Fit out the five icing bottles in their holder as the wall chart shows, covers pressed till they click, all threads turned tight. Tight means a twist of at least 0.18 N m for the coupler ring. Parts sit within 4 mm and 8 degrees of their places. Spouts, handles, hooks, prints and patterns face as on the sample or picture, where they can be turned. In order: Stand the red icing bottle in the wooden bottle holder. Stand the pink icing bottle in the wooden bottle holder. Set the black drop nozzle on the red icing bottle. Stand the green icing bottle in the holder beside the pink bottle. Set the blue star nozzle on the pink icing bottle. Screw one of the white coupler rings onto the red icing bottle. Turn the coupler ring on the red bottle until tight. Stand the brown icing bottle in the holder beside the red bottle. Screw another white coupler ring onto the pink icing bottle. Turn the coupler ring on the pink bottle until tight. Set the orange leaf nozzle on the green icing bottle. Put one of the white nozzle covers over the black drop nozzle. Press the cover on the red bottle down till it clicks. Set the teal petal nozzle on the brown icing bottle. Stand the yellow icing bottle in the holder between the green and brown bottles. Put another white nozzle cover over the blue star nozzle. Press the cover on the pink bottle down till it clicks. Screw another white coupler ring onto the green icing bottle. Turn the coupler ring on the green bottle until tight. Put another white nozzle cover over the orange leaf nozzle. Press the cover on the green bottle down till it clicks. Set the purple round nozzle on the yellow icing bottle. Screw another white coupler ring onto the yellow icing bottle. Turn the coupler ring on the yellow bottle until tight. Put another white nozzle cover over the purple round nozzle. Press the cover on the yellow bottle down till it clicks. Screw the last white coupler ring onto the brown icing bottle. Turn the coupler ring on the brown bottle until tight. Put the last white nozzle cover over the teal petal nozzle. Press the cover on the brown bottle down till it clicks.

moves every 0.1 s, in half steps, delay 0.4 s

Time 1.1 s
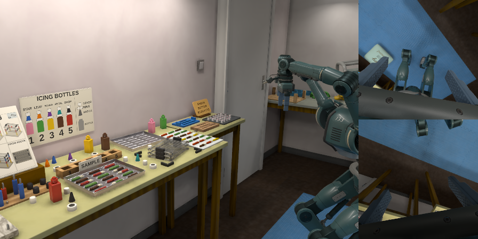C515 R655587712500600500492500400110e709558758 L634587641500600500509500600110e679547583

hold
R500498500 L500498500
R500490500e500490500 L500490500e500490500
R500480500e500478500 L500480500e500478500
R500470500e500468500 L500470500e500468500
R500462500e500462500 L500462500e500462500
R500454500e499458497 L500454500e499458502
R500448500e499456497 L500448500e501458503
R500452500e499458497 L500452500e499458502
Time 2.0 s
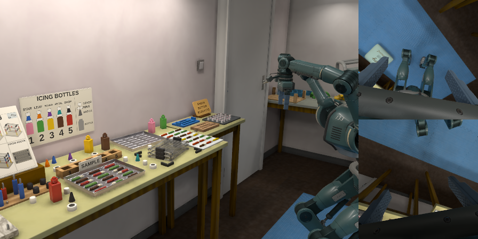C515 R655585713500600500492500400110e709555758 L634584641500600500509500600110e679545583

R500456500e500458500 L500456500e500458500
R500460500e500458500 L500460500e500458500
R500460500e500458500 L500460500e500458500
R500458500e500458500 L500458500e500458500
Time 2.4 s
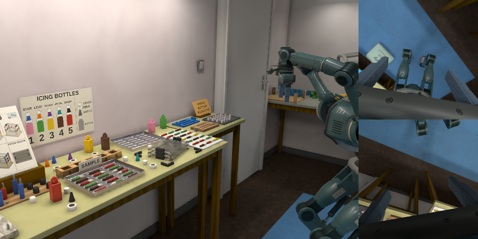C515 R655575713500600500492500400110e709546758 L634574641500600500509500600110e680536584

R500460500e500460500 L500460500e500460500
R500464500e500462500 L500462500e500462500
R500464500e500462500 L500464500e500462500
R500460500e500460500 L500462500e500460500
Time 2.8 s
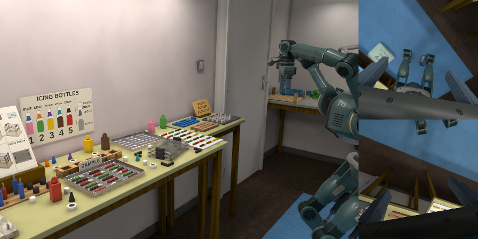C515 R655564713500600500492500400110e709535757 L634564641500600500509500600110e680525584

R500458500e500460500 L500458500e500460500
R500462500e500460500 L500460500e500460500
R500462500e500460500 L500462500e500460500
R500460500e500460500 L500462500e500460500
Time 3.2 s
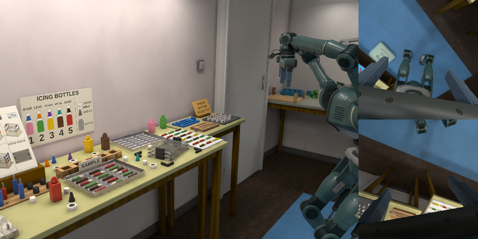C515 R655556713500600500492500400110e709526757 L634555641500600500509500600110e680516584

R500460500e499460502 L500462500e498460499
R500458500e500458500 L500458500e500458500
R500460500e500458500 L500458500e500458500
R500460500e500460500 L500458500e500460500
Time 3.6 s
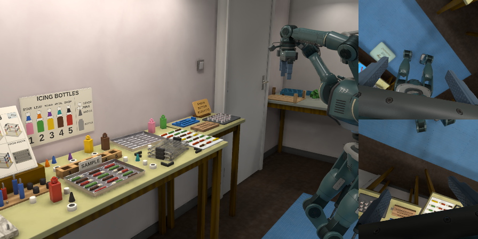C515 R655547713500600500492500400110e709517757 L634546641500600500509500600110e680507584

R500462500e500462500 L500462500e500460500
R500464500e501462503 L500466500e500460500
R500472500e500464504 L500472500e499462497
R500482500e500474504 L500482500e499472497
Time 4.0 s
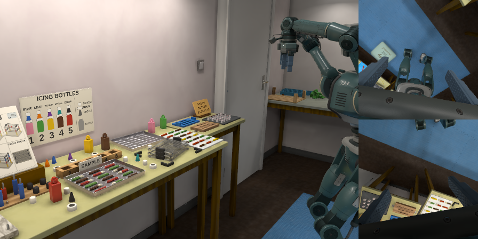C515 R655539713500600500492500400110e709510757 L634538641500600500509500600110e680500584

L500494500
R500498500
hold
hold
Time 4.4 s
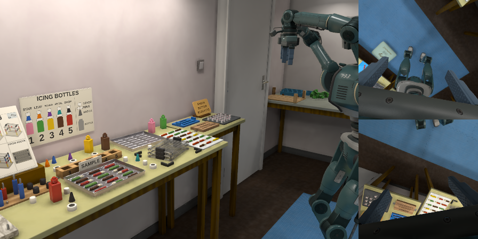C515 R655531712500600500492500400110e709501758 L634530641500600500509500600110e680490583

hold
hold
R497500501500502500500
R490504502499504502500
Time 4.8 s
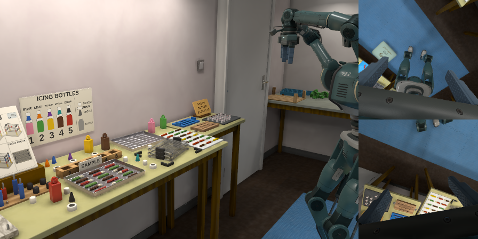C515 R655530712500600500492500400110e709501758 L634530641500600500509500600110e680490583

R478508506497510501500e485510505
R467514510496516500500e476518510
R458520512495522502500e471524512
R449526517494528504500e467532512
R441534521492534503500e463538515
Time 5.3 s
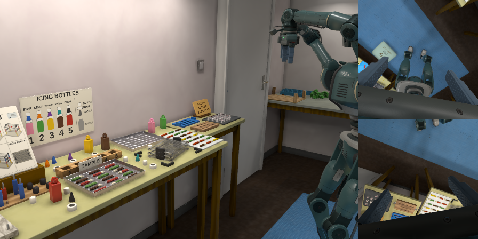C515 R654531713499600499490499400110e709501758 L634530641500600500509500600110e680490583

R434542528490540502500e461544516
R429552535491544501500e460550518
R428560541491548501500e462558518
R427570549491554501500e465564520
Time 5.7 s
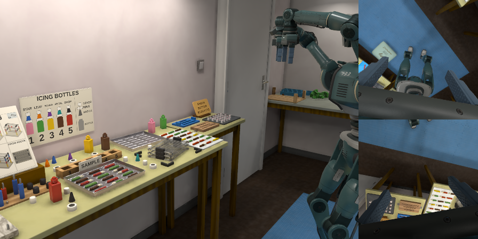C515 R646535716498600496474495403110e703506760 L634530641500600500509500600110e680490583

R430580557492558499500e470568520
R437588567493560497500e474570520
R445594572496562494500e481572518
R456598577498564495500e486572518
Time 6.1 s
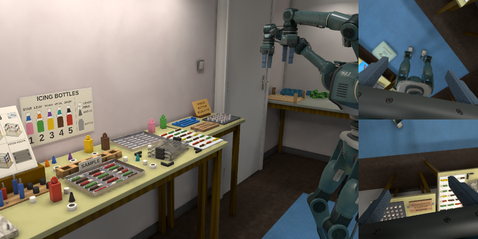C515 R628548725494599489440488421110e692521765 L634530641500600500509500600110e680490583

R468602580501562494500e493568517
R479604585501560492500e500562515
R489598582503556493500e505556513
R499592578506552492500e506552511
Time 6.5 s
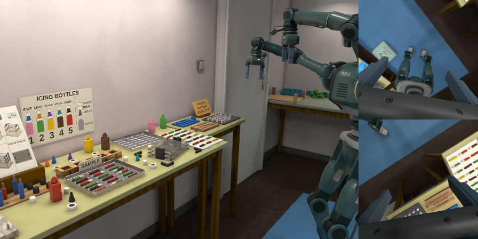C515 R615568740493599488410488458110e687536769 L634530641500600500509500600110e680490583

R506584572508548492500e511550511
R511572566507542494500e509540510
R515562556507534494500e511530509
R514548543506526496500e511524505
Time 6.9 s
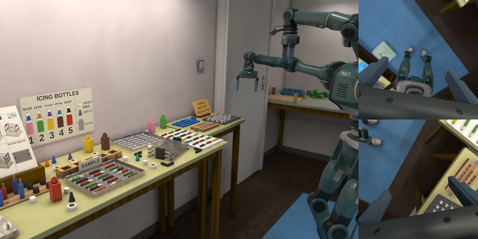C515 R612590758495600492400495502110e688549772 L634530641500600500509500600110e680491583

R511534531506518496500e507520503
R507518518503510497500
hold
R500500500
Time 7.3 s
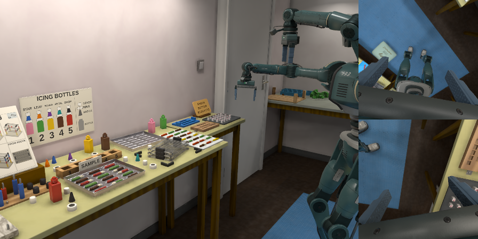C515 R614604771498600497404499529110e690555773 L634530641500600500509500600110e680490583

hold
hold
hold
L498502495500498500500
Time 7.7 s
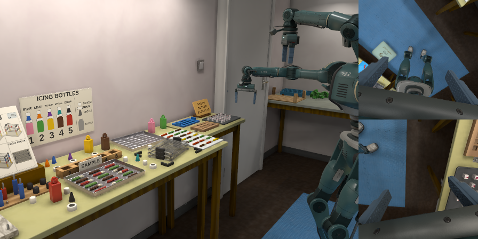C515 R616609775500600500407500538110e691558774 L634530641500600500509500600110e680490583

L494506482500494500500
L489512469500490500500e492510473
L483518458501486498500e488516462
L480526446499482497500e487520453
L478534434499478497500e489526445
L480542424499474497500e491532435
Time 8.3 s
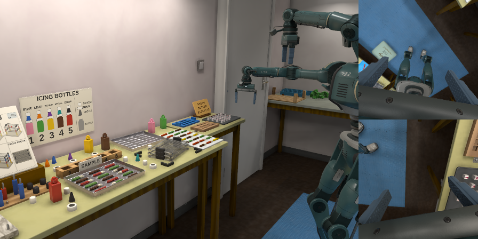C515 R616609775500600500407500537110e691558774 L634530640500600500507500600110e680491582

L481550416499472497500e492538427
L484558410499470497500e496546422
L486566405499466497500e500554419
L494574402499464497500e505560417
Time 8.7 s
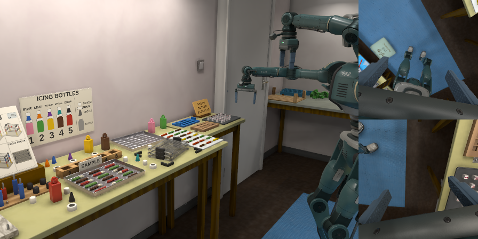C515 R616609775500600500407500537110e691558774 L630536628501600500493500600110e677495572

L500580402499464497500e514566417
L508584404498462499500e521572420
L517588409496462498500e528576423
L526592413496462498500e535578428
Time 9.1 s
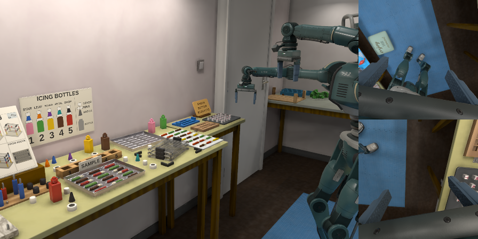C515 R616609775500600500407500537110e691558774 L626549609503600500470501595110e675505555

L532592420498462499500e543580434
L538588427498462499500e552580439
L543584436498462499500e556574450
L548580444497464501500e562572457
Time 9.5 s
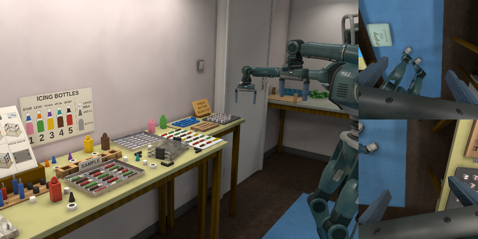C515 R616609775500600500407500537110e691558774 L627567588504600500444502583110e680521537

L551574452499466502500
L550564458499468502500
L547558466497470501500
L546550474497472501500
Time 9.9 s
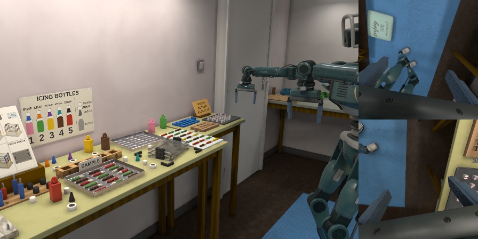C515 R616609775500600500407500537110e691558774 L635587571504600501423503563110e691538524

L541542480498474504500
L538534483498478504500
L531526487499482502500
L523520492500486500500
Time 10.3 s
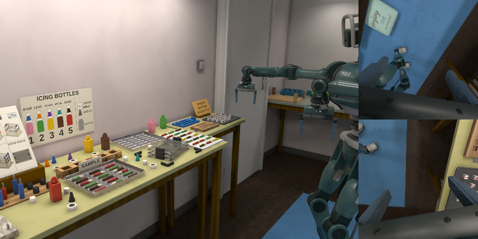C515 R616609775500600500407500537110e691558774 L646602562503600501409502542110e705552517

L515514495500492500500
L510508498500496500500
hold
hold
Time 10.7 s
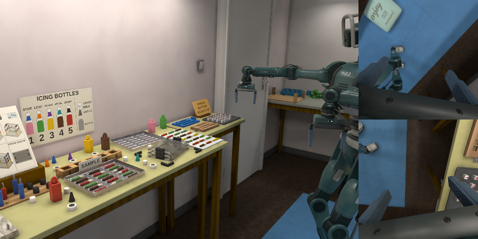C515 R616609775500600500407500537110e691558774 L654610558500600500403500524110e717561516

hold
hold
B502502499
B504504498
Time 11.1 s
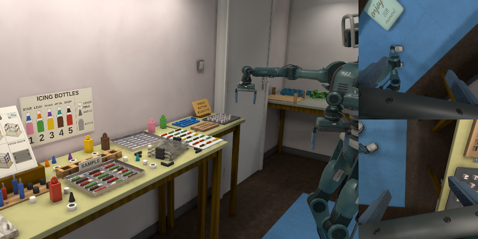C515 R616609775500600500407500537110e691558774 L656612557500600500402500521110e719562516

B506506497
B509508496
B511510495
B513512495
B514514494
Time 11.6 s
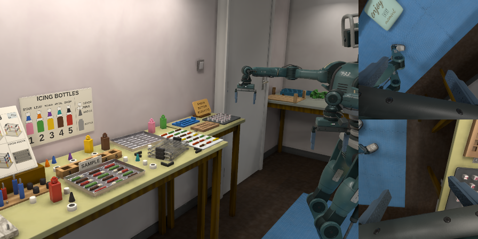C515 R615609775500600500407500538110e690558773 L655612556500600500402500522110e718562515

B516515492
B518517491
B521519491
B523521490
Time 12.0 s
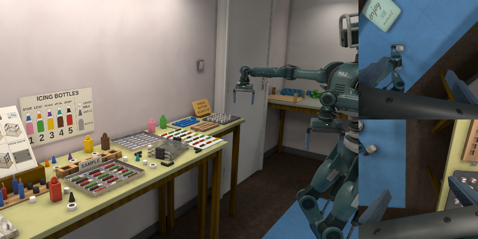C515 R611609772500600500408500539110e686558769 L647612553500600500403500523110e708562510

B524523489
B525524488
B528526488
B530527487
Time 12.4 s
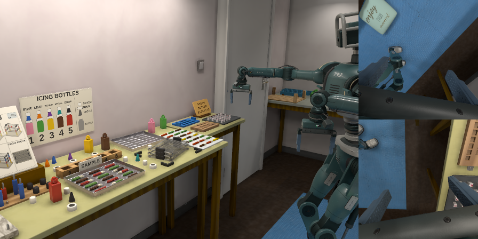C515 R605609768500600500409500542110e679558763 L634612548500600500403500526110e695562504

B531528486
B532530485
B534531485
B535532484
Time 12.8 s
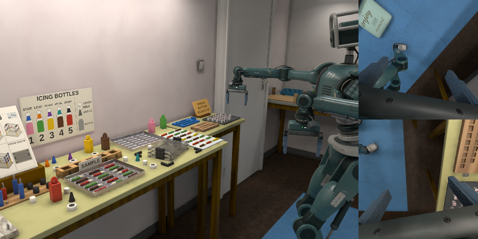C515 R598609763500600500411500545110e673558757 L620612543500600500404500529110e681562498

B536533484
B537535483
B538535483
B540536482
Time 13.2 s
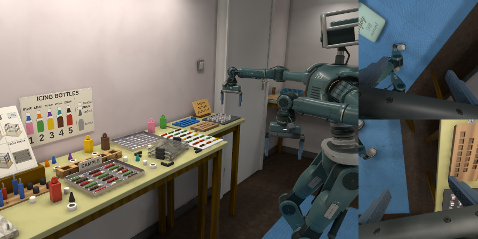C515 R587609758500600500413500549110e663558748 L599612537500600500406500534110e659562489

B540537482
B540538482
B541538481
B542538481
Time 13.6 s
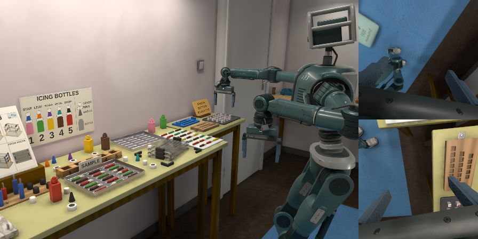C515 R575609752500600500416500553110e650558739 L576612530500600500408500538110e633562480

B543539481
B543539481
B543539480
B543539480
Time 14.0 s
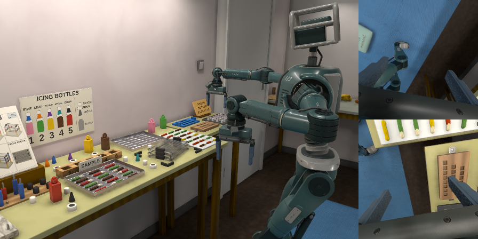C515 R560609746500600500419500559110e632558726 L546612524500600500410500544110e597562469

L500500500 B543540481
B543540481
B542539481
B542538481
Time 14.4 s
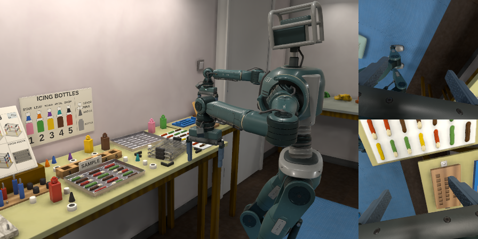C515 R546609741500600500423500564110e616558717 L518612521500600500413500550110e565562463

B542538481
B541538481
B540537482
B539536483
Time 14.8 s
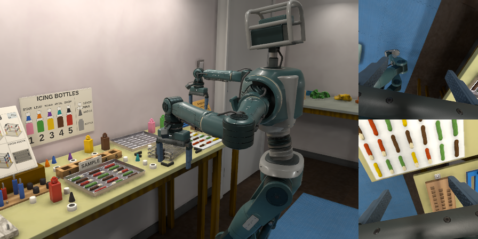C515 R531609736500600500427500568110e600558709 L490612518500600500416500555110e534562458

B539536483
B538535483
B537534483
R502500501 B536533483
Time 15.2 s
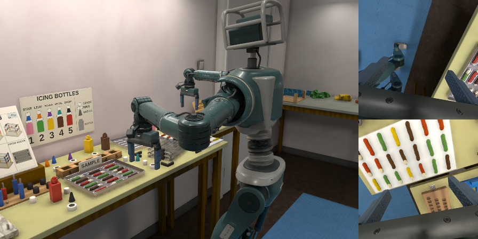C515 R517609733500600500431500572110e584558702 L464612518500600500419500559110e504562455

B535532484
B533531485
B532529486
B530527487
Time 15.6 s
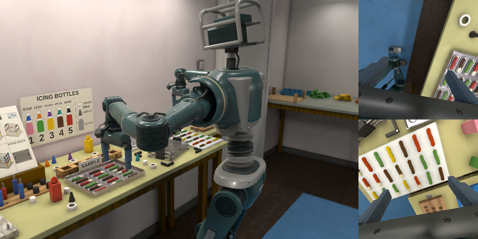C515 R505609731500600500434500575110e573558697 L443612519500600500422500563110e483562454

B528526487
B527525488
B525524489
B523522489
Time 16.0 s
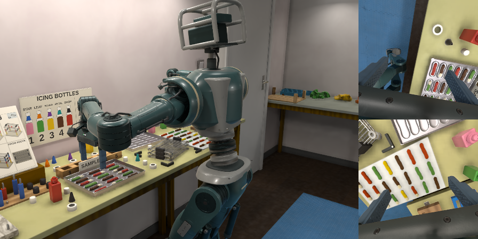C515 R492609730500600500438500578110e556558692 L419612521500600500426500567110e453562454

B522520490
B520518491
B518517492
B515515493
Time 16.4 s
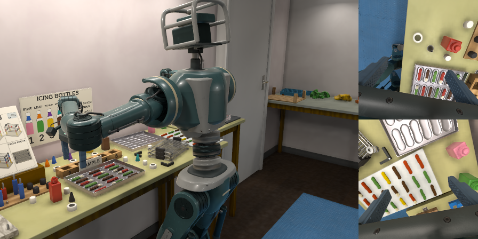C515 R483609729500600500441500581110e546558689 L402612523500600500428500569110e434562455

B513513494
B512511495
B510509495
B507507496
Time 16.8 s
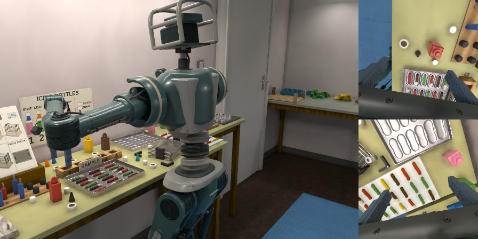C515 R477609729500600500443500582110e540558688 L392612524500600500430500571110e423562456

B505505498
B503503499
hold
hold
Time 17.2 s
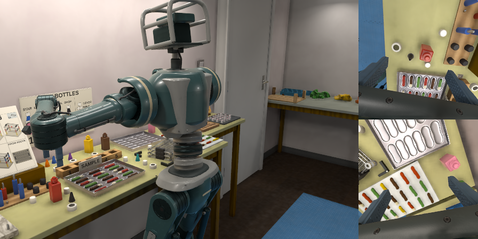C515 R473609729500600500444500583110e535558686 L384612526500600500431500572110e414562456

hold
hold
hold
L498512504
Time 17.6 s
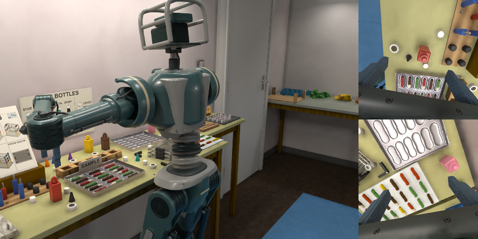C515 R472609729500600500444500583110e533558686 L383612526500600500431500572110e412562457

L498524510500500500460
L497542518500500500460
L495554522500502500460
L495548517500502500460
L498532510500500500464
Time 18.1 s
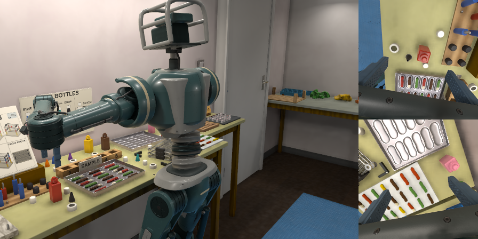C515 R472609729500600500444500583110e533558686 L383614526500600500431500572109e411561457

L500514504
L500504500
hold
L500500500
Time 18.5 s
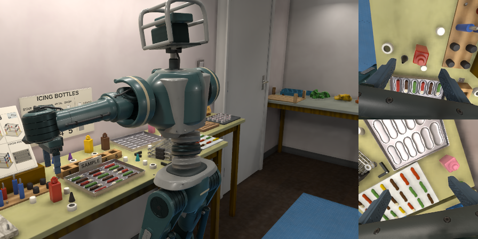C515 R472609729500600500444500583110e533558686 L382624530500600500432500573073e406558461

L500502500
L497514503501502503500
L497530503
L497548503
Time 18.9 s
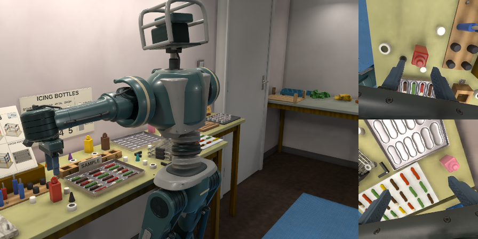C515 R472609729500600500444500583110e533558686 L382625531500600500431500573051e406558461

L497560501
L500552500
L500534500500500500481
L499518502
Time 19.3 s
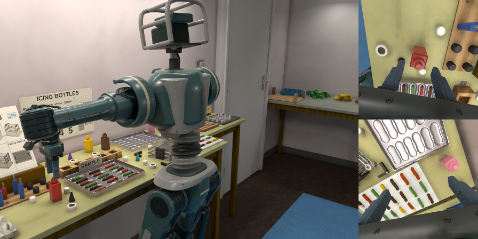C515 R472609729500600500444500583110e533558686 L381631531499600500432499573051e405557462

L500510500
L500504500
hold
hold
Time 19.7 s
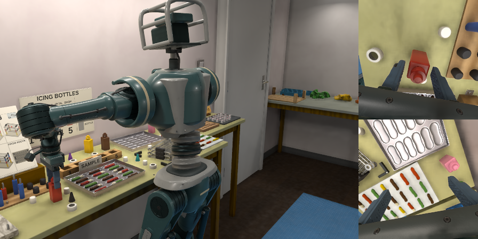C515 R472609729500600500444500583110e533558686 L381639531500600500432500573045e402556464

L500502500500500500494
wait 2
R498488499499506502495 L500488500
R498470499498512506500 L500470500
R498448499496520509495 L502442505
R497434501493526510495 L503422512498498499500
R495426507493530510495 L509418534
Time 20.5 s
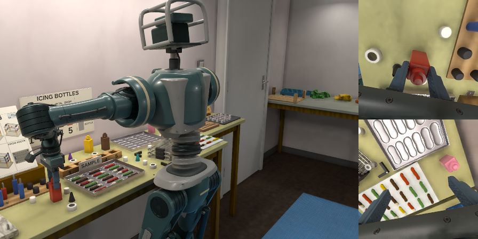C515 R472609729500600500445500583110e533558686 L381640531499600500432500573036e402557464

R488426512495530513495 L517426557501498498500
R481430524496530514495 L523444575500496500500e450474551
R474440537496532514495 L526462587500496500500
R465462552496532514495 L530478593
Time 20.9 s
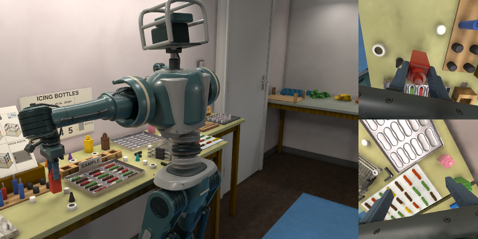C515 R472599729494600497456500590100e534555686 L382628533499600500432500573036e404557463

R458488563498530514495 L528486597501498498500
R462520558501530513495 L528494597500496500500
R471546548501530513495 L528498597e460474605
R478564536503532514495 L530500598502498501500e469478604
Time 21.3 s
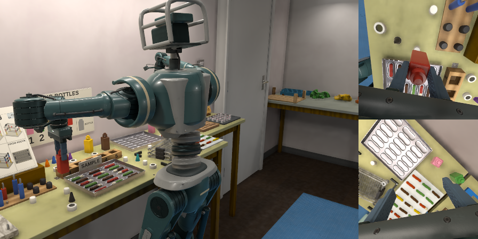C515 R468584734483599496479500598090e529550686 L386616548500600500430500571036e394551474

R485574526503532514495 L528500597502498501500e478484604
R490576518503530514495 L529500595503496499500e487490603
R493576512503530514495 L528498597
R494576508505530515495 L528498597500498500500
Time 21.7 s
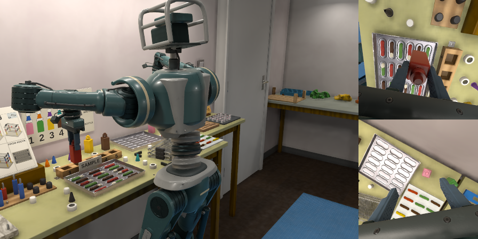C515 R459589747471596501505501600078e517551685 L394614572500600499428500570036e382544502

R495576507505530515495 L530500598500498500500
R498576504505530515495 L530500598502498501500
R499572502505528513495 L529500595502496501500
R499554502504522510495 L529498595e528500592
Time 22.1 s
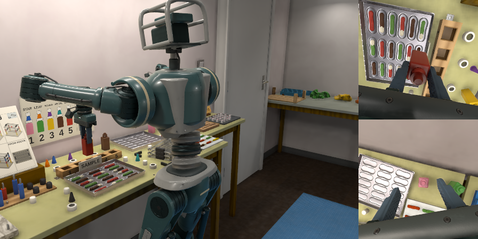C515 R457603750464593510526500597070e523559686 L400614590500600500427500568036e380542520

R499534502502514505495 L527500594502498501500
R499518502501508503495 L527502596502498501500
R500506500502502501496 L528512592500496500500
L524536576
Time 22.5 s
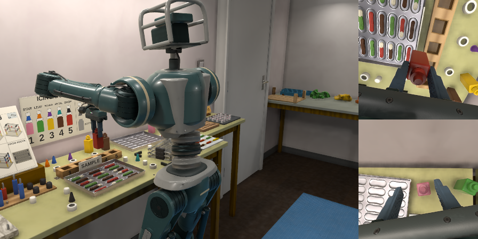C515 R457621752458588524549500587058e532568685 L408614614500600500425501566036e385543547

R500500500500500500500 L516556555502498501500
L505552528
L501536509
L500518500
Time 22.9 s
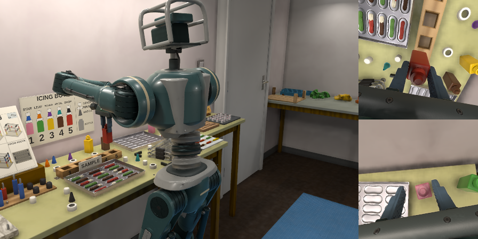C515 R457624752458586527553500585051e533569685 L414616635501600499424501565036e395548566

hold
L498500499
hold
hold
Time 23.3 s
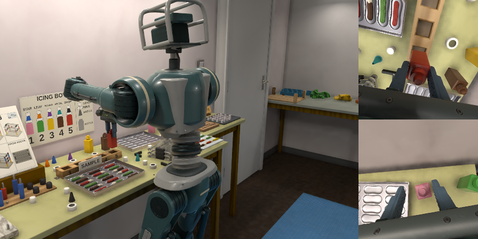C515 R457624752458587527553500585051e533569685 L416625640500600500423500564036e397553569

R504512502500498500500
R507526503500496500500
R507544503500494500500
R506556502500494500500
R502548501
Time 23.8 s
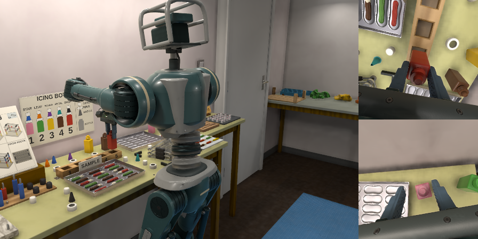C515 R457625752457586527553500585051e533569685 L416626640500600500423500564036e397553569

R500532500500500500481
R500518500
R500510500
hold
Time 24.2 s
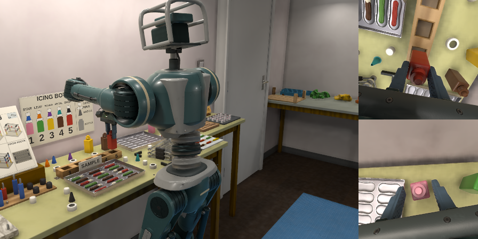C515 R458636753457587525550500587051e531574684 L416626640500600500423500564036e397553569

hold
hold
R500502500500500500494
hold
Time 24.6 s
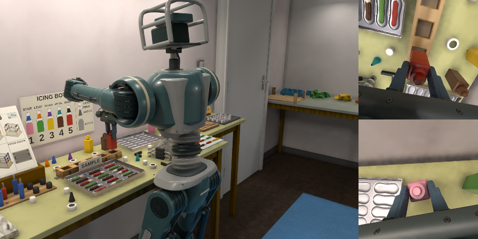C515 R458638753456586525550500587036e530575684 L416626640500600500423500564036e397553569

hold
R500488500500498500500
R497470497500494500500 L499500502499498502500
R491440481500482500500
R485424459500472500500
R478430434500468500500
R469446415500464500500
R465460405498464499500
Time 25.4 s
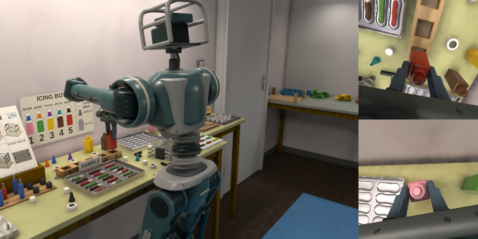C515 R458634752456587523547500588036e531574684 L415626640500600500423500564036e397553570

R462468399497464501500e515486500
R464472396499464502500e507484503
R466474396500464500500e502494501
R465476398498464499500e493496501
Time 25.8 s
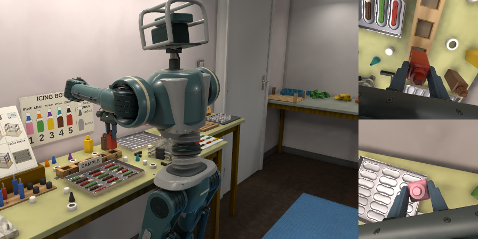C515 R452620737452587512523499597036e537569685 L415626640499600500423500564036e398553570

R465476398498464499500e484500502
R465474398500464500500e477498503
R467474399499464502500
R467478403497464501500
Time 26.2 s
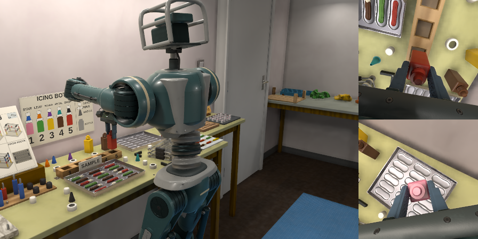C515 R444614714450587498496500600036e540566685 L415626640499600500423500564036e398553570

R470488411498468499500
R479506441500476500500
R492520473500484500500
R499518493
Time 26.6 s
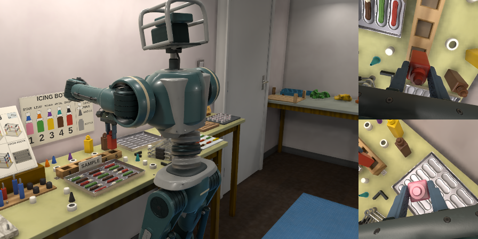C515 R436608692452587484469500595036e536566685 L415626640499600500423500564036e398553570

hold
hold
hold
L500508500
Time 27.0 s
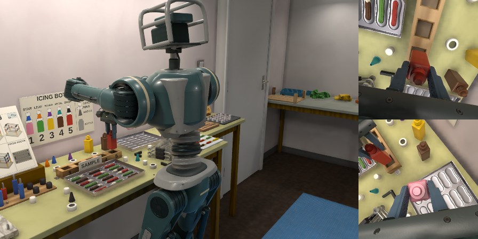C515 R432610681456587477454501589036e530567685 L415626640499600500423500564036e398553570

L501520498499500497500
L501536498
L501544498
L500540500502500501500
L500530500
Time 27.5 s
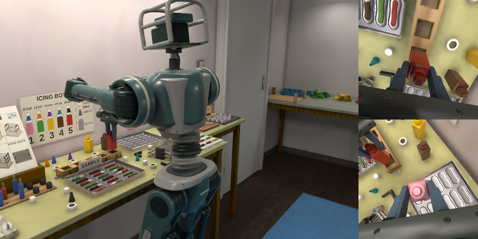C515 R432611681456587477454501589036e530568685 L415628640500600500423500564036e398554570

L500520500
L502514501
L500508500
hold
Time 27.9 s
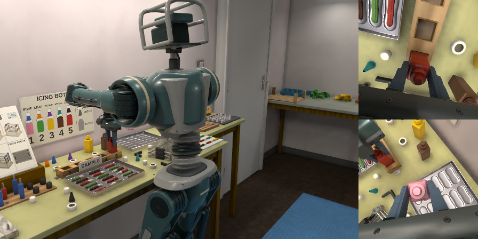C515 R432611681456587477454501589036e530568685 L415637640500600500423500564036e398559570

hold
L500504500500500500512
hold
hold
hold
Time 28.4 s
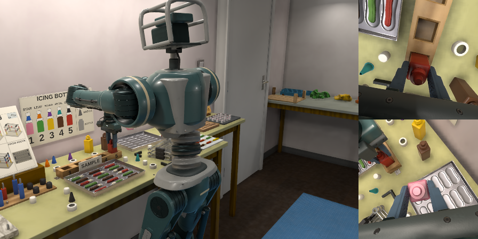C515 R432611681456587477454500589036e530568685 L416638640500600500423500564036e399560571

hold
hold
L500486500
R499500497 L499468497500500500495
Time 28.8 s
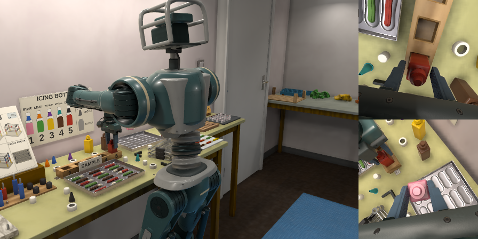C515 R432611681456587477454501589036e530568685 L416639640500600500423500564048e399560571

R489500489502498501500 L498444490
R476502479502496501500 L497430477498498499496
R457504464500494500500 L492446447
R439506448500492500500 L487476418e457462432
R427506436500492500500 L483498402500498500500e454476420
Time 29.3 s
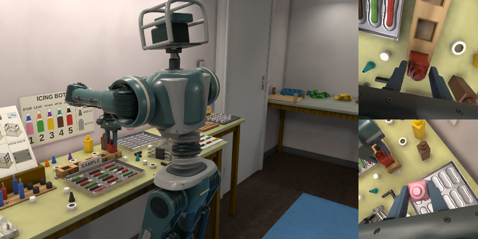C515 R431611680456587477453500588036e529568685 L415632639500600500423500564043e397556569

R423506435501492503500 L485510398e458488415
R424506433501490503500 L486514401
R427506432500490500500 L486514401498498499500
R429504426500490500500 L486512401
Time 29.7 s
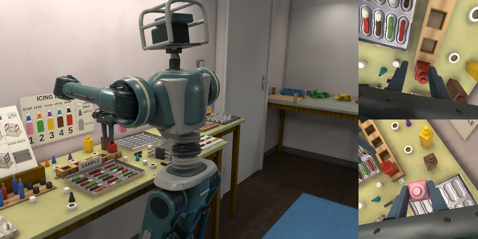C515 R419612670458587474449500586036e517570684 L413625624500600500422500562039e388549556

R434508420500490500500 L485514398498498499500
R442508417499490502500 L484514400
R447506415499490502500 L486514401500498500500
R451506412502490501500 L485514402500498500500e501502400
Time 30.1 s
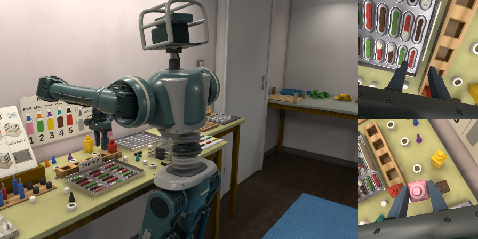C515 R402614655459587471442500582036e499571678 L409628602500600500421500562039e381548536

R454506409502490501500e439494454 L486514401498498499500e508500399
R459506407500492500500 L486514401498498499500
R464506406499492502500 L486512401
R467508403499490502500 L486514401500498500500
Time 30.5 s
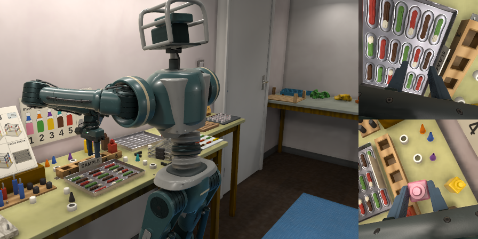C515 R391615639461586468437500577036e487572672 L406631582500600501420500560039e379548520

R469506404500490500500 L485514402e551528380
R471506401500490500500 L484514400498498499500e563532383
R472506401500490500500 L485514402e577528391
R476512407499490502500 L485520407497496501500
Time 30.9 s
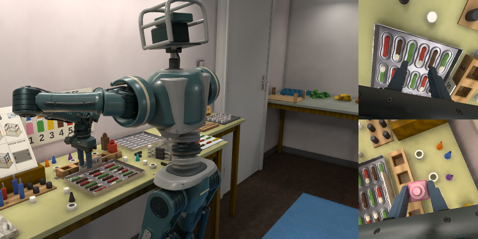C515 R382617618463586466431499573036e474571661 L403634560500600500420500560039e383550496

R479518422499492502500 L489524419
R486524451500494500500 L493528449
R496526479500496500500 L496528479
R499518497 L498518495
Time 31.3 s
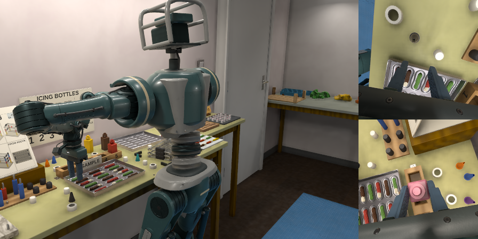C515 R374619594467586463425500566036e462572644 L398638537500600500418500558039e401557466

hold
hold
hold
R498508504
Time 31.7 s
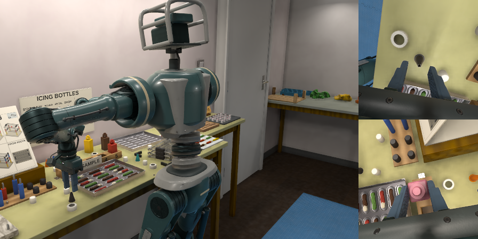C515 R373624587468586461423500564036e459574638 L397643530500600499418500558039e406558461

R496518505
R497534503
R499546502
R499544502
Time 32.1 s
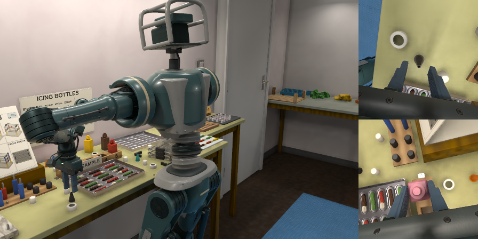C515 R372624587468586461423500564036e459574638 L397643529500600499418501557039e406558461

R500534500
R500522500
R499516502
hold
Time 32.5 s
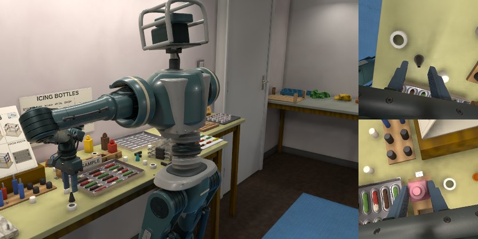C515 R372633588468586461423500564036e460577636 L397643529500600499418501557039e406558461

hold
R500504500502500501512
hold
hold
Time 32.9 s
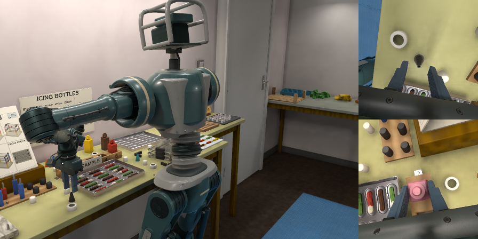C515 R372637588468586461423500564036e460580634 L397643530500600499418500557039e406558461

hold
hold
hold
R501484498499500497500 L500500500502500501500
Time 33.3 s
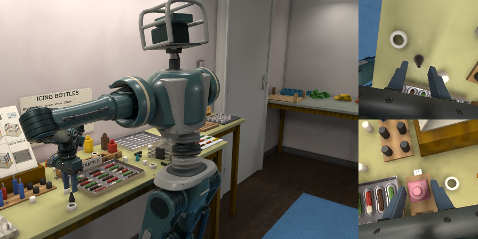C515 R372638588467586462423499564048e460580634 L397643529500600499418501557039e406558461

R502466501499502497503 L499502502
R504442510498508499500
R511428526499516502500
R526442552499522502500
R541466578497524501500
R547486594497526501500
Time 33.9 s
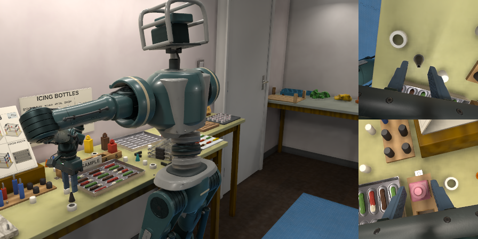C515 R372632588468587462424500565051e460577637 L397643530500600500418500557039e406558461

R549498595497528501500
R550502593497528501500
R547502594497526501500
R546502596497526501500
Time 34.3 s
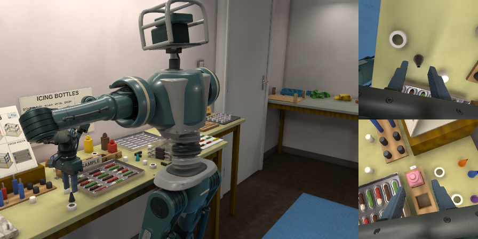C515 R377622599461586466434500575051e466573650 L397643530500600500418500557039e406558461

R548502597499528502500
R549502595499528502500
R547500594499528502500
R547500594499528502500
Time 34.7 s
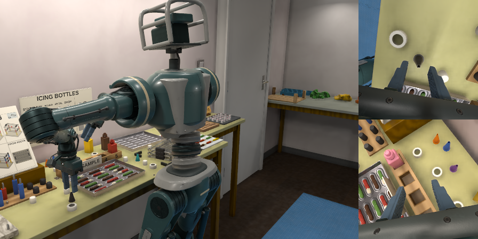C515 R388621620453585474452500587051e481574667 L397643530500600500418500557039e406558461

R548500597499528502500
R549500595499526502500
R549502595499526502500
R548502597501528503500
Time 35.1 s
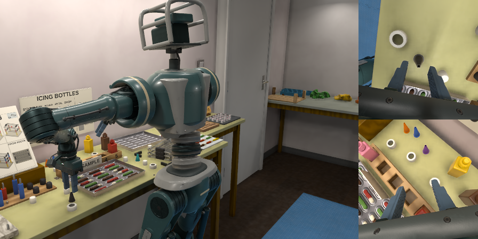C515 R400621644447583486474500597051e502573679 L397643530500600500418500557039e406558461

R548500597501528503500e566488513
R550500597501528503500e563486510
R551500595499528502500e559490505
R549500595499528502500e556494502
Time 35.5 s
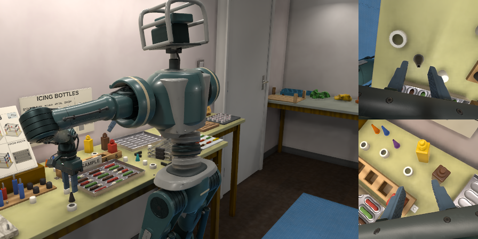C515 R412621665443582497494500600051e518573683 L397643530500600500418500557039e406558461

R550502597501528503500e549488501
R550500597501526503500e546488500
R550500597501526503500
R550500597501528503500
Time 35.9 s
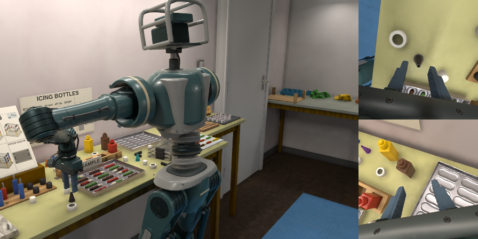C515 R423621686442581509516500599051e531571685 L397643530500600500418500557039e406558461

R550500597503528503500
R551500595503528503500
R553500596501528503500
R553500596502528501500
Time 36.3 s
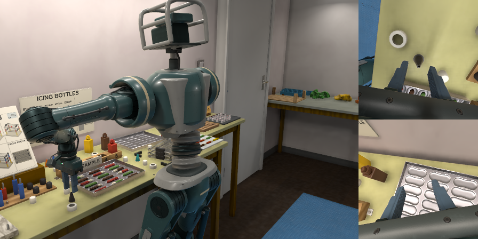C515 R435621707444580521536500593051e540569684 L397643530500600500418500557039e406558461

R551502595502528501500
R550500597504528502500
R554498599504528502500e500496500
R554500597504528502500e492492503
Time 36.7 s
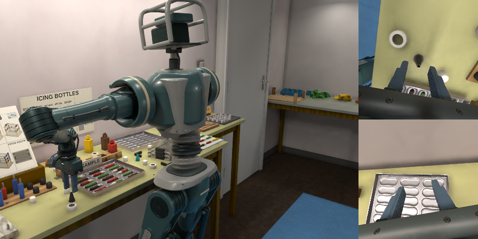C515 R445621726447578533553500585051e544568684 L397643530500600500418500557039e406558461

R553500596504528502500
R553500596504528502500
R553500594504528502500
R550504591504526502500
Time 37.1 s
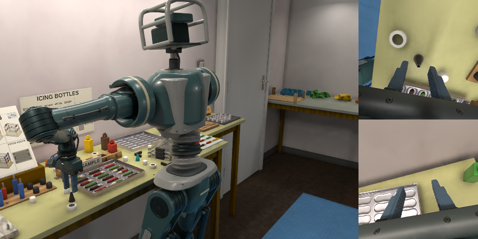C515 R459621750456577546571500570051e544567684 L397643530500600500418500557039e406558461

R544510582504524502500
R528520551502518501500
R512526523502512501500
R504518506
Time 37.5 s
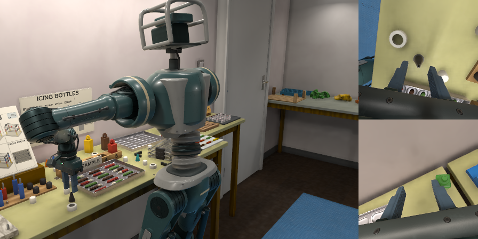C515 R471622770465575556584500553051e538569685 L397643530500600500418500557039e406558461

hold
R500500500
hold
L500502500
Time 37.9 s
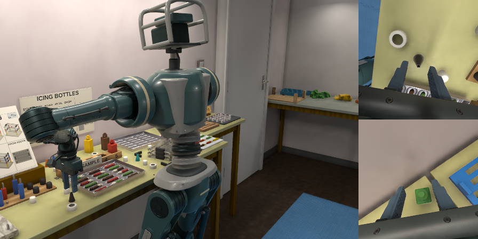C515 R476625780471575560590500543051e532571685 L397643530500600500418500557039e406558461

L500508500
L500518500
L500532500
L500540500
L500534500
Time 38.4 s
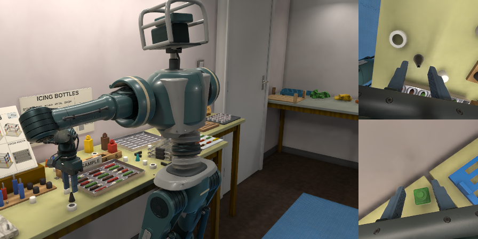C515 R476626780472574561590500543051e532571685 L397643530500600500418500557039e405558461

L500524500501498498477
L499514502
L500508500500500500500
L500504500
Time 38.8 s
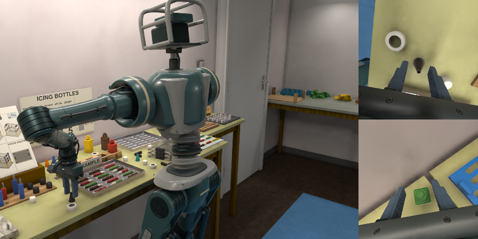C515 R476626780472574561590500543051e532571685 L397650530500600500418500557039e403559464

hold
hold
R497502503500502500500 L500488500500500500495
R494504504 L499472502
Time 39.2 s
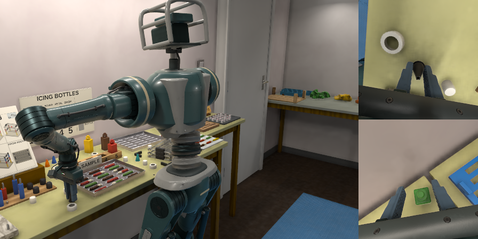C515 R476626780472574560590500543051e532571685 L397653530500600500418500557020e401559466

L502448516
L505432535
R500502500 L510436559
L512450579500500500500
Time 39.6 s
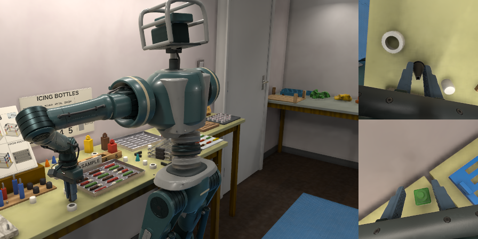C515 R476627780472574561591500542051e530572685 L397650530500600500418500557020e402559464

L513462592e437496582
R500500500 L516472596e439500593
L516480596
L515480598
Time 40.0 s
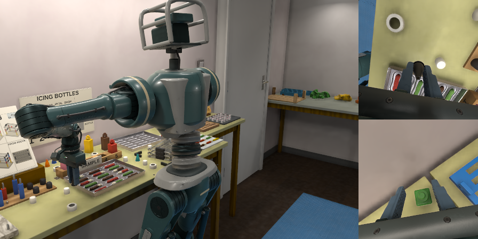C515 R476627780472574561591500542051e530572685 L399638540500600500418500557020e400558467

L514480599
L515480598
L515480598
L515480598
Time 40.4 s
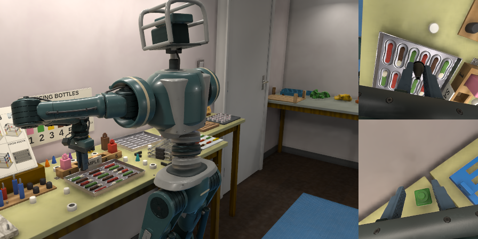C515 R476627780472574561591500542051e530572685 L403632563500600500418500557020e384556493

L515480598e496490601
L515480598e504486602
L515480598
L515480598
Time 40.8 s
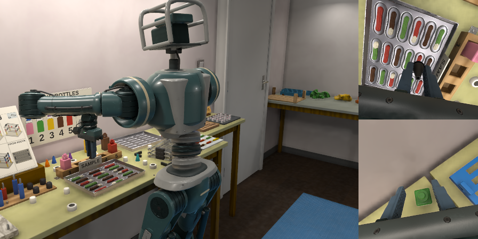C515 R476627780472574561591500542051e530572685 L406628582500600500418500557020e380556511

L513480597
L515480598
L515480598499500502500
L513480597
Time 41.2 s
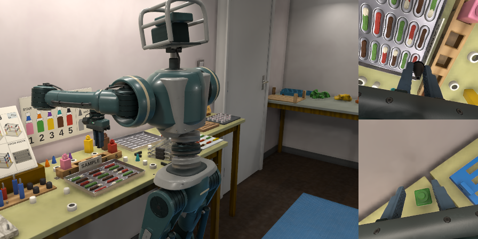C515 R476627780472574561591500542051e530571684 L410623607501600500418500557020e381554538

L513486592
L513494582
L508510553
L503522523
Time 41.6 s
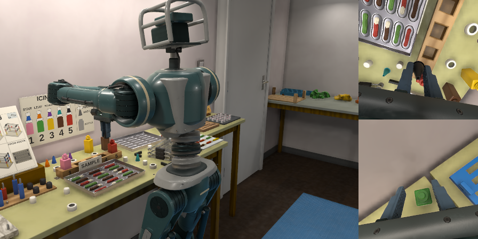C515 R476627780472574561591500542051e530571684 L414618628500600499418501557020e389553558

L498518506
L498506499502500501500
hold
hold
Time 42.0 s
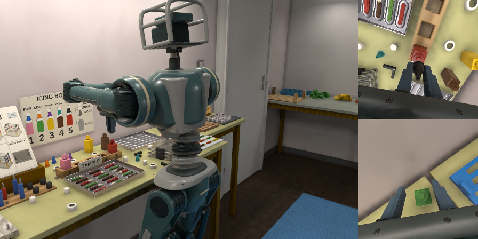C515 R476627780472574561591500542051e530571684 L416619640500600499418501557020e396554568

R503510499
R505522498499498502500
R505538498
R503548497
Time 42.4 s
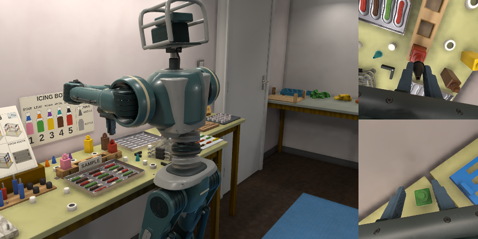C515 R476627780472574561591500542051e530571684 L416620640500600500418500557020e396555568

R501540498
R500526500500500500482
R500516500
R500508500
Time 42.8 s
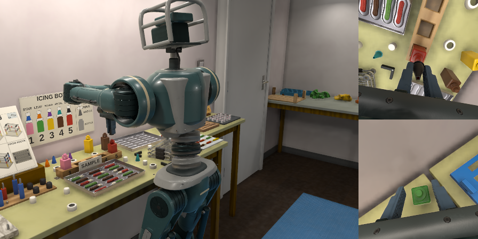C515 R476634780471574560590501543051e529575684 L416620640500600500418500557020e396555568

R500504500
R500502500500500500494
hold
hold
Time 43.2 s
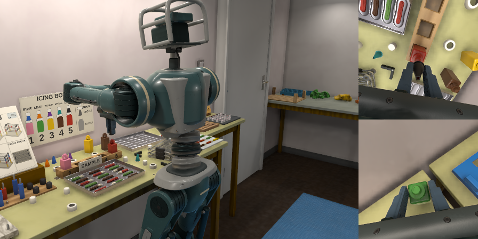C515 R477638780471574560590501543036e527577683 L416620640500600500418500557020e396555568

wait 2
R498488499 L499500502
R497472497501496498500 L498500504
R490450478500488500500
R481440453500482500500
R472446427500478500500
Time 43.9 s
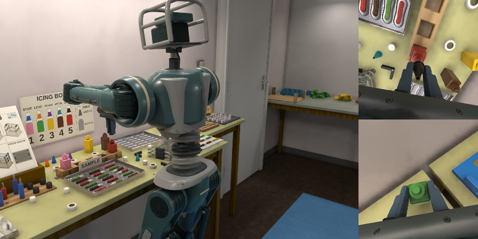C515 R477638779471574560590500543036e527577683 L416620640500600500418500557020e396555568

R464462411498476499500
R462470406497476501500
R461472403499476502500
R461472403500476500500
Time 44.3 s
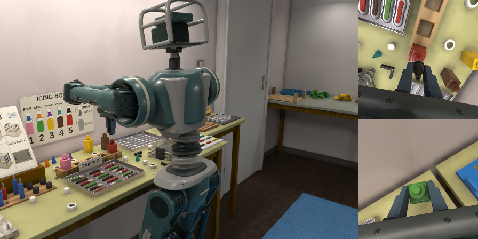C515 R473628773466574558586500552036e536572684 L415620641500600500418500557020e396555569

R461472403498476499500
R459472402497476501500
R459472402499476502500
R460470405500476500500
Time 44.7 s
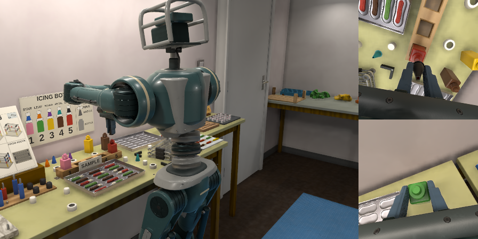C515 R465621752456574551575500566036e549567683 L415620641500600500418500557020e396555569

R461470403498476499500
R462472406498476499500e497488503
R462472406499476502500
R463476408499476502500
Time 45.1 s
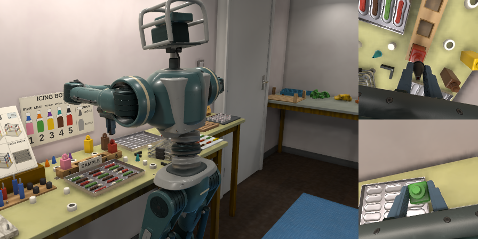C515 R456614731448574542562500578036e554565681 L415620641500600500418500557020e396555569

R468486417500480500500
R480504446500484500500
R490520476500490500500
R498518495
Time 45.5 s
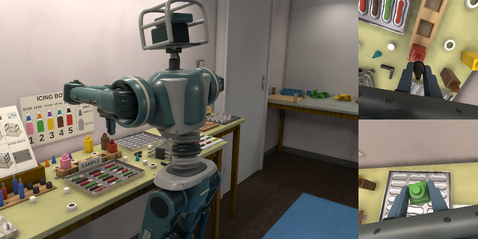C515 R446608708440574530545500589036e553564682 L415620641500600500418500557020e396556569

L502500501
hold
R500500500
L500502500
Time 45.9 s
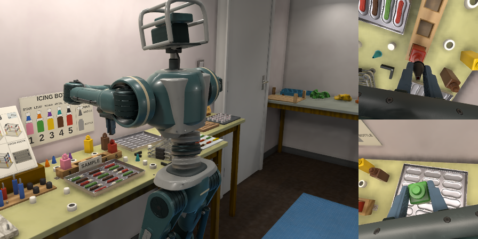C515 R443610701438575525538500593036e552565682 L415620641500600500418500557020e396556569

L501512498
L501522498
L501530498499500497500
L503534499
L503530499500500500500
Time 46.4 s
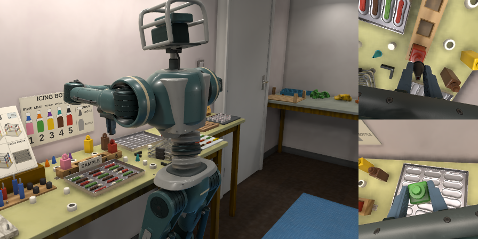C515 R443610701438574525538500593036e552565682 L416621641500600500418500557020e397556569

L500520500
hold
L500502500
hold
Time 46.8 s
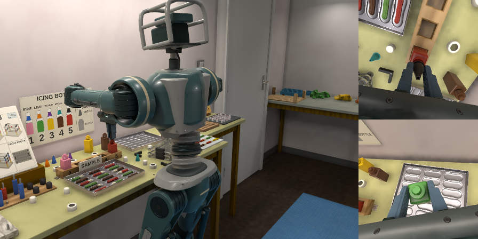C515 R443610701438574525538500593036e552565682 L416627640501600499418501557020e397559569

hold
L500502500500500500516
hold
hold
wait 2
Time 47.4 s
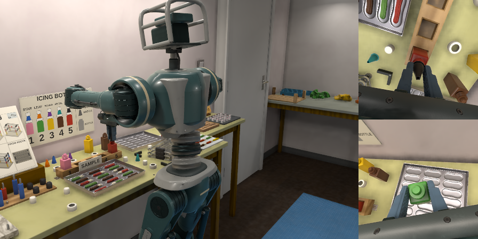C515 R443610701438574525538500593036e551565682 L416629640501600500418501557020e397560569

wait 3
R491500492 L500484500
R476500479 L498466499500500500503
R456498460500504500500 L489442491500496500500
R440498446500506500500 L476424479500490500500
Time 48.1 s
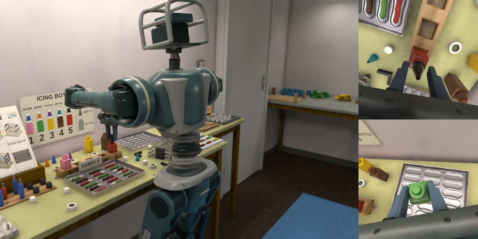C515 R443610701438574525538500593036e552565682 L416629641501600500418501557036e397560569

R430498435500506500500e420518509 L457432458500486500500
R426500434500506500500e411514506 L439450439500486500500
R424500433500506500500 L430466429500486500500
R426500429500508500500 L427472427500484500500
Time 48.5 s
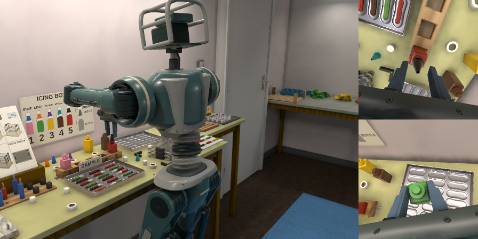C515 R438610696439574526539500592036e546567683 L415622640500600500417500556039e396557568

R431498427500508500500 L427474427498484499500e471480425
R436498425500506500500 L427472427498484499500
R442500421500506500500 L428474428499484502500
R445500416500506500500e411504469 L427476427499486502500
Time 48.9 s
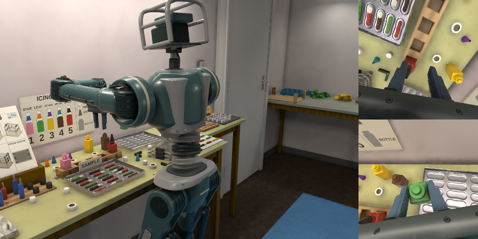C515 R421610682440575529543500590036e527570685 L403610628500600501412500547039e387550554

R451498412502506501500 L427474427500486500500
R455498411502506501500 L427474427498484499500
R459500408500508500500 L427474427498484499500
R463500408500508500500 L427474427500484500500
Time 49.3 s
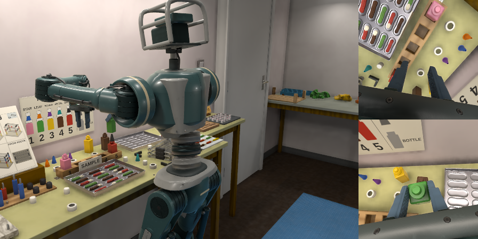C515 R405610663442575532549500587036e501574678 L384603610500600500406500534039e381546533

R466500405500506500500 L427474427500486500500
R469498404499506502500 L427474427499486502500
R472498403499506502500e434496431 L427474427499484502500
R473500404500506500500e436474431 L428474430500484500500
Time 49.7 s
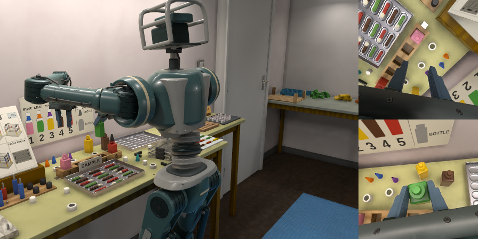C515 R395610644444575536554500584036e483576668 L368598594500600500403500523039e380545518

R475510405500506500500e440474427 L429478431500486500500
R477522410500506500500e449478426 L436488436498486499500
R484544430500506500500e465498435 L457506458497490501500
R487562453500506500500e481522446 L481520483499494502500
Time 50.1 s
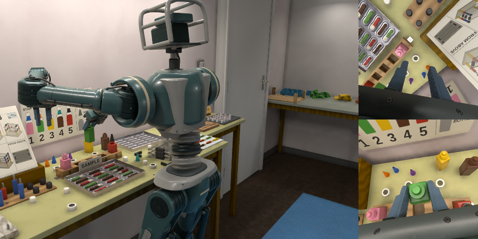C515 R388610622445574539558500581036e468574653 L352592578500600500401500511039e381544508

R495558476497504501500e494526469 L495518496
R499538491e499518487
R501518498500500500500
hold
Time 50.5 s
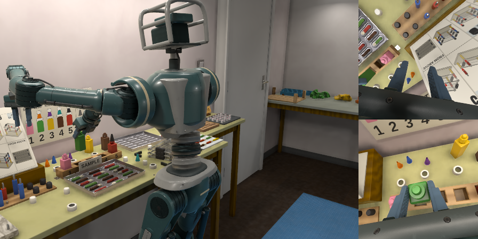C515 R384615606447574542562500579036e460572641 L340590567500600500400500503039e381544505

hold
hold
R496506505500502500500
R492518508
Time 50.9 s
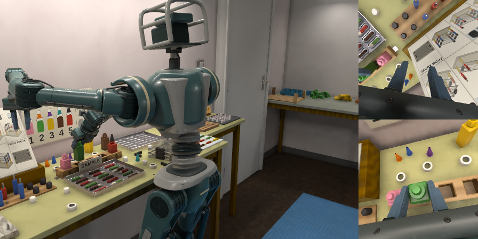C515 R383625603448574542563500577036e460577636 L340592567500600500400500502039e381545504

R493536506500502500500
R497546503500502500500
R499542502500502500500
R499532502
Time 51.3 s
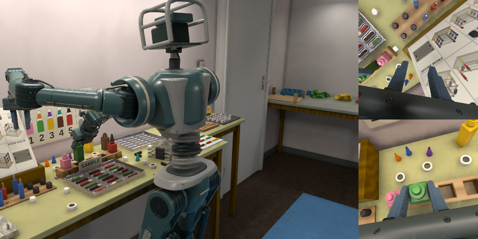C515 R382626604449574543564500577036e460577636 L340592567500600500400500502039e381545504

R500522500
R500514500
R500508500
hold
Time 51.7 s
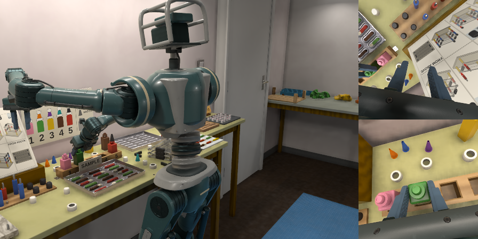C515 R381635604449574544565500576036e460581634 L340592567500600500400500502039e381545504

hold
R500506500500500500512
hold
hold
L500500500
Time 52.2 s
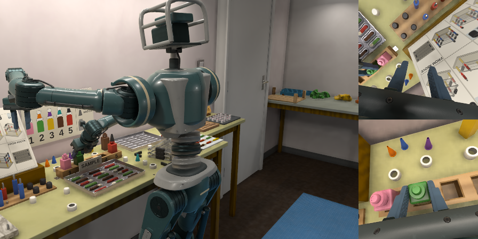C515 R382637604449574544565500576036e460582633 L340592567500600500400500502039e381545505

hold
hold
hold
R500484500 L500486504503498499500
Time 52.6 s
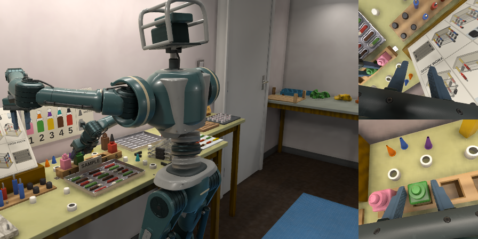C515 R381638604449574544565500576048e461583633 L340592567500600500400500502039e381545505

R500466500498498499500 L501470513507498499500
R501448498497490497500 L502456540513498499500
R501434498498482495500 L504454571519498502500
R503432497497472492500 L507470596522496500500
R510434498495466491500 L508486608523496501500e495492552
R522438499493466491500 L507496612523496501500
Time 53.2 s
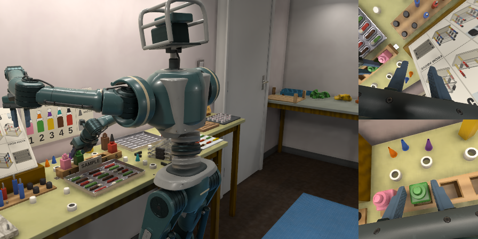C515 R381634604449575543565500576048e460581634 L340589568500600502400500501039e381544505

R538444499494466489500 L507500612523496501500
R550456500497464488500 L508510610525496502500
R558466501498464488500 L507520605523498501500
R565476501498466488500 L506544589519498502500
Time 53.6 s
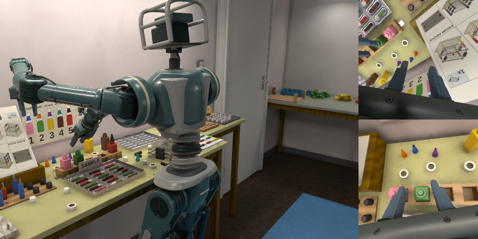C515 R383620603446578530548500587048e462573643 L341583587500598518400500499039e380542514

R568482503497466488500 L505570574513498501500
R572490505498464488500 L502590551506498501500
R572496505498464488500 L502600531
R572500505501466487500 L502604516502500501500
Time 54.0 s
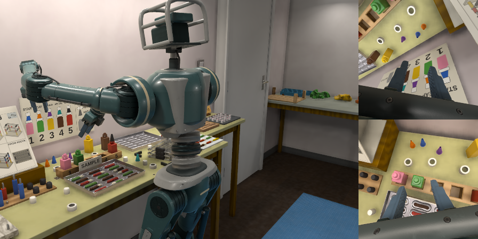C515 R395608603447584511520500598048e470567658 L343585614499593536400500496039e380546530

R575502503501466487500 L502606505
R575500503501466487500 L500606500
R574502505503466488500 L500604500
R573502507503464488500 L500602500
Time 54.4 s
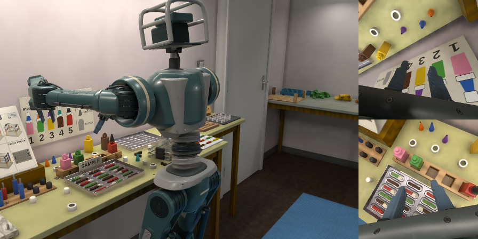C515 R410606604453588496493500600048e480566668 L344605624499592540400501495039e381557536

R573502507503464488500 L501592498
R573500507505466489500 L500568500
R574500505507466490500 L500544500
R573500507507464490500 L500520500
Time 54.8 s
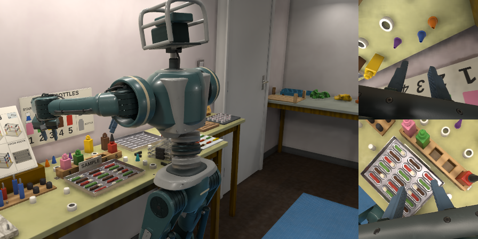C515 R427606605463592487467500594048e489565675 L344629624498591541400500495039e382568538

R572502509507464490500
R572508509508464492500
R572516509508466492500
R567530507508466491500
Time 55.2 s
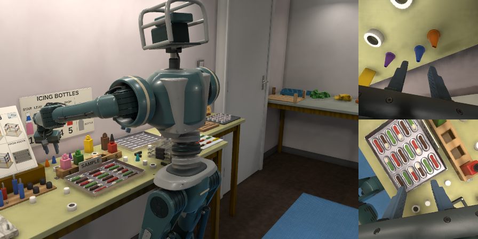C515 R441606606473595482446500584048e495564678 L344642624498591541400500495039e384573540

R558542507508464492500
R545554506509464493500 L500500500
R537560505509466493500e503520497
R527564503510466496500e496524494
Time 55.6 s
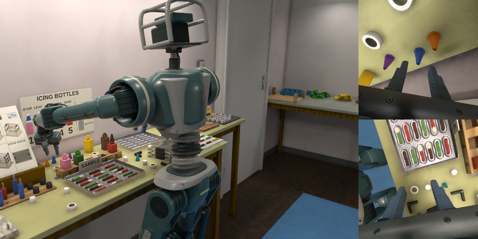C515 R459609608485597482423500564048e505564682 L344642624498591541400500495039e384574540

R518566503510466498500e494526493
R514568504510464498500
R508570506510464498500
R505570504512466498500
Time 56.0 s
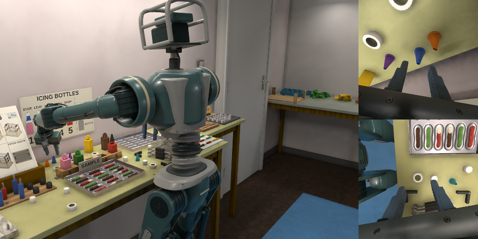C515 R468620609494599486410501544048e507568682 L344642624498591541400500495039e384574540

R501568503511468500500
R499554502509472499500
R499538502506480501500
R500520500
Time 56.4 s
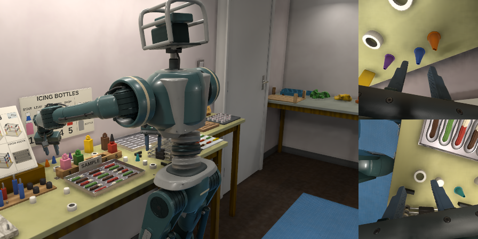C515 R471635609499600492402501518048e505574680 L344642624498591541400500495039e384574540

R502506501500498500500
R500500500
R500500500500500500500
L500502500
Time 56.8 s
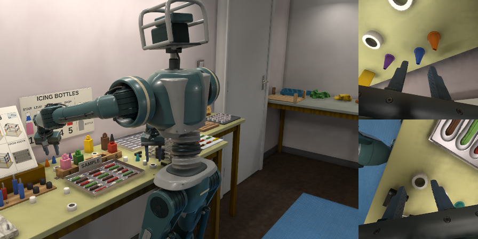C515 R471647610500600500400500497048e502579677 L344642624498591541400500495039e384574540

L502508501
L501518503
L501532503499502502500
L502540501
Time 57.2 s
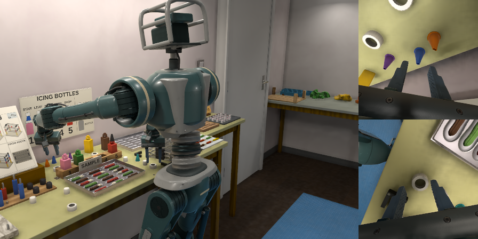C515 R471648610500600500400500496048e502580677 L344642624498591541400500495039e384574540

L503534499
L500522500500500500478
L500514500
L500508500
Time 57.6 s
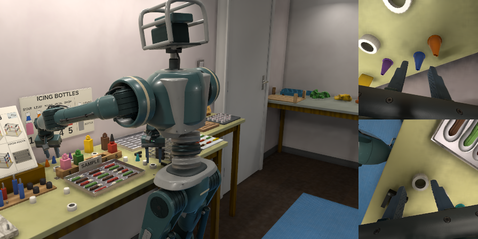C515 R471648610500600500400500496048e502580677 L345647625498591540400500496039e385576542

L500504500
L500502500500500500494
hold
hold
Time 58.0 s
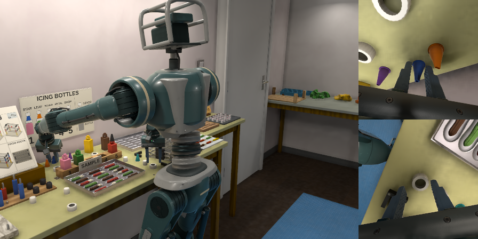C515 R471648610500600500400500496048e502580677 L345652625498591540400500496020e387579544

L500488500
L500468500
L500436500
L500414500e480446476
L502400496501502498500
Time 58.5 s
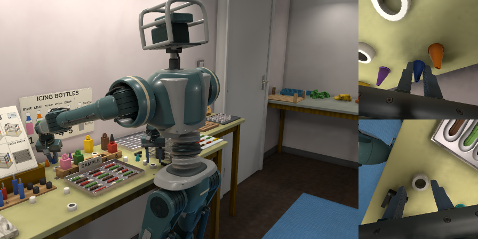C515 R471648610500600500400500496048e502580677 L345652625498591540400500496020e387579544

L508396491
L521402476
L537418459
L553444442500502500500
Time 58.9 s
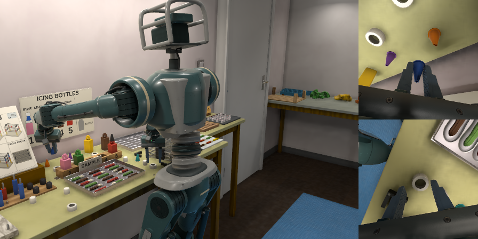C515 R471648610501600500400501496048e502580677 L345634624498591541400500496020e382568538

L565466430
L570486423499502497500
L569498420499502497500
L566502415
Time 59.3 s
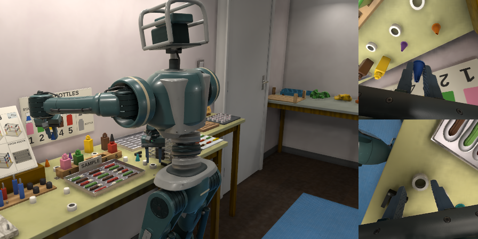C515 R471648610500600500400500496048e502580677 L352616616498591541400499497020e379558523

L558502414
L541506413500502500500
L523512421
L509524449499502497500
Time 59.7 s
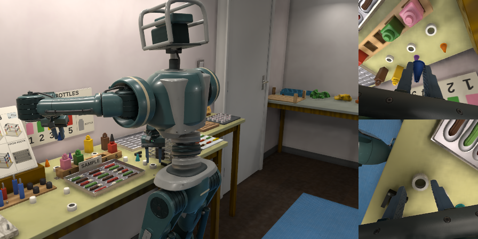C515 R471648610501600500400500496048e502580677 L365614601499591541400500498020e380557507

L502530481499502497500
L499522497
hold
hold
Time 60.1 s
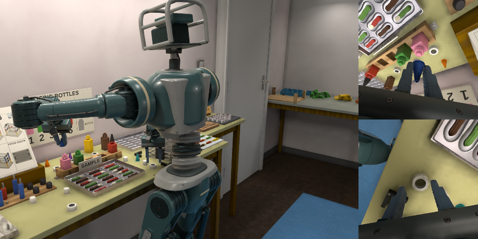C515 R471648610500600500400500496048e502580677 L373616583499591541400499499020e386557488

hold
L498504510e495496513
L498508521e490494518
L496518529499500502500
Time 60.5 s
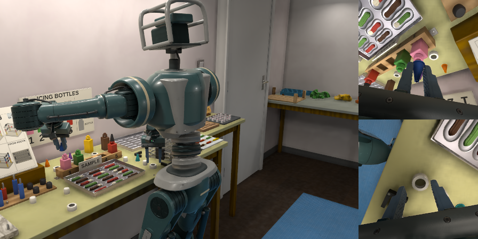C515 R471648610500600500400500496048e502580677 L373619582500591541400500499020e387558486

L499526534
L499530523
L499528506
L500522500
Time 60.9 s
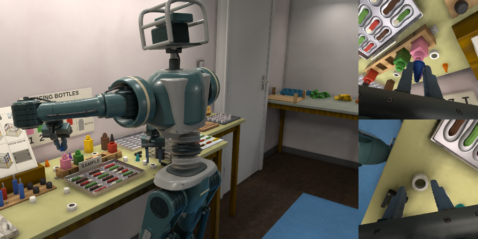C515 R471648610501600500400501496048e502580677 L372621585500591541400500499020e386558489

L500516500
L500510500
hold
hold
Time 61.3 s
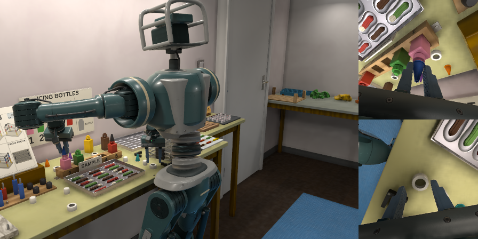C515 R471648610500600500400500496048e502580677 L372627589499591540400500500020e384560494

L500502500500500500516
hold
hold
L500500500
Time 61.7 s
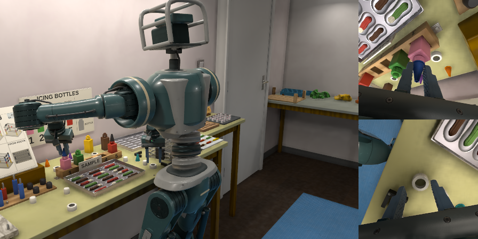C515 R471648610500600500400500496048e502580677 L372628589499591541400499500020e384560494

hold
hold
R498498499 L500484500
R498496499502500501500 L501468498499498497513
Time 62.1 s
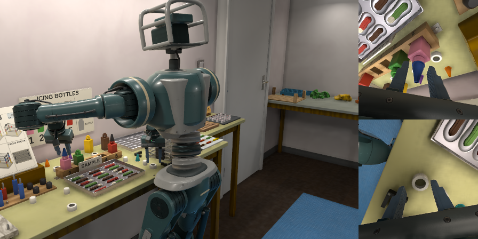C515 R471648610500600500400500496048e502580677 L372628589499591541400499500036e384561494

L504450486496488498500
L509442469492478499500
L521466446489470500500
L529500427487466499500
L533520418488466497500
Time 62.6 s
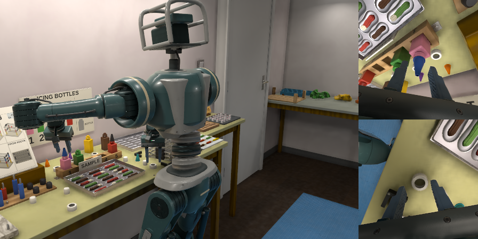C515 R471647610500600500400500496048e501580677 L373622588499592539400500496048e384558493

L533528418489466495500
L532532420489466495500
L534532421487466495500
L534530421488466493500
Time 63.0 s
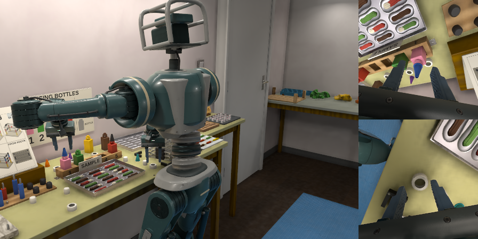C515 R471647610500600500400500496048e501580677 L378620573491595530404500472049e389557482

L534530421490466493500
L534530421490466493500
L534530419491464492500
L534528421491464492500
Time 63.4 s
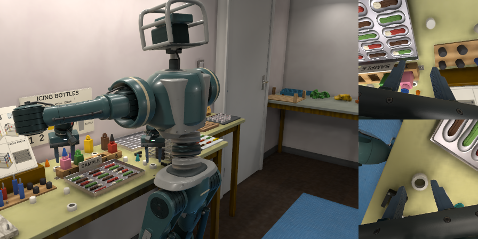C515 R471647610500600500400500496048e501580677 L384626558488597521413500451049e394558474

L535528422491466492500
L535530422491466490500
L535530422494466489500
Re501500498 L536534426494466489500e553490466
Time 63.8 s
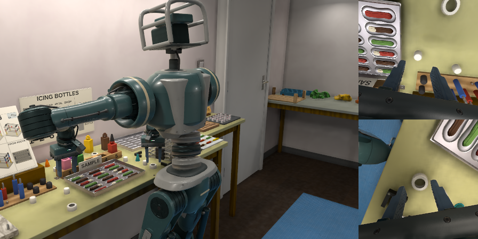C515 R471647610500600500400500496048e501580677 L391632540489599511430500429049e404558463

L532538435493468491500
L518536458494476493500
L509532480496484494500
L502520494499492497500
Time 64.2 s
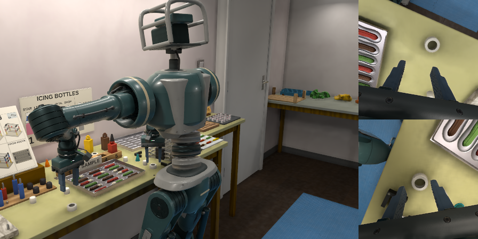C515 R471647610500600500400500496048e501580677 L399639522495600503450500413049e415555454

hold
hold
hold
R497514501
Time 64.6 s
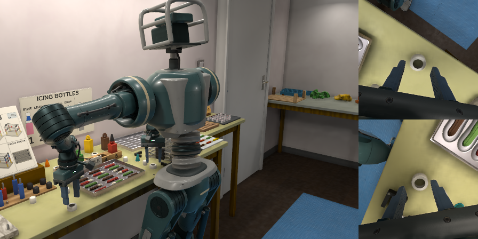C515 R471647610500600500400500496048e501580677 L403646515500600500466500406049e420554451

R493526501
R496528500497498501500
R498526499497498501483
R500520500500500500500
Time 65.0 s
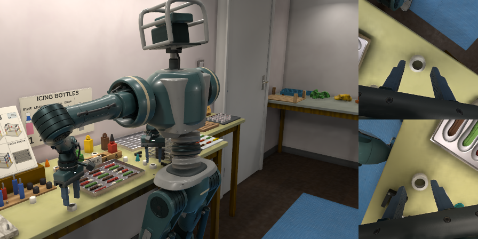C515 R471649610500600501400500496048e501580677 L403647514500600500466500406049e419554452

R500512500
hold
hold
R500492500500498500495
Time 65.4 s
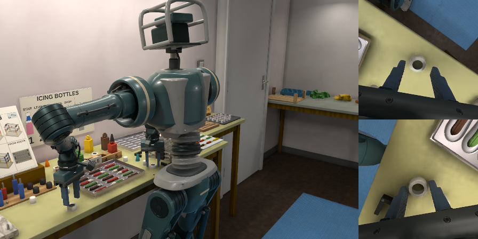C515 R470654610500600500400500495034e502583676 L403647515500600500466500406049e419554452

R497476501500496500500e491480505
R485454509500486500500
R471440516500472500500
R454442526500466500500
R443450532500466500500
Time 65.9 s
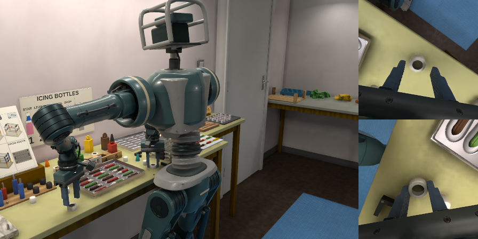C515 R470653610500600500400500494034e502582676 L403647515500600500466500406049e419554452

R435458535500466500500
R432462536500466500500
R432462536500466500500
R434462537502466501500
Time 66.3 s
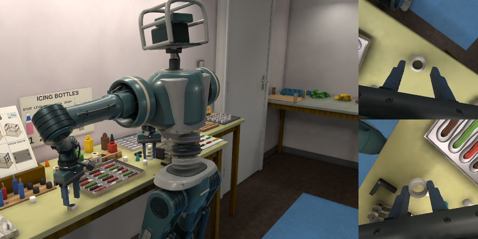C515 R464642613500600500403500477034e499572678 L403647515500600500466500406049e419554452

R433462539502466501500
R432464536502466501500
R432464536500464500500
R434462537499464502500
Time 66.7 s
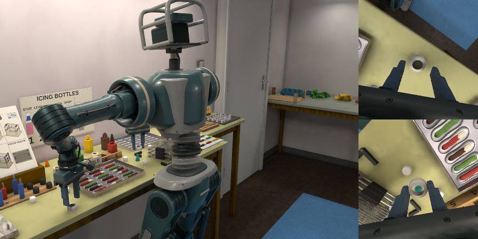C515 R450633621500600499412500453034e496564679 L403647515500600500466500406049e419554452

R434462537501466503500
R433462539502466501500
R432468536500466500500
R438476534500468500500
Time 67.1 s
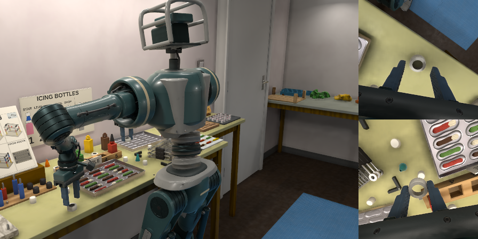C515 R434624631501600500430500429034e491558676 L403647515500600500466500406049e419554452

R459498524502474501500
R481516509501478503500
R495516502501460503500
R500506500500436500500
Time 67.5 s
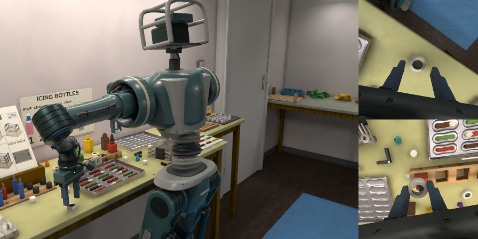C515 R419616639500600499450500414034e485555672 L403647515500600500466500406049e419554452

R502502501501424498500
R500500500500426500500
R500500500500454500500
hold
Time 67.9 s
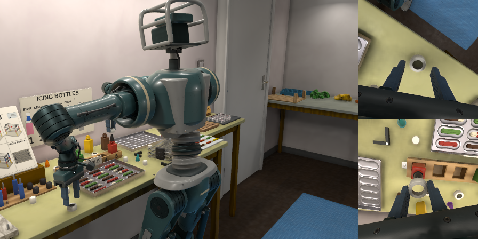C515 R415618641499600500469500405034e484556672 L403647515500600500466500406049e419554452

hold
hold
R501510498500494500500
R502522496500486500500
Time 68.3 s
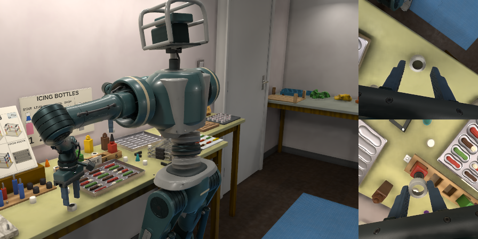C515 R415618641500600500517500401034e484556672 L403647515500600500466500406049e419554452

R502538496500482500500
R501546498500482500500
R500542500e495516496
R498534499e497510497
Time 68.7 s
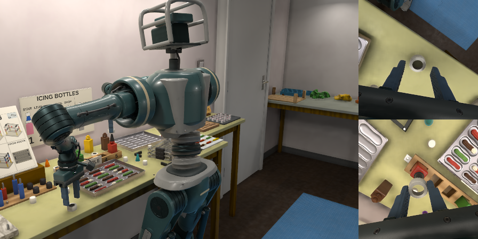C515 R415619641500600500519500402034e483557672 L403647515500600500466500406049e419554452

R500526500
R500518500
hold
hold
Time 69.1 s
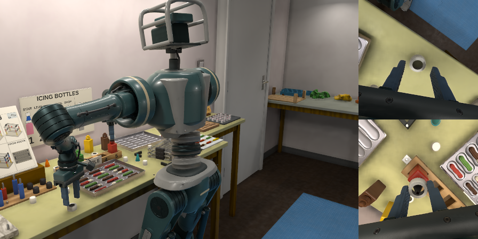C515 R416627641500600500530500405034e483561671 L403647515500600500466500406049e419554452

hold
R500504500500544500490
R500504500500588500500
R500504500500604500500
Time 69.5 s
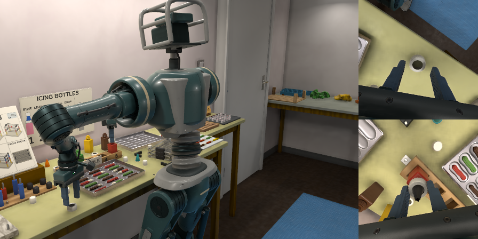C515 R415631641500600500530500405034e483562670 L403647514500600500466500406049e419554452

R500504500500604500500
R502504501500604500500
R502504501500606500500
R500504500500608500500
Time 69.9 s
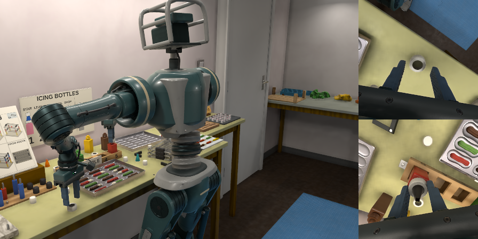C515 R415631641500600500489500401034e483562670 L403647515500600500466500406049e419554452

R500504500500606500500
R500504500499606502500
R500504500499606502500
R500504500500606500500
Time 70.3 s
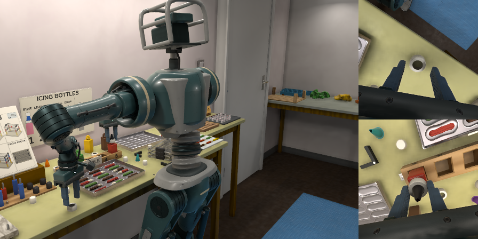C515 R416631641500600500416500446034e483564671 L403647515500600500466500406049e419554452

R500504500500606500500
R500504500500606500500e500500500
R500504500500606500500
R500504500500606500500
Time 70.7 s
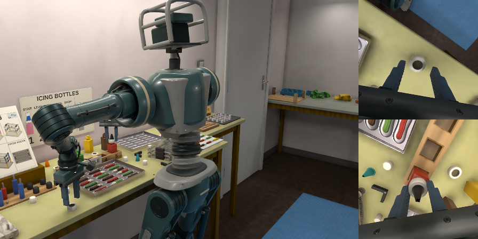C515 R416631641500600500401500512034e483565671 L403647515500600500466500406049e419554452

R500504500500608500500
R500504500500606500500
R498504499502606501500
R498504499502606501500
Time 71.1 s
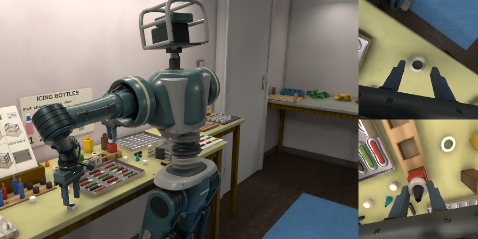C515 R416631641500600500447500585034e483565671 L403647514500600500466500406049e419554452

R498506499500606500500
R500506500500606500500
R500506500500608500500
R498504499500608500500
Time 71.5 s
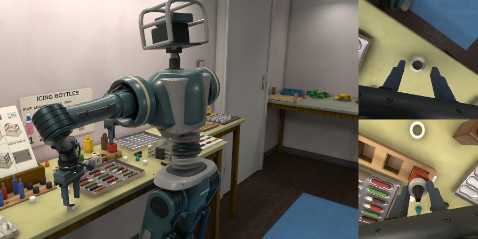C515 R416631641500600500523500597034e484567671 L403647514500600500466500406049e419554452

R498504499500606500500
R500504500500606500500
R500504500500606500500
R500504500500606500500e502502501
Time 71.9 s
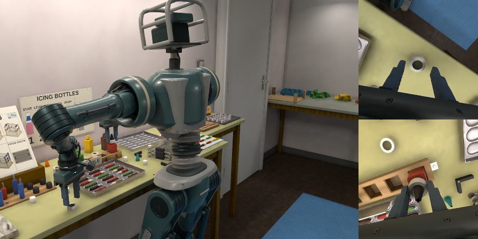C515 R416632641500600500580500560034e484568670 L403647514500600500466500406049e419554452

R500504500500606500500
R500504500500606500500
R500504500500600500500
R500504500498562499500
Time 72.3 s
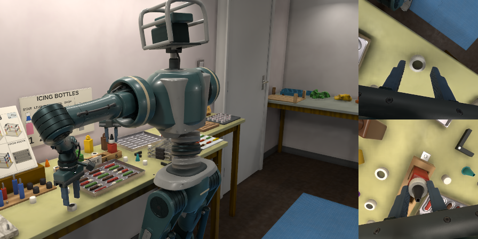C515 R416632641500600500597500476034e484570670 L403647514500600500466500406049e419554452

R500504500498522499500
R500504500500504500500
hold
R500504500500500500510
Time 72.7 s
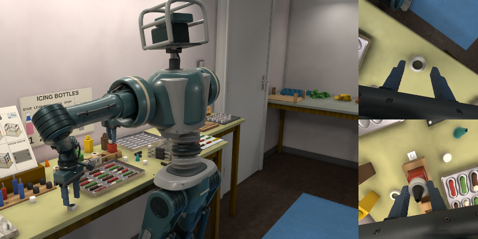C515 R415632641500600500564500423034e484571670 L403647515500600500466500406049e419554452

hold
hold
hold
R500500500500494500500
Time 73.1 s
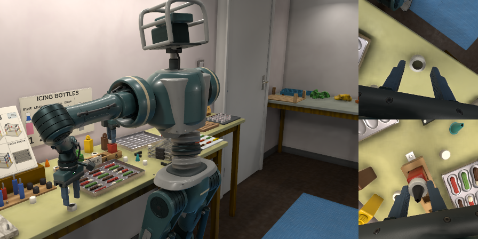C515 R415632641500600500561500421037e484572670 L403647515500600500466500406049e419554452

R500500500500454500500
R500500500500412500500
R500500500500394500500
R500500500500390500500
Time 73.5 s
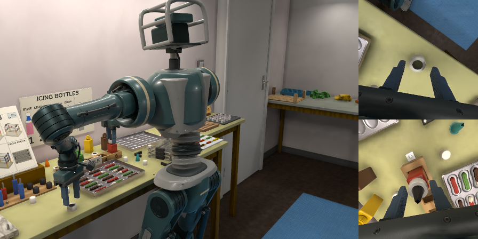C515 R415632641500600500562500421044e484572670 L403647515500600500466500406049e419554452

R500498500500390500500
R500498500500390500500
R500500500500390500500
R500502500500390500500
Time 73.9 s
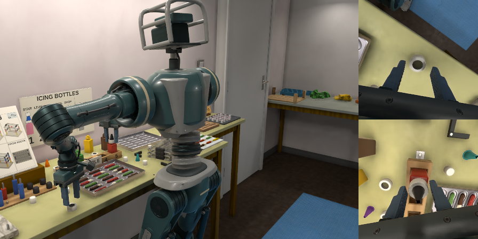C515 R415632641500600500597500474044e484571670 L403647515500600500466500406049e419554452

R500500500500390500500
R500500500500390500500
R500500500500390500500
R500500500500388500500
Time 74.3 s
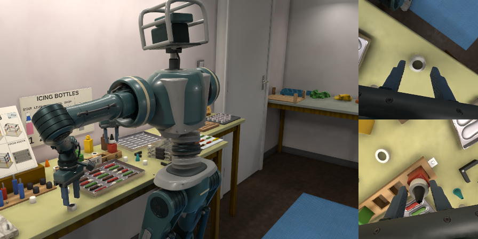C515 R415632641500600500578500563044e484569670 L403647515500600500466500406049e419554452

R500500500500388500500
R500500500500390500500
R500500500500390500500
R500500500500390500500
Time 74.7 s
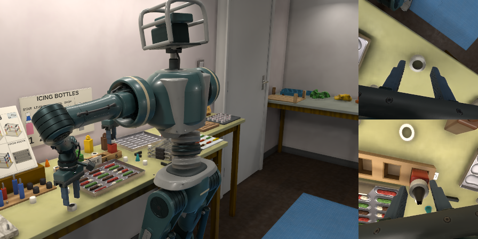C515 R415632641500600500506500600044e483567670 L403647515500600500466500406049e419554452

R500500500500390500500
R500500500500390500500
R500500500500390500500
R500500500500390500500
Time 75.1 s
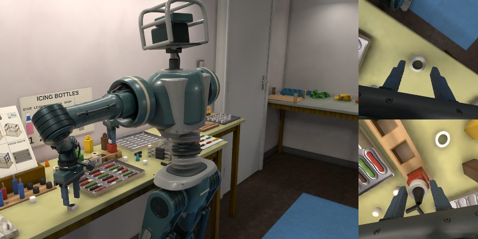C515 R415632641500600500430500571044e483566670 L403647515500600500466500406049e419554452

R500500500500390500500
R502500501500388500500
R502500501500390500500
R500500500500390500500
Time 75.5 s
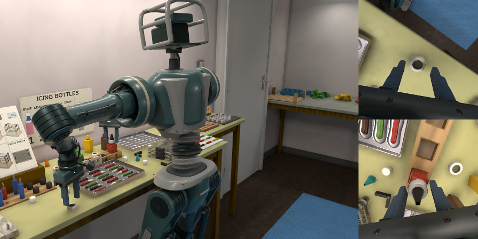C515 R415632641500600500400500506044e483565670 L403647515500600500466500406049e419554452

R500500500501390498500
R500500500501390498500
R500500500500390500500
R500500500500398500500
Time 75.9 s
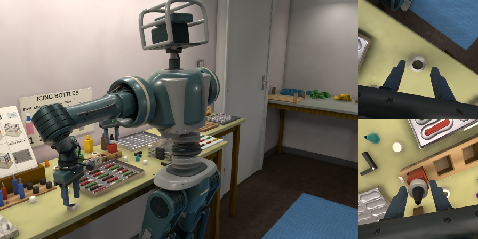C515 R416632641500600500436500423044e483564671 L403647515500600500466500406049e419554452

R500500500500436500500
hold
hold
R500500500500500500484
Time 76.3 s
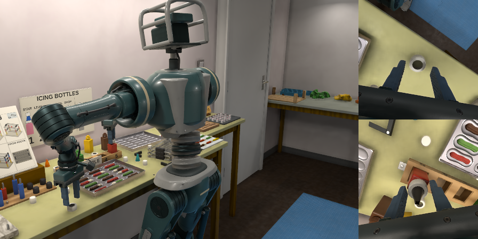C515 R416632641500600500512500401044e483563671 L403647515500600500466500406049e419554452

hold
hold
hold
R500500500500508500500
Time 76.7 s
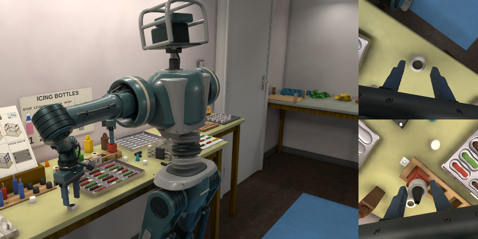C515 R416632641500600500522500402044e483563671 L403647515500600500466500406049e419554452

R500500500500546500500e496494498
R500500500500588500490
R500500500500608500500
R500500500500610500500
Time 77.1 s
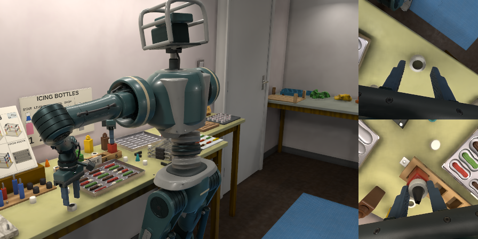C515 R416632641500600500521500402034e483563671 L403647515500600500466500406049e419554452

R500500500500610500500
R500500500500610500500
R500500500499612502500
R498500499499610502500
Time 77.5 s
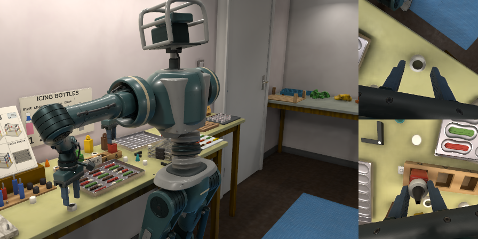C515 R416632641500600500449500414034e483563670 L403647515500600500466500406049e419554452

R498500499500610500500
R499500497500612500500
R501500498500612500500
R501500498499610502500
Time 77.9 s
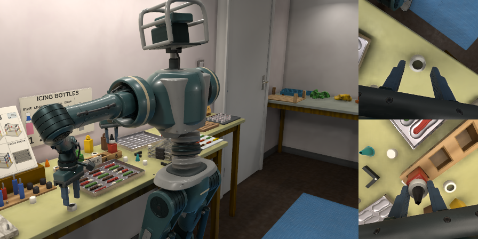C515 R416632641500600500402500480034e483564671 L403647515500600500466500406049e419554452

R500500500499610502500
R498500499498610499500
R498500499498610499500e500500500
R499500497500612500500
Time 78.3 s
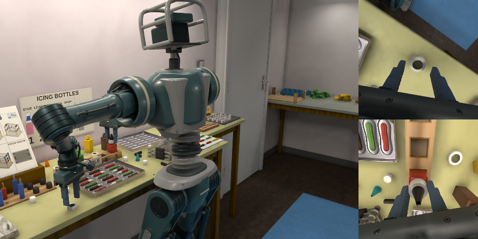C515 R416633641500600501420500560034e483566670 L403647515500600500466500406049e419554452

R501500498499610502500
R501500498499610502500
R499500497500610500500
R499500497500612500500
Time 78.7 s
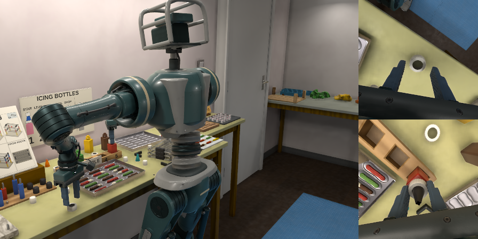C515 R416633641501600500490500600034e483566670 L403647515500600500466500406049e419555452

R498500499499612502500
R498500499497610501500
R498500499497610501500
R499500497499610502500
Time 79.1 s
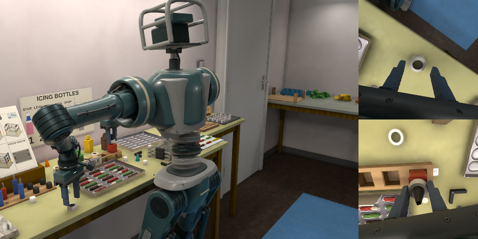C515 R416633641500600501559499581034e483568670 L403647515500600500466500406049e420555452

R499500497499610502500
R498500499499610502500
R498500499499610502500
R498500499500602500500
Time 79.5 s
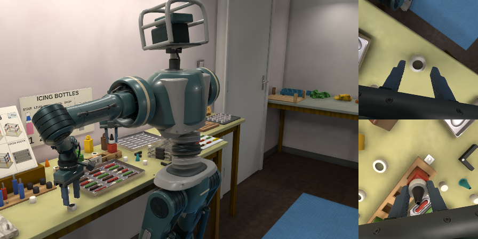C515 R416633641500600500600500500034e484570670 L403647515500600500466500406049e420554452

R498500499498564499500e502498501
R500500500497522501500
R500500500499504502500
hold
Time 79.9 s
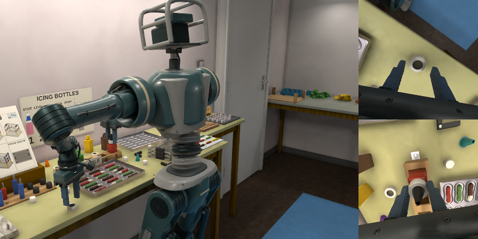C515 R416633641500600501569500427034e484573670 L403647515500600500466500406049e420554451

hold
R498500499500500500510
hold
hold
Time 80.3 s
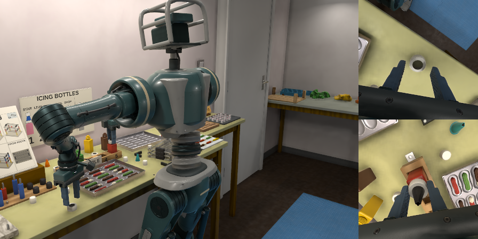C515 R416633641500600500561500421034e484572670 L403647515500600500466500406049e419554452

hold
R502500501500492500500
R502500501500456500500
R500500500500418500500
R500500500500402500500
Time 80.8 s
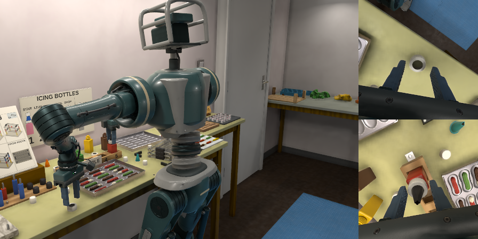C515 R415633641500600500561500420044e484572670 L403647515500600500466500406049e419554452

R500500500500398500500
R500500500500398500500
R500500500500398500500
R500500500500396500500
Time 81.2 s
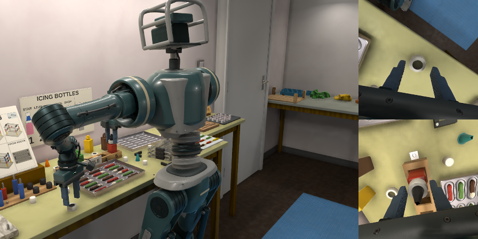C515 R416633641500600500583500444044e484571670 L403647515500600500466500406049e419554452

R500500500500398500500
R500500500500398500500
R500500500500398500500
R500500500500396500500
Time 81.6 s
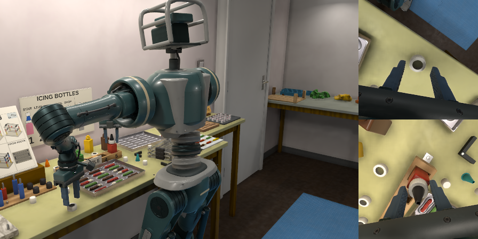C515 R415633641500600500596500527044e484569670 L403647515500600500466500406049e419554452

R500500500500396500500
R500500500500398500500
R500500500500398500500
R500500500500398500500
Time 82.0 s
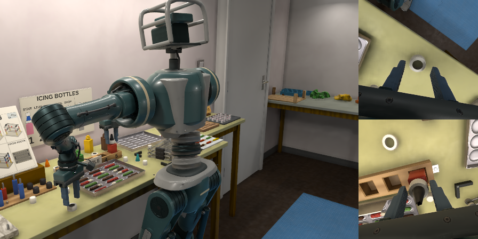C515 R416633641500600500558500582044e483568670 L403647515500600500466500406049e419554452

R500500500500396500500
R500500500500398500500
R500500500500398500500
R500500500500398500500
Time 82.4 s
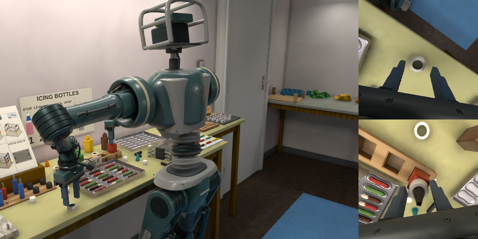C515 R415633641500600500475500597044e483567670 L403647515500600500466500406049e419554452

R500500500500396500500
R500500500500398500500
R500500500500398500500
R500500500500398500500
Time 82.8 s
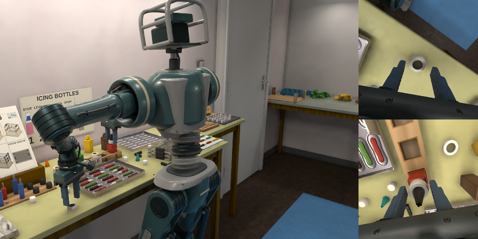C515 R415633641500600500414500551044e483566670 L403647515500600500466500406049e419554452

R500500500500404500500
R500500500500440500500
hold
hold
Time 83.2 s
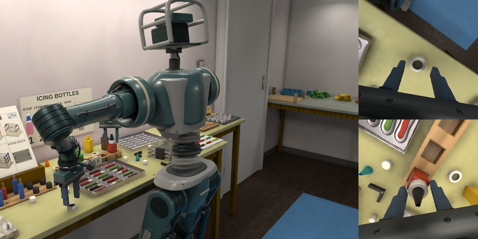C515 R415633641500600500401500485044e483565670 L403647515500600500466500406049e419554452

R500500500501500498484
hold
R500500500
hold
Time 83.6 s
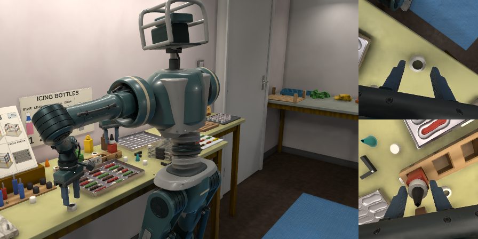C515 R415633641499600500418500443044e483565671 L403647515500600500466500406049e419554452

R500500500499508502500
R500500500499546502500
R500500500500586500490e500498500
R500500500500604500500
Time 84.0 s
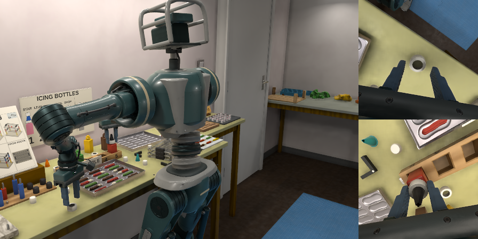C515 R415633641500600500418500443034e483565670 L403647515500600500466500406049e419554452

R500500500500608500500
R500500500500608500500
R500500500500610500500
R500500500500610500500
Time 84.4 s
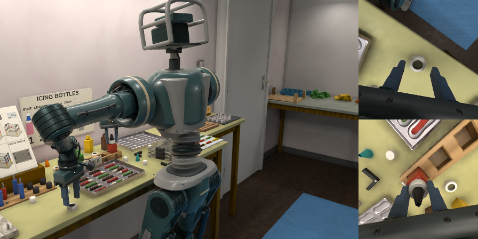C515 R416633641500600500401500483034e483565670 L403647515500600500466500406049e419554452

R500500500500608500500
R500500500500608500500
R500500500500610500500
R501500498500614500500
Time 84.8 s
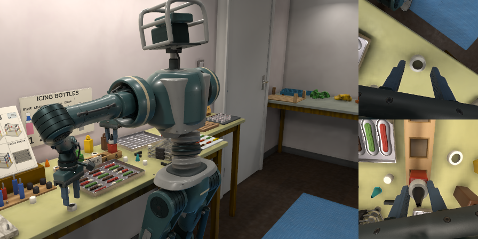C515 R416633641500600500415500552034e483566670 L403647515500600500466500406049e419554452

R501502498500612500500
R501502498500614500500e502500501
R501502498500614500500
R502502496500610500500
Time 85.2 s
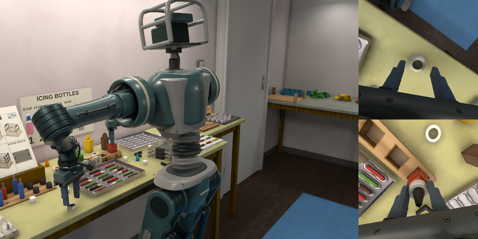C515 R415633641500600500489500599034e483568670 L403647515500600500466500406049e419554452

R500502496500612500500
R499502497500612500500
R499502497500612500500
R499502497500614500500
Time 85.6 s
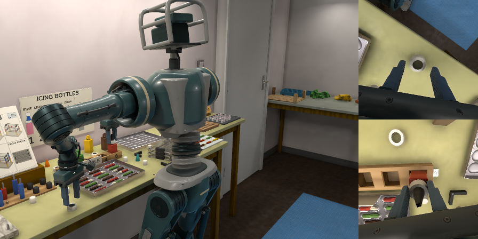C515 R416633641500600500565500576035e484568670 L403647515500600500466500406049e419554452

R497502497500612500500
R498502499500614500500
R498502499500606500500
R500502500500566500500
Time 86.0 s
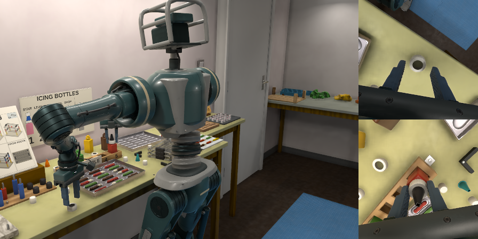C515 R416633641500600500599500514034e484570670 L403647515500600500466500406049e419554452

R500502500500526500500
hold
hold
R502502501500502500512
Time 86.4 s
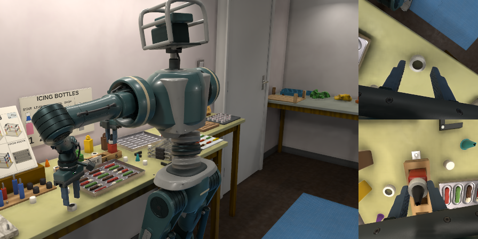C515 R415633641500600500579500438034e484572670 L403647515500600500466500406049e419554452

hold
hold
hold
hold
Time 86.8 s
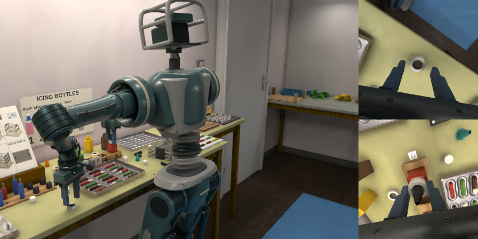C515 R415633641500600500572500431034e484572670 L403647515500600500466500406049e419554452

hold
R500488500
R499472502500500500505
R498446504500502500500
R494430508
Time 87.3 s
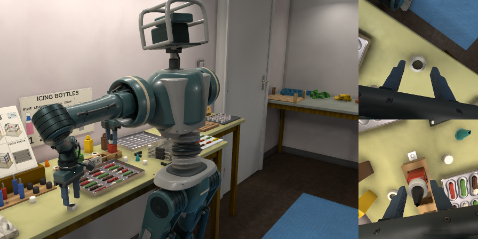C515 R416634641500600500572500430046e484573670 L403647515500600500466500406049e419554452

R481434533500502500500
R468454560
R459478576500502500500
R456496583500504500500
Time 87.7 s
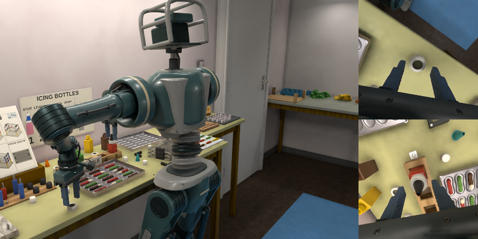C515 R415625641500600500571500429051e484570670 L403647515500600500466500406049e419554452

R455506585
R457514582502502501500
R462532569502502501500
R473550549502502501500
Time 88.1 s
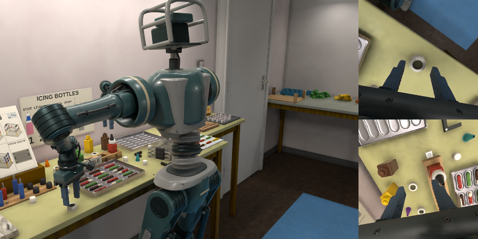C515 R408617655500600500570500428051e482564670 L403647515500600500466500406049e419554452

R484550528502502501500
R493536510
R498518504
R500506500
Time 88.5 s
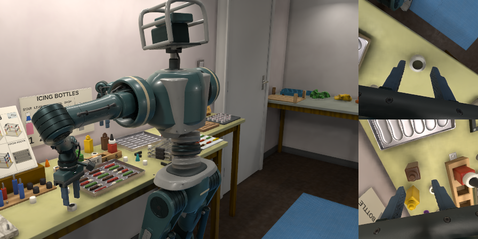C515 R400623672501600499568499427051e474565662 L403647515500600500466500406049e419554452

hold
hold
R503510499
R503522497
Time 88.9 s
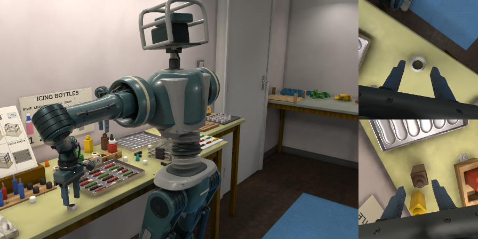C515 R399628673500600500568500427051e472567661 L403647515500600500466500406049e419554452

R503538497499500502500
R501546498
R501540498
R500526500500500500482
R500516500
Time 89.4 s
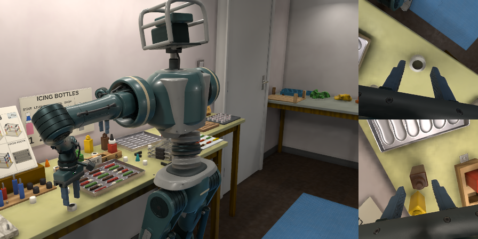C515 R399631673500600500568500427051e473568661 L403647515500600500466500406049e419554452

R500510500
R500504500
R500502500500500500494
hold
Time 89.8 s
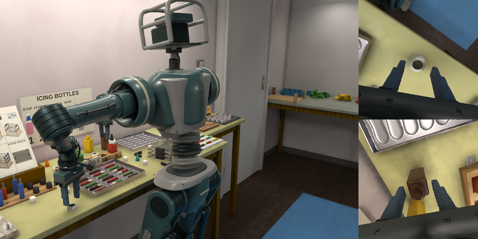C515 R400639673500600500568500426050e473572660 L403647515500600500466500406049e419554452

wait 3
R500488500
R500468500
R498436499502498501500
R494416493500496500500
R482408481500496500500
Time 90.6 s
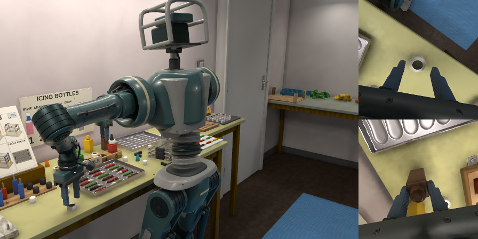C515 R400640672500600499568500427036e473572659 L403647515500600500466500406049e419554452

R472418464501494498500
R473452436501494498500
R482484410500494500500
R504500399500494500500
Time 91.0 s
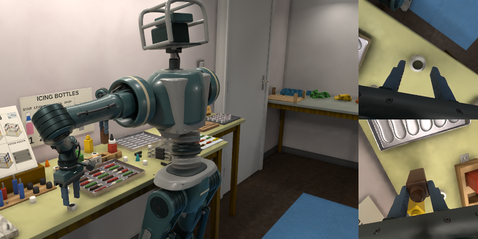C515 R399625672499600500569500428036e472564661 L403647515500600500466500406049e419554452

R523502399500496500500
R538502401498496499500
R544506406498494499500
R542526418498494499500
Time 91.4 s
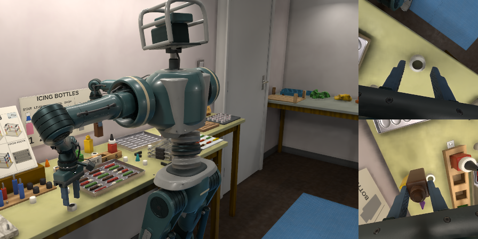C515 R394616656500600501572501431036e469562658 L403647514500600500466500406049e419554452

R534544436498496499500
R518548462498496499500
R506536485
R502520496
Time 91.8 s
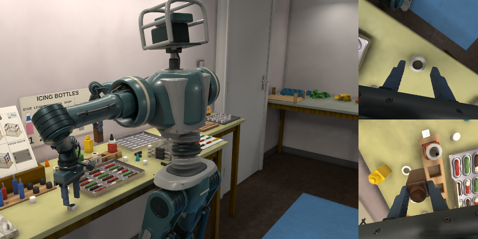C515 R400617637499600501575501434036e471563660 L403647515500600500466500406049e419554452

R500506500
hold
hold
R502514501
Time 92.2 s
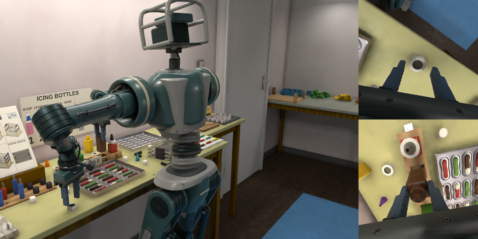C515 R405626628500600500577500436036e472569660 L403647515500600500466500406049e419554452

R501530503501500498500
R499544502
R500548500
R500540500
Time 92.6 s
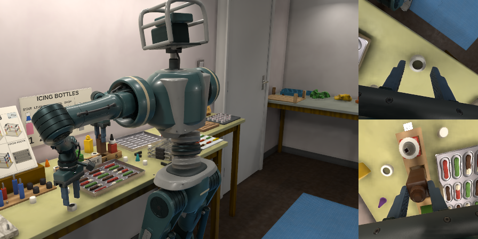C515 R405628628500600500577500436036e472570660 L403647515500600500466500406049e419554452

R500524500
R500510500
R500504500
hold
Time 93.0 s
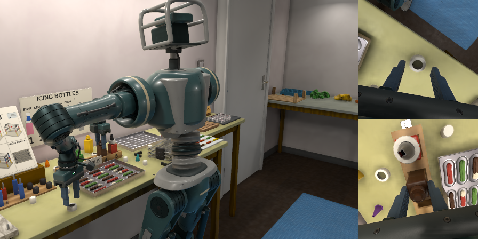C515 R405637628501600500576500436036e472574658 L403647515500600500466500406049e419554452

hold
R500504500500500500512
hold
hold
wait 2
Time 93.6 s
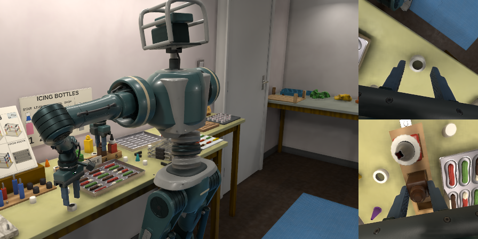C515 R405638628501600500577500436036e472575658 L403647514500600500466500406049e419554452

hold
R500488500 L500502500
R502470501500498500495 L501502503
R503444503500492500500
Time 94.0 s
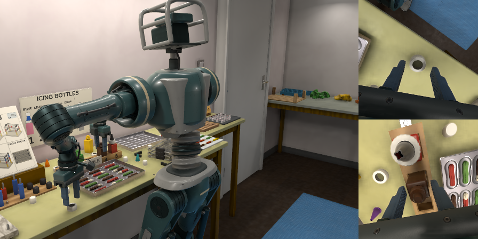C515 R405639628501600500576500436048e472575658 L403647515500600500466500406049e419554452

R508422508500484500500
R524418519500474500494
R542426533500468500500
R558444548500468500500 L500500500
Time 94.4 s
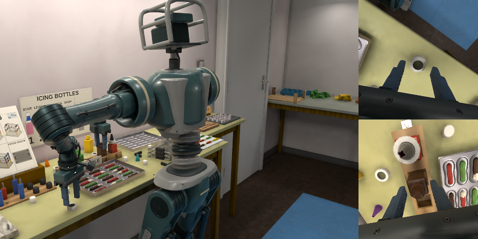C515 R405634628501600500577500437043e472573659 L403647515500600500466500406049e419554452

R567462557500466500500
R574478562499466497500
R575488564499466497500
R575496564500466500500
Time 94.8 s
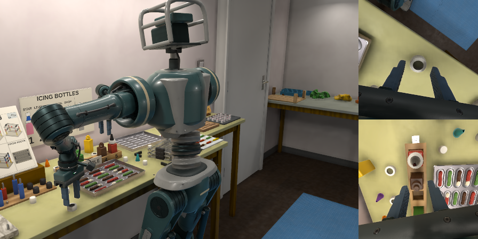C515 R414616635499600501590501456037e480564669 L403647515500600500466500406049e419554452

R577500563500466500500
R577500563501468498500
R575502564501468498500e591492526
R575508564498466499500e590492519
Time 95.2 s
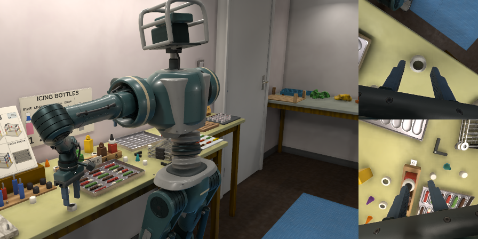C515 R430613649499600500598501482037e498562680 L403647515500600500466500406049e419554452

R574516562498466499500
R566540554500466500500
R553564544500466500500
R539580532501466498500
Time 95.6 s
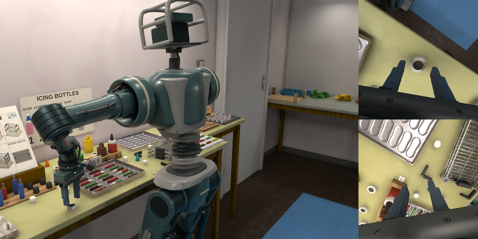C515 R445613661499600501600501503037e513561684 L403647515500600500466500406049e419554452

R527590524501466498500
R516592513500468500500
R506586507502470501500
R501562503502478501500
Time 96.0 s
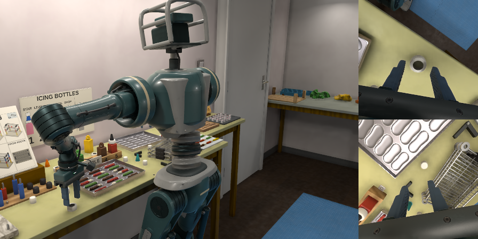C515 R459626673500600500595500532037e533565686 L403647515500600500466500406049e419554452

R500540500500488500500
R500518500499494502500
hold
R500498500500500500500
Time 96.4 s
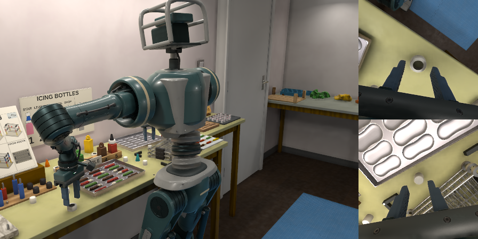C515 R462644675500600500586500552037e533571685 L403647515500600500466500406049e419554452

hold
L500502500
R500500500 L497512501
L496524500503500499500
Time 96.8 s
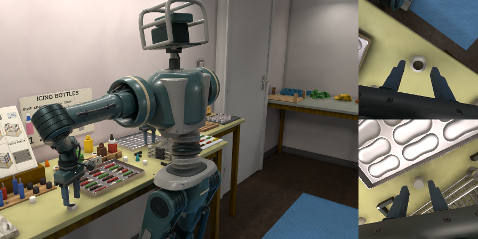C515 R462646675500600500584500554037e533572684 L403647515500600500466500406049e419554452

L498530499
L500528500500500500482
L500518500
L500510500
L500504500
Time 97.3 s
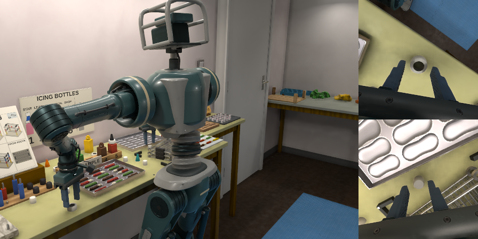C515 R462646675500600500584500554037e533572684 L402650515500600501466501406049e416555453

L500504500500500500494
hold
R500500500
hold
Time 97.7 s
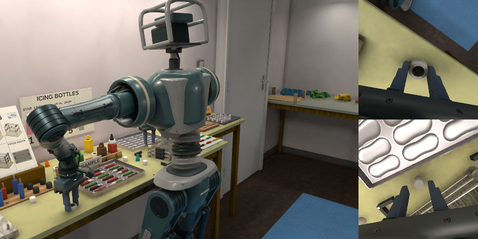C515 R462646675500600500584500554037e533572684 L402654515500600500466500406034e414556454

hold
L500490500500498500500
L498472504500494500500
L492450518500482500500
L484440537500472500500
L476446557500466500500
L468456569498464499500
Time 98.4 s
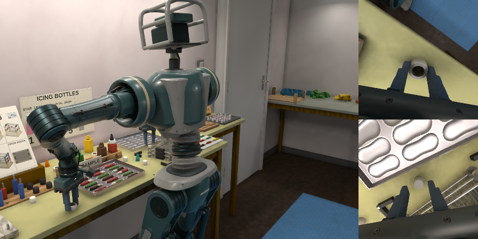C515 R462646675500600500584500554037e533572684 L402652515500600500467500406034e415555454

L466464575498464499500
L467468577500464500500
L467468577500464500500
L467466577500464500500
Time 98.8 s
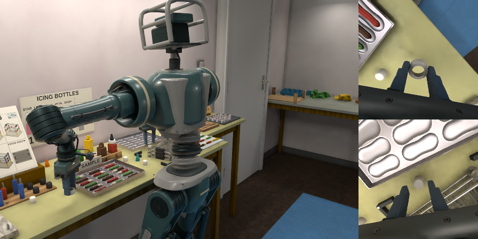C515 R462646675500600500584500554037e533572684 L397639526500600500492500400034e410557458

L467466577502466501500e446492566
L467468577502466501500
L467468577499464502500
L467468577500464500500
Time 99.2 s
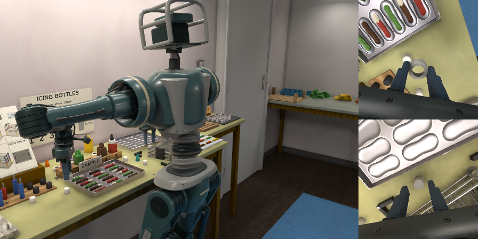C515 R462646675500600500584500554037e533572684 L391633542501600500516500401034e399558468

L467466577500464500500
L468466575500464500500
L467466577499464502500
Re500500500 L467468577501466503500e479484574
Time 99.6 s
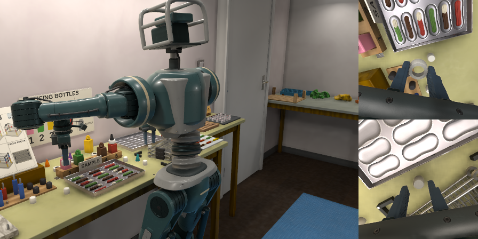C515 R462646675500600500584500554037e533572684 L384625559500600500541500409034e388556483

L468472575502466501500e485484572
L470480570500468500500
L480502546500476500500
L491520520502478501500
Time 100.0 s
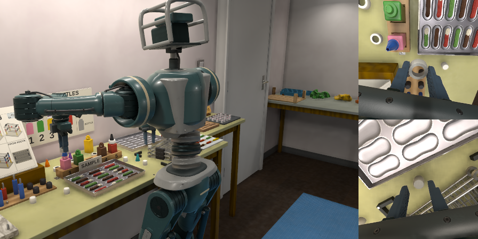C515 R462646675500600500584500554037e533572684 L377618576500600500565500424034e382555499

L496518505502450501500
L497506501500424500500
L500500500500446500500
hold
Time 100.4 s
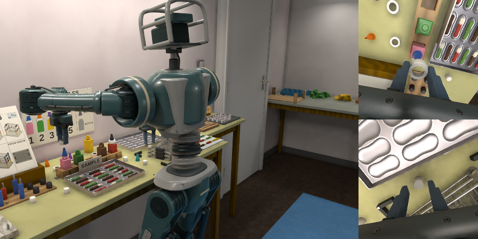C515 R462646675500600500584500554037e533572684 L372616588500600500580500440034e379553513

L501500498500498500500
hold
L500502500498498499500
L502510501498494499500
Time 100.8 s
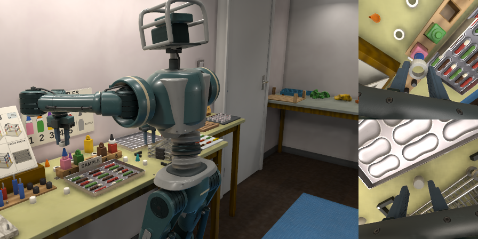C515 R462646675500600500584500554037e533572684 L372617589500600501597500475034e379554514

L504522502499490502500
L504538502499486502500
L502548501500486500500
L500544500500490500500
L500534500
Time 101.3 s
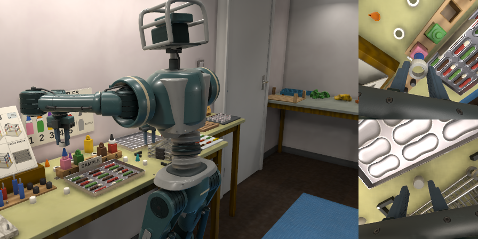C515 R462646675500600500584500554037e533572684 L372619589500600500598500478034e379555515

L500524500
L500516500e499500506
L500508500
hold
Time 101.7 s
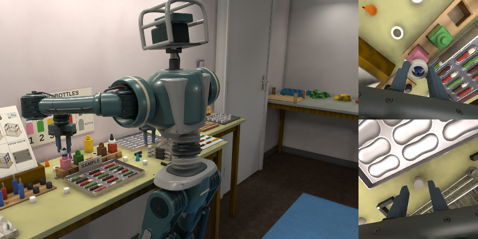C515 R462646675500600500584500554037e533572684 L372627589500600499599500486034e379558515

hold
L500504500498544499490
L500504500498588499500
L500504500501604498500
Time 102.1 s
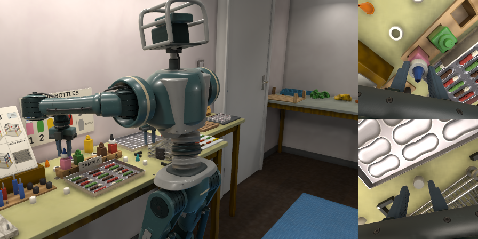C515 R462646675500600500584500554037e533572684 L372631589500600500599500487034e379559516

L501504498501606498500
L501504498501608498500
L500504500498608499500e500494500
L500504500498606499500
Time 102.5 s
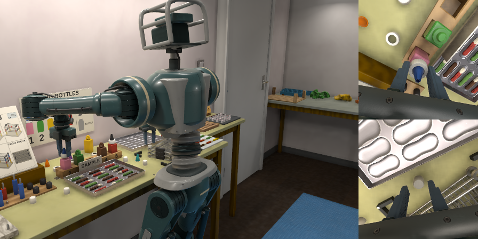C515 R462646675500600500584500554037e533572684 L372631589500600499585500448033e379559516

L501504498499606497500
L501504498499608497500
L501504498501606498500
L501504498498606499500e500498500
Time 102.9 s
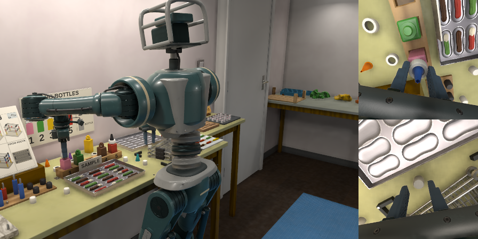C515 R462646675500600500584500554037e533572684 L372631589500600499522500403033e379558516

L501504498498606499500
L501504498498608499500
L501504498499608497500
L501504498499608497500e499496506
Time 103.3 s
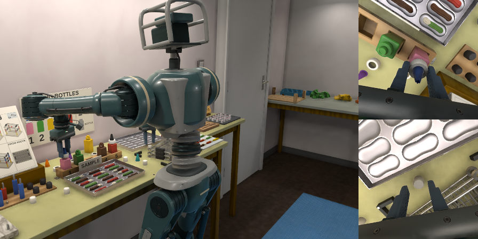C515 R462646675500600500584500554037e533572684 L372631589500600500446500416033e379559516

L501504498498606499500
L500504500498606499500
L500504500499606497500
L501504498499606497500
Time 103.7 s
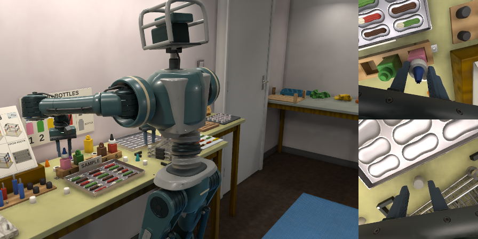C515 R462646675500600500584500554037e533571684 L372631589500600500402500480033e379558516

L501504498501606498500
L501504498501606498500e499494502
L500504500498606499500
L500504500498606499500
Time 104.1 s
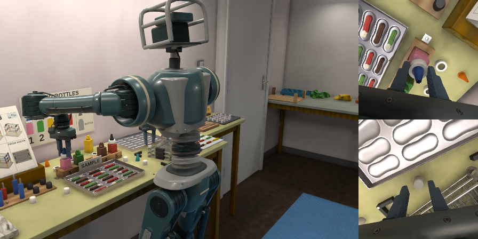C515 R462646675500600500584500554037e533571684 L372631589500600499412500547033e379558517

L500504500499606497500
L501504498499606497500
L501504498501606498500
L501504498500606500500
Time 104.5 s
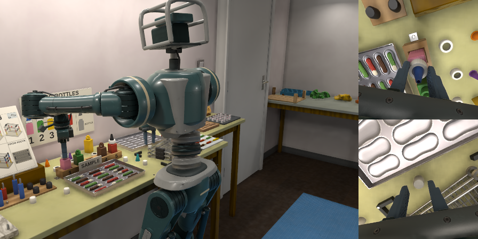C515 R462646675500600500584500554037e533572684 L372631589499600499482500598033e379557517

L501504498498606499500e499498506
L500504500498606499500
L501504498498598499500
L501504498498562499500
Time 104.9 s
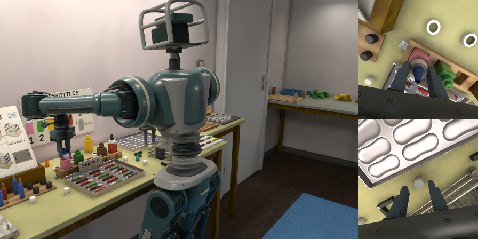C515 R462646675500600500584500554037e533572684 L372631589500600500557500582033e379558516

hold
L501504498498504499500
hold
L501504498498500499510
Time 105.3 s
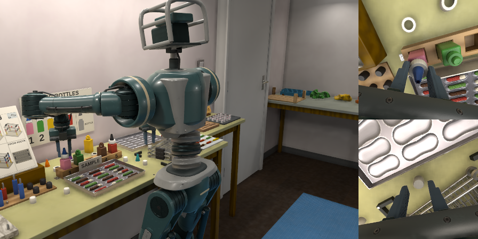C515 R462646675500600500584500554037e533572684 L372631589499600500597501523033e379558516

hold
hold
hold
L500500500500494500500
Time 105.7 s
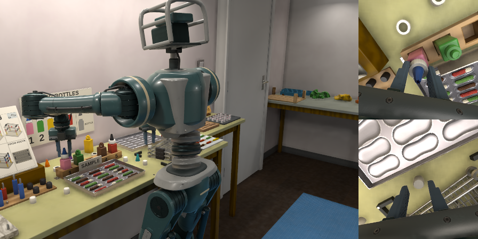C515 R462646675500600500584500554037e533572684 L372631589500600500598500519033e379558517

L500500500500454500500
L500500500500412500500e500496500
L500500500499394502500
L500500500499390502500
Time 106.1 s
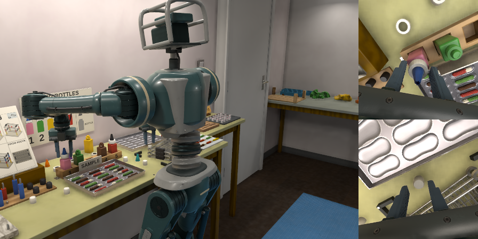C515 R462646675500600500584500554037e533572684 L372632589500600499598500520043e379558517

L500500500499390502500
L500498500501390503500
L500500500501390503500e499494502
L500500500500390500500
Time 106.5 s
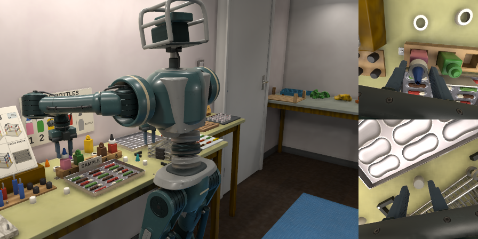C515 R462646675500600500584500554037e533571684 L373632589500600499559501581043e379558517

L499498502500390500500
L500500500499390502500
L501502498499390502500
L500500500501390503500
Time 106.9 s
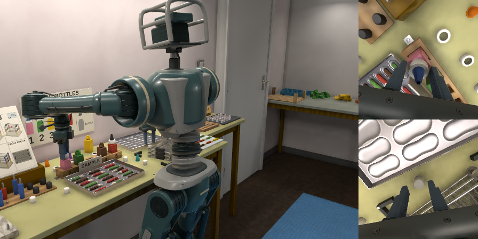C515 R462646675500600500584500554037e533572684 L372632589500600499490501599043e379558517

L500500500501390503500
L500500500500388500500e500496500
L500500500500390500500
L499500502499390502500
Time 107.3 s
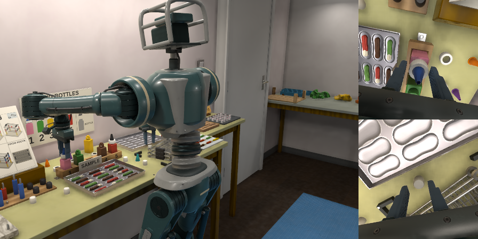C515 R462646675500600500584500554037e533572684 L372632589500600499414500551043e379558516

L500500500499388502500
L500500500499390502500
L500500500499390502500e500500500
L500500500499388502500
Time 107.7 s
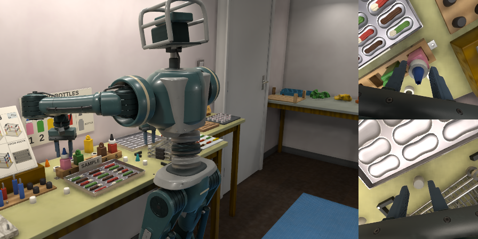C515 R462646675500600500584500554037e533571684 L372632589500600499402500480043e379558516

L500500500501390503500
L500500500502390501500e499496502
L500500500500390500500
L500500500499390502500
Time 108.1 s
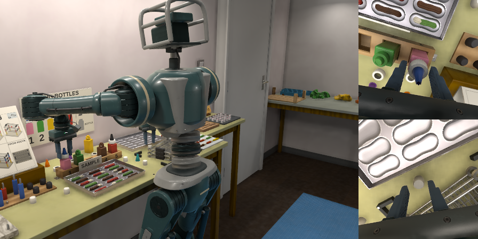C515 R462646675500600500584500554037e533571684 L372632589500600499459499409043e379559517

L500500500499390502500
L500500500500390500500
L500500500500388500500
L500500500499398502500
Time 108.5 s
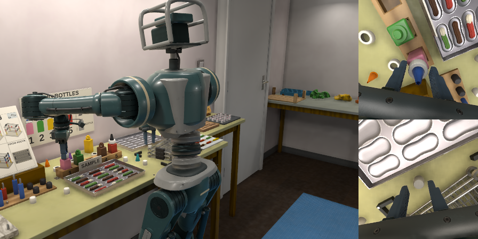C515 R462646675500600500584500554037e533572684 L372632589500600499530499405043e379559516

L500500500499436502500
L502500501500478500500
hold
L500500500500500500484
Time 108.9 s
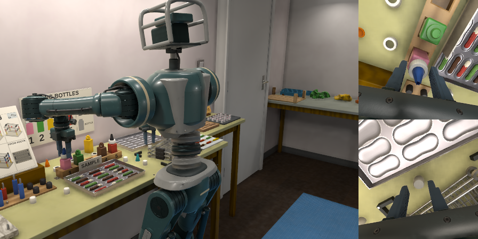C515 R462646675500600500584500554037e533572684 L372632589500600499594500466043e379560516

hold
hold
hold
L500500500500508500500
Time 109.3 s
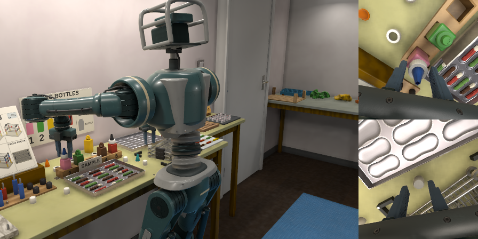C515 R462646675500600500584500554037e533572684 L372632589500600499597500476043e379560516

L500500500500548500500e499492502
Re497494501 L500502500501588498490
L500502500501606498500
L500502500501610498500
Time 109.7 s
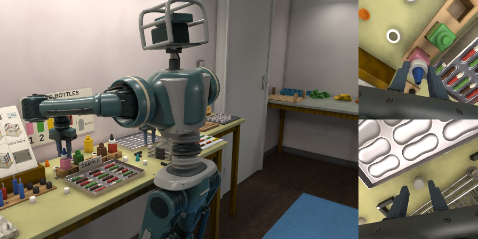C515 R462646675500600500584500554037e533572684 L372632589500600499596500474034e379560516

L500502500500612500500
L500502500501610498500
L500502500499610497500
L500502500499610497500
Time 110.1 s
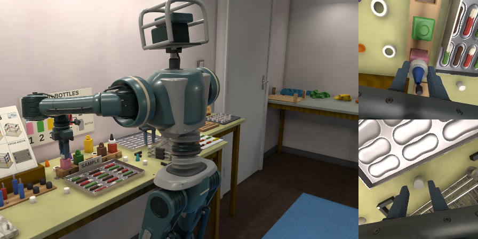C515 R462646675500600500584500554037e533571685 L372632589500600500554500416034e379559516

L501502498501610498500e499492502
L501502498501612498500
L501502498499612497500
L500502500498610499500
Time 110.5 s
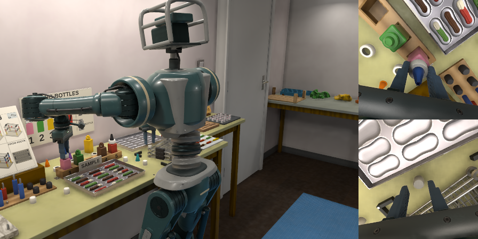C515 R462646675500600500584500554037e533571685 L372632589500600499484499401034e379559516

L500502500500610500500
L500502500501610498500
L500502500499610497500
L500502500498612499500e499494506
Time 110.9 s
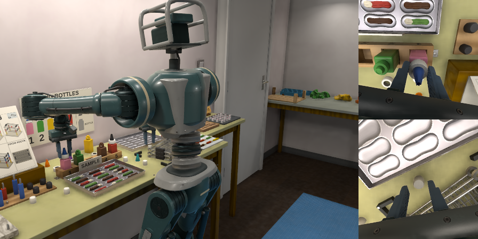C515 R462646675500600500584500554037e533571685 L372632589500600500416500446034e379558516

L501502498498610499500
L501502498499610497500
L501502498499612497500
L501502498499610497500
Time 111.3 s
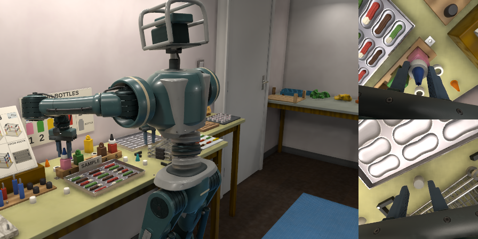C515 R462646675500600500584500554037e533571685 L372632589500600500404500526034e379559516

L501502498498610499500
L501502498498610499500e499496506
L498502499499610497500
L498502499499610497500
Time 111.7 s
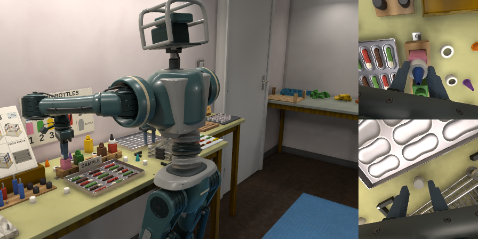C515 R462646675500600500584500554037e533571685 L372632589500600500464500593034e379559516

L500502500498610499500
L501502498498612499500
L501502498498612499500e499492502
L498502499500602500500
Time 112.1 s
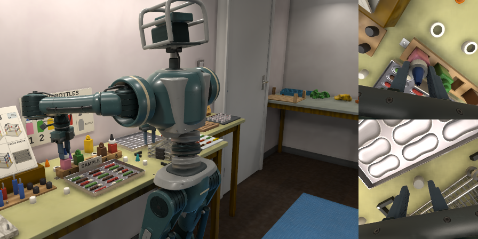C515 R462646675500600500584500554037e533571684 L372632589500600500545500589034e379558516

L500502500500564500500
hold
hold
hold
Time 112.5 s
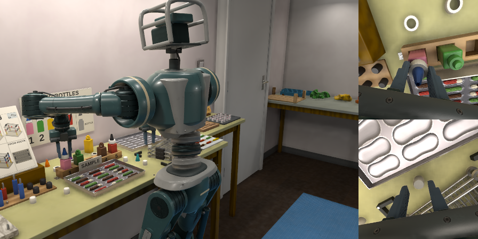C515 R462646675500600500584500554037e533572685 L373632589500600500596500528034e379558517

L500500500500500500510
hold
hold
hold
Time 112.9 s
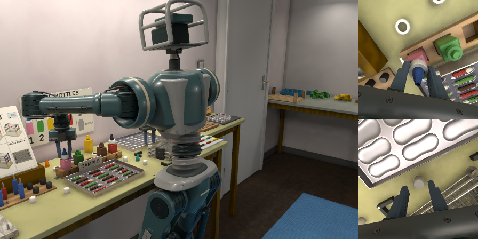C515 R462646675500600500584500554037e533571685 L373632589500600500598500519034e379558517

L499500502499476502500
L499500502499436502500
L500500500500408500500
L498500499500398500500
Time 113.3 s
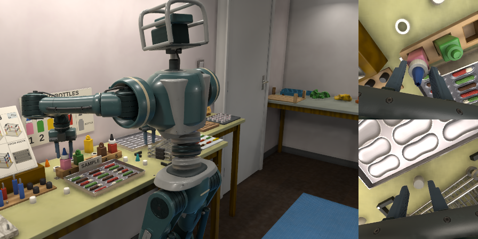C515 R462646675500600500584500554037e533571685 L373633589500600500598500518044e379558517

L498500499499398502500e500494500
L500500500499398502500
L502500501500398500500
L500500500500398500500
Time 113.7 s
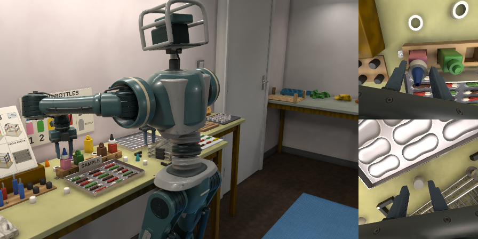C515 R462646675500600500584500554037e533571685 L372632589500600500577500564044e379558517

L500500500499398502500
L501500498499398502500
L501500498499398502500
L500500500501398503500e500498500
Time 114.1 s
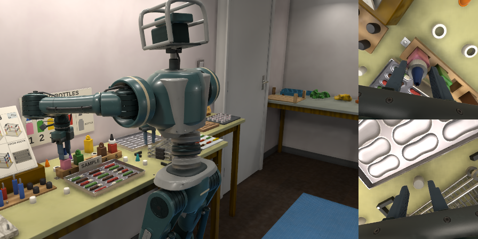C515 R462646675500600500584500554037e533571685 L372632589500600499500501600044e379558517

L499500502501398503500
L499500502500398500500
L500500500500396500500
L500500500499398502500e500498500
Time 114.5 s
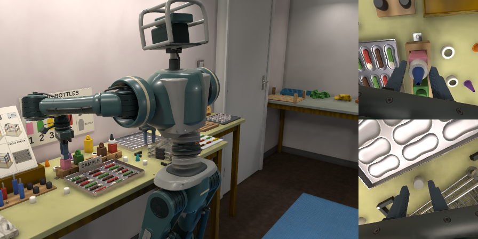C515 R462646675500600500584500554037e533571685 L372633589500600499430501572044e379559517

L501500498499398502500
L500500500501398503500
L500502500501398503500
L500502500500398500500e499496502
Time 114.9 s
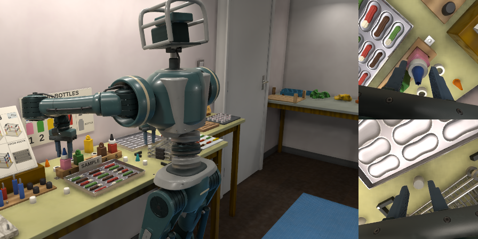C515 R462646675500600500584500554037e533571684 L372632589500600499400500503044e379559517

L500500500500398500500
L500498500499398502500
L500498500499398502500
L500500500500398500500
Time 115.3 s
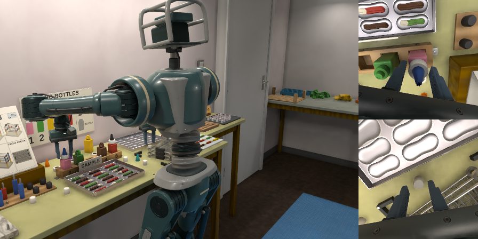C515 R462646675500600500584500554037e533571684 L372633589500600499420499440044e379559516

L500500500500420500500
L500500500500460500500
hold
hold
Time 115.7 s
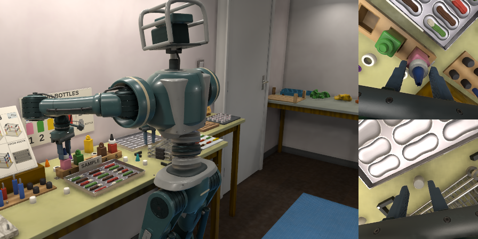C515 R462646675500600500584500554037e533571685 L372632589500600499485499401044e379559517

L500500500500502500484
hold
hold
hold
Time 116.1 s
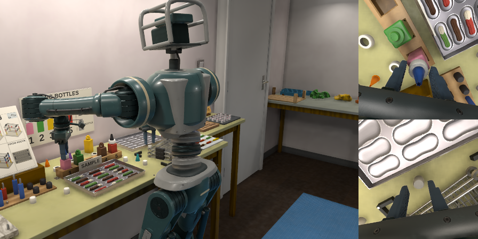C515 R462646675500600500584500554037e533571685 L372632589500600499513499401044e379560516

L500500500500524500500
L500502500500568500500
L500502500500598500490e500494500
L500502500500606500500
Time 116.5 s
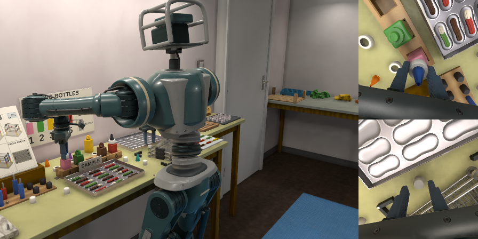C515 R462646675500600500584500554037e533571685 L372632589500600499512499401034e379560516

L500502500501608498500
L500502500499608497500
L500502500498608499500
L501502498500610500500e499492502
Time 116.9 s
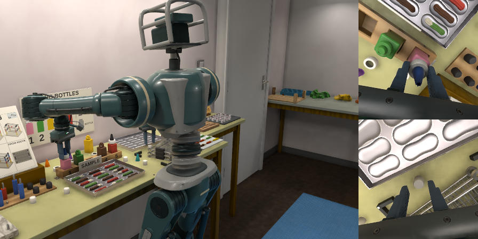C515 R462646675500600500584500554037e533571685 L372632589500600500459500409034e379559516

L501502498501608498500
L500500500499608497500
L499502502500612500500
L500502500501612498500
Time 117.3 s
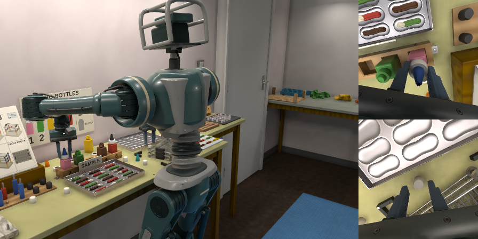C515 R462646675500600500584500554037e533571685 L373633589500600500403499477034e379559517

L499502497501610498500
L500502500501612498490
L500502500499612497490e499494506
L500502500499612497490
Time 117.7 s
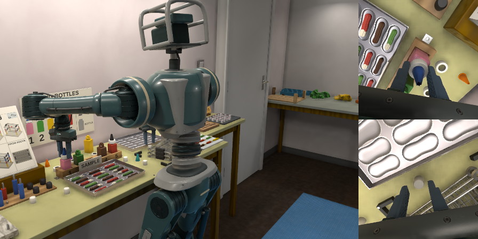C515 R462646675500600500584500554037e533571685 L373633589500600499411500546034e379559517

L500500500499612497500
L500500500499610497490
L502502501498612499490
L501502498498612499490
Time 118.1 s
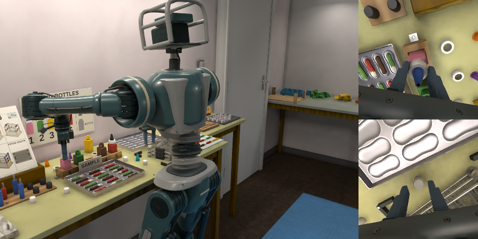C515 R462646675500600500584500554037e533571685 L372633589499600500483500599033e379558517

L501502498499612497500e499496506
L500502500498612499500
L500502500500588500500
L500502500500546500500
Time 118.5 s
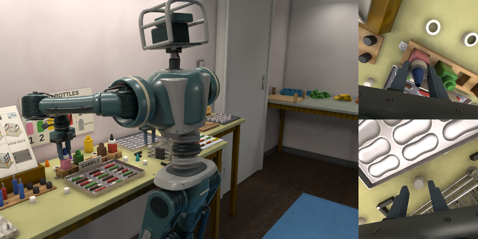C515 R462646675500600500584500554037e533571685 L372633589500600500559500580034e379559516

hold
hold
L500500500500502500512
hold
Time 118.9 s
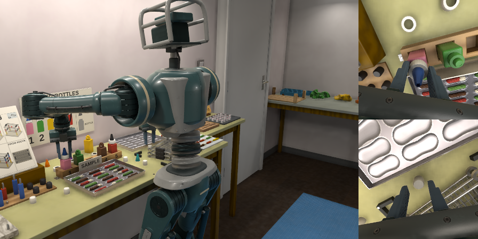C515 R462646675500600500584500554037e533571684 L373633589500600500594500533034e379558517

hold
hold
hold
hold
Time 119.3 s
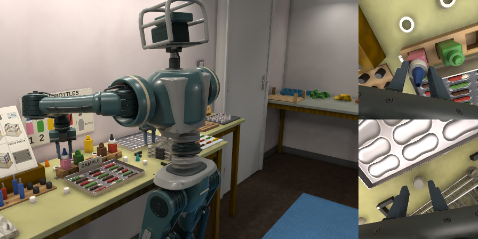C515 R462646675500600500584500554037e533571684 L373633589500600499595500532046e379558517

L498486499
L498470499500498500493
L499450502502494501500
L495436507504486502500
L476444520506476502500
L457466534506470502500
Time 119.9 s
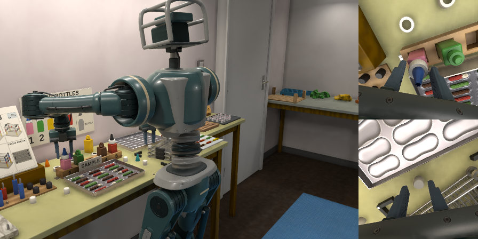C515 R462646675500600500584500554037e533571684 L372631589500600499595500532044e379557516

L444492544506466502500
L441510547507466505500
Re502500501 L442520545506466507500e502506546
L443522543508466508500
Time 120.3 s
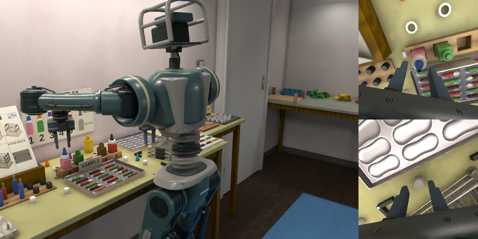C515 R462646675500600500584500554037e533571684 L370620591499600502591500542039e379553516

L443524543508466508500
L445530542506466507500
L449540539506466507500
L455548533505466509500
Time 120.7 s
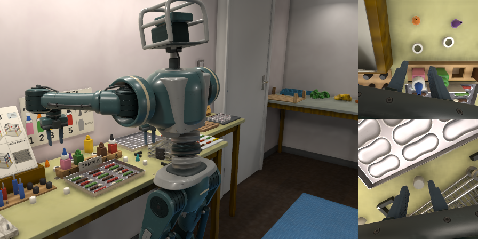C515 R462646675500600500584500554037e533571685 L358621600495600506577500563039e379554525

L466560525505466509500
L476564516503468508500
L486554507503474508500
L494538504502484505500
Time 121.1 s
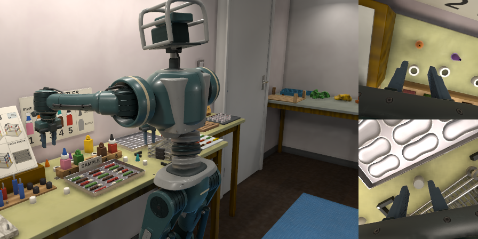C515 R462646675500600500584500554037e533571685 L346627610489599508558500581039e381559537

L498520499501492503500
hold
L500500500
hold
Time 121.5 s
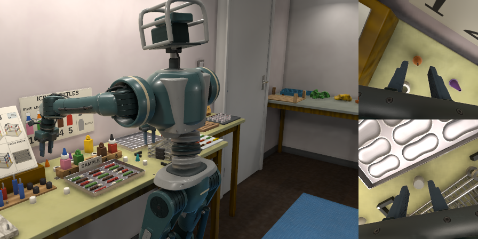C515 R462646675500600500584500554037e533571685 L340640614482598507537500593039e384566545

L502502501
L502510501
L500520500
L500532500
L500538500
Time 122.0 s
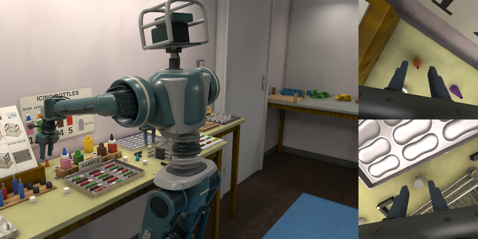C515 R462646675500600500584500554037e533571685 L340642614480598507534500594039e385567546

L502534501
L500524500500500500477
L500514500
L500508500
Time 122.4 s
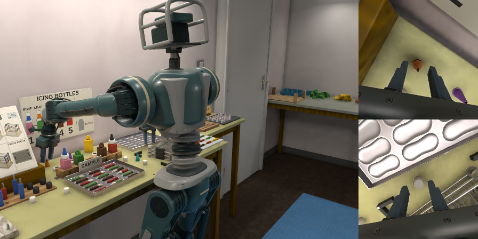C515 R462646675500600500584500554037e533571685 L340648614480598507534500594039e386569547

hold
hold
L500500500
hold
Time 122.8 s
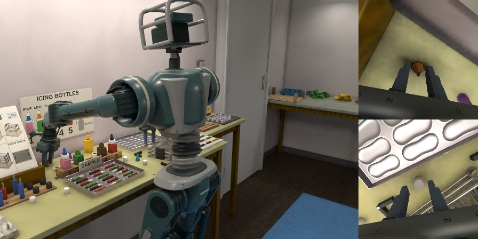C515 R462646675500600500584500554037e533571685 L340652614480598507534500594025e387573549

L500500500500500500495
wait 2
L500486500
L503468499
L519446495
L541430489
L562428483
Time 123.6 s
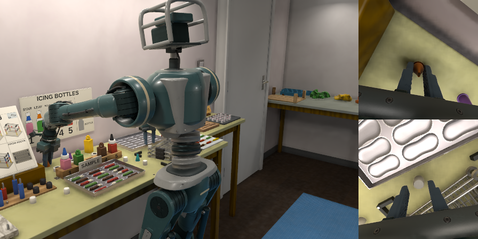C515 R462646675500600500584500554037e533571685 L340652614480598507534500594020e387573549

L577438478
L584444477
L586444478e491456459
L586444478501498498500e495458465
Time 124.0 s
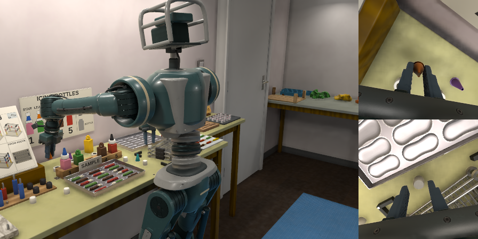C515 R462646675500600500584500554037e533571685 L346640612480598507534500594020e383566542

L586446478
L584450477499500497500
L578458481
L551488487
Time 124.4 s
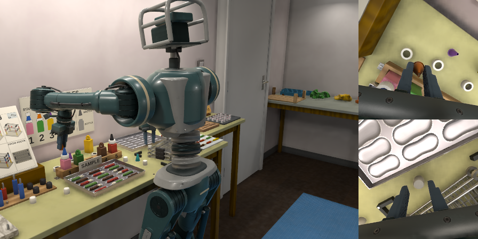C515 R462646675500600500584500554037e533570685 L364627607480598508534500594020e380556531

L525514493
L508518497
hold
hold
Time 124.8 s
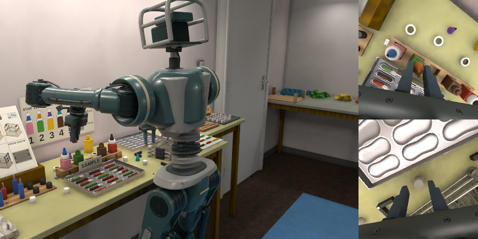C515 R462646675500600500584500554037e533570684 L382617602480598508534499594020e380549525

hold
L499512502
L499526502
L499534502
L499536502
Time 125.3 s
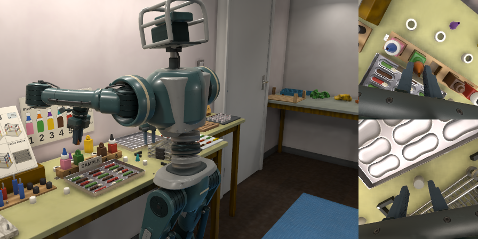C515 R462646675500600500584500554037e533570684 L383620602481598507534500594020e379550526

L500530500
L500520500
L500510500
L500504500499500502500
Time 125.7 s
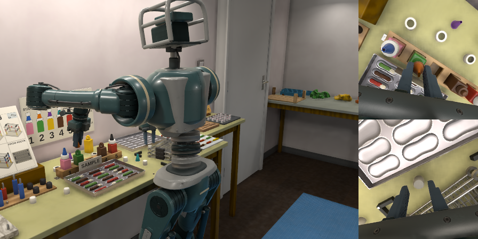C515 R462646675500600500584500554037e533570685 L383625602481598507534500594020e379553527

hold
hold
L500504500500500500516
hold
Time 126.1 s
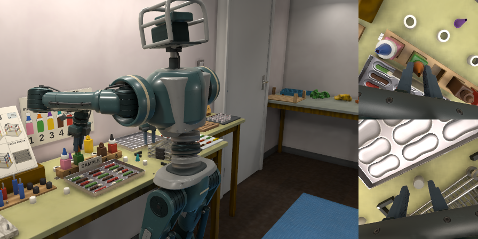C515 R462646675500600500584500554037e533570684 L383629602481598507534500594020e380555527

L500502500
hold
hold
hold
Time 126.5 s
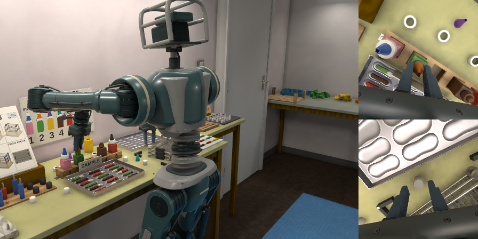C515 R462646675500600500584500554037e533570684 L383629602480598507534500594027e380555528

L500484500
L499468497
L495446487
L489434469499502497500
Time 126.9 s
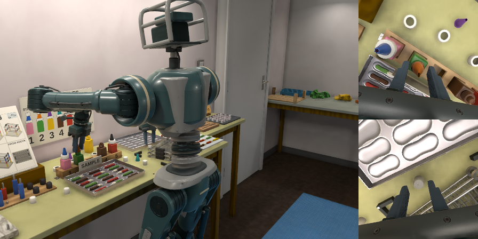C515 R462646675500600500584500554037e533570685 L383629602480598507534500594036e380555528

L482448440499504497500e502470434
L476476414500504500500
L472494401500504500500
L471500401500504500500
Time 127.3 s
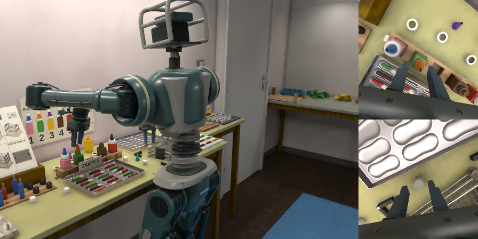C515 R462646675500600500584500554037e533570685 L382618599481598507534500594036e379550522

R500500500 L471504401500504500500
L472504401498504499500
L472504401498504499500
L471504401
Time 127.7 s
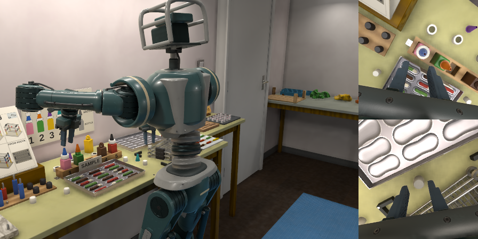C515 R462646675500600500584500554037e533571685 L376615579481598508537499593036e382549500

L470506402500502500500
L472508403500504500500
L473520404500504500500
L475536411497504501500
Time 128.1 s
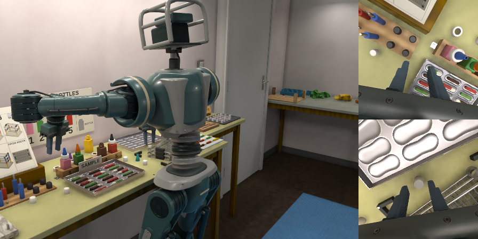C515 R462646675500600500584500554037e533571685 L370616559481598509540500592036e388551483

L479560426497504501500
R500500500 L484580445500504500500
L491590466500504500500
L495588481
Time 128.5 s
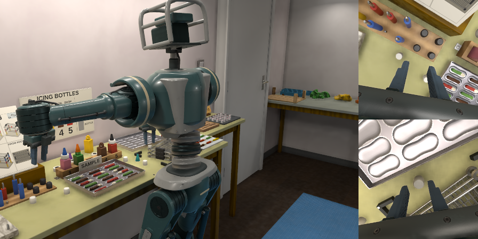C515 R462646675500600500584500554037e533571685 L364619538482598509542499591036e401555466

L498566490500502500500
L500540496
L500518500
hold
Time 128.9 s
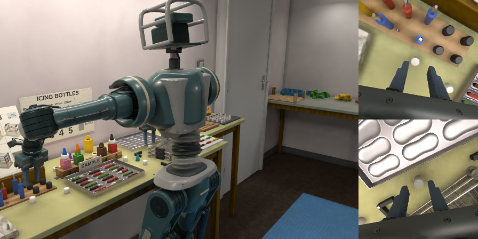C515 R462646675500600500584500554037e533571685 L361637528482598509545500589036e406557461

hold
hold
hold
R501514498 L500500500
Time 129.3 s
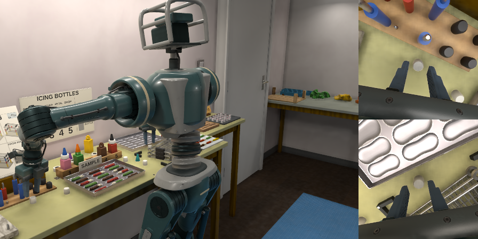C515 R462646675500600500584500554037e533571685 L360645527482598510546500589036e404558463

R503530499500502500500
R503534499
R501530498500500500482
R500520500
R500512500
hold
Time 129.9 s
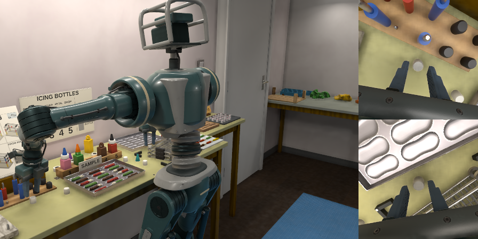C515 R462649675500600500584500554037e533572684 L360645527482598510546500589036e404558463

R500504500
hold
R500504500500500500494
hold
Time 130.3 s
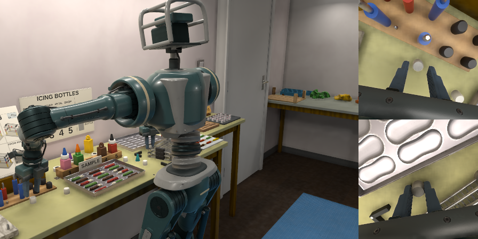C515 R462654674500600500584500554023e532574684 L360645527482598510546500589036e404558463

hold
R500488500
R497470497
R483446488501502498500
R465430474
R446430459 L500500500
R432440450
R427446447500502500500e420486494
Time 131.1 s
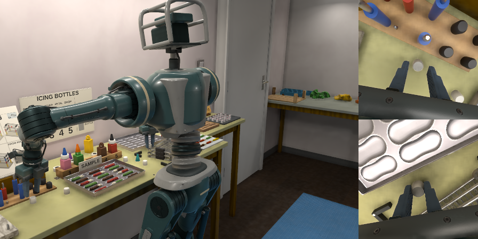C515 R461649674500600500585500553023e532572684 L360645527482598510546500589036e404558463

R425446446e420484490
R428446445e418486483
R426448445500502500500e416484477
R425448446e418476474
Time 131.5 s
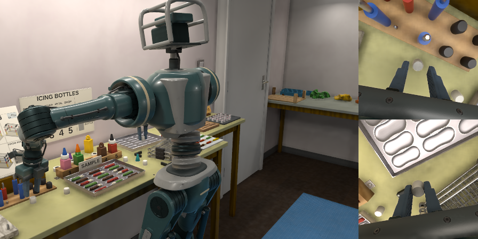C515 R451636666500600500585499553023e522570685 L361645527482598510546500589036e404558463

R428448445e418478467
R429452446
R433462452499502502500
R455488468
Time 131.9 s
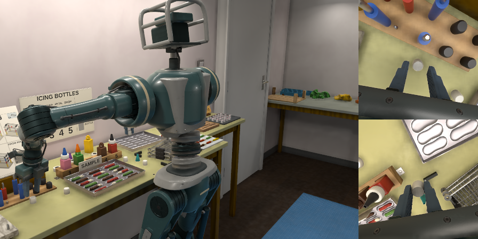C515 R432623653501600500586499551023e499565680 L361645527482598509546500589036e404558463

R478514484
R493518495
hold
hold
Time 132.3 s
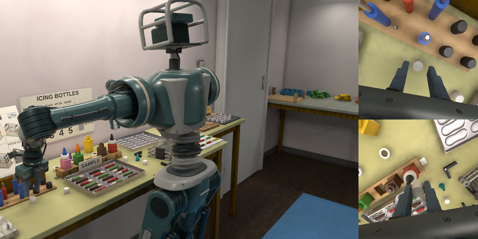C515 R417614642500600500586500551023e485562672 L360645527482598510546500589036e404558463

hold
R502510501
R502522501
R502532501
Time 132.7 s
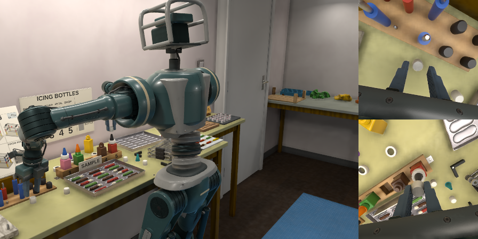C515 R416616641500600500586500551023e484563671 L361645527482598510546500589036e404558463

R499534502
R500528500
R500518500
R500510500
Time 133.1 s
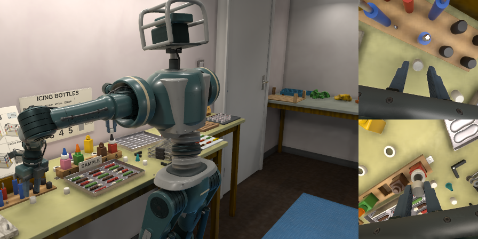C515 R416619641500600500586500551023e484564671 L361645527482598510546500589036e404558463

R500504500503500499500
hold
hold
R500504500498500499511
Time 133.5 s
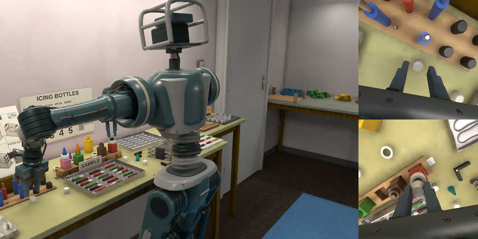C515 R416624641500600500586500551023e484567671 L361645527482598510546500589036e404558463

hold
hold
hold
hold
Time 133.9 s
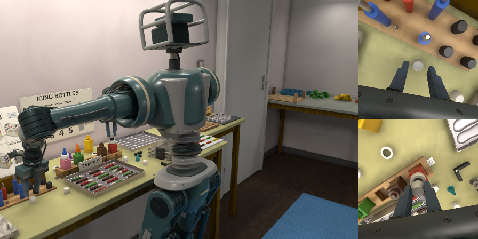C515 R416624641500600501586499551024e484567671 L361645527482598510546500589036e404558463

hold
R500488500
R500478500
R500472500
R500474500
R500484500
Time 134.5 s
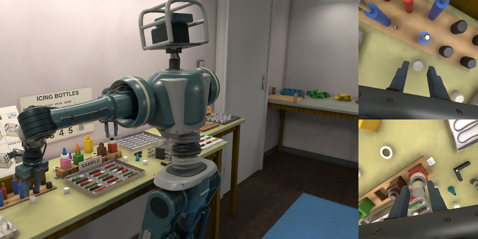C515 R416625641501600500586499551034e484567671 L361645527482598510546500589036e404558463

hold
hold
R500500500501500503473
hold
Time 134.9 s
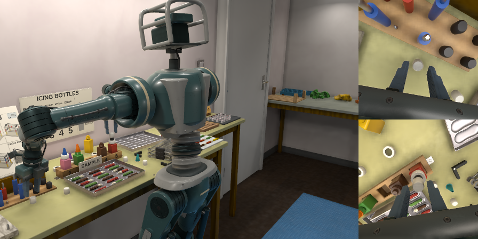C515 R416619641500600500586500551034e484564671 L361645527482598510546500589036e404558463

R500500500500500500500
hold
hold
hold
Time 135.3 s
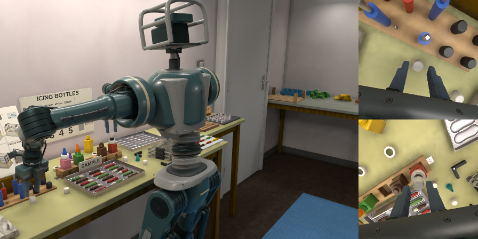C515 R416619641499600501586500551026e484564671 L360645527482598510546500589036e404558463

R500502500
R500508500
R500514500
R500510500
hold
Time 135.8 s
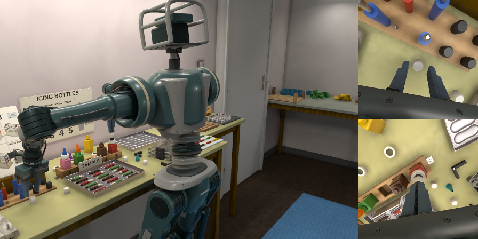C515 R416619641500600500586500551003e484564671 L361645527482598510546500589036e404558463

hold
R500516500
R500524500
R500532500
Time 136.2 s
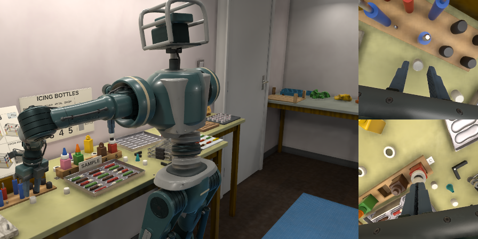C515 R416620641500600500586500551003e484565671 L361645527482598510546500589036e404558463

R500540500
R502544501
R502548501
hold
hold
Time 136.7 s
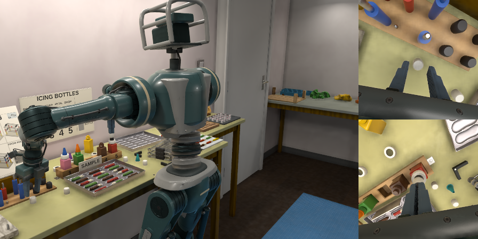C515 R416620641499600501586501551003e484565671 L361645527482598510546500589036e404558463

R502534501
R504516502500500496536
R516488498500502496500
R534462493498504499500
R561466485497504501500
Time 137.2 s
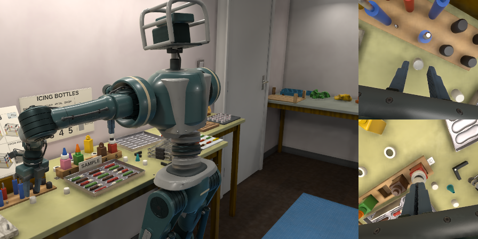C515 R416620641499600501586500551003e484565671 L361645527482598510546500589036e404558463

R587496480498504499500
R594524479498506499500
R592540478499506497500
R581558478499504497500
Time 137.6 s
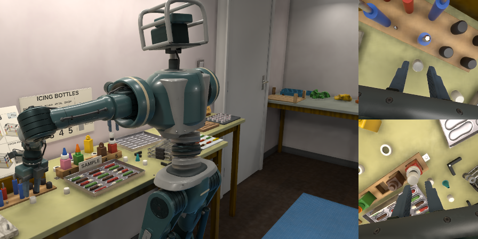C515 R423615639500600500587499549036e489563675 L360645527482598510546500589036e404558463

R566572482498504499500
R547582487498504499500
R529584493498504499500e519534497
R515564495
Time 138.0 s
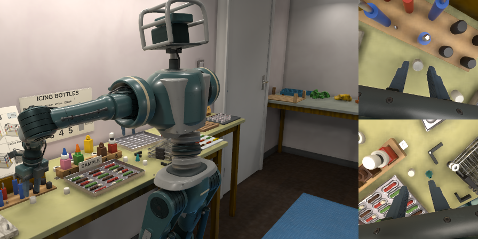C515 R443624634501600500589499545039e501568680 L361645527482598510546500589036e404558463

R505542498500502500500
R501520498
hold
hold
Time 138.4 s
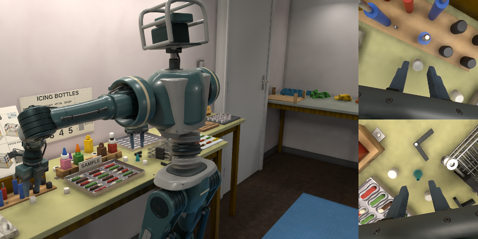C515 R450640632501600499590499543039e506575680 L361645527482598510546500589036e404558463

R497508503
R496520505
R497534503502500501500
R497542501
R498538499
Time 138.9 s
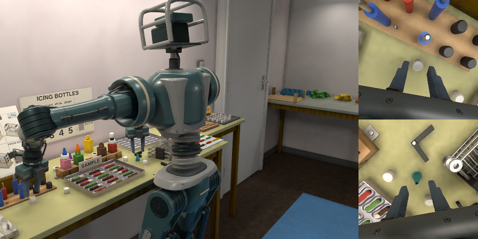C515 R450643632501600499591499542039e506577680 L361645527482598510546500589036e404558463

R500526500499500502477
R500516500
R499508502
R500504500
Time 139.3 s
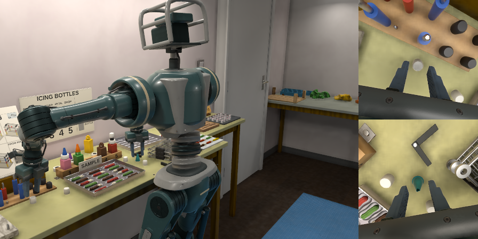C515 R449649633501600500591499542039e506580679 L361645527482598510546500589036e404558463

hold
hold
R500488500500500500495
R498468499
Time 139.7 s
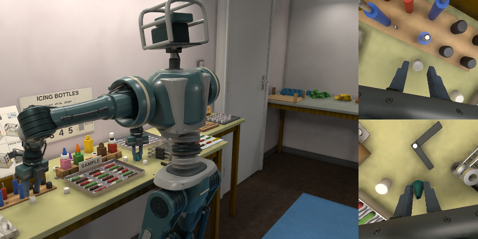C515 R449653633500600500591500542020e506582678 L361645527482598510546500589036e404558463

R486442498
R467424497
R446422494
R428428491e437462484
R415438490
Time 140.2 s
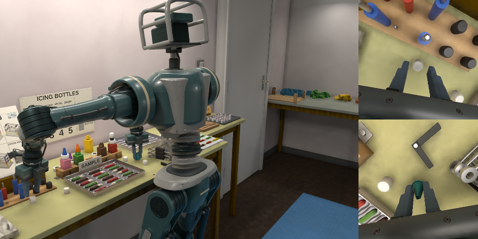C515 R449650633500600500591500542020e506581678 L361645527482598510546500589036e404558463

R408446491502500501500
R407450489
R407452489
R409456489
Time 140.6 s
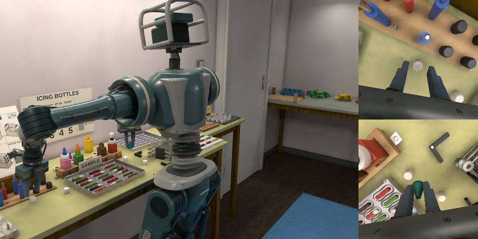C515 R435632631500600500591500542020e493571676 L361645527482598509546500589036e404558463

R417466491
R443492495
R474516500
R493518501
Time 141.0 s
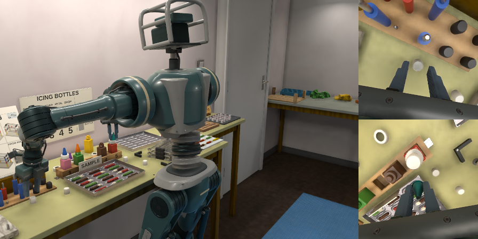C515 R418622629501600500591500542020e481567669 L361645527482598510546500589036e404558463

R498508499
hold
hold
R502512501
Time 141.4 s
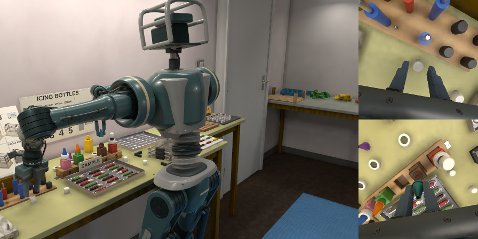C515 R405620628500600500591500542020e472565661 L360645527482598510546500589036e404558463

R503524503502500501500
R501532503
R500534500
R500530500
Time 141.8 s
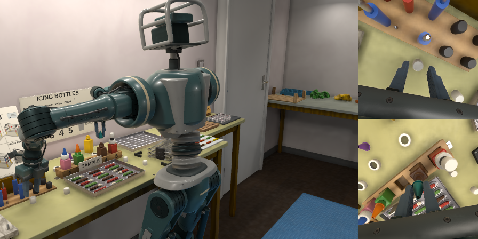C515 R405621628500600500591500542020e472566661 L360645527482598510546500589036e404558463

R500520500
R500510500
R501504498
hold
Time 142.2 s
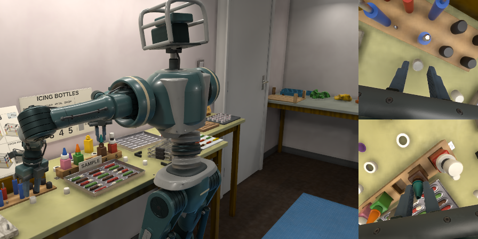C515 R405627628500600501591500542020e473569660 L361645527482598510546500589036e404558463

hold
R500504500501500498516
hold
hold
hold
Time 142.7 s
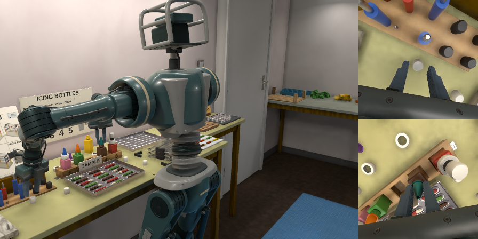C515 R405629628500600501591500542020e473570660 L361645527482598510546500589036e404558463

hold
hold
hold
hold
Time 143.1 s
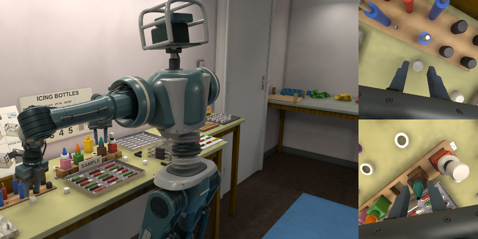C515 R405630628500600501591499542036e472570660 L360645527482598510546500589036e404558463

R500486500497500501500
R500472500499498502515
R498452506503490503500
R493440512507482505500
R479444528510476507500
R467454542512472507500
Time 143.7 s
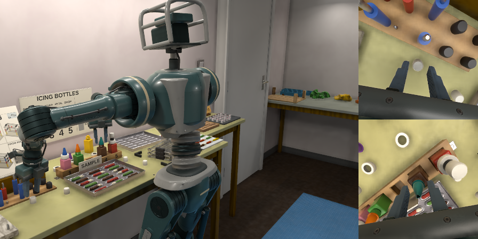C515 R405628628500600500591500542036e472569660 L360645527482598510546500589036e404558463

R458470554514470508500
R453486558513468510500
R453494558511468511500
R453498558510470513500
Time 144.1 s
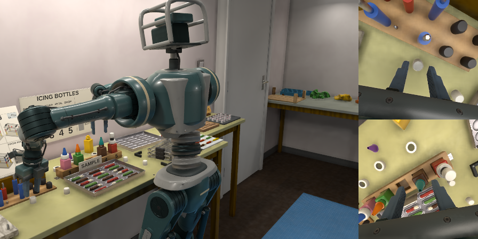C515 R401615634494600507582501558051e472561661 L361645527482598510546500589036e404558463

R451502559510470513500
R452506558510470513500
R454516552510468513500
R458530547509468515500
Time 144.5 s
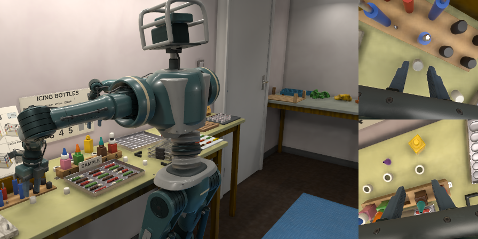C515 R391613647484598513566501575051e472559661 L361645527482598510546500589036e404558463

R467546536506470516500
R476556525505472515500
R486550512504476510500
R494534504503484508500
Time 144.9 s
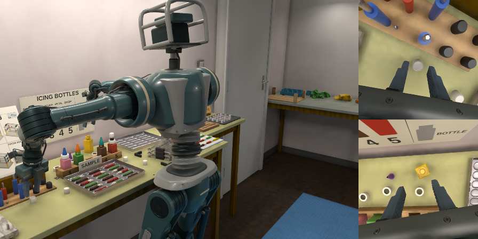C515 R381617659472595514546501589051e471562660 L361645527482598510546500589036e404558463

R498516499502492505500
R501506498
hold
hold
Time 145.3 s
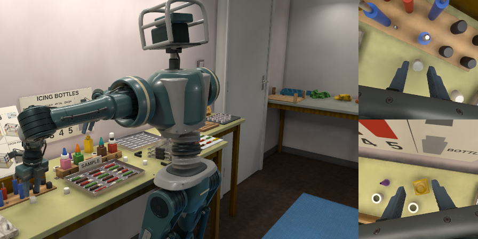C515 R377627662462592511530501595051e473568661 L360645527482598510546500589036e404558463

R501510503500502500500
R503522503
R503536503501504498500
R502546501501504498500
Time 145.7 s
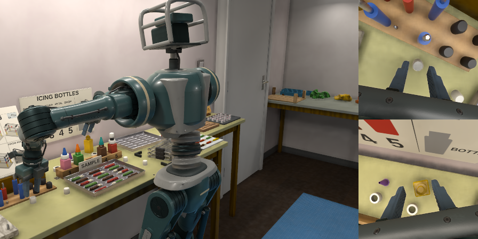C515 R378628662461591511529501596051e473569661 L361645527482598510546500589036e404558463

R500540500
R500526500500500500482
R500514500
R500508500
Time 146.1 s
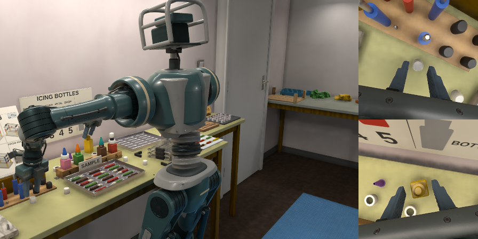C515 R378634663462592512531500595051e473571660 L361645527482598510546500589036e404558463

R500504500
R500502500500500500494
hold
hold
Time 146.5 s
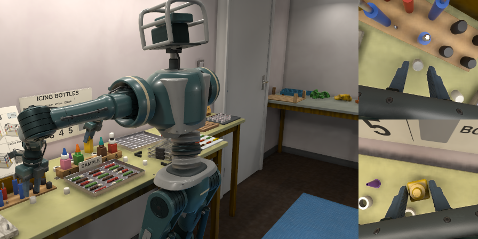C515 R378639663462592513531500595036e473574659 L361645527482598510546500589036e404558463

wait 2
R500488500500502500500
R501470498
R502438496500508500500
R505416487500512500500
R513414464500514500500
R521428440500516500500
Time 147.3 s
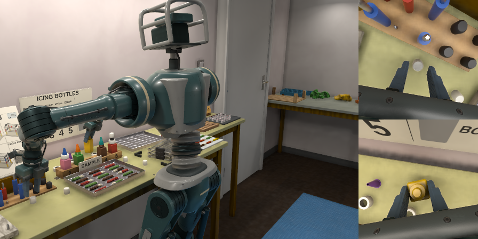C515 R378637663462592513532500595036e473574659 L360645527482598510546500589036e404558463

R527446420500516500500
R530464409498516499500
R532482405498516499500
R533492401500516500500
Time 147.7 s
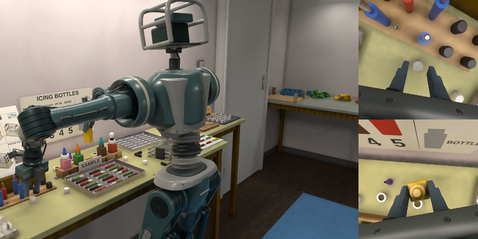C515 R381619655463591517542500591036e474564663 L361645527482598510546500589036e404558463

R533500403501516498500
R532510405499516497500
R527534420500514500500
R521556440500514500500
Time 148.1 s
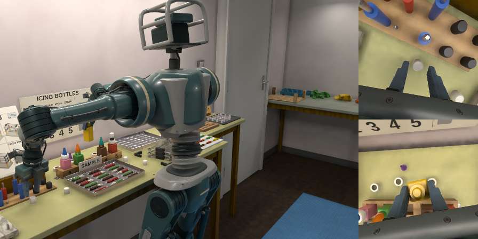C515 R386613637465591521551500586036e472561662 L360645527482598510546500589036e404558463

R511554468498510499500
R503538488498506499500
R501520498
hold
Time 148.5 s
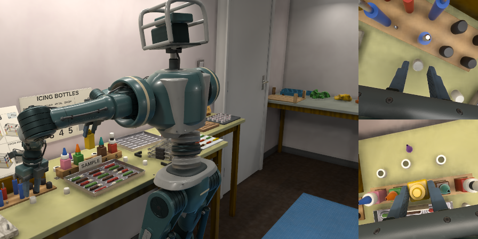C515 R393618618468591525561500579036e467562655 L361645527482598510546500589036e404558463

hold
hold
R499508502
R498518504501502503500
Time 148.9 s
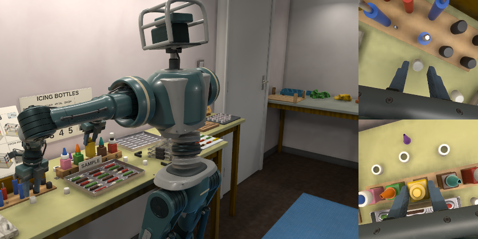C515 R393626615469592525564500577036e465567651 L361645527482598510546500589036e404558463

R498534504
R499544502
R500538500
R500528500
R500520500
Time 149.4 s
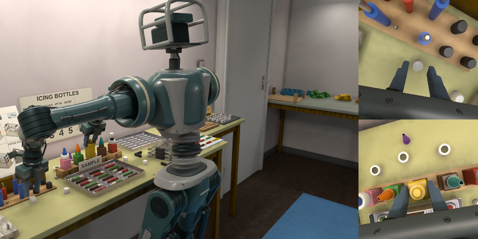C515 R393628616469591526565500576036e465568651 L361645527482598510546500589036e404558463

R500516500
hold
hold
hold
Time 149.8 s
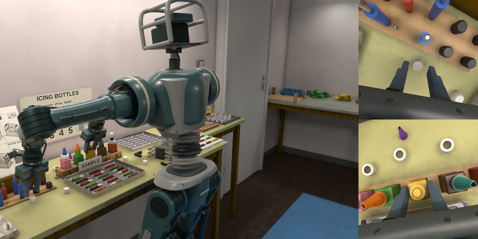C515 R393637616469591526565500576036e466573650 L361645527482598510546500589036e404558463

R500506500500500500512
hold
hold
hold
hold
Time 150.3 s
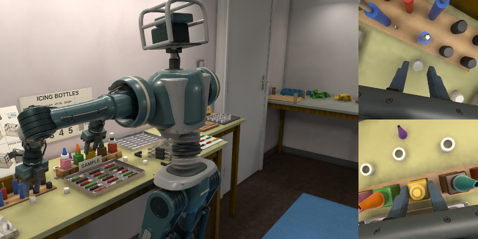C515 R393637616469591527565500576039e466573650 L361645527482598510546500589036e404558463

hold
R500486500
R500468500e498476506 L500502500500502500500
R503442503497506497500
R507422509496512494500
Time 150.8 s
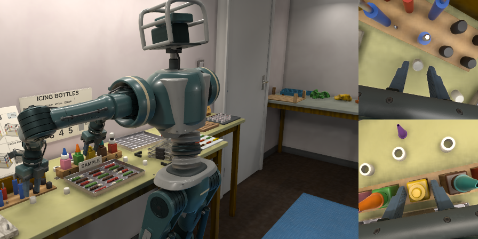C515 R393638616469591526565500576048e466574650 L361645527482598510546500589036e404558463

R519418528494518493500 L499500502
R531428550492522492500
R540446569491524492500
R547464579491524492500
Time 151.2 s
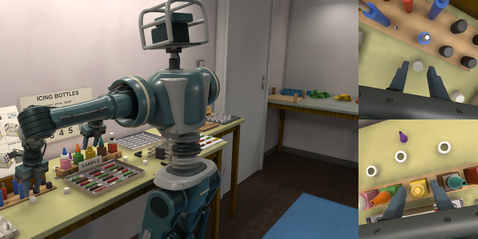C515 R394629617471592526567500574048e465569651 L361645527482598510547500589036e404558463

R549480584491524492500
R548490586489522491500
R550496587489522491500
R550500587490524493500
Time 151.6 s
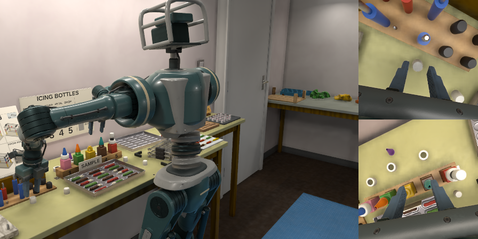C515 R402614631481595524580501560048e473561662 L360645527482598510546500589036e403558463

R552502587490524493500
R550502587490524493500
R550502587489524495500
R550502587489522495500
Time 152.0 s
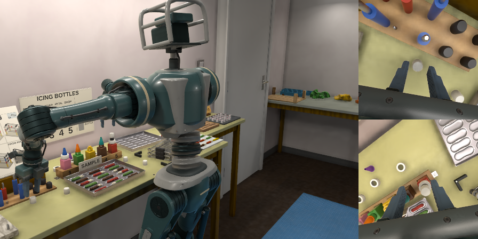C515 R414612650490598518589501546048e486561673 L360645527482598510546500589036e403558463

R548506586489522495500
R546516580488524497500
R537538566488524497500
R526558546490520498500
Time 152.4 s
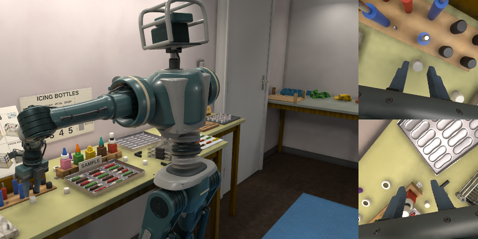C515 R424613666496599512595500531048e496562679 L360645527482598510546500589036e403558463

R514554523492514499500
R504538506496510498500
R500518500498504499500
hold
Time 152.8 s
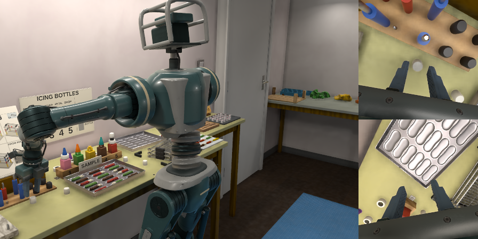C515 R433618682499600503599500514048e508564683 L360645527482598510546500589036e403558463

R500500500
hold
L500502500
L500514500499500502500
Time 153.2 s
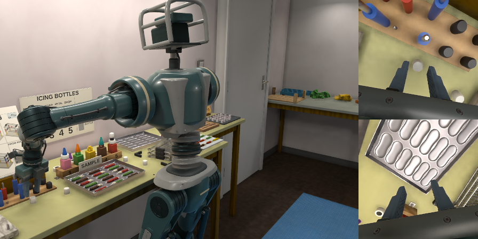C515 R435626684500600500600500508048e509568683 L360645527482598510546500589036e403558463

L500528500
L498534499
L498530499500498500483
L500520500
L502512501
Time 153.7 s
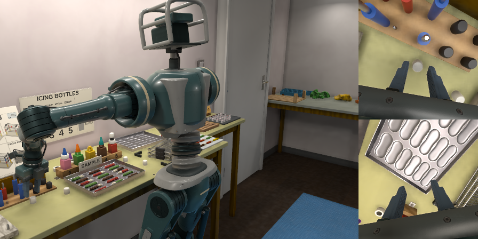C515 R435626684500600500600500508048e509568683 L360647527481598509546500589036e402558464

L500504500
hold
L501504498500500500494
hold
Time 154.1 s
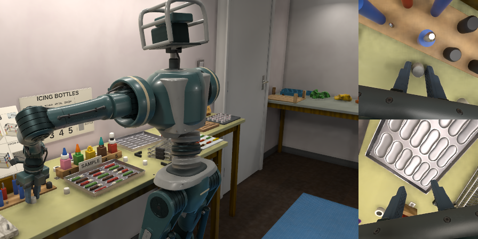C515 R435625684500600500600500508048e509568683 L360653527481598509546501589023e401559466

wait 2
L500492500501500498500
L500474500
L499444502
L501422503500502500500
L502410512
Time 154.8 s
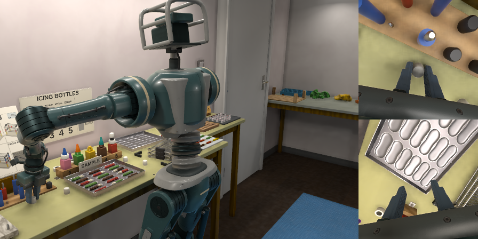C515 R435626684500600500600500508048e509568683 L360653527481598509546501589023e401559466

L502410525500502500500
L507420544
L510430563
L512444579500502500500
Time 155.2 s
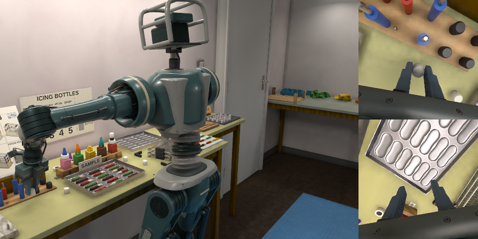C515 R435625684500600500600500508048e509568683 L360642528481598510546500589023e405557462

L513458586
L515468591
Re500500500 L517476594e447484573
L517480594500502500500
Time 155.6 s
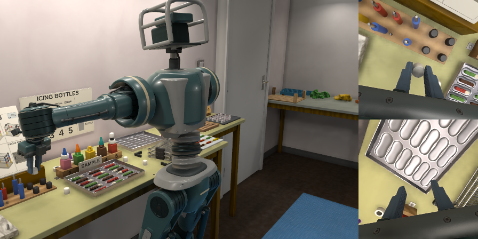C515 R435625684500600500600500508048e509568683 L362622539481598510547500588023e400556466

L516482596
L517484594
L517486594
L516492590500502500500
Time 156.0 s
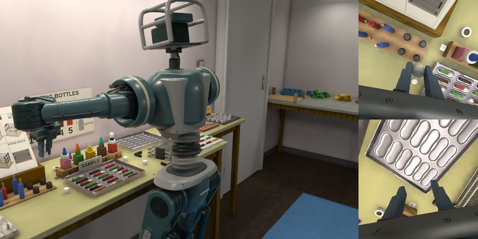C515 R434625684500600500600500508048e509568683 L366616556482598510548500588023e391554478

L514500580e481492575
L509512550e490494548
L502520520e496506520
L500516504e498508504
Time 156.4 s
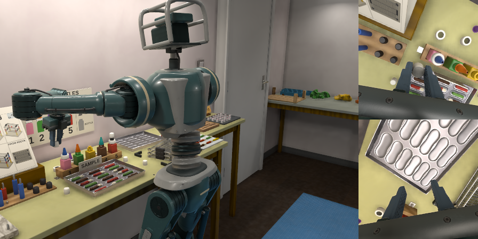C515 R434625684500600500600500508048e509568683 L370612580482598510549500587023e381551502

hold
hold
hold
L500510500
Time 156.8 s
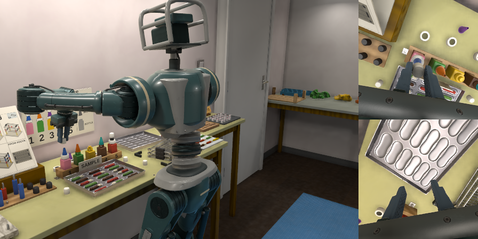C515 R434625684500600500600500508048e509568683 L372614589482598510549500587023e380551509

L500522500502502501500
L500532500
L500534500500500500500
L500528500
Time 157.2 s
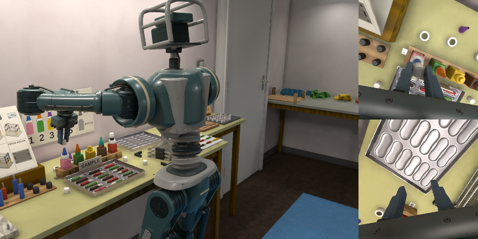C515 R435626684500600500600500508048e509568683 L372615589482598510549500587023e380552509

L500520500
hold
hold
hold
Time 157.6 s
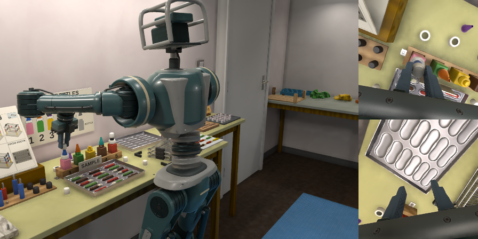C515 R434625684500600500600500508048e509568683 L372621589481598511550500587023e380554509

L502504501500500500512
hold
hold
L501504498
hold
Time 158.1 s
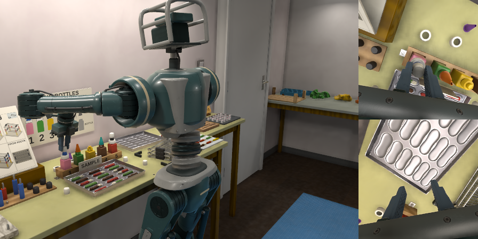C515 R435625684500600500600500508048e509568683 L372623589481598511550500587023e380555509

hold
L500498500
hold
hold
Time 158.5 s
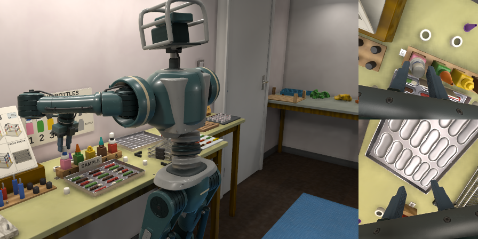C515 R434626684500600500600500508048e509568683 L372624589481598511550500587035e380556509

hold
L500490500
L500480500497500497500
L503480499493500486500
L503482499488500477500
L502488501487500475500
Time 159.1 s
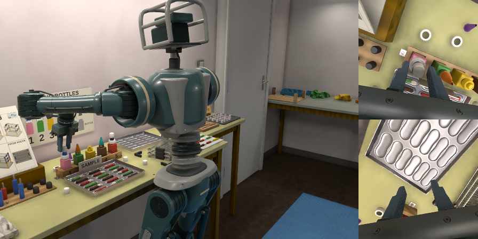C515 R434625684500600500600500508048e509568683 L372624589481598511550500587035e380555509

L499492502489500480500
L500496500494500489500
hold
L500500500
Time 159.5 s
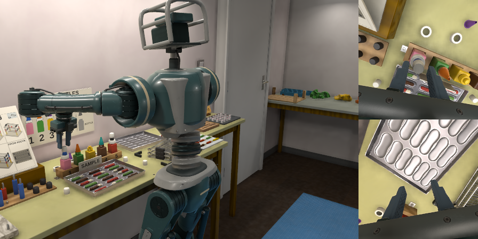C515 R435625684500600500600500508048e509568683 L372620589491599506550500587035e380554511

L500500500500500500472
hold
hold
hold
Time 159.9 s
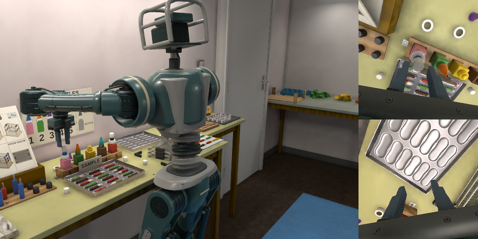C515 R435625684500600500600500508048e509568683 L372618589500600501550499587035e379554514

hold
hold
L500502500
L500508500
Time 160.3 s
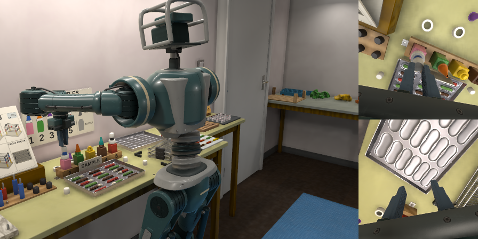C515 R434626684500600500600500508048e509568683 L372618589501600500550499587006e379554514

L500512500
L500510500
hold
hold
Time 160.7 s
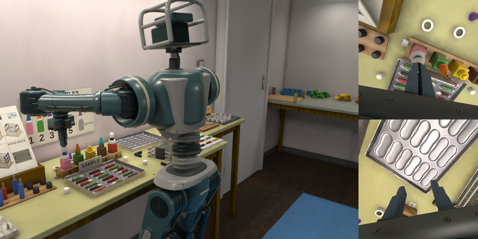C515 R435625684500600500600500508048e509568683 L372619589500600500550499587003e379554514

L500514500
L500522500
L500530500498500499500
L498538499
L498544499
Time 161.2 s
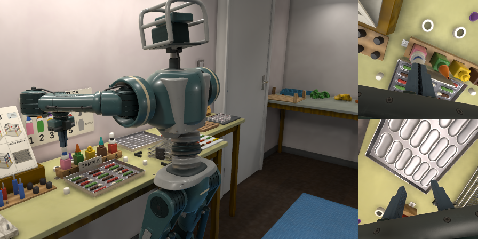C515 R435625684500600500600500508048e509568683 L372620589500600501550499587003e379555515

L499546497
L501548498
hold
hold
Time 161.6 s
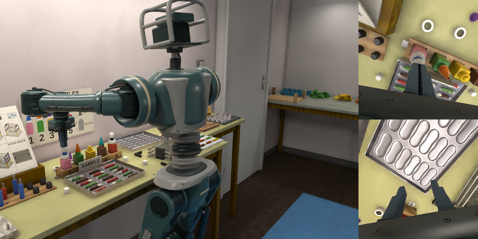C515 R435625684500600500600500508048e509568683 L372620589500600500550500587003e379555515

L498536499
L498520499499500497540
Re500500500 L498494499499500497540e501488498
L498468499498500499540
L499454502500500500531
L502462501500494500500
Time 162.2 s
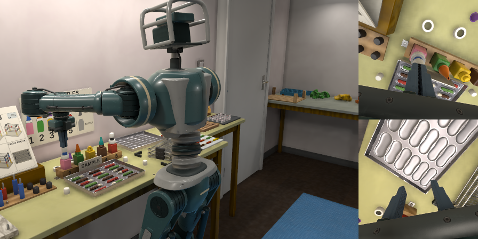C515 R435625684500600500600500508048e509568683 L372620589500600500550500587003e379555515

L500482500500460500500
L498496499500424500500
L500500500500408500500
L500500500499404502500
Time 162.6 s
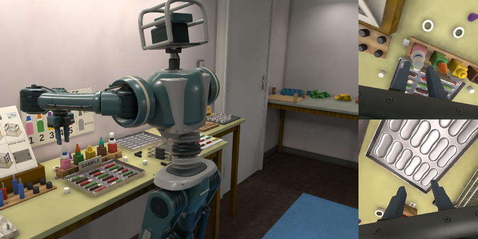C515 R435625684500600500600500508048e509568683 L372614589501600499549500587040e379551515

L500500500499402502500e501490498
L500502500499404502500
L500500500500404500500
L500500500500404500500
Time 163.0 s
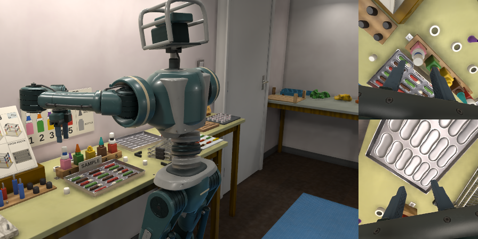C515 R434625684500600500600500508048e509568683 L372612589501600499505501600048e379551515

L500500500497404501500
L500502500497404501500
L500502500499404502500
L497500501500410500500e501492498
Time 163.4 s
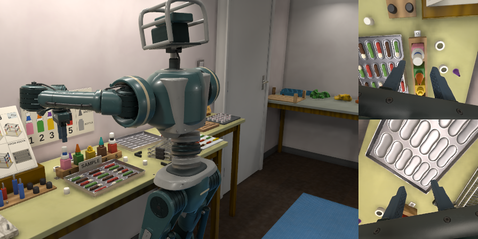C515 R435625684500600500600500508048e509568683 L372612589501600500430501571048e379550515

L488502508500436500500
L476504520499462502500
L463516530500470500500
L457526536500468500500
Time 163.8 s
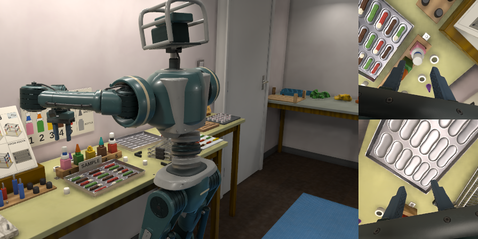C515 R435625684500600500600500508048e509568683 L372612589501600499400501507048e379550515

L458540532499464502500
L465550526499464502500
L474558520500464500500
L480562516500462500500
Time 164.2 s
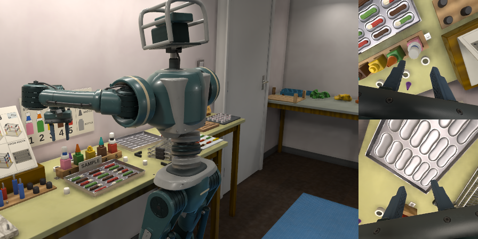C515 R435625684500600500600500508048e509568683 L367614593501600500403501478048e379550520

L485564511501462503500
L489566506501464503500
L494568504499464502500
L497564503499464502500
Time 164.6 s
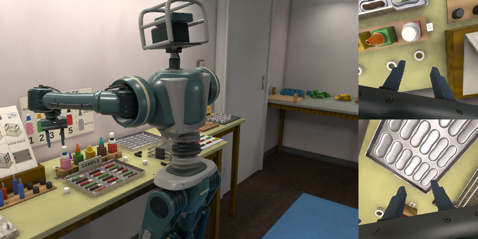C515 R434625684500600500600500508048e509568683 L359626599502600499414501449048e380557530

L499554502500470500500
L500538500500480500500
L502520501500490500500
hold
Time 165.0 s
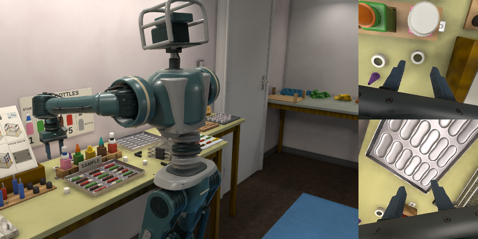C515 R434625684500600500600500508048e509568683 L357641601501600499432500426048e381565534

L500500500
hold
hold
L503510499501500503500
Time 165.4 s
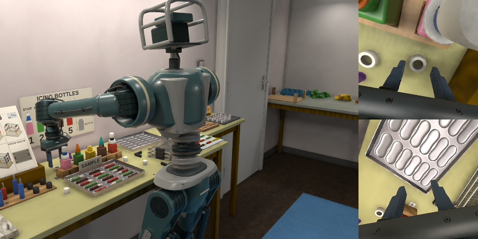C515 R434625684500600500600500508048e509568683 L357648601501600499443500418048e382567535

L503520499
L501526498
L500524500502500501482
L503518499
L500510500
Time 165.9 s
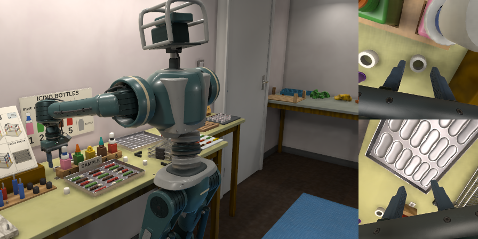C515 R435625684500600500600500508048e509568683 L357649601500600500443500418048e382568535

hold
L500504500
L500504500500500500494
hold
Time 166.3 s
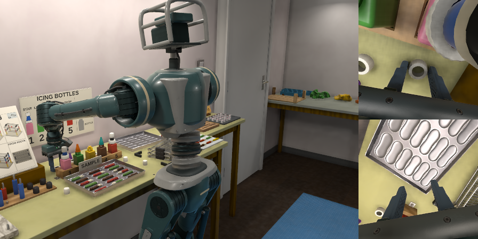C515 R434626684500600500600500508048e509568683 L357653601500600500443500418035e382570535

L500502500
L500490500500498500500
L500472500500492500500
L500444500500480500500
L500426500498470499500e493456486
L500418500498464499500e492450492
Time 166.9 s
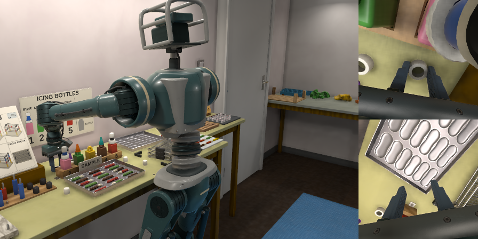C515 R434626684500600500600500508048e509568683 L357653601500600500443500418034e382570535

L502418501498464499500e495456491
L508420501500464500500
L515422500500464500500
L532428501500462500500
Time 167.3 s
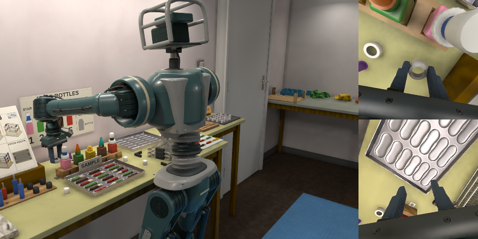C515 R435626684500600500600500508048e509568683 L357640601499600500458500409034e381564533

L547438502500462500500
L561452504498464499500
L572466505499464497500
L575484503501464498500
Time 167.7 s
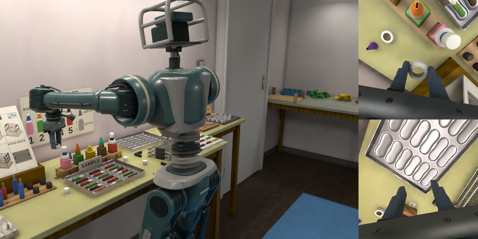C515 R434626684500600500600500508048e509568682 L360623601499600500484500401034e380555530

L573500503500464500500
L549516501500472500500
L523526503501476498500
L506520501501456498500e501498503
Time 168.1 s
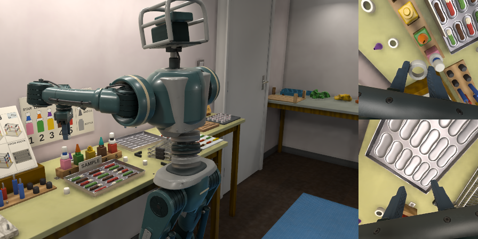C515 R435626684500600500600500508048e509568682 L374613602500600500512500401034e380549527

L500508500500432500500e501492503
L500498500500422500500
L500498500498422499500
L500500500498420499500
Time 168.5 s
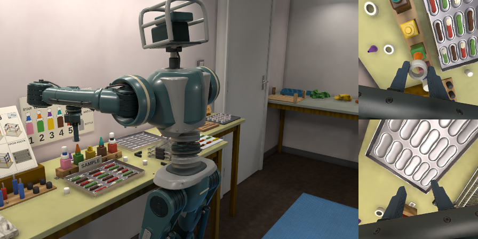C515 R434626684500600500600500508048e509568683 L383617602500600500541500409034e380549528

L500500500499424502500
L500500500499454502500
L500500500500484500500
hold
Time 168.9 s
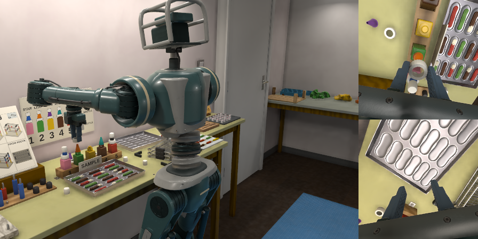C515 R434625684500600500600500508048e509568683 L383617602501600500581499441034e380549528

hold
L499510502500498500500
L501522503500494500500
L501540503502494501500
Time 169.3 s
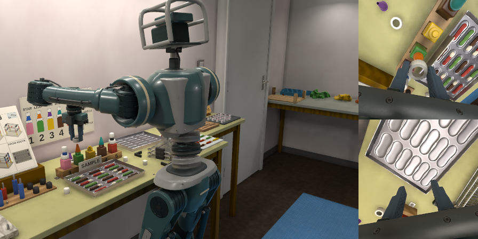C515 R435626684500600500600500508048e509568683 L383617602500600500594500467034e380548528

L501550503502494501500
L502546501
L500536500500498500500
L500524500
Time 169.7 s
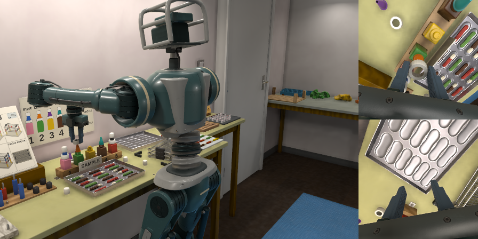C515 R435626684500600500600500508048e509568683 L383620602500600500595500469034e380550529

L500516500
L500508500
L500504500
hold
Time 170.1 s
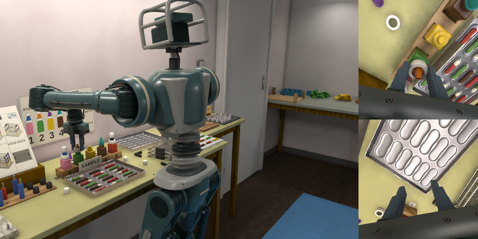C515 R435626684500600500600500508048e509568683 L383630602500600500596500472034e380554530

hold
L500504500500544500490
L500504500500588500500e499498502
L500504500500604500500
L500504500500606500500
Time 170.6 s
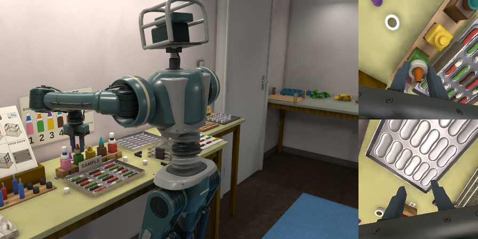C515 R435625684500600500600500508048e509568683 L383631602500600500596500472034e380555530

L498504499500606500500
L498504499500608500500
L498504499500606500500
L498504499500606500500e498498499
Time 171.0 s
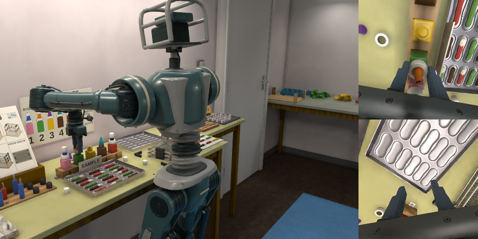C515 R435625684500600500600500508048e509568683 L384631602500600500562500422034e380555530

L498504499500606500500
L497504501500606500500
L497504501503606499500
L497504501503608499500e498500499
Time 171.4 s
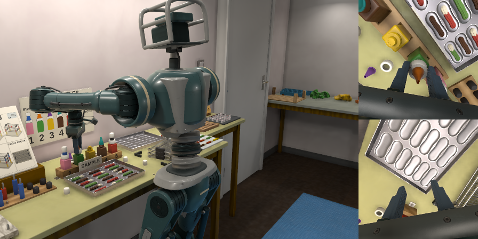C515 R435625684500600500600500508048e509568683 L384631602500600500488500401034e380556530

L497504501502608501500
L497504501502606501500
L497504503500606500500
L498504504500606500500
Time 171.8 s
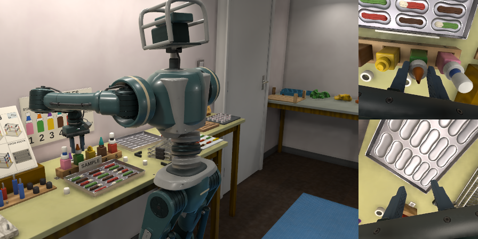C515 R435625684500600500600500508048e509568683 L383631602500600500421500439034e380556530

L498504504503606499500e499498502
L499504502503606499500
L499504502502606501500
L498504504500606500500
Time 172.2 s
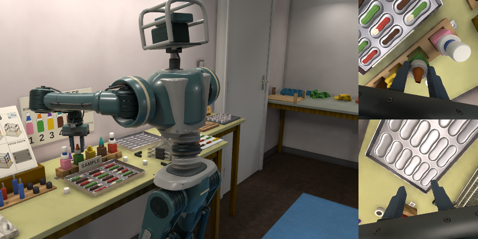C515 R435625684500600500600500508048e509568683 L383631602500600499401500514034e380556530

L498504504501606498500
L501504503501608498500
L501504503502606501500e499496502
L501504503502606501500
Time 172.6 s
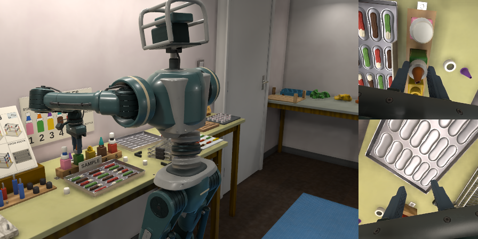C515 R435625684500600500600500508048e509568683 L383631602500600500448500586034e380556530

L501504503501606498500
L501504503501608498500
L501504503500606500500
L502504501502606501500
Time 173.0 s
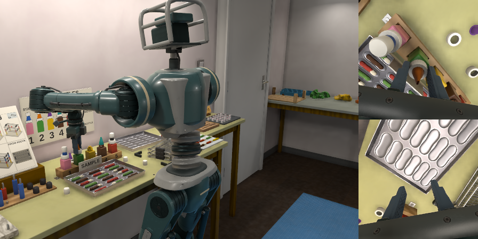C515 R435625684500600500600500508048e509568683 L383631602500600500515500599034e380556530

L502504501501606498500
L502504501501600498500e499494502
L502504501500562500500
L500504500500524500500
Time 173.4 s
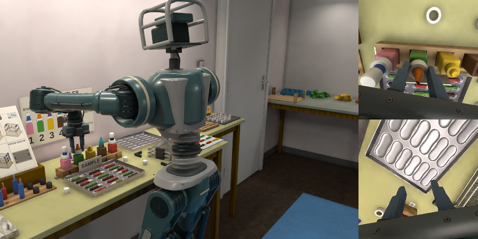C515 R435625684500600500600500508048e509568683 L383631602500600500581500559034e380556530

hold
hold
L500504500500500500510
hold
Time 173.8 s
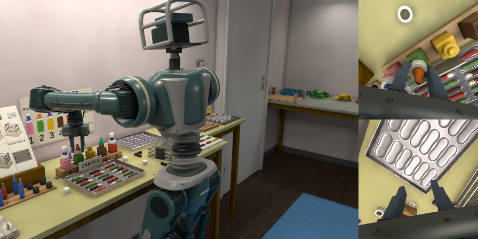C515 R435625684500600500600500508048e509568683 L383631602500600500600500505034e380555530

hold
hold
L502500501500492500500
L500500500500454500500
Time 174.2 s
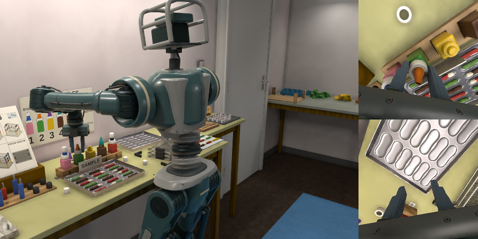C515 R434626684500600500600500508048e509568683 L383632602500600500600500505044e380555530

L500500500500412500500
L500500500500394500500
L500500500500390500500
L500500500500390500500
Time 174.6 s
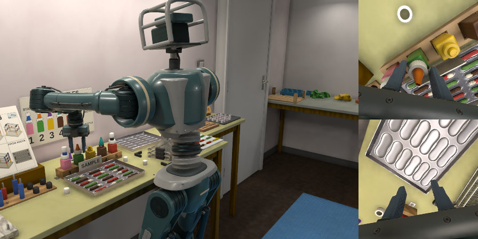C515 R435625684500600500600500508048e509568683 L383632602500600500598500520044e380556530

L500500500500390500500
L500500500500390500500e499492502
L500500500499388502500
L500500500500390500500
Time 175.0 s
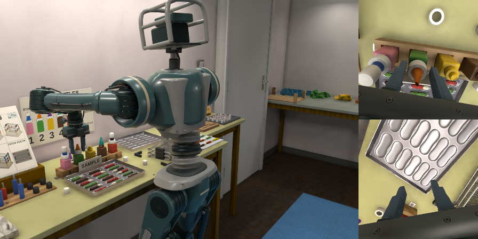C515 R435625684500600500600500508048e509568683 L383632603500600500561500579044e380556530

L500500500500390500500
L500500500500388500500
L500500500500390500500
L500500500500390500500
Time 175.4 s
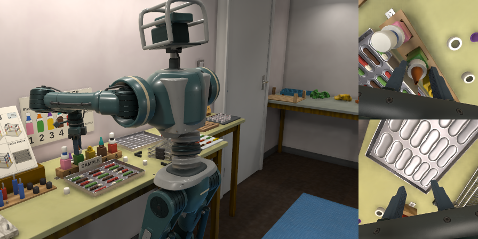C515 R435625684500600500600500508048e509568683 L383632603500600500483500598044e380555530

L500500500500390500500e499494502
L500500500500390500500
L500500500500390500500
L500500500500390500500
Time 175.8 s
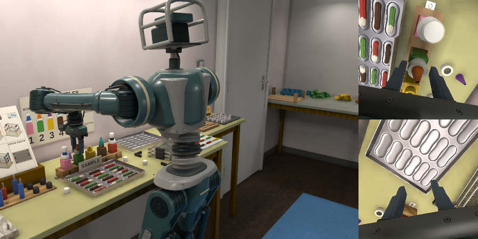C515 R435626684500600500600500508048e509568683 L383632603500600500410500544044e380556530

L500500500500390500500
L500500500500390500500
L500500500498390499500e498494504
L500500500498388499500
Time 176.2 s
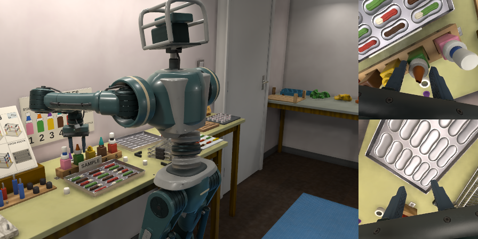C515 R435626684500600500600500508048e509568683 L383632602500600500404500473044e380556530

L500500500499390502500
L500500500499390502500
L500500500500390500500
L500500500500390500500e498496499
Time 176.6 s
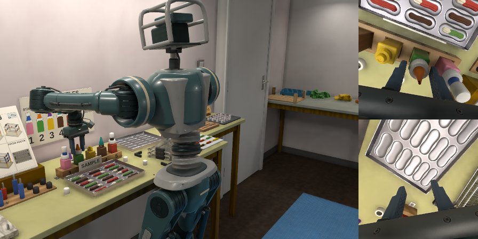C515 R434625684500600500600500508048e509568683 L383632602500600500456500410044e380556530

L500500500500390500500
L502500501500390500500
L500500500500396500500
L500500500500436500500
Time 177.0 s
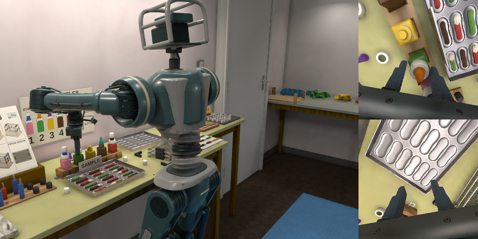C515 R434625684500600500600500508048e509568683 L383632602500600500537500407044e380556530

L500500500500478500500
hold
L500500500500500500484
hold
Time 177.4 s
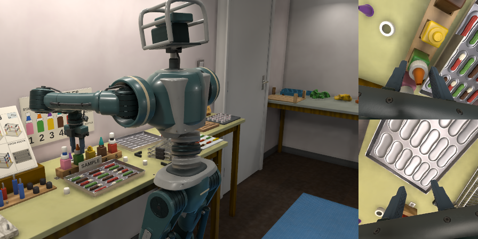C515 R434626684500600500600500508048e509568683 L383632602500600500592500461044e380556530

hold
hold
L500500500500508500500
L500500500500546500500
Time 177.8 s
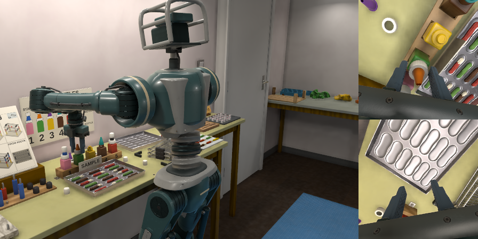C515 R435626684500600500600500508048e509568683 L383632602500600500593500463034e380556530

L500500500500588500490e499496502
L500500500500608500500
L497500501500610500500
L497500501500610500500
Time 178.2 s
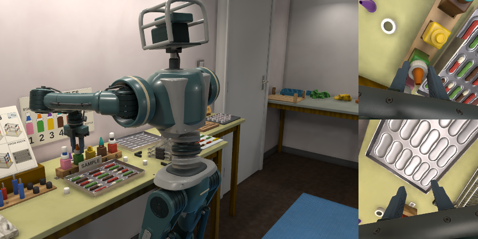C515 R435626684500600500600500508048e509568683 L383632602500600500590500456034e380556530

L497502501502610501500
L497502501502610501500e499494502
L497502501502612501500
L498502504502612501500
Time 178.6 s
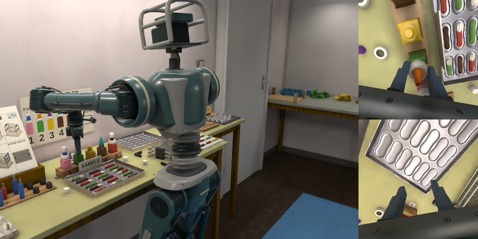C515 R435625684500600500600500508048e509568683 L384632602501600500532499405034e380556530

L498502504504610502500
L498502504504610502500
L498502504502612501500
L498502504502612501500
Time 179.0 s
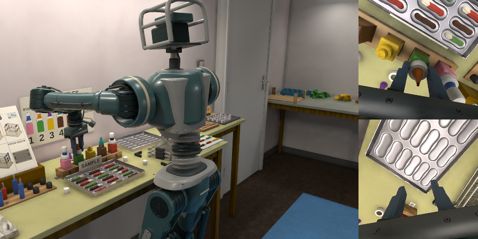C515 R435625684500600500600500508048e509568683 L384632602501600499451500413034e380555531

L498502504502610501500e499494502
L499502502503610499500
L499502502503610499500
L501502503502610501500
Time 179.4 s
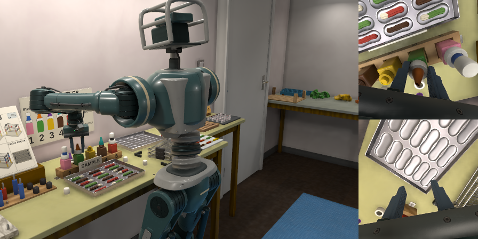C515 R435625684500600500600500508048e509568683 L383632602500600499402500478034e380556530

L501502503502610501500
L501502503503610499500
L499502502503612499500
L501502503503612499500e499494502
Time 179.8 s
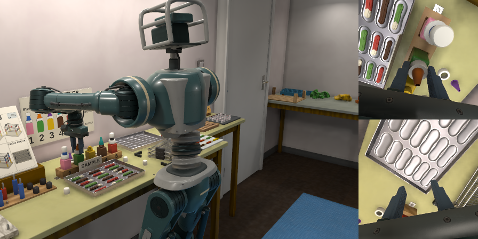C515 R435625684500600500600500508048e509568683 L383632602500600499425501566034e380556530

L500502504502610501500
L500502504502610501500
L501502503503612499500
L501502503503612499500
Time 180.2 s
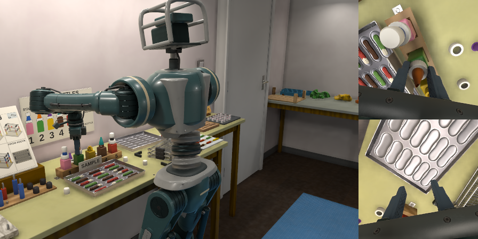C515 R435625684500600500600500508048e509568683 L383632602500600499498501600034e380556530

L501502503503610499500
L501500503503610499500
L501500503503602499500e499494502
L501500503503564499500
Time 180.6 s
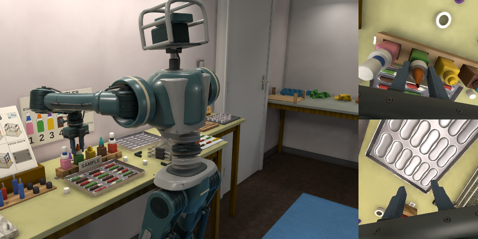C515 R434625684500600500600500508048e509568683 L383632602500600499573500568034e380556531

hold
L502500501500504500500
hold
hold
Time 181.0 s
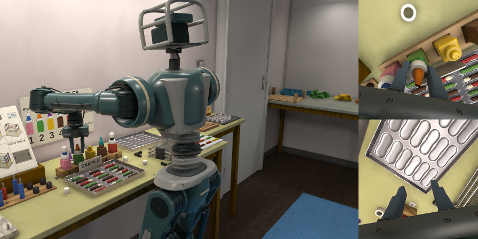C515 R434625684500600500600500508048e509568683 L383633602500600500600500506034e380556531

L500500500501500498510
hold
hold
hold
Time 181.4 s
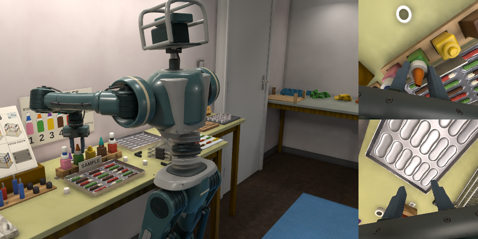C515 R434626684500600500600500508048e509568683 L383633602500600500600500505034e380556531

L500500500500492500500
L500500500500456500500
L500500500500418500500
L500500500500402500500
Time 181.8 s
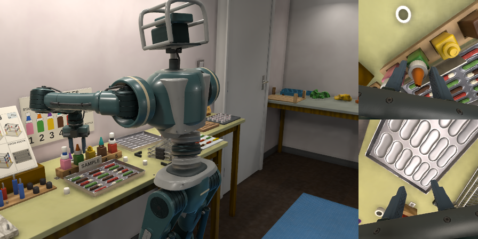C515 R435625684500600500600500508048e509568683 L383633602500600500600500504044e380556531

L500500500499398502500
L500500500499396502500
L500500500500396500500
L500500500500398500500e500498500
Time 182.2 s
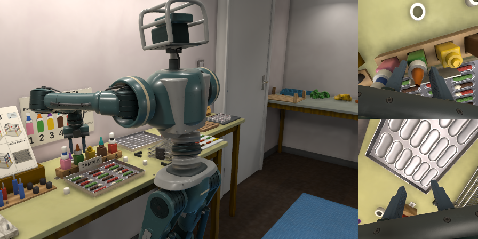C515 R435626684500600500600500508048e509568683 L383633602500600500590500544044e380556530

L500502500500398500500
L500500500500396500500
L500500500500396500500
L500500500500398500500e499494502
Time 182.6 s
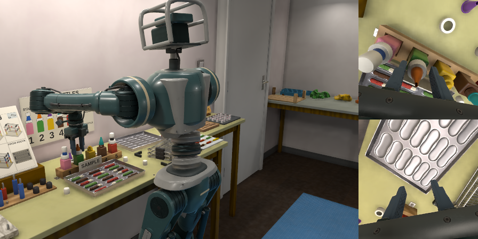C515 R435625684500600500600500508048e509568683 L383632602500600500533500595044e380557530

L500500500500398500500
L500498500500398500500
L500500500500398500500
L500502500500398500500
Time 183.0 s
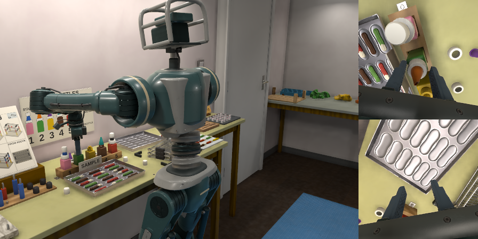C515 R434626684500600500600500508048e509568683 L383633602500600500448500586044e380556530

L500500500500398500500
L500500500500398500500
L500500500499396502500e500494500
L500500500497396501500
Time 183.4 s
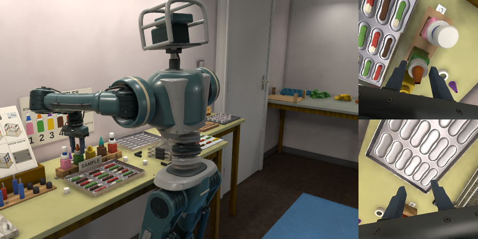C515 R434625684500600500600500508048e509569683 L383633602500600500406500534044e380556530

L500500500500398500500
L500502500500398500500
L500500500500398500500e499494502
L500498500500398500500
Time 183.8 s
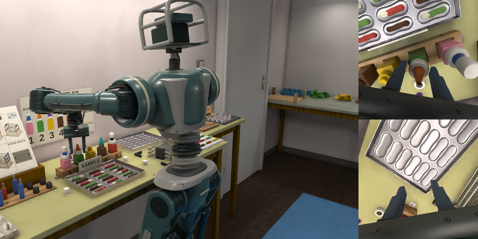C515 R434625684500600500600500508048e509568683 L383633602500600500409500458044e380556530

L500498500500404500500
L500500500500440500500
L500502500500480500500
hold
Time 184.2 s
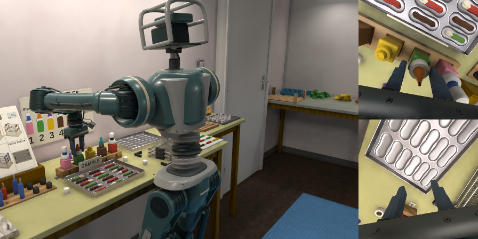C515 R435626684500600500600500508048e509568683 L383633602500600500464500407044e380556530

L500500500500500500484
hold
hold
hold
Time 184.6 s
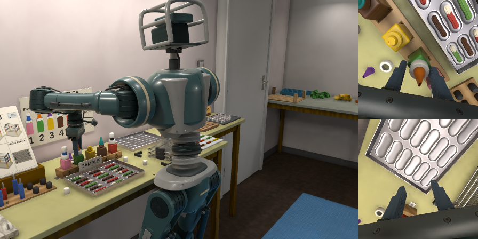C515 R434625684500600500600500508048e509568683 L383633602500600500500500400044e380556530

L499500502500508500500
L499500502500546500500
L499500502500586500490
L499500502502606501500
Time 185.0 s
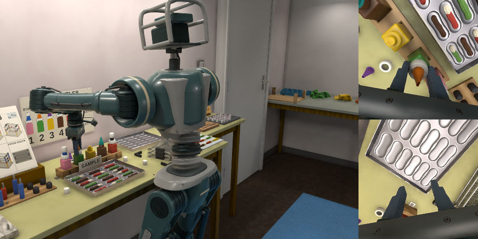C515 R434625684500600500600500508048e509568683 L383633602500600500500500400034e380556530

L499500502502608501500
L499500502502608501500e500498500
L499500502502608501500
L499500502502608501500
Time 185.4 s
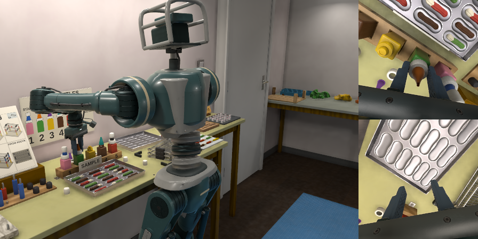C515 R435625684500600500600500508048e509568683 L383633602500600500448500415034e380556530

L499500502503610499500
L499500502503610499500
L500500500500610500500e500496504
L498500499500612500500
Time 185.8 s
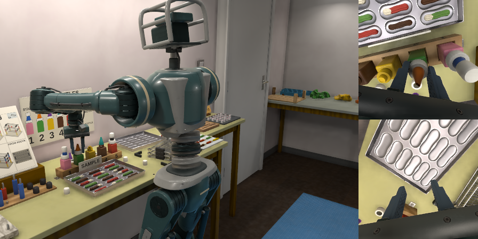C515 R435625684500600500600500508048e509568683 L383633602500600500402500479034e380556530

L498502499500614500500
L496502498502612501500
L496502500501614503490
L495502502501612503490
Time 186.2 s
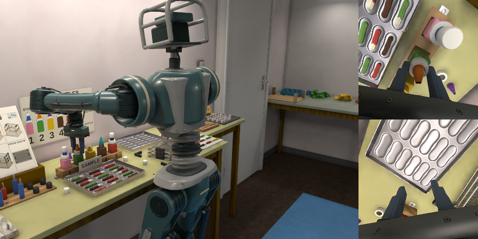C515 R435625684500600500600500508048e509568683 L384633603501600500418501557033e380556530

L497502503502612501490e499492502
L497500503502612501500
L498500506502612501500
L498500506502614501490
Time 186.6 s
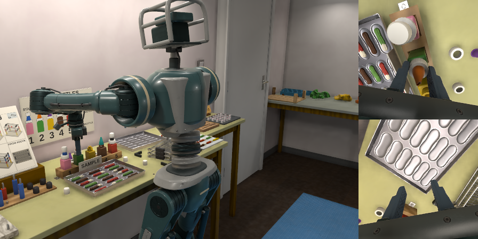C515 R435625684500600500600500508048e509568682 L384633602501600500475500597034e380557530

L500500504502614501490
L503500503501614498490
L504502502501604498500
L502502501500566500500
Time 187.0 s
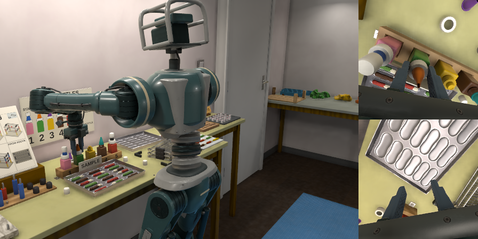C515 R434625684500600500600500508048e509569683 L383633602500600500562500578034e380556530

L503502499500526500490
L500502500500508500490
L500500500500504500490
hold
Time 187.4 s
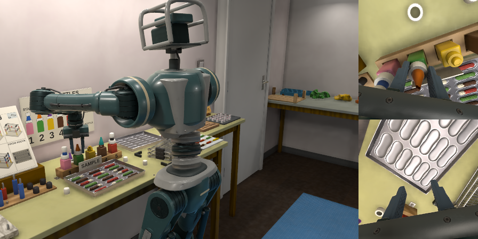C515 R434625684500600500600500508048e509569683 L383633603500600500597500525034e380557530

hold
L500500500500502500512
hold
hold
hold
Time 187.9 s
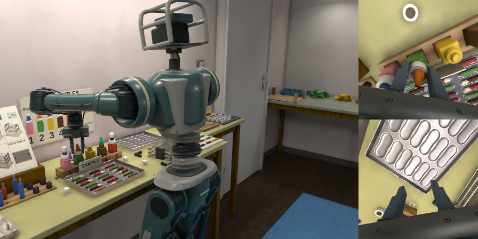C515 R435626684500600500600500508048e509569683 L383633603500600500598500520034e380557530

hold
hold
L500486500
Re498500499 L501468498500500500491e500478496
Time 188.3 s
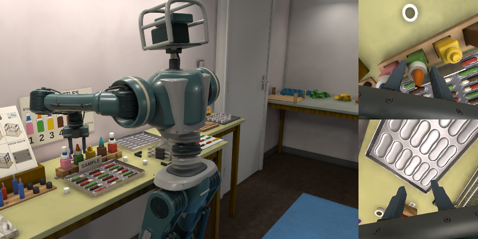C515 R435626684500600500600500508048e509569683 L383633603500600500598500519046e380557530

L502442494501496498500e499466487
L506426485501488498500
L521444457500482500500
L534478425498478499500
L540504411498476499500
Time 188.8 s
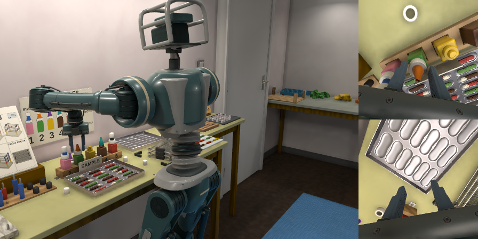C515 R434625684500600499600500508048e509569683 L383626602500600501598500520037e380553529

L541520409500474500500
L539530408500474500500
L533534407498476499500
L520538406498476499500e522510418
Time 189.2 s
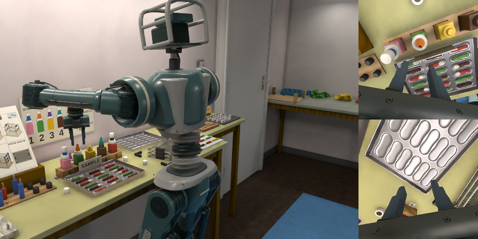C515 R435626684500600500600500508048e509569683 L390619588500600500594500535037e379549515

L507542407498476499500e528514408
L490546411500476500500e535520413
L477552416500476500500
L463554428498476499500
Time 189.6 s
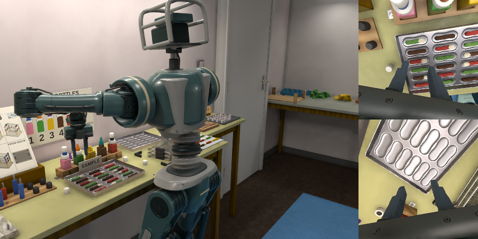C515 R435625684500600499600500508048e509568683 L396627568500600500585500552037e383552496

L458556445498478499500
L471548470500484500500
L488534488500490500500
L496518498
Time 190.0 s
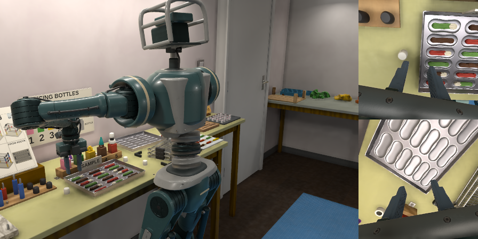C515 R435625684500600500600500508048e509568682 L391638550500600500574500567037e391557479

hold
L500500500
hold
L500502500
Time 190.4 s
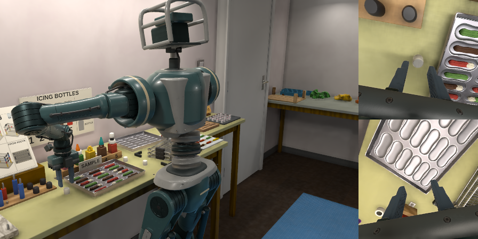C515 R435626684500600500600500508048e509568682 L387645545501600500568500573037e392558477

L499514502
L497528501499498502500
L498532499
L500528500500500500482
L500520500
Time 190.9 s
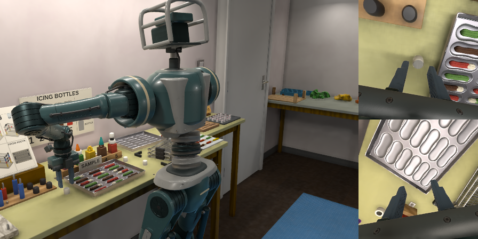C515 R435625684500600500600500508048e509568682 L387647546500600500568500573037e391559478

L500510500
L500504500
hold
L500504500500500500494
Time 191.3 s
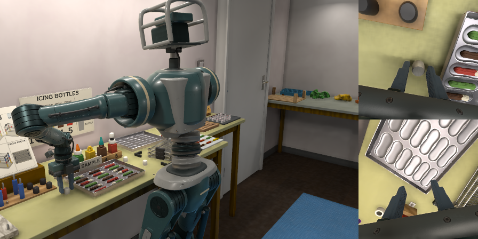C515 R434625684500600500600500508048e509568682 L387653546500600500567500574023e390561481

hold
L500502500
L502488501
L500470504
L500446522
Re500502500 L497430542e488478517
L493430567500502500500e474478546
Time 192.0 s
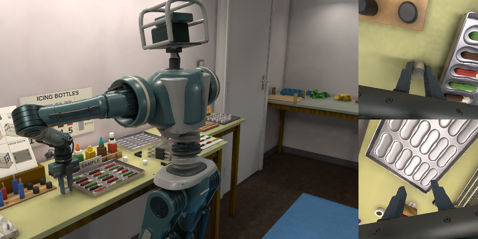C515 R435626684500600500600500508048e509568682 L387653546500600500567500574023e390561481

L491438583e464480565
L492446590501502498500e467478577
L494448591
L492446590500502500500
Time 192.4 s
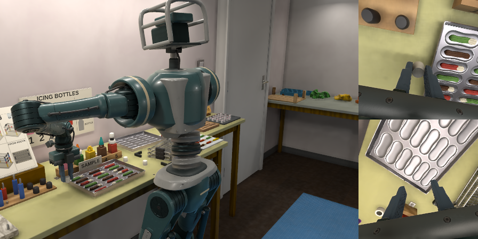C515 R435625684500600500600500508048e509569682 L387640552500600500568500574023e389558481

L492446590
L491446592
L491448592502502501500
L493452588
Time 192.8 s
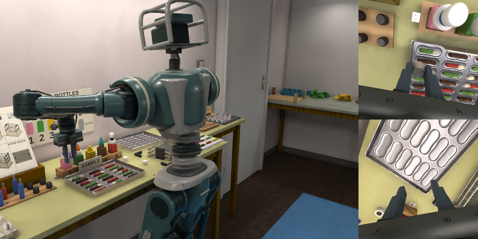C515 R434626684500600500600500508048e509569683 L385628572500600500569500573023e382553497

L494460580
L496488555500502500500
L498516525
L497518507
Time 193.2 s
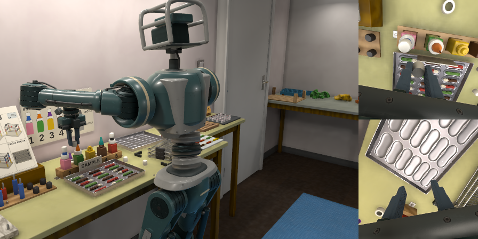C515 R434625684500600500600500508048e509569683 L384616592500600500570499572023e380549516

hold
hold
hold
L503512499499500502500
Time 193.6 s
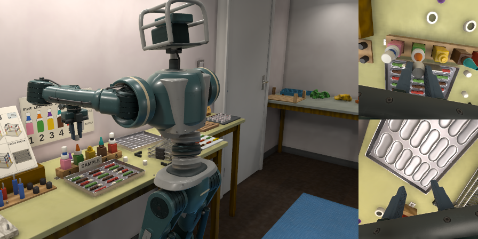C515 R434626684500600500600500508048e509569683 L383615602501600500570500571023e380548527

L503524499
L502532501
L500534500
L502530501
L502520501
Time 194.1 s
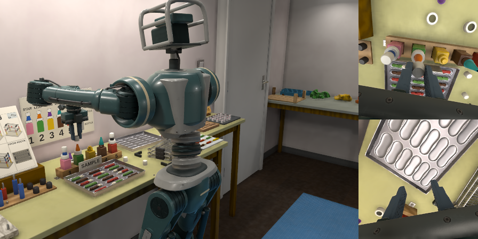C515 R435625684500600500600500508048e509569683 L383617602500600500570500571023e380549528

L500508500
hold
hold
L500504500500500500512
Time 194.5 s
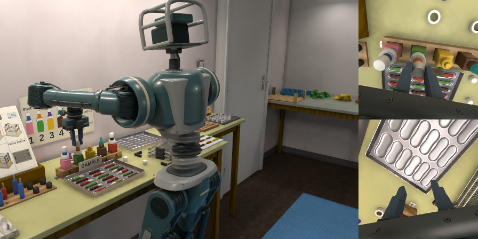C515 R434626684500600500600500508048e509569683 L384623602500600500570500571023e380552529

hold
hold
hold
hold
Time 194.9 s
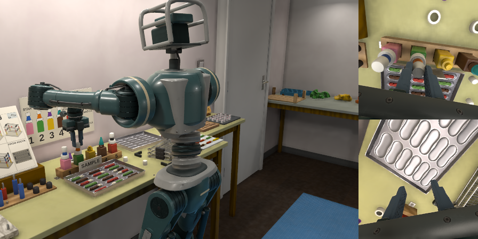C515 R435625684500600500600500508048e509569683 L384624602499600500570500571023e380552529

hold
L500490500
L500478500501500498500e501482498
L498472499e501480498
L498476499
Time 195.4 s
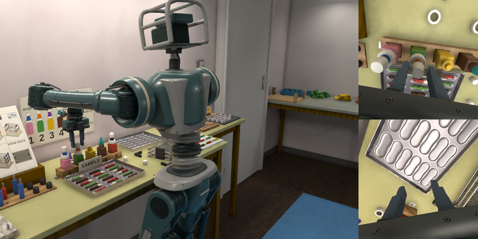C515 R435626684500600500600500508048e509569683 L384624602499600500570500571035e380552529

L498486499
hold
hold
L500500500500500500472
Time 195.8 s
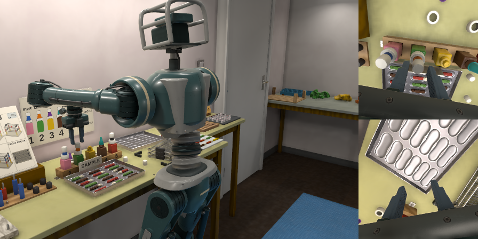C515 R435625684500600500600500508048e509569682 L383619602500600500570500571035e380549528

hold
hold
hold
hold
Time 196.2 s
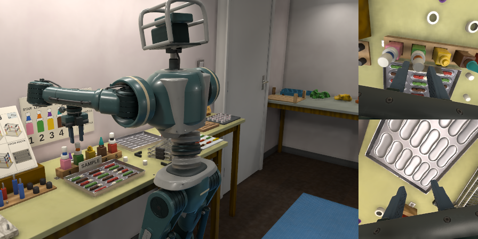C515 R435626684500600500600500508048e509569682 L383618602500600500570500571030e380549528

hold
hold
L500508500
L500514500
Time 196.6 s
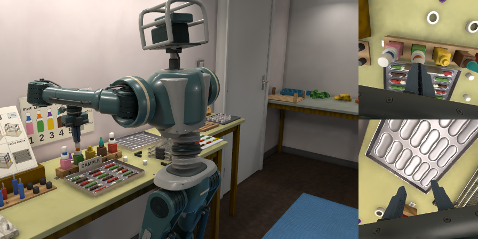C515 R434626684500600500600500508048e509569682 L383618602500600500570500571003e380549528

L500510500
hold
hold
L500514500
L500524500
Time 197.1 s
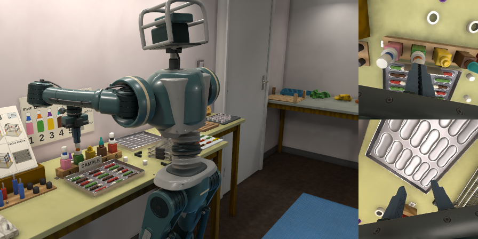C515 R435625684500600500600500508048e509569682 L383620602500600501570500571003e380550528

L501532498498500499500
L501538498
L499544497
L501546498
hold
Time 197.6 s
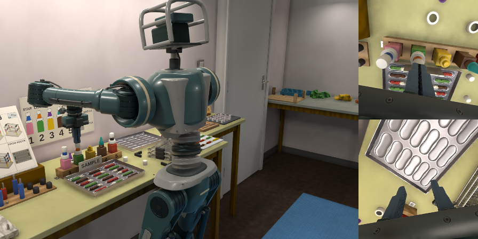C515 R435625684500600500600500508048e509569682 L383620602500600501570500571003e380550528

L500548496
hold
hold
L500534496
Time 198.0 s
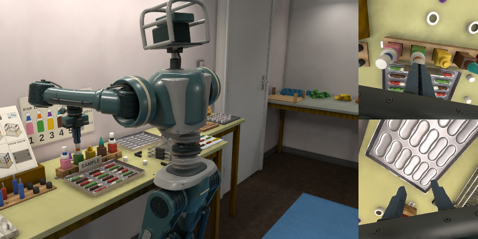C515 R435625683500600500600500508048e509569682 L383620602499600501570500571003e380550529

L498520499499500497536
L490498513502498501500
L479480530505494504500
L465494552506492507500
L458526567508492508500
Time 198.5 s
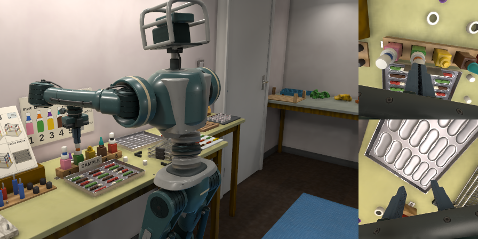C515 R435625684500600500600500508048e509569682 L383620602499600500570500571003e380550529

L454550572508492508500
L452556573507490509500
L453556569507490509500
L455556570509492510500
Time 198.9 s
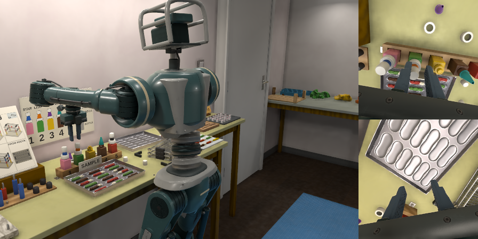C515 R435625684500600500600500508048e509569683 L378619610497600503567500574035e381551537

L458558563507492509500
L465558552507492509500
L478546532505494509500
L490534513
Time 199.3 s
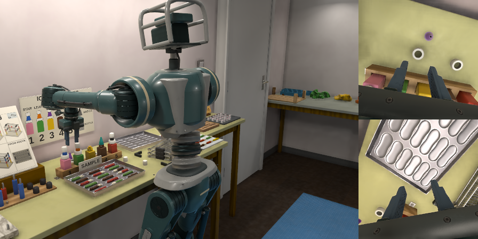C515 R435625684500600500600500508048e509569682 L368631626491599508562500579039e386560552

L497518503
L499506502502500501500
hold
hold
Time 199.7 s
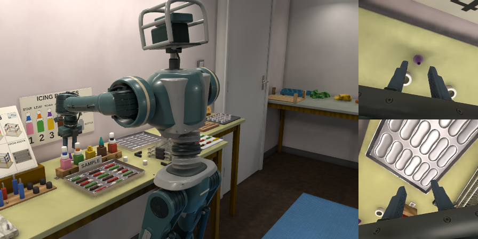C515 R434626684500600500600500508048e509569682 L362641635485598510558500582039e392566560

L500508500
L498518499501500503500
L500530500
L500536500
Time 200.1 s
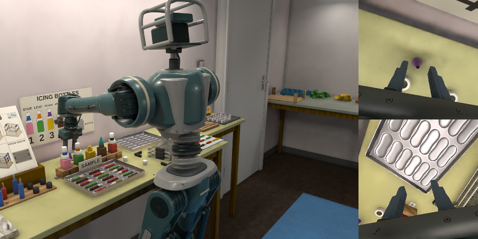C515 R435625684500600500600500508048e509569682 L361643636484598511557500582039e392568561

L500532500
L500522500500500500477
L500514500
L500508500
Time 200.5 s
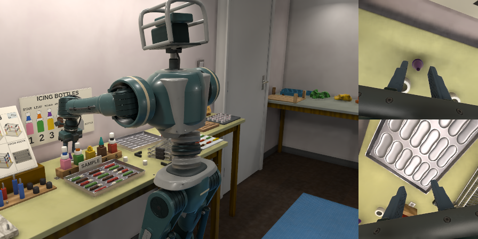C515 R435625684500600500600500508048e509569682 L361648636483598512557500582039e394571562

hold
L500502500
hold
L500502500500500500495
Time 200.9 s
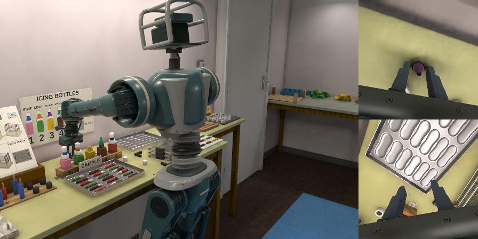C515 R435625684500600500600500508048e509569682 L361653636483598512557500582022e395573563

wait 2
L500490500
L503472499
L512448492
L527432483
L545430471e465438450
L559434464
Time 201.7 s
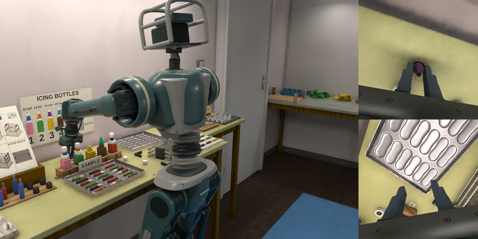C515 R434626684500600500600500508048e509569682 L361651636483598512557500582020e394572562

L566440458
L568444457
L567444459
L567444459
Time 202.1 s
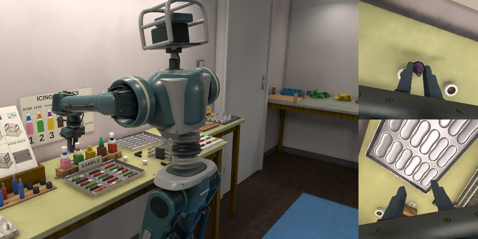C515 R434625684500600500600500508048e509569682 L369637631482598512557500582020e386559552

L566448458
L560460462
L540488478
L519514491
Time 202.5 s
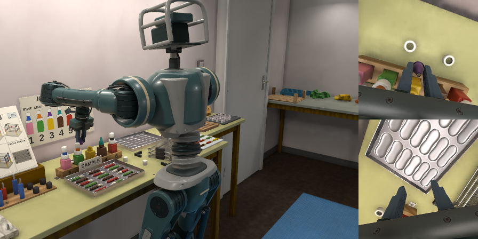C515 R434626684500600499600500508048e509569682 L382626623482598512557500582020e383552544

L505516498
hold
hold
hold
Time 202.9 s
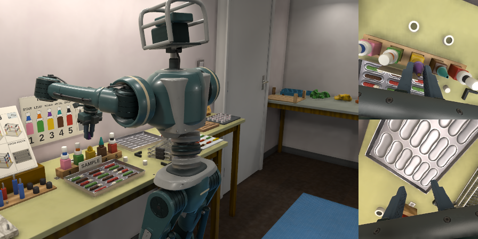C515 R435625684500600500600500508048e509569682 L394618615483598512557500582020e382547539

L498512499
L498526499
L498532499
L498534499
L500530500
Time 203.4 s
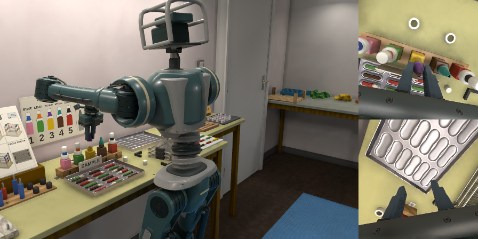C515 R435625684500600500600500508048e509569682 L394620615483598512557500582020e382548539

L500520500
hold
hold
L500502500
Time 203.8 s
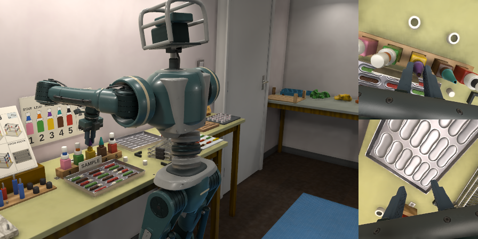C515 R435625684500600500600500508048e509569682 L394627615483598512557500582020e382552540

hold
L500502500500498500516
hold
hold
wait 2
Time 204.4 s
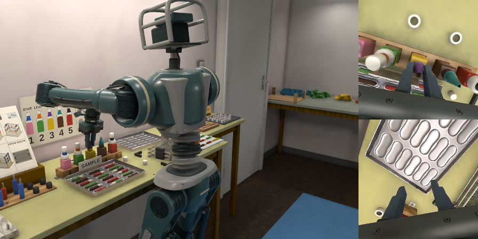C515 R435625684500600500600500508048e509569682 L394629615483598512557500582020e382552540

hold
L500492500e501488503
L500480500
L502466501498500495500
L503458499495500491513
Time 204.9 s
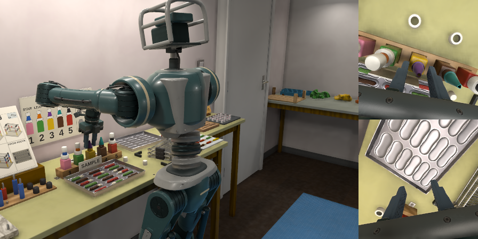C515 R435626684500600500600500508048e509569682 L394629615483598512557500582036e382552540

L502456496489500485500
L504460495485500479500
L505468498488500482500
L504476500490494487500
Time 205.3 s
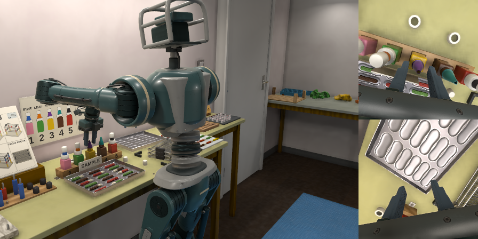C515 R435626684500600500600500508048e509568682 L394624615485598511557500582036e382548540

L503486499495460491500
L500496500499424497500
L498502499500406500500
L500502500500404500500e503490503
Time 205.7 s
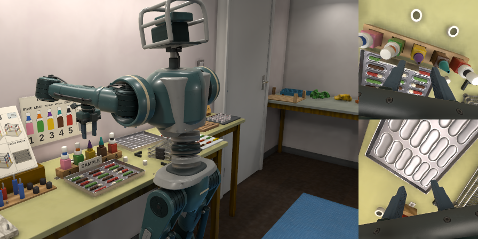C515 R434626684500600500600500508048e509568682 L395616614498600502556500583049e383546541

L500500500500402500500
L500498500499404502500
L501500498500404500500
L500502500500404500500
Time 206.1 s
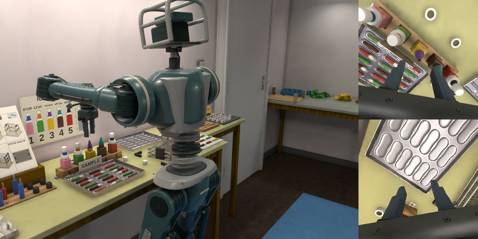C515 R434625684500600500600500508048e509568682 L395614614500600500513500599049e383546541

L498500499500402500500
L497500501500408500500e503488503
L490500504500438500500
L475500509500466500500
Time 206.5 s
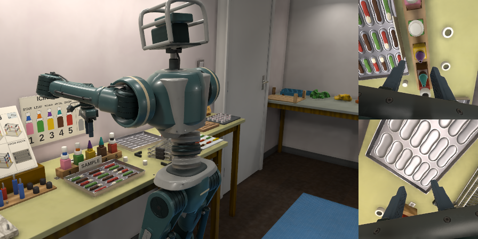C515 R434625684500600500600500508048e509569682 L395615614500600500443500582049e383544541

L456500516500474500500
L444504520500470500500
L440512522500468500500
L441520521499466502500
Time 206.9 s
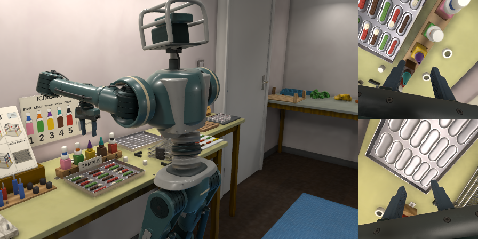C515 R435626684500600500600500508048e509569682 L393614615500600500405500530049e383543542

L448532519499466502500
L454544515500466500500
L464554513500466500500
L472558510501466503500
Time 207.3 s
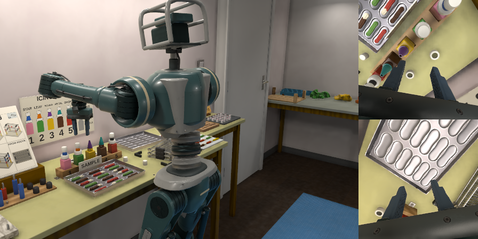C515 R435625684500600500600500508048e509569682 L381616619501600500400501508049e384546546

L480562507501466503500
L485564505500466500500
L490566504500466500500
L495564502500468500500
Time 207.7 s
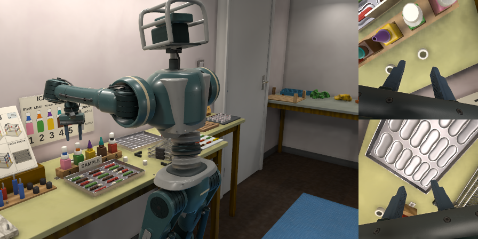C515 R434625684500600500600500508048e509569682 L373625622501600500401501484049e386552551

L497550501502474501500
L500534500501482503500
L500518500499492502500
L500506500500498500500
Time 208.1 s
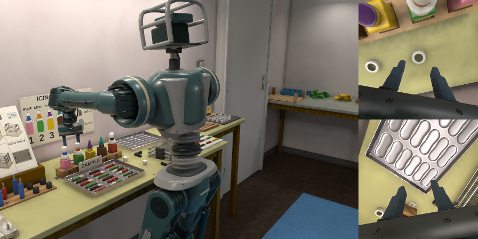C515 R434625684500600500600500508048e509569682 L369639623501600500409501459049e388560555

hold
hold
hold
hold
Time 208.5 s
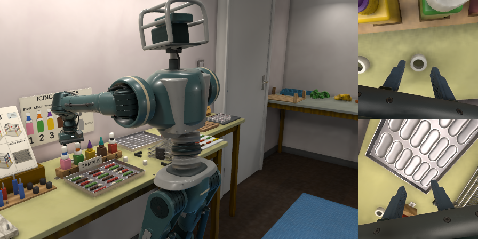C515 R435626684500600500600500508048e509569682 L369647623500600500415500447049e389565556

L501512498
L503524497
L503528499
L501526498498500499482
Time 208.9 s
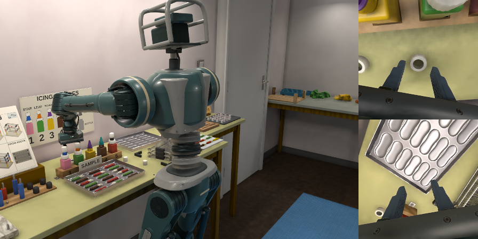C515 R435626684500600500600500508048e509569682 L369647624500600500415500447049e389565556

L501520498
L500510500
hold
L500502500500500500495
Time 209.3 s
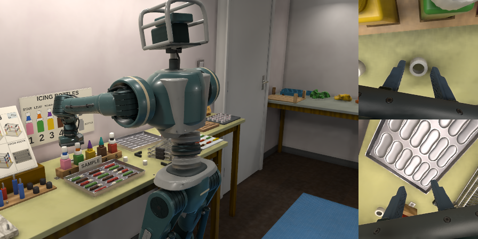C515 R435626684500600500600500508048e509569682 L369652623500600500416500446045e390568557

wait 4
L500490500499498502500
L500474500499494502500
L500448500500482500500
L500430500502472501500e486448487
L503424499502466501500
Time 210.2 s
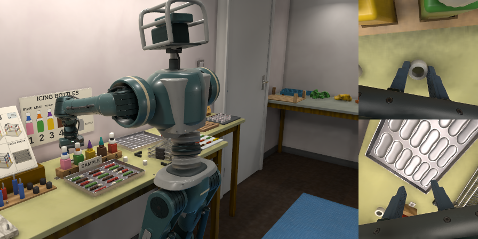C515 R435626684500600500600500508048e509569682 L369653623500600499416500446033e390568558

L510424498501466498500
L518428494499466497500
L527430492498466499500
L538436488500466500500
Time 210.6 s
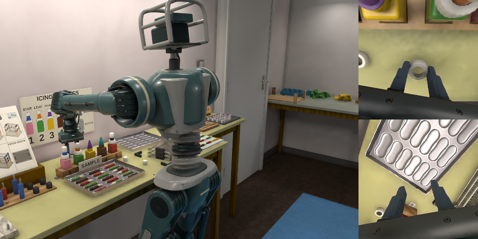C515 R434625684500600500600500508048e509569682 L369641623499600500425499434033e387559554

L546444485500466500500
L554452481500464500500
L561460480500464500500
L566472478500466500500
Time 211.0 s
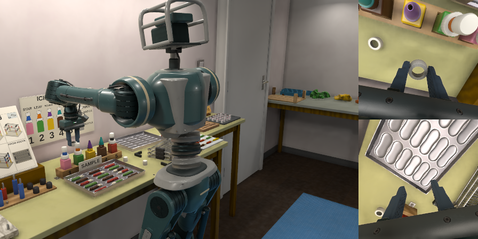C515 R434626684500600500600500508048e509569682 L373627622500600500442500418033e386551551

L563484479498468499500
L542504488499474497500
L518520494501476498500
L505518498500446500500
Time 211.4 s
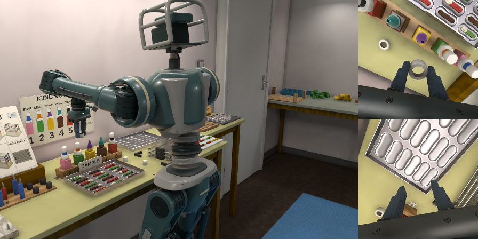C515 R435626684500600500600500508048e509569682 L387615617499600501469500405033e385540544

L500506500500414500500e504490506
L500500500500398500500
L500500500500394500500
L500500500500394500500
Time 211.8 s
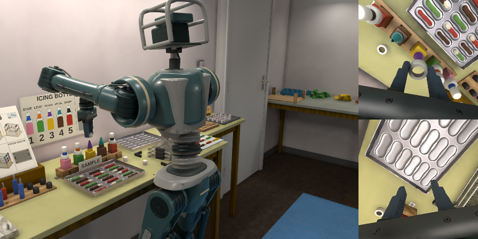C515 R434626684500600500600500508048e509569682 L394617615500600500492500400033e385539544

L499500502500402500500
L500500500500438500500
hold
hold
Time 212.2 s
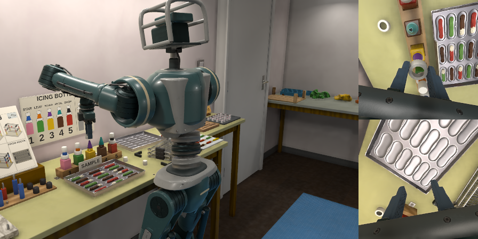C515 R435625684500600500600500508048e509569682 L394617615500600500555500416033e385537544

L500500500500500500500
hold
L500502500500498500500
L499510502500492500500e502500505
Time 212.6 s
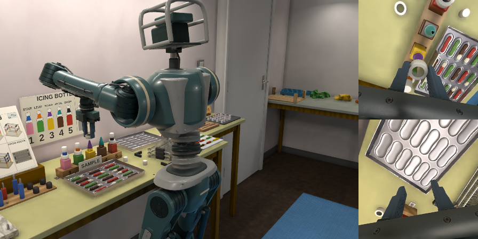C515 R435626684500600500600500508048e509569682 L394617615500600500587500451033e386535545

L499522502500484500500e502504510
L502534501500480500500e502510512
L500544500500482500500
L500544500500488500500
L500538500
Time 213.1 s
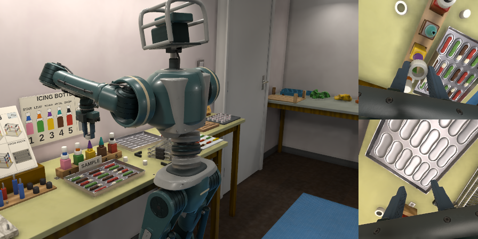C515 R435626684500600500600500508048e509569682 L394618615500600500588500453033e386536545

L500528500
L500520500
L500510500
hold
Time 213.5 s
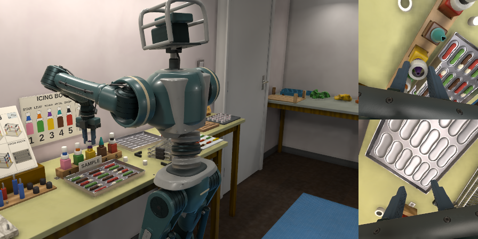C515 R434626684500600500600500508048e509569682 L394627615500600500594500465033e386539548

hold
L501504498500544500490
L501504498500588500500
L500504500500604500500
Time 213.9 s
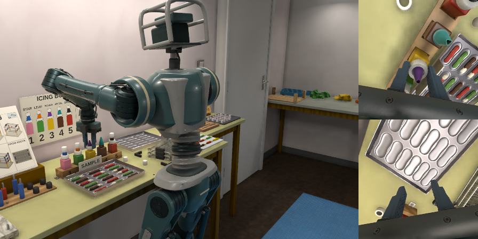C515 R435625684500600500600500508048e509569682 L394631615500600500594500465033e386541549

L500504500498606499500
L500504500500606500500
L500504500500606500500
L500504500500606500500e498510499
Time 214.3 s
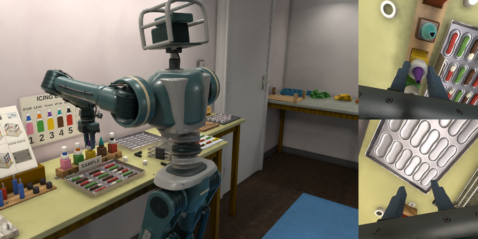C515 R435625684500600500600500508048e509569682 L394631615500600500564500423033e385543548

L500504500500606500500
L500504500501606498500
L499504502501608498500
L499504502501608498500e499504497
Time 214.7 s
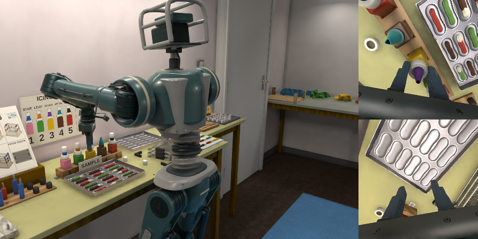C515 R435626684500600500600500508048e509569682 L394631615500600500490500400033e385546547

L499504502503608499500
L501504503502606501500
L501504503500606500500
L501504503501606498500
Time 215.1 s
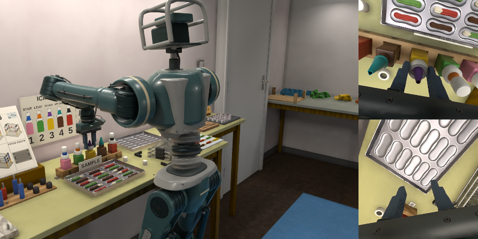C515 R435625684500600500600500508048e509569682 L394631615500600499429500430033e384547546

L502506501501606498500
L502506501501608498500
L502506501501608498500e499502497
L502506501501606498500
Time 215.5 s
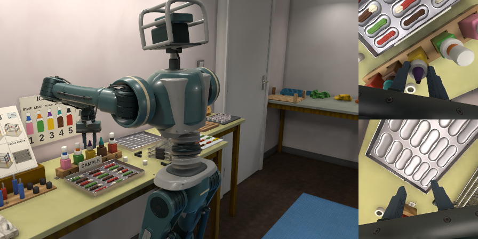C515 R435625684500600500600500508048e509569682 L394631615499600499400499501033e384548546

L502506501501606498500
L502506501499606497500
L502506501499608497500
L502506501501608498500
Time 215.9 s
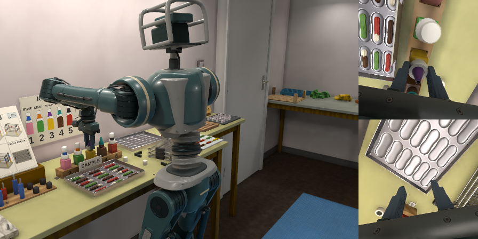C515 R435625684500600500600500508048e509569682 L394631615499600500431499572033e384550546

L503506499501606498500
L503506499500606500500e500502500
L503504499500606500500
L503506499498608499500
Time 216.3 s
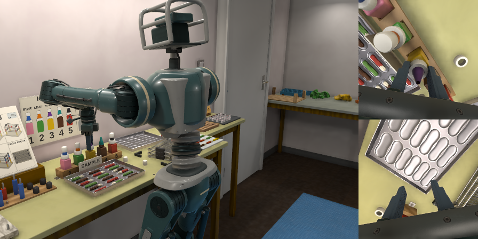C515 R435625684500600500600500508048e509569682 L394631615500600500513500599033e383552545

L502506501498606499500
L503506499498606499500
L501506498500600500500
L501504498500564500500
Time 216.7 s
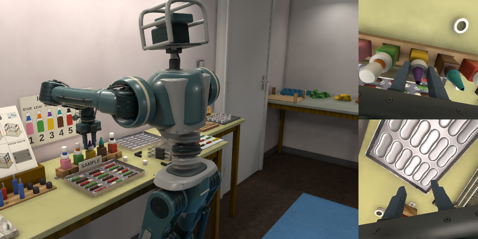C515 R435626684500600500600500508048e509569682 L394631615499600501574500568033e383552545

hold
hold
hold
L500504500498502499511
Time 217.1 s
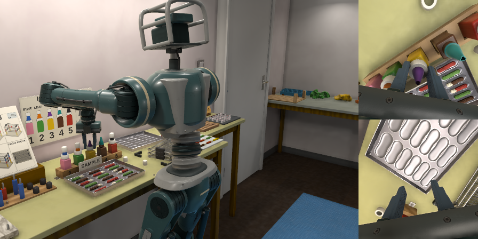C515 R435625684500600500600500508048e509569682 L394631615500600501600500501033e383553544

hold
L501504498500500500500
hold
L500500500500476500500e501492503
L500500500500432500500
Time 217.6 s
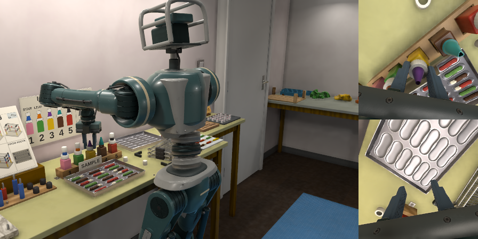C515 R435625684500600500600500508048e509569683 L394631615500600500600500497033e383554544

L499500502500400500500
L500500500500390500500
L500498500500388500500
L500498500500390500500e501492503
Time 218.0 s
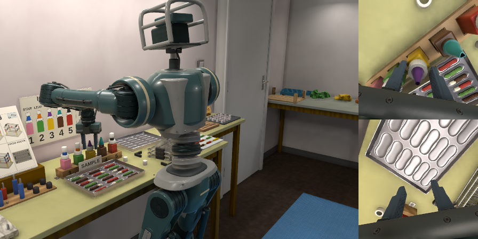C515 R435625684500600500600500508048e509569682 L394632615500600500600500504044e383553545

L500500500500390500500
L500500500500390500500
L500502500500390500500
L500500500499390502500e502494505
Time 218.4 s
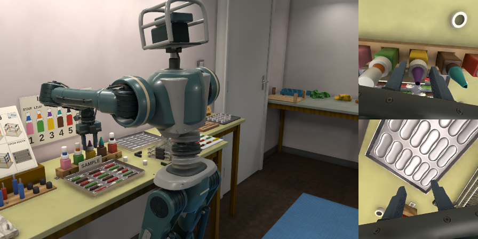C515 R435626684500600500600500508048e509569682 L394632615500600500559500581044e383552545

L500500500499390502500
L502500501500390500500
L500500500500390500500e501490498
L498500499500388500500
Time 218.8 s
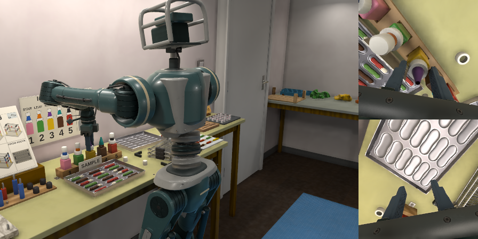C515 R434626684500600500600500508048e509569682 L394632615500600500480500598044e384551545

L500500500500390500500
L500500500500390500500
L500500500499390502500
L500500500499390502500e503486503
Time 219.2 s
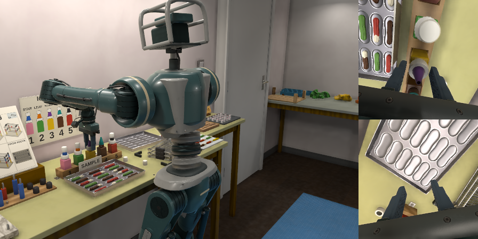C515 R434625684500600500600500508048e509569682 L394632615500600500414500551044e384550546

L500500500500390500500
L500500500502390501500
L501502498499390502500
L500500500500388500500
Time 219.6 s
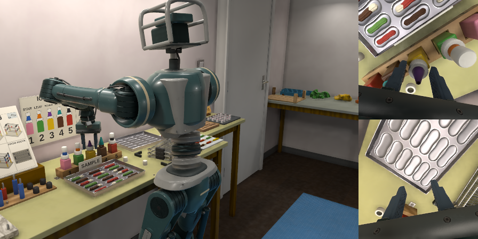C515 R434625684500600500600500508048e509569682 L394632615500600500402500481044e384550546

L499498502500390500500e504486506
L500500500500390500500
L500500500500388500500
L500500500500390500500
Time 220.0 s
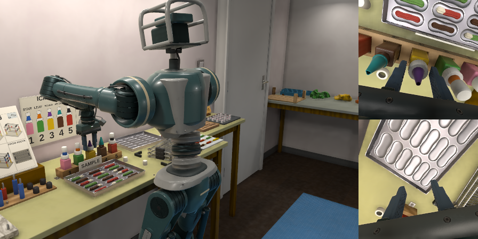C515 R434625684500600500600500508048e509569682 L394632615500600500449500414044e384547547

L500500500500390500500
L500500500500390500500
L500500500500416500500
L500500500500460500500
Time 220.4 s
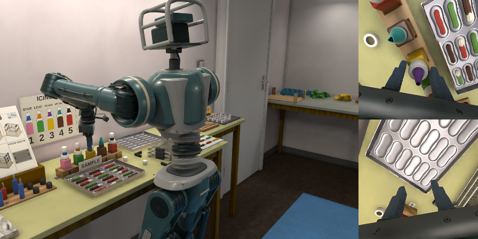C515 R435626684500600500600500508048e509569682 L394632615500600500529500404044e385545547

hold
hold
L500500500500500500483
hold
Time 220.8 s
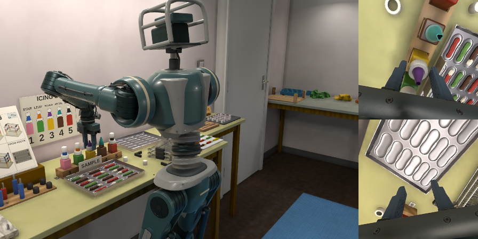C515 R435626684500600500600500508048e509569682 L394632615500600501587500451044e386543548

hold
hold
hold
hold
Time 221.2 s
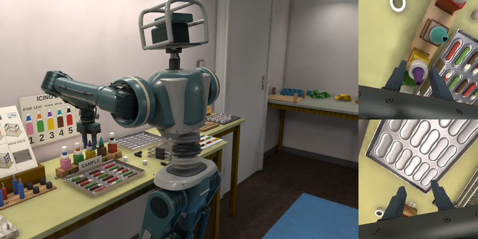C515 R435626684500600500600500508048e509569682 L394632615500600501589500455042e386543548

L500500500500526500490
L500500500500570500500
L500500500500600500500e498506499
L500500500500608500500
L500500500500610500500
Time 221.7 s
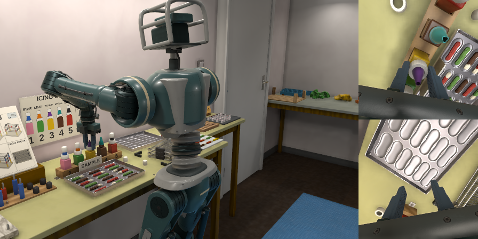C515 R435626684500600500600500508048e509569682 L394632615500600500586500449034e385544548

L500502500500610500500
L500502500500610500500
L499502502500610500500
L499502502500610500500
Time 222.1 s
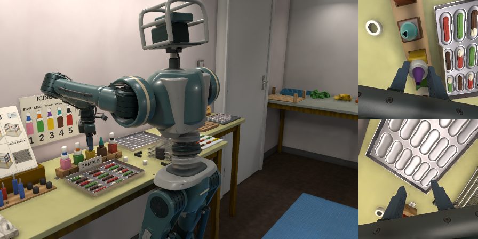C515 R435625684500600500600500508048e509569682 L394632615500600500534500406034e385545548

L499502502500610500500e500502500
L500502500502612501500
L499502502503610499500
L499502502501610498500
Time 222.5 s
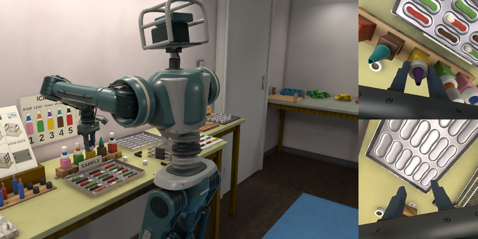C515 R435625684500600500600500508048e509569682 L394632615500600500453500412034e384548547

L501502503500610500500
L501502503500612500500
L502502501501612498500e499504497
L500502500501610498500
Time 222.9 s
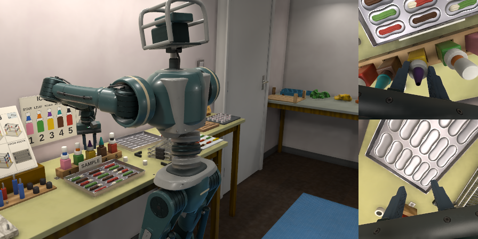C515 R435625684500600500600500508048e509569682 L394632615500600500401500485034e384549546

L500502500501610498500
L501502503501610498500
L501502503501610498500
L502502501501610498500e500500500
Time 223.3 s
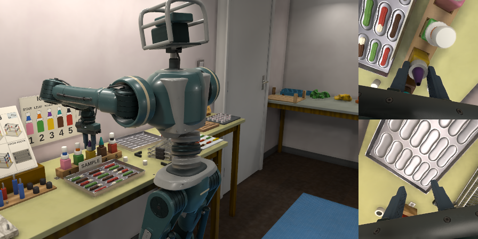C515 R435626684500600500600500508048e509569682 L394632615500600500417500556034e384550546

L500502500501610498500
L500502500500610500500
L500502500500610500500
L502502501501612498500
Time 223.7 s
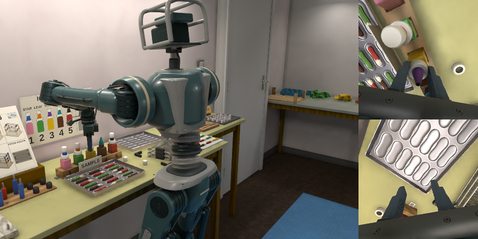C515 R434625684500600500600500508048e509569682 L394632615500600500485500599034e384552545

L502502501501612498500
L500502500500612500500
L500502500500610500500e501498503
L500500500500584500500
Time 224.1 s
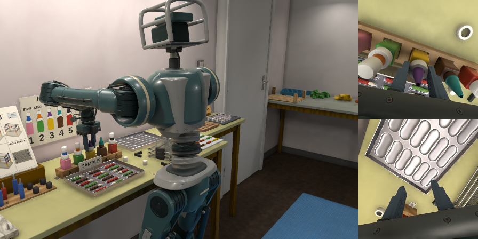C515 R435626684500600500600500508048e509568682 L394633615500600500571500570034e383553545

L499500502500542500500
hold
hold
L502500501
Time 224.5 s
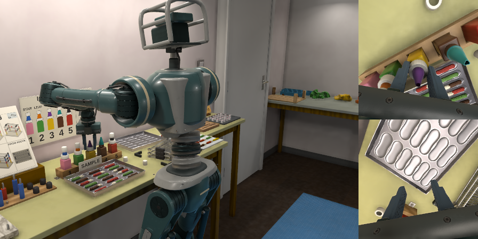C515 R435626684500600500600500508048e509569682 L394633615500600500600500502034e383553545

L502500501500500500510
hold
hold
hold
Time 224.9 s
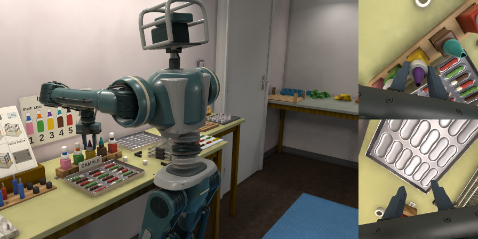C515 R434625684500600500600500508048e509569682 L394633615500600500600500497034e383553545

L498500499500476500500
L498500499500434500500
L500500500500406500500
L500500500500400500500
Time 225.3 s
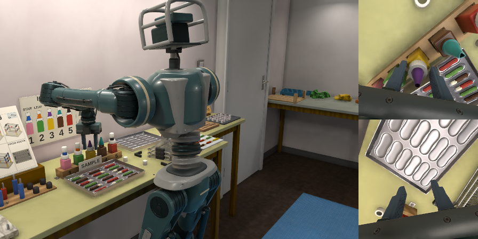C515 R435625684500600500600500508048e509569682 L394633615500600500600500496044e383553545

L500500500500400500500
L500500500500398500500e501494503
L500500500500396500500
L500500500500396500500
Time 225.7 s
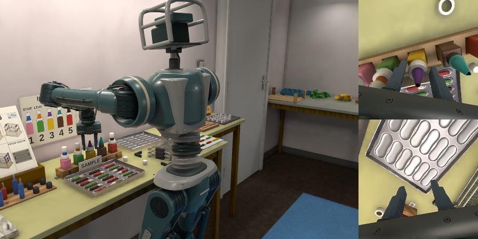C515 R435626684500600500600500508048e509569682 L394633615500600500584500554044e383553545

L500502500500398500500
L500502500500398500500e501494503
L500500500499398502500
L500498500499398502500
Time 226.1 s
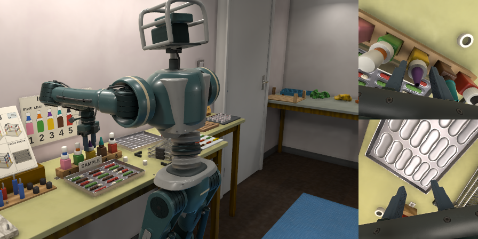C515 R435626684500600500600500508048e509569682 L394633615500600500531500595044e383552545

L500500500500398500500
L500500500500398500500
L500500500500396500500e502490505
L500500500500398500500
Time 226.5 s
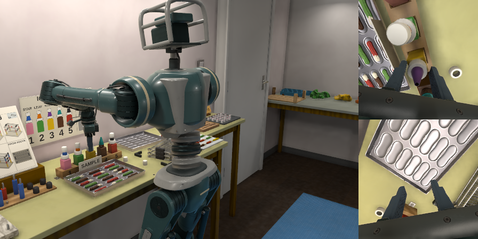C515 R435625684500600500600500508048e509569682 L394633615500600500447500585044e384551546

L500500500501398503500
L500500500499398502500
L500500500500398500500
L500500500500398500500
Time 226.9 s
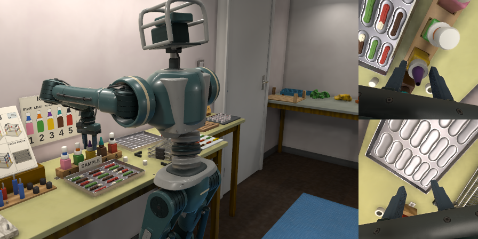C515 R434625684500600500600500508048e509569682 L394633615500600500406500533044e384551546

L500500500500398500500e502490501
L500500500500398500500
L500500500500398500500
L500500500499398502500
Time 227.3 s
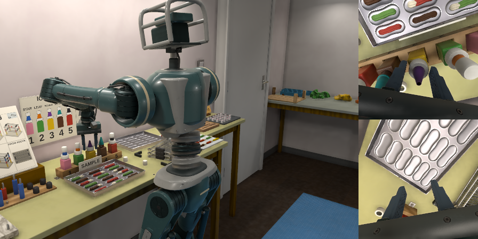C515 R435626684500600500600500508048e509569682 L394633615500600500409500458044e384550546

L500500500499422502500
L502500501500462500500
hold
hold
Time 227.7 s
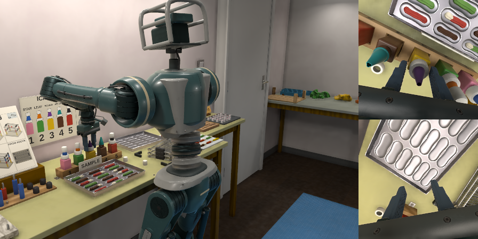C515 R434625684500600500600500508048e509569682 L394633615500600500474500403044e385548547

L500500500500500500484
hold
hold
hold
hold
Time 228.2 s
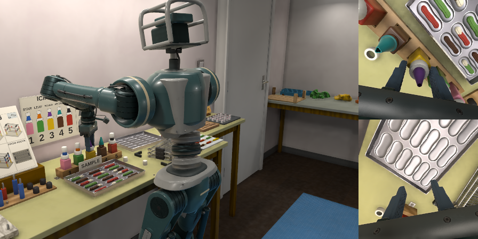C515 R434625684500600500600500508048e509569682 L394633615500600500491500400044e385547547

hold
L500500500500524500490
L500500500500568500500e500500500
L500500500500598500500
L500500500500608500500
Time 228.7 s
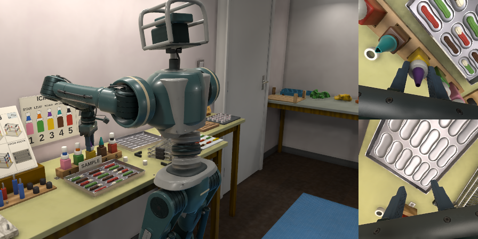C515 R435626684500600500600500508048e509569682 L394633615500600500491500400034e385547547

L500500500501608498500
L500500500501608498500
L500500500500608500500e499502497
L500500500500608500500
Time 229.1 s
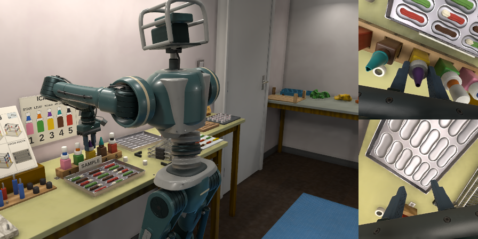C515 R435626684500600500600500508048e509569682 L394633615500600500433500426033e384548547

L499500502500610500500
L502500501500610500500
L500500500500612500500
L500502500501614498500
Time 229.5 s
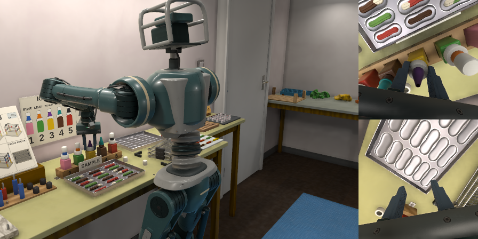C515 R434625684500600500600500508048e509569682 L394633615500600500400500497034e384550546

L500502500500612500500e500500500
L498502499500612500500
L497502501500612500500
L497502501500612500500
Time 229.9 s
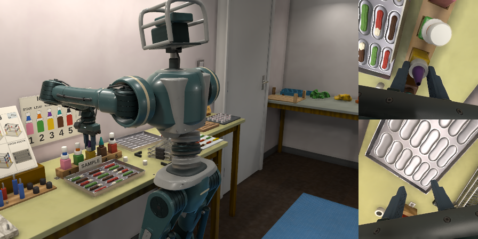C515 R435626684500600500600500508048e509569682 L395633615500600500430500571034e384552545

L497502501500612500500
L499502502500612500500
L501502503498614499500
L499502502500612500500e501498503
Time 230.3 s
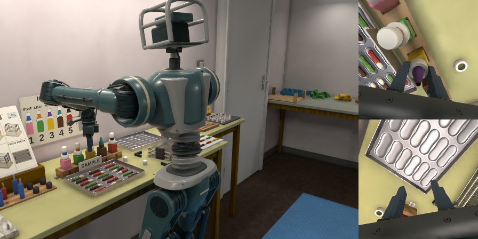C515 R435625684500600500600500508048e509569682 L394633615499600500494500600034e384552545

L501502503501614498500
L502502501498614499500
L502502501500586500490
L502502501500544500490
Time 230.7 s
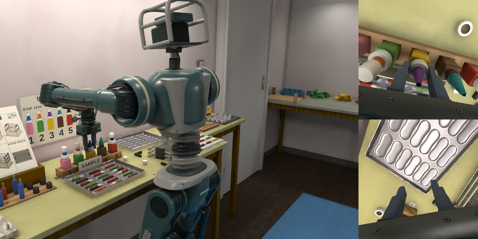C515 R434626684500600500600500508048e509569682 L394633615500600501575500566034e383553545

L502502501500514500490
L502502501500504500490
hold
hold
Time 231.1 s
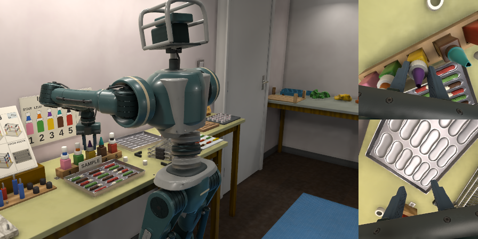C515 R434625684500600500600500508048e509569682 L394633615500600500599500513034e383554545

hold
hold
L502502501500502500510
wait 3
L498500499500482500500
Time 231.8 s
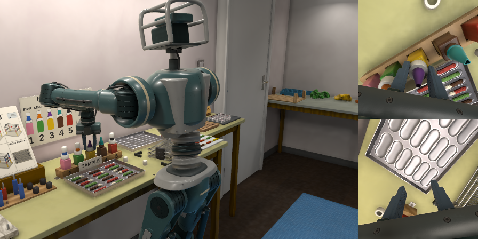C515 R435625684500600500600500508048e509569682 L394633615500600500599500512033e383554545

L498500499500448500500
L500500500500444500500
L500500500500470500500
hold
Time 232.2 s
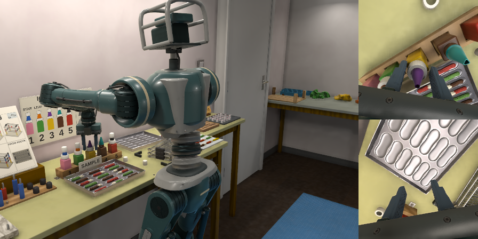C515 R435626684500600500600500508048e509569682 L394633615500600500599500516043e383554545

hold
L500500500500500500482
hold
hold
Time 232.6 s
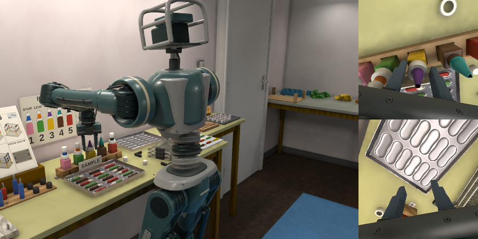C515 R435625684500600500600500508048e509569682 L394633615500600500591500541043e383554545

hold
hold
hold
L500500500500510500490
L500500500500530500500
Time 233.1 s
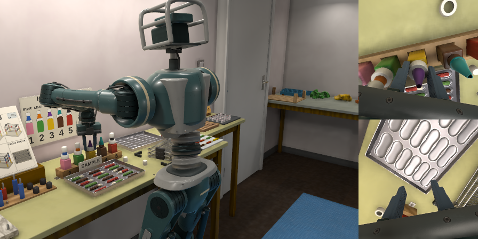C515 R434625684500600500600500508048e509569682 L394633615500600500591500541034e383554545

L502500501500534500500
L502500501500522500500
hold
hold
hold
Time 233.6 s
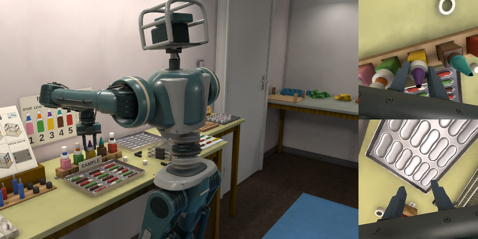C515 R434626684500600500600500508048e509569682 L394633615500600500594500534034e383554544

hold
L502500501500504500512
hold
hold
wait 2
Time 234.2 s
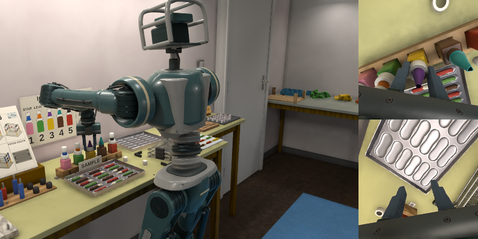C515 R434625684500600500600500508048e509569682 L394633615500600500597500526034e383554544

hold
L500486500
L500470500500500500491e500478496
L502446501e501464498
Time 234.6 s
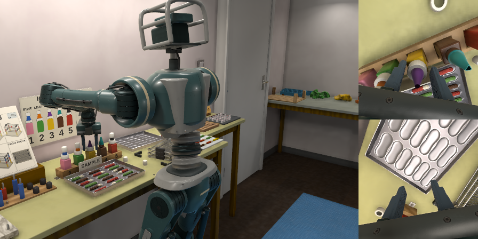C515 R435626684500600500600500508048e509569682 L394633615500600500597500524046e383554545

L513430501
L544440504
L574468505
L590494508
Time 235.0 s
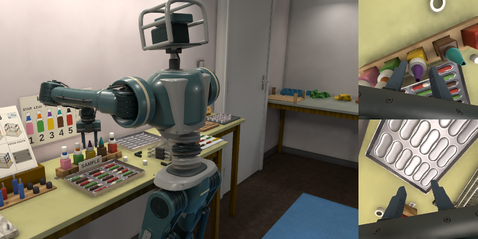C515 R434625684500600500600500508048e509569682 L395627615500600500597500524037e383550544

L596512508
L597522507
L597522507
L595522506
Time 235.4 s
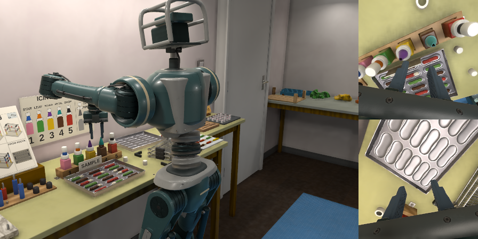C515 R435626684500600500600500508048e509569682 L409619616500600500597500524037e385545547

L597522507501498498500
L595522506501492498500e535506556
L595524508500486500500
L588534507500484500500
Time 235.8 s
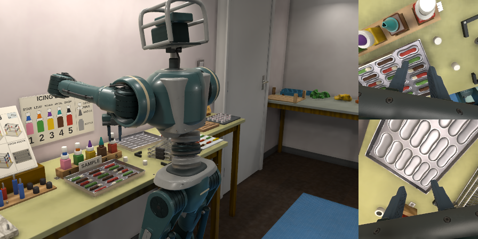C515 R434626684500600500600500508048e509569682 L427623617499600500597501524037e388546555

L582548507500486500500
L559562504500486500500
L539570501501486498500
L519558502501490498500
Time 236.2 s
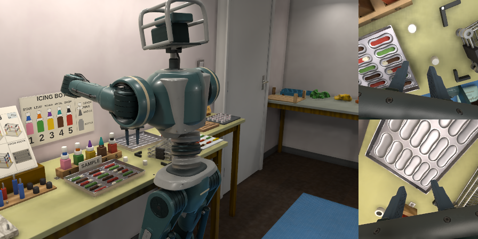C515 R435626684500600500600500508048e509569682 L448628618500600500595500531037e396548567

L506538501500494500500
L500518500
L500504500
hold
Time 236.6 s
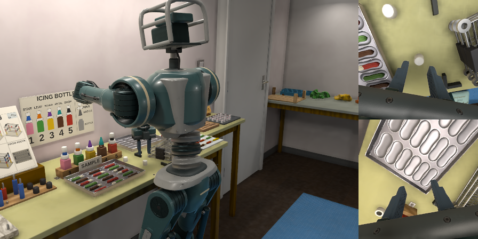C515 R434625684500600500600500508048e509569682 L460643619500600500591500542037e405559577

hold
L498514499
L496530498
L498536499
L500530500501502498482
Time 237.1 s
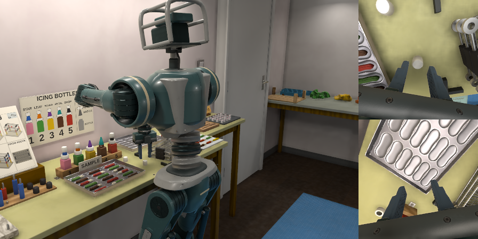C515 R434626684500600500600500508048e509569682 L460645619500600500590500543037e406560578

L500520500
L500512500500500500500
hold
hold
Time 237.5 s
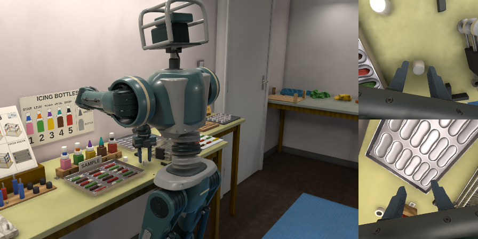C515 R434626684500600500600500508048e509569682 L460651619500600500591500542037e406563578

hold
L500502500500500500494
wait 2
L500488500
L497470501
L481448498500498500500
L458434495
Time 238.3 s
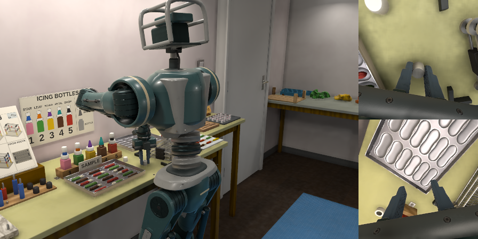C515 R435626684500600500600500508048e509569682 L460653619500600500591500542023e406565578

L434436496500496500500
L417446495
L410452492499496502500
L410454492
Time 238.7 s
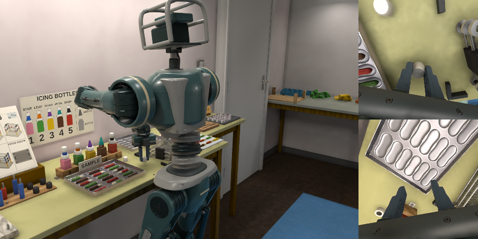C515 R435626684500600500600500508048e509569682 L458647619500600500590500543023e404561577

L409454494500496500500
L408454496
L408454496500496500500
L409454494
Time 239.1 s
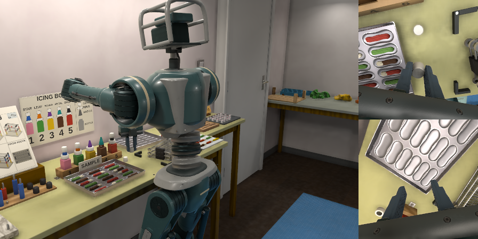C515 R434626684500600500600500508048e509569682 L442634618500600500589500545023e394552566

L407454493499496502500
L409456494e489476460
L412462493500496500500
L420470494
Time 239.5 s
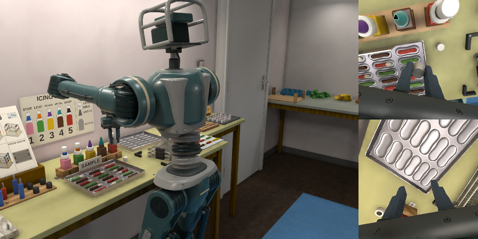C515 R434626684500600500600500508048e509569682 L419623616500600501588499548023e386545550

L449494498
L477516499499498502500
L494518499
hold
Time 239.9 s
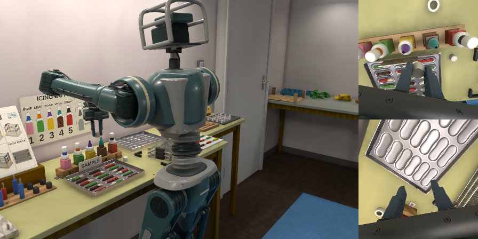C515 R435626684500600500600500508048e509569682 L399614615500600501587499550023e384542542

hold
hold
L502512501
L502524501
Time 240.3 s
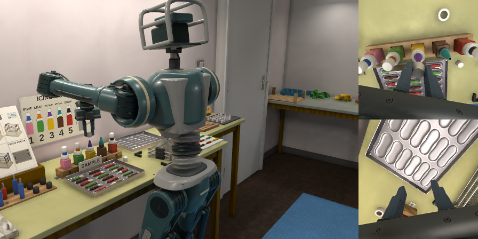C515 R435626684500600500600500508048e509569682 L394615615500600500586500551023e383543542

L500532500
L500534500
L500530500
L500520500
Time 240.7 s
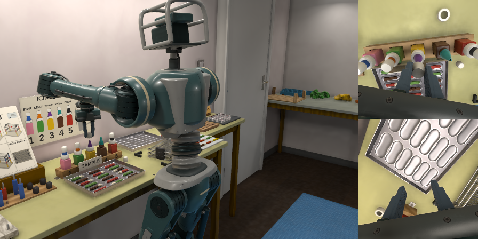C515 R435625684500600500600500508048e509569682 L394617615500600500586500551023e383544542

L500510500
L500504500
hold
hold
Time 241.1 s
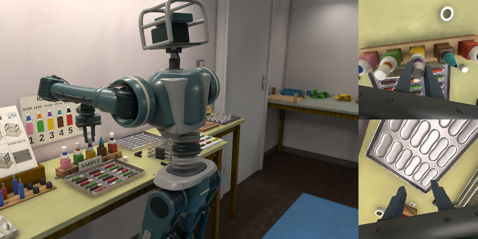C515 R434626684500600500600500508048e509569682 L394624615500600500586500551023e383548543

L500504500498500499512
hold
hold
hold
hold
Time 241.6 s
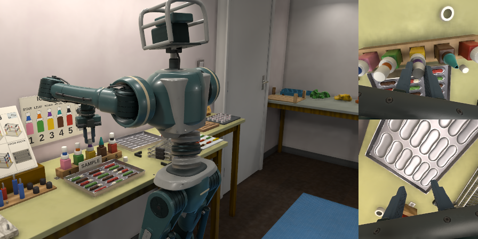C515 R435625684500600500600500508048e509569682 L394624615500600500586500551023e383548544

hold
L500488500
L500476500501500498500
L498470499
L499474497502500501500
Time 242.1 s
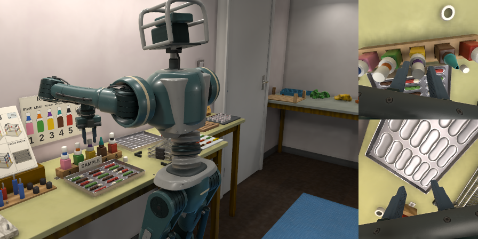C515 R435626684500600500600500508048e509569682 L394625615500600500586500551035e383548544

L500484500
L500494500
hold
L500502500498500499472
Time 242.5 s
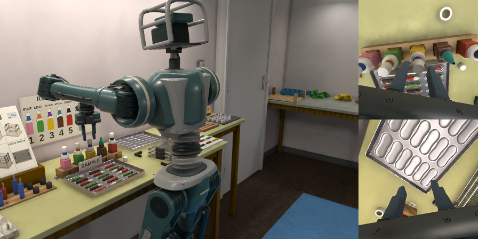C515 R434626684500600500600500508048e509569682 L394619615500600500586500551035e383546542

hold
L500500500
hold
hold
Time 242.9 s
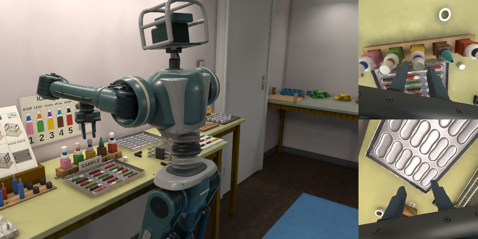C515 R435625684500600500600500508048e509569682 L394618615500600500586500551030e383546542

hold
L500502500
L500508500
L500514500
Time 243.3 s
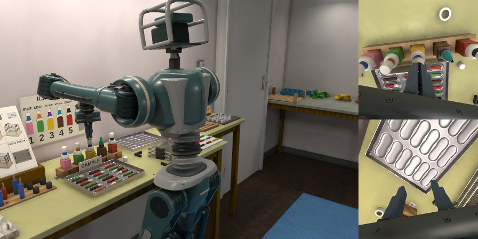C515 R435626684500600500600500508048e509569682 L394618615500600500586500551003e383546543

hold
hold
L500514500
L500522500
L500532500
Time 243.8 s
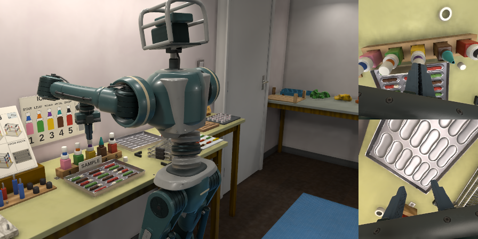C515 R435625684500600500600500508048e509569682 L394620615500600500586500551003e383546543

L500538500e500512504
L501544498e500514504
L500548500e500516504
Le500518504
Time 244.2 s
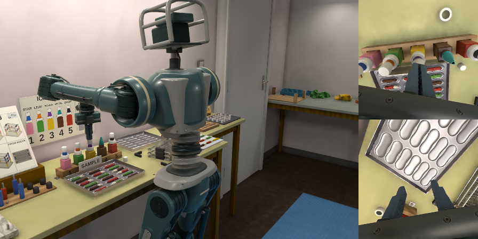C515 R435625684500600500600500508048e509569682 L394620615500600501586500551003e383547543

hold
hold
hold
L500536500
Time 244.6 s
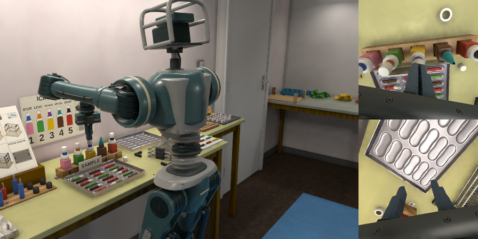C515 R435625683500600500600500508048e509569682 L394620615499600501586500551003e383546543

L500522500499500497540
L500494500501500498540
L500468500501500498540
L502454501501500498533
L502462501500494500500
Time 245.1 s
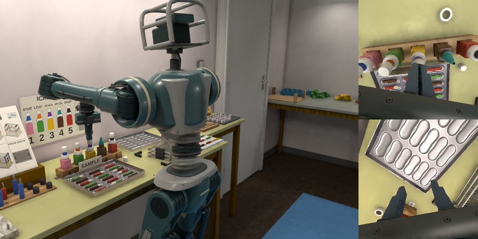C515 R435625684500600500600500508048e509569683 L394620615500600500586500551003e384546543

L500482500500462500500
L498496499498426499500
L498500499498408499500
L500500500499406502500e503486503
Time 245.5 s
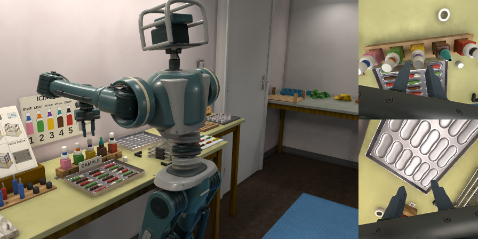C515 R435625684500600500600500508048e509569683 L394614615501600500586499551038e384543542

L502500501499406502500
L502502501500406500500
L500502500500404500500
L498500499498406499500e505486504
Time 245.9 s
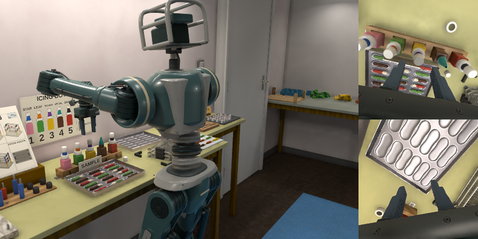C515 R434625684500600500600500508048e509569683 L394612615501600500546500589049e384541542

L500500500498406499500
L500500500499406502500
L500500500499406502500
L500500500500406500500
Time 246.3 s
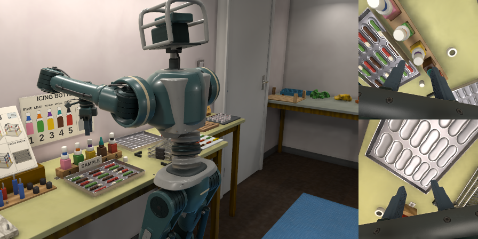C515 R434626684500600500600500508048e509569682 L394612615501600500477500597049e385538543

L500500500498406499500e507482505
L499502502497410501500
L498504514499438502500
L496508529500466500500
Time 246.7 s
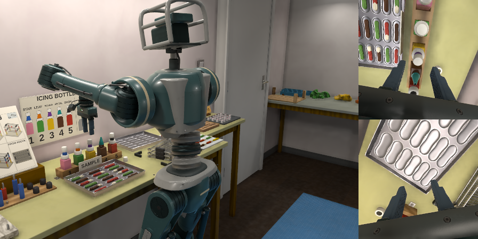C515 R434625684500600500600500508048e509569682 L394612615501600500424501565049e385536543

L495512548500474500500
L494516560500470500500
L493518567500466500500
L492522566500464500500
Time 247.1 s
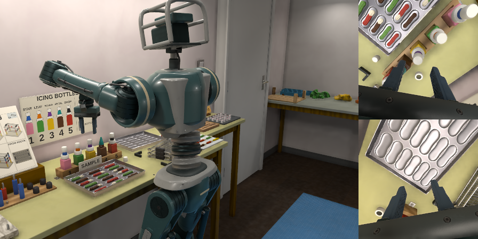C515 R435625684500600500600500508048e509569682 L394613616501600500400501510049e387534545

L493532562501464503500
L494542556501466503500
L495550548500466500500
L496556540500466500500
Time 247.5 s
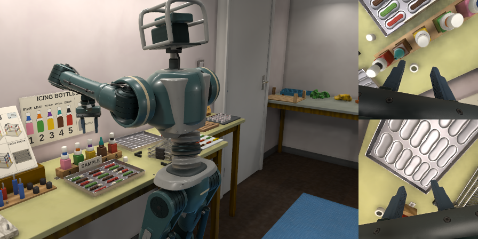C515 R435625684500600500600500508048e509569682 L393616628501600499401501487049e391538557

L496562529501466503500
L497566523501464503500
L497568516500464500500
L500568511500466500500
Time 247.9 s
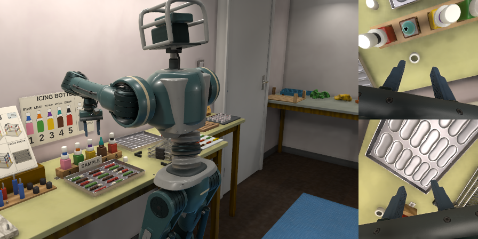C515 R435625684500600500600500508048e509569682 L391626642502600499409501458049e399550572

L500554504502474501500
L499536502502482501500
L500518500
hold
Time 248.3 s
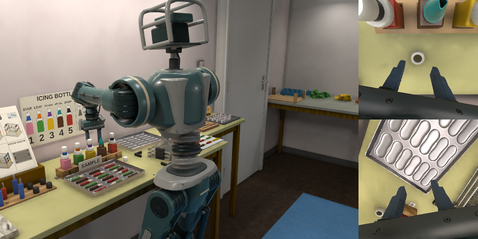C515 R435625684500600500600500508048e509569682 L391640646502600499424501435049e406562578

L500500500499500502500
hold
L500500500500500500500
hold
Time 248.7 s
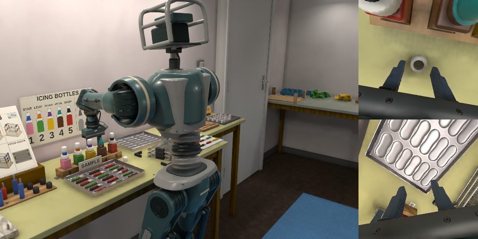C515 R434625684500600500600500508048e509569682 L391647647501600500432501427049e407566578

L498512499
L498522499
L500526500
L501524498499500502482
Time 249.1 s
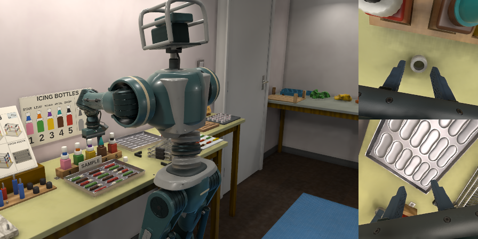C515 R435626684500600500600500508048e509569682 L391647647501600500432500426049e407566578

L500518500
L500512500
hold
L500502500500500500496
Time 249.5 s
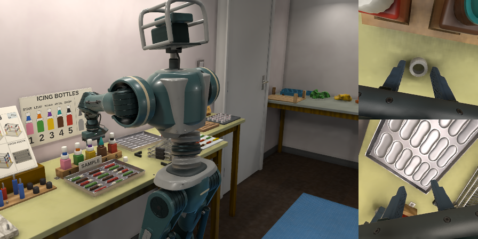C515 R435626684500600500600500508048e509569682 L391652646501600500432500426049e409569579

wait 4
L500490500502498501500
L500474500502494501505
L498450499500484500500
L501434498501474498500
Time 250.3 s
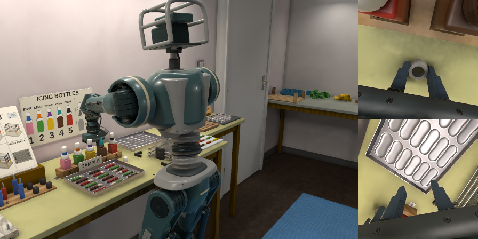C515 R435625684500600500600500508048e509569682 L391654646500600500432500426033e410571580

L502428496501468498500
L502426494498466499500
L509428489498466499500e486434483
L515430480500466500500
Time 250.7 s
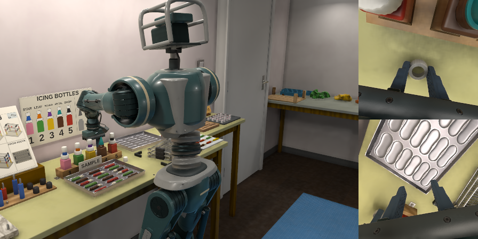C515 R434626684500600500600500508048e509569682 L391648646500600500437500422033e407565578

L521434472500466500500
L526442465498468499500
L531450459498468499500
L536458452500466500500
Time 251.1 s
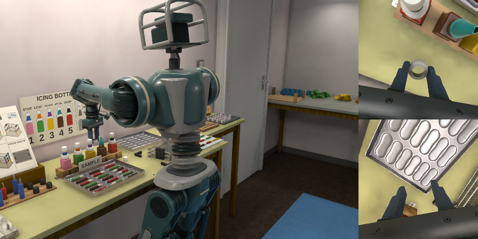C515 R434625684500600499600500508048e509569682 L392630644500600501461501408033e401548573

L539470449501466498500
L538484451499468497500
L525504467498476499500
L513518486500478500500
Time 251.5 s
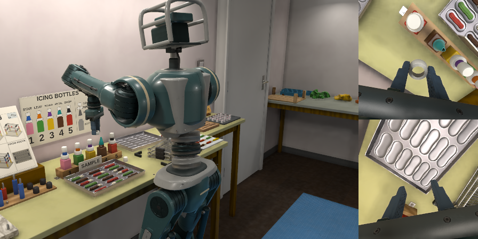C515 R435626684500600499600500508048e509569682 L398618636500600501485500401033e397534565

L504516495500456500500
L500506500500430500500
L500500500500418500500e503498503
L500500500500416500500
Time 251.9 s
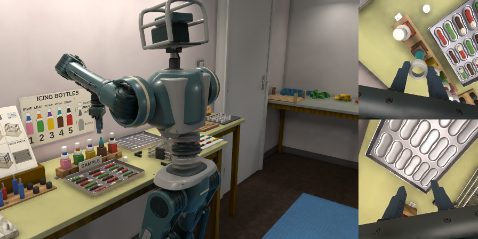C515 R435625684500600500600500508048e509569682 L405615628500600501505501400033e396529560

L500500500500416500500
L499500502500422500500
L500500500500450500500
hold
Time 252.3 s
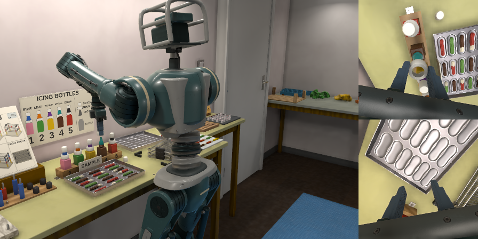C515 R435626684500600500600500508048e509569682 L405617627500600501556501417033e397527561

hold
hold
L499512502498490499500
L498524504498480499500
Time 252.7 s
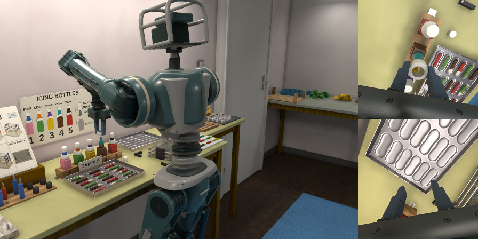C515 R435625684500600500600500508048e509569682 L405617627500600501587501450033e399525562

L501534503498476499500
L501540503500478500500
L500542500500486500500
L500540500
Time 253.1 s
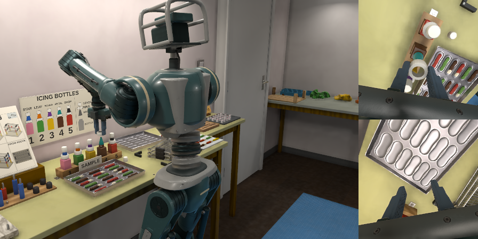C515 R435625684500600500600500508048e509569682 L405618627500600500588500453033e399526562

L500532500
L500520500
L500510500
hold
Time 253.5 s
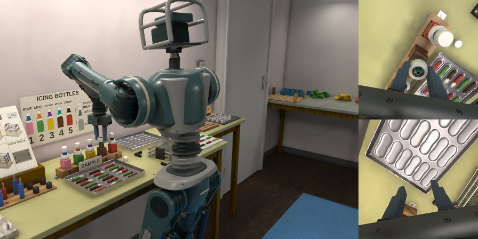C515 R435626684500600500600500508048e509569682 L405626628500600499594500467033e400530566

hold
L500504500500544500490
L500504500500588500500
L500506500501604498500e478530484
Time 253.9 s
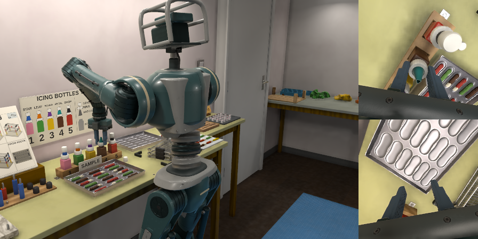C515 R435625684500600500600500508048e509569682 L405631628500600500594500467033e399533567

L500506500501606498500e476536481
L500506500501606498500
L500506500500606500500
L500506500500606500500
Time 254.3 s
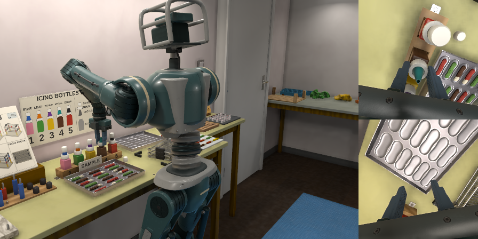C515 R435626684500600500600500508048e509569682 L405631628500600500573500432033e397536565

L499506502501606498500
L499506502501606498500
L500506500501606498500
L500506500501606498500
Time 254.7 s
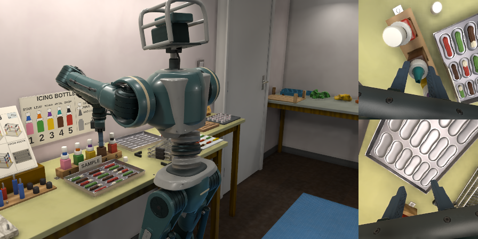C515 R435625684500600500600500508048e509569682 L405631628500600499503499400033e394541563

L502506501501606498500
L502506501501606498500
L502506501501606498500
L502506501501606498500e497508497
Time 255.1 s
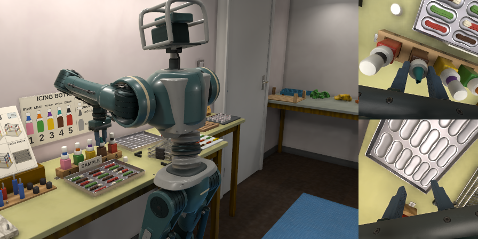C515 R435625684500600500600500508048e509569682 L405631628500600499438499421033e392544562

L502506501501608498500
L502506501501608498500
L500506500501606498500
L502506501499606497500
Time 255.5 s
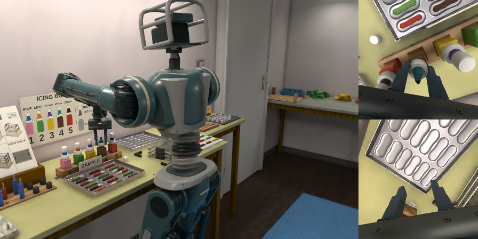C515 R435625684500600500600500508048e509569682 L405631628500600499400500498033e391547560

L502506501499606497500
L502506501501606498500
L500506500501606498500
L500506500499606497500e499506497
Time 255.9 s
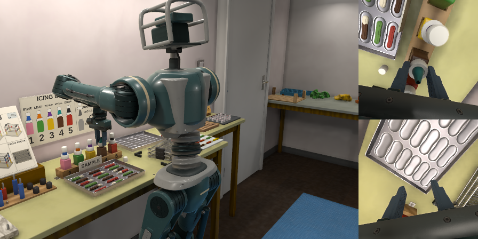C515 R435625684500600500600500508048e509569682 L405631628499600500422500563033e390549560

L500506500499606497500
L502506501499606497500
L503506499501606498500
L501506498501606498500
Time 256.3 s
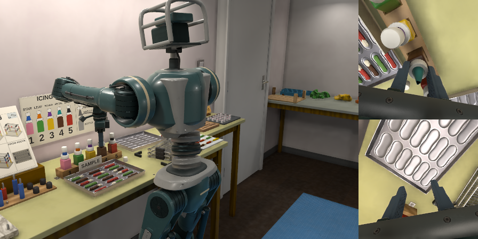C515 R435625684500600500600500508048e509569682 L405631628500600500499500600033e390551559

L500506500498608499500
L500506500498608499500e501506503
L500506500500598500500
L501506498500560500500
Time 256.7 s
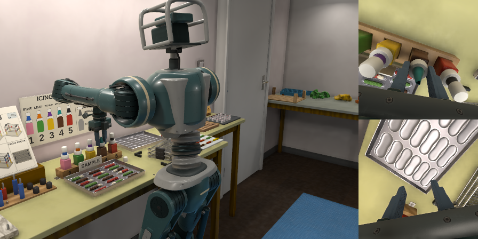C515 R435625684500600500600500508048e509569682 L405631628500600500563500578033e390552558

L500506500500524500500
hold
hold
L500506500500500500511
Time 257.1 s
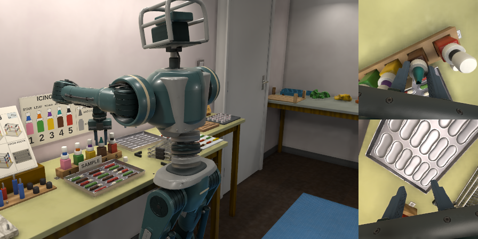C515 R435625684500600500600500508048e509568682 L405632628500600500600500506033e389554558

hold
L500504500
hold
L500498500500494500500
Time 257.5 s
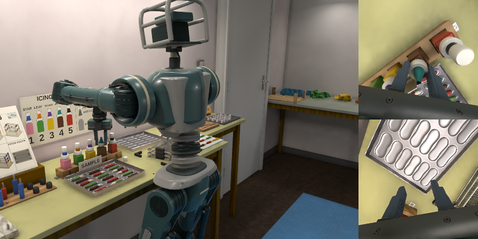C515 R435625684500600500600500508048e509568682 L405632628500600500600500501033e389554558

L500500500500454500500
L500500500500412500500
Re502500501 L500500500500394500500e503490503
L500500500500390500500
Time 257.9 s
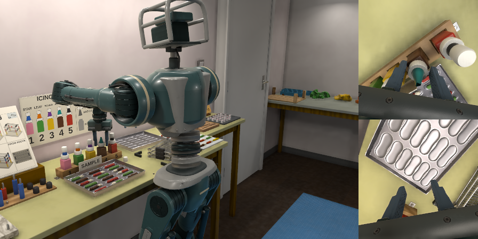C515 R435625684500600500600500508048e509568682 L405632628500600500600500502044e389554558

L502500501498392499500
L500498500498390499500
L498500499499390502500
L498500499499390502500
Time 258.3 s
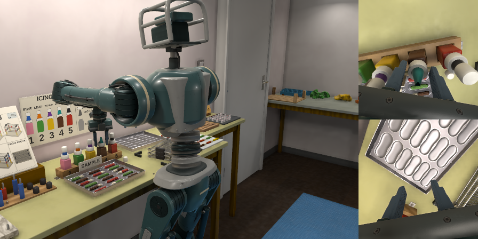C515 R434626684500600500600500508048e509568682 L405632628500600500585500553044e389553558

L500500500500390500500e502488501
L500500500500390500500
L500500500499390502500
L500500500499388502500
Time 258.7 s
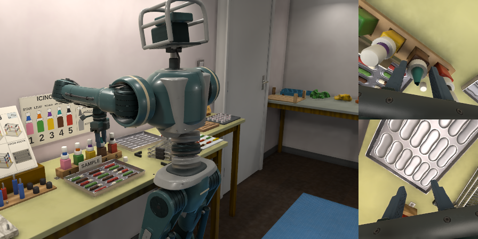C515 R435625684500600500600500508048e509568683 L405632628500600500518500598044e390552559

L500500500500390500500
L500500500500390500500e503488503
L500500500499390502500
L502500501499390502500
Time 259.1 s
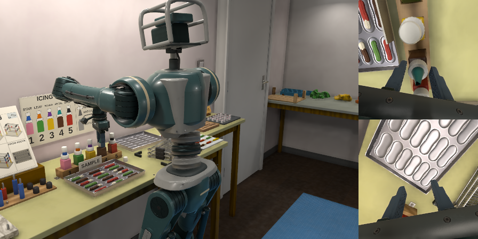C515 R434625684500600500600500508048e509568683 L405632628500600500440501580044e390550560

L500500500500390500500
L500500500500390500500e505486504
L500500500499390502500
L500500500499390502500
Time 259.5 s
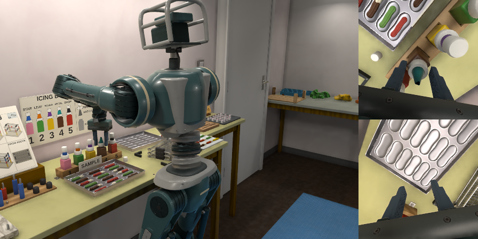C515 R435625684500600500600500508048e509568683 L405632628500600499400500499044e391548561

L500500500500392500500
L501500498500390500500
L500500500499388502500e509482508
L500500500499390502500
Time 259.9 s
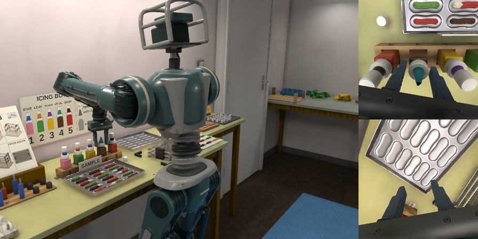C515 R435626684500600500600500508048e509568683 L405632628500600500434500425044e392545562

L500500500500390500500
L500500500500390500500
L500500500500392500500
L500498500500398500500
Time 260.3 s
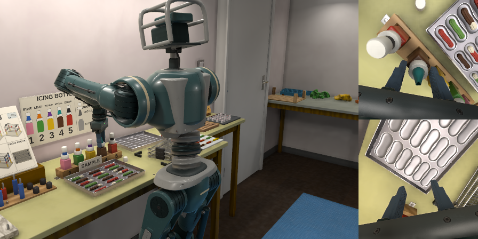C515 R434626684500600500600500508048e509569683 L405632628500600500511500401044e394541563

L500500500498436499500
hold
L500500500500498500500
L500500500500500500483
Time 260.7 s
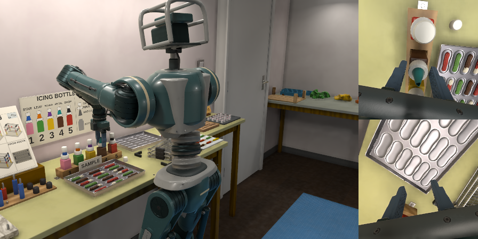C515 R434625684500600500600500508048e509568683 L405632628500600500581500441044e396538564

hold
hold
hold
L500500500500508500500
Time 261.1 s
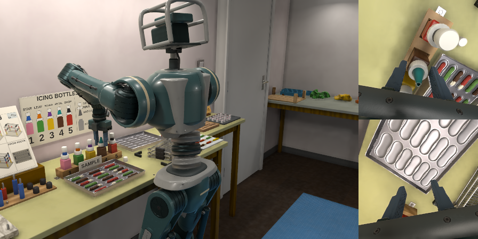C515 R434626684500600500600500508048e509568683 L405632628501600500590499457044e396538565

L500500500500546500500e500500500
L500500500500588500490
L500500500502608501500
L498500499503610499500
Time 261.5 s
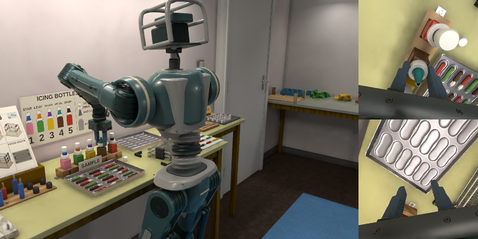C515 R435626684500600500600500508048e509568683 L405632628501600500590499457033e396538565

L498500499501610498500
L499502502500610500500
L499502502502610501500
L500502500500610500500
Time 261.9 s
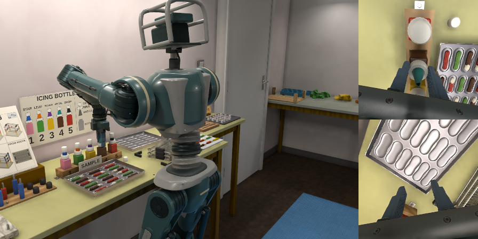C515 R435625684500600500600500508048e509568683 L405632628500600500545500411033e394541563

L500502500501610498500
L500502500501612498500
L500502500501610498500
L500502500501610498500e497508497
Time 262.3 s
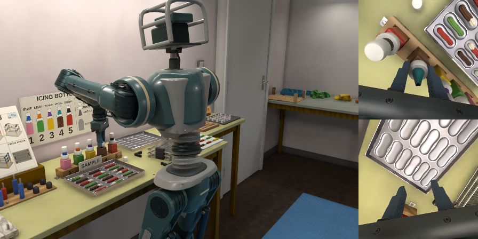C515 R435625684500600500600500508048e509568683 L405632628500600500465500406033e392545562

L500502500501612498500
L502502501500610500500
L502502501500608500500
L500502500501610498500
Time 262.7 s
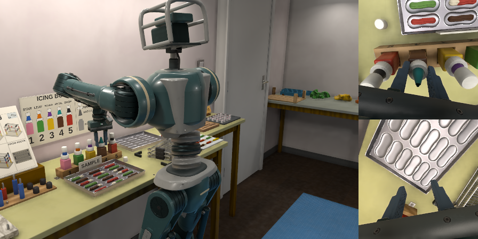C515 R435626684500600500600500508048e509568683 L405632628500600499411500454033e391547561

L500502500501612498500
L502502501501612498500e499502497
L502502501501610498500
L502502501500610500500
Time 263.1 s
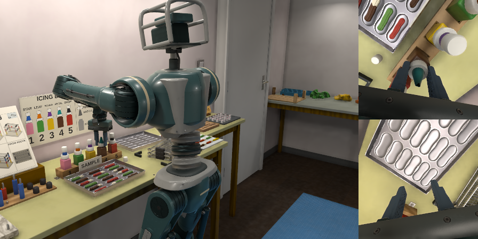C515 R435625684500600500600500508048e509569683 L405633628500600499410500544033e390550560

L500502500500610500500
L500502500501610498500
L500502500499612497500
L500502500500610500500
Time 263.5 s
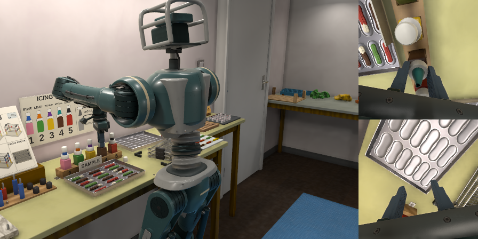C515 R435625684500600500600500508048e509569683 L405633628500600500463500593033e390551559

L500502500500610500500
L500502500500610500500e501500503
L500502500500610500500
L500502500500602500500
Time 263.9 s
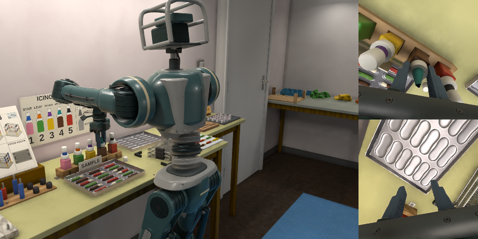C515 R434625684500600500600500508048e509569683 L405633628500600500554500584033e390553558

L500500500500564500500
hold
L500500500500504500500
hold
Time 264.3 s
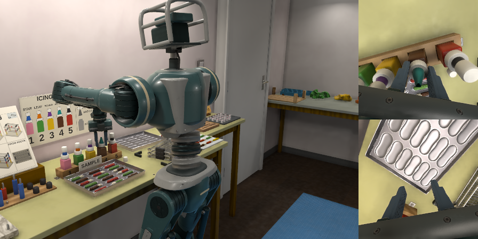C515 R435625684500600500600500508048e509568683 L405633628500600500596500527033e389554558

hold
L500500500500500500511
hold
hold
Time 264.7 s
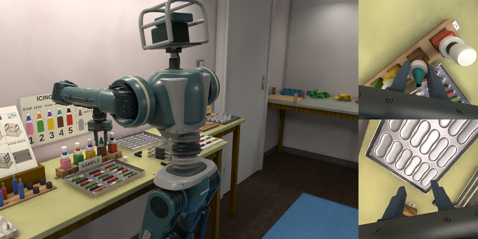C515 R435626684500600500600500508048e509568683 L405633628500600500600500498033e389554558

hold
L500500500500492500500
L500500500500456500500
L500500500500418500500
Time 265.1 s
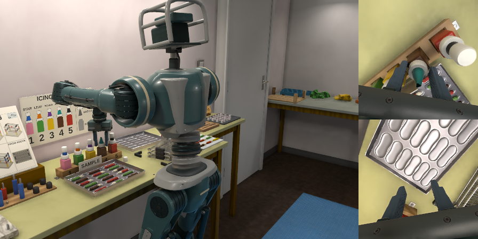C515 R434626684500600500600500508048e509568683 L405633628500600500600500498044e389554558

L500500500499402502500
L500500500499398502500
Re500500500 L500500500500396500500e503490503
L500500500500396500500
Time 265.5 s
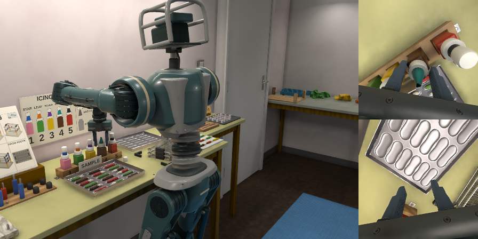C515 R434625684500600500600500508048e509568683 L405633628500600500599500513044e389554558

L500500500500398500500
L500500500500398500500
L500500500500396500500
L499500502500398500500
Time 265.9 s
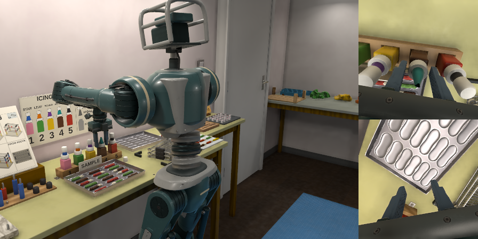C515 R435626684500600500600500508048e509568683 L405633628500600500563500578044e390553559

L500500500500398500500e504486506
L500500500499398502500
L500500500499396502500
L500500500500396500500
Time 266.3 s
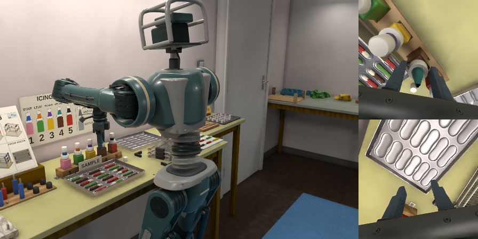C515 R434625684500600500600500508048e509568683 L405633628500600500480500598044e390552559

L500500500500398500500
L500500500500398500500
L500500500500398500500
L500500500499398502500
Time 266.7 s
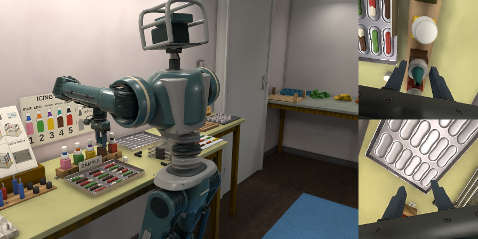C515 R435625684500600500600500508048e509568683 L405633628500600500417500556044e391549560

L500500500499398502500
L500500500500398500500e506484507
L500500500500396500500
L500498500500396500500
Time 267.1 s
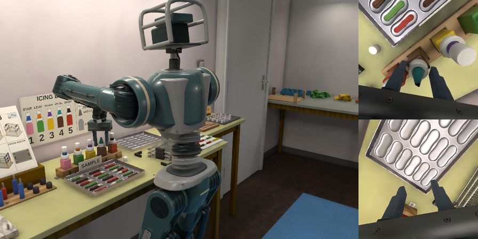C515 R435625684500600500600500508048e509568683 L405633628500600500402500482044e391548561

L500500500500398500500
L500500500499406502500
L500500500500440500500
hold
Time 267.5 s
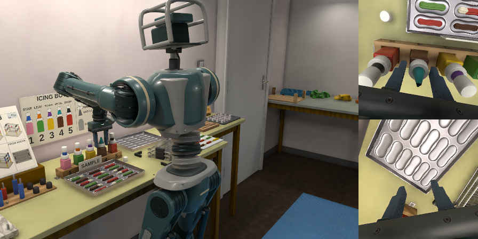C515 R435625684500600500600500508048e509568683 L405633628500600500435500424044e392546561

hold
L500500500498500499483
hold
hold
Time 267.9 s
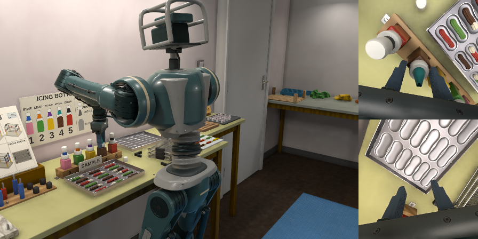C515 R435626684500600500600500508048e509568683 L405633628500600500494500400044e393544562

hold
L500500500500508500500
L500500500500546500500
L500500500502588501490
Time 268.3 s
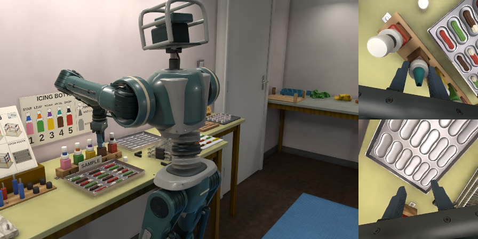C515 R435626684500600500600500508048e509568683 L405633628501600499495500400033e393544562

L500500500503606499500
L500500500501608498500
L500500500500608500500e498506499
L500500500500608500500
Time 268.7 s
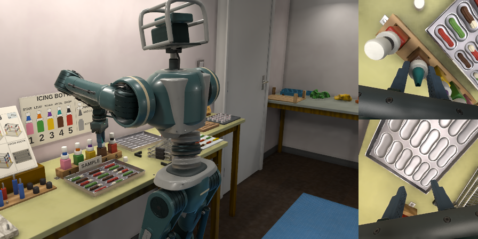C515 R434626684500600500600500508048e509568683 L405633628500600499472499404033e392545562

L500500500500610500500
L500500500501608498500
L500500500501610498500
L500502500501614498490
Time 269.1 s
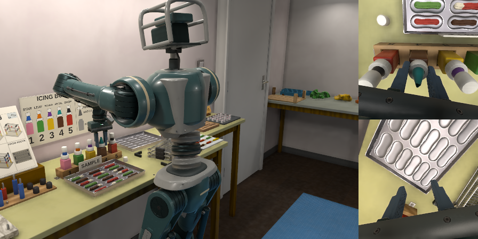C515 R434625684500600500600500508048e509568683 L405633628500600500410500455033e391547561

L500502500501612498490
L500502500501614498490e499502497
L500502500501614498500
L498502499501612498500
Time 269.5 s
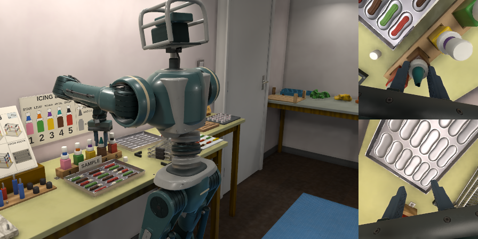C515 R435626684500600500600500508048e509568683 L405633628500600500403500524034e391549560

L497502501500612500500
L497502501498612499500
L499502502499612497490
L501502503501612498490
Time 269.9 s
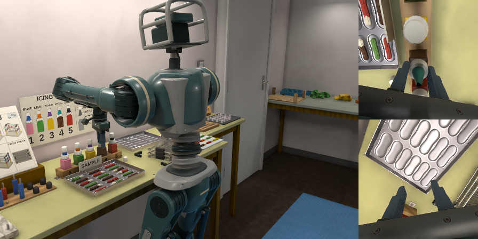C515 R435625684500600500600500508048e509568683 L405633628500600500461500592034e390551559

L502502501500612500490
L502502501500614500490
L502502501499614497500e501504503
L502502501501604498490
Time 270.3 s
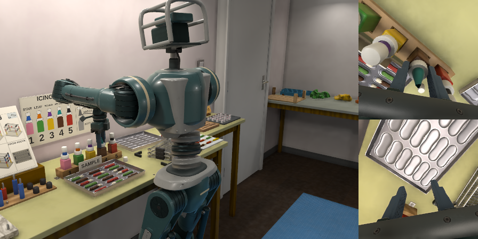C515 R434625684500600500600500508048e509568683 L405633628500600500541500591033e390554558

L502502501500566500490
L500502500500526500490
L500502500500506500490
L500502500500502500500
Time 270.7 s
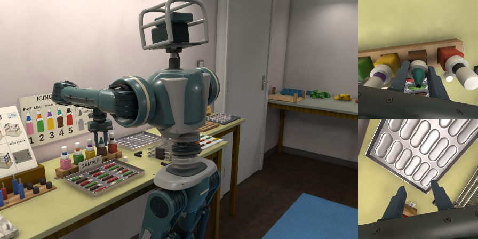C515 R435625684500600500600500508048e509568683 L405633628500600500591500541034e389554558

hold
hold
L500502500500502500513
hold
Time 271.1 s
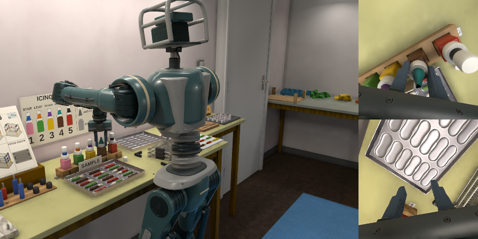C515 R435626684500600500600500508048e509568682 L405633628500600500599500513033e389555558

hold
hold
hold
hold
L500486500
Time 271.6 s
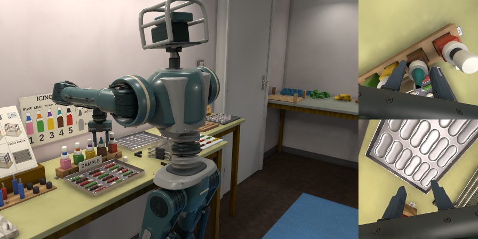C515 R434626684500600500600500508048e509568682 L405634628500600500599500513046e389555558

L500466500500498500491
L504438502500494500500
L514422502500490500500
L546436504500482500500
L579466508500478500500
L593504511500476500500e527486540
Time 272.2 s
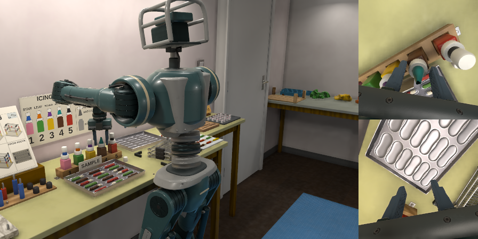C515 R434626684500600500600500508048e509568682 L405628628500600500599500514037e389551558

L591534511500476500500e528504542
L576562506500476500500e527528544
L557582505500476500500e522542535
L535592504501476498500e520548530
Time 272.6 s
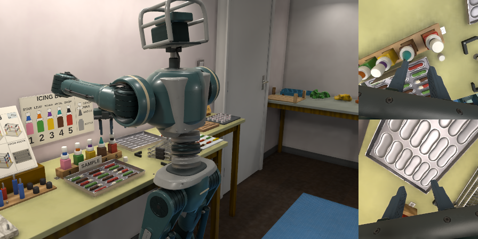C515 R434625684500600500600500508048e509568682 L415617629500600500597500525037e391546559

Re500500500 L521588502501478498500e515550521
L511568500500484500500
L503544499500490500500
L500520500
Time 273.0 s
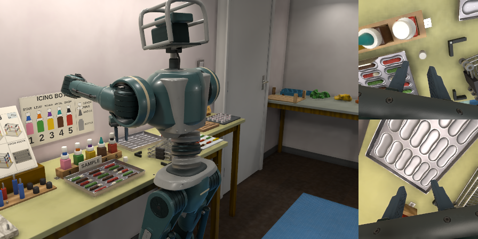C515 R435625684500600500600500508048e509568683 L432632630500600500590500544037e398553570

hold
hold
L498514499
L496528498
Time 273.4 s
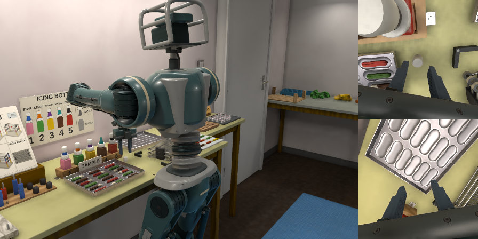C515 R434625684500600500600500508048e509568683 L434645631500600500584500554037e399559572

L498534499
L500530500502500501482
L500520500
L498510499
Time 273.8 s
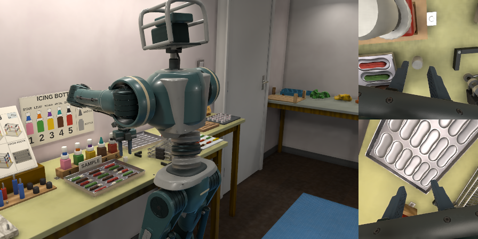C515 R435625684500600500600500508048e509568683 L434647631500600500584500554037e400560572

L500504500
L500504500500500500494
hold
hold
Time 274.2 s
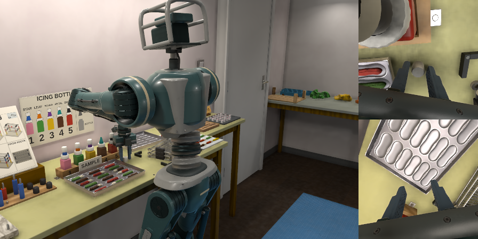C515 R435626684500600500600500508048e509568683 L434653631500600501584500554028e400564572

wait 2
L500492500
L498476499
L494448499499502502500
L487426499
L475418498498502499500
L460418498
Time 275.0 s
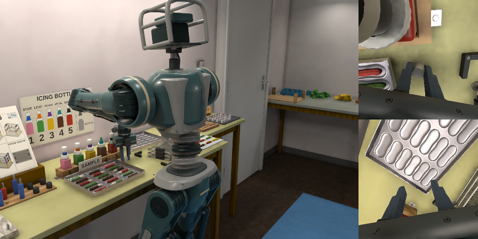C515 R434626684500600500600500508048e509568683 L434652631500600501584500554022e400563572

L450422496498502499500
L443426495
L437430495500502500500
L431436493500502500500
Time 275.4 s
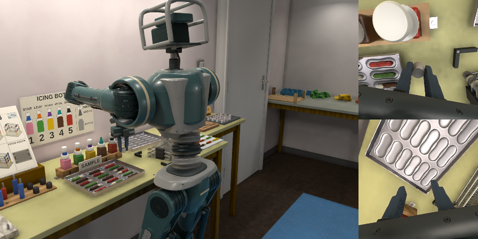C515 R435625684500600500600500508048e509568683 L429636630499600500585500553022e396553568

L431448493
L435460494500502500500
L458488497
L481512498
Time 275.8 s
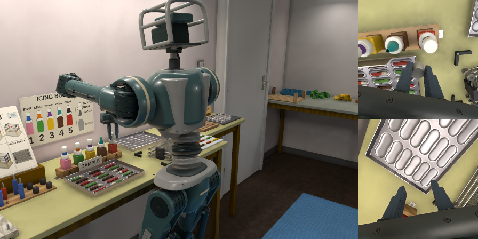C515 R435625684500600500600500508048e509568683 L416620629500600500586500551022e391545560

L494516499
hold
hold
hold
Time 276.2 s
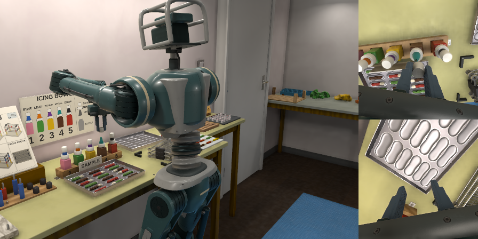C515 R434625684500600500600500508048e509568683 L406613628500600500586500550022e389544556

L503512499
L503524499e501504503
L501532498
L500532500
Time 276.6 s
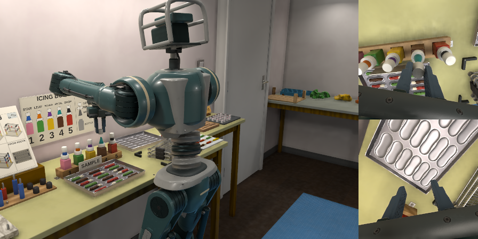C515 R435625684500600500600500508048e509568683 L405615628500600500586500550022e389545556

L500528500
L500520500
L501510498
hold
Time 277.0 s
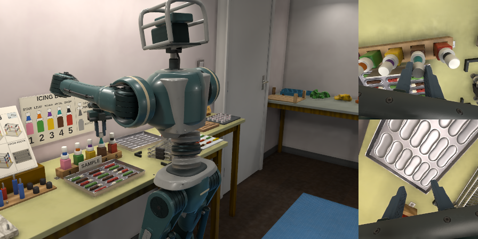C515 R435625684500600500600500508048e509568683 L405621628500600500586500550022e389546557

L500504500
hold
L500504500498500499512
hold
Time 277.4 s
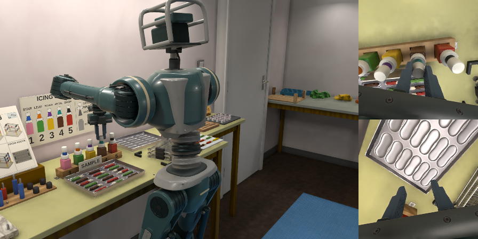C515 R435625684500600500600500508048e509568683 L405624628500600500586500550022e389548557

hold
hold
hold
hold
L500488500
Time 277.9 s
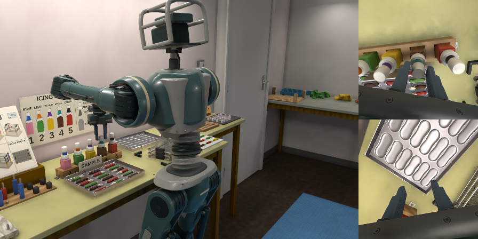C515 R434626684500600500600500508048e509568683 L405624628500600499586500550034e389549558

L500476500
L500472500503500499500
L498476499
L498486499
hold
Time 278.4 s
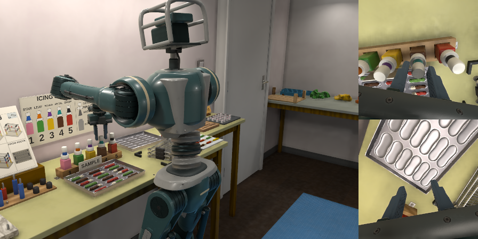C515 R434626684500600500600500508048e509568683 L405624628500600499586500550034e389548558

hold
L500500500499500502473
hold
hold
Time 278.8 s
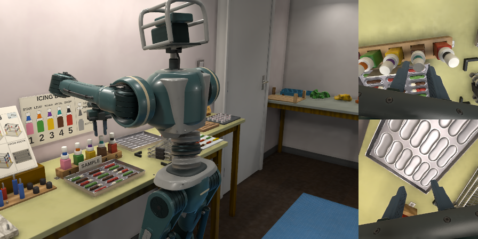C515 R434625684500600500600500508048e509568683 L405619628501600501586499550034e389546556

hold
hold
hold
hold
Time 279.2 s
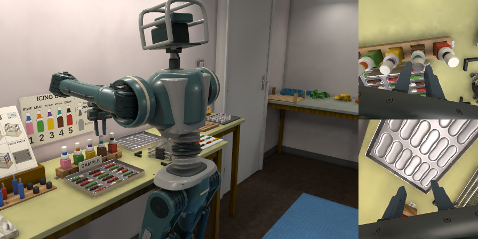C515 R435625684500600500600500508048e509568683 L405619628500600500586500550020e389546556

L500506500
L500512500
L500512500
hold
hold
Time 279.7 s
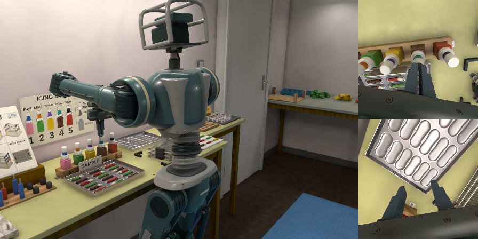C515 R435626684500600500600500508048e509568683 L405619628500600500586500550005e389546556

L500514500
L500524500
L500532500
L500540500
L500544500
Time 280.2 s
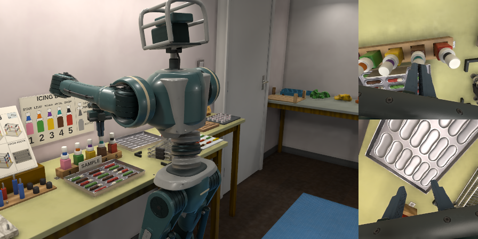C515 R435625684500600500600500508048e509568683 L405620628500600500586500550005e389546557

L500548500
L500548500
hold
hold
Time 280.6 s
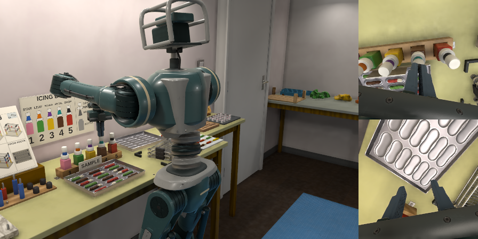C515 R435625683500600500600500508048e509568683 L405620628499600501586500551005e389547557

L500534500
L501516498499500497540
L501482487502500496540
L504448471501500498540
L506428444500500500540e484450445
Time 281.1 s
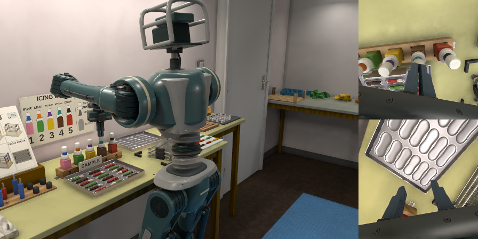C515 R435625683500600500600500508048e509568683 L405620628499600500586501550005e389547557

L509438421500502500540e479454426
L509452408498500499537e480464415
L508460404e482474410
L511462403e487478408
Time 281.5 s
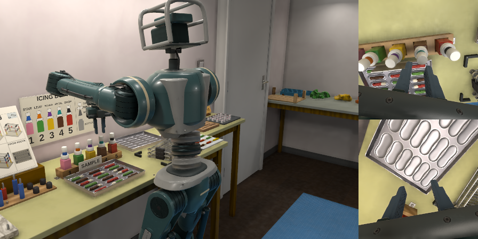C515 R434626684500600499600500508048e509568683 L405613623500600500586499550029e388544553

L513462403e492482405
L510468404e499484406
L508478414
L507498442
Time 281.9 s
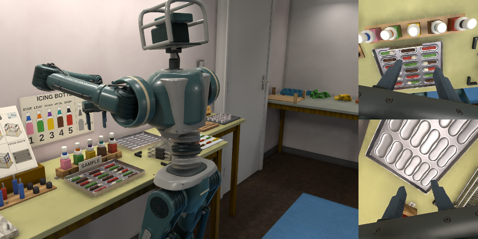C515 R434625684500600499600500508048e509568683 L407603603500600500586499550065e383536535

L505518474
L501518492
L501508498499500497500
hold
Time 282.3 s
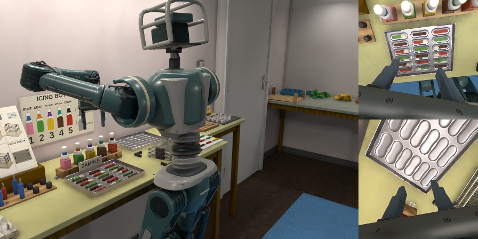C515 R435625684500600500600500508048e509568683 L409597583500600500586500550070e383533513

hold
hold
hold
hold
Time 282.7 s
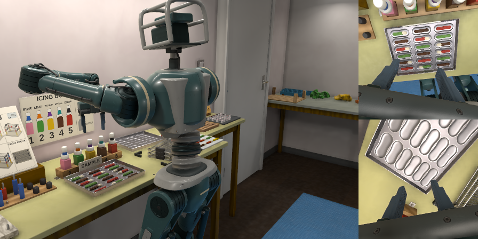C515 R435625684500600500600500508048e509568683 L409599582501600500586499550070e382534513

hold
hold
hold
hold
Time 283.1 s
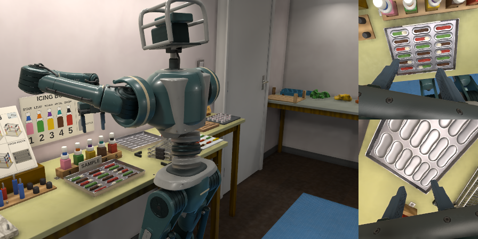C515 R435625684500600500600500508048e509568683 L409599582501600500586499550070e382534513

hold
hold
hold
hold
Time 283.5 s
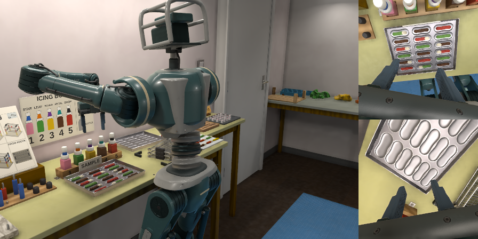C515 R434625684500600500600500508048e509568683 L409599582501600500586499550070e382534513

done
